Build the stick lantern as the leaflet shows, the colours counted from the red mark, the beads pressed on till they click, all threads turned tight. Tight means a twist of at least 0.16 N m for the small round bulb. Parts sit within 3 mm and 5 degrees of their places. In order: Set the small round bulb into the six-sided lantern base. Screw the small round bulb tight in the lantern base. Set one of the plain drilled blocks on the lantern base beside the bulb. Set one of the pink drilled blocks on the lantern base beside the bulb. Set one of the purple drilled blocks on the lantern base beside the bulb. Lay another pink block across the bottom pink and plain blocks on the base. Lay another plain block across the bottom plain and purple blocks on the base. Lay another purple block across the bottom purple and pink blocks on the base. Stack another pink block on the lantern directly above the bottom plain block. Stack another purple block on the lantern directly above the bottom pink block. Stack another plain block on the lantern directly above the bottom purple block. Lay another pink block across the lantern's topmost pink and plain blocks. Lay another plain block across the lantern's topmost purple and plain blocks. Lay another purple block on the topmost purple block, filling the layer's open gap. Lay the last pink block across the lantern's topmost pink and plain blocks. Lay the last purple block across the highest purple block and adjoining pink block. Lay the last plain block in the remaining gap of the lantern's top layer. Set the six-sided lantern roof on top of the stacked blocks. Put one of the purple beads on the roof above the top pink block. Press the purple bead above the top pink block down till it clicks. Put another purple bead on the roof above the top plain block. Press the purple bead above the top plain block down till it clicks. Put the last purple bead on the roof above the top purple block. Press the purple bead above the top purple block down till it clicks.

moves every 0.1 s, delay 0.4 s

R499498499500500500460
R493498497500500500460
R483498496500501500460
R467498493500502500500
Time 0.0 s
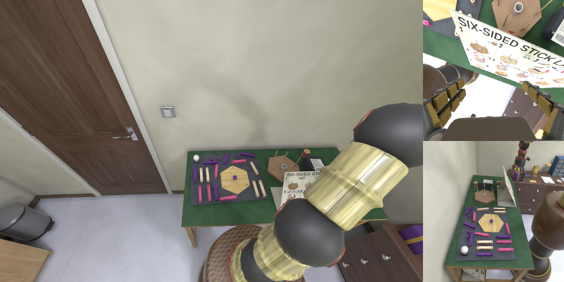C547 R637697343500600500590500543132e581551298

R453498491500503500500
R444498491500503500460
R442499494500503500460
R442499498500503501460
R442499502500503502461
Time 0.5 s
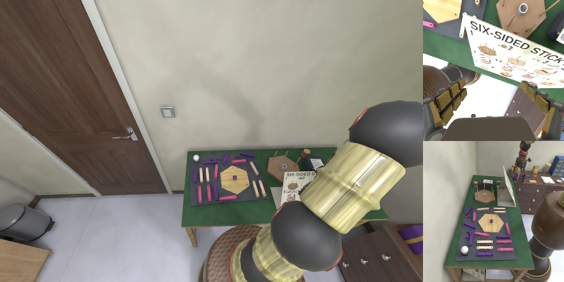C547 R625697341500600500591500541121e573548295

R443499508501503502500
R443499513501503501500
R444499518500503501500
R446498523500503501500
R450499528500503502500
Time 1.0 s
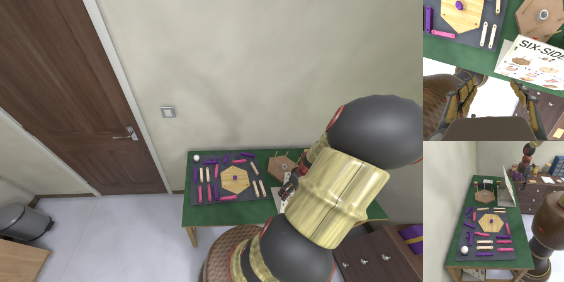C547 R596697342501600500594499535075e559543291

R452499532501503502500
R454499535501503502500
R455498537501503502500
R455498538501503502500
R455498539501504501500
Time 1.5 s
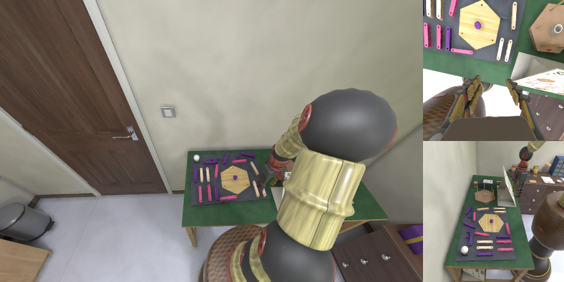C547 R572697353502600499595499531064e551543294

R455498539501504501500
R455498539501503501500
R456498538501503502500
R456498539501503502500
R456498539501503501500
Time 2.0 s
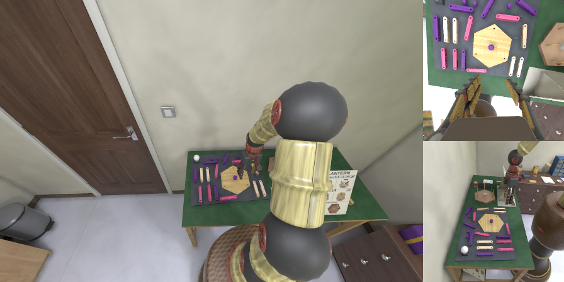C547 R547697374501600500597499524064e542546307

R455498539501503501500
R455498538500503501500
R456498538500503501500
R456499539501503501500
R456500538501503501500
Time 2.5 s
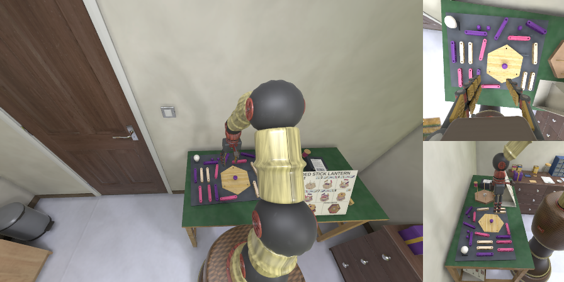C547 R525697393501600500598499519064e533552319

R457500538501503501500
R458502537501503501500
R460507535501503501500
R461511533501503501500
R465516531501503501500
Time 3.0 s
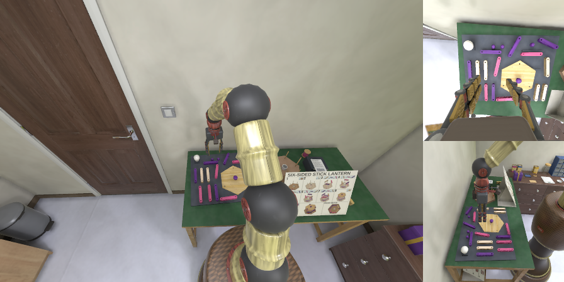C548 R502697413501600499599499513064e522562332

R468521528501503501500
R475528522501503501500
R481534516502503501500
R489538510
R495538505501502501500
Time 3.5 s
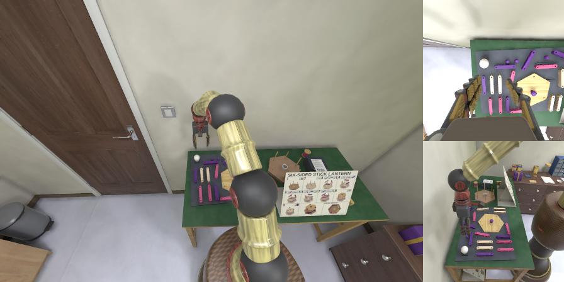C548 R483704430501600499600499508064e512578345

R500535501501502500500
R502530499501502500500
R501519499
R501507499
hold
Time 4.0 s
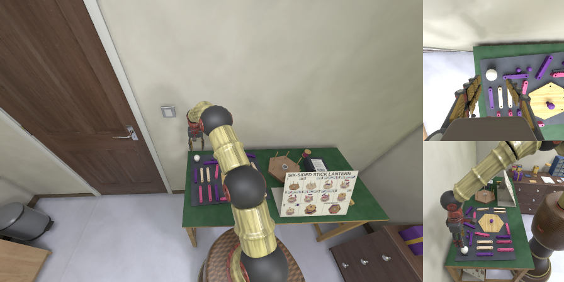C548 R477723435501600500600499503064e507593353

hold
hold
hold
hold
R501497499
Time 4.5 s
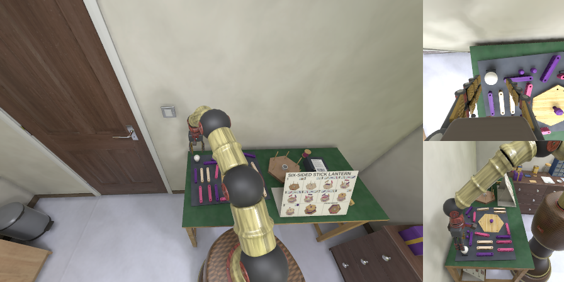C548 R477729434500600500600500502064e507595354

hold
hold
hold
R501500499
R499506497
R498514495
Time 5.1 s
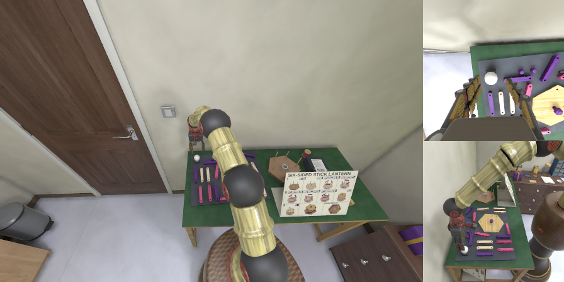C548 R478728434500600500600500502064e507595354

R496523493
R496527494
R497527495
R499524497
R501519499
R501516499
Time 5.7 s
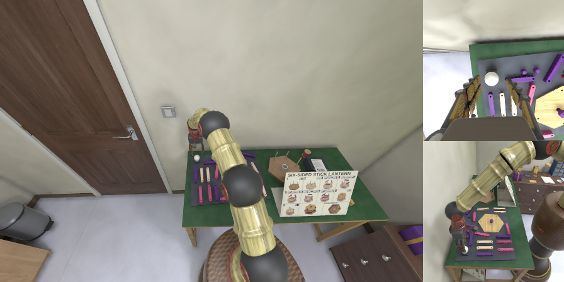C548 R476736433501600500600499503064e505600355

R501508499
R501502499
hold
R501498499500500501470
hold
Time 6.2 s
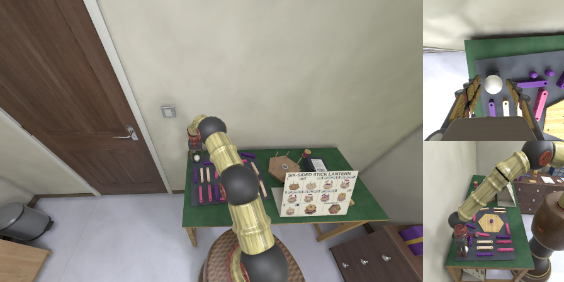C548 R476747432501600500600499502064e504607357

hold
hold
hold
hold
hold
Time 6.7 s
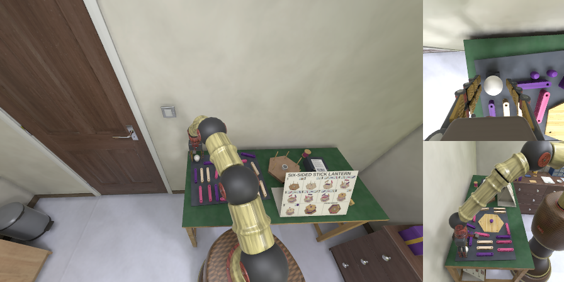C548 R476748432500600500600500502064e504607358

hold
hold
hold
R501498499500500500492
hold
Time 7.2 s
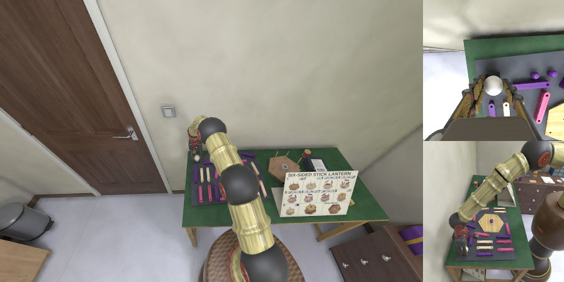C548 R476748432500600500600500502042e504607358

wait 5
R501488499
R501477499
R501466500
R502464498
R503463499
R507464498500499499500
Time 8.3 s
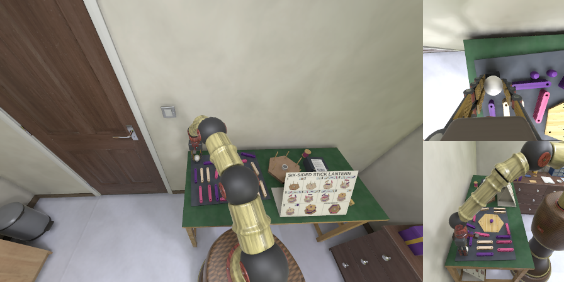C548 R476745432500600500600500503041e505604356

R513464498
R520463497500499500500
R531465495499499500500
R541467494499499500500
R550474494499499500500
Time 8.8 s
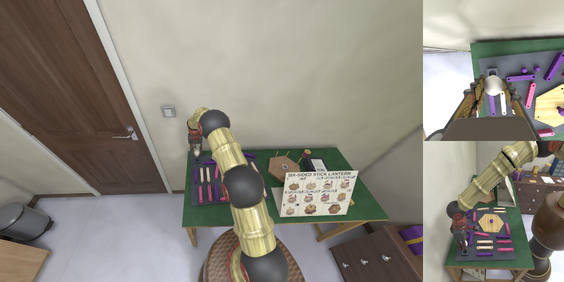C548 R477729432500600501600500503041e507594353

R555481494500499500500
R558489493
R558494493500499499500
R558497492499498499500
R558498493
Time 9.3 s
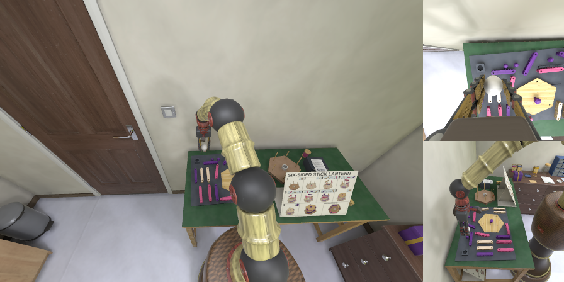C548 R496712430499600501600500505041e520578346

R558498493500499499500
R558498492500499499500
R557499491500498499500
R557498492
R557499492500499499500
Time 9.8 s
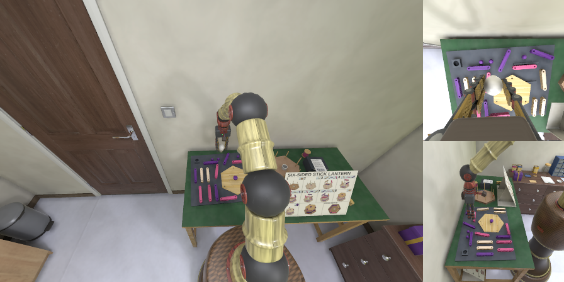C548 R523710427499600500600501507041e532574345

R557499492500499499500
R557498492500499499500
R557498493500499499500
R557498493500498499500
R557499492
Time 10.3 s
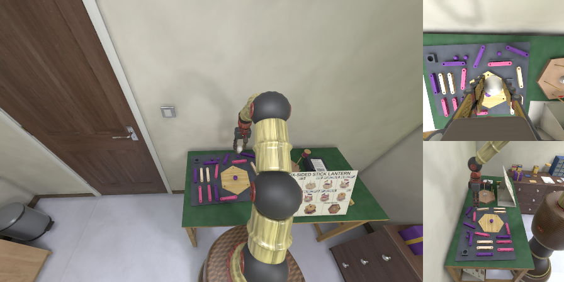C548 R555711423499600500600501510041e549572343

R557498492
R557498492500499499500
R557498492500498499500
R557498492
R557498492501499499500
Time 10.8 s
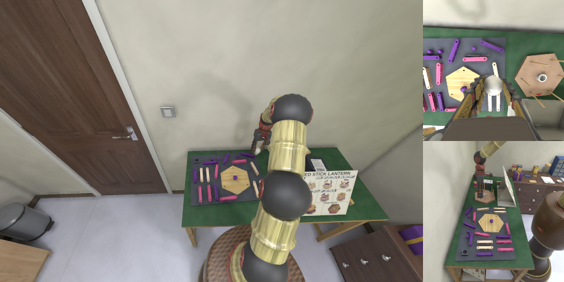C548 R585711420500600500599500512041e564574341

R556498492
R555498493500499499500
R552498493500499499500
R542498494500499499500
R530498495
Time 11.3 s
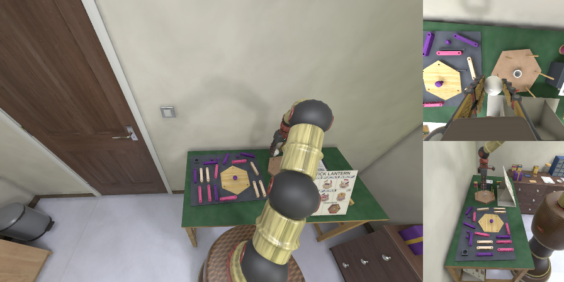C548 R614711417500600500599500515041e578579339

R514498497500499499500
R504497498
hold
R499498498
hold
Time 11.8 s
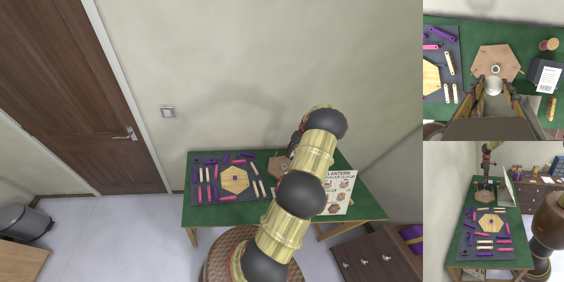C548 R635711414500600500599500516041e587584339

hold
hold
R498498498
hold
hold
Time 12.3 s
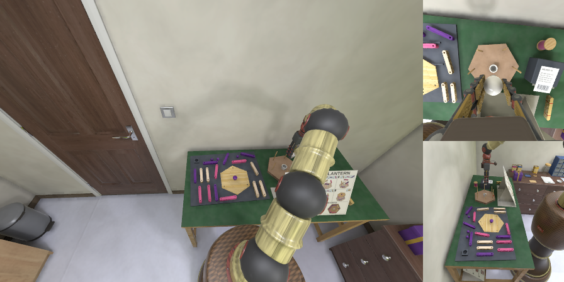C548 R636711414500600500599500517041e588584339

hold
hold
hold
hold
hold
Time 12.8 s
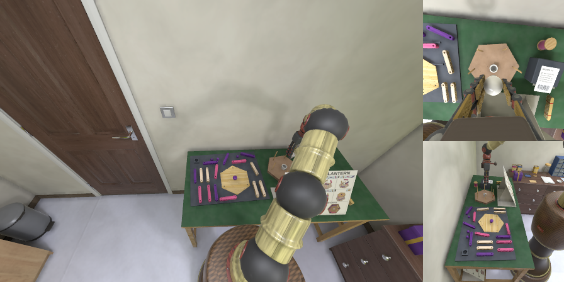C548 R636711414500600500599500517041e587584339

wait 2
R500507500
R500517502
R500530502
R501535503501500500500
R500538500
R500534499
R499527498
R499521498
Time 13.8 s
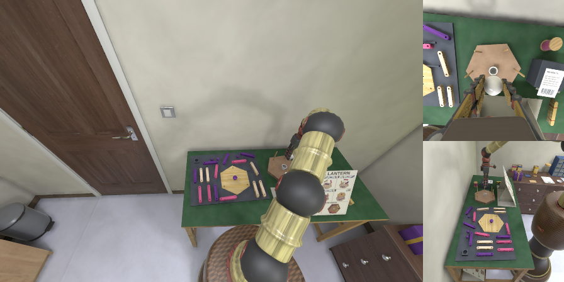C548 R636720415500600500599500517041e589589341

R499515499
R499512499
R500508499
R500506498
R500505498
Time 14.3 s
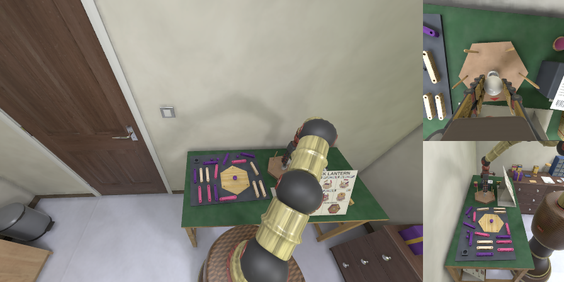C548 R636737415500600500599500517041e592600346

R499503499
R499501499
hold
R500498499
hold
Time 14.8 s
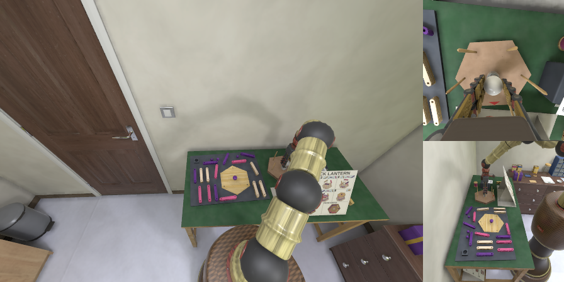C548 R636741416500600500599500517041e592603346

R500498499500502500500
R500498499500511500500
R500498499500523500500
R500498499500538500500
R499498499500549500500
R499498499501555500500
R499498499501556500500
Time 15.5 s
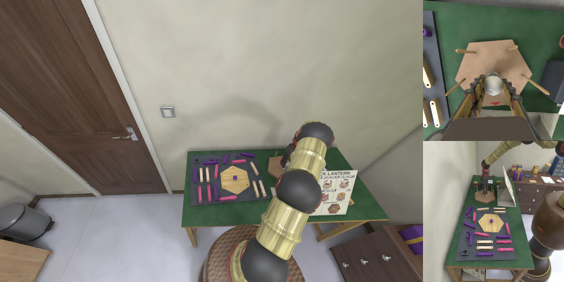C548 R636741416500600500600500507041e592604347

R499498499501556500500
R499498499500555500500
R499498499501555500500
R499498499501556500500
R500498499501556500500
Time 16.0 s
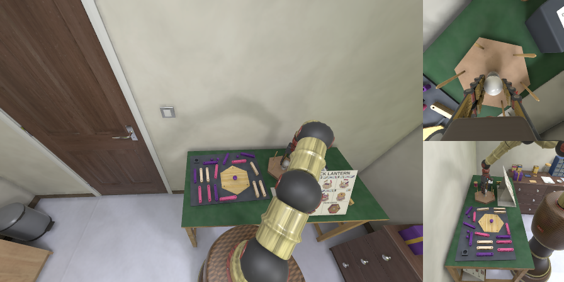C548 R636742416500600500568500427041e592603347

R500498499501556500500
R500498499501555500500
R500498499501555500500
R500498499501556500500
R500498499501556500500
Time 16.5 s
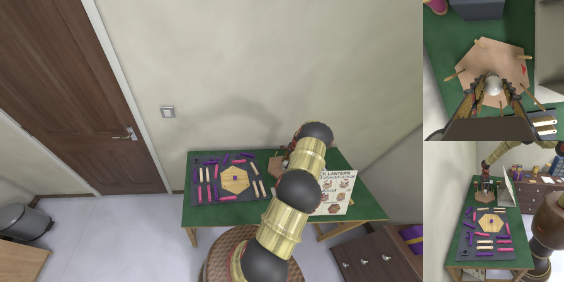C548 R635742416501600500476500403041e592604347

R500498499501556500500
R500498499500554500500
R500498499500544500500
R500498499500532499500
R500498499500518500500
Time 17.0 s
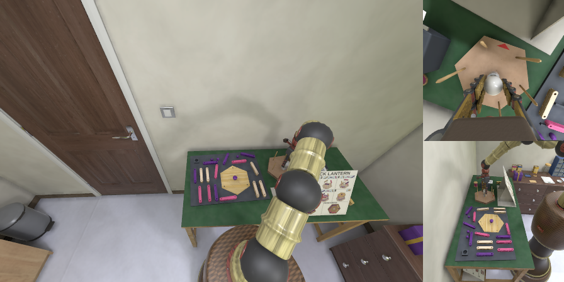C548 R636742416500600500406500467041e592604347

hold
hold
R500498499500500500513
Re501502504
hold
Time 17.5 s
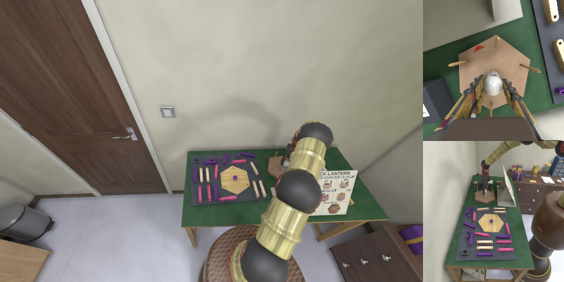C548 R636742416500600500403500526041e592604347

hold
R499498498
hold
R498498498500498499500
R499498498500489499500
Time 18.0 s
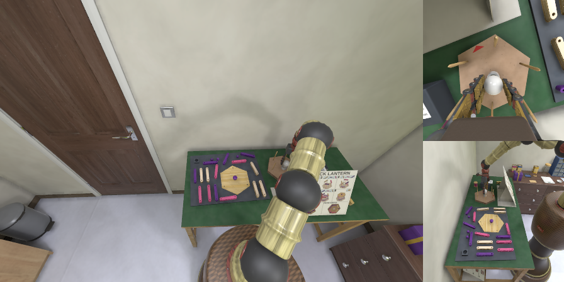C548 R636742416500600500403500526050e592604347

R499498499500476500500
R500498499500461500500
R500498499500450500500
R499498498501445500500
R499498498501444501500
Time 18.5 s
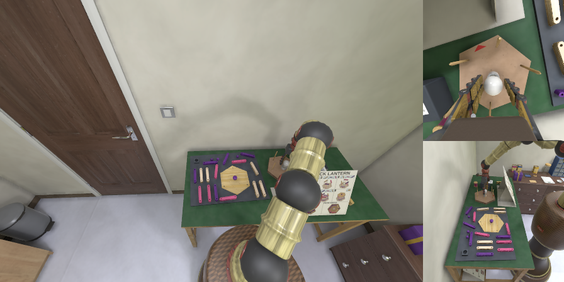C548 R636742416501600500400501510054e592604347

R500498498500443500500
R500498499500443500500
R499498499500443500500
R499498498500444500500
R500498498500444500500
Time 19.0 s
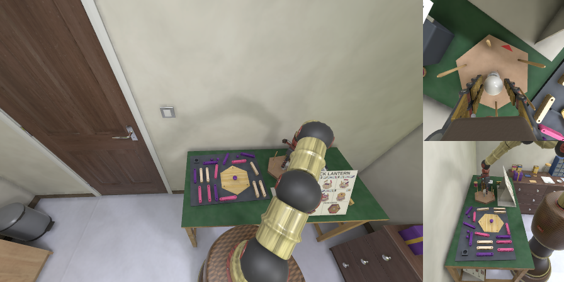C548 R636742416500600500434500425054e592604347

R500498498500444500500
R500498499500443500500
R500498499500443500500
R500498499500443500500
R499498498500444500500
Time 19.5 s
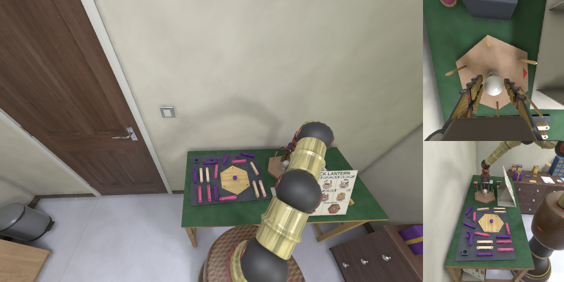C548 R636742416500600500528500404054e592604347

R499497498501444500500
R499498498501443500500
R500498498500443500500
R500498499500443500500
R500498499500444500500
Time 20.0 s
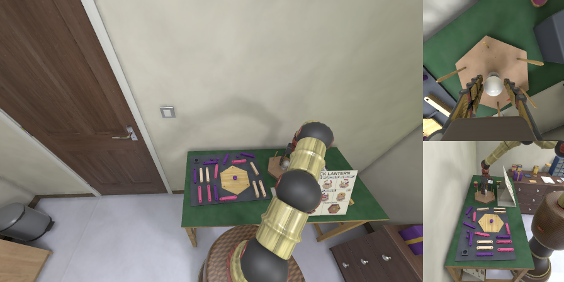C548 R635742416500600500596500473054e592604347

R500498499500444500500
R499498498500444500500
R499497499501443500500
R499498498501443500500
R500498498500443500500
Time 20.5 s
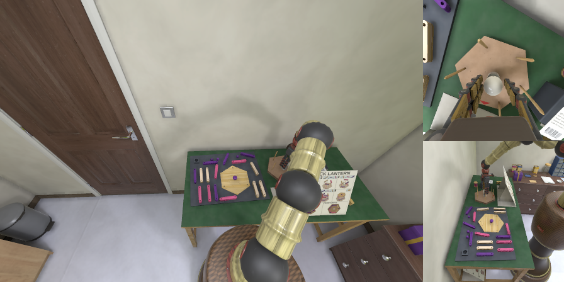C548 R636742416499600499574501567054e592605347

R500498498500444500500
R499498499500446500500
R499498499500455500500
R499498499500466500500
R500498499501482500500
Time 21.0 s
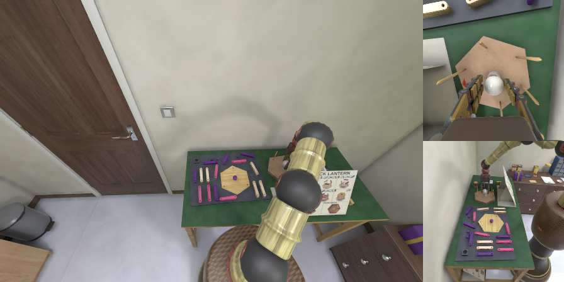C548 R636742416500600499482501598054e592604347

R500498498501494500500
hold
R499498499500500500479
R499498499
hold
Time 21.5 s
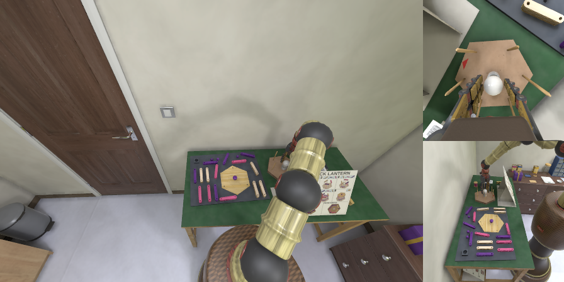C548 R636742416500600500437500577054e592604347

hold
hold
hold
hold
hold
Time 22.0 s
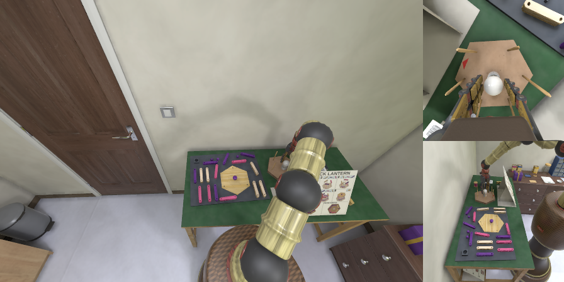C548 R636742416500600500436500577051e592604347

hold
hold
hold
hold
R500498498500511500500
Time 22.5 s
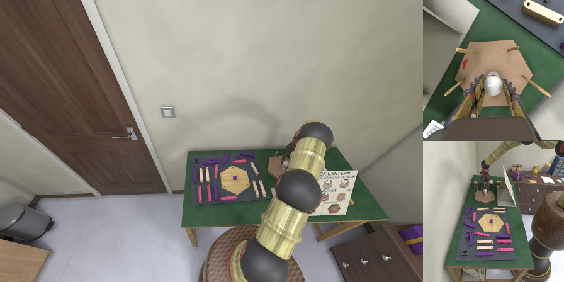C548 R636742416500600500437500577041e592604347

R500498498500524500500
R500498498500539500500
R500498498500550500500
R500498498500556499500
R500498498500557499500
R500498498500557500500
R500498498500557500500
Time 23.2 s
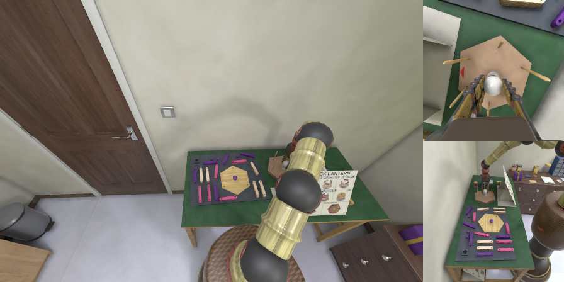C548 R636742416500600500481500598041e592604347

R499498498500557500500
R499498498500557500500
R499498498500557500500
R499498498500557500500
R499498498500556499500
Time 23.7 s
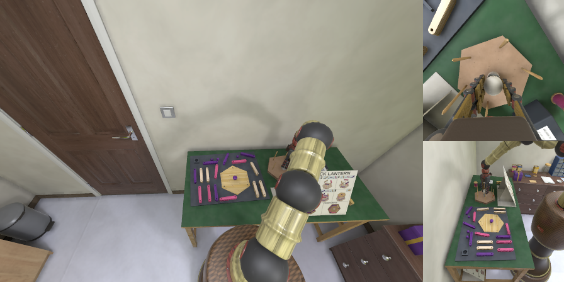C548 R636742415500600500573500568041e592604347

R499498498500556499500
R499498499500557499500
R500498499500557499500
R500498499500557499500
R500498499500556499500
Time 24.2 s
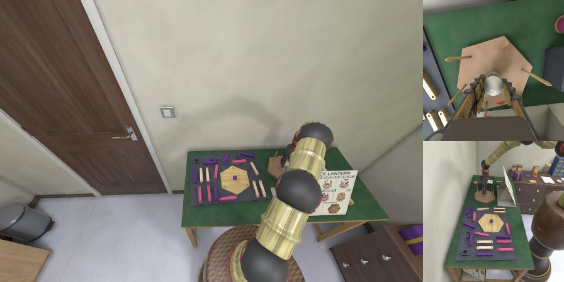C548 R636742415500600500597500474041e592605347

R500498499500556499500
R500498499499557499500
R500498499499557499500
R500498499499557500500
R500498499499556500500
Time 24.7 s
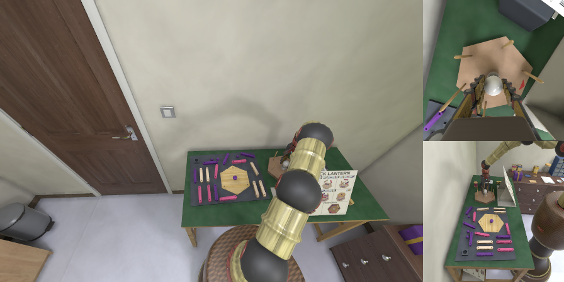C548 R636742416500600500539500408041e592605347

R500498499499557500500
R500498499499557500500
R500498499499557500500
R500498499499556500500
R500498498500555500500
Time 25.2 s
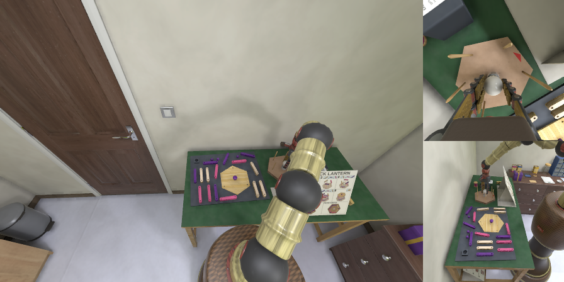C548 R636743416500600500435500424041e592605347

R500498498500545500500
R500498498500533500500
R500498498500518500500
R500497498500507500500
hold
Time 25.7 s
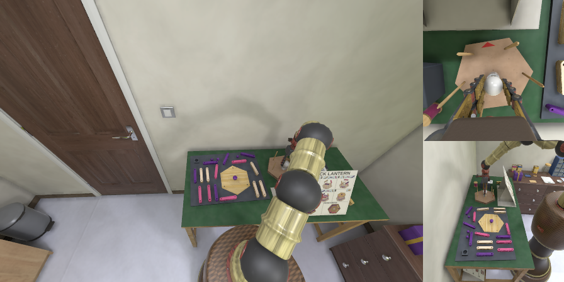C548 R636743416500600500400500509041e592605347

hold
R500497498500500500513
hold
hold
hold
hold
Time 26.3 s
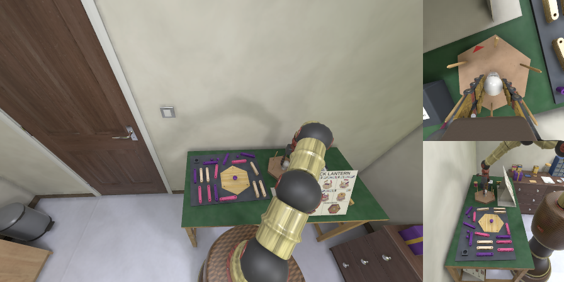C548 R636743415500600500403500525041e592605347

R499499499
R499499499500498500500
R499498499500488500500
R500498499500476500500
R500498498500462500500
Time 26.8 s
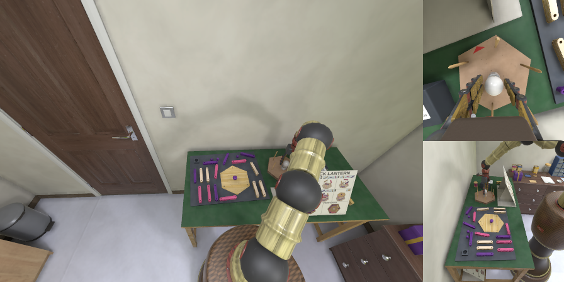C548 R636743416500600500403500525054e592605347

R499498498500451500500
R499498498500445500500
R499498499500443500500
R500498499500443500500
R500498499500443501500
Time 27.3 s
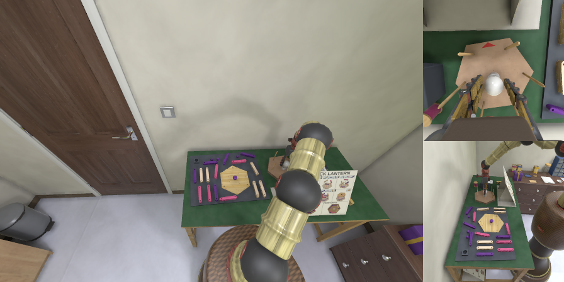C548 R636743416500600499401500485054e592605347

R500498498500444501500
R499498498501444500500
R499497498501443500500
R499497499500443500500
R500497499500444500500
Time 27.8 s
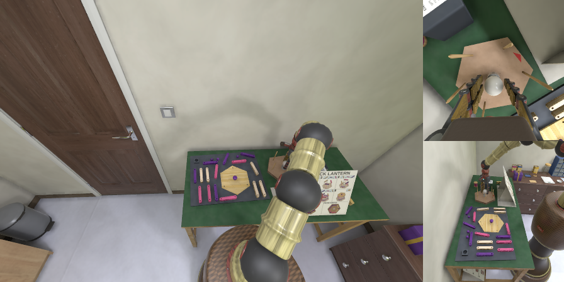C548 R636743416500600499470499405054e592605347

R500499499500444500500
R500498498500443500500
R500498499500443500500
R499498499500444500500
R499498499500444500500
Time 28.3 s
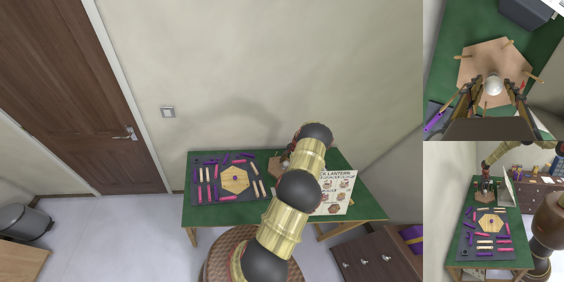C548 R636743416500600500564500423054e592605347

R499498498500443500500
R500498498500443500500
R500498498500444500500
R500498499500444500500
R499498499500443500500
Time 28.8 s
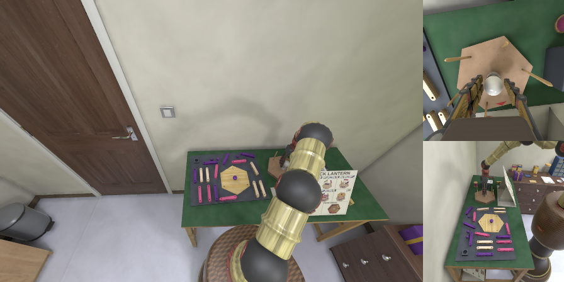C548 R636743416500600500599500514054e592605347

R499498499500443500500
R499498499500444501500
R499497499500444501500
R500498498501443500500
R500498499501445500500
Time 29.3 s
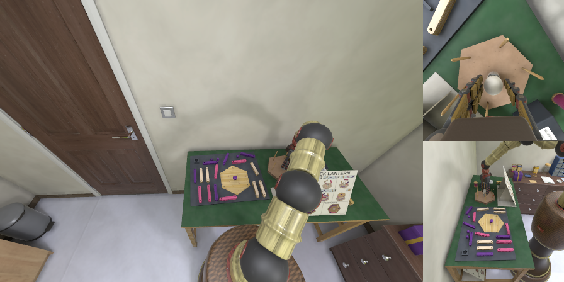C548 R636743416500600499541501591054e592605347

R499498498500455500500
R499498499500467500500
R499498499500482500500
Re504501504
hold
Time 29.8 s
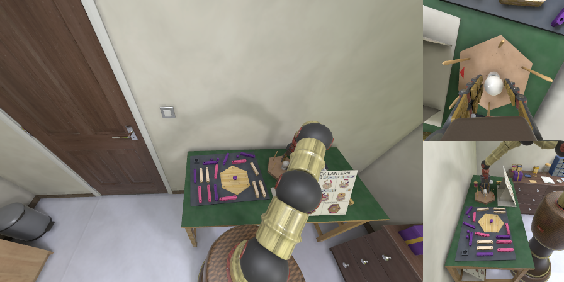C548 R636743416500600499450501586054e592605347

R500498498500500500479
hold
hold
hold
hold
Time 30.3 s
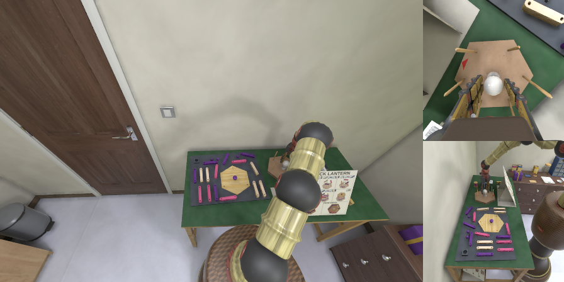C548 R636743416500600499436501577054e592605347

hold
hold
hold
hold
hold
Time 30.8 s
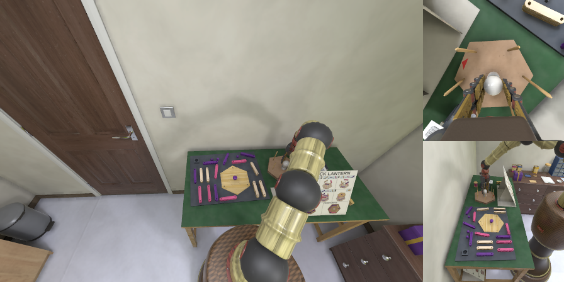C548 R636743416500600499436501577041e592605347

R500498498500512500500
R500498498500525500500
R500498498500539499500
R500498498500550499500
R500498498500556499500
R499498498500557499500
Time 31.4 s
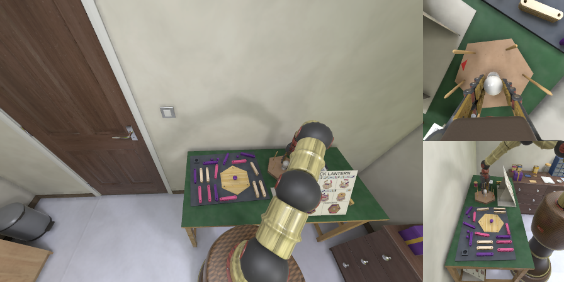C548 R636743416500600499449501586041e593605347

R499498498500557499500
R499498498500556499500
R499498498500556499500
R499498498500557499500
R499498498500557499500
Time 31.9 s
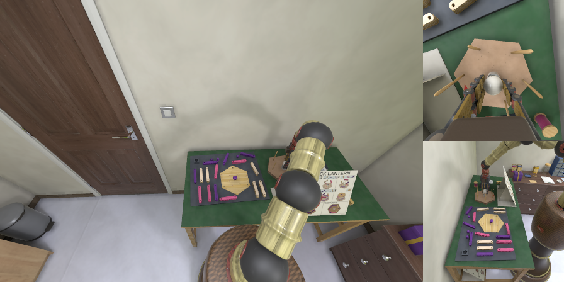C548 R636743415500600499541501591041e592605347

R499498498500557499500
R499498499501557499500
R499498499501557499500
R500498499500556499500
R500498499500556499500
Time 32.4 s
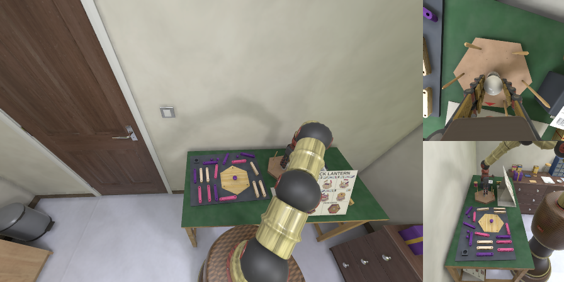C548 R635743415500600498599500514041e592605347

R500498499500557498500
R500498499499557498500
R500498499499557499500
R500498499499556499500
R500498499499556499500
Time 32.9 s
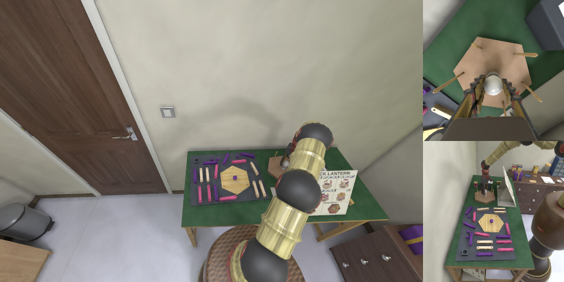C548 R636743416499600499565500424041e593605347

R500498499499557499500
R500498499499557499500
R500498499499556500500
R500498499499556500500
R500498498499557500500
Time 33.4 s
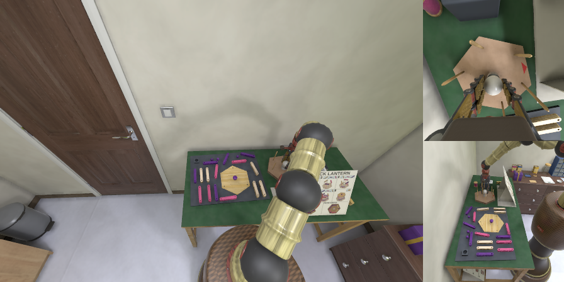C548 R636743416499600500480500402041e593605347

R500498498499557500500
R500498498500555500500
R500498498500545500500
R500498498500533500500
R500498498500519500500
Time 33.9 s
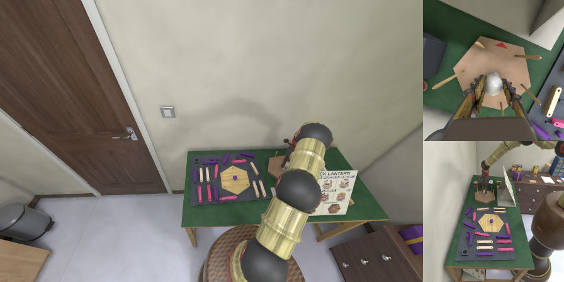C548 R636743416500600500406500465041e593605347

hold
hold
hold
R500497498500499500513
hold
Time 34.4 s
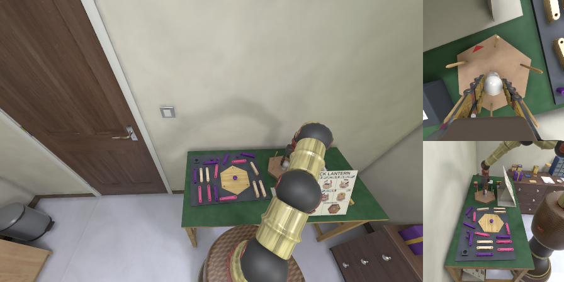C548 R636744416500600500403500525041e593605347

hold
hold
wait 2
R499499499500494500500
R499499498500484500500
R499498498500470500500
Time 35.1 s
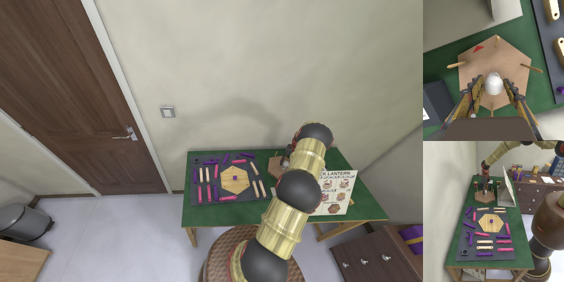C548 R636743416500600500403500525054e592605347

R500498498500457500500
R500498499500448500500
R499498499500445500500
R499498499501445500500
R499498498501445500500
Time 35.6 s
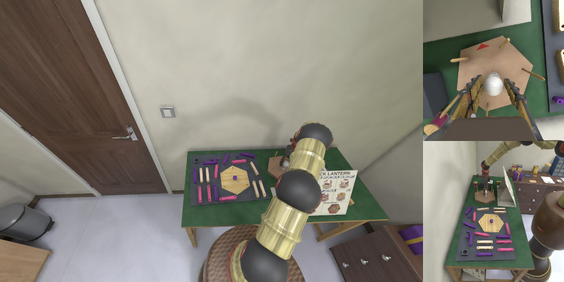C548 R636744415500600499400500503054e592605347

R500498498500445500500
R500497499500445500500
R500497499500445500500
R499498499500446500500
R500498499500446500500
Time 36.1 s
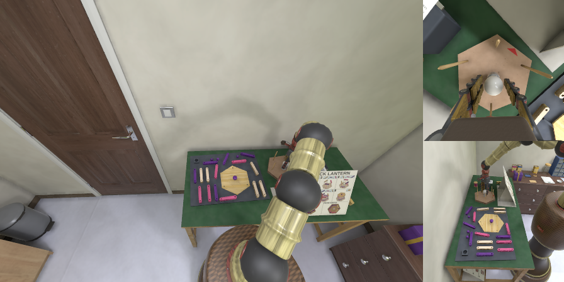C548 R636744415500600500440500420054e592605347

R500498499500445500500
R500498498500445500500
R499498498500445500500
R499498498501445500500
R499498499501445500500
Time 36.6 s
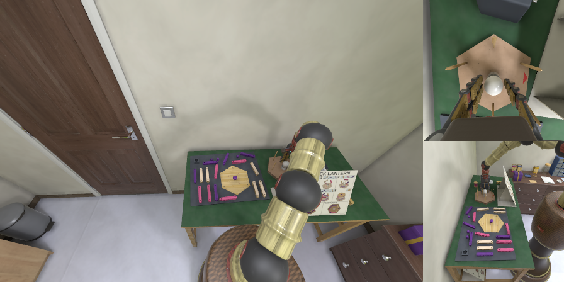C548 R636743416500600500532500405054e592605347

R500498499500445500500
R500497499500445500500
R500498499500445500500
R499498498500445500500
R499498498500445500500
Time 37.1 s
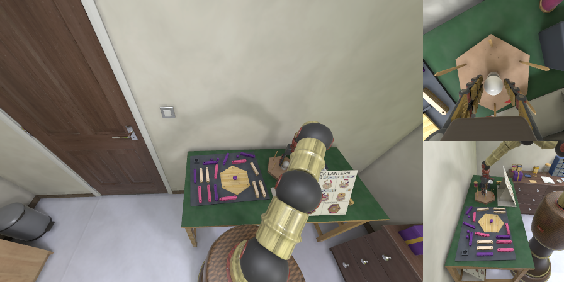C548 R636744415500600501597500474054e592605347

R499498499501446500500
R500498499501446500500
R500498498500445500500
R500498498500445500500
R499498499500445500500
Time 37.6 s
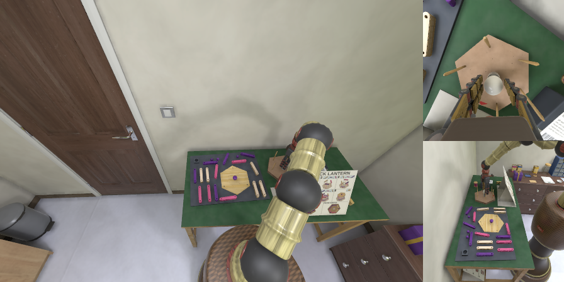C548 R636743416499600500568500573054e592605347

R499498499500451500500
R499498499501461500500
R499498498501475500500
R500497498500489500500
hold
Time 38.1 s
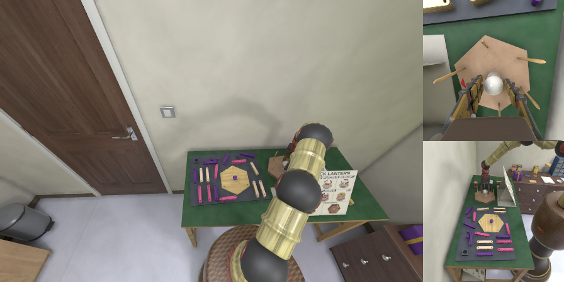C548 R636743416499600500487500599054e592606347

hold
R499499499500500500479
hold
Re502501504
hold
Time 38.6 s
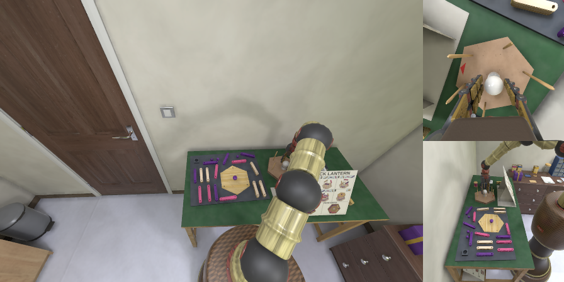C548 R636743416499600499450500586054e592606347

hold
hold
hold
hold
hold
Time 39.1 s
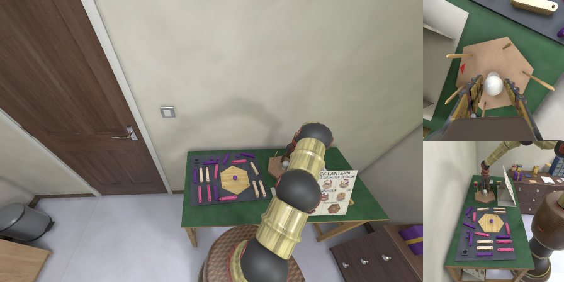C548 R636744416499600499450500586053e593605348

hold
hold
hold
hold
hold
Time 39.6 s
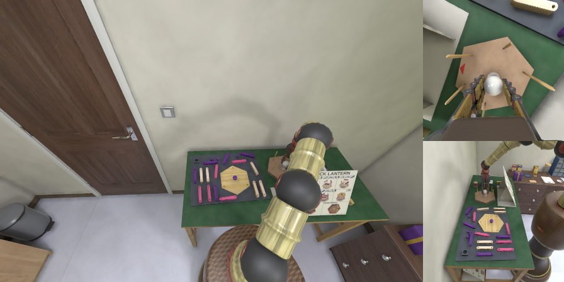C548 R636744415499600499450500586041e593605347

R500496498
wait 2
R500496498501511500500
R500496498500523500500
R500496498500537500500
R500496499500547500500
R500496498500553499490
R500496498500554499500
R500496498499553499500
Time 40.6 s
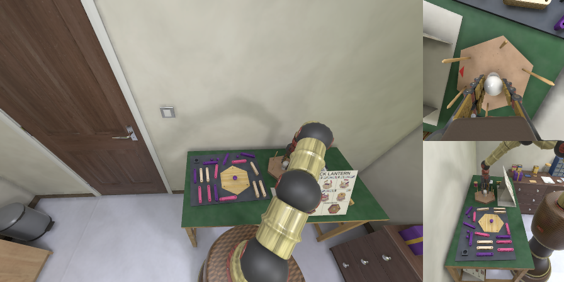C548 R636744415499600499463500593041e593605347

R500496498499553500500
R500496498499554500500
R500496498499554500500
R500496498499554500500
R500496498499553500500
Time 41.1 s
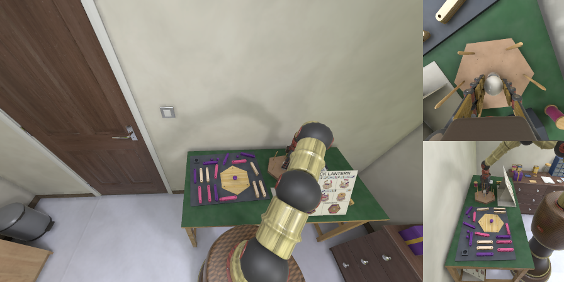C548 R636744415500600500557500582041e592605347

R500496498500553500500
R500496498500552500500
R500496498500543500500
R500496498500532500500
R500496498500523500500
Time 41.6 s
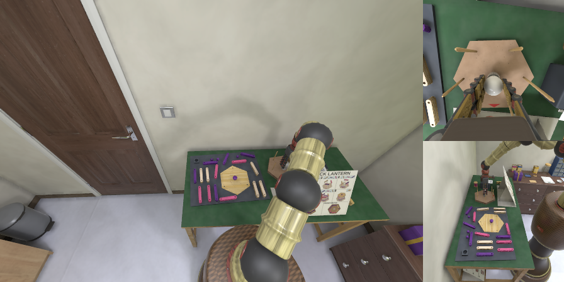C548 R636744415500600499600500501041e592605347

R500496498499518500500
R500496498499515500500
R500496498500514500500
R500496498500514499500
R500496498500514499500
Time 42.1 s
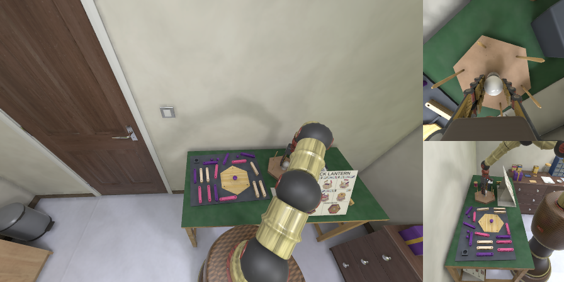C548 R636744415499600499582500442041e593606347

R500496498500514500500
R500496498500514500500
R500496498500514499500
R500496498500514499500
R500496498500514500500
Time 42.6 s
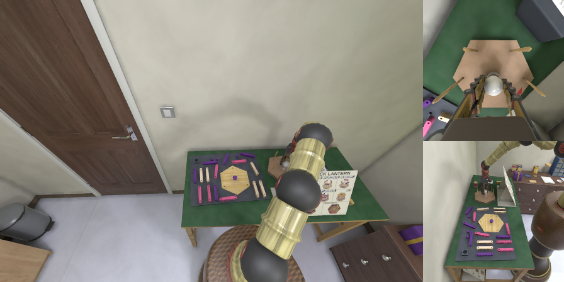C548 R636744415499600499564500423041e593606347

R500496498499514500500
R500496498499514499500
R500496498500514499500
R500496498500514499500
R500496498499514499500
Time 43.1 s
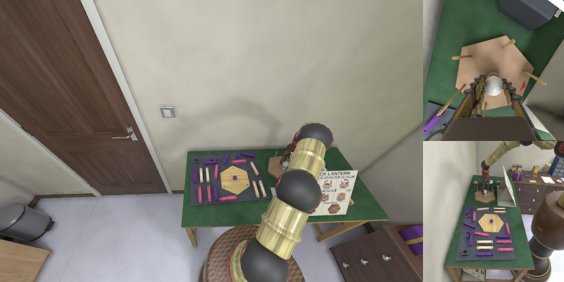C548 R636744415499600499543500410041e593606347

R500496498499514500500
R500496498499514500500
R500496498499514499500
R500496498499514499500
R500496498499514499500
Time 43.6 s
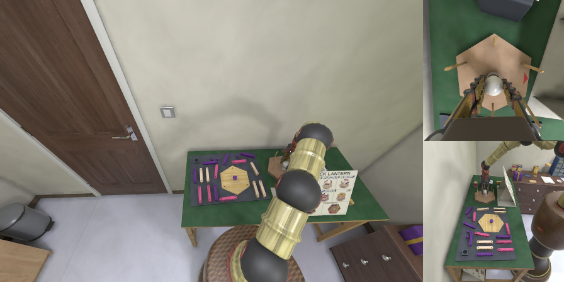C548 R636744415499600500519500402041e593606347

R500496498499513500500
R500496498499510500500
R500496498499508500500
R500496498499506499500
R499498498500498500500
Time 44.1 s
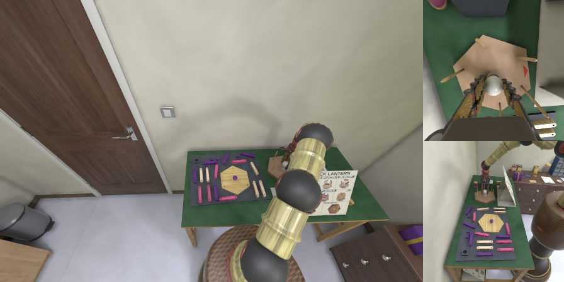C548 R636744415499600500495500400041e593606347

hold
hold
hold
hold
R499498498500502500500
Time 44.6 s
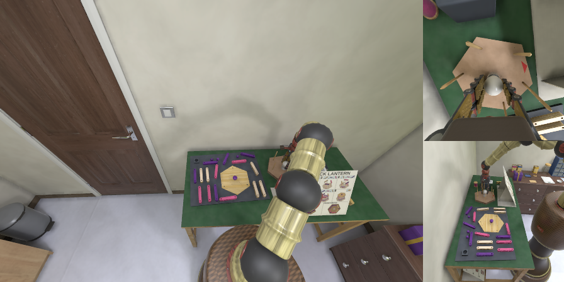C548 R636744415499600500486500401041e593606347

R499498498500505500500
hold
hold
hold
R499498498500501500515
hold
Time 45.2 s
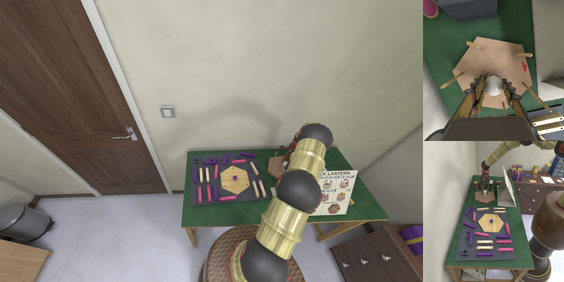C548 R636744415499600500485500401041e593606347

hold
hold
hold
hold
R500497499
hold
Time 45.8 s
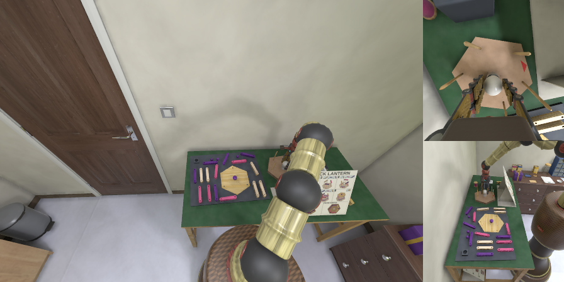C548 R635744415499600500484500401049e593606347

R500490499
R499481499
R500468499
R499458498
R495453498
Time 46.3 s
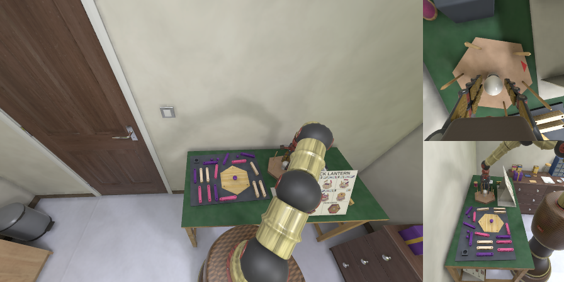C548 R635744415499600500483500401056e593606347

R486454497500499500500
R472464496500495500474
R457477495500488500500
R445490494499484500500
R442496494499482500500
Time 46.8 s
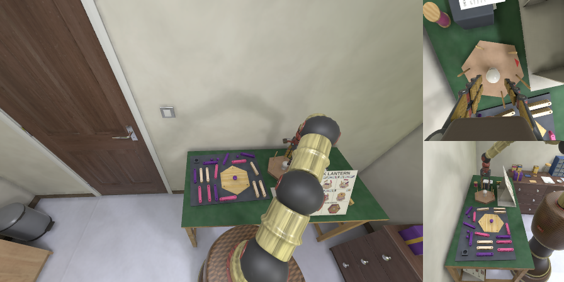C548 R633724415499600500484500401056e588591342

R442497494500482501500
R442498492500482501500
R442498492500482501500
R442499493500481500500
R442498493500482500500
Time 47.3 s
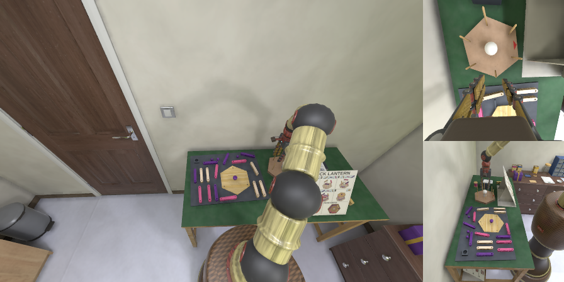C548 R608718413500600500511500401036e575579340

R441498493500482501500
R441498494500482501500
R442499493500482501500
R442499493500482501500
R442497494500482501500
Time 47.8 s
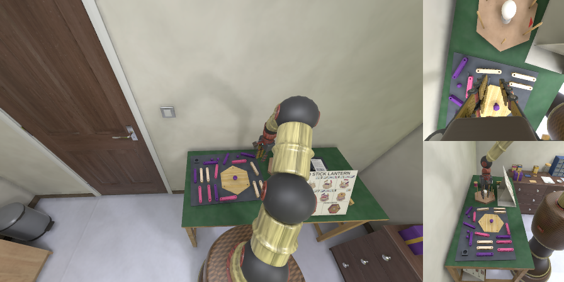C548 R578718410500600500542500409030e559572339

R442498493500481501500
R442498493500481501500
R442498493500482501500
R441498493500482501500
R442499493500482501500
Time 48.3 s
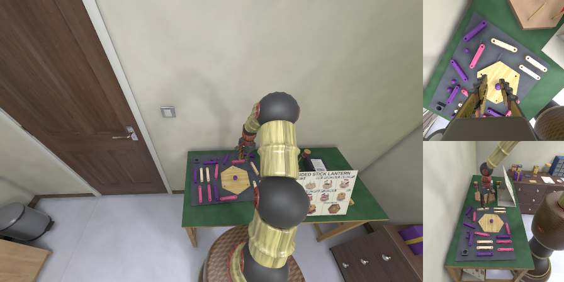C548 R549718407500600500569500428030e544569337

R442500494500482500500
R444502495500483500500
R445504495500483501500
R448508494500483501500
R451512494500484501500
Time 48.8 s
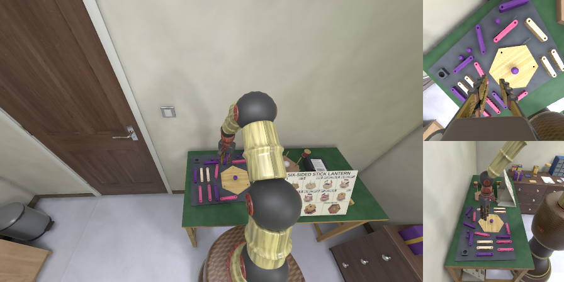C548 R519718404501600500589499454030e529569336

R457518495500485501500
R463524496500485501500
R473530497500486501500
R485535498501487501500
R495535499501488501500
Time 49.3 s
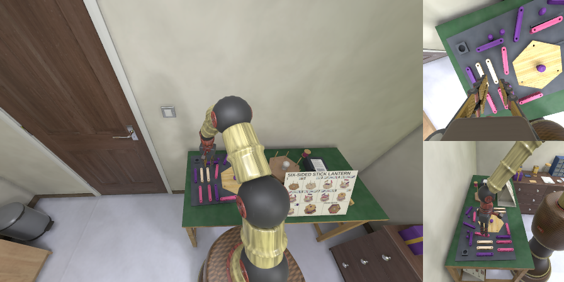C548 R493724402501600500598499482030e515574338

R500530499500490501500
R502520500500493501500
hold
R501500499
hold
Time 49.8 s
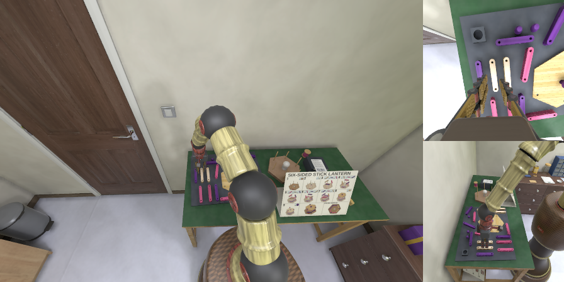C548 R485741401501600500600499504030e508586344

hold
hold
R501499500
R502499501
R502499501
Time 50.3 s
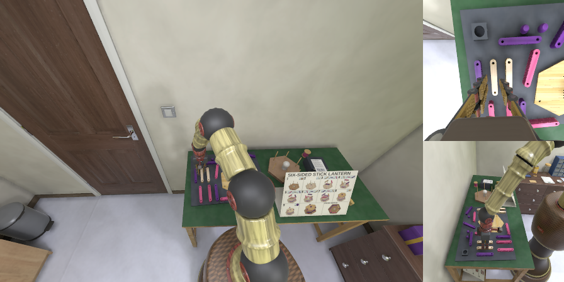C548 R485744401500600500600500507030e508587345

hold
hold
R502505499500499500500
R503512499500498500500
R503518498
R501519499
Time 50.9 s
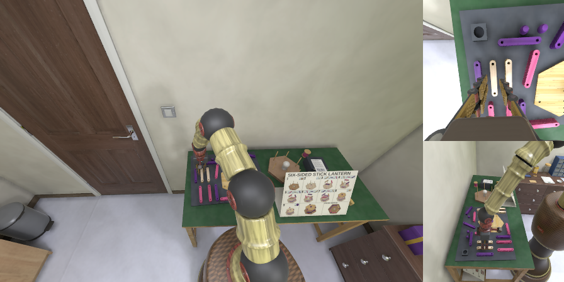C548 R486744401500600500600500507030e508588345

R501517499
R501514499
R501507499
hold
hold
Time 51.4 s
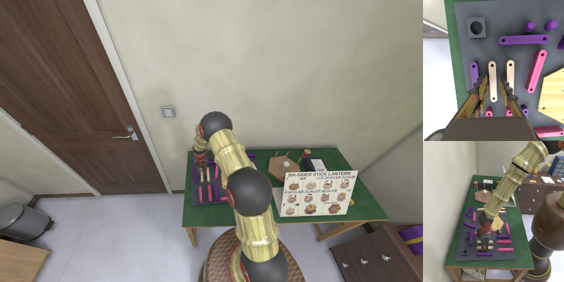C548 R486753401500600499600500509030e507594348

R501499499500500500470
hold
hold
hold
hold
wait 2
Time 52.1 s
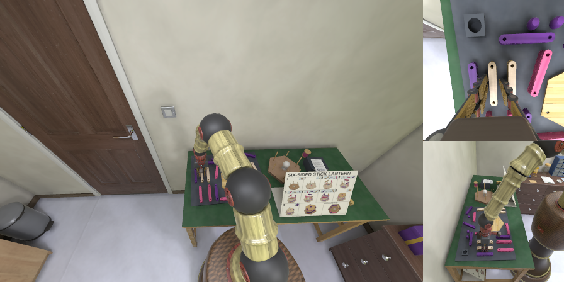C548 R486755401500600500600500509030e507596349

hold
hold
hold
hold
R501499499
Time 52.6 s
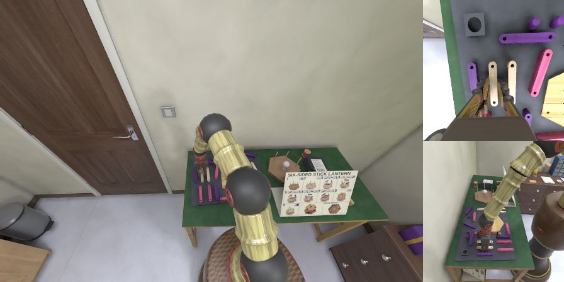C548 R486755401500600500600500509017e507596349

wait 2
R501488499
R501476499
R501466500
R503464499500502500500
R505462501500503500500
R510462501499503500500
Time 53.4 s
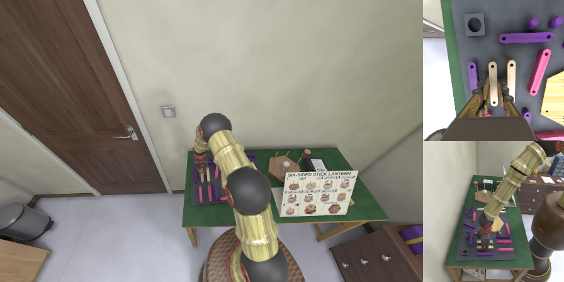C548 R486751401500600500600500509017e508592347

R517462502499503500500
R526463503500504500500
R538466505500504500500
R548471506499505500500
R555479508499505500500
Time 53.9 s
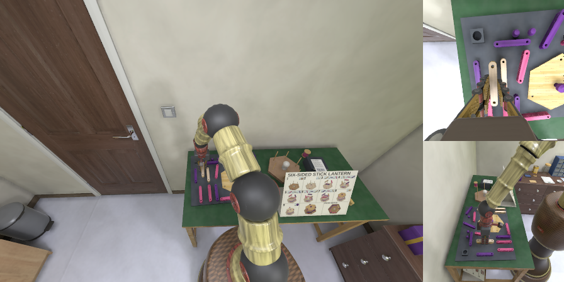C548 R490732402500600500600500505017e512579341

R558486509500505499500
R559493509500505499500
R559496510500505499500
R560498509500505499500
R560498509501505499500
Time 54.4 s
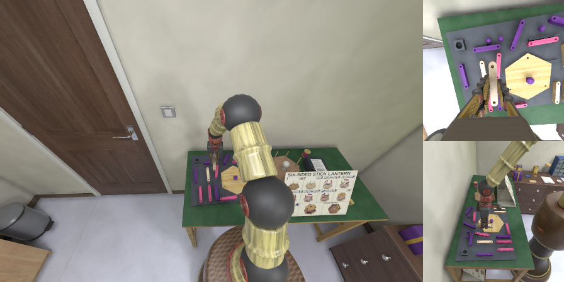C548 R511720405499600500600501497017e523571337

R559499508501505499500
R559499508500505499500
R558499508500505499500
R558499509500505499500
R558499508500504499500
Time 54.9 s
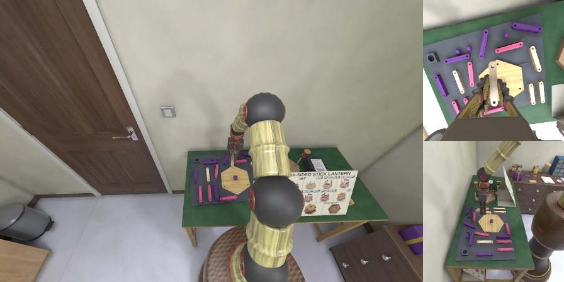C548 R544719411499600500599501487017e542571339

R559499508501504499500
R559498509501505499500
R558498508501505499500
R558498508500505499500
R558498508500505499500
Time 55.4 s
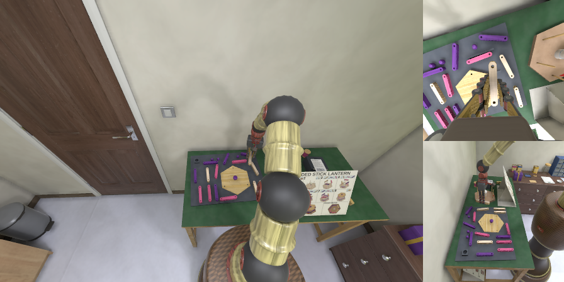C548 R574720415499600500598501479017e558576342

R557499508500505499500
R555499508501505499500
R544498506501504499500
R531497504
R514497501500501498500
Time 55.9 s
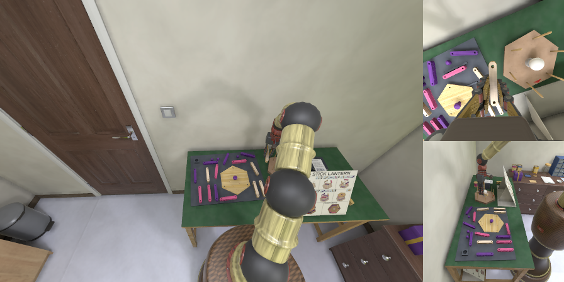C548 R604720420499600500595501470017e573584344

R504498499
hold
hold
hold
hold
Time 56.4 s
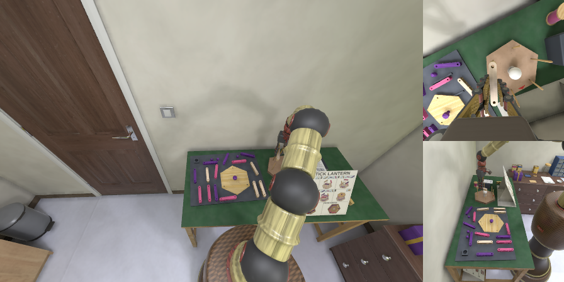C548 R617720422500600500594500466017e579588345

R499498498
hold
R498497498
hold
hold
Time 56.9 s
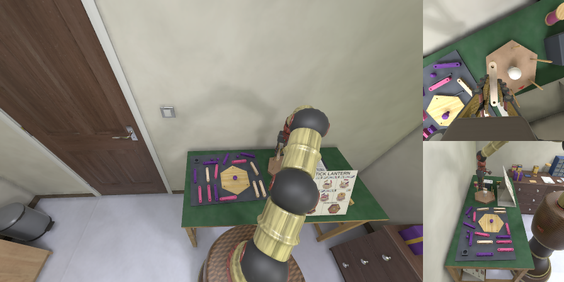C548 R617720422500600500594500466017e579588345

hold
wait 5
R499504499
R500511500
R500514499
R500513499501501500500
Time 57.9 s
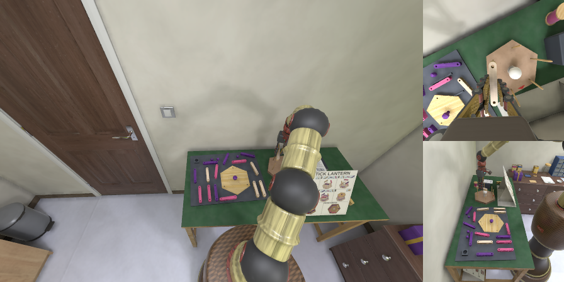C548 R617720422500600500594500466017e579588345

R499512498
R499512498
R499514499
R500518499
R500525499
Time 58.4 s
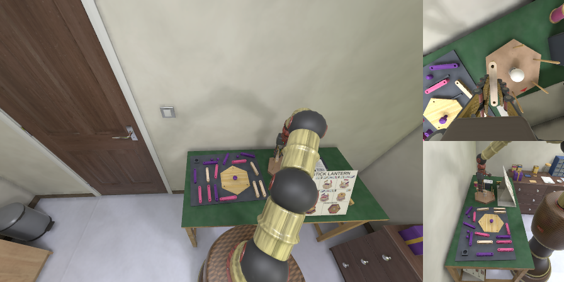C548 R617727422500600500594500466017e580592347

R500528499
R499531498
R499529499
R499527498
R500522499
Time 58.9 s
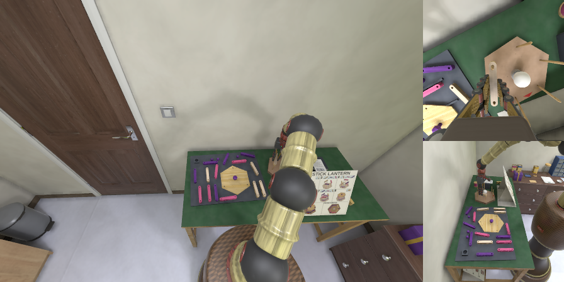C548 R617739423500600500594500466017e582600350

R500512499
hold
hold
hold
hold
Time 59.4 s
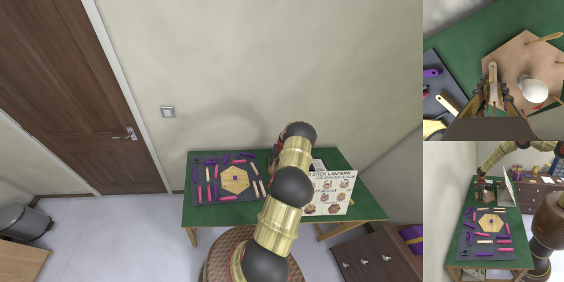C548 R617752422500600500594500466017e583610353

R499498499500500500511
hold
hold
R500498498
hold
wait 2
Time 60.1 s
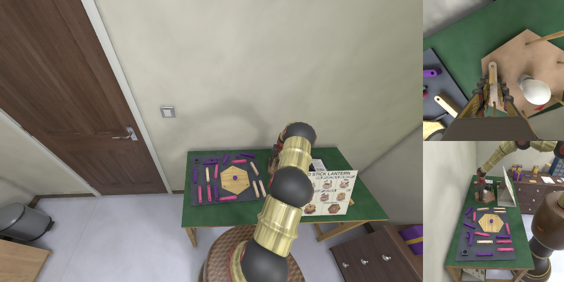C548 R617752423500600500594500466017e583609353

hold
R499498499
R499497499
R499491499
R500480499
R500467499
R500458498
R499452498
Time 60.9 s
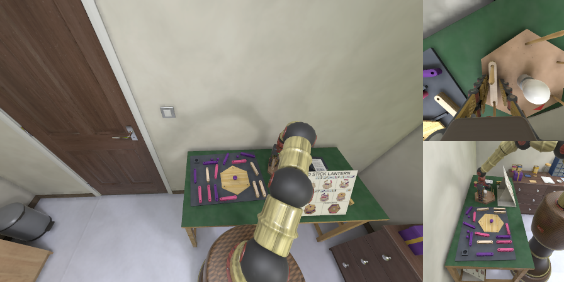C548 R617752423500600500594500466028e583609353

R499451498
R492453498
R480458497499499500500
R465469495499498500500
R452482492499498500500
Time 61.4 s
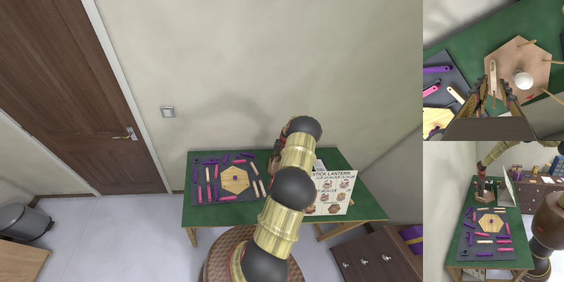C548 R617736422500600501594500466028e581598349

R444492491499497501500
R442497492500497501500
R442499491500497501500
R442498491500497501500
R442498491500497501500
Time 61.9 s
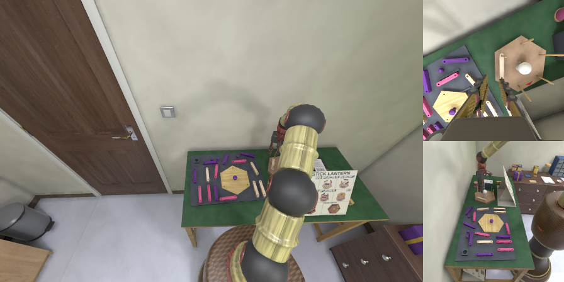C548 R602718421501600500595499468028e569581344

R442498491500497500500
R441499491500497500500
R441498491500497501500
R442498491500497501500
R443500491499497501500
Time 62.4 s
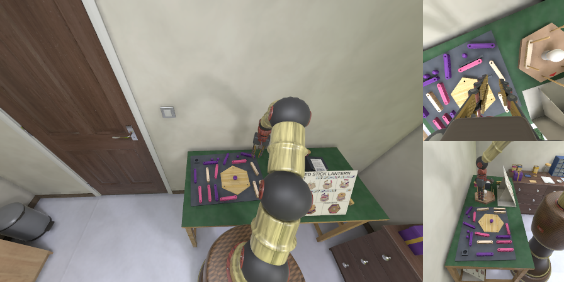C548 R575718417500600500596500473028e558576342

R444502491499497501500
R446504492500497501500
R448508492500497501500
R451512493500497501500
R456518493500497501500
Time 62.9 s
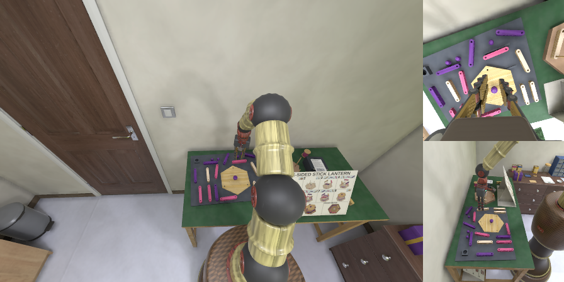C548 R543719413501600500598499478028e540572340

R462524494
R472531495500498501500
R484536497500497501500
R494535498
R499530499501498501500
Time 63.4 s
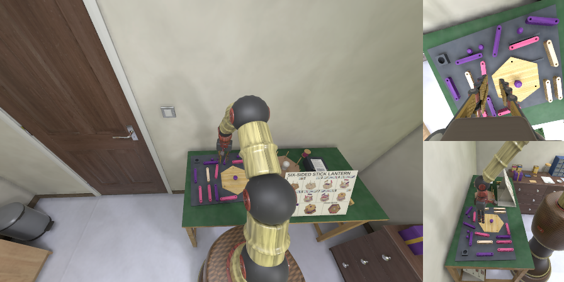C548 R518725410501600500599499484028e527577342

R501519499
R501508499
hold
hold
R500506498
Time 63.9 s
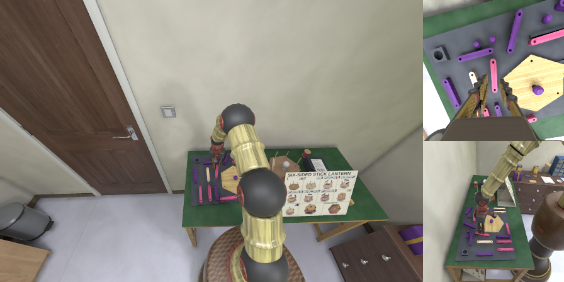C548 R512742409500600499599500487028e524586348

R500513497
R500520496
R500519498500499500500
R501519498
R500514500
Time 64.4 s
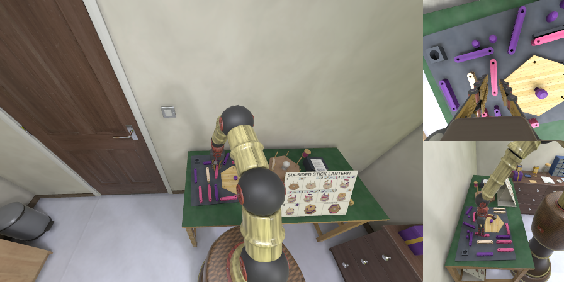C548 R512746409500600500599500487028e523590350

R500508499
hold
R500502498500500500490
R500502498500500500490
R500502498500500500490
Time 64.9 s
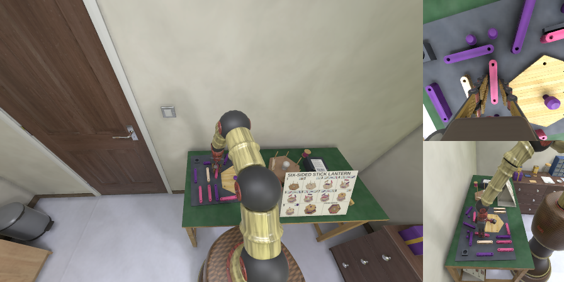C548 R512755408500600499599500488028e523596353

hold
hold
R500502498500500500490
R500502498500500500479
hold
hold
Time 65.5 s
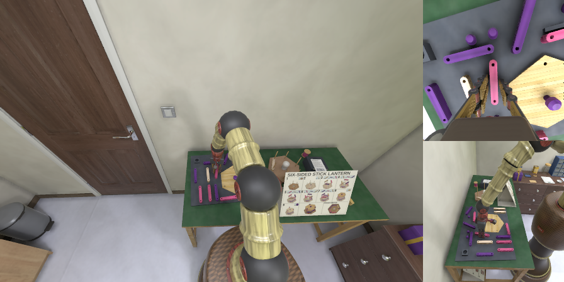C547 R512755409500600500599500488024e523596353

hold
hold
hold
R501491498
R501480498
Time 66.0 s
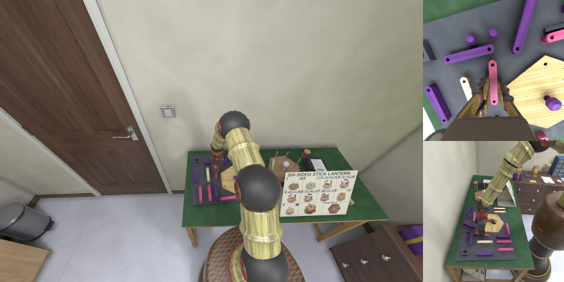C547 R512755409500600500599500488017e523596353

R501468499500499500500
R501463498499497500500
R504462499500495500500
R508462500500494500500
R515463501499494500500
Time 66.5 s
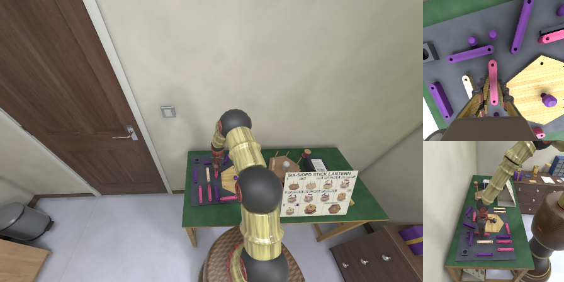C548 R512751408500600500599500488017e523593351

R523464503499494500500
R534467504499493500500
R544470505500492500500
R552476507500492500500
R556484507500492499500
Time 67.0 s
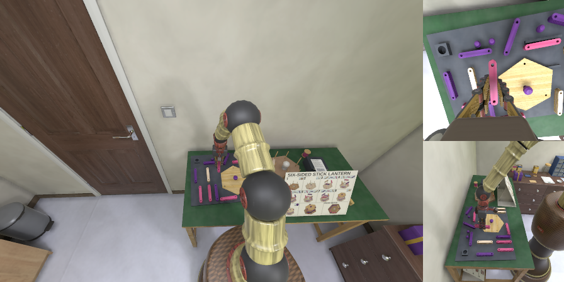C548 R517732409500600500600500498017e527580345

R557491507500491499500
R557495508500491499500
R557497508500492499500
R557498507500492499500
R557499507501491499500
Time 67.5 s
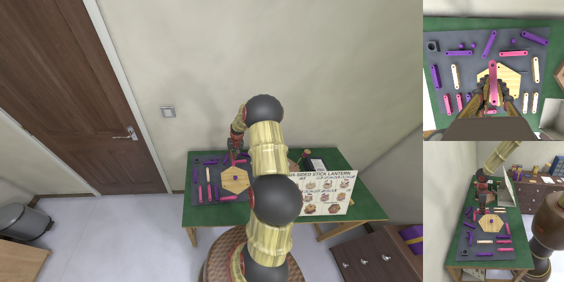C548 R541720412499600500599501512017e539573341

R557499506501491499500
R557499506500492499500
R557498507500492499500
R557499507500491499500
R557499507501491499500
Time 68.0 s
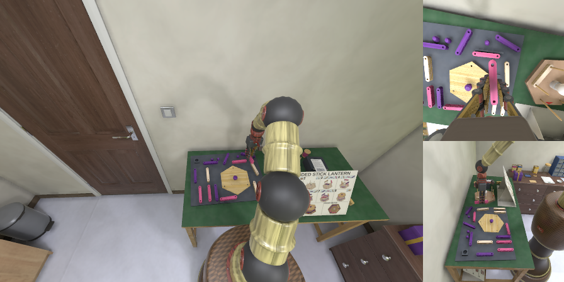C548 R573720417499600500596501529017e557577343

R557498508501492499500
R557498507500492499500
R557498507500491499500
R557499507501491499500
R557498507501492499500
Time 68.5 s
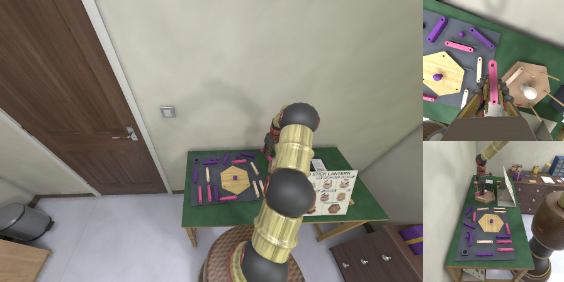C548 R600721421499600499591501542017e569583344

R557498507501492499500
R555498507501492499500
R552498506501492499500
R542498504501494499500
R529498503500495499500
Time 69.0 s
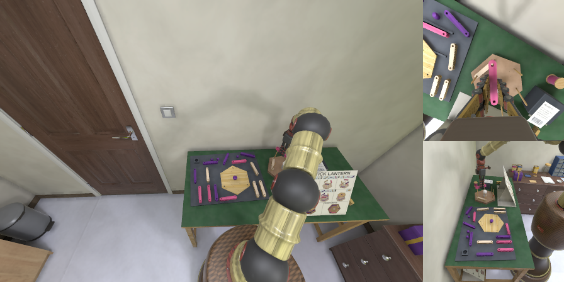C548 R629721425499600499584501555017e584594346

R514498501
hold
hold
R499497498
hold
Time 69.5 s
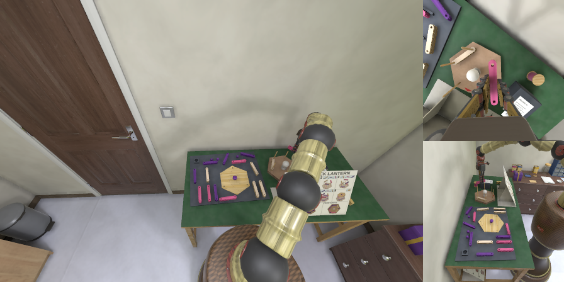C548 R650721428500600499577501564017e596609348

hold
hold
hold
hold
hold
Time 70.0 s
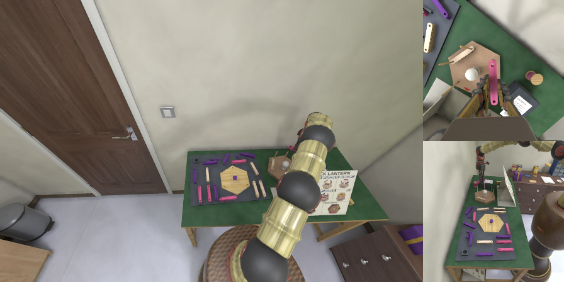C548 R651721428500600499577501564017e596608348

hold
R499504498
R499509498
R499513498
R500512499501500500500
R499512498
R499511498
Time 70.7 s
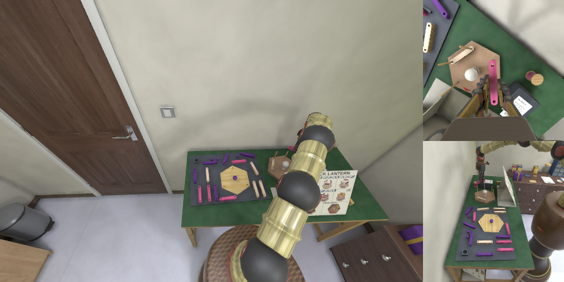C548 R651722428500600499577501564017e597609348

R499514498
R499519498
R500525499
R500528499
R499530498
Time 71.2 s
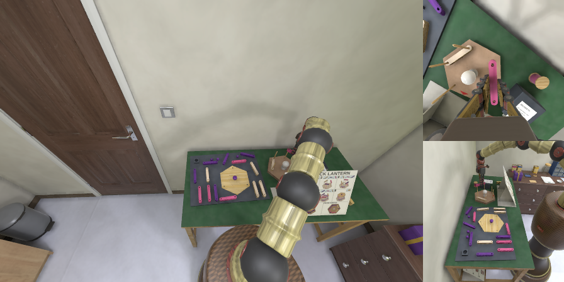C548 R651730428500600500577500564017e597613349

R499529498
R499525498
R499521499
R500511499
hold
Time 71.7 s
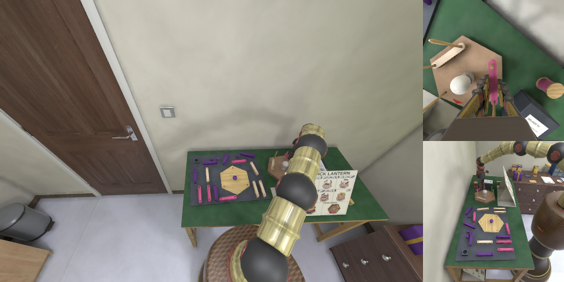C548 R651746428500600499577501564017e599625351

hold
R499497498500500500511
hold
hold
hold
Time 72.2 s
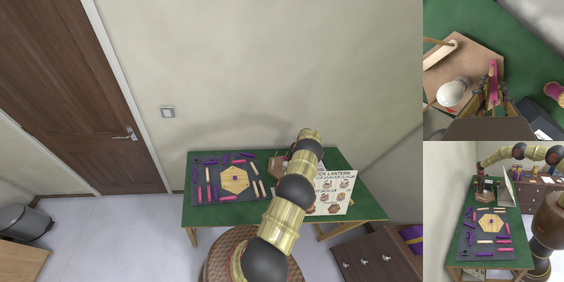C548 R651752428500600500577500564017e599630352

hold
hold
hold
hold
R499495499
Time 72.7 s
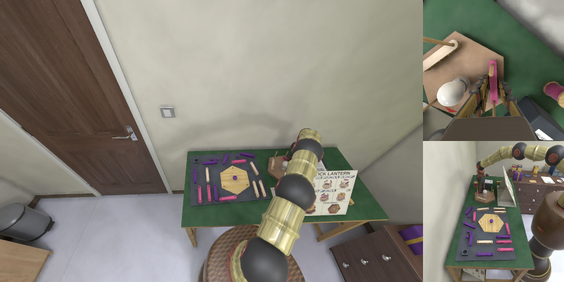C548 R651752428500600499577500564028e599630352

R499486499
R499475498
R500462498
R499455498
R499451498
R497453498
R489456500500499500500
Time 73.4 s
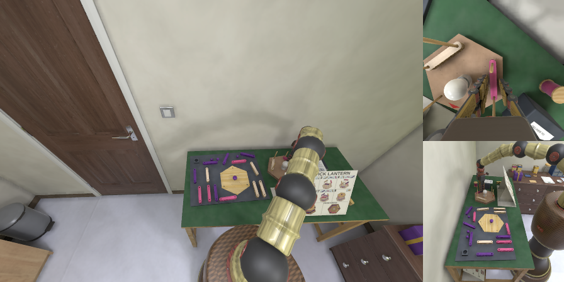C548 R651744428500600500577500564028e598623351

R477461504500498500503
R461473507499495500500
R450485510499492500500
R445495511500490500500
R445497511500490500500
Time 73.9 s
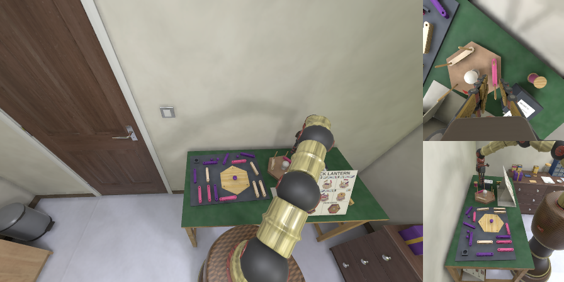C548 R646722429500600500576499565028e594606348

R445498510500490501500
R444497510500489501500
R444499510500489501500
R445500511500490500500
R447504510500491500500
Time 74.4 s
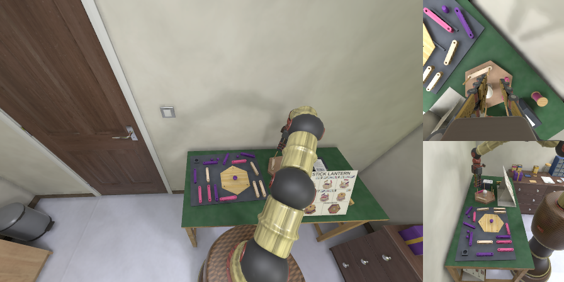C548 R620718435501600500564499577031e580597351

R449506509500491501500
R452511509500491501500
R456515509500491501500
R462523507500491501500
R470529505501492500500
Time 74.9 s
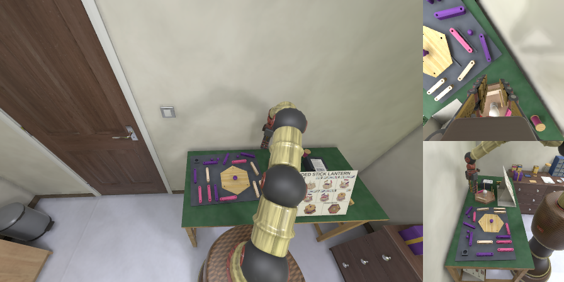C548 R595720441501600500551500586031e569594354

R481534502501492500500
R490535501501493500500
R498531499501494501500
R500524498501495501500
R500512498501497500500
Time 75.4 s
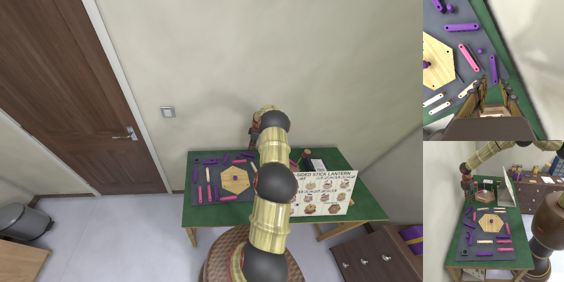C548 R576733445501600500536500593031e559602360

hold
hold
hold
R500505500
R499513501500499500500
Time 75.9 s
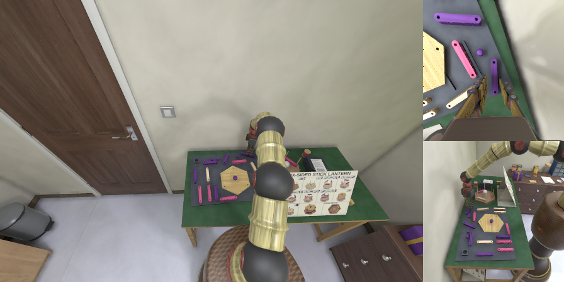C548 R575745445500600500529500596031e559610362

R499519500
R499519500
R499517499
R499514498
R499507498
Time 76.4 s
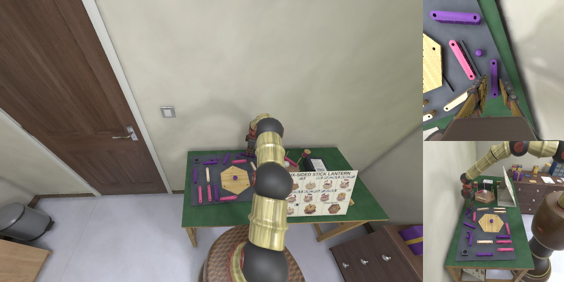C548 R575750445500600500528500596031e559614364

R500502499
R500502499500500500497
R500502499500500500490
R500502498500500500490
R499502498501500500490
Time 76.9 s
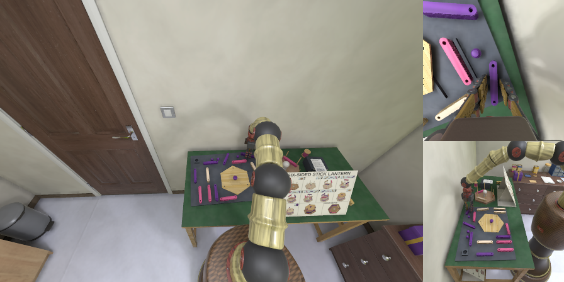C548 R575755446500600500528500596031e559619365

R499502498500500500471
hold
hold
hold
hold
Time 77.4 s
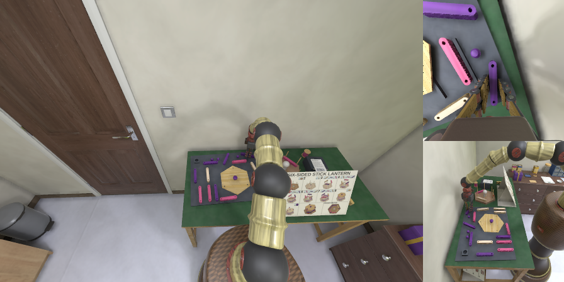C548 R575755446500600500528500596022e559619365

hold
hold
hold
hold
hold
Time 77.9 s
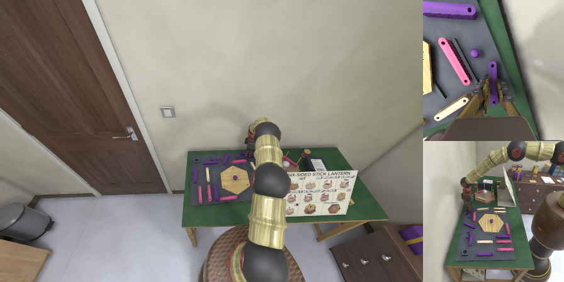C548 R575755446500600500528500596017e559619365

hold
R499490497
R499479497
R500467498501499500500
R501462496500497500500
R503461495500495500500
R505461494499495500500
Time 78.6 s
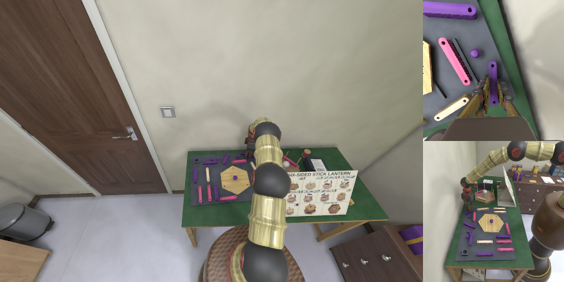C548 R574754445500600500528500596017e559616364

R510462491499495500500
R516463487500495500500
R526465479500494500500
R534468471499493500500
R541476466499492500500
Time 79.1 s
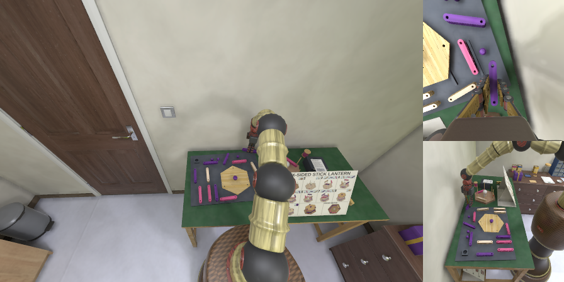C548 R576736444500600500522500598017e559602359

R544485464499492500500
R546494463499492500500
R547496463500492499500
R546499462500492499500
R546498462500493499500
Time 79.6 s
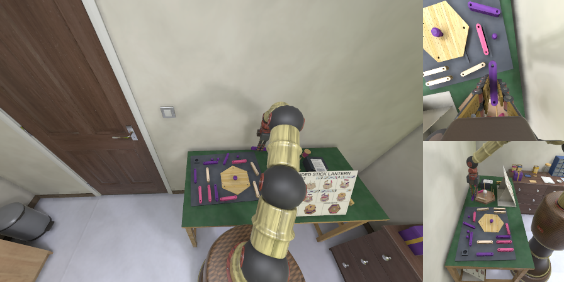C548 R590721434500600501511499599017e566589351

R547498462499493500500
R547498462499492500500
R546500462500492499500
R543499465500493499500
R534498472500494499500
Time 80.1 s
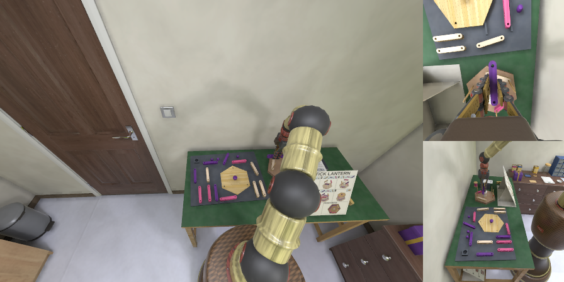C548 R616720414500600501496499600017e580583339

R524498480499496499500
R512498489499498499500
hold
hold
hold
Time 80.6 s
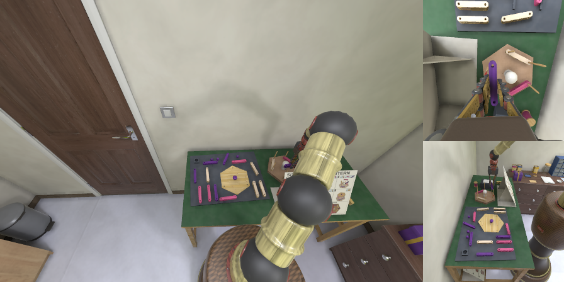C547 R637721398500600501484499599017e590582332

R499498498
hold
hold
hold
hold
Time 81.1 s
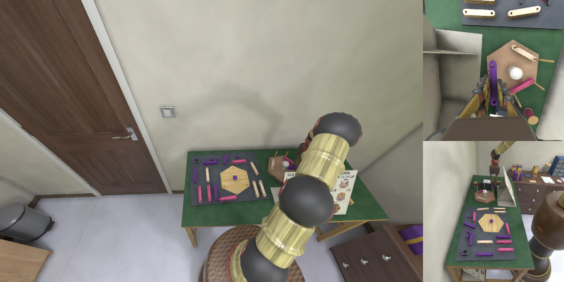C548 R639721396501600500483500598017e591582332

R500504500
R500510501
R500513500
R500512500
R500511499
R500512499501500500500
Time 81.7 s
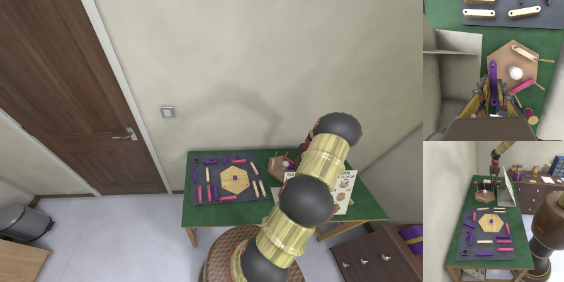C547 R639722396500600500483500598017e591584333

R500514499
R499520498
R499525498
R499528499
R500529499
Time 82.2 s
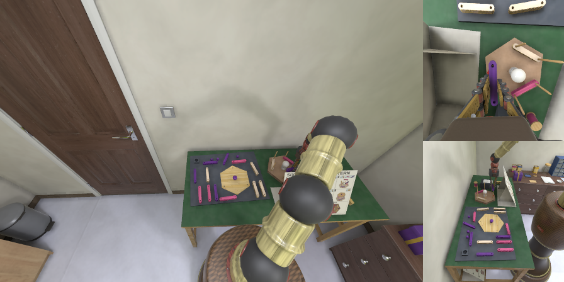C548 R639729397500600500483500598017e592587334

R500529499
R499527498
R499522498
R500511499
R500502499
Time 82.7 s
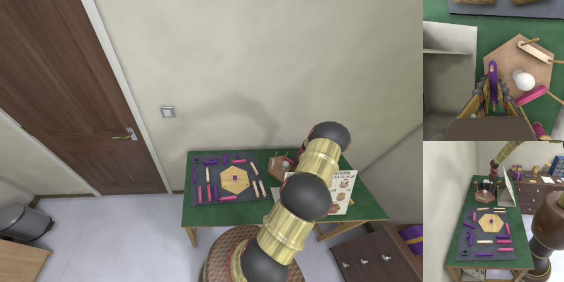C548 R639744396500600500483500598017e596599339

hold
hold
R499498499500500500511
hold
hold
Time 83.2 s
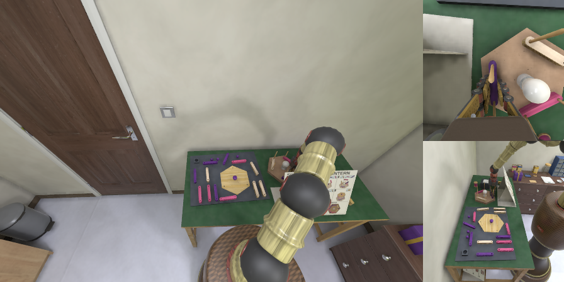C548 R639752396500600500483500598017e597603340

hold
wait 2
R500499498
hold
hold
R500498498
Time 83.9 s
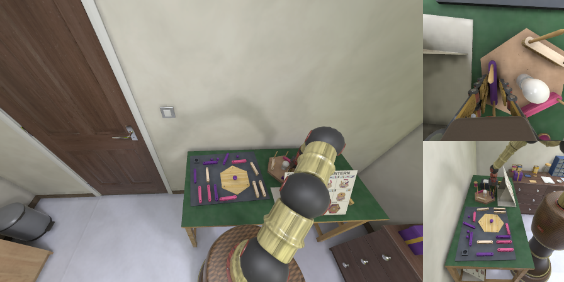C548 R639752396500600500483500598028e597603340

R500492498
R499481499
R499467500
R499457499
R500452498
R500451498
R493453498
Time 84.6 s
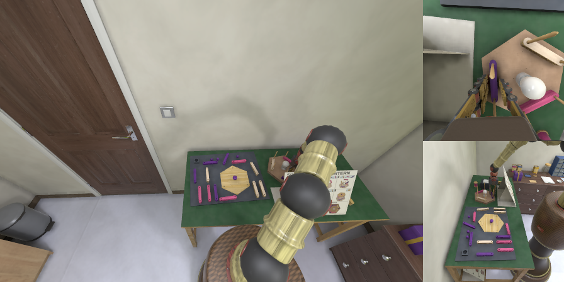C548 R639746396500600500483500598028e595598338

R481458497
R465468495499500500503
R452482492499500500503
R444493488499500501503
R443498485500501501503
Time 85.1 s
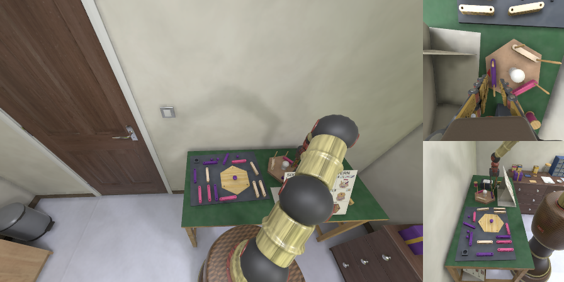C548 R636723396501600501483499598028e589582332

R444499482
R445499480
R445498479
R445499478
R445499478
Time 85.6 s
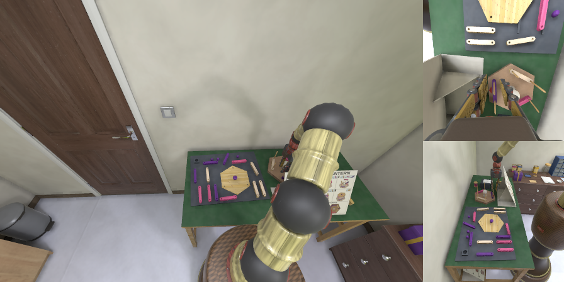C548 R610718390501600501484500599031e575570328

R445499477499501501500
R445498477
R445499477
R446499477
R447500477
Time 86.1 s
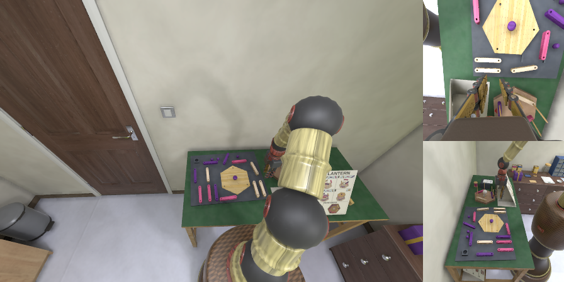C547 R582718380501600500484500599031e561563323

R448503478500501501500
R449506479
R451510480
R454514481
R460519484
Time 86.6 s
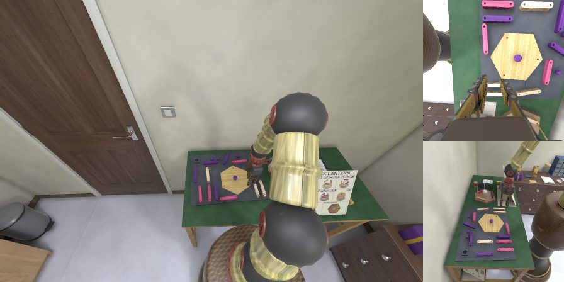C547 R555719369501600500485500599031e547558318

R466526486
R476532490
R486537494500501501500
R495536498
R499531499
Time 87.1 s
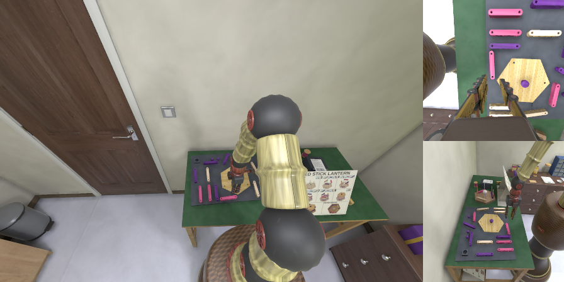C547 R533728361501600500485500599031e536561320

R501520499
R501508499
hold
hold
hold
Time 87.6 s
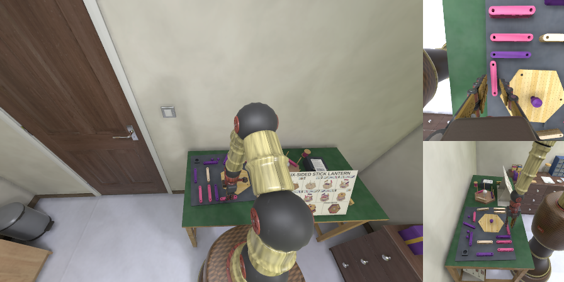C548 R529745358501600499486501599031e532574331

hold
R500499500
R500499500
R500499500
hold
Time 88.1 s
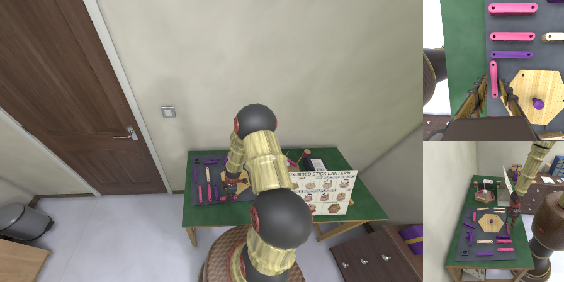C547 R529745359500600500486500599031e532574331

hold
R503508499
R504518500500499500500
R504524499
R502521500
R501512499
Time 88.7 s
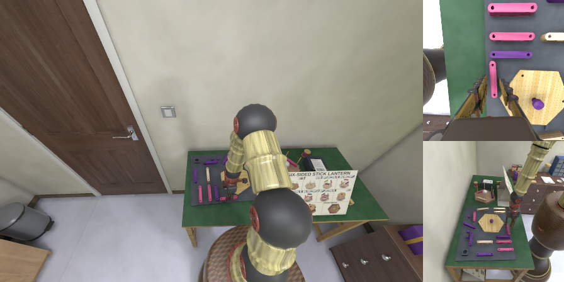C547 R529745359500600500486500599031e532574332

hold
R500500498501500500497
R500500498500500500490
R500500498500500500490
R500500499500500500469
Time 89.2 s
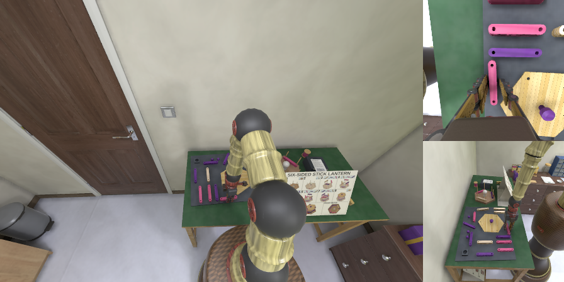C547 R531755359500600500485500599031e533582337

hold
hold
hold
hold
hold
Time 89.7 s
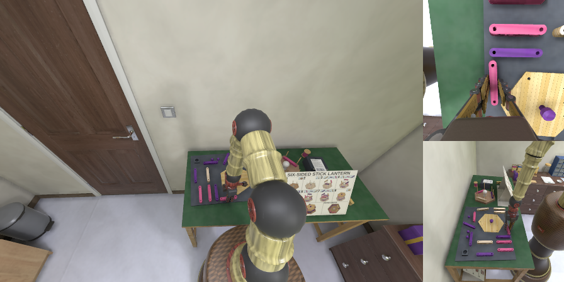C547 R530755359500600500485500599021e533582338

hold
hold
hold
hold
R500488499
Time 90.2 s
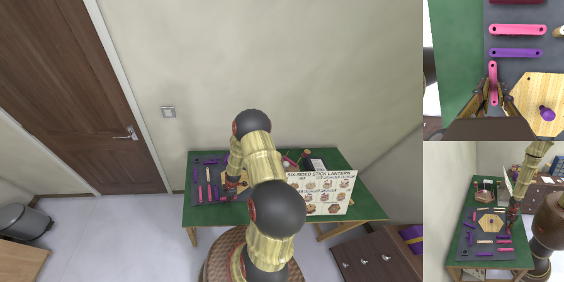C547 R531755359500600500485500599017e533583338

R500477499
R501468500
R501466499
R503464501
R507464504
R513464508
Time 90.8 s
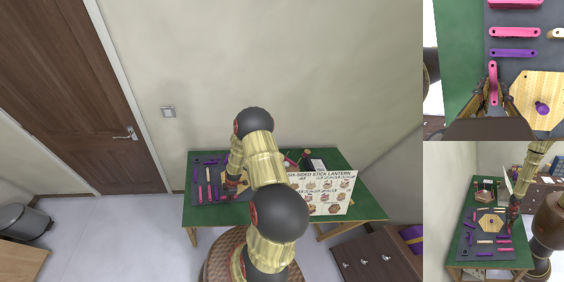C548 R531749359500600501485500599017e533579334

R518465512499499500500
R527466519
R535470526
R542477530
R545485532
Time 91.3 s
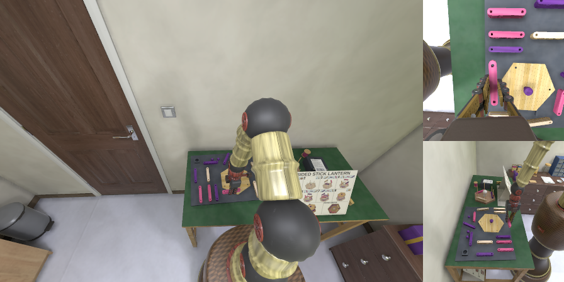C547 R535730363500600500485500599017e537563322

R547491534
R547495534
R547497534
R547499533
R547499534501499499500
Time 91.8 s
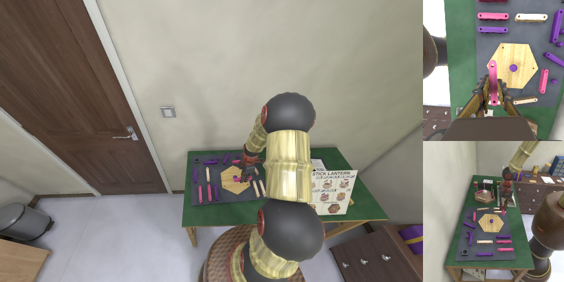C547 R553720376499600500484500599017e546560322

R546499533
R546499534
R546499533
R547499533
R546498533
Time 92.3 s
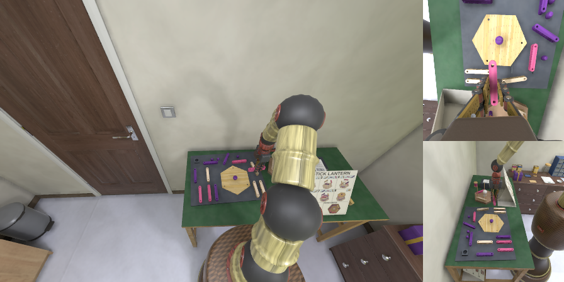C548 R579719396499600499483500599017e560568331

R546499533
R546498533
R546499533
R546498533501499499500
R544499532
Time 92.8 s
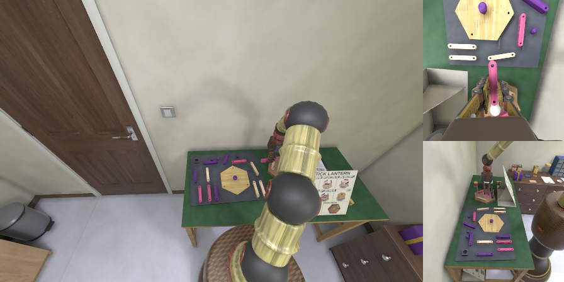C548 R603720413499600499483501599017e572580340

R542498530
R533499524
R524498517
R511498507
R503497501
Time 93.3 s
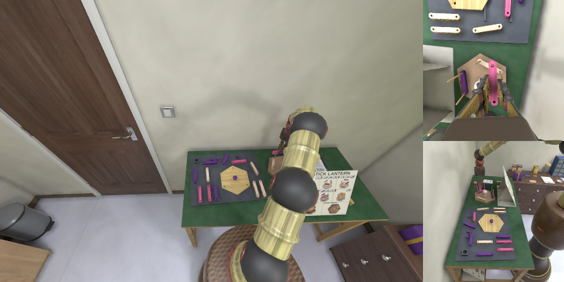C548 R624720428499600499483501598017e582593347

hold
hold
hold
hold
hold
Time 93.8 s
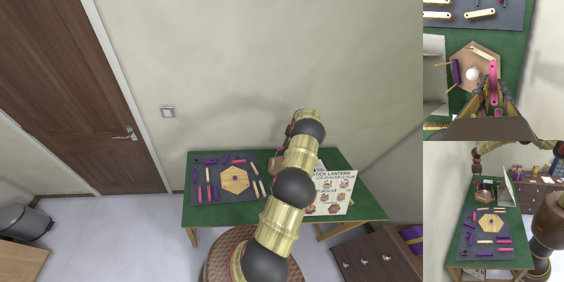C548 R633720435500600500483500598017e587603351

hold
hold
hold
hold
R498503500
R498509500
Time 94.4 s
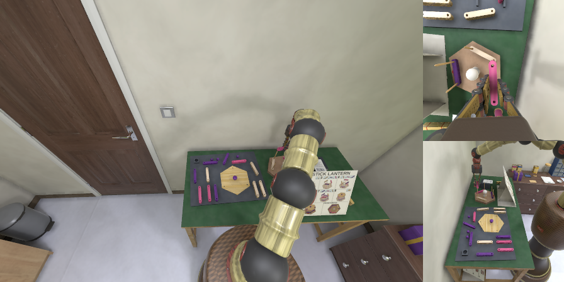C548 R633720435500600500483500598017e587603351

R498512500
R499511499
R499510499
R499510498
R500510498
R500512498
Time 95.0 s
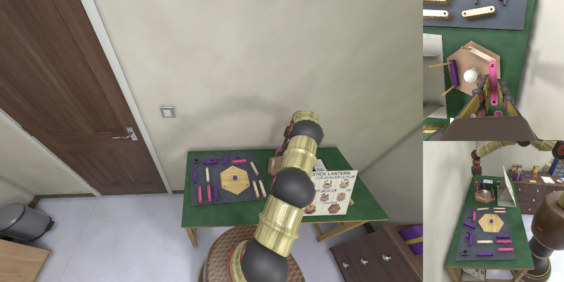C548 R632724435500600500483500598017e587606352

R500518498
R499523499
R499526499
R499526499
R499523499
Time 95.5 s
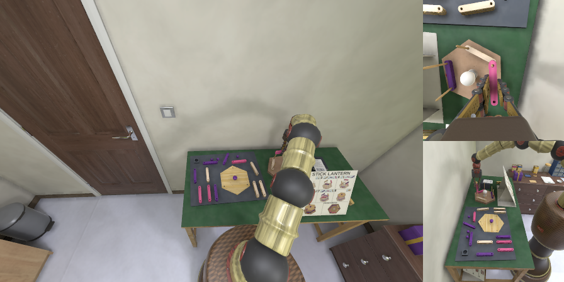C548 R632733435500600500483500598017e588612354

R499519498
R499510498
hold
R500497499
hold
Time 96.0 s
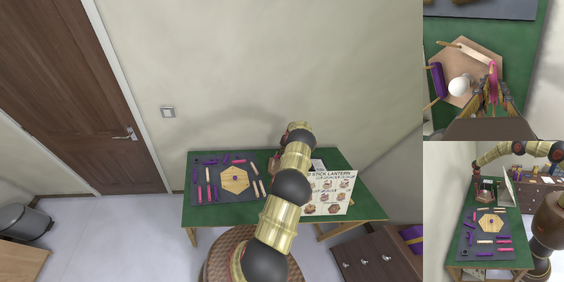C548 R632746435500600500483500598017e589621355

R500498499500500500511
hold
hold
hold
hold
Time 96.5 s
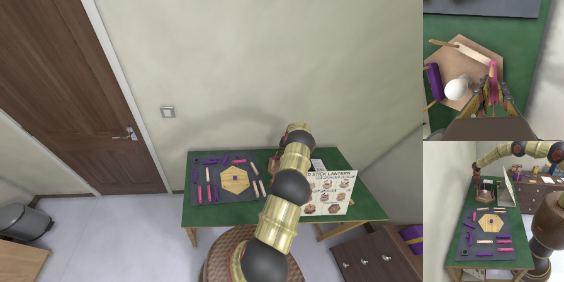C548 R632747435500600500483500598017e589622356

hold
hold
R499497498
R499494498
R499485498
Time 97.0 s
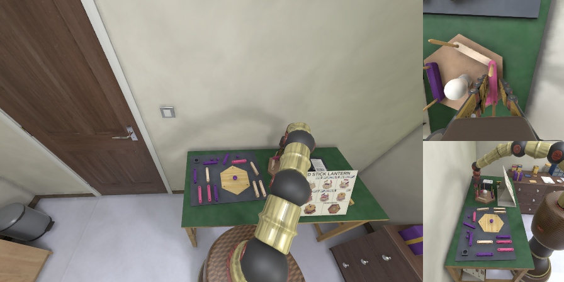C548 R632747435500600500483500598028e589622356

R500474498
R500461498
R498454498
R494450498
R488454495500501501503
R472464492500506501500
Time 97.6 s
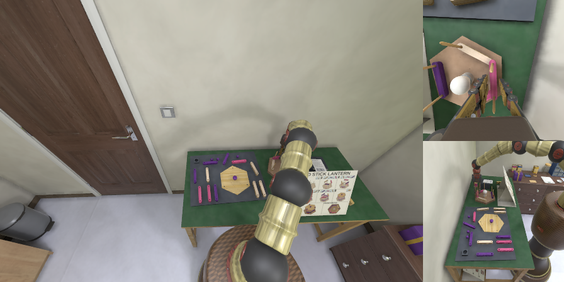C548 R632741435500600500483500598028e589618355

R456477488499511500500
R445489485499515500500
R442494485500517500500
R442498484500519501500
R443498484499519501500
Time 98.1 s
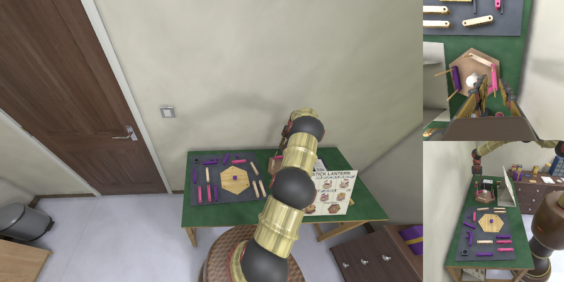C548 R622719433500600500490500600031e581596350

R443499484499518501500
R442498484500518501500
R441498484500518501500
R441498484499518501500
R442498485499518501500
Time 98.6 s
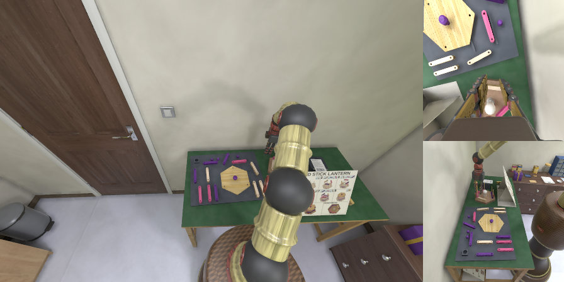C548 R593718426500600500522500597031e566583346

R442498485500519500500
R442498484500519500500
R442499483500518501500
R442498484500518501500
R442498485500518501500
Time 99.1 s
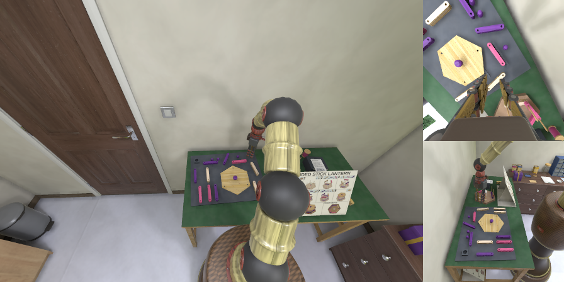C548 R563718418501600500553499585031e551575342

R443499485500518501500
R444501485500518501500
R445503486500518501500
R446506486499517501500
R449510486499516501500
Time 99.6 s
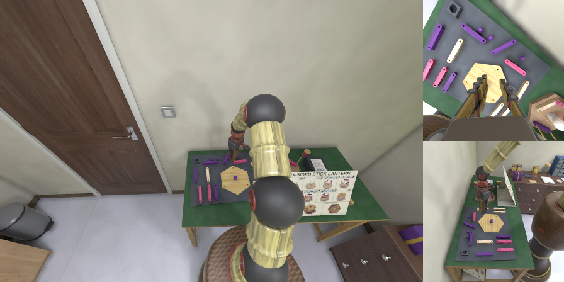C548 R537718412501600501575499566031e539572339

R453515487500516501500
R460522489500515501500
R467528491500514501500
R479534494500514501500
R489537497501513501500
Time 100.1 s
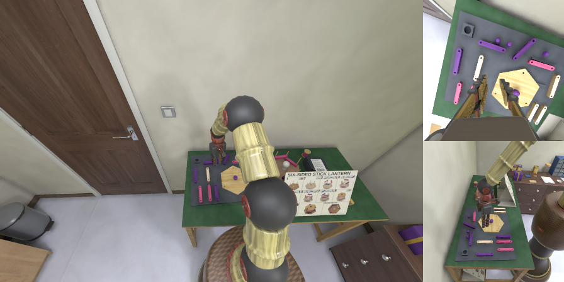C548 R507723404501600500593499537031e523573337

R497534499501511501500
R501527499500508501500
R502514500500505501500
hold
hold
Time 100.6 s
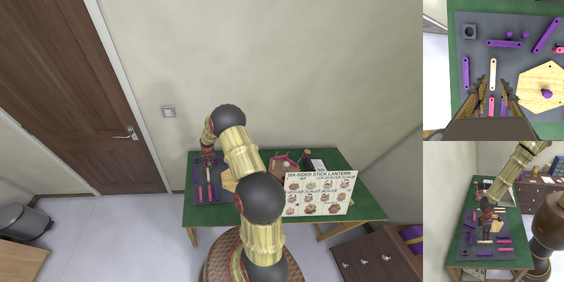C548 R497740401501600500599499514031e515584343

hold
hold
hold
R500505500
R500511500
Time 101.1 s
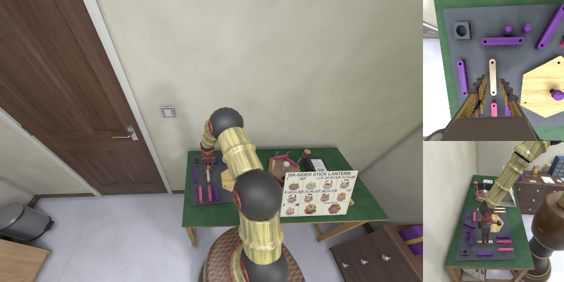C548 R497744402500600500600500510031e515587345

R500517499
R499517500501501500500
R500517499
R501513499
R501506499
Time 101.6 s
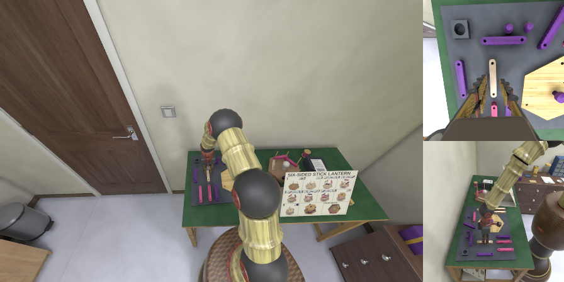C548 R497749402500600500600500510031e514590347

hold
R500498499
R500499499500500500469
hold
hold
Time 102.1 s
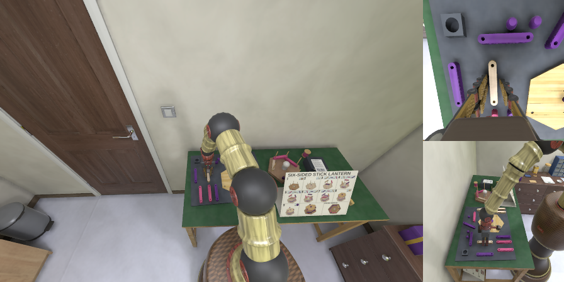C548 R497755402500600500600500509031e514595349

hold
hold
R501498499
hold
hold
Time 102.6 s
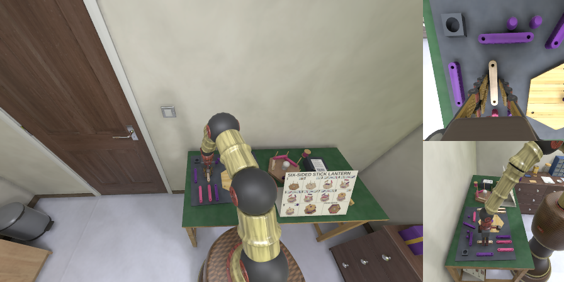C548 R497755402500600500600500509025e513595349

hold
hold
hold
hold
hold
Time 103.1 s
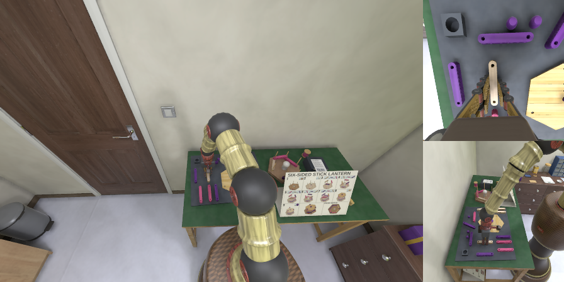C548 R497755402500600500600500509017e513595349

R501498499
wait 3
R500488499
R500477499
R501468500500498500500
R502466498500497500500
R505464499500496500500
R508464499499496500500
R515465500499495500500
R522465500499495500500
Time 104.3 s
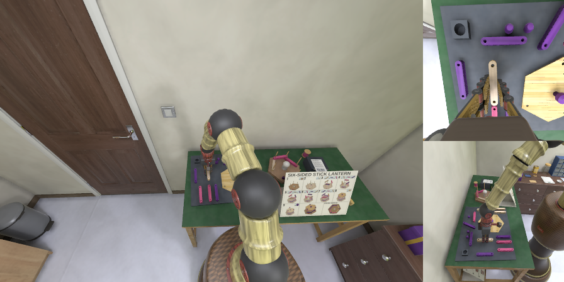C548 R497744402500600501599500511017e515587344

R533466500500494500500
R543469499500494500500
R551477499500494499500
R555484499499493499500
R556491500499493499500
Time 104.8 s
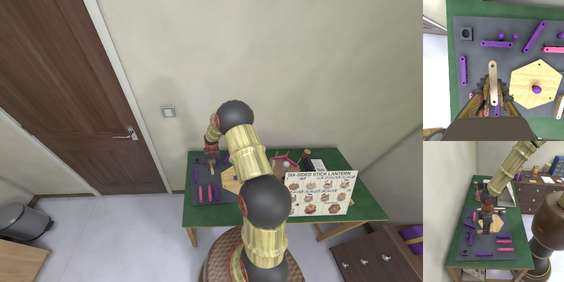C548 R506726402499600501598500520017e522574337

R556495500500493499500
R557498499500493499500
R557499499500493499500
R557499499500493499500
R557499499500493499500
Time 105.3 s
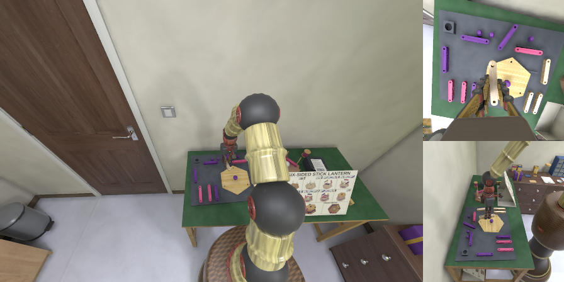C548 R533719402499600500595501532017e537568334

R557499499500493499500
R556499500500493499500
R556499500500493499500
R556499500500493499500
R556499499501493499500
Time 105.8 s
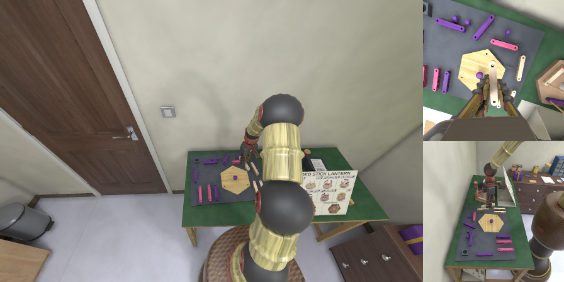C548 R562719402499600500590501543017e552569335

R556498499501493499500
R556499499500493499500
R556498500500493499500
R555499500500494499500
R552499499500494499500
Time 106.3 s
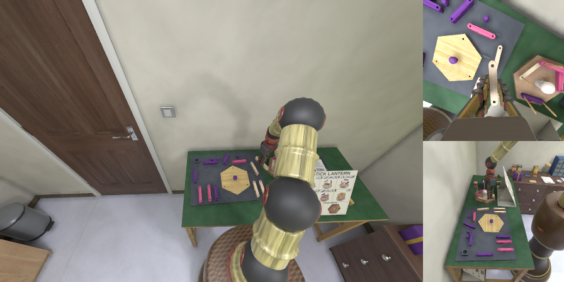C548 R591720402499600500584501554017e566573335

R542498499501495499500
R529498499501496499500
R514498499
hold
hold
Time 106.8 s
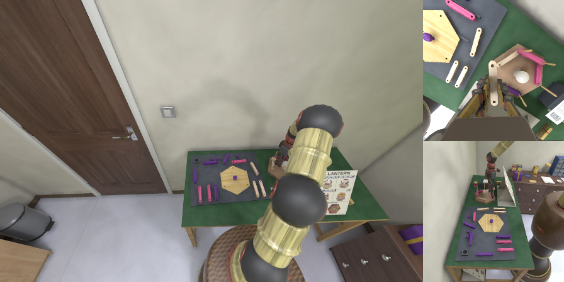C548 R617720403498600500577501563017e580579335

hold
hold
R500498498
hold
R499498497
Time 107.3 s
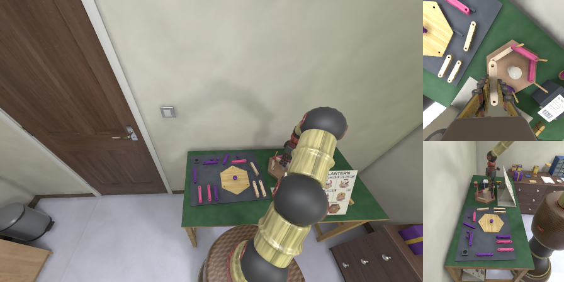C548 R621720403500600500576500565017e582580335

hold
hold
hold
hold
hold
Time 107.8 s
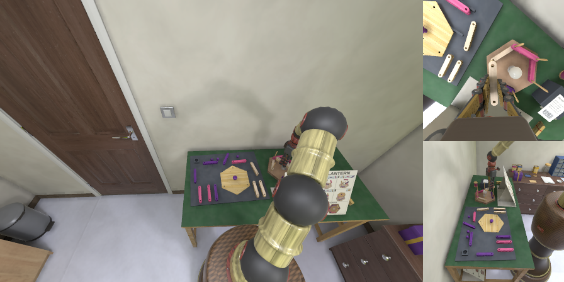C548 R621720403499600500576500565017e581579335

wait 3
R499503500
R499509500
R499512500
R499512499
R499510499
R499510498
R499511498500501499500
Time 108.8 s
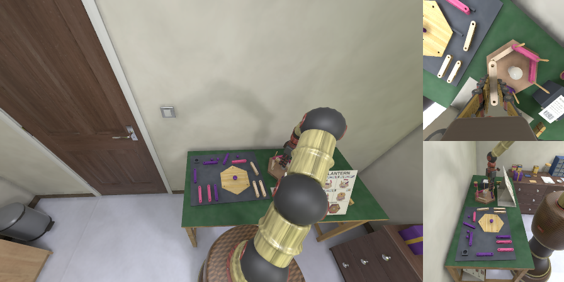C548 R621723403499600500576501565017e582582336

R500513498
R500518499
R500523499
R499527499
R499526499
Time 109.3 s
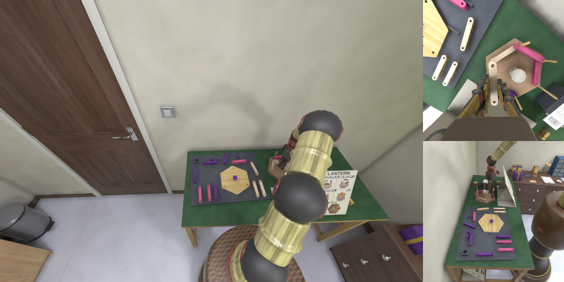C548 R621730403500600500577500564017e583586338

R499523499
R500519499
R500510498
hold
hold
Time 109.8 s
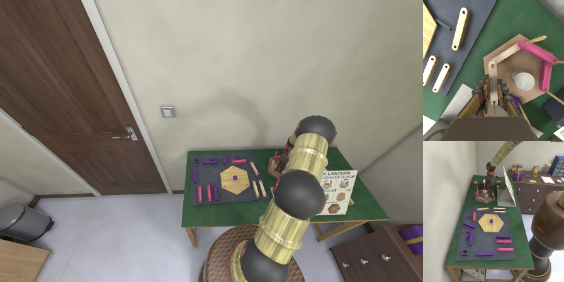C548 R621743403500600499577501564017e585595342

R499498499
hold
hold
hold
R499498500
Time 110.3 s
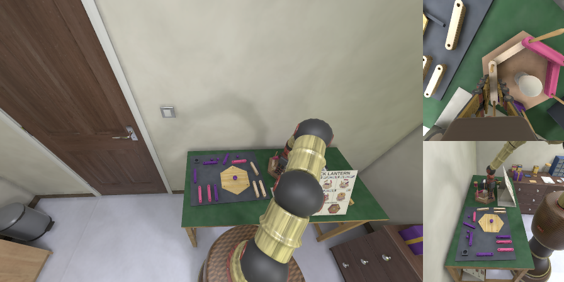C548 R621747403500600500577500564017e586597343

hold
hold
R499498499500500500511
Re504502506
hold
hold
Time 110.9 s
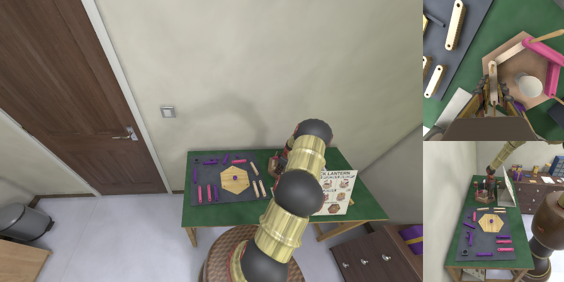C548 R621747403500600500577500564017e586597344

hold
hold
hold
hold
hold
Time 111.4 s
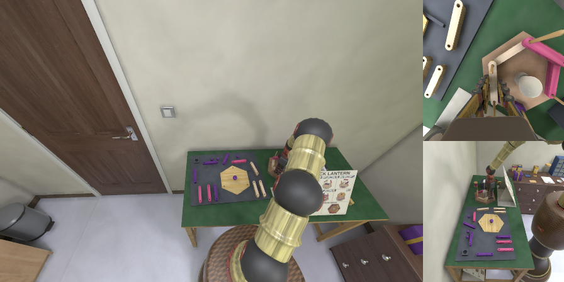C548 R621747403500600499577500564025e586597344

R500497499
R500491499
R499481499
R499469499
R499459498
R498454499
R496453500
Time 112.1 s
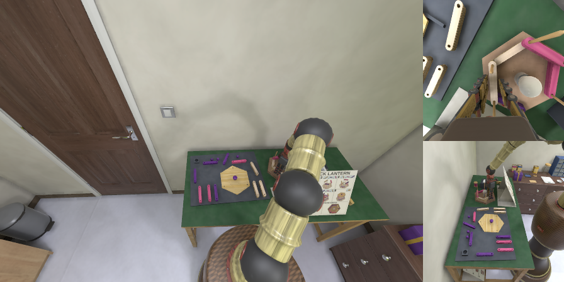C548 R621745403500600500577500564028e585595343

R486459504500502501503
R470468510500506501500
R456481515500511500500
R449491518499514500500
R447496519500515500500
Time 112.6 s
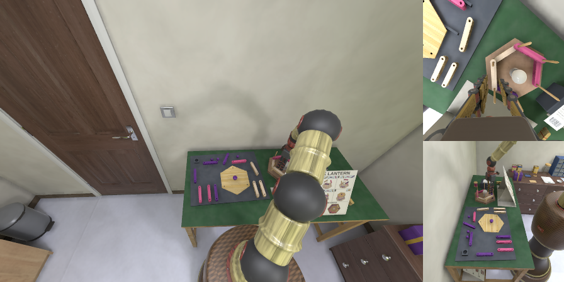C548 R620727404500600500577500564028e582583338

R447498519500516501500
R447498518500516501500
R447498518500516501500
R446498519501516500500
R446498519501516500500
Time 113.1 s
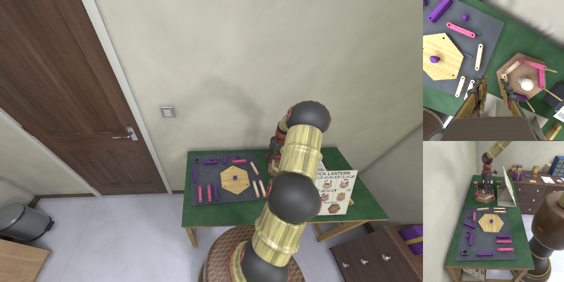C548 R597718413501600500589499546031e567577340

R447499519500516501500
R448500519500516501500
R450503518501515501500
R451505517501515501500
R453508516501515501500
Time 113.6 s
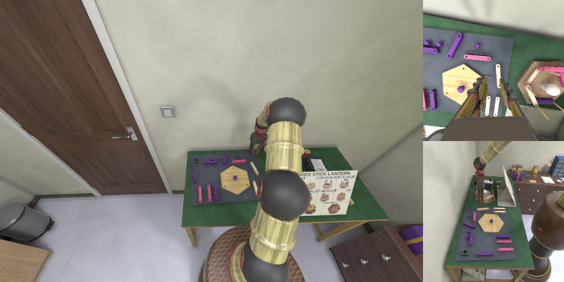C548 R569718423501600500598499519031e553578345

R455512515500514500500
R460519513500513500500
R467525511501513501500
R477530508501512501500
R487534504501512501500
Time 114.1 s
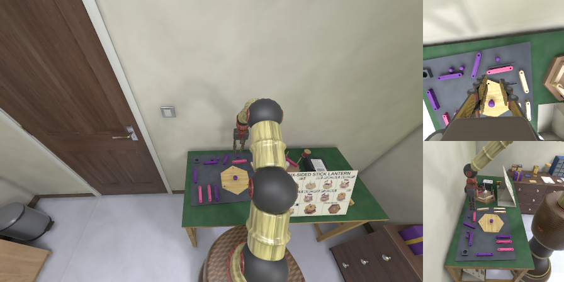C548 R545722432500600500600500491031e541585352

R494534501501510500500
R498529499501508500500
R500518499501506500500
R501507498
hold
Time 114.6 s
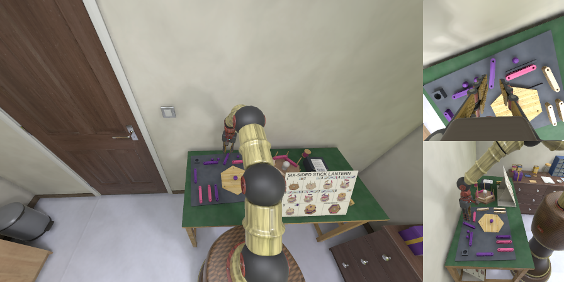C548 R532737437500600499595500469031e535598358

hold
hold
hold
R499505499
R499511499
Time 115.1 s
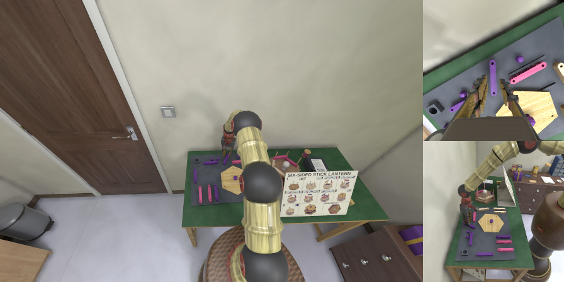C548 R532744437500600500593500463031e535601360

R499517498
R499518499
R500516498
R500512498
R500506498
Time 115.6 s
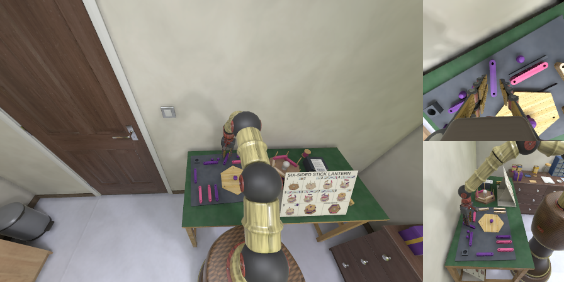C548 R532748437500600500593500463031e535605361

hold
hold
R499498499501500500469
hold
hold
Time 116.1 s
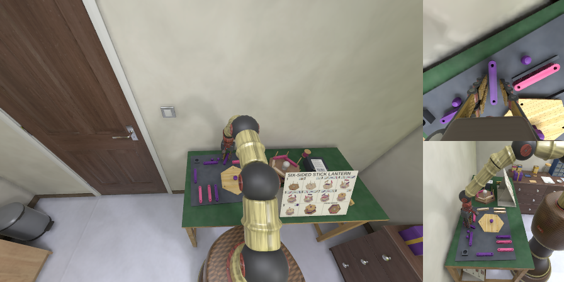C548 R532755437500600500593500463031e535609362

R500498498
hold
hold
hold
hold
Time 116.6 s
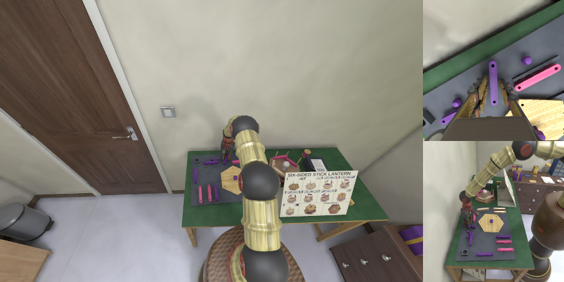C548 R532755437500600501593500463030e535609362

hold
hold
hold
hold
hold
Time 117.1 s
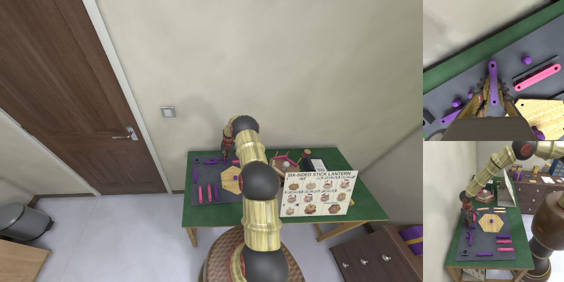C548 R532755437500600501593500463017e535609362

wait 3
R500487498
R500476498
R500467499
R501465498499500500500
R504464498
R508463497
R514464495
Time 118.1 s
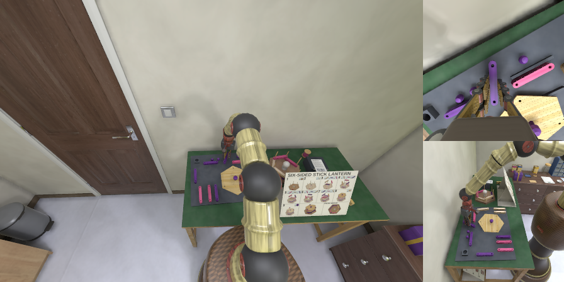C548 R532747436500600501593500463017e535603360

R521464494500499500500
R532466491
R541469489
R549476487499500500500
R553483487
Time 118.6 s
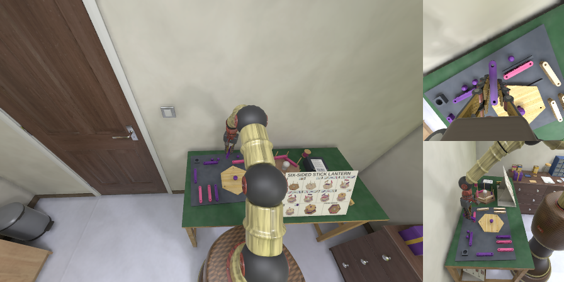C548 R538730435500600501593500463017e539590354

R555490486
R555494486
R555497486500499499500
R555498486
R555498486
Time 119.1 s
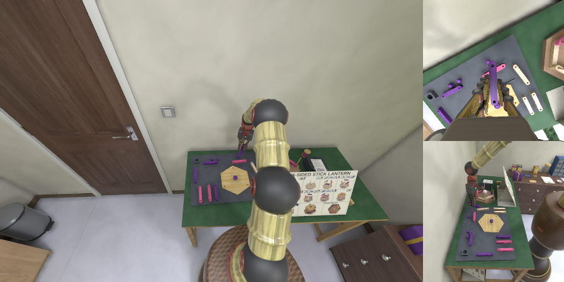C548 R559720431499600501593501464017e548583350

R556499485
R556498486
R555498486499499499500
R555498486
R555499486
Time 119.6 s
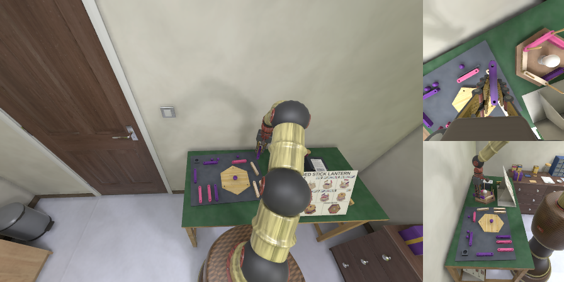C548 R591719423500600500593501464017e566582345

R556498486
R555499485
R555498486
R555498486500499500500
R554498487
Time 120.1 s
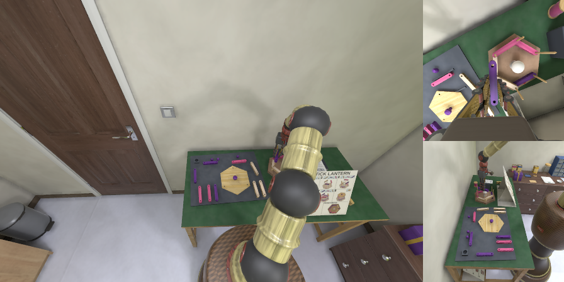C548 R619719417500600499594500465017e580586342

R551499487
R541498489
R528498492
R513497496
hold
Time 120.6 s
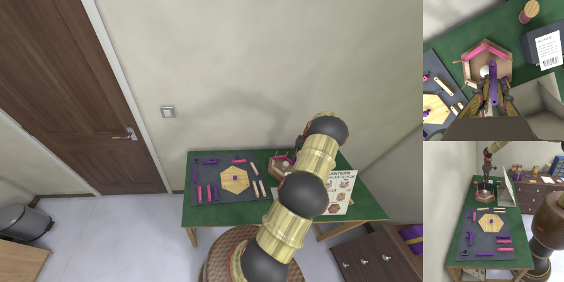C548 R644720411499600499594501466017e592591340

R499498498
hold
hold
hold
hold
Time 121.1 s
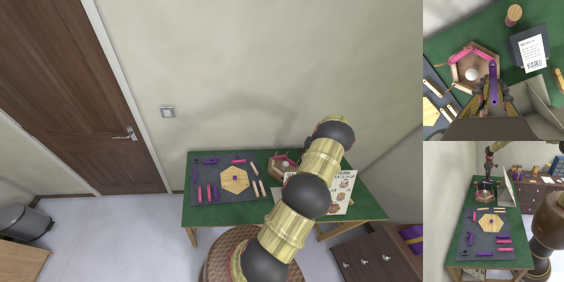C548 R654720409500600499594500466017e598595338

hold
hold
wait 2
R498504499
R498509499
R498512499
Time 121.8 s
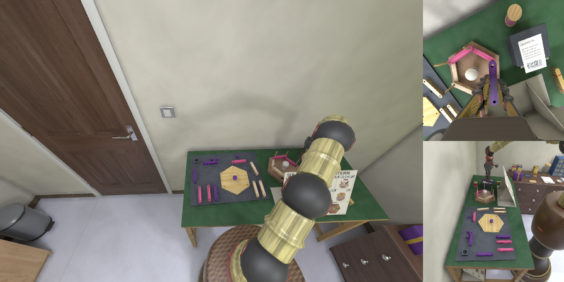C548 R655720409500600499594500466017e598595338

R499510500
R499510499
R500511498
R500511498
R500512499
R499517499
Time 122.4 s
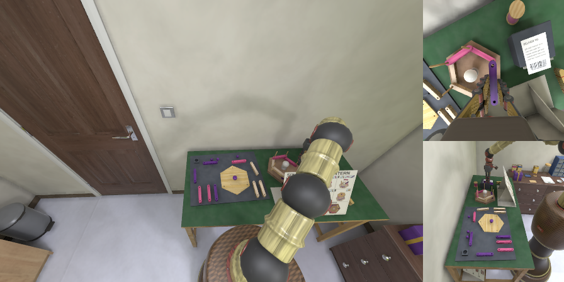C548 R654725409500600499594500466017e599599339

R499524498
R499527498501500499500
R500526499
R500523499
R499519498
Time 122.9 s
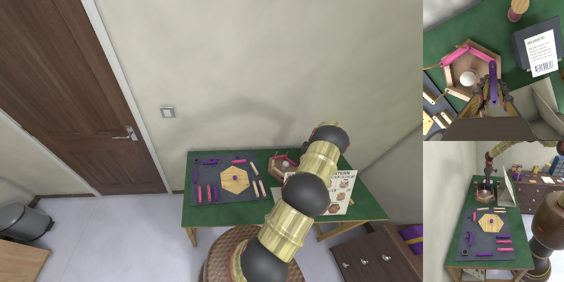C548 R654734409499600499594500466017e601605341

R499510498
R499502499
hold
hold
R500498498500500500511
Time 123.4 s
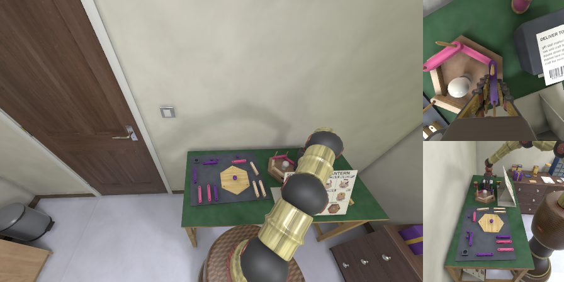C548 R654746409500600500594500466017e602612343

hold
hold
R499498499
hold
hold
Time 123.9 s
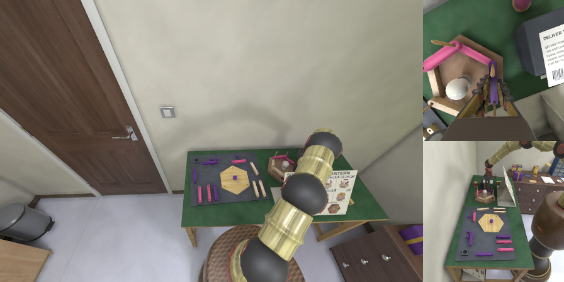C548 R654747409500600500594500466017e602612343

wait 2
R500495498
R499485498
R499474499
R499462499
R499455498
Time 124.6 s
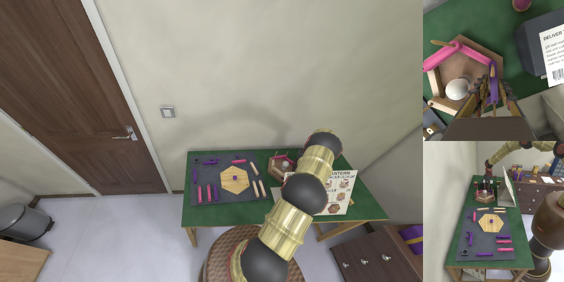C548 R654747409500600500594500466028e602612343

R495451497
R488454495500500501503
R473465492500499501503
R458477488499497501503
R446489485499496500503
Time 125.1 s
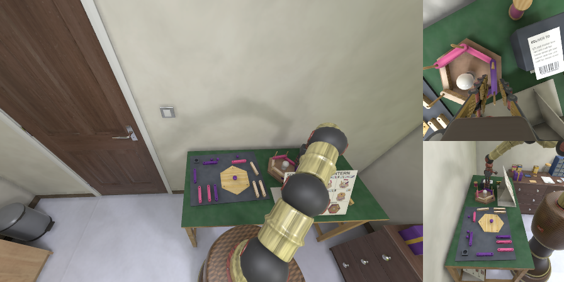C548 R654731409501600500594499466028e599599339

R443494484500496500503
R442498483500496501500
R444498484499496501500
R444499484499496501500
R443499484500496501500
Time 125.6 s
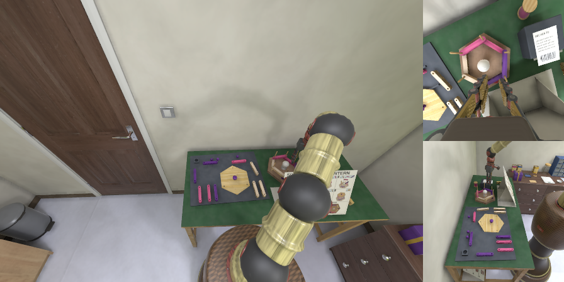C548 R635718404501600500595499470031e586582335

R443498483500496501500
R443498483500496501500
R443499483499496501500
R443498484499496501500
R443498484500496501500
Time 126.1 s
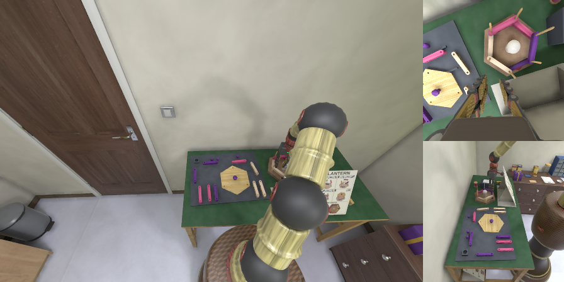C548 R607718397500600500597500477031e572571331

R443498484500496501500
R443499483500496501500
R444499484500496501500
R444498484500496501500
R443498484500496501500
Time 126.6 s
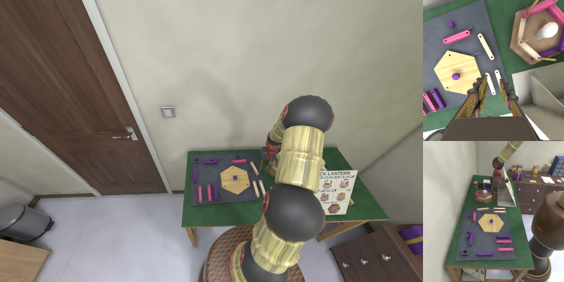C548 R578718389500600500599500484031e557564327

R443498484500495501500
R443499484500495501500
R444500484500496501500
R444501484499496501500
R446503485500496501500
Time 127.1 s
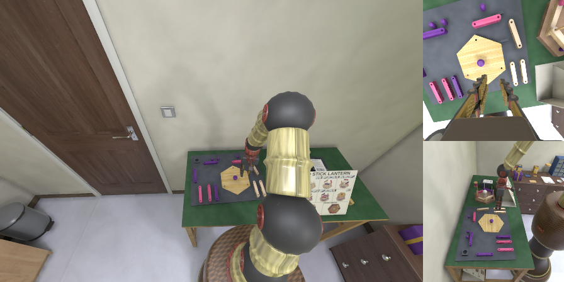C547 R552718382501600500600499490031e546561323

R448506486500496502500
R451510486500497502500
R454515488500497501500
R460522489500496501500
R467528491499496501500
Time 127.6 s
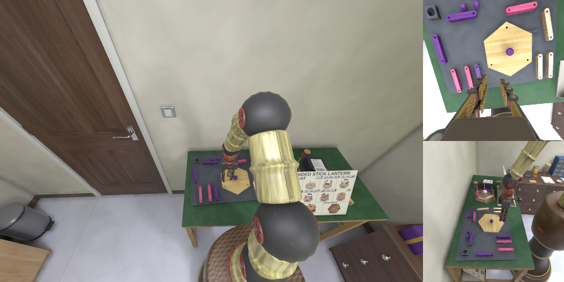C547 R521719374501600500600499498031e529560320

R479533495500497502500
R489536498500497502500
R497534499
R501526500500498501500
R502514500
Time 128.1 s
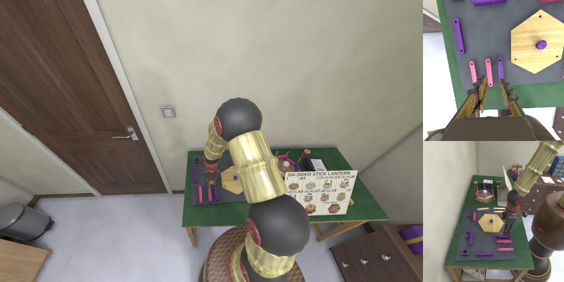C547 R501730368501600500600499505031e516568326

hold
hold
hold
hold
hold
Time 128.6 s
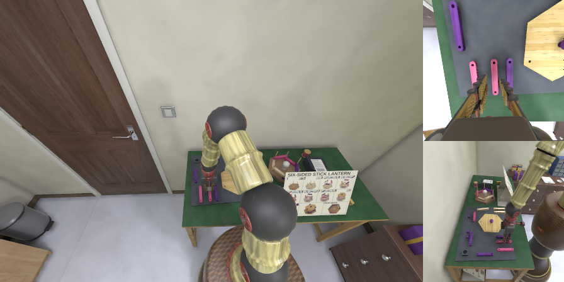C548 R499744367500600499600500508031e514576331

R501499501
R502499501
hold
R501499500
hold
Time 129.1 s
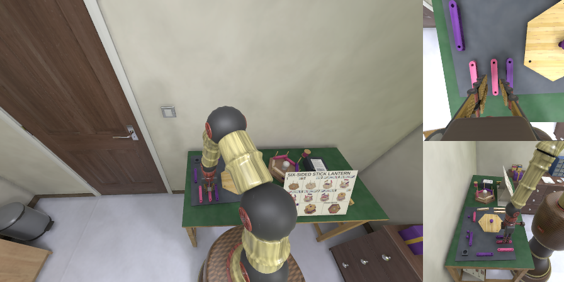C547 R499744367500600499600500508031e514576332

hold
R502505499
R503512499501499500500
R503517499
R502518499
R502517499
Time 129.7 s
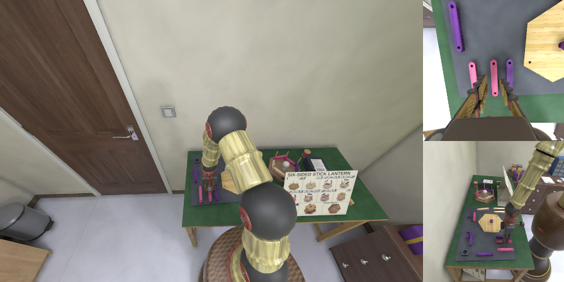C547 R499744368500600499600500508031e514577332

R501514499
R501507499
hold
R501499499500500500497
R501500499500500500490
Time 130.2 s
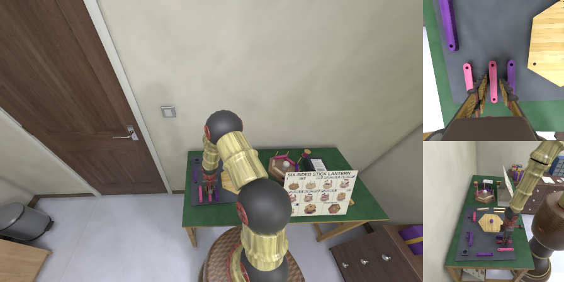C547 R500753368500600500600500509031e512583336

R501500499500500500490
R501499499500500500490
hold
hold
R501499499500500500475
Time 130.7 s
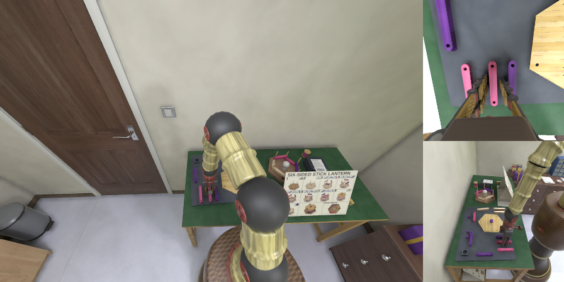C547 R500755368500600500600500509031e512585337

R501499499
hold
hold
hold
hold
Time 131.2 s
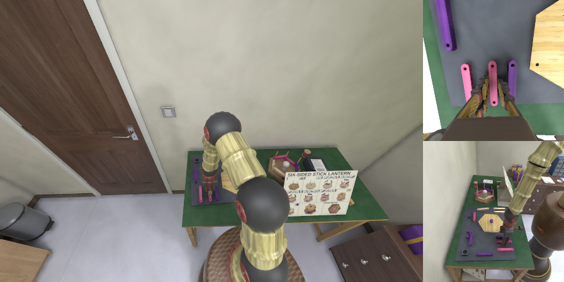C547 R500755368500600500600500509018e512585337

hold
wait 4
R501488499
R501477499
R501467499500501501500
R502465499500502500500
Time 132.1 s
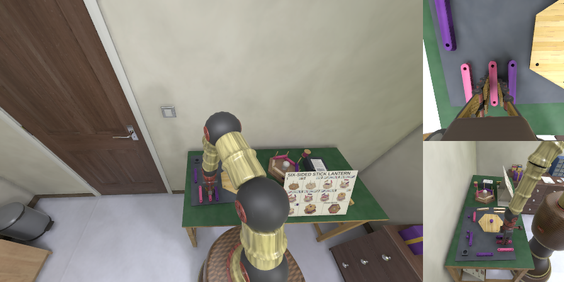C547 R500755368500600500600500509017e512585337

R505463501500503500500
R508463504499503500500
R515464507499503500500
R522465509499504500500
R533467514500504500500
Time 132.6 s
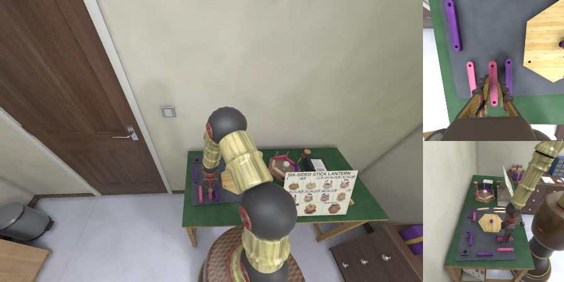C547 R501742368500600501600500507017e515573330

R542470518500505500500
R549477522500505499500
R552485524499505499500
R554492525500505499500
R554496525500505499500
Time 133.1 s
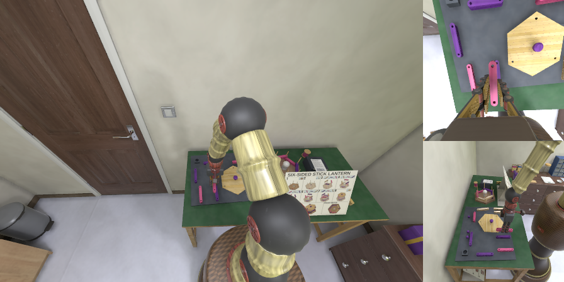C547 R512724373499600500600501501017e527562323

R554499523500505499500
R554499524501505499500
R554499524501505499500
R554499524501505498500
R554499524500505498500
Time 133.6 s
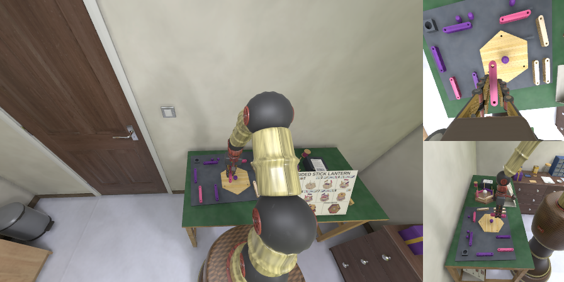C547 R537719385498600499600502492017e541563327

R553499524500505499500
R553500524500505499500
R553500524501505499500
R553499524501505499500
R553498524501505499500
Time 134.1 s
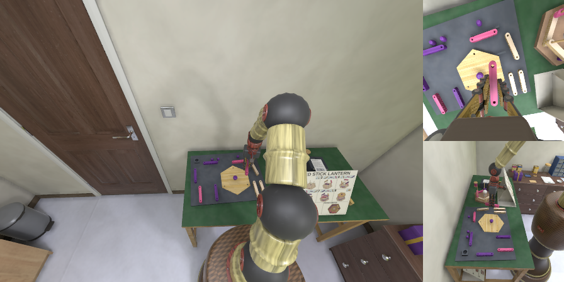C548 R565719398499600499598501483017e554569333

R553498524501505499500
R553499524501505499500
R552499522500505499500
R549499521500504499500
R539498517501503499500
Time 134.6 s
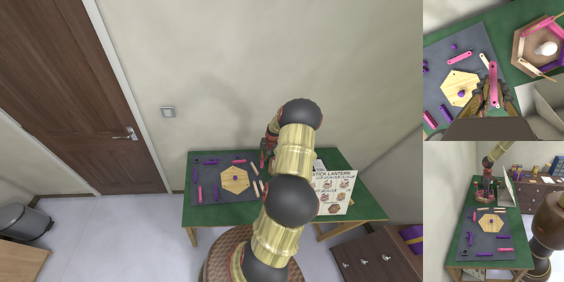C548 R592720410499600499597501474017e568578340

R527498512501503499500
R513498505
hold
hold
hold
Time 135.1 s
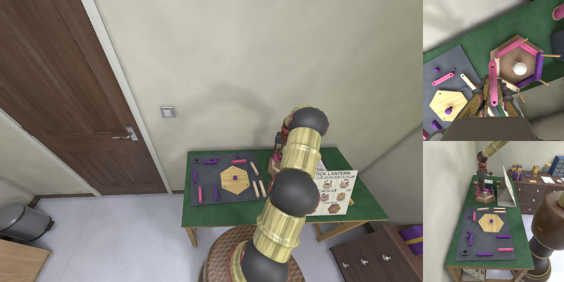C548 R615720421499600499594501467017e579588344

hold
R500498499
hold
R499497498
hold
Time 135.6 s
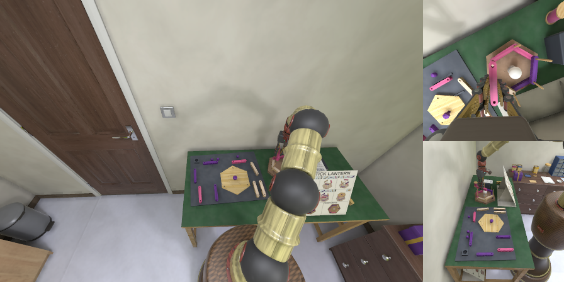C548 R618720422499600500594500466017e580589345

hold
R499498499
hold
hold
hold
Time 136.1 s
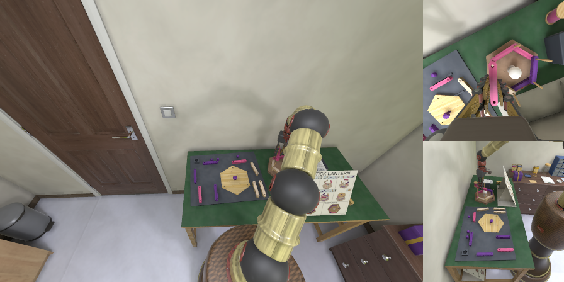C548 R617720422499600500594500466017e580589345

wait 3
R499504499
R499509499
R499513499
R500511499
R500511498
R500511498
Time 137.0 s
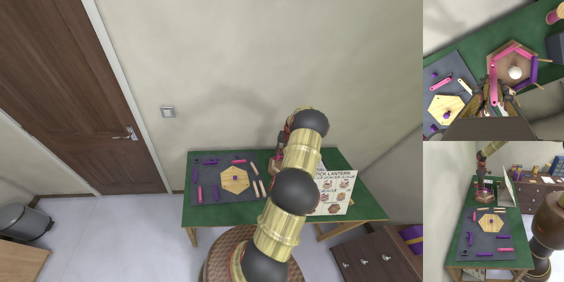C548 R617721423499600500594501466017e580590346

R499513498
R499514499
R499519499
R500524499
R500525498
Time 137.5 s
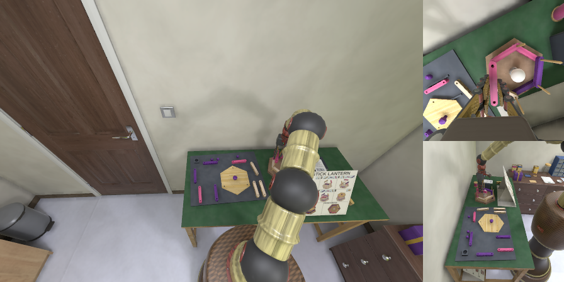C548 R617728422499600500594501466017e581595347

R500520499
R499511498
hold
hold
hold
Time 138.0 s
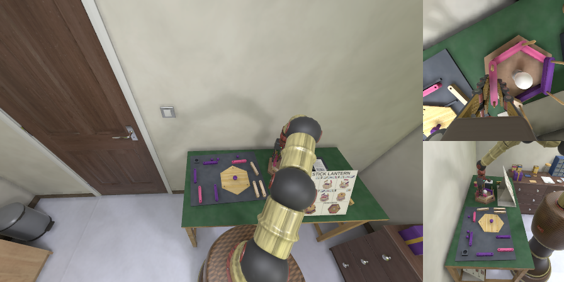C548 R617740422499600499594501466017e582602350

R500498499500500500511
hold
hold
hold
hold
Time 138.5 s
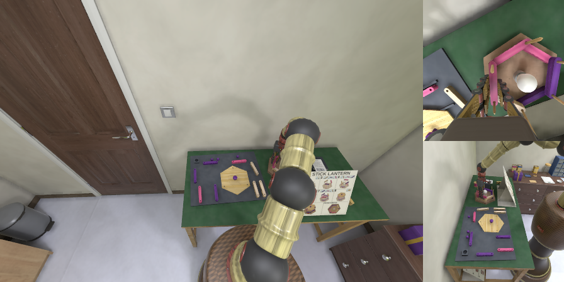C548 R617742422499600500594500466017e582603351

hold
hold
hold
hold
R499497499
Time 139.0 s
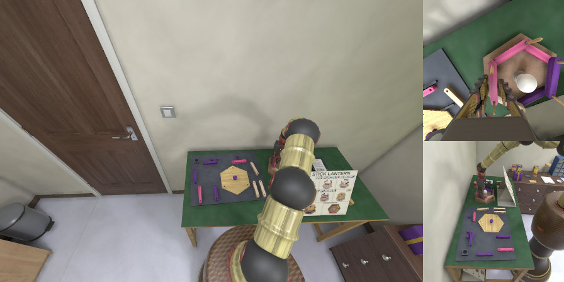C548 R617742422499600500594500466028e582603351

R499495499
R500485499
R500474499
R500461499
R497455497
R487456492500499500500
R475462486500498500503
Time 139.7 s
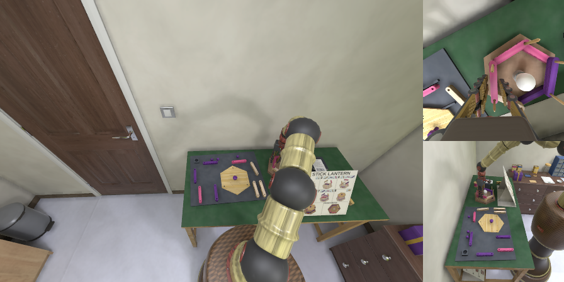C548 R617738422499600500594500466028e582600349

R461476479500497500503
R452487475499495500503
R447496472499494500503
R447498473500494501503
R447499472500495501500
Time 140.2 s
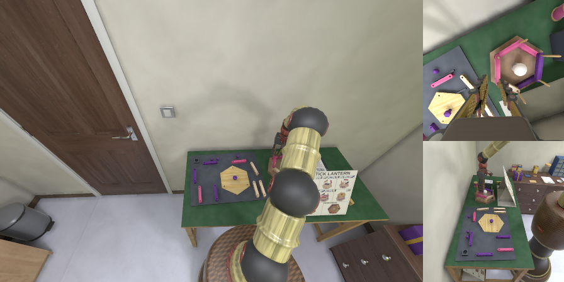C548 R608719418500600501595500468028e574583342

R448499471499495501500
R447498472499494500500
R447498472499494501500
R447498472500494501500
R447498473500494501500
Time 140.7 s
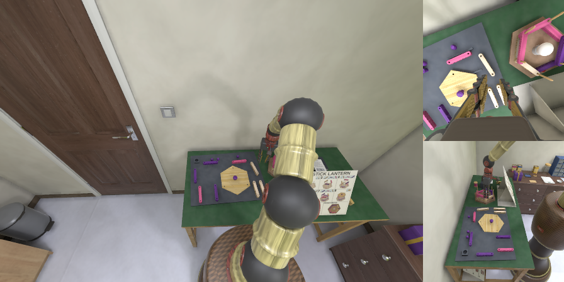C548 R582718405500600501598500478031e561571335

R447499472500495501500
R447499472499495501500
R448500472499494501500
R448501474500494501500
R450503474500495501500
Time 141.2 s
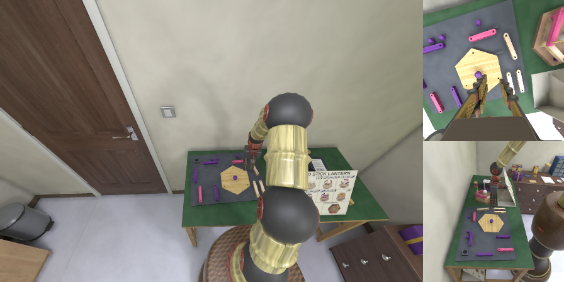C548 R555718391500600501599500488031e547564328

R451506474500495501500
R454510475499495501500
R457514478500495501500
R463522481500495501500
R469528484500495501500
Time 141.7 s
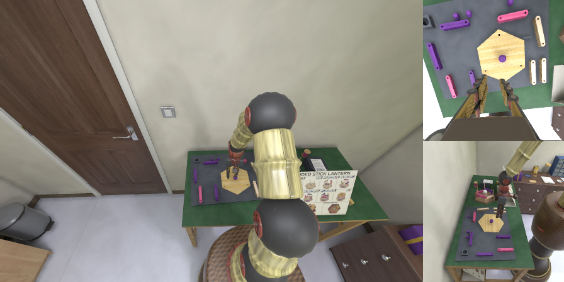C547 R529720378501600500600499498031e534561322

R480534490499496501500
R490537495500496501500
R497534498500496501500
R500526499
R501514500
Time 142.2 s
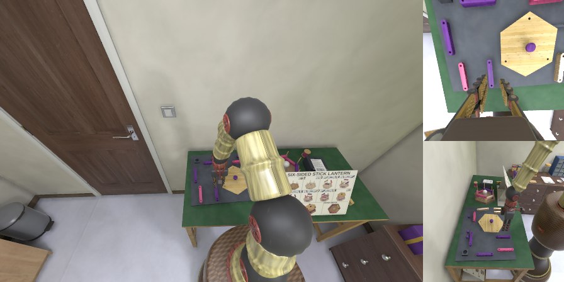C547 R512732369501600500600499506031e523567326

hold
hold
hold
hold
hold
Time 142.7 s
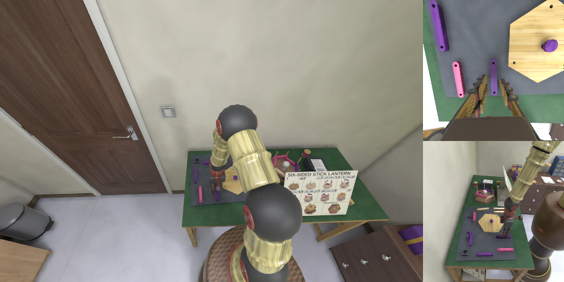C548 R511744368500600500600500510031e521576333

hold
R501499500
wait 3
R501505499
R501512499
R502518499
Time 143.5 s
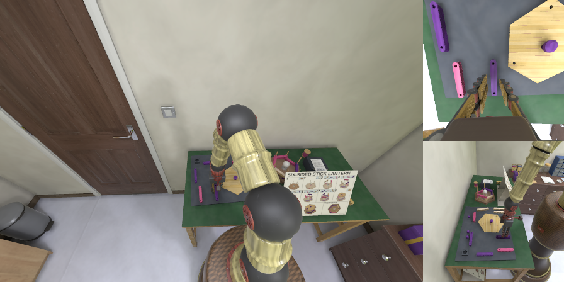C547 R511744369500600500600500510031e521576333

R501518500
R501517500
R500513499
R501507499
hold
R501500499500500500497
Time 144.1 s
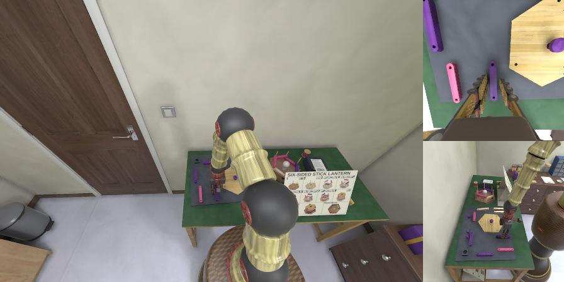C548 R511752369500600500600500510031e520583338

R501500499500500500490
R501500499500500500490
R501500499500500500490
R500499499500500500472
hold
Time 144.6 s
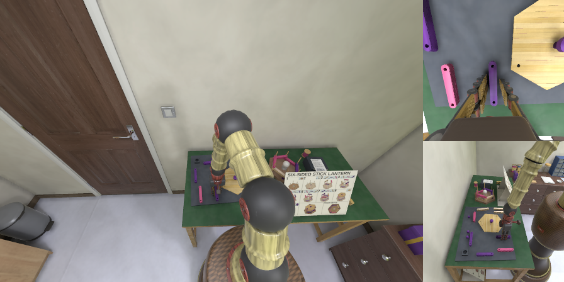C547 R511755369500600500600500510031e520585339

hold
hold
hold
hold
hold
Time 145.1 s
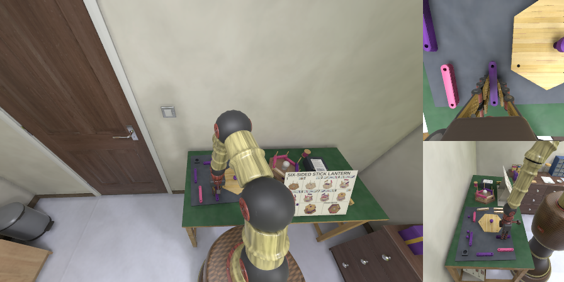C547 R511755369500600500600500510018e520585339

R501489499
R501477499
R501467500500499500500
R502465499500498500500
R504464501500497500500
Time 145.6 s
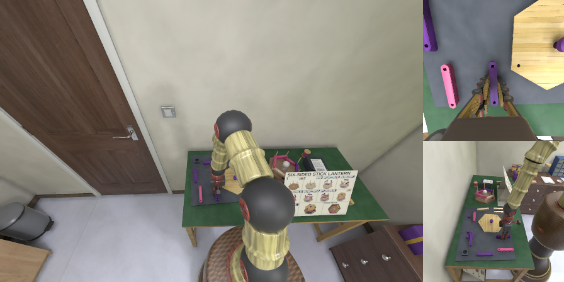C547 R511755369500600500600500510017e520584338

R508464502499496500500
R514464506499496500500
R522465509500496500500
R533467513500495500500
R542470517500495500500
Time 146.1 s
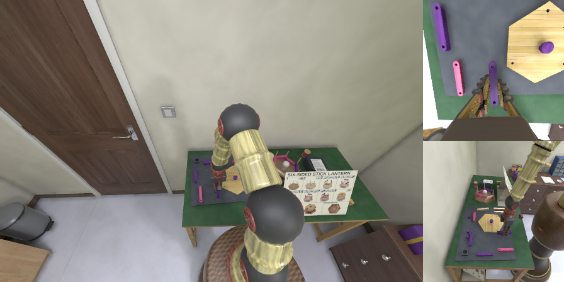C547 R512738369500600501599500513017e523570329

R549477520499494499500
R552484522500494499500
R554492522500494499500
R554496523500494499500
R555498522500494499500
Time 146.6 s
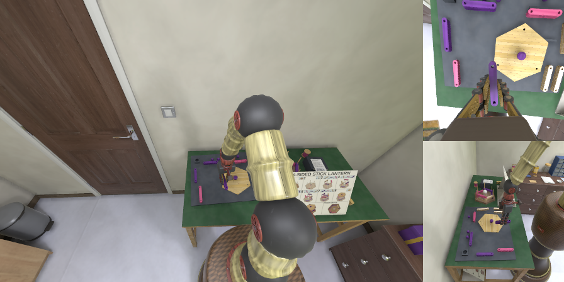C547 R525723375499600500598501520017e532562323

R555499522501494499500
R554499522501495498500
R554499522501495498500
R553499522501494499500
R554499522500494499500
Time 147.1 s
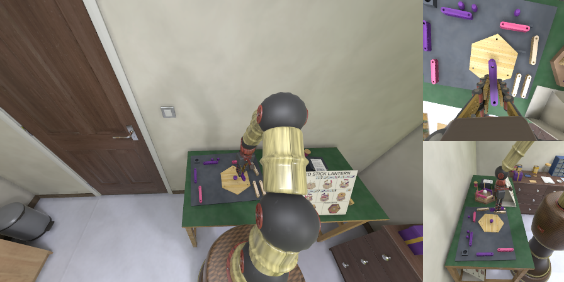C548 R554719387498600499595502532017e549564327

R554498523500494499500
R554499522501494499500
R554499522501494499500
R553499521501494499500
R553498522501494499500
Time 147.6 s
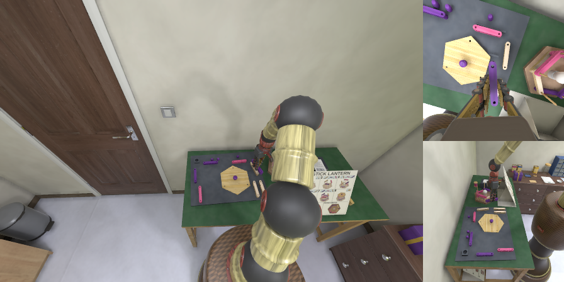C548 R582719399499600499591501541017e563571334

R553499522501494499500
R553499521500494499500
R553499521501494499500
R553498522501494499500
R553498522501495499500
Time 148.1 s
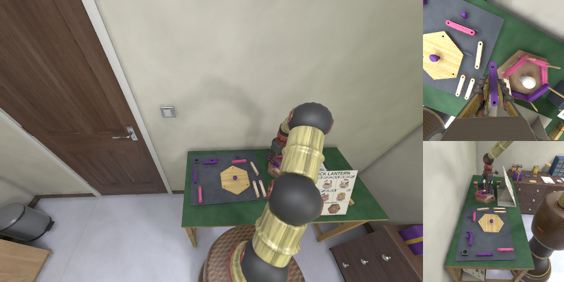C548 R609720411499600500586501551017e577581339

R552498521501495499500
R549498519501495499500
R539498515501495499500
R527498510
R512498505
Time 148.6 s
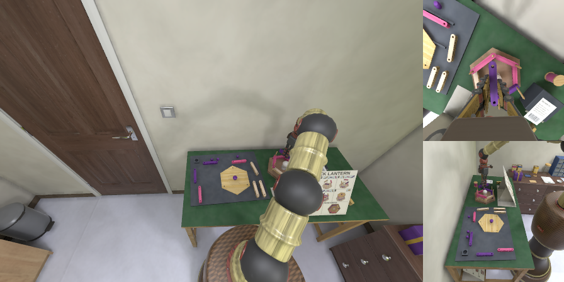C548 R633720421499600499581502559017e588594344

R503497501501499499500
hold
R499498498
hold
hold
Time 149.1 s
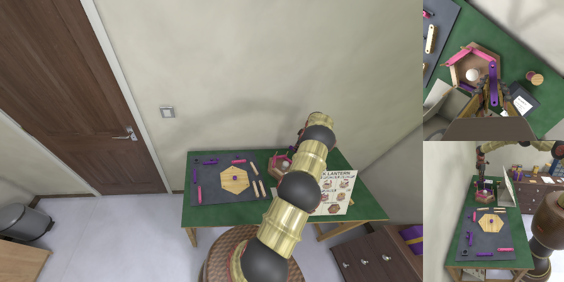C548 R651720428499600500577501564017e596608347

R499498498
hold
hold
hold
R499498498
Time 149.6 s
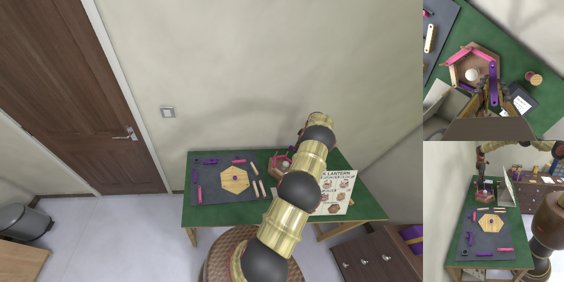C548 R651720428499600500576500564017e596608348

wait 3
R499504498
R498510499500501500500
R498513499
R499511500
R499510498
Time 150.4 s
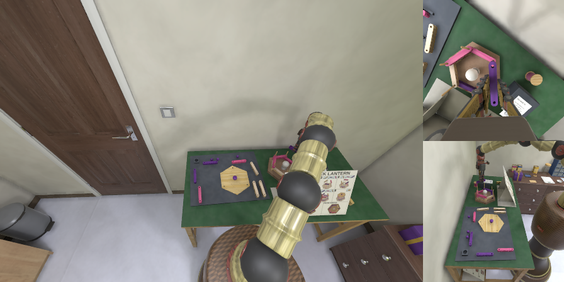C548 R651721428500600500576500564017e597608348

R499511498
R499511498
R499514498
R500519498
R500525499
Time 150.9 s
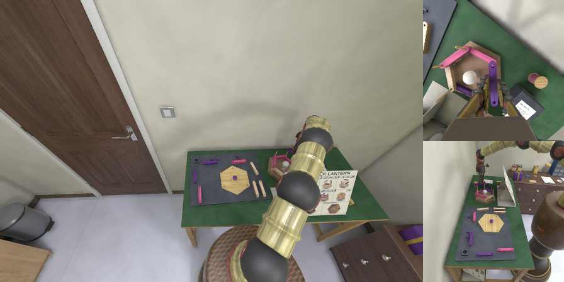C548 R650728428499600500577501564017e597613349

R500525499
R499520499
R499510498
hold
hold
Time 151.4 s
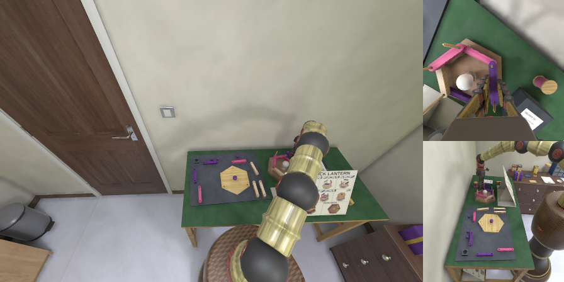C548 R651739428499600500577501564017e598621350

hold
hold
hold
hold
R499497499
hold
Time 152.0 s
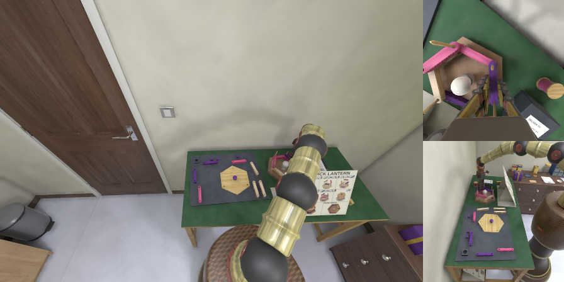C548 R650743428499600500577500564017e598623351

hold
hold
R499497498500500500511
hold
hold
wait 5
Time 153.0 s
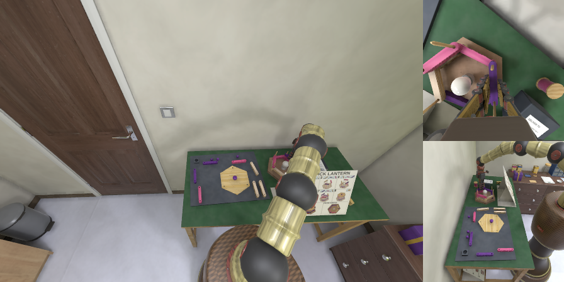C548 R650742428499600500577501564019e598623351

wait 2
R499495498
R499485498
R499474498
R499461498
R497455497
R488455492500501500500
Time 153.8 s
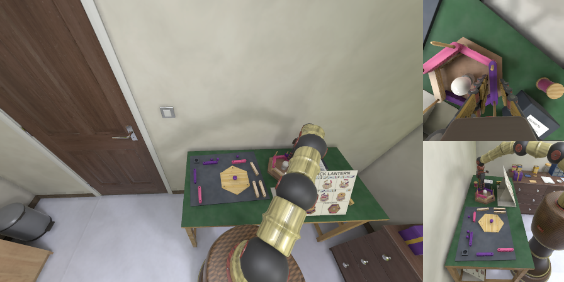C548 R650742428499600500577501564028e598621350

R474463485500502500503
R461476477500505500503
R452487473499508500503
R448496470499509500503
R448498471499509500500
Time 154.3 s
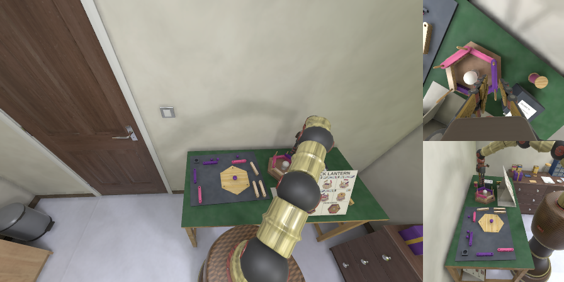C548 R647723427500600500578500563028e593603346

R448499470499510501500
R448498470499510501500
R448498469500509501500
R448498469500509501500
R449499467499509501500
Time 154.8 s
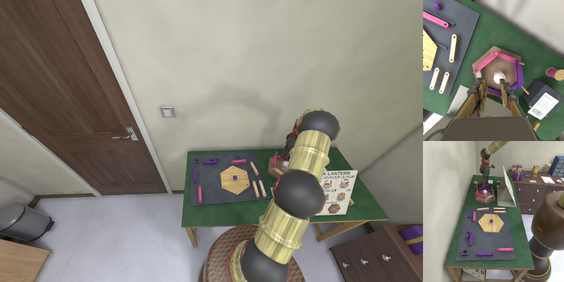C548 R626718415501600501585499553031e583586340

R451498466499509501500
R453499463499509501500
R456499460499509501500
R463504456499509501500
R471510456500509501500
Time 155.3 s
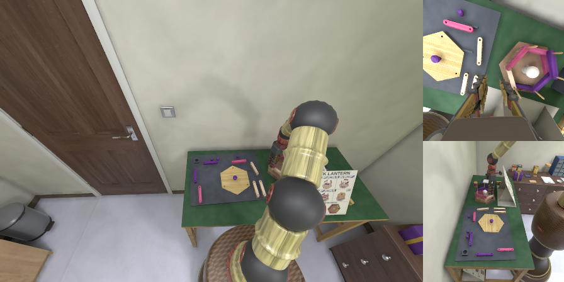C548 R597718398501600500593499537031e567570331

R481524465500509501500
R489535478500508501500
R495542489499507500500
R498541495499506500500
R499534498500505500500
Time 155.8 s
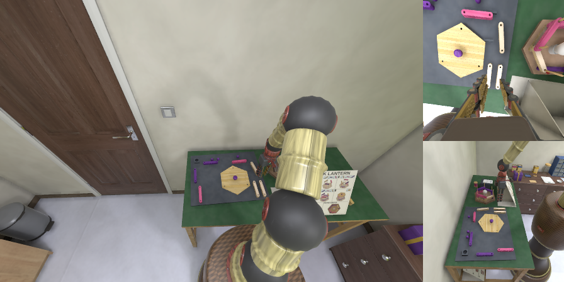C547 R579721378501600501598499521031e560565324

R500525497501504500500
R500512498
R499503498501501500500
R499498499
hold
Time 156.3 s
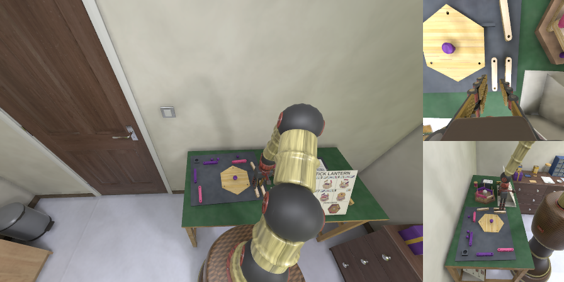C548 R576742374500600499600500510031e563577333

R500500499
R501506500
R502512501
R502517501
R501519501
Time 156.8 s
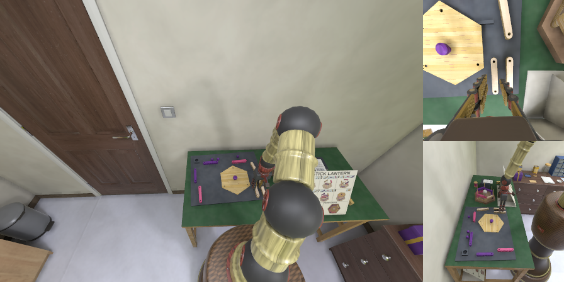C547 R576744374500600500600500508031e563578334

R499519499
R499515499
R499507498
hold
R500502499500500500490
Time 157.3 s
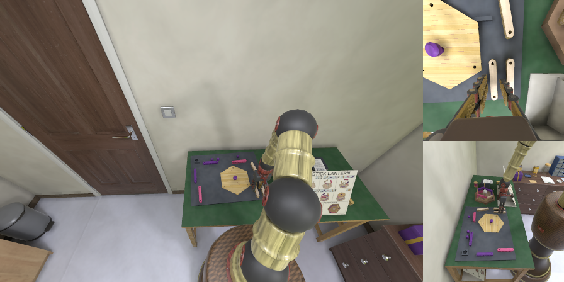C548 R577752375500600500600500508031e565586338

R500502499500500500490
R500502499500500500490
hold
R499502498500500500490
R498501498500500500490
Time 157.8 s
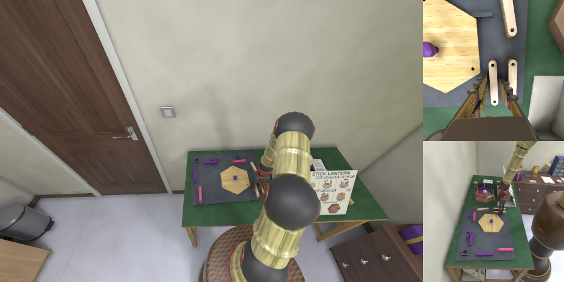C547 R577755375500600500600500508031e566587340

R498501498500500500490
R499501498500500500490
R499501498500500500490
R499501498500500500490
R500501498500500500491
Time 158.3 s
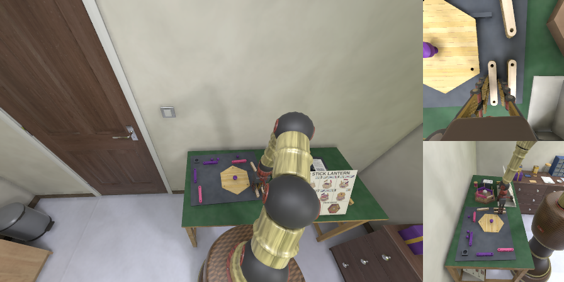C547 R577755375500600500600500508021e565587340

R500501498500500500491
R500501498500500500491
hold
hold
R500491498
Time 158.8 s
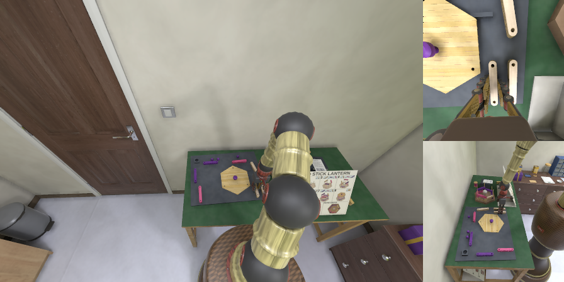C547 R577755375500600500600500508017e565587340

R500480498500501500500
R500469499500505500500
R499465498500510500500
R500464500500513500500
R501464502500515500500
R503465504499516500500
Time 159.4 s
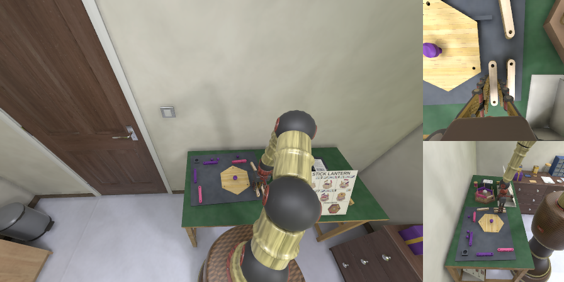C548 R577749374500600500600500506017e564582336

R504465506499516500500
R507465512500516500500
R510467517500517500500
R515473525500518500500
R519482530499519500500
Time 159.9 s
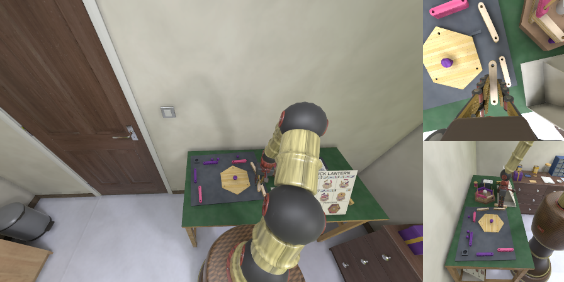C547 R578731377500600500598500480017e561570328

R525492531500519500500
R530497529501519500500
R534499522501519500500
R538497516501519499500
R540498509500519499500
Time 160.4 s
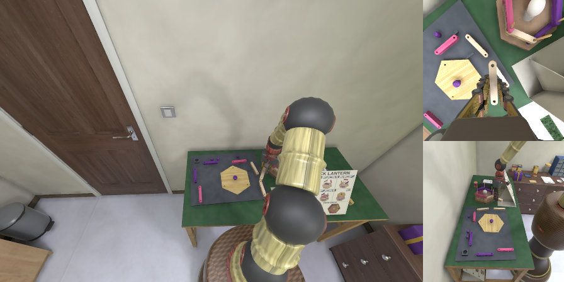C547 R585720388500600499588499452017e563567328

R542498505501519499500
R542499502500519500500
R542499500500519499500
R543498498500519499500
R542498496501519499500
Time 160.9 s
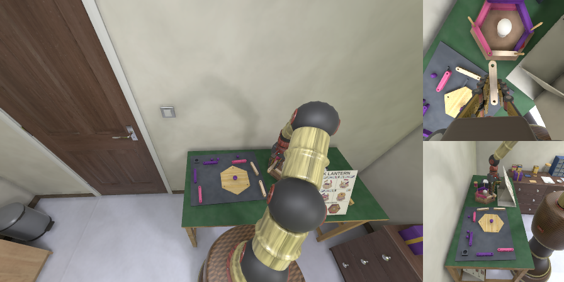C548 R604720398500600499567500426017e572573332

R542498495501519499500
R541498495500518499500
R535499495500516499500
R526499496500512499500
R513498497500506499500
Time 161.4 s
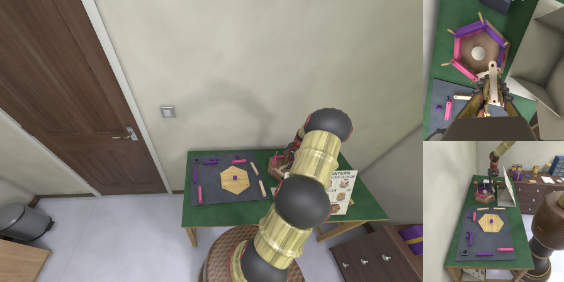C548 R628721397499600500534500406017e585580332

R504497498500502500500
hold
hold
Re502500504
hold
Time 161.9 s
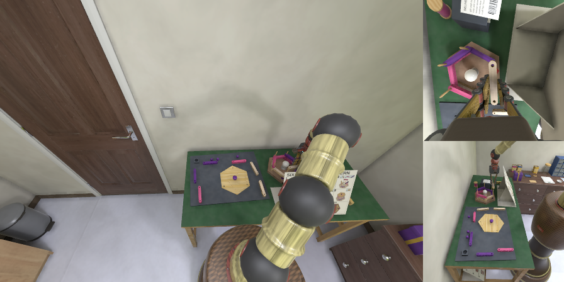C548 R639721396500600499517499402017e590583332

hold
hold
hold
R499503499
R498508500
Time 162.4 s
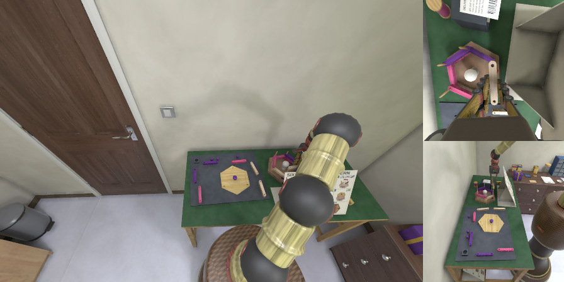C548 R639721396500600499517499402017e591583332

R498511500
R499510500
R500510499
R500510498
R499512498
R499515498
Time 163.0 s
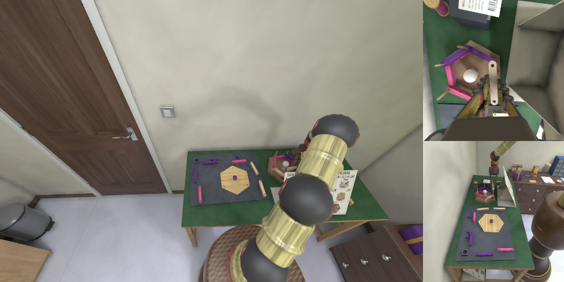C548 R639725397499600499517499402017e592585333

R499520499
R500523499501500499500
R499523498
R500519499
R499510499
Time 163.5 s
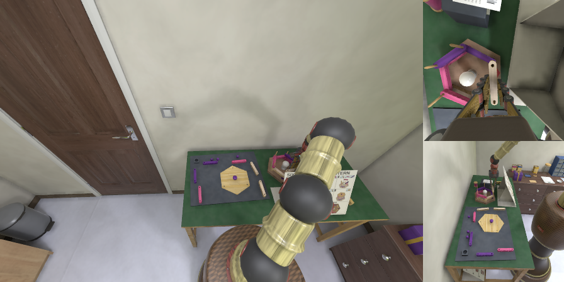C548 R639733397499600499517499402017e594591336

hold
hold
hold
R500498499500500500511
hold
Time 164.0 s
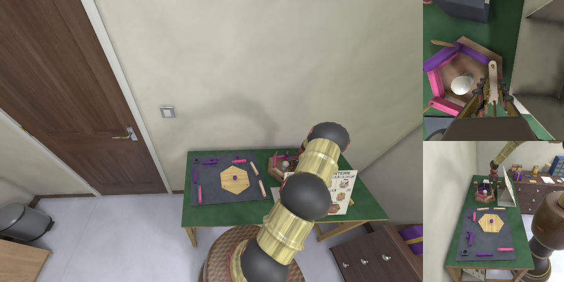C548 R639742397500600500517500402017e595596338

hold
hold
hold
hold
hold
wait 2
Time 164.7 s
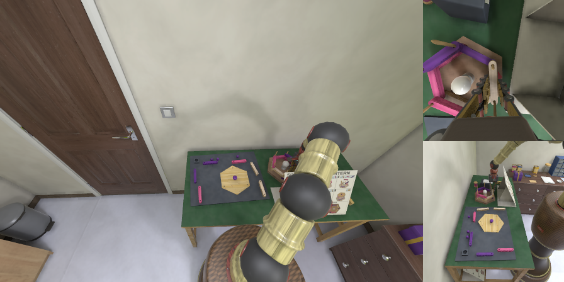C548 R639742397500600500517500402021e595596338

hold
R500495498
R500485498
R499474498
R499462499
R496456498
R484456497500498500500
R469464494499495501503
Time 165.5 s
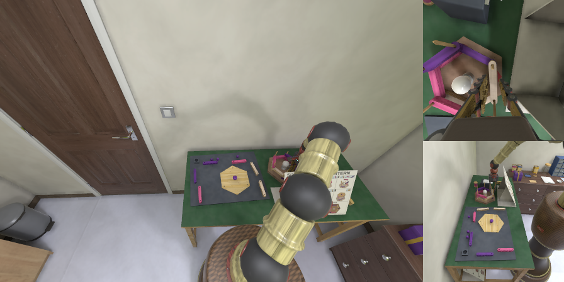C548 R639740396500600500517500402028e594595337

R454478492499491501503
R446489492499487500503
R441497491500485500503
R441498491500485501500
R441499490500485501500
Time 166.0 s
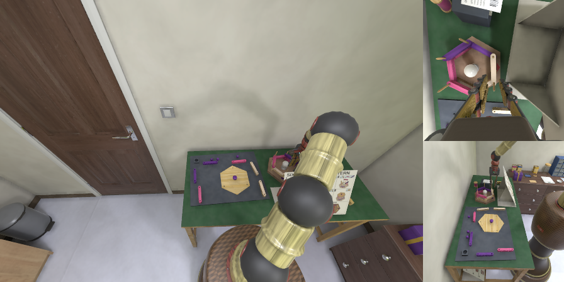C547 R631719396500600500522500402028e584577331

R441499490499485501500
R441498490500485501500
R441498490500485501500
R441498490500486501500
R441499489500485501500
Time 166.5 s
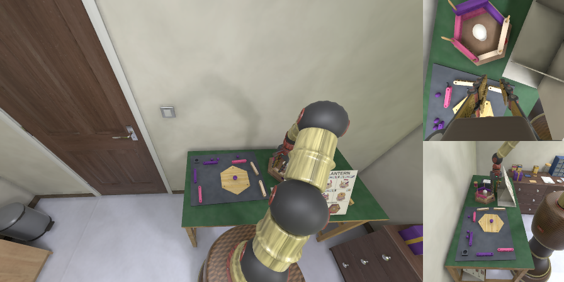C548 R602718391501600500546500411031e569569328

R441499489500485501500
R442499488500485501500
R442499487499485501500
R442498486500485501500
R441498486500485501500
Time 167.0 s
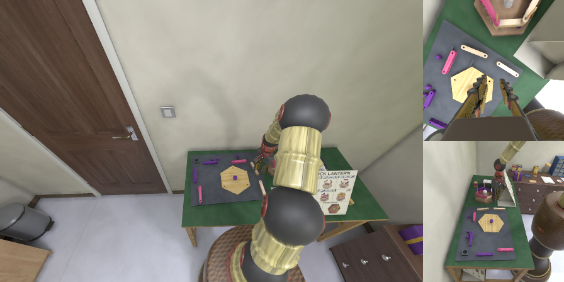C547 R575718387501600500566499425031e557564326

R441498485500485501500
R442499485500485501500
R443499485500486501500
R443500484499486502500
R443501484499485502500
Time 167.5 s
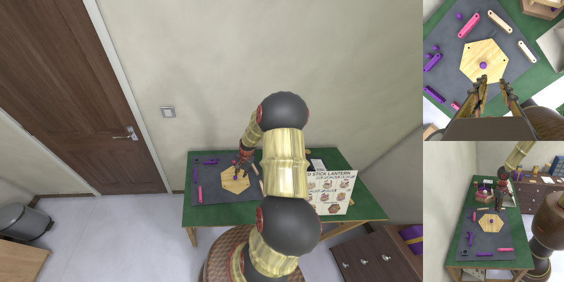C547 R542718381501600500585499447031e539560323

R445503485500486501500
R447506486500486501500
R449510486500487502500
R453515488500487502500
R460522489500488501500
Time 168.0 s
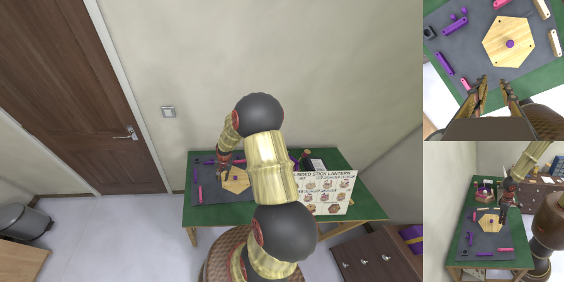C547 R516719374501600499595499469031e527560320

R467529491500488501500
R479535494500489501500
R489537497500489502500
R497533499500491502500
R501527500500493501500
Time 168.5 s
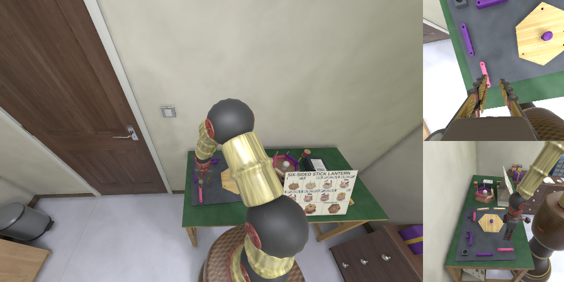C547 R490727367502600500600498494031e510567322

R502515501
hold
hold
hold
hold
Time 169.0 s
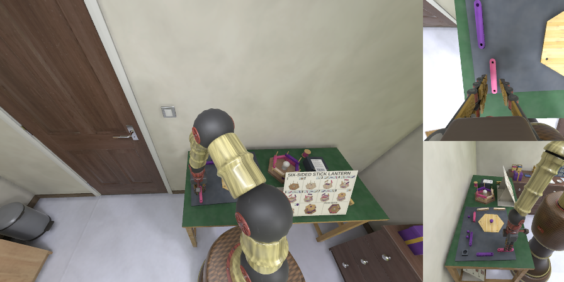C547 R485743365501600500600499509031e505577328

hold
hold
R502500501
hold
R502499500
hold
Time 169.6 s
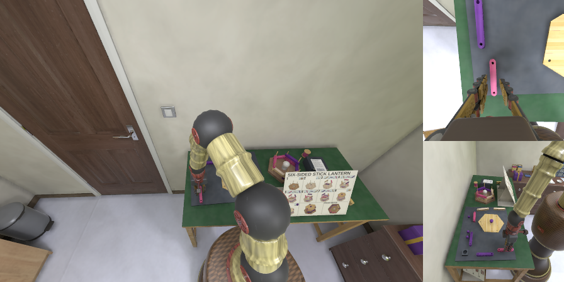C547 R485744365501600500600499510031e505578329

hold
R501505500
R501511500500499500500
R501517499
R501517499
R501516499
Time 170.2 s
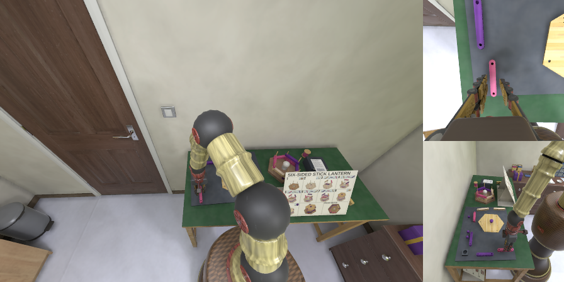C547 R486745366501600500600500510031e504579330

R501512500
R501506500
hold
R502500499
R502500499500500500469
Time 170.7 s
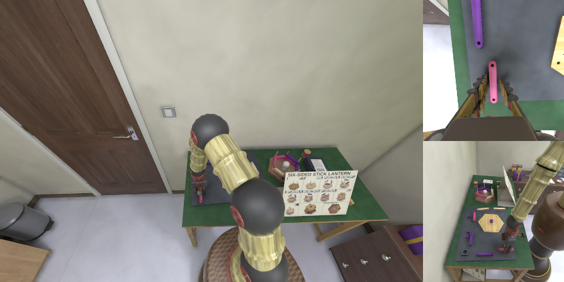C547 R486754366501600499599499511031e502586334

hold
hold
hold
hold
hold
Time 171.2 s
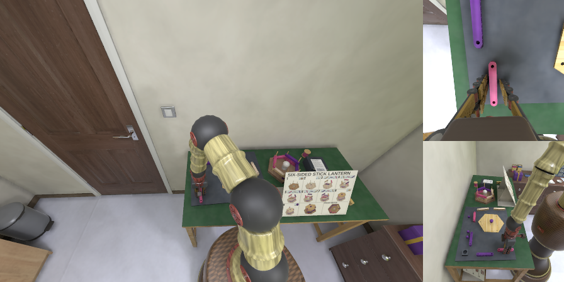C547 R485755366500600500599500511031e502586334

hold
hold
hold
hold
R501488499
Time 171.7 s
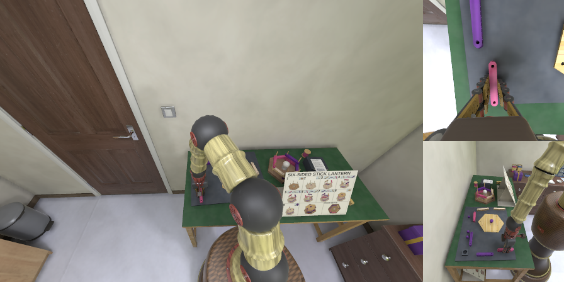C547 R486755366500600500599500511017e502586334

R501477499
R501467501500499501500
R503465500500498500500
R505463502500497500500
R509463502499496500500
R515463505499495500500
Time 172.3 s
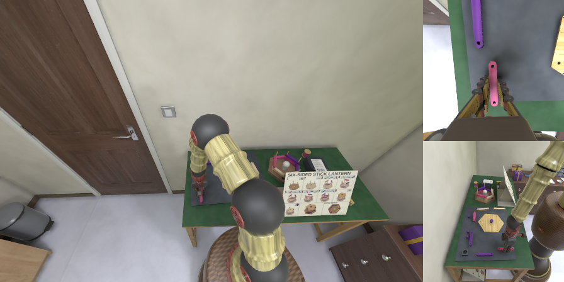C548 R486749365501600500599499511017e504580331

R522464508500495500500
R534467511500495500500
R544470514499495500500
R551477517499494499500
R554485519500494499500
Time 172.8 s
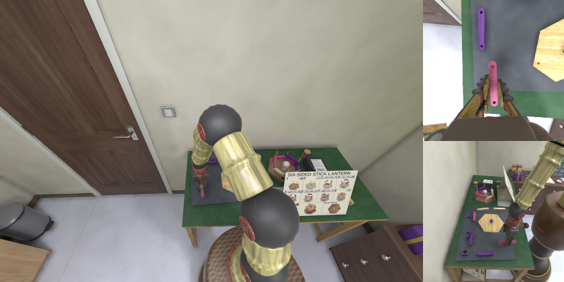C547 R490731367500600500598500518017e513567323

R556492519500494499500
R557496519500494499500
R557499519500494499500
R556500518501494499500
R557500517501494499500
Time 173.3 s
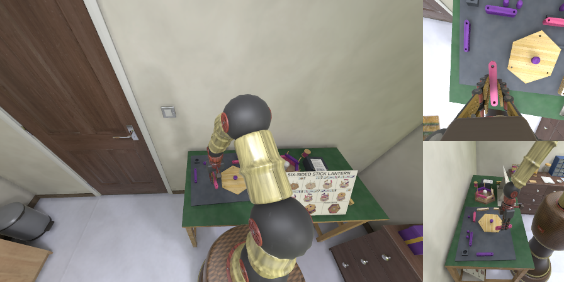C547 R513720376499600499596501528017e528561322

R557499516501494499500
R557499516500493499500
R557499515500493498500
R557499515501494498500
R557500513501494499500
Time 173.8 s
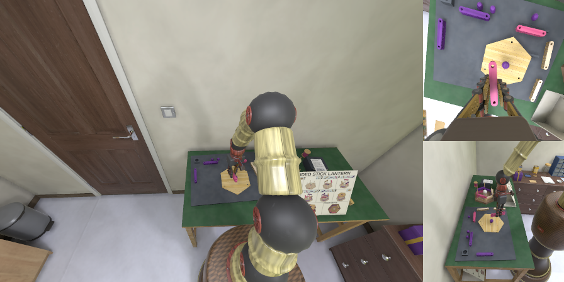C547 R541719385499600499593502538017e543563326

R557499513501494499500
R557499512500494499500
R557499512500494499500
R558500511500494499500
R558499511501494499500
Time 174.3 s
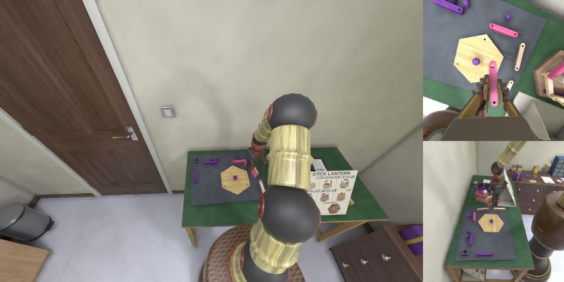C548 R570720393499600499588501548017e557567330

R558499510501494499500
R556499510501494499500
R553499510500494498500
R542499508500495498500
R530499505500496499500
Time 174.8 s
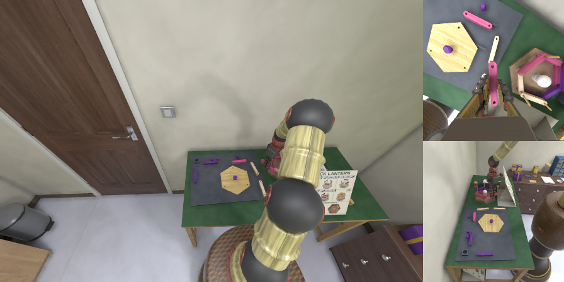C548 R599720399498600499582502557017e572574333

R515499502
hold
hold
hold
hold
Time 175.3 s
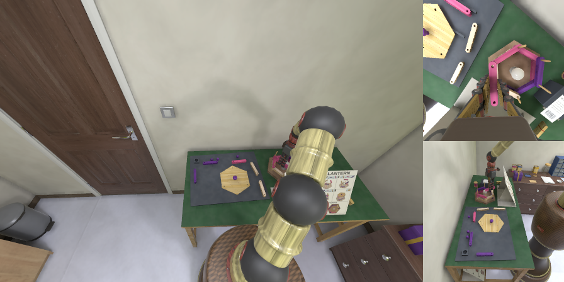C548 R621720403499600499577501564017e581580335

hold
R500498498
R499498497
hold
hold
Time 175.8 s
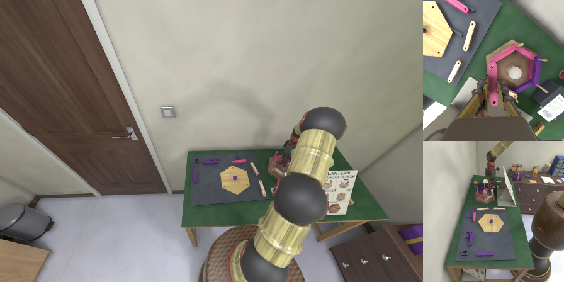C548 R621720403500600499576501564017e582580336

hold
R499498499
hold
hold
hold
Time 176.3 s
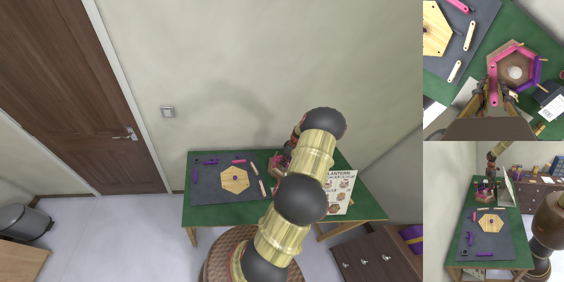C548 R621720403500600499577501564017e581580335

hold
R499504499
R498510500
R498513499
R499511500
R499511499
R499512498
R499514498
R500516499
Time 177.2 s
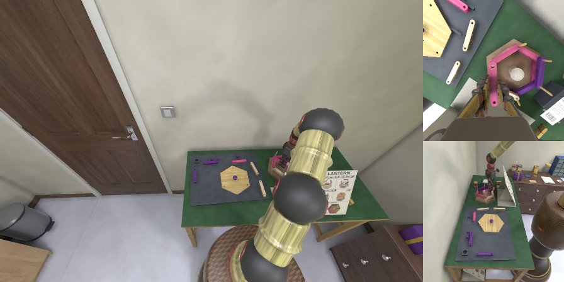C548 R621724403500600499577501564017e582582337

R500519499
R500519499
R499511498
R499503498
hold
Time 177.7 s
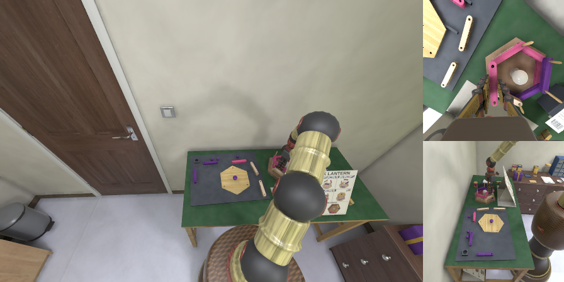C548 R621733403500600499577501564017e584589340

hold
hold
hold
R500498499501500500511
hold
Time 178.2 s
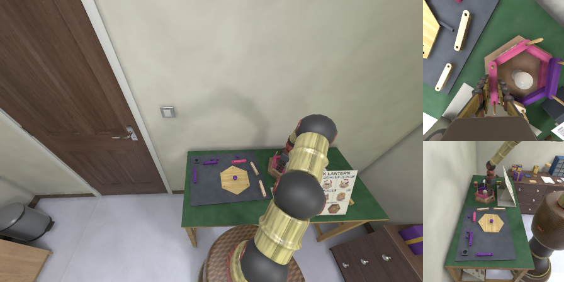C548 R620738403500600499577501564017e584591341

hold
hold
hold
hold
hold
hold
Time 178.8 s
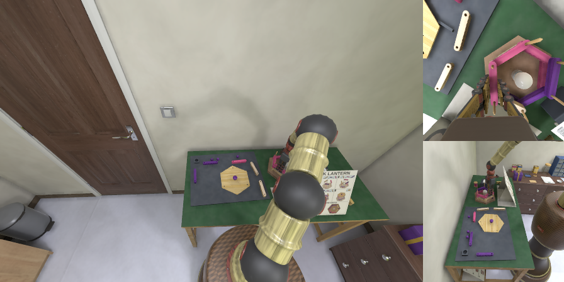C548 R621738403500600500577500564017e584591341

R499497499
hold
R499491499
R500481498
R498468499
R495458500
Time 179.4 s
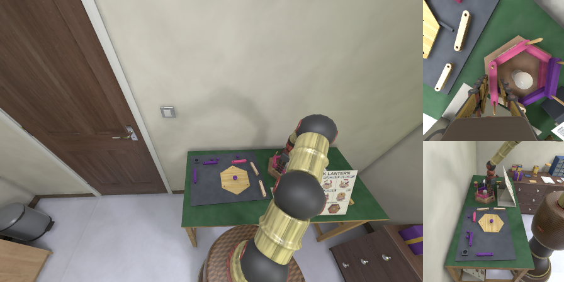C548 R620738403500600500577500564028e584591341

R483459504500502500503
R467469508500506500500
R453483512499509500500
R446492516499512500500
R446501515500512500500
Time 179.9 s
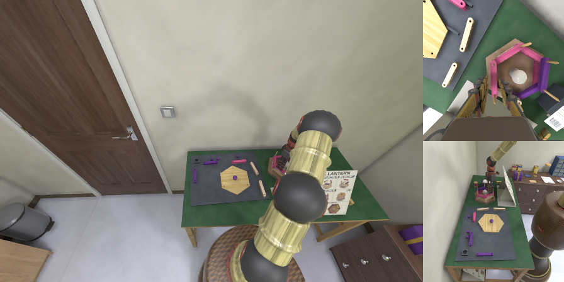C548 R619724404500600500577500564028e580580336

R449508514500512501500
R457518511500512501500
R466528509501511501500
R478536505501510500500
R488538502501510500500
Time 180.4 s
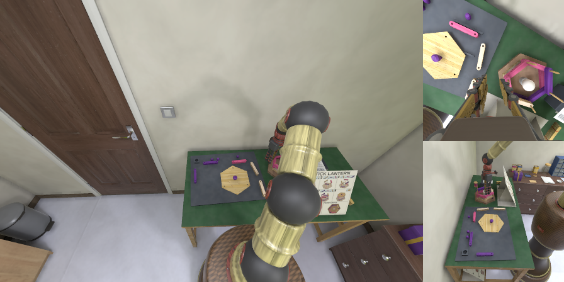C548 R598719410501600500586499551031e569577338

R496536500501509501500
R499530499501507501500
R500519498501504500500
R500508498501502500500
hold
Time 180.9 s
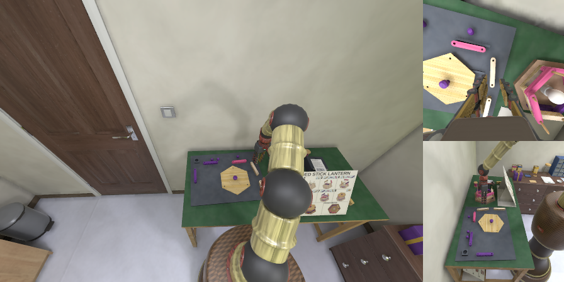C548 R582736415501600500595500532031e563588348

hold
hold
R499506499
R499513500
R499519499
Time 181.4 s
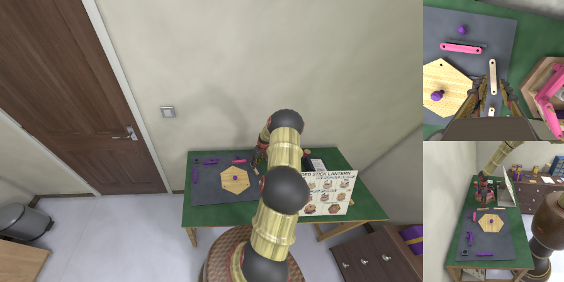C548 R582743415500600500596500526031e564592349

R499518500
R499518498
R499513499
R500507498
hold
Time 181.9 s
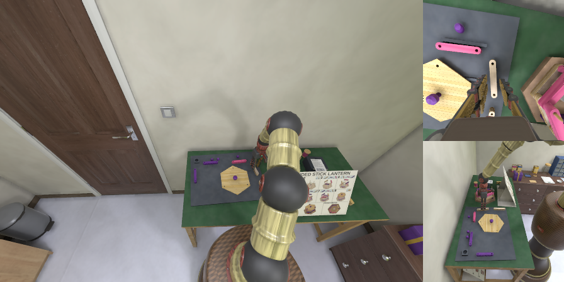C548 R582748415500600500596500527031e564596351

R500498499
R499498499500500500469
hold
hold
hold
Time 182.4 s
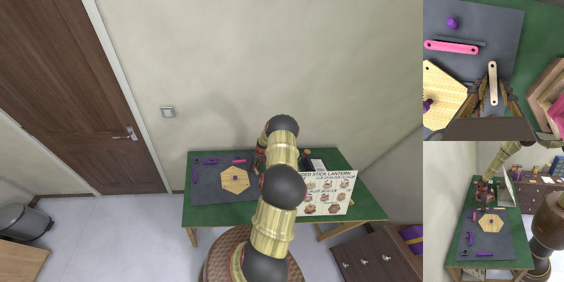C548 R582755415500600500596500527031e565601353

hold
hold
hold
hold
hold
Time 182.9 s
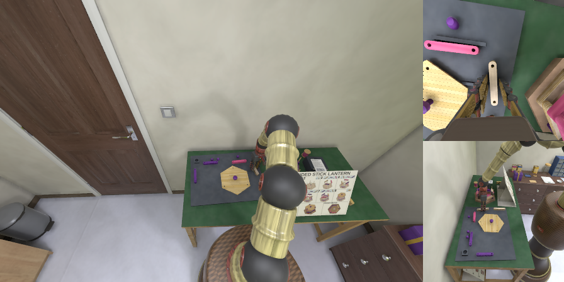C548 R582755415500600500596500527026e565601353

hold
hold
hold
hold
hold
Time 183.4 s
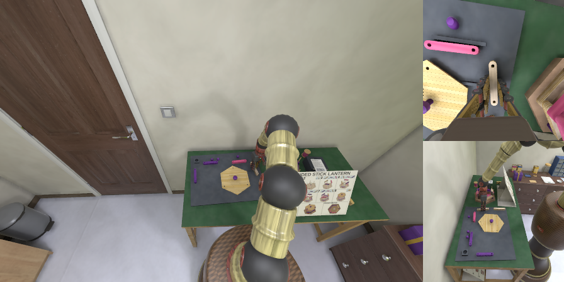C548 R582755415500600500596500527017e565601353

R499487498
R499475498
R500465499500502499500
R500464498500505500500
R501463499500507500500
R503463499500507500500
R506463498499506500500
R510463498499506500500
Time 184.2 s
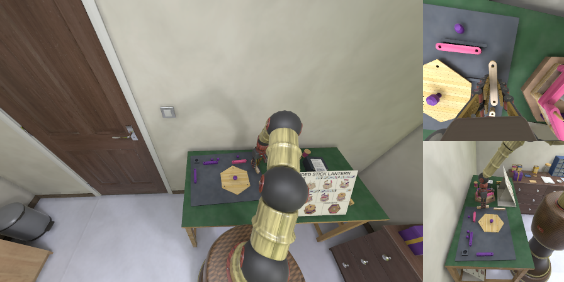C548 R582743415500600501597499524017e564592349

R517463497499507500500
R525465496500509500500
R539473496500510500500
R550483495500510500500
R557494493499510500500
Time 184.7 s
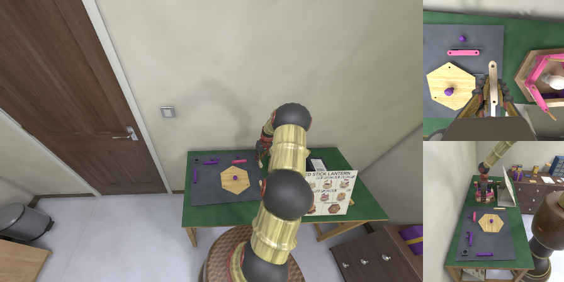C548 R586725415501600500599499512017e564581343

R558497494500511500500
R558498494500511499500
R557498493500511499500
R557498493500511499500
R557499493501511499500
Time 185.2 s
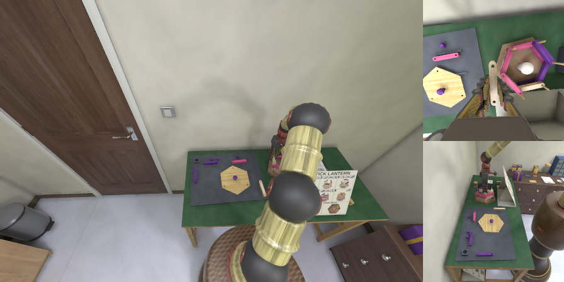C548 R608718413500600500600500496017e573579340

R557499494501510499500
R554499494500510499500
R543498495500508499500
R530498496500506499500
R514497498
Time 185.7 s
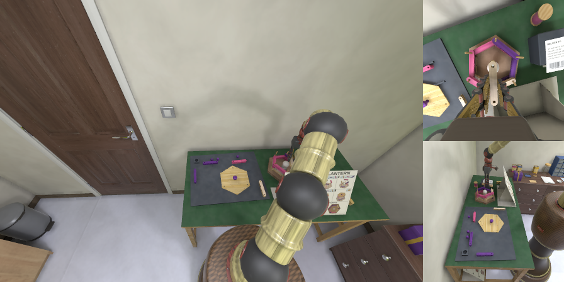C548 R638718410500600500597500476017e588587338

hold
hold
R499498498
hold
hold
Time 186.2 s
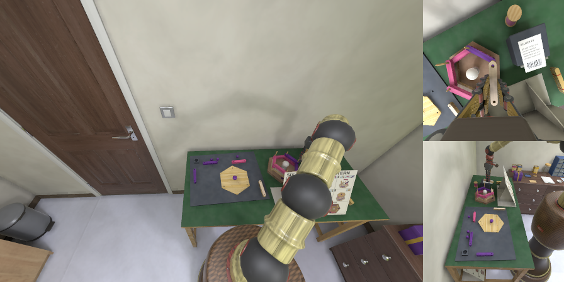C548 R654719409500600500594500466017e597594338

hold
R500498498
hold
hold
hold
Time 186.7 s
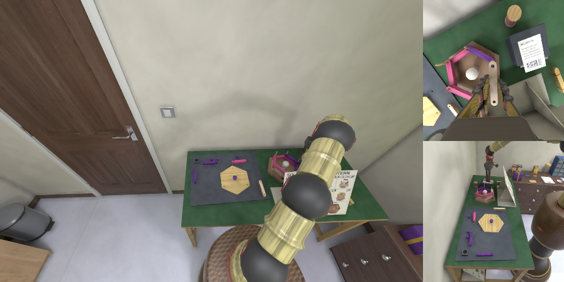C548 R654719409500600500594500466017e598594338

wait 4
R499504500
R499510501
R499513501
R500511500
R499510499501500499500
R499510498
R499510498
R500510499
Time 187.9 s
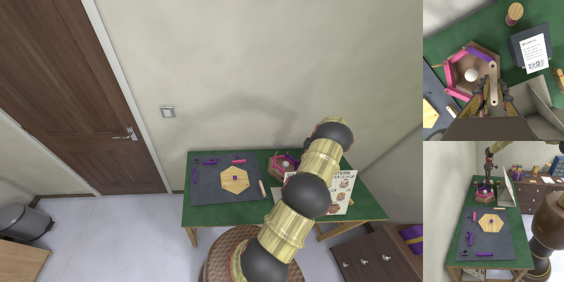C548 R654723409500600499594500466017e598597339

R500513499
R500516498
R499518498
R499517499
R499509499
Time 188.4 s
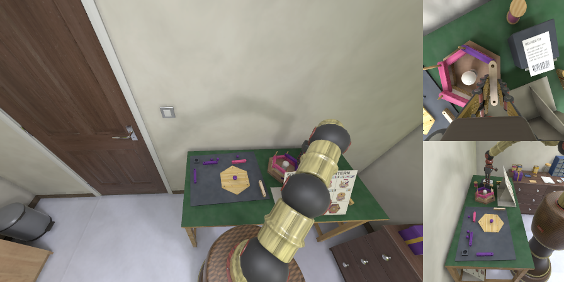C548 R654729409501600500594499466017e599601340

R500501499
hold
hold
hold
hold
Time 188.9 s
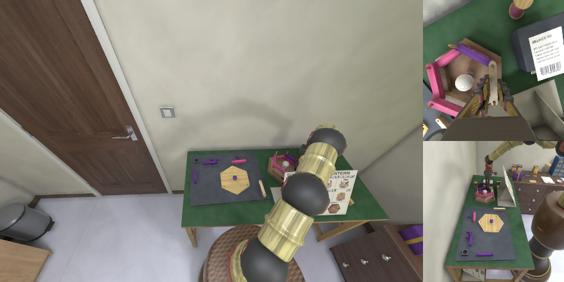C548 R654737409501600500594499466017e600606341

R499498499
hold
hold
R499497499500500500511
hold
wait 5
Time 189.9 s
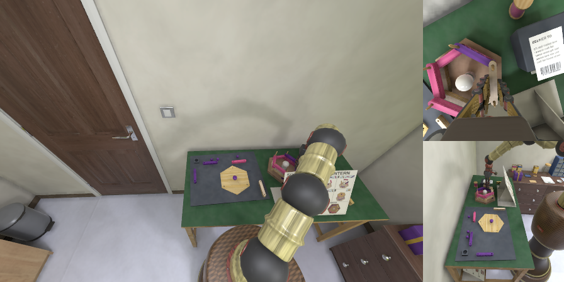C548 R654737409501600500594499466018e600606342

hold
R499491498
R499481498
R498468499
R494459498
R482459497500499500503
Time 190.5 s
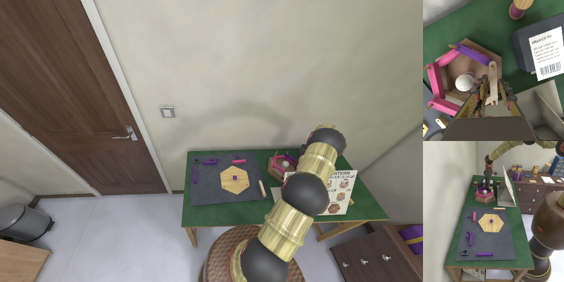C548 R654737409501600500594499466028e600605341

R466469497500498501503
R451482497500497501503
R444492496499497500503
R442497496499497500500
R442499495499496501500
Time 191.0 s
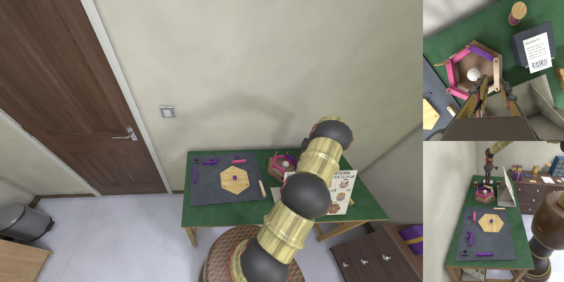C548 R647720409501600501594499467028e594591338

R443498495500496501500
R443498495500496501500
R442498495500497501500
R442498496500497501500
R442498496500496501500
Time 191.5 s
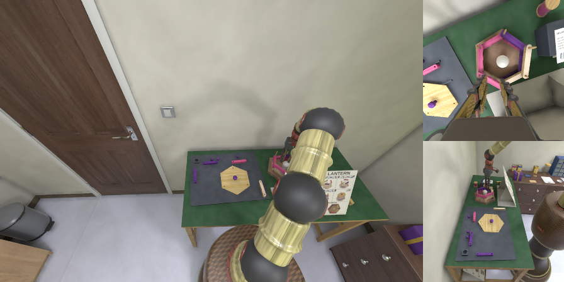C548 R619718407501600500596499473031e579580337

R442498496500496501500
R442499495500496501500
R442499495500496501500
R442498495500496501500
R442498496500497501500
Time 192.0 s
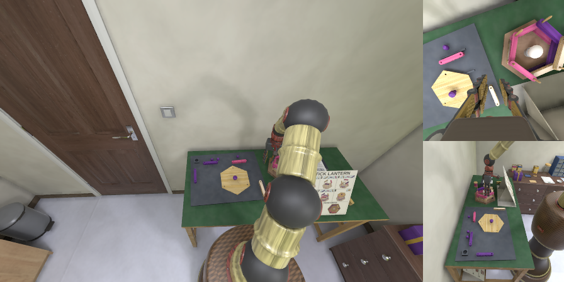C548 R592718406501600500598499479031e567574336

R442498496500497501500
R442498496500496501500
R442498495500496501500
R443498496500496501500
R443498496500496501500
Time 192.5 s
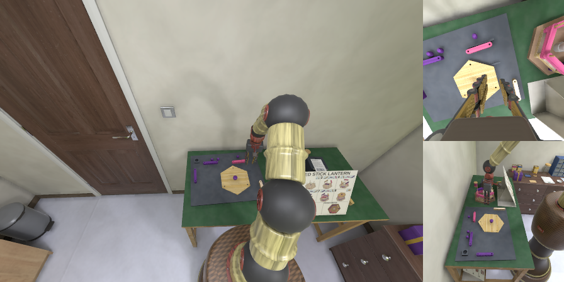C548 R560718405501600500599499486031e549569335

R442499496500496501500
R442499496500497501500
R442498496500497501500
R443499496500496501500
R443500496500496501500
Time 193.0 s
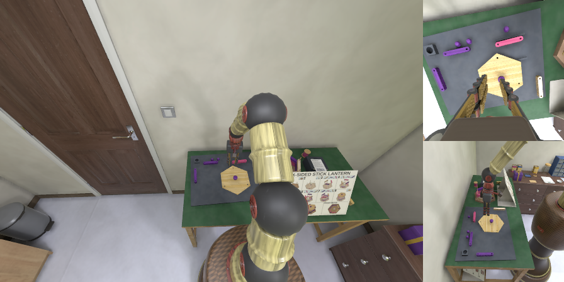C548 R530718403501600500600499493031e535568334

R445502496500496501500
R447504497500497501500
R450509496500497501500
R452513497500497501500
R458519497500497501500
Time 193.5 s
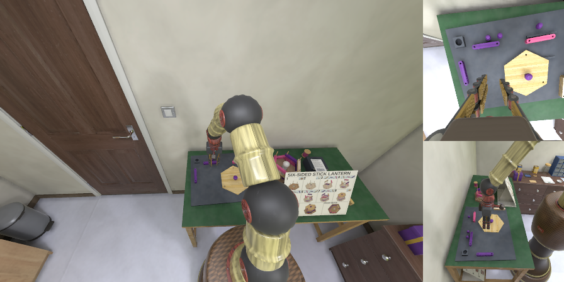C548 R501719401501600500600499499031e520570334

R465526498500497502500
R476532498500497502500
R487536498500497501500
R496534499501498501500
R500530499501498501500
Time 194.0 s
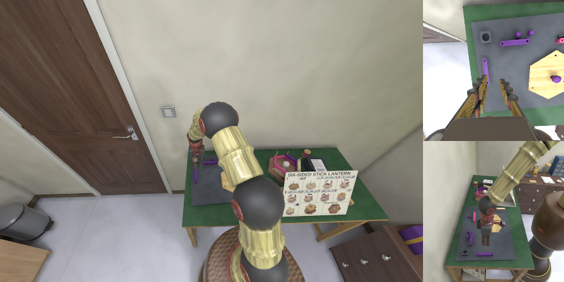C548 R478727400501600500600499504031e507578337

R502519500
R502508500
hold
hold
hold
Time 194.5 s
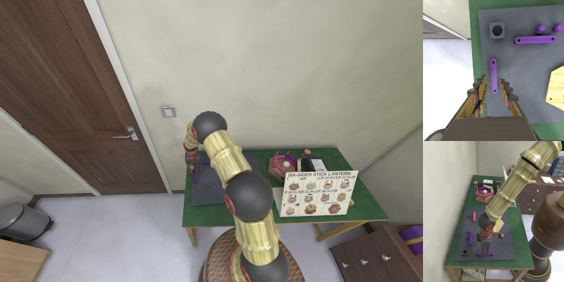C548 R474744399500600500600500508031e502589342

hold
hold
R502499500
R503499500
hold
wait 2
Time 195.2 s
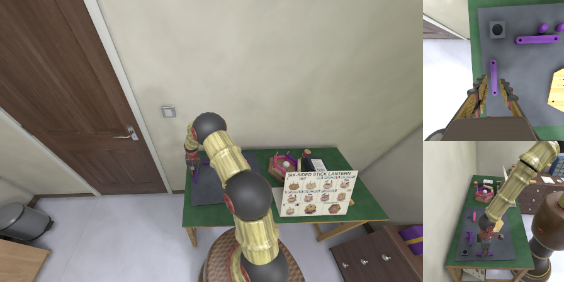C548 R474744400500600500600500508031e502590342

R501505500500499500500
R502512500
R502517500
R502518500
R502516499
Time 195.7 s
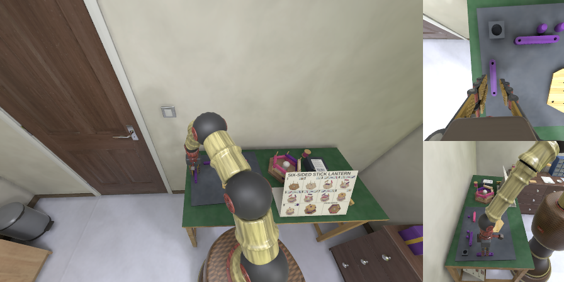C548 R475745400500600500600500509031e502590343

R502513499
R501506499
hold
R501499499500500500497
R501499499500500500469
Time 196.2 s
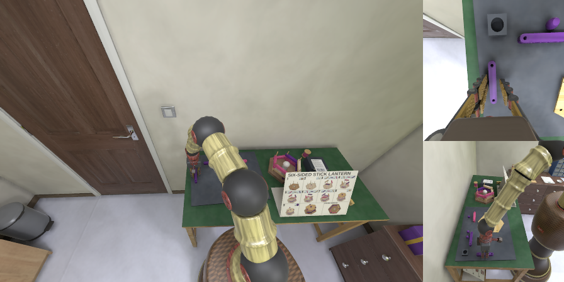C548 R475754400500600500600500509031e501597346

hold
hold
hold
hold
hold
hold
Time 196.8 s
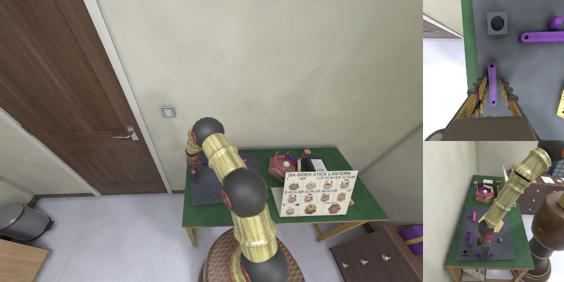C548 R475755400500600500600500509030e501598346

R501499500
hold
hold
R501488500
R501478500
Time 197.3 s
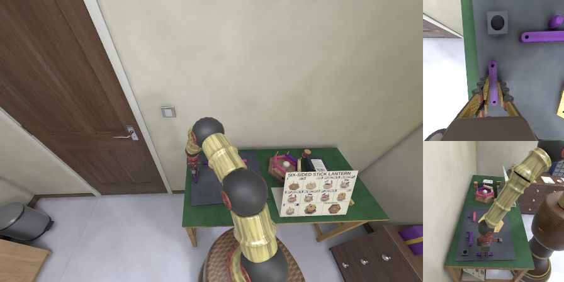C548 R475755400500600500600500509017e501598346

R502468500500502500500
R503465499500505500500
R505463500500508500500
R509463501499509500500
R515464503499509500500
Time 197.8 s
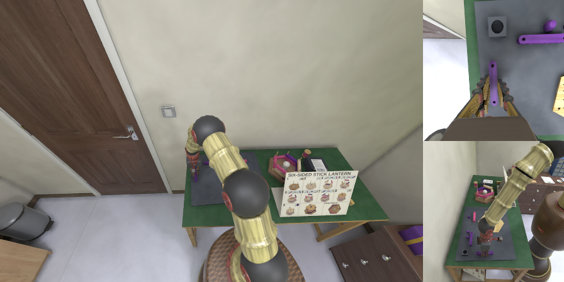C548 R475750400500600500600500509017e502595344

R522464505500510500500
R534466507500511500500
R544469509500512500500
R551477510499513500500
R554484511499514500500
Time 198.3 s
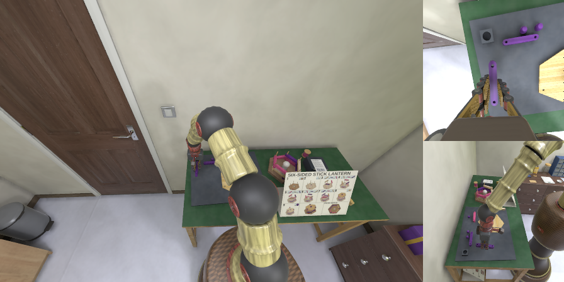C548 R481730401500600501600500493017e508579338

R556491511499514499500
R557495512500514499500
R557498512500513499500
R557498512501513499500
R556498512501513499500
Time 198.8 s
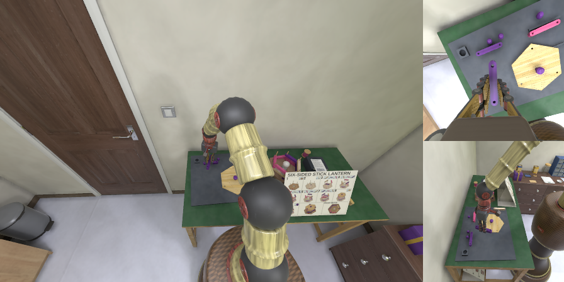C548 R503720406499600500596501472017e520573337

R556499511500514499500
R556499511500514499500
R556499512500514499500
R556498512501513499500
R556498511501513499500
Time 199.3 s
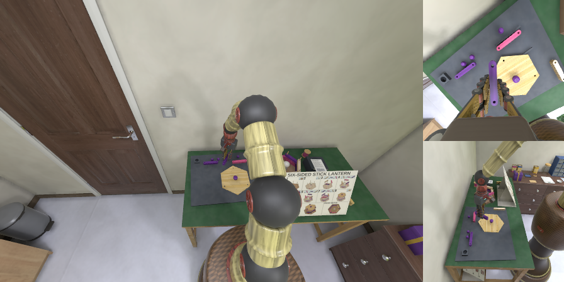C548 R531719413499600500587501450017e534573339

R555499510500513499500
R555498511500514499500
R555498512500514499500
R556498512501513499500
R556498511501513499500
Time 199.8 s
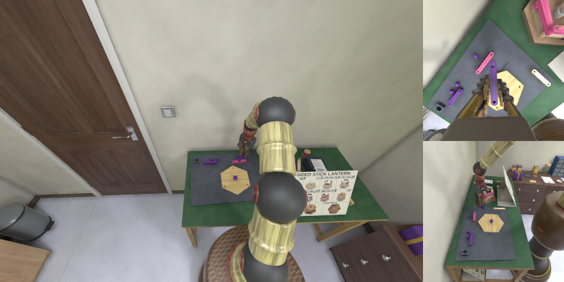C548 R560720419499600500572501431017e549576343

R555498511501513499500
R555498510500514499500
R555498511500514499500
R555499511500513499500
R555498511501513499500
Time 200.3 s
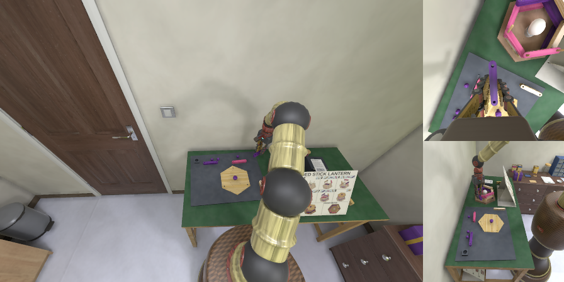C548 R589720425499600500553500415017e564583346

R554498511501513499500
R551498510501513499500
R540498507501510500500
R528498505501507499500
R514497502
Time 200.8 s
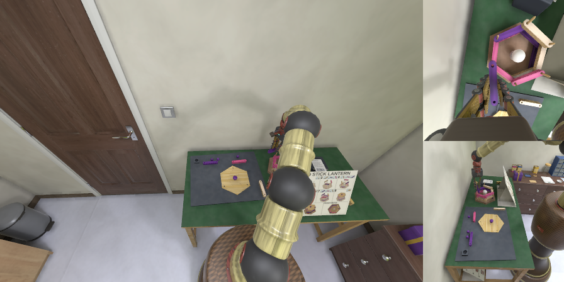C548 R617720432500600500531500405017e578594349

R503497500500501499500
hold
hold
hold
hold
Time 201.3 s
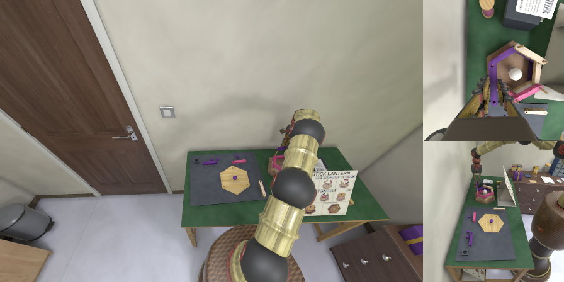C548 R633720435500600500518500402017e587604351

R499498498
hold
hold
hold
R499498498
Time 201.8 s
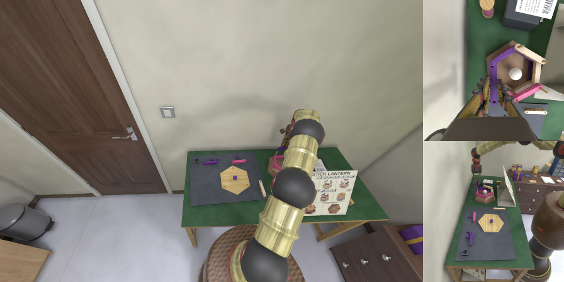C548 R633720435500600500518500402017e587604351

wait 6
R499504498500501500500
R498510498
R498514498
R499512499
R499511498
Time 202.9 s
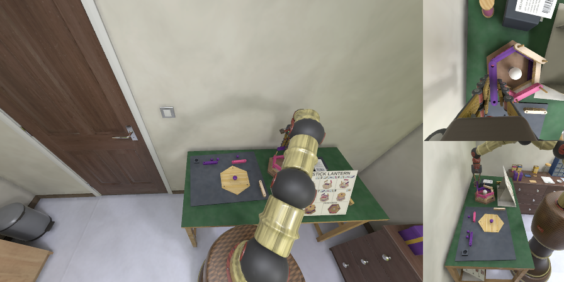C548 R632721435500600500518500402017e587604351

R499511498
R500513498
R500516499
R500520498501500500500
R499520498
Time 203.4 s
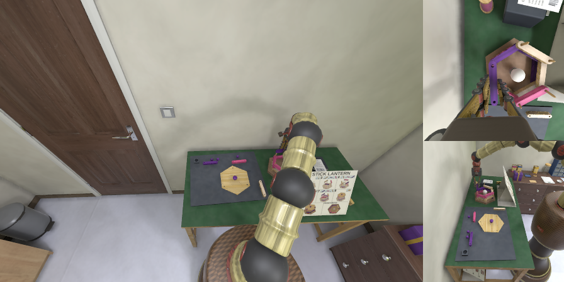C548 R632728435500600500517500402017e587609353

R499511498
R499502499
hold
hold
R500498498500500500511
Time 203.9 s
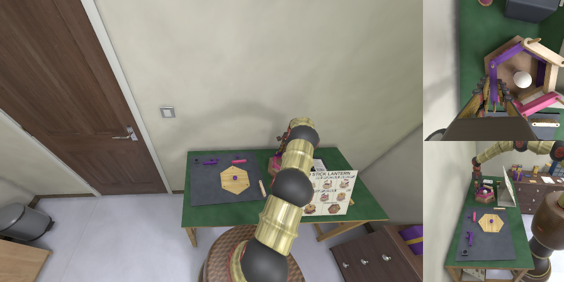C548 R632738435500600500517500402017e588615354

hold
hold
hold
hold
hold
hold
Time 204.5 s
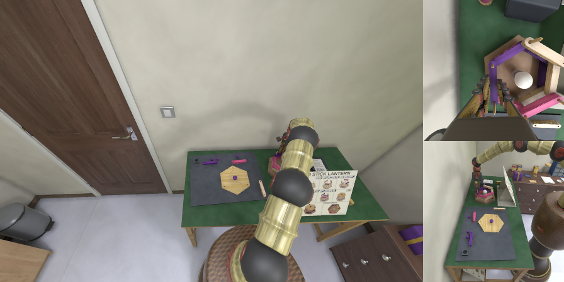C548 R632738435500600500517500402017e589615354

hold
hold
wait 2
R499497499
R499495499
R499485498
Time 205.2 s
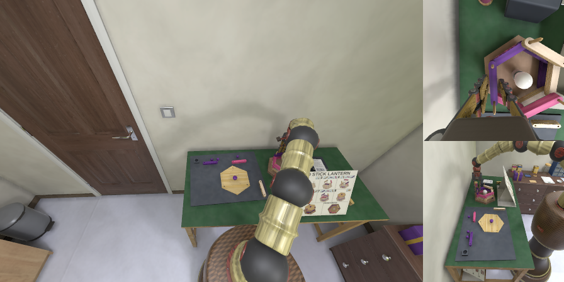C548 R632738435500600500517500402028e589615354

R499474498
R496462498
R490458497500500500503
R474463497500501500500
R458475496
R446487495499501500500
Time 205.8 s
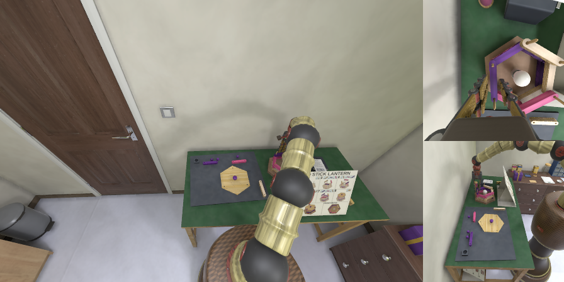C548 R632731435500600501517501402028e587608352

R443494495499501500500
R442497495499502500500
R442498494
R442498494500501501500
R442500494500501501500
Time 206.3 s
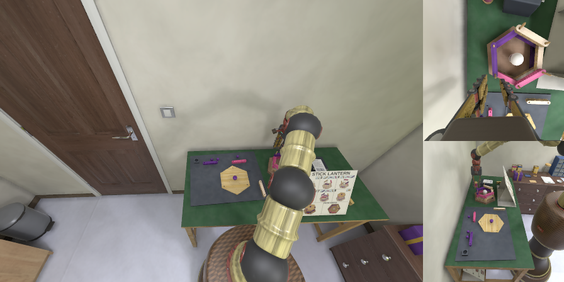C548 R614718434501600501516501401031e576593350

R444502495500502501500
R445505494
R449508496
R452513495500501501500
R458520496
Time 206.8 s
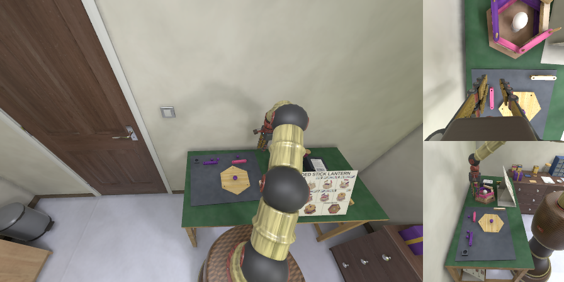C548 R585719432501600500514500401031e561586349

R465527496500502500500
R477533497
R488536498
R496532498500501501500
R499525498
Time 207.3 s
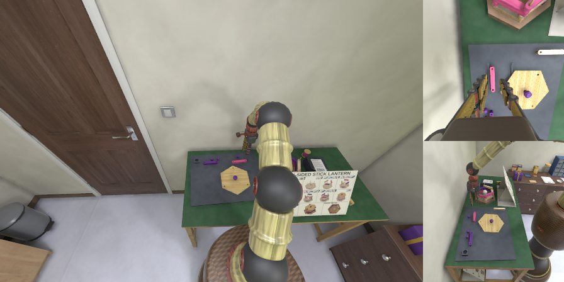C548 R563725430500600500512500401031e552586351

R500512499
hold
hold
hold
R500506500500499500500
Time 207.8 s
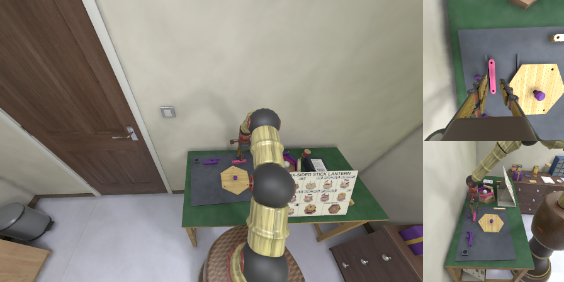C548 R556743430500600499510499400031e549598356

R500513501
R500519501500499500500
R500519501501499500500
R499518499
R499513498
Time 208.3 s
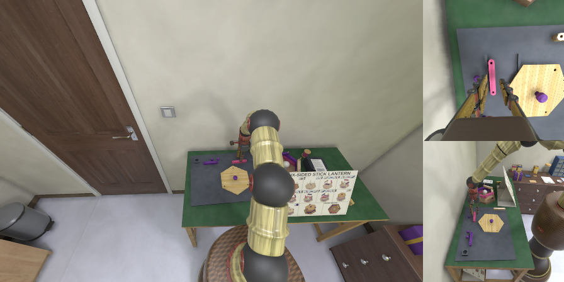C548 R556744430500600500510500401031e549598357

R500507498
R500506497500500500469
hold
R500505496
hold
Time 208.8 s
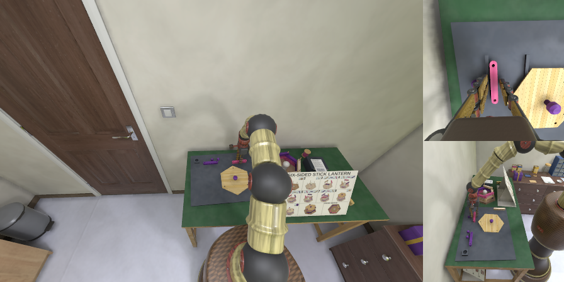C548 R556753431500600500511500401031e549606360

hold
hold
hold
hold
hold
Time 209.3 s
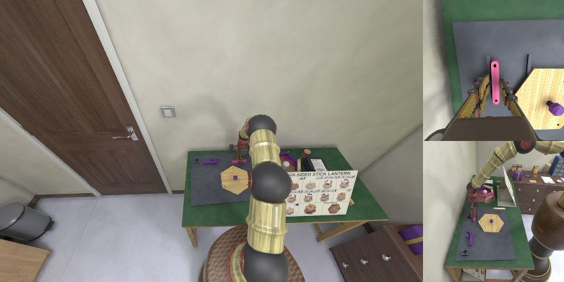C548 R556753432500600502511502401023e550606360

hold
hold
hold
R500495495
R500484495
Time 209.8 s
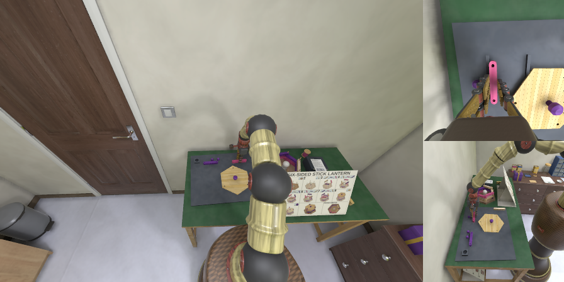C547 R556753432500600501511501401017e549606361

R500471497
R501463497
R503462495499499500500
R507463495
R514464493
R521465491
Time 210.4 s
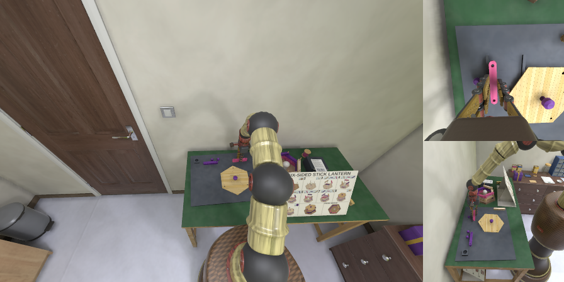C548 R556746430500600500511500401017e549601357

R531467486500499500500
R540470482
R546477478499499500500
R549484477499499499500
R551491477499498499500
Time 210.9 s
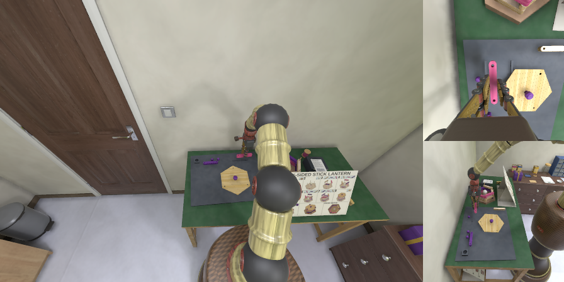C548 R565727427500600500513500401017e554586349

R551494478
R551498477
R551499476
R552499476500499499500
R552498477
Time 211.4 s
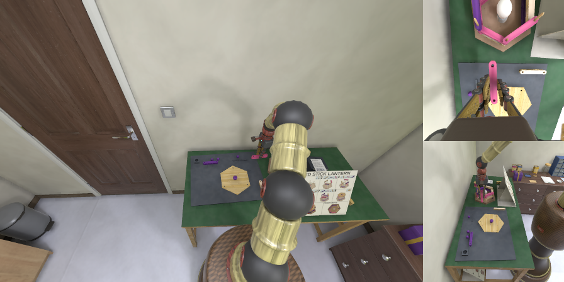C548 R590720416500600499515499401017e566580342

R552498477500499499500
R551498477499499499500
R550499477499499500500
R547499479500499500500
R538499483500499499500
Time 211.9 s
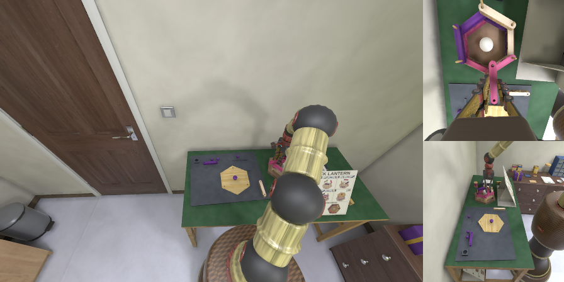C548 R614720406500600499516499401017e577580337

R526498487
R512498493
hold
hold
hold
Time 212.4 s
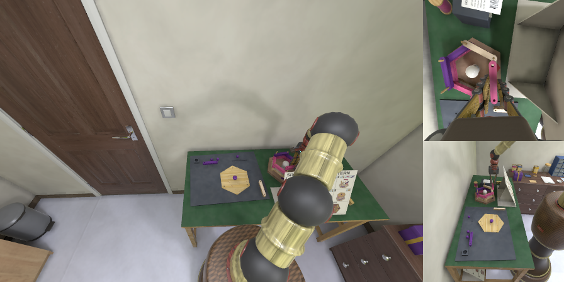C548 R637721397500600499518499402017e589582333

hold
hold
R500498498
hold
hold
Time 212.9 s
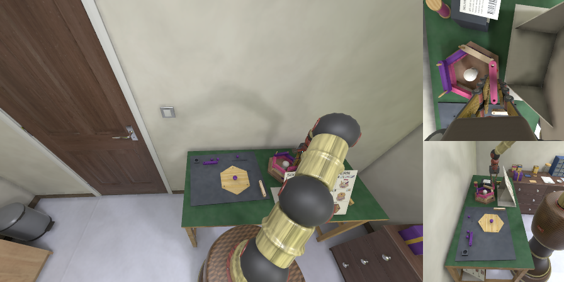C548 R639721396500600498518498402017e591583332

R499502500
R500506502
R500509501
R500510500
R499511498
R500511498
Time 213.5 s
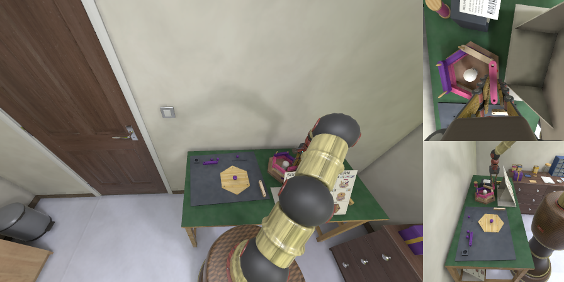C547 R639722396500600498518498402017e591584333

R500511498
R500512498
R499508498
hold
hold
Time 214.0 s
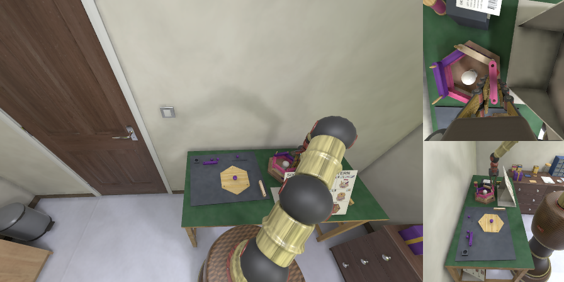C548 R640729396500600499518499402017e592588334

R500499498500500500511
hold
hold
hold
hold
R499497500
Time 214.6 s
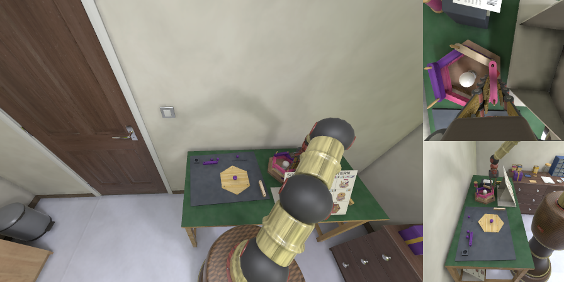C548 R640731396500600499518499402017e593589335

hold
R499497499
R500495498
R499486498
R497476499500499500500
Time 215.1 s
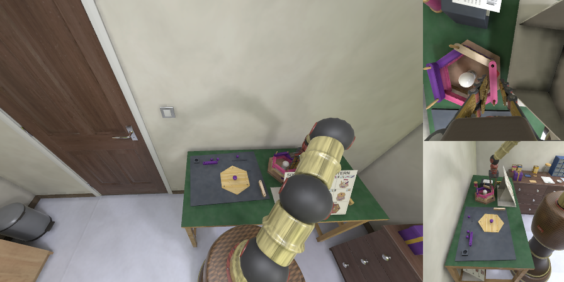C548 R639731396500600498518498402028e593590335

R487470502500496500500
R476471504500493500500
R468480505500488500500
R465489506500483501500
R465496506500480501500
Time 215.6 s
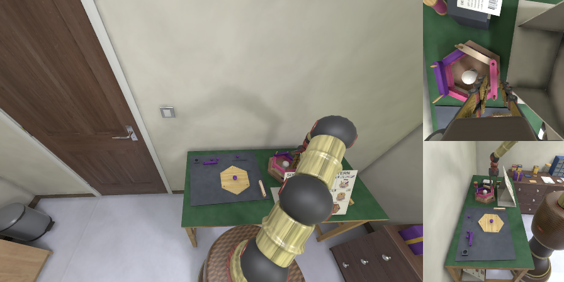C548 R637724397500600499520499402028e590584333

R465497507500480501500
R464498507500480501500
R464498506500480501500
R464498506500480500500
R464498507500480500500
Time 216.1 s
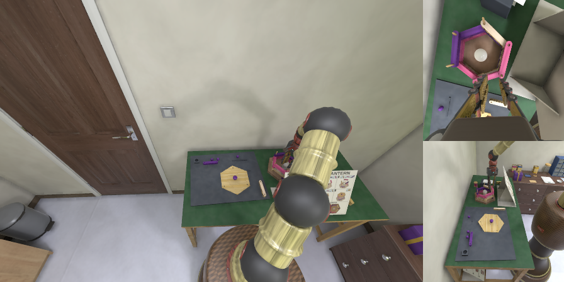C548 R623718400501600499544499410028e583578333

R464499506500480501500
R464498506500480501500
R464497507501480501500
R464498507501480501500
R464499506500480501500
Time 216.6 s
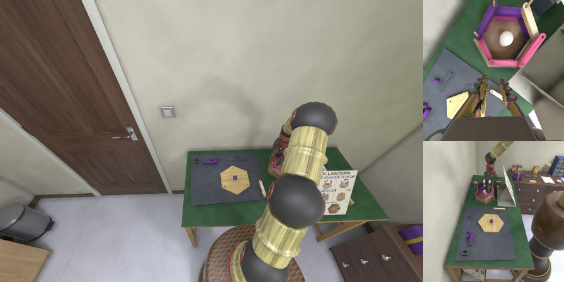C548 R604718404501600499573498432028e573576335

R464499506500480501500
R464498506500480501500
R464498506500480500500
R464497506501480500500
R464498507501480501500
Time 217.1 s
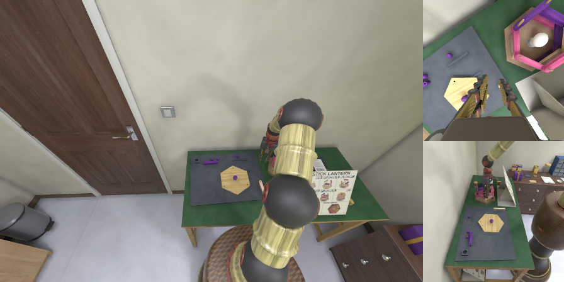C548 R586718408500600499592499462028e564574337

R465498506500480501500
R465499506500480501500
R464498507500480501500
R464498507500480501500
R464498507500480500500
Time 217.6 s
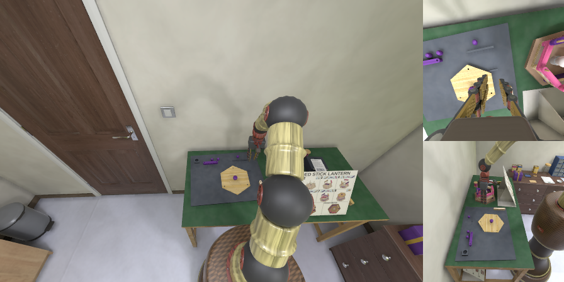C548 R568718412500600500600500497028e555574339

R464498506501480500500
R464498506501480501500
R464498506500480501500
R464499506500480501500
R464499507500480501500
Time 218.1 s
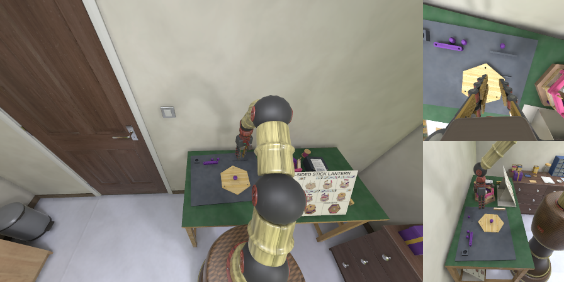C548 R550718416501600499595500533028e546574341

R464499507501480501500
R465501507501480500500
R465503506500481500500
R465504506500480501500
R465506506500480501500
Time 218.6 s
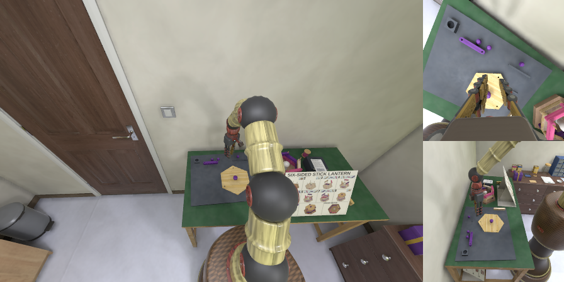C548 R532718420500600499577501564028e537576343

R466508506501480501500
R467511506501480500500
R469515506501480500500
R473521504500480501500
R479526503500480501500
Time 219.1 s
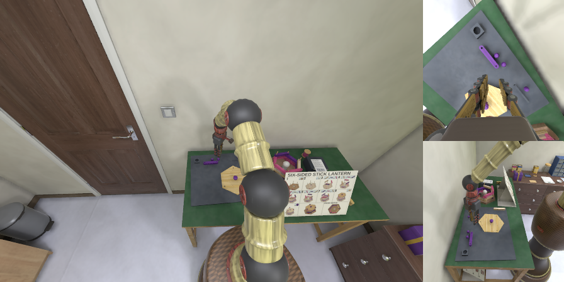C548 R512722424500600499546501589028e526582347

R488530502501480501500
R494530501501481501500
R498519499501488501500
R500506499
R500498499501500500500
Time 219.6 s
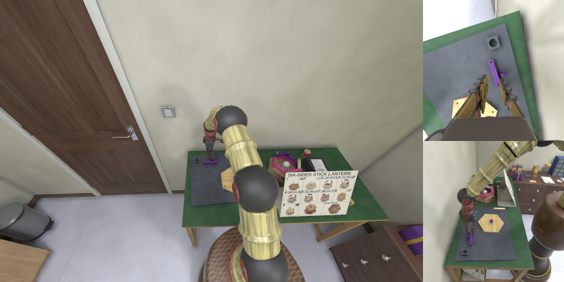C548 R500734427500600499512501599028e519592352

hold
hold
R500508500500495500500
R501516500500490500500
R501515499500492500500
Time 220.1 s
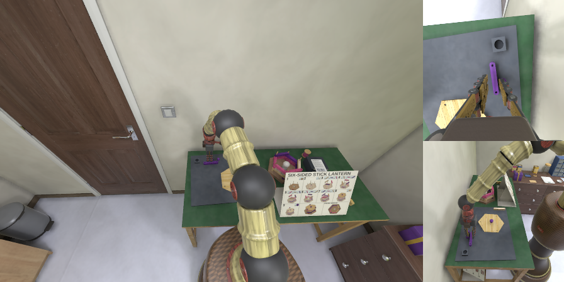C548 R499740427500600500501500600028e518596354

hold
R500498498501499500500
hold
hold
R500508500
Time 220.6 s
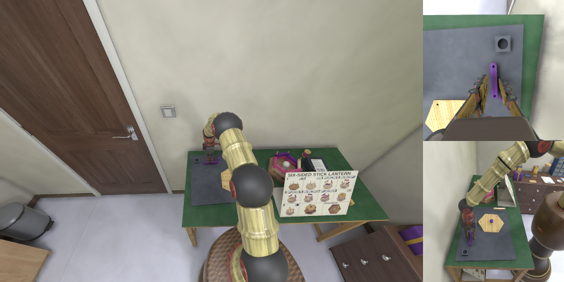C548 R500745427500600499492501600028e517600355

R501518500
R501524499
R501520499
R501511499
hold
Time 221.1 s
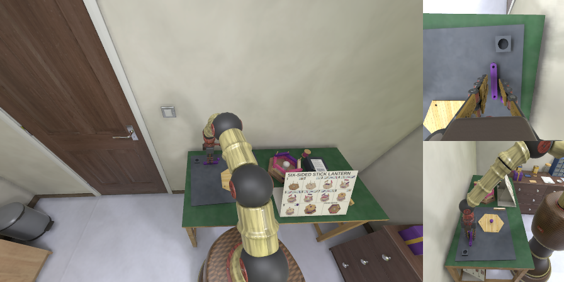C548 R500749427500600500491500600028e517602357

R500498499
R500499498500500500472
hold
R500498499
hold
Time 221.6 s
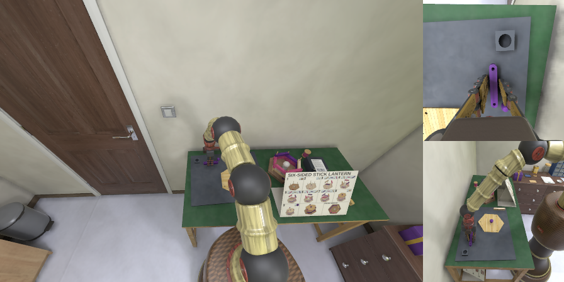C548 R500755427500600500491500600028e517606358

hold
hold
hold
hold
hold
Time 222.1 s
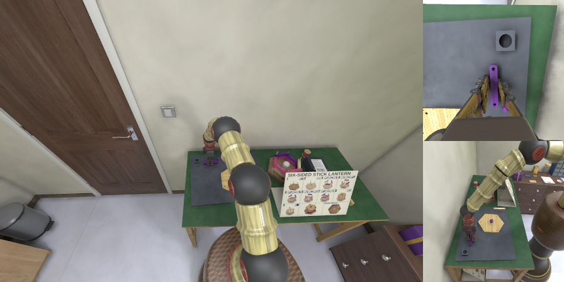C548 R500755427500600500491500600018e517606358

hold
R500488499
R500476499500501500500
R501466499500505500500
R502464498500510500500
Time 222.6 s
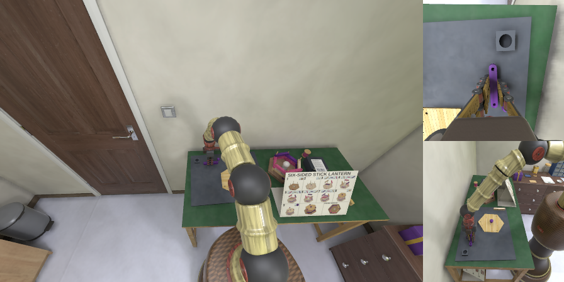C548 R500755427500600500491500600017e517606358

R505463499500514500500
R509462500500515500500
R516463499499516500500
R523464498499518500500
R532467498500519500500
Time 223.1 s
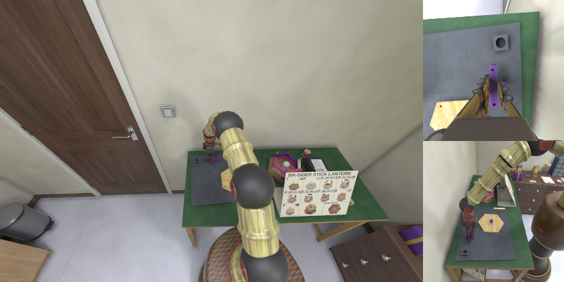C548 R500742427500600500501500600017e518598355

R539472498500520500500
R544479498500520500500
R545485498499520500500
R547490498499520499500
R547493498500520499500
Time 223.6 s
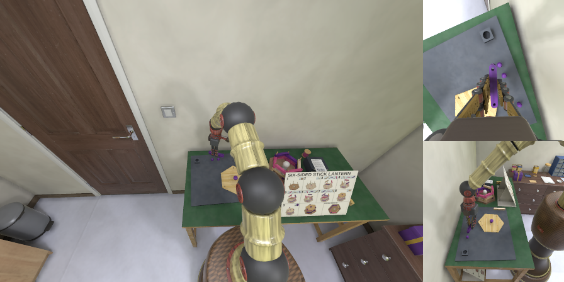C548 R514723427500600501535500594017e527583348

R547496497500520499500
R547498497500520499500
R548498497500520499500
R548498497500520499500
R548498497500520499500
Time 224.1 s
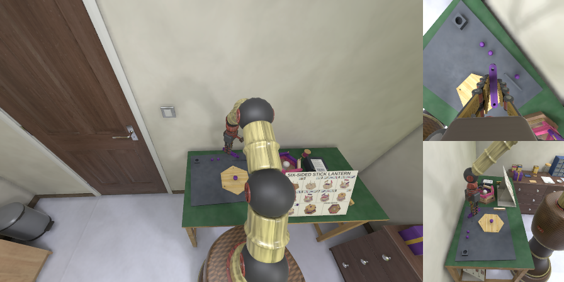C548 R538719426499600500566500575017e539579346

R547499498500520499500
R547499498500520500500
R547498498501520500500
R548498497501520499500
R547498497500520499500
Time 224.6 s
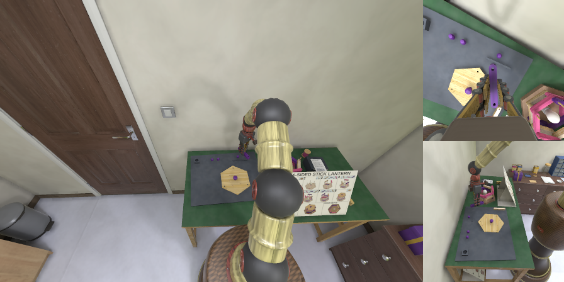C548 R560719426500600500587500550017e549580346

R547498497500520499500
R547498497500520499500
R547498497500520499500
R547498498500520499500
R547499497500520500500
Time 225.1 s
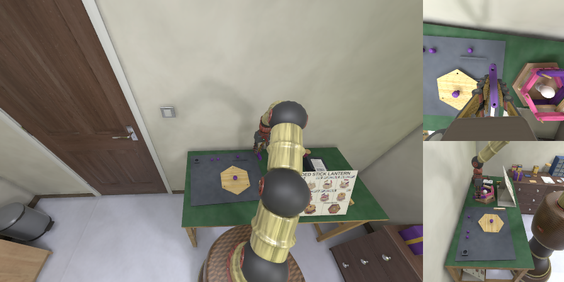C548 R584719425499600500599500516017e561582346

R546498497501519500500
R539498498501516499500
R529498498500512499500
R514498498500507499500
hold
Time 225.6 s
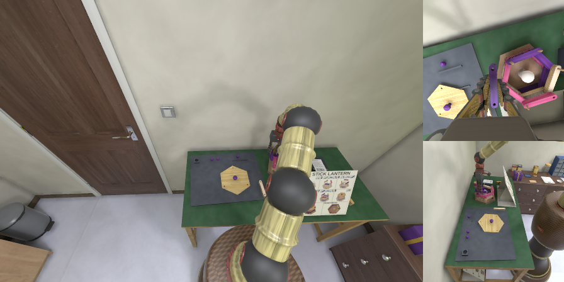C548 R611720424499600500597501477017e576588346

hold
R499497499
hold
hold
hold
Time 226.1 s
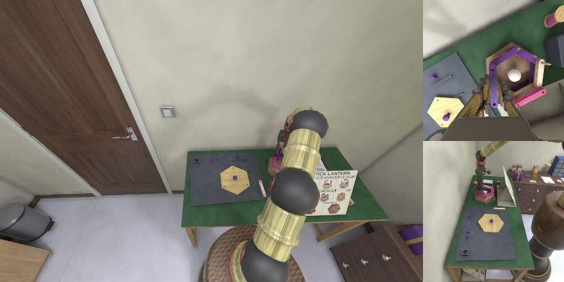C548 R618720424500600500594500466017e579590345

hold
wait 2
R498503498
R497509498
R497512498
R499510498
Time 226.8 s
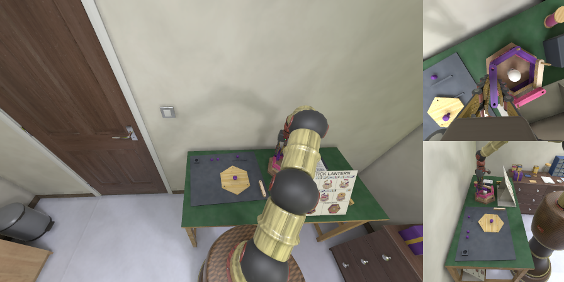C548 R618720424500600500594500466017e580590345

R500509498
R500509498
R499510498
R499510498
R499511499
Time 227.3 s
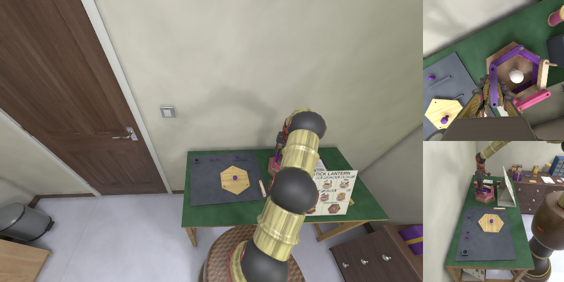C548 R618725424500600500594500466017e580593347

R500510499
R499507498
hold
hold
hold
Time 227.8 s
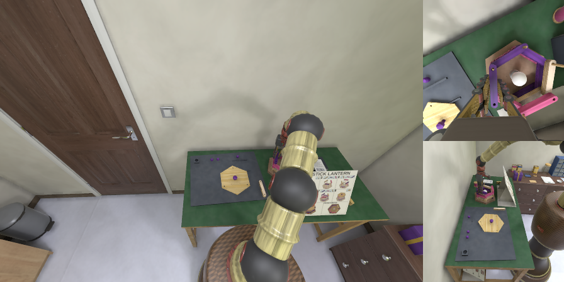C548 R618731424500600500594500466017e581597349

R500498499500500500511
hold
hold
hold
hold
hold
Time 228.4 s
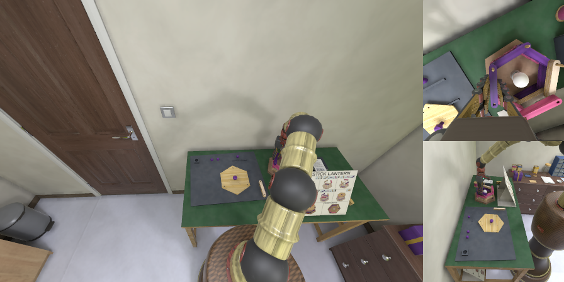C548 R618733424500600500594500466017e581598349

hold
hold
hold
hold
hold
R500497499
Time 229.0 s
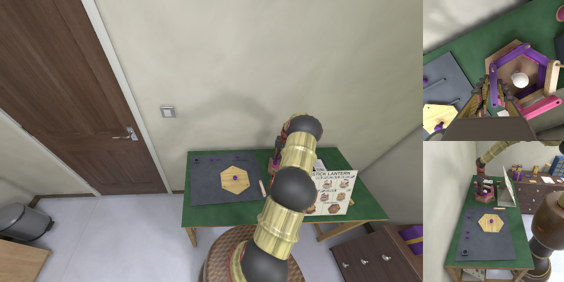C548 R618733424500600500594500466027e581598349

R500492499
R499483498
R496473495
R488466489500498500500
R479468480500494500503
R469478471500489500503
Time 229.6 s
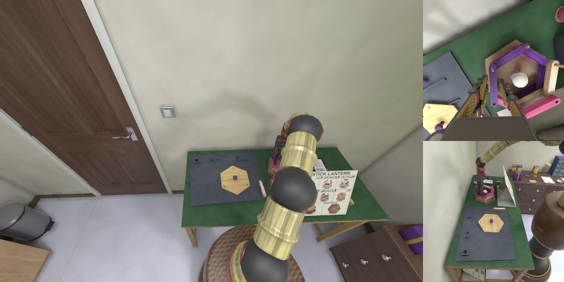C548 R618730424500600500594500466028e580596348

R462489465499484500503
R459496463499482500503
R460498462499481500500
R462499460499481501500
R467498456500484501500
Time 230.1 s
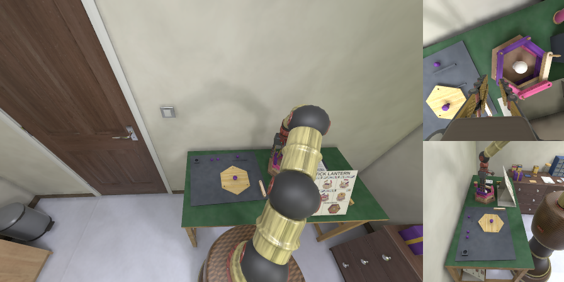C548 R606718414501600501598499480031e573580340

R475499451500491501500
R485503450
R495513454
R500524464
R501534477
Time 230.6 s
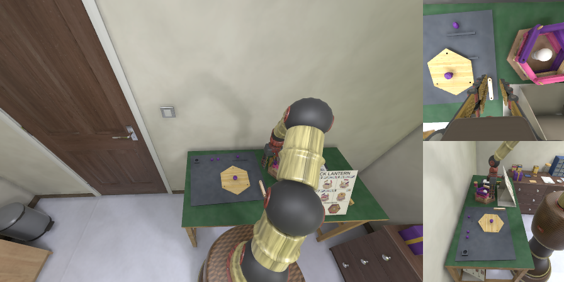C548 R590718395501600501600499507031e565570331

R501537488499500500500
R500538495
R499533497
R499527498
R500517498
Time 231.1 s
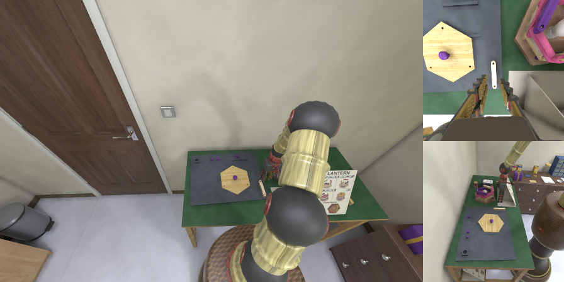C547 R588732378500600500600500508031e567571329

R500508497
R500500499
hold
hold
hold
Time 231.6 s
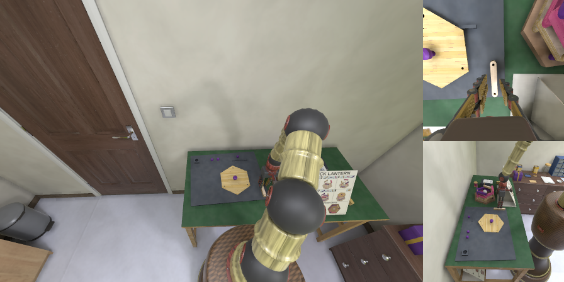C548 R588744377500600500600500508031e569580334

R500505501500499500500
R500511502
R500516501500499500500
R500517500
R499516499
R500513499
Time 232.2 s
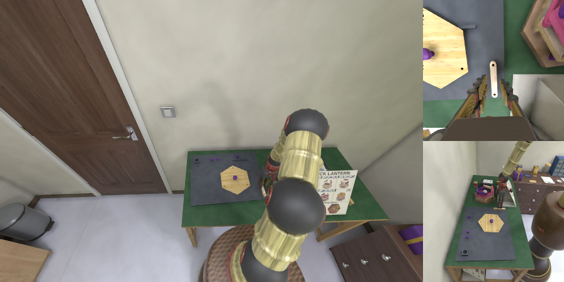C547 R588746378500600500600500509031e570583336

hold
R499501498
R499498499501500500490
R499499498500500500469
hold
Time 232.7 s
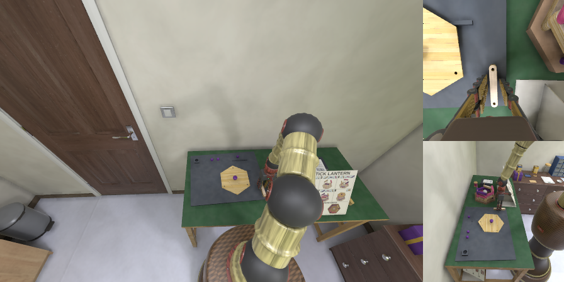C548 R588755378500600500600500509031e572589339

hold
hold
R500498499
hold
hold
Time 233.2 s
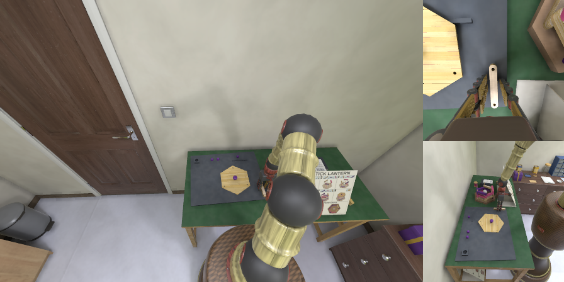C547 R588755378500600500600500509028e572589339

hold
hold
R500488499
R500478499
R500469499
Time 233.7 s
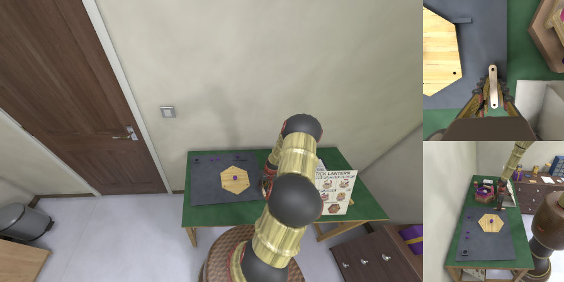C548 R588755378500600500600500509017e572589339

R499467498
R499464500
R499464501
R499465502
R500465504
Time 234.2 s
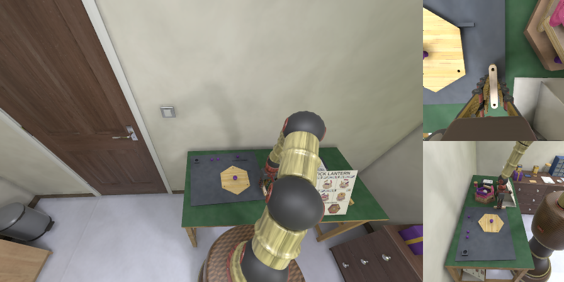C548 R588748378500600500600500509017e570583336

R500464508500498500500
R499466513500496500500
R500473527500494500500
R504483540500491500500
R516492546500489500500
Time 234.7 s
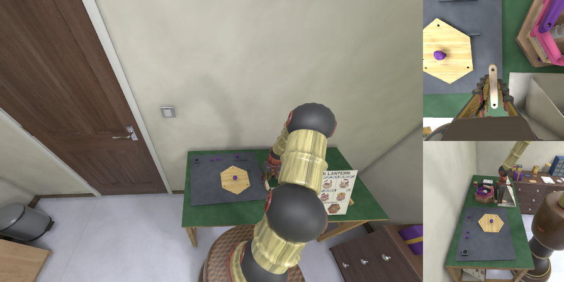C547 R588730379500600500600500509017e567571328

R529497543500489500500
R540498535501489500500
R546498529501489500500
R548497525501489500500
R549498524501490499500
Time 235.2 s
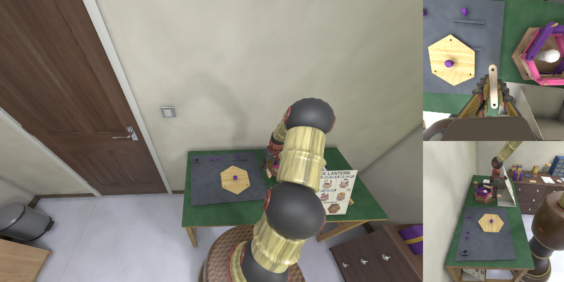C547 R593719397500600499597500524017e568572333

R549498525501490499500
R548499525501489499500
R549499525501489499500
R549499524501489499500
R548498523501489499500
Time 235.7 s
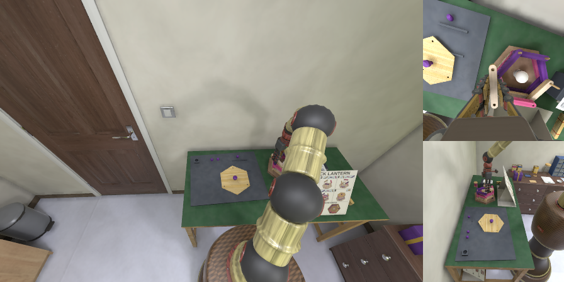C548 R616719412499600499591501542017e580584341

R545498522501490499500
R535498517501492499500
R524498512501494499500
R512498505
hold
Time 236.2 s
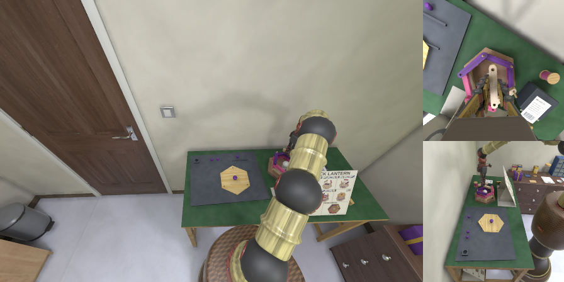C548 R638720424499600499582501558017e590598346

hold
hold
hold
hold
hold
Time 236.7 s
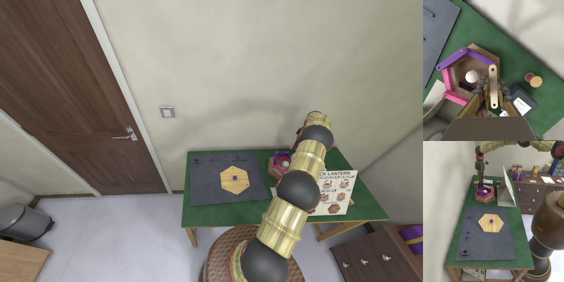C548 R649720430500600500576500565017e595608348

hold
hold
R499503499
R499508499
R499511499
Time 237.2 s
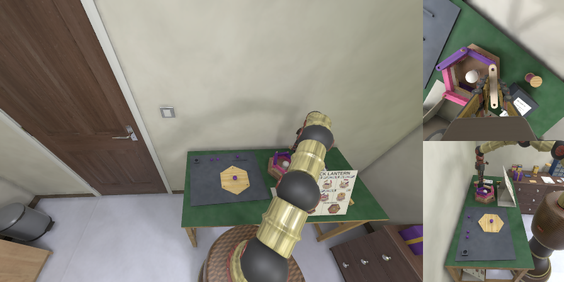C548 R649720430500600500576500564017e595609348

R500510499501500500500
R499509498
R499509498
R500509499
R500510499
R500510499
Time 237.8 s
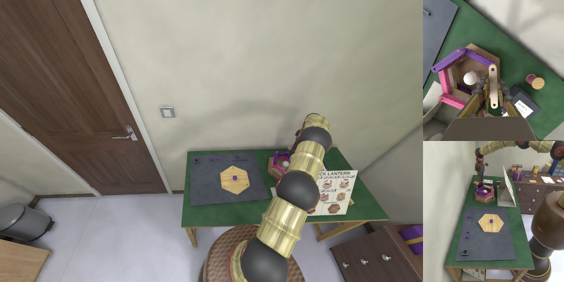C548 R649725430500600500577500564017e596612349

R500510498
R500507498
hold
hold
R499498499500500500511
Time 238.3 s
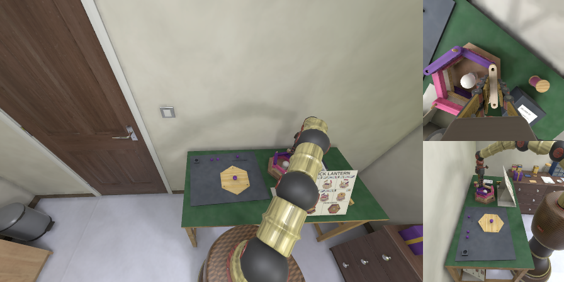C548 R650731430500600500576500564017e597616350

hold
hold
hold
hold
hold
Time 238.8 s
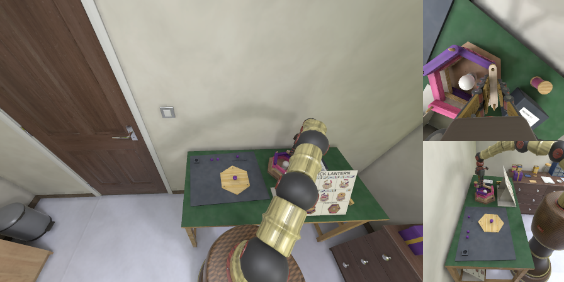C548 R650733430500600500576500564017e597617351

hold
hold
hold
R500497498
R500494498
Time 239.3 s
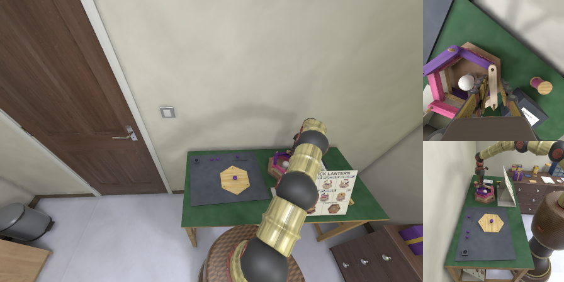C548 R649733430500600500576500564028e597617350

R499485498
R497475498
R487466495501501500500
R474465489500502500518
R460474484500505500500
R450486481500507500500
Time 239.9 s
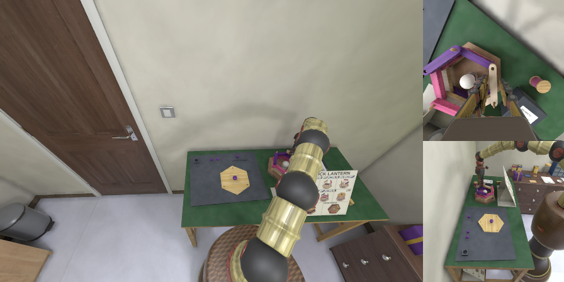C548 R649728430500600500576500564028e596613349

R445496479499509500500
R445498479499509500500
R444499479499509501500
R444498479500509501500
R444498479500509501500
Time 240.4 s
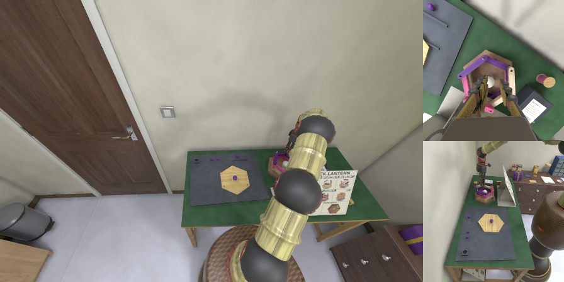C548 R630718423501600501582499557031e585592344

R444498479499509501500
R444498479499509501500
R444498479499509501500
R444499479500508501500
R445499479500508501500
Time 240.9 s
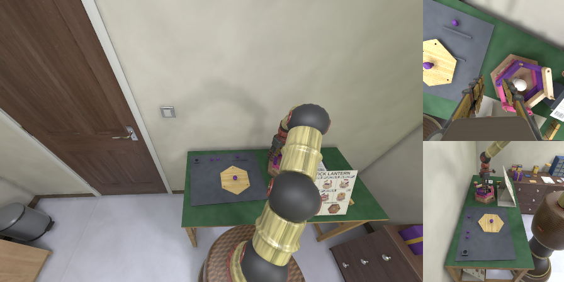C548 R604718414501600501590499544046e573581340

R446500480500509501500
R447502480499509501500
R449505481499508501500
R451508482500507501500
R454512483500507501500
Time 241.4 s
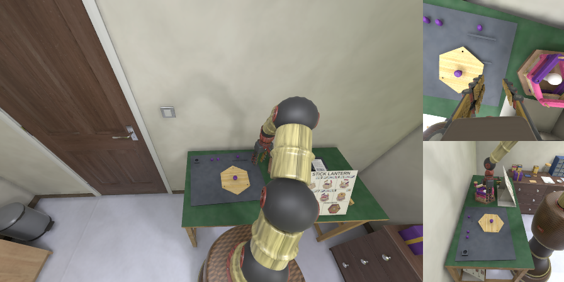C548 R573719403501600501596499528046e556570334

R459517484500507500500
R469526487500507500500
R479531492500507501500
R490531495500506501500
R497525499500504501500
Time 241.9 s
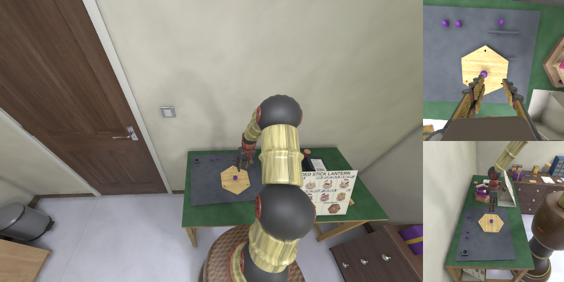C547 R549724395501600500599499514046e544569333

R500514499
R500504498
hold
hold
R500507499501500500500
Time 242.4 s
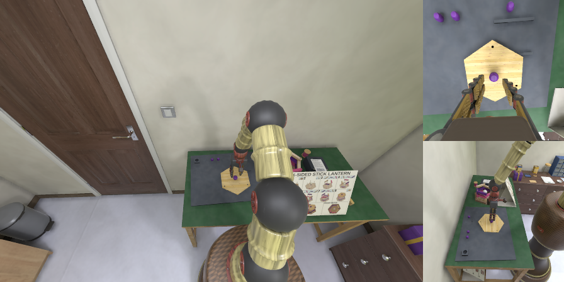C548 R544738393501600500600499506046e542577339

R501517499502500499500
R501525498502500499500
R500525499503500499500
R500522499503500500500
R499518498503500500500
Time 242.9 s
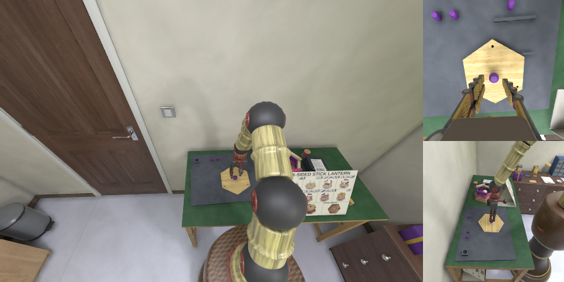C547 R544742393501600501600499506046e542580341

R500509499
hold
R500500499500500500490
R500500499500500500490
R500500498500500500490
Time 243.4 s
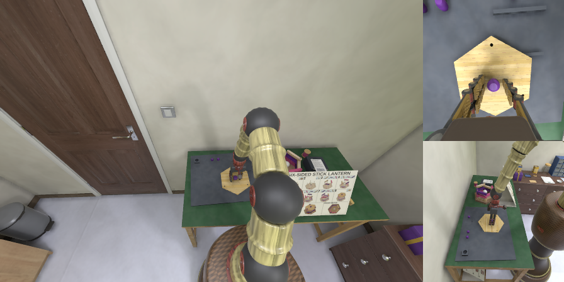C548 R544753393501600505600498506046e542587345

hold
hold
R499500498500499500490
R499500498500499500490
R499500498500500500490
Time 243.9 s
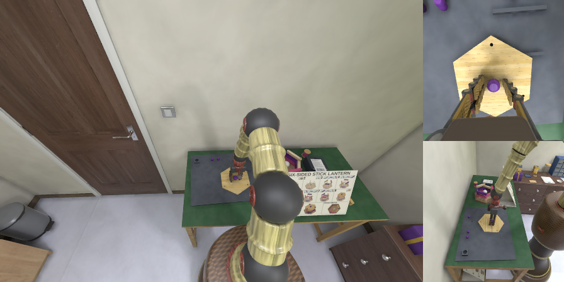C547 R544752393501600505600498505045e542587345

R499500498500500500490
R499500498500500500490
R500500498500500500490
R500500498500500500490
hold
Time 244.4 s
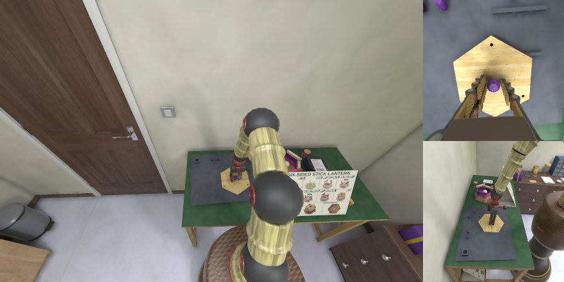C547 R544752393502600505600498506035e542588345

hold
hold
hold
R500490498
R500479498
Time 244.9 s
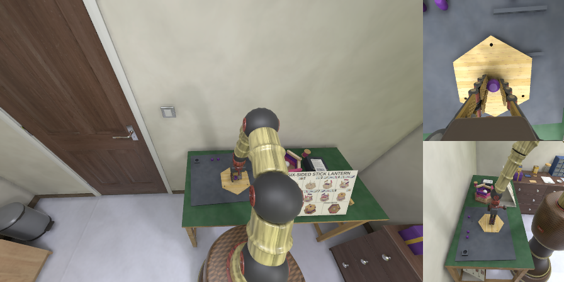C547 R544753393502600505600498506027e542588345

R500468500500499500500
R500464498499498500500
R501463500499497500500
R503464501499496500500
R507464504499495500500
R513464507499494500500
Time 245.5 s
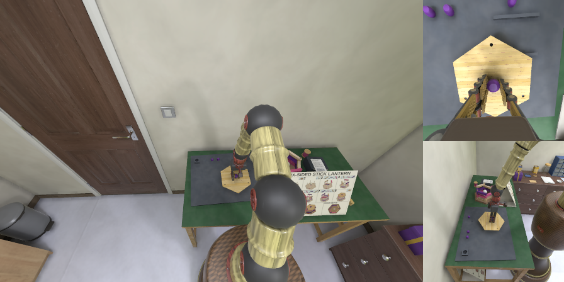C548 R544742392502600505600498507027e542580340

R522465512499493500500
R530468517499492500500
R539475523499491500500
R545484527499491499500
R548493527500491499500
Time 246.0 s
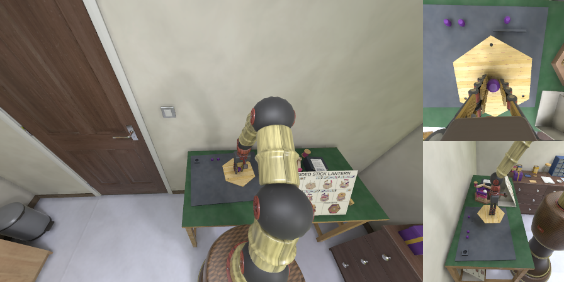C547 R550725396501600504599498517027e545569333

R550497526500491499500
R551498521500491499500
R553498517500491499500
R554498513501491499500
R555498510501491499500
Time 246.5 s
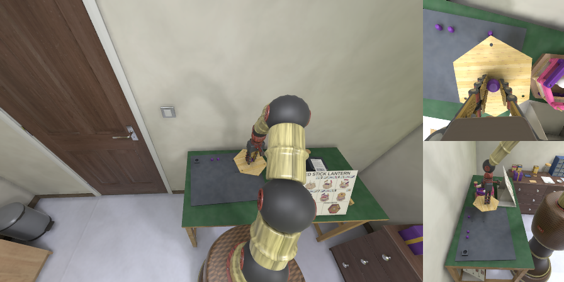C548 R572718409500600502594499533027e556572336

R555498507500491499500
R556498503500491499500
R556499500500491499500
R556498498500491499500
R554498496500492500500
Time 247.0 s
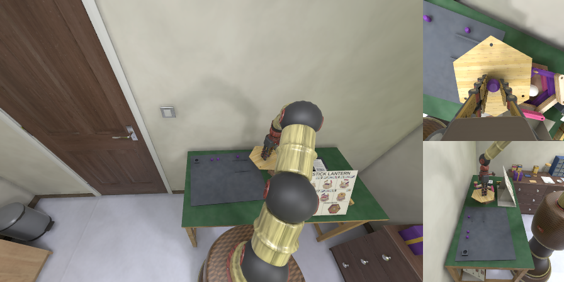C548 R600718416500600501588499548027e570580341

R551498496500492500500
R541498496500493499500
R529498497500495499500
R513497498
R503498499
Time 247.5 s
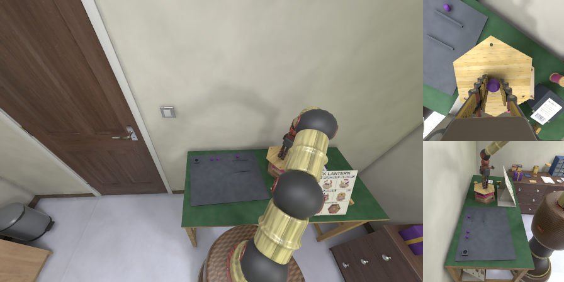C548 R628719416499600500579501561027e585588341

R499497499
hold
hold
hold
hold
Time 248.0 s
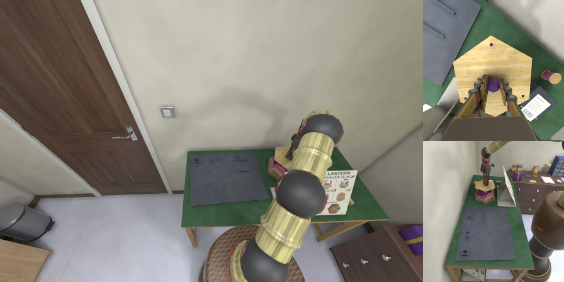C548 R636719416500600500577500564027e588590341

hold
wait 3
R500499498
R500501499
R500503499
R499504499
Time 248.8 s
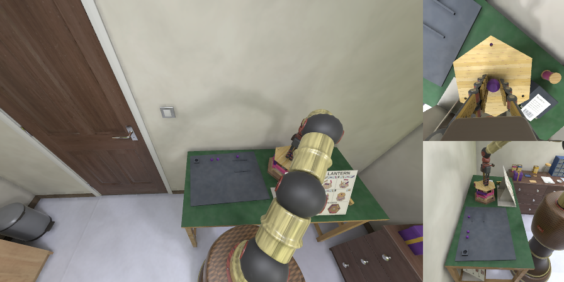C548 R636719416500600500577500564027e588590341

R499504498
R499504498
R500504498
R500504499
R500504499
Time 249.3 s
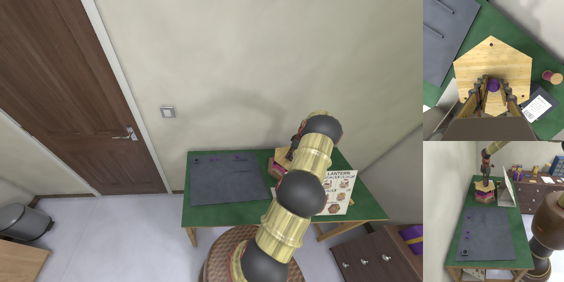C548 R636721416500600500577500564027e589592341

R499504499
R499503498
R499503498
R500503499
R500504499
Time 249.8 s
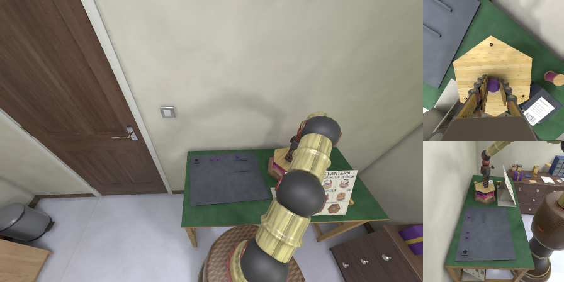C548 R636724416500600500577500564027e589594342

R500502499
R499500498
hold
hold
hold
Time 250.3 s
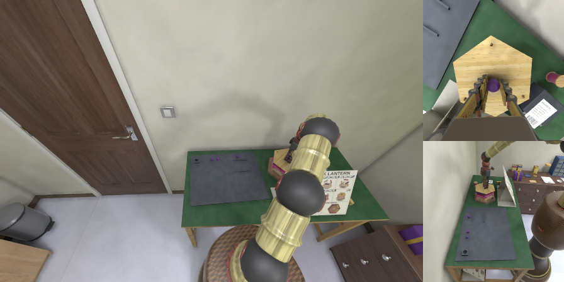C548 R636727416500600500577500564027e590595343

R499499498500500500517
hold
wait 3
R500498499
hold
hold
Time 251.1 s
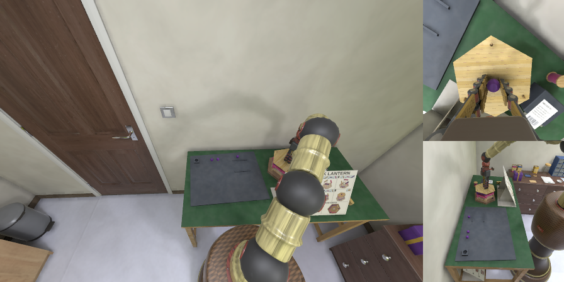C548 R636727416500600500577500564036e590596343

R499497499
R499490499
R499479499
R490470500
R476466502500499500490
R460474505500496500500
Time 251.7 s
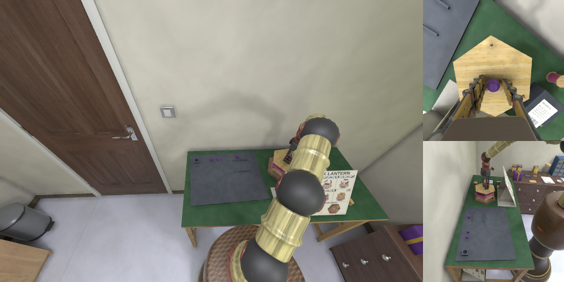C548 R636727416500600500577500564044e590595343

R450485507500494500500
R444495508499493500500
R444498509499492500500
R444498509500492500500
R444498507500493501500
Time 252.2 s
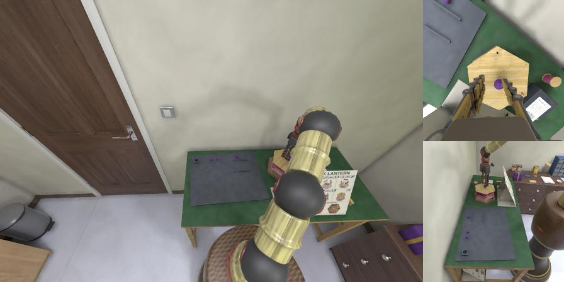C548 R625714418500600501574500567044e580584341

R444497507500493501500
R444498507500492501500
R443498508500492501500
R443498508500493501500
R444498508501493501500
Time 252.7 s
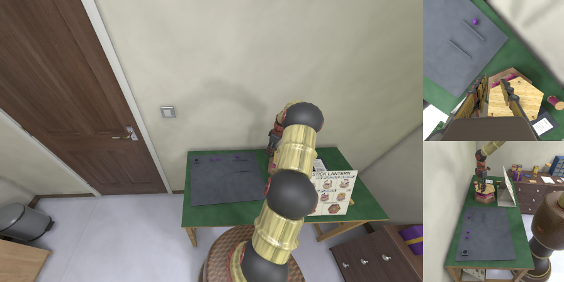C548 R599714422501600500566500575034e569581342

R444499508501492500500
R444498508500492500500
R444499508500493501500
R445501508500493501500
R446503508500493501500
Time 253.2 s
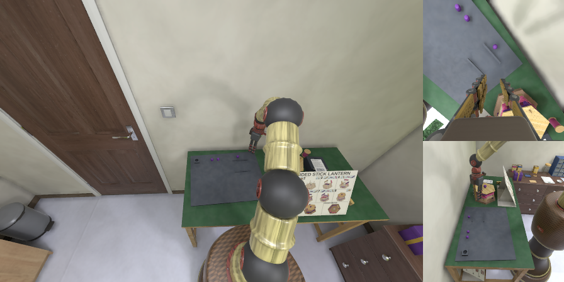C548 R568714427501600500554500584034e552578345

R448506508500493501500
R450509507501493501500
R454515506501493500500
R458519505500494500500
R466526504500494501500
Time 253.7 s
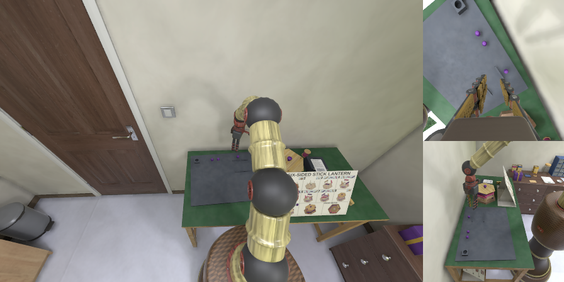C548 R543715432501600500544500590034e541580348

R475532503501494501500
R485536501501494501500
R493537500501495501500
R498533499501496500500
R500527499501496500500
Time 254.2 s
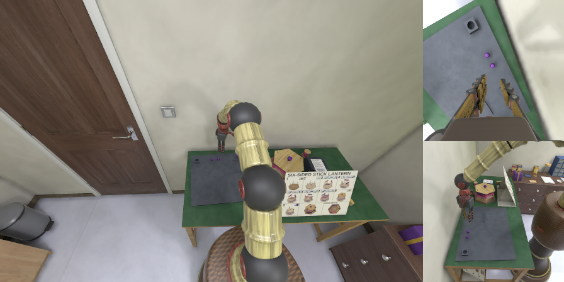C548 R520724435501600499533500594034e530589353

R500516499
hold
hold
hold
R500505498
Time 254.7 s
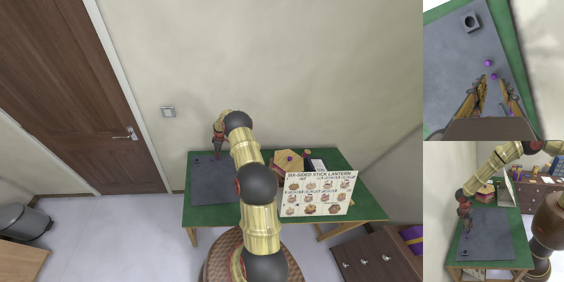C548 R516742436501600500525500597034e526601358

R501513498
R501519498
R500518499
R500517499
R500513499
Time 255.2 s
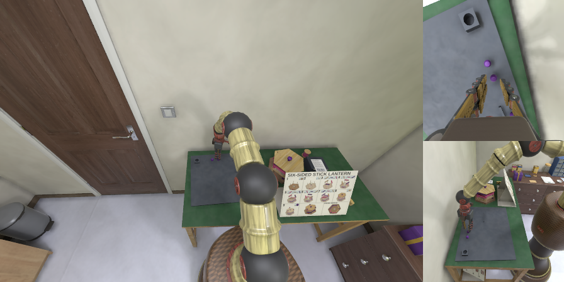C548 R516745436500600500524500597034e527603359

R500507498
hold
hold
R500500498500500500466
hold
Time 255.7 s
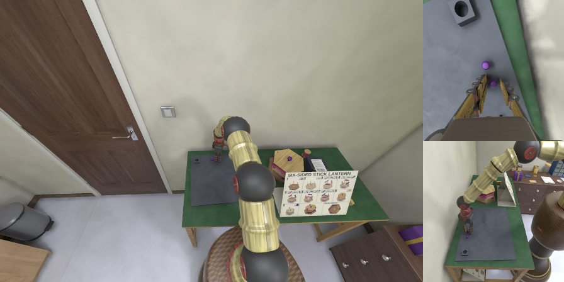C548 R517755436500600500524500597034e527610361

hold
hold
hold
hold
hold
hold
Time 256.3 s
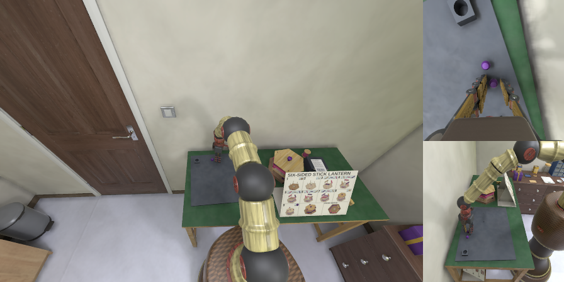C548 R517755436500600500524500597034e527610362

hold
hold
R499490498
R499481498
R500472499
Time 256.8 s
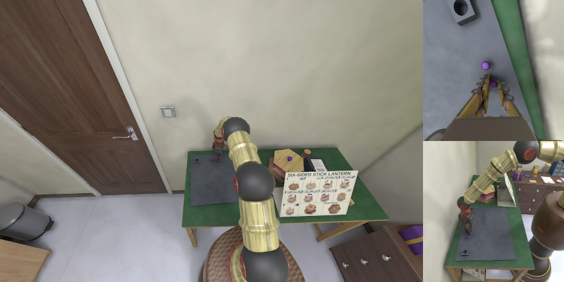C548 R517755436500600500524500597019e527610362

R500472498
R500471499
R500472498
R502471498
R504471497
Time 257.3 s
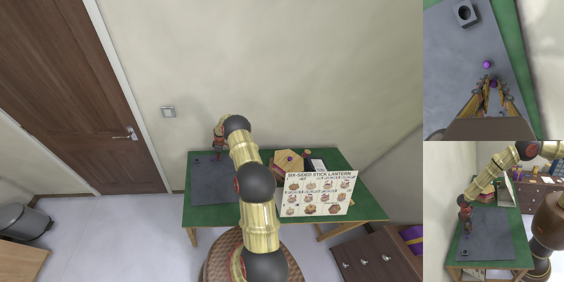C548 R517748435500600501524499597019e527603359

R507472496
R509472495
R514472493
R520472491
R530472488
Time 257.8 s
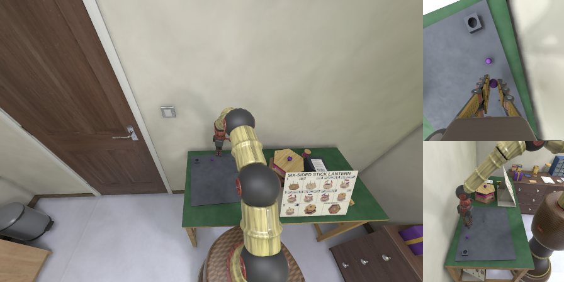C548 R518736435500600500524499597019e528595356

R539474485
R547479481
R552485479
R555491478
R555495478
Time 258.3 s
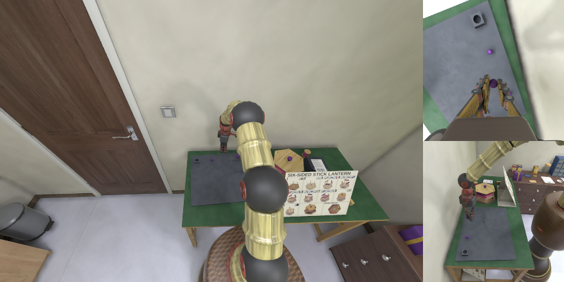C548 R529721431500600501524499597019e536582348

R555498478
R555498478
R556498478
R555498478
R555499478
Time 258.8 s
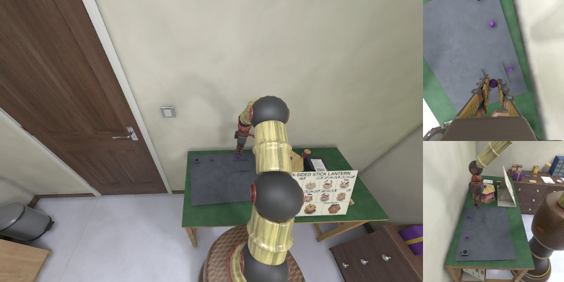C548 R555716421499600500524500597019e549575342

R555499478
R555499477
R555498478
R556498478
R556499478
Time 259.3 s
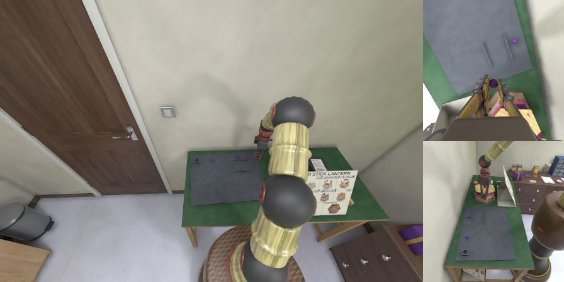C548 R584716411499600500524500597019e563573337

R554499478
R551498480
R541498484
R529498488
R514498493
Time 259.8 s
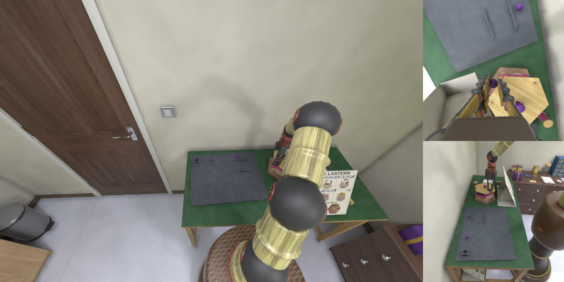C548 R610716401499600500524500597019e575574332

hold
R499498499
hold
hold
hold
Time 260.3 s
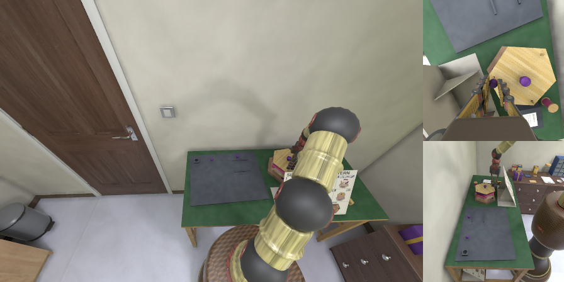C547 R628716394500600500524500597019e583576329

hold
hold
hold
R500504499
R500511499
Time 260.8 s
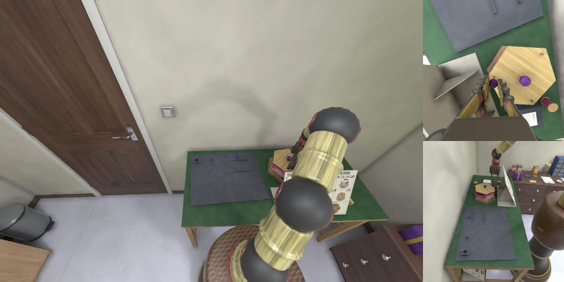C548 R628716394500600500524500597019e584576329

R500515499
R500514499
R500511499
R499509498
R499508498
R499507499
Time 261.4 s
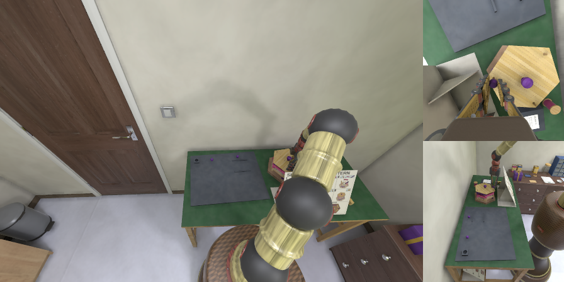C548 R628720395500600500524500597019e585578331

R500504499
hold
hold
R499498499500499500510
hold
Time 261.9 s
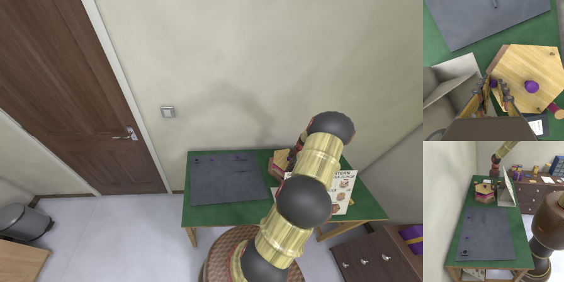C548 R628726395500600500524500597019e586582333

R499498499500500500500
hold
hold
R500498498
R500498498
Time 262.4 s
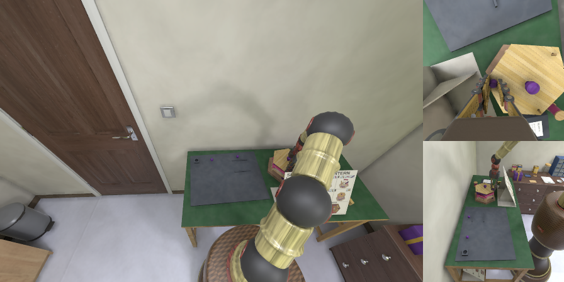C548 R628727395500600500523500597019e586582333

hold
hold
hold
R499496499
R499490499
R500484498
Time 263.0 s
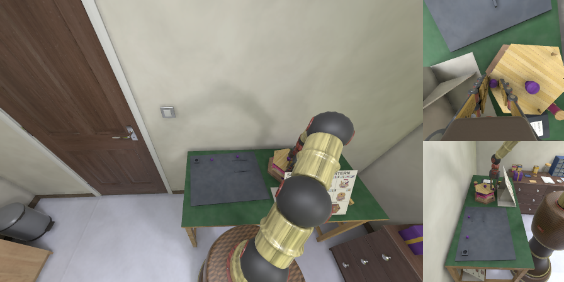C548 R628727395500600500524500597029e586582333

R499483496
R498486495
R498491496
R500495498
hold
R500499499500500500471
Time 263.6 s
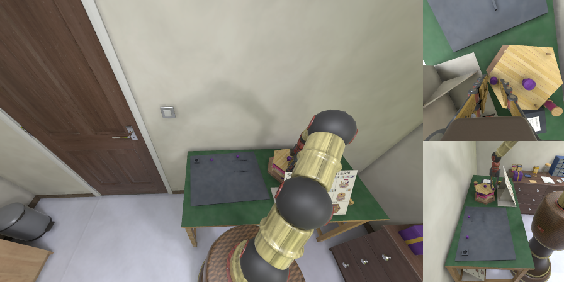C548 R628721394500600500524500597029e585578331

hold
hold
hold
hold
hold
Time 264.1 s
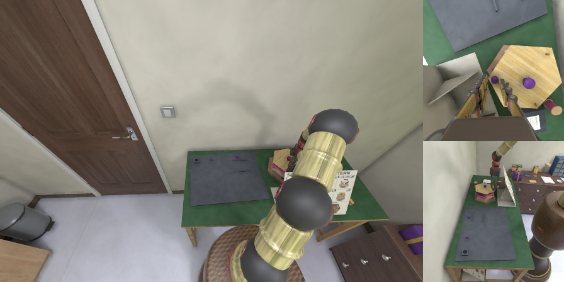C548 R628721394500600500524500597029e585578330

hold
hold
hold
hold
R499499498
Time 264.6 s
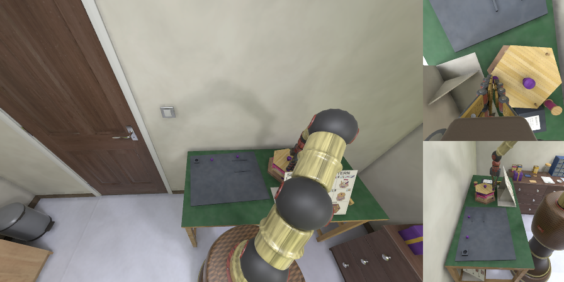C548 R628721394500600500524500597000e585578330

R500501498
R500503498
R500505499
R499505499
R499505499
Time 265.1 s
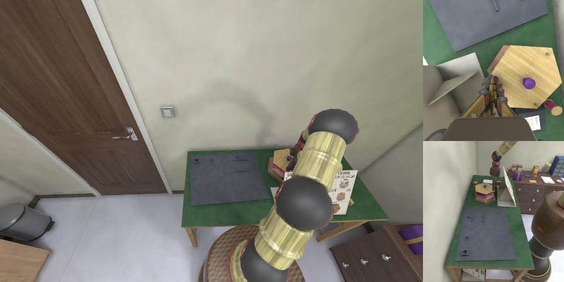C548 R628721394500600500524500597000e585578330

R499507498
R499510498
R499512498
R499514498
R499499499
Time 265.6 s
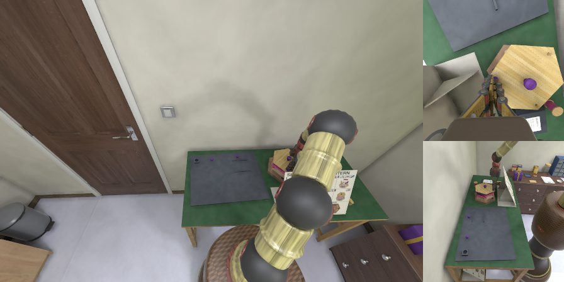C547 R629722395500600500524500597000e586579332

hold
hold
hold
hold
hold
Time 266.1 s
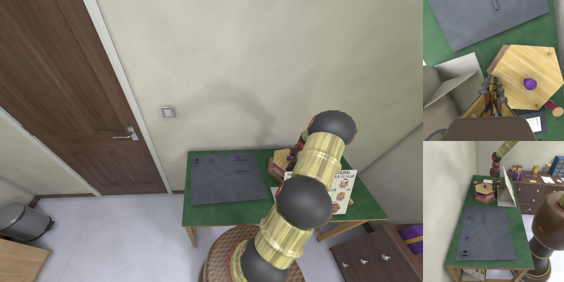C547 R629722395500600500524500597000e586580332

R494489497
R488480499500501500534
R474475506500504500500
R458480511500509500500
R448488516500512500500
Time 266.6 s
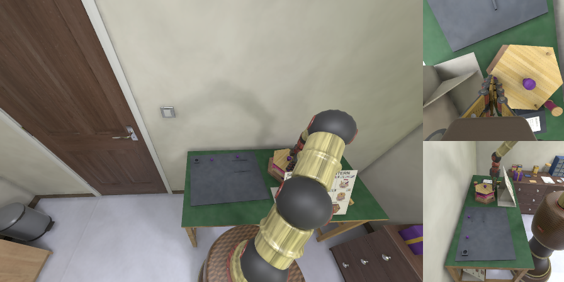C548 R628722394500600500524500597000e585579331

R445495517500514501500
R445499517500515501500
R445499516500515501500
R445498516500515501500
R444498516500515501500
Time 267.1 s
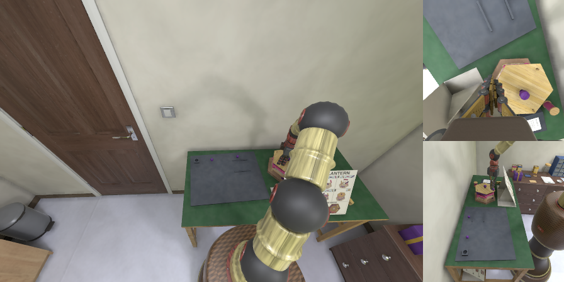C547 R610714400501600500536499593000e576572331

R444498517500515500500
R444498517500514500500
R444498517501514501500
R445498516501515501500
R445498516500515501500
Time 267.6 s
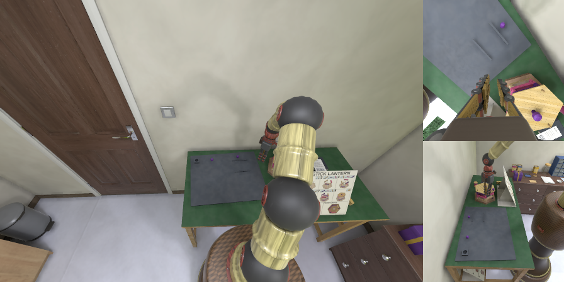C548 R582714409501600500560500580024e562571335

R445498517500515501500
R444499517501514501500
R444499517501514501500
R445501516500514501500
R447503516500514501500
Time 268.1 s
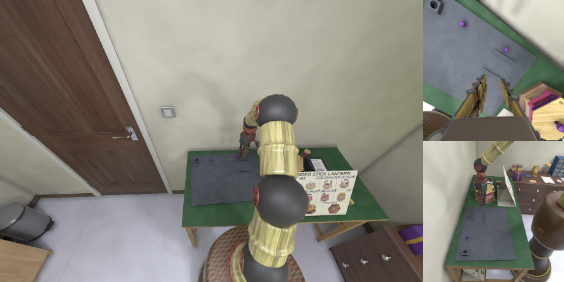C548 R551714419501600499580500559034e545573341

R450507515501514501500
R452510514501514501500
R456515513501513500500
R460521512501512500500
R467528510501511501500
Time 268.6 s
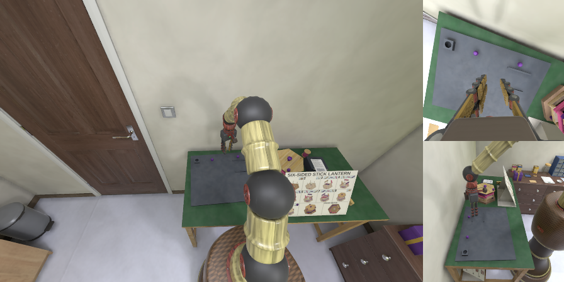C548 R524716427501600499593500537034e532579346

R476533507501511501500
R487537503501511501500
R495537500501510501500
R500533499501508501500
R501525499501507500500
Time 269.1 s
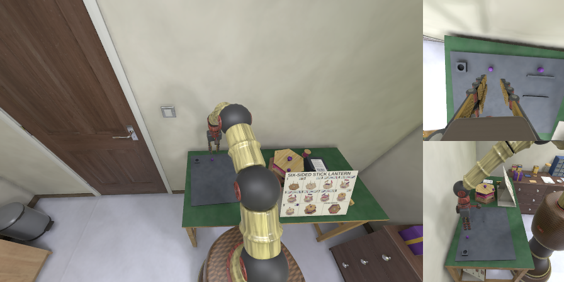C548 R506729433501600500599499516034e522592353

R501514499
hold
R501499498500500501500
hold
R500498499500500500500
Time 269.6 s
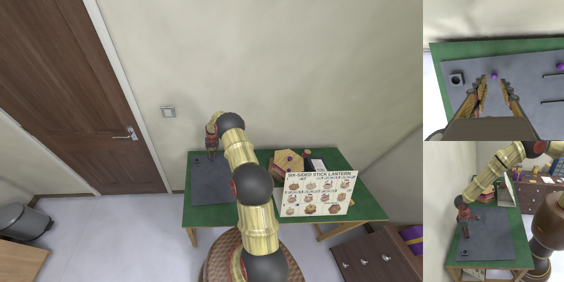C548 R504744434501600500600499503034e520601357

hold
hold
R501505500
R502511501
R502517501
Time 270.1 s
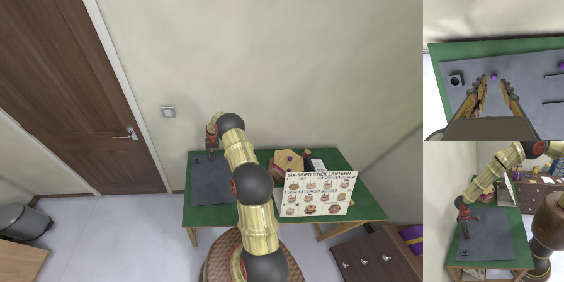C548 R504744434500600500600500503034e520602358

R501517502
R500517500
R500513499
R500507499
hold
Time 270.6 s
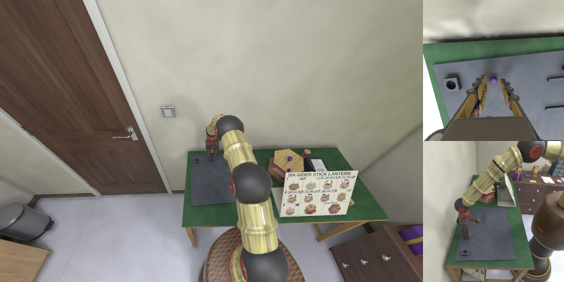C548 R504751435500600500600500502034e520608360

hold
R500499498500500500490
R500499498500500500490
R500499498500500500490
hold
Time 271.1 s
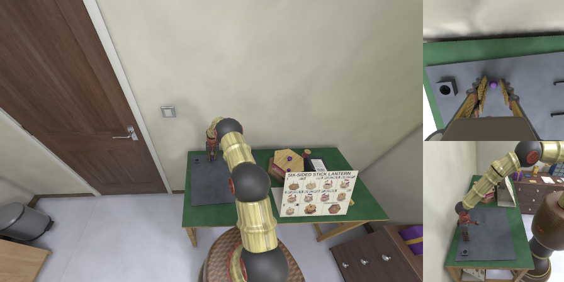C548 R504755435500600500600500503034e520611361

hold
R500499499500500500470
hold
hold
hold
hold
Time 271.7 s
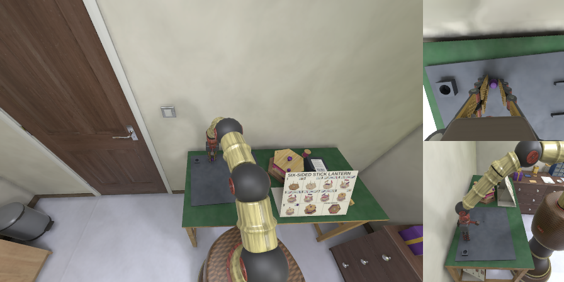C548 R504755435500600500600500503024e520611361

hold
hold
R500489498
R500480498
R500472499
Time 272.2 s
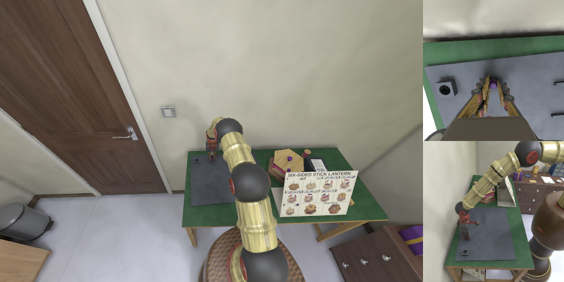C548 R505755435500600500600500503019e520611361

R500472498
R500472499
R500472499
R502472499
R504472499
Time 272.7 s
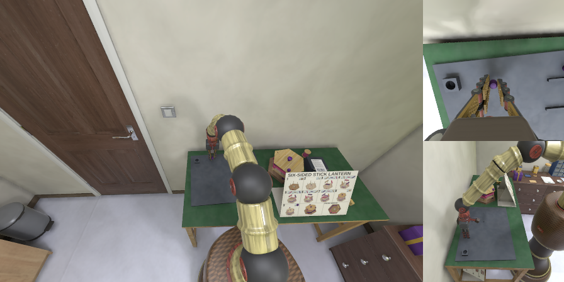C548 R505748434500600500600500503019e520606359

R507472498
R510472497
R515472497
R521471497
R532473496
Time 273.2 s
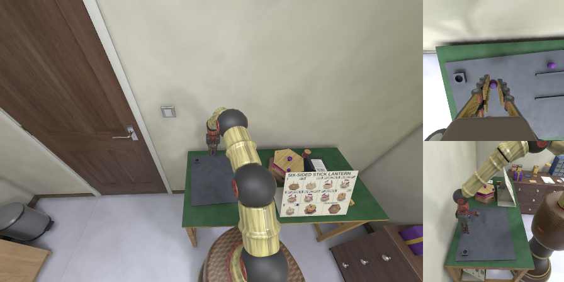C548 R506733435500600500600500503019e522594355

R541474495
R550479494
R555484493
R558491493
R559495493
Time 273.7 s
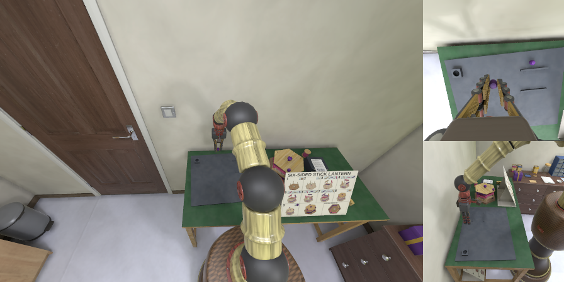C548 R519719433500600500600500503019e530584350

R559497493
R558498493
R558498493
R558498492
R559498492
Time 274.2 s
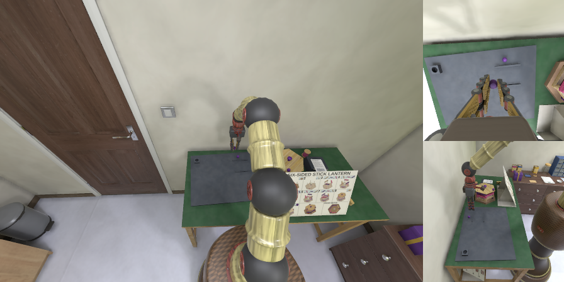C548 R548715431499600500600501502018e544580347

R558498492
R558499493
R558498493
R559498493
R559498493
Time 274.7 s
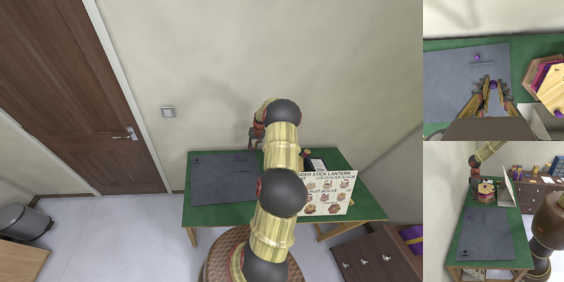C548 R578715428499600500600501503018e559581346

R558499492
R558498493
R558498492
R558498493
R558498493
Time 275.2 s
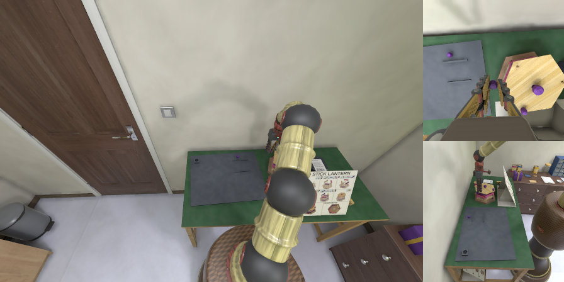C548 R609716425499600500600501503018e574585345

R558499493
R557498493
R554498493
R544498494
R531498495
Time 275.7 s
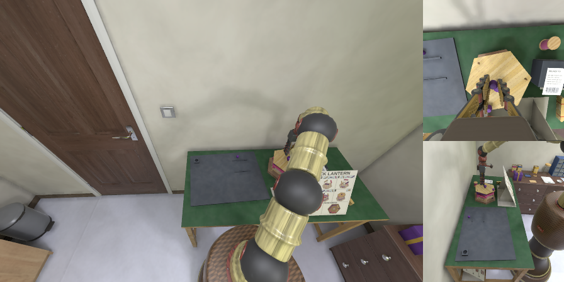C548 R639716422499600500600501503018e590594343

R515498497
hold
hold
hold
hold
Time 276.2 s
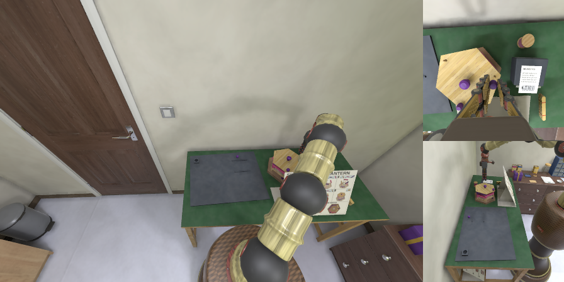C548 R658716420500600500600500502018e599603342

hold
hold
hold
hold
R499504498
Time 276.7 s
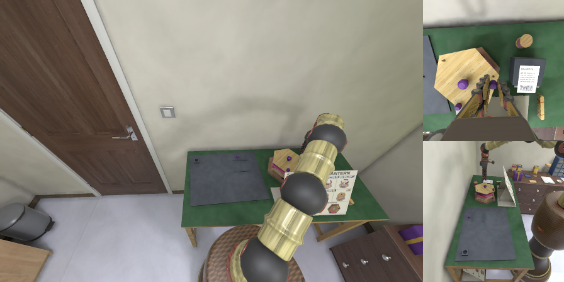C548 R658716420500600500600500503018e600603343

R499511499
R500517499
R500516500
R500513499
R499510498
R499508498
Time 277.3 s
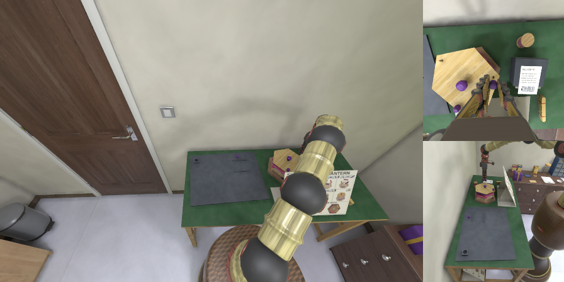C548 R658720420500600500600500502018e600604343

R499507498
hold
hold
hold
R499499499500500500510
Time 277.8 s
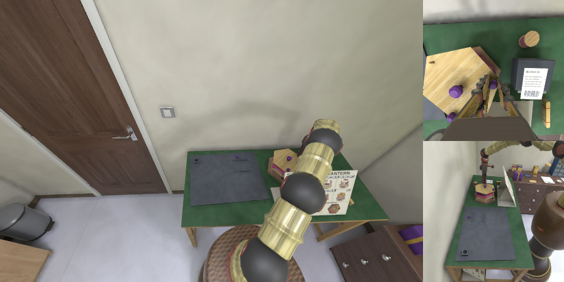C548 R658727420500600500600500502018e601610344

hold
hold
hold
R499499498
hold
hold
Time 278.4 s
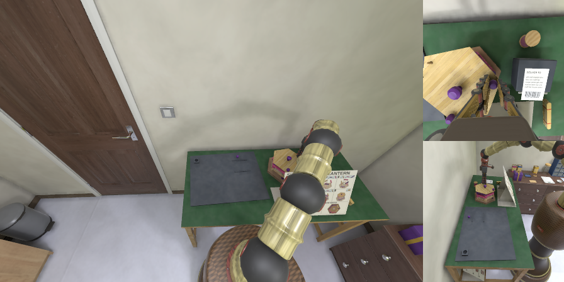C548 R658727420500600500600500502020e601610345

hold
R499497498
R499491498
R499484498
R498481498
R496483497
R496490497
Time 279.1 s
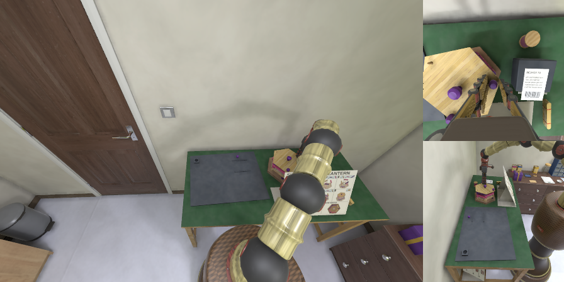C548 R658727420500600500600500502029e601609344

hold
hold
R500498499500500500471
hold
hold
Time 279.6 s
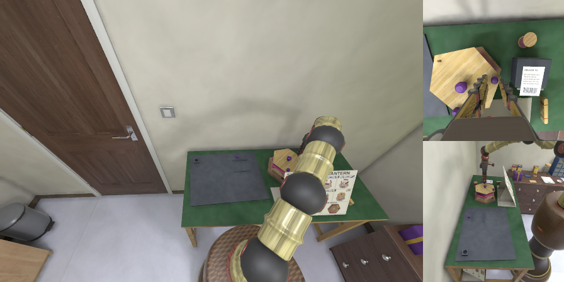C548 R657721420500600500600500503029e600605344

hold
hold
hold
hold
hold
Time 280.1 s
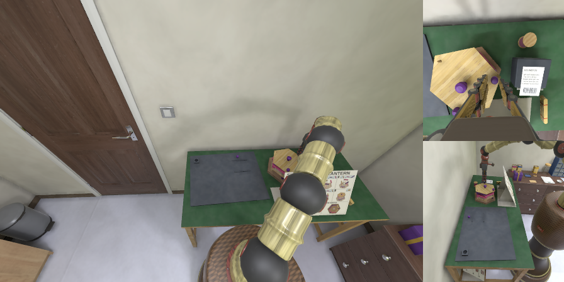C548 R657721420500600500600500503028e600605343

hold
hold
hold
hold
R499500499
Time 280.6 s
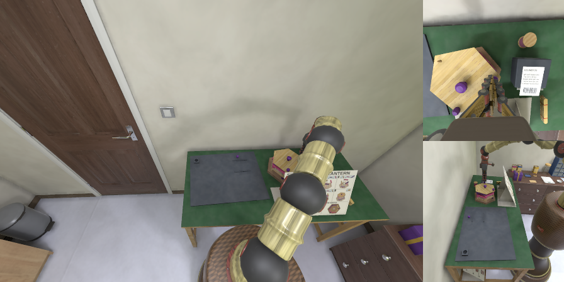C548 R657721420500600500600500503000e600605343

R499503499
R499505498
R500504498
R500505498
R500507498
R499510498
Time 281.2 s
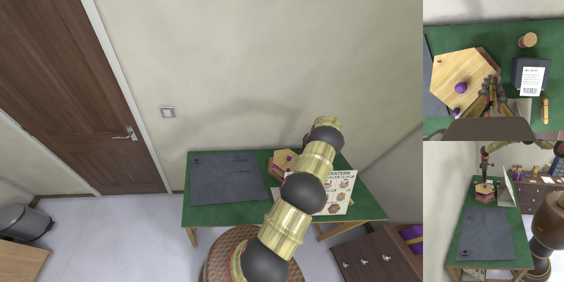C548 R657722420500600500600500503000e600606344

R499512498
R499514498
R499516497
R500499499
hold
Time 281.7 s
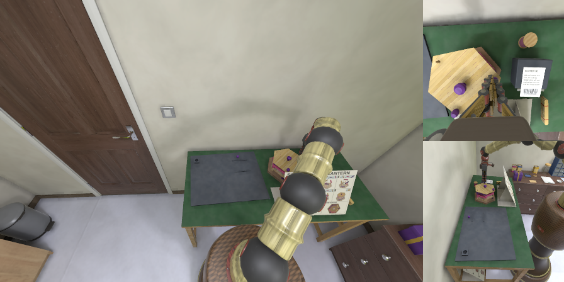C547 R658723421500600500600500502000e601607345

R500499498
R498499496
hold
hold
R494489496
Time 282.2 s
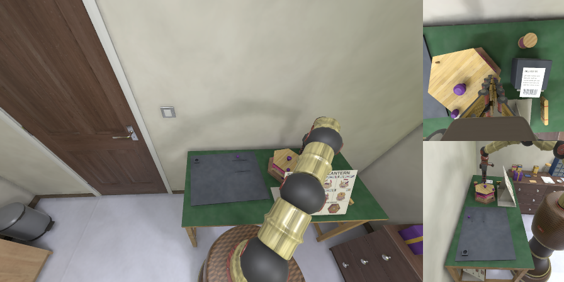C548 R658723421500600499600500502000e600607344

R488480498500501500534
R474474503
R458479507500500500500
R447487509
R444494510
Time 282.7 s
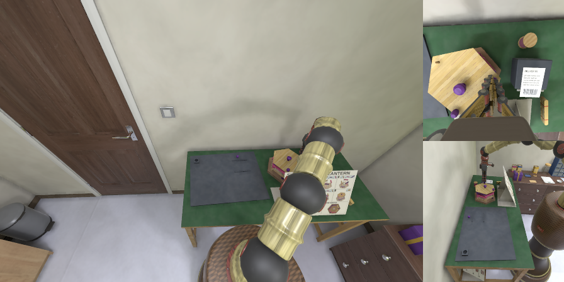C548 R656721420500600500600500502000e598603343

R444498510
R444499510
R444498510
R443498510
R443497510
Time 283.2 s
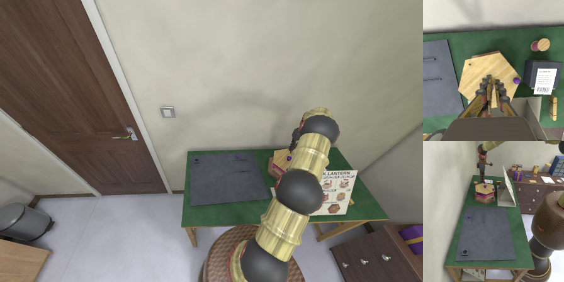C548 R637714424501600500600499502010e588593344

R443497510500500501500
R443499509
R444499511
R444501510
R446503510
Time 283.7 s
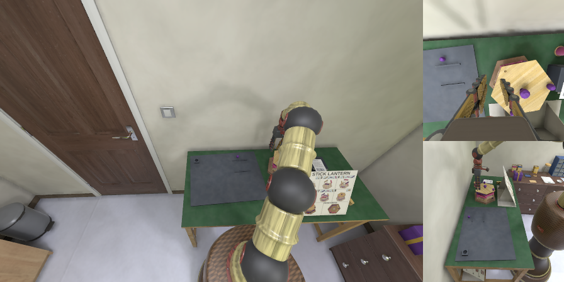C548 R608714430501600500600499502034e573587347

R448506509
R450510508
R454516507
R459521507
R467528506
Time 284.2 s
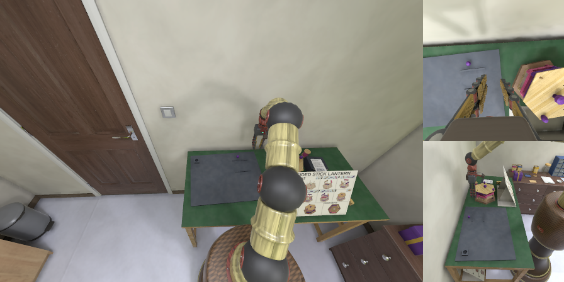C548 R580715436501600500600499502034e560586350

R476533504
R486536501
R494536500
R498532498
R499524499
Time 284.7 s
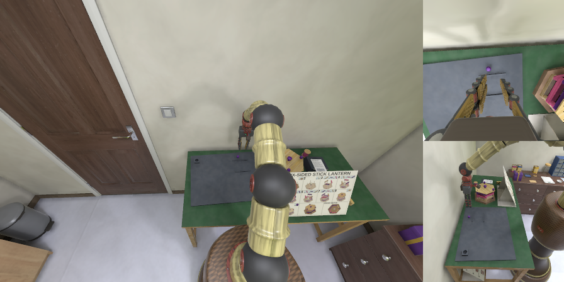C548 R558725440500600499600500502034e549592356

R500512498
R500503498
hold
hold
R500505501
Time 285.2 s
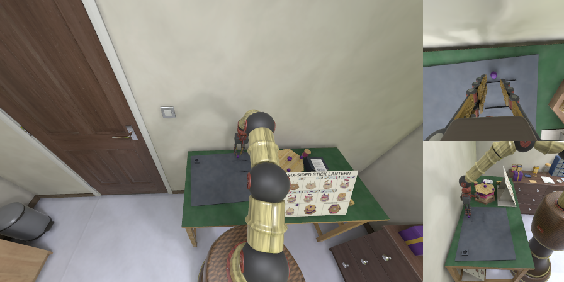C548 R554744441500600499600500502034e548605361

R500512502
R500518502
R500518501
R500516499
R500513498
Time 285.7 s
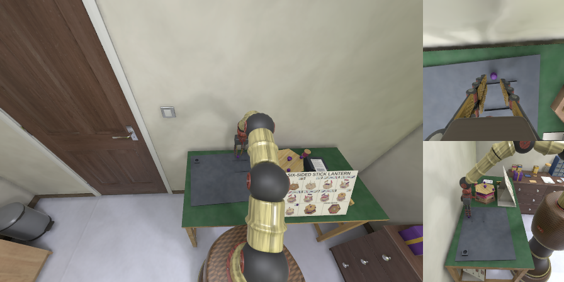C548 R554746441500600500600500502034e548607362

R500507498
hold
hold
R499499499500500500490
R499499499500500500490
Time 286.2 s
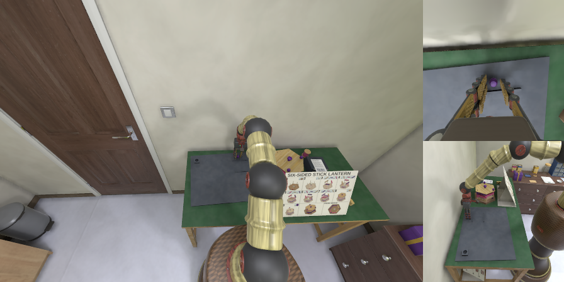C548 R554754442500600500600500502034e548613363

R500499499500500500490
hold
hold
R499499499500500500490
R499499498500500500475
hold
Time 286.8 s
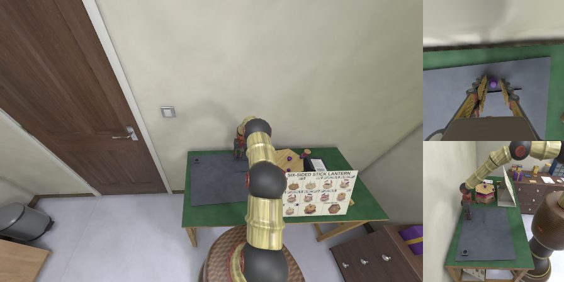C548 R555755442500600500600500502031e548614364

hold
hold
hold
hold
hold
hold
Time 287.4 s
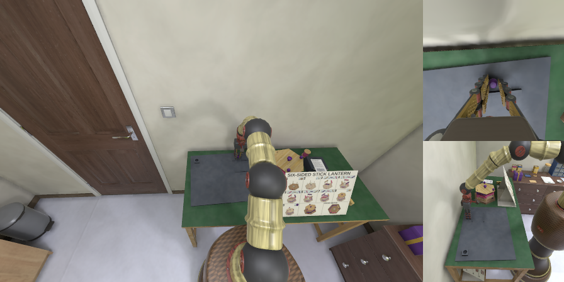C548 R555755442500600500600500502021e548614364

hold
hold
R499489499
R499480499
R500472500
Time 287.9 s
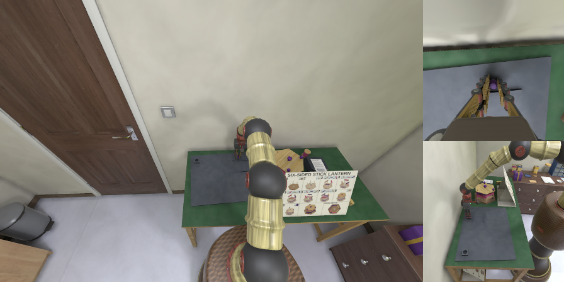C548 R555755442500600500600500502019e548614364

R500473497
R500472498
R500472499
R501472499
R503472499
R506473497
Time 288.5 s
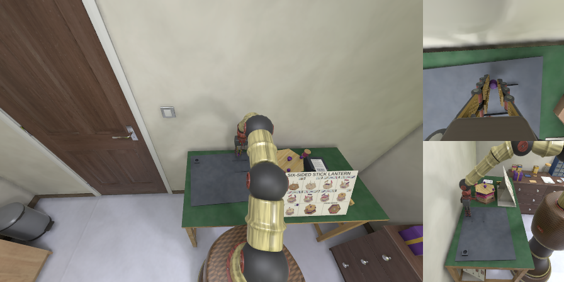C548 R555745442500600500600500502019e548605361

R509472497
R514472496
R519472496
R528473495
R537474494500500500500
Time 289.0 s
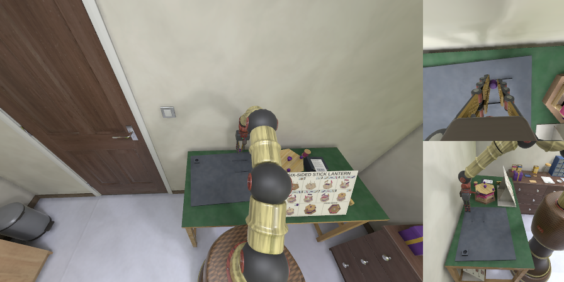C548 R556732442500600500600500502019e549596357

R547478492
R553482491
R556489491
R557494492
R557498491
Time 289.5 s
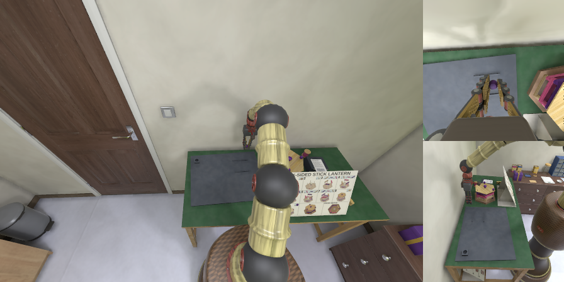C548 R571719440500600500600500502018e557589353

R557498491
R556498491
R552499491
R542498492
R529498494
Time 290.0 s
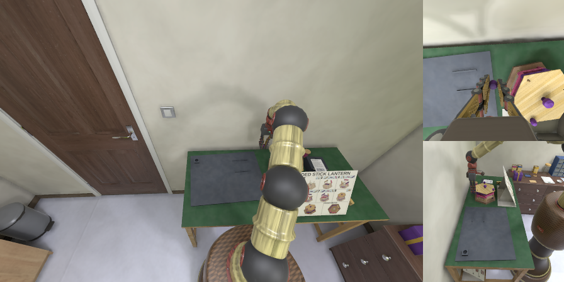C548 R599716436499600500600501502018e572591350

R514498497
R504498498
hold
hold
hold
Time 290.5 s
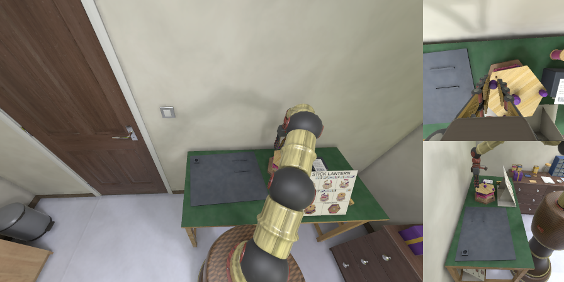C548 R620716433499600500600501502018e580595349

hold
hold
hold
hold
hold
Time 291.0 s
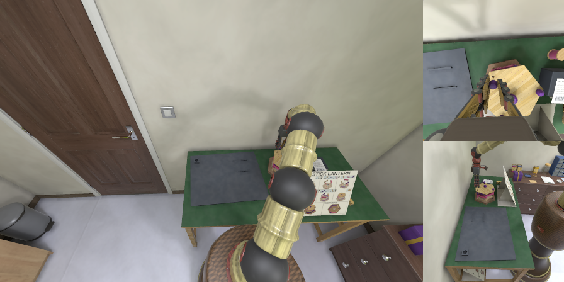C548 R621716433500600500600500502018e581595349

hold
R499505498
R499512499
R499517499
R500515499501500500500
R500513498
R500510498
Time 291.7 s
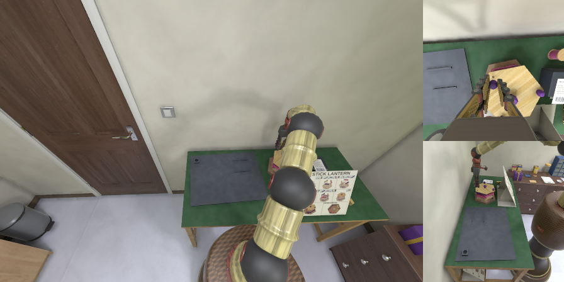C548 R621718433500600500600500502018e581595350

R499508498
R499507498
R499504499
hold
hold
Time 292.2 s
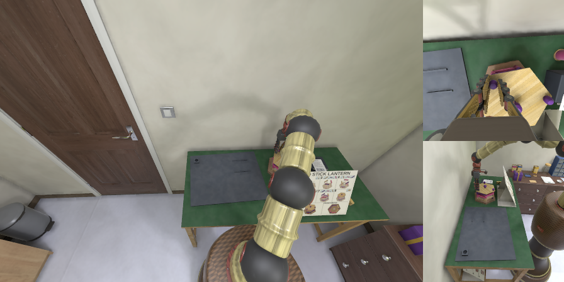C548 R621726433500600500600500502018e582601351

hold
R499499499500500500510
hold
hold
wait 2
R500499498
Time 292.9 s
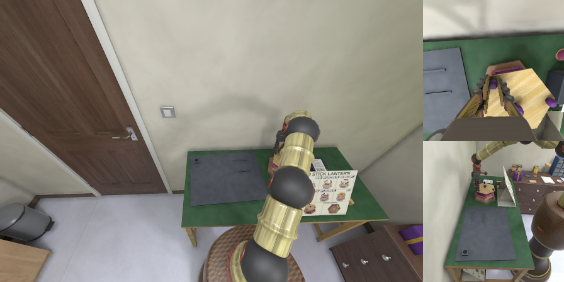C548 R621727433500600500600500502018e582602352

hold
R500499498
R500497498
R500491498
R499484498
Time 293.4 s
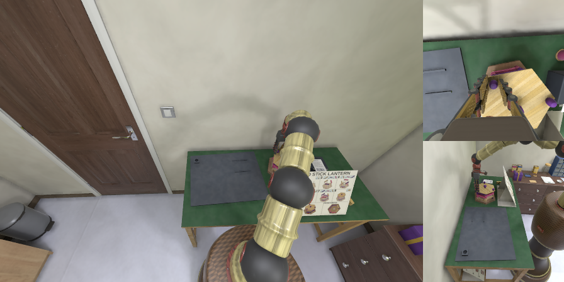C548 R621727433500600500600500502028e582602352

R497480498
R496483497
R497490498
hold
hold
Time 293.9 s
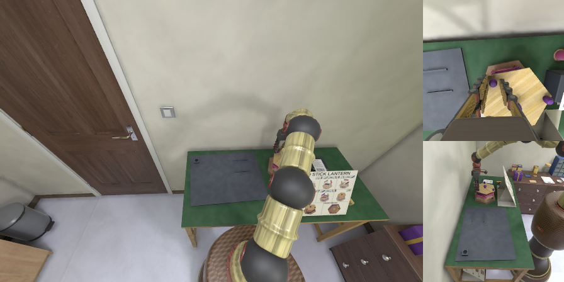C548 R621723433500600500600500502029e581599350

R500498498500500500471
R499497498
R499497498
hold
hold
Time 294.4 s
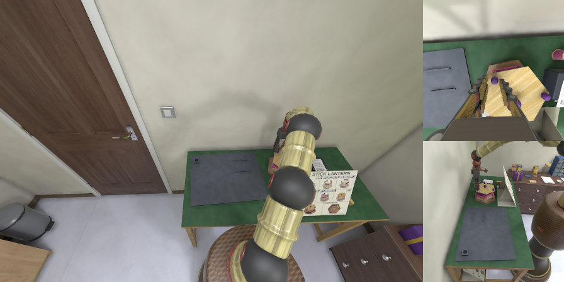C548 R620721433500600500600500502029e581597350

hold
hold
hold
hold
hold
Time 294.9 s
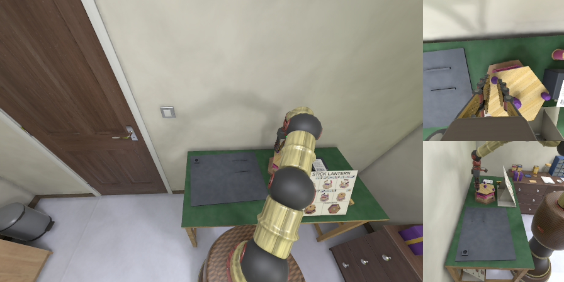C548 R620721433500600500600500502008e581597350

R499499498
R499501498
R500504498
R500504499
R500504499
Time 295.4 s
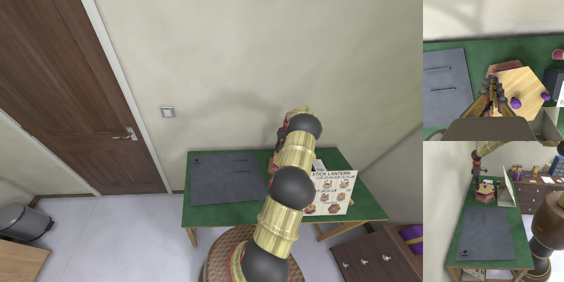C548 R620721433500600500600500502000e581597350

R499506498
R499508498
R499510498
R499513498
R499514498
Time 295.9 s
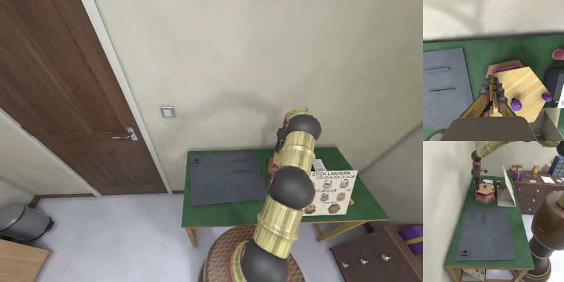C548 R621722434500600500600500502000e581599351

R500499499
R499499499
hold
hold
hold
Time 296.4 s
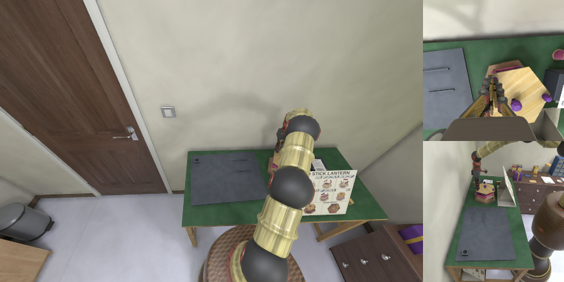C547 R621722435500600500600500502000e582600353

hold
R498490496
R498479496500500500540
R499464497500500500540
R499457498500500500540
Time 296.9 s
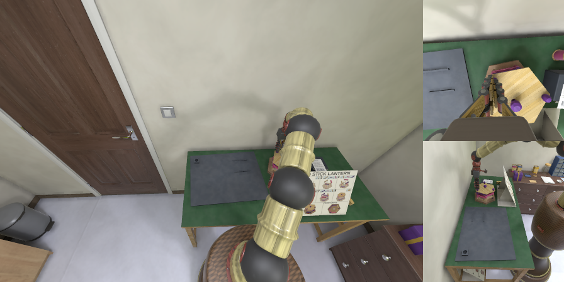C548 R621723434500600500600500502000e581599351

R500461498500500500540
R499472498500500501540
R499486499500500501540
R500494500500500500540
R500498499500500500540
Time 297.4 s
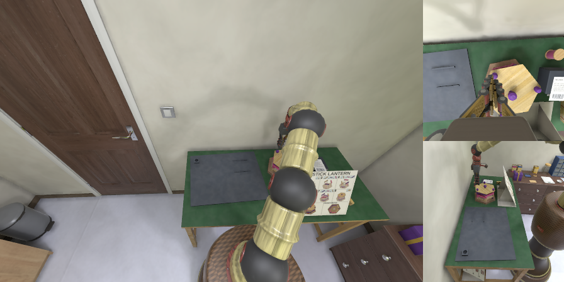C548 R620707433500600501600500502003e579589347

R500498498500500500540
R500497498500500500534
hold
hold
R499498498
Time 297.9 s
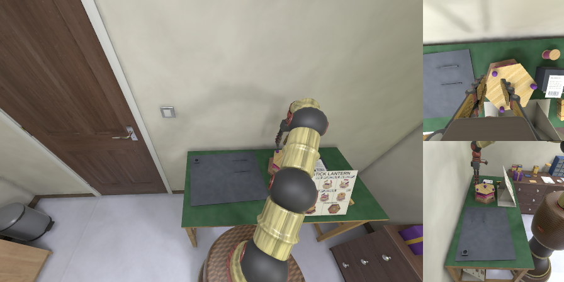C548 R620704433499600501600501502041e579588346

hold
hold
hold
hold
hold
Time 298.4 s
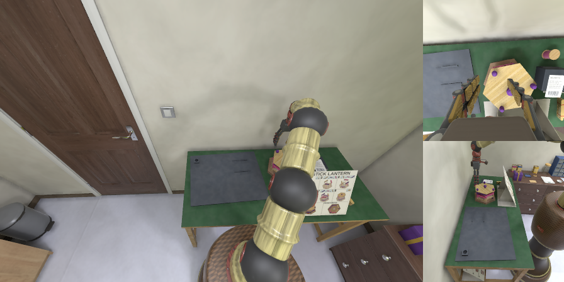C548 R620704433499600500600501502070e579588346

hold
hold
hold
hold
hold
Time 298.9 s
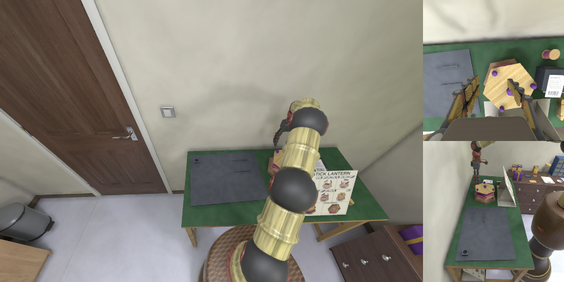C548 R620704433499600500600501502070e579588346

hold
hold
hold
hold
hold
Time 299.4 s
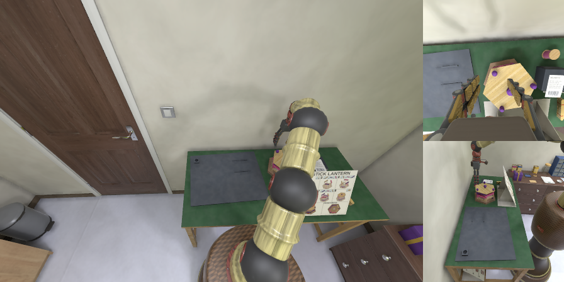C548 R620704433499600500600501502070e579588346

done
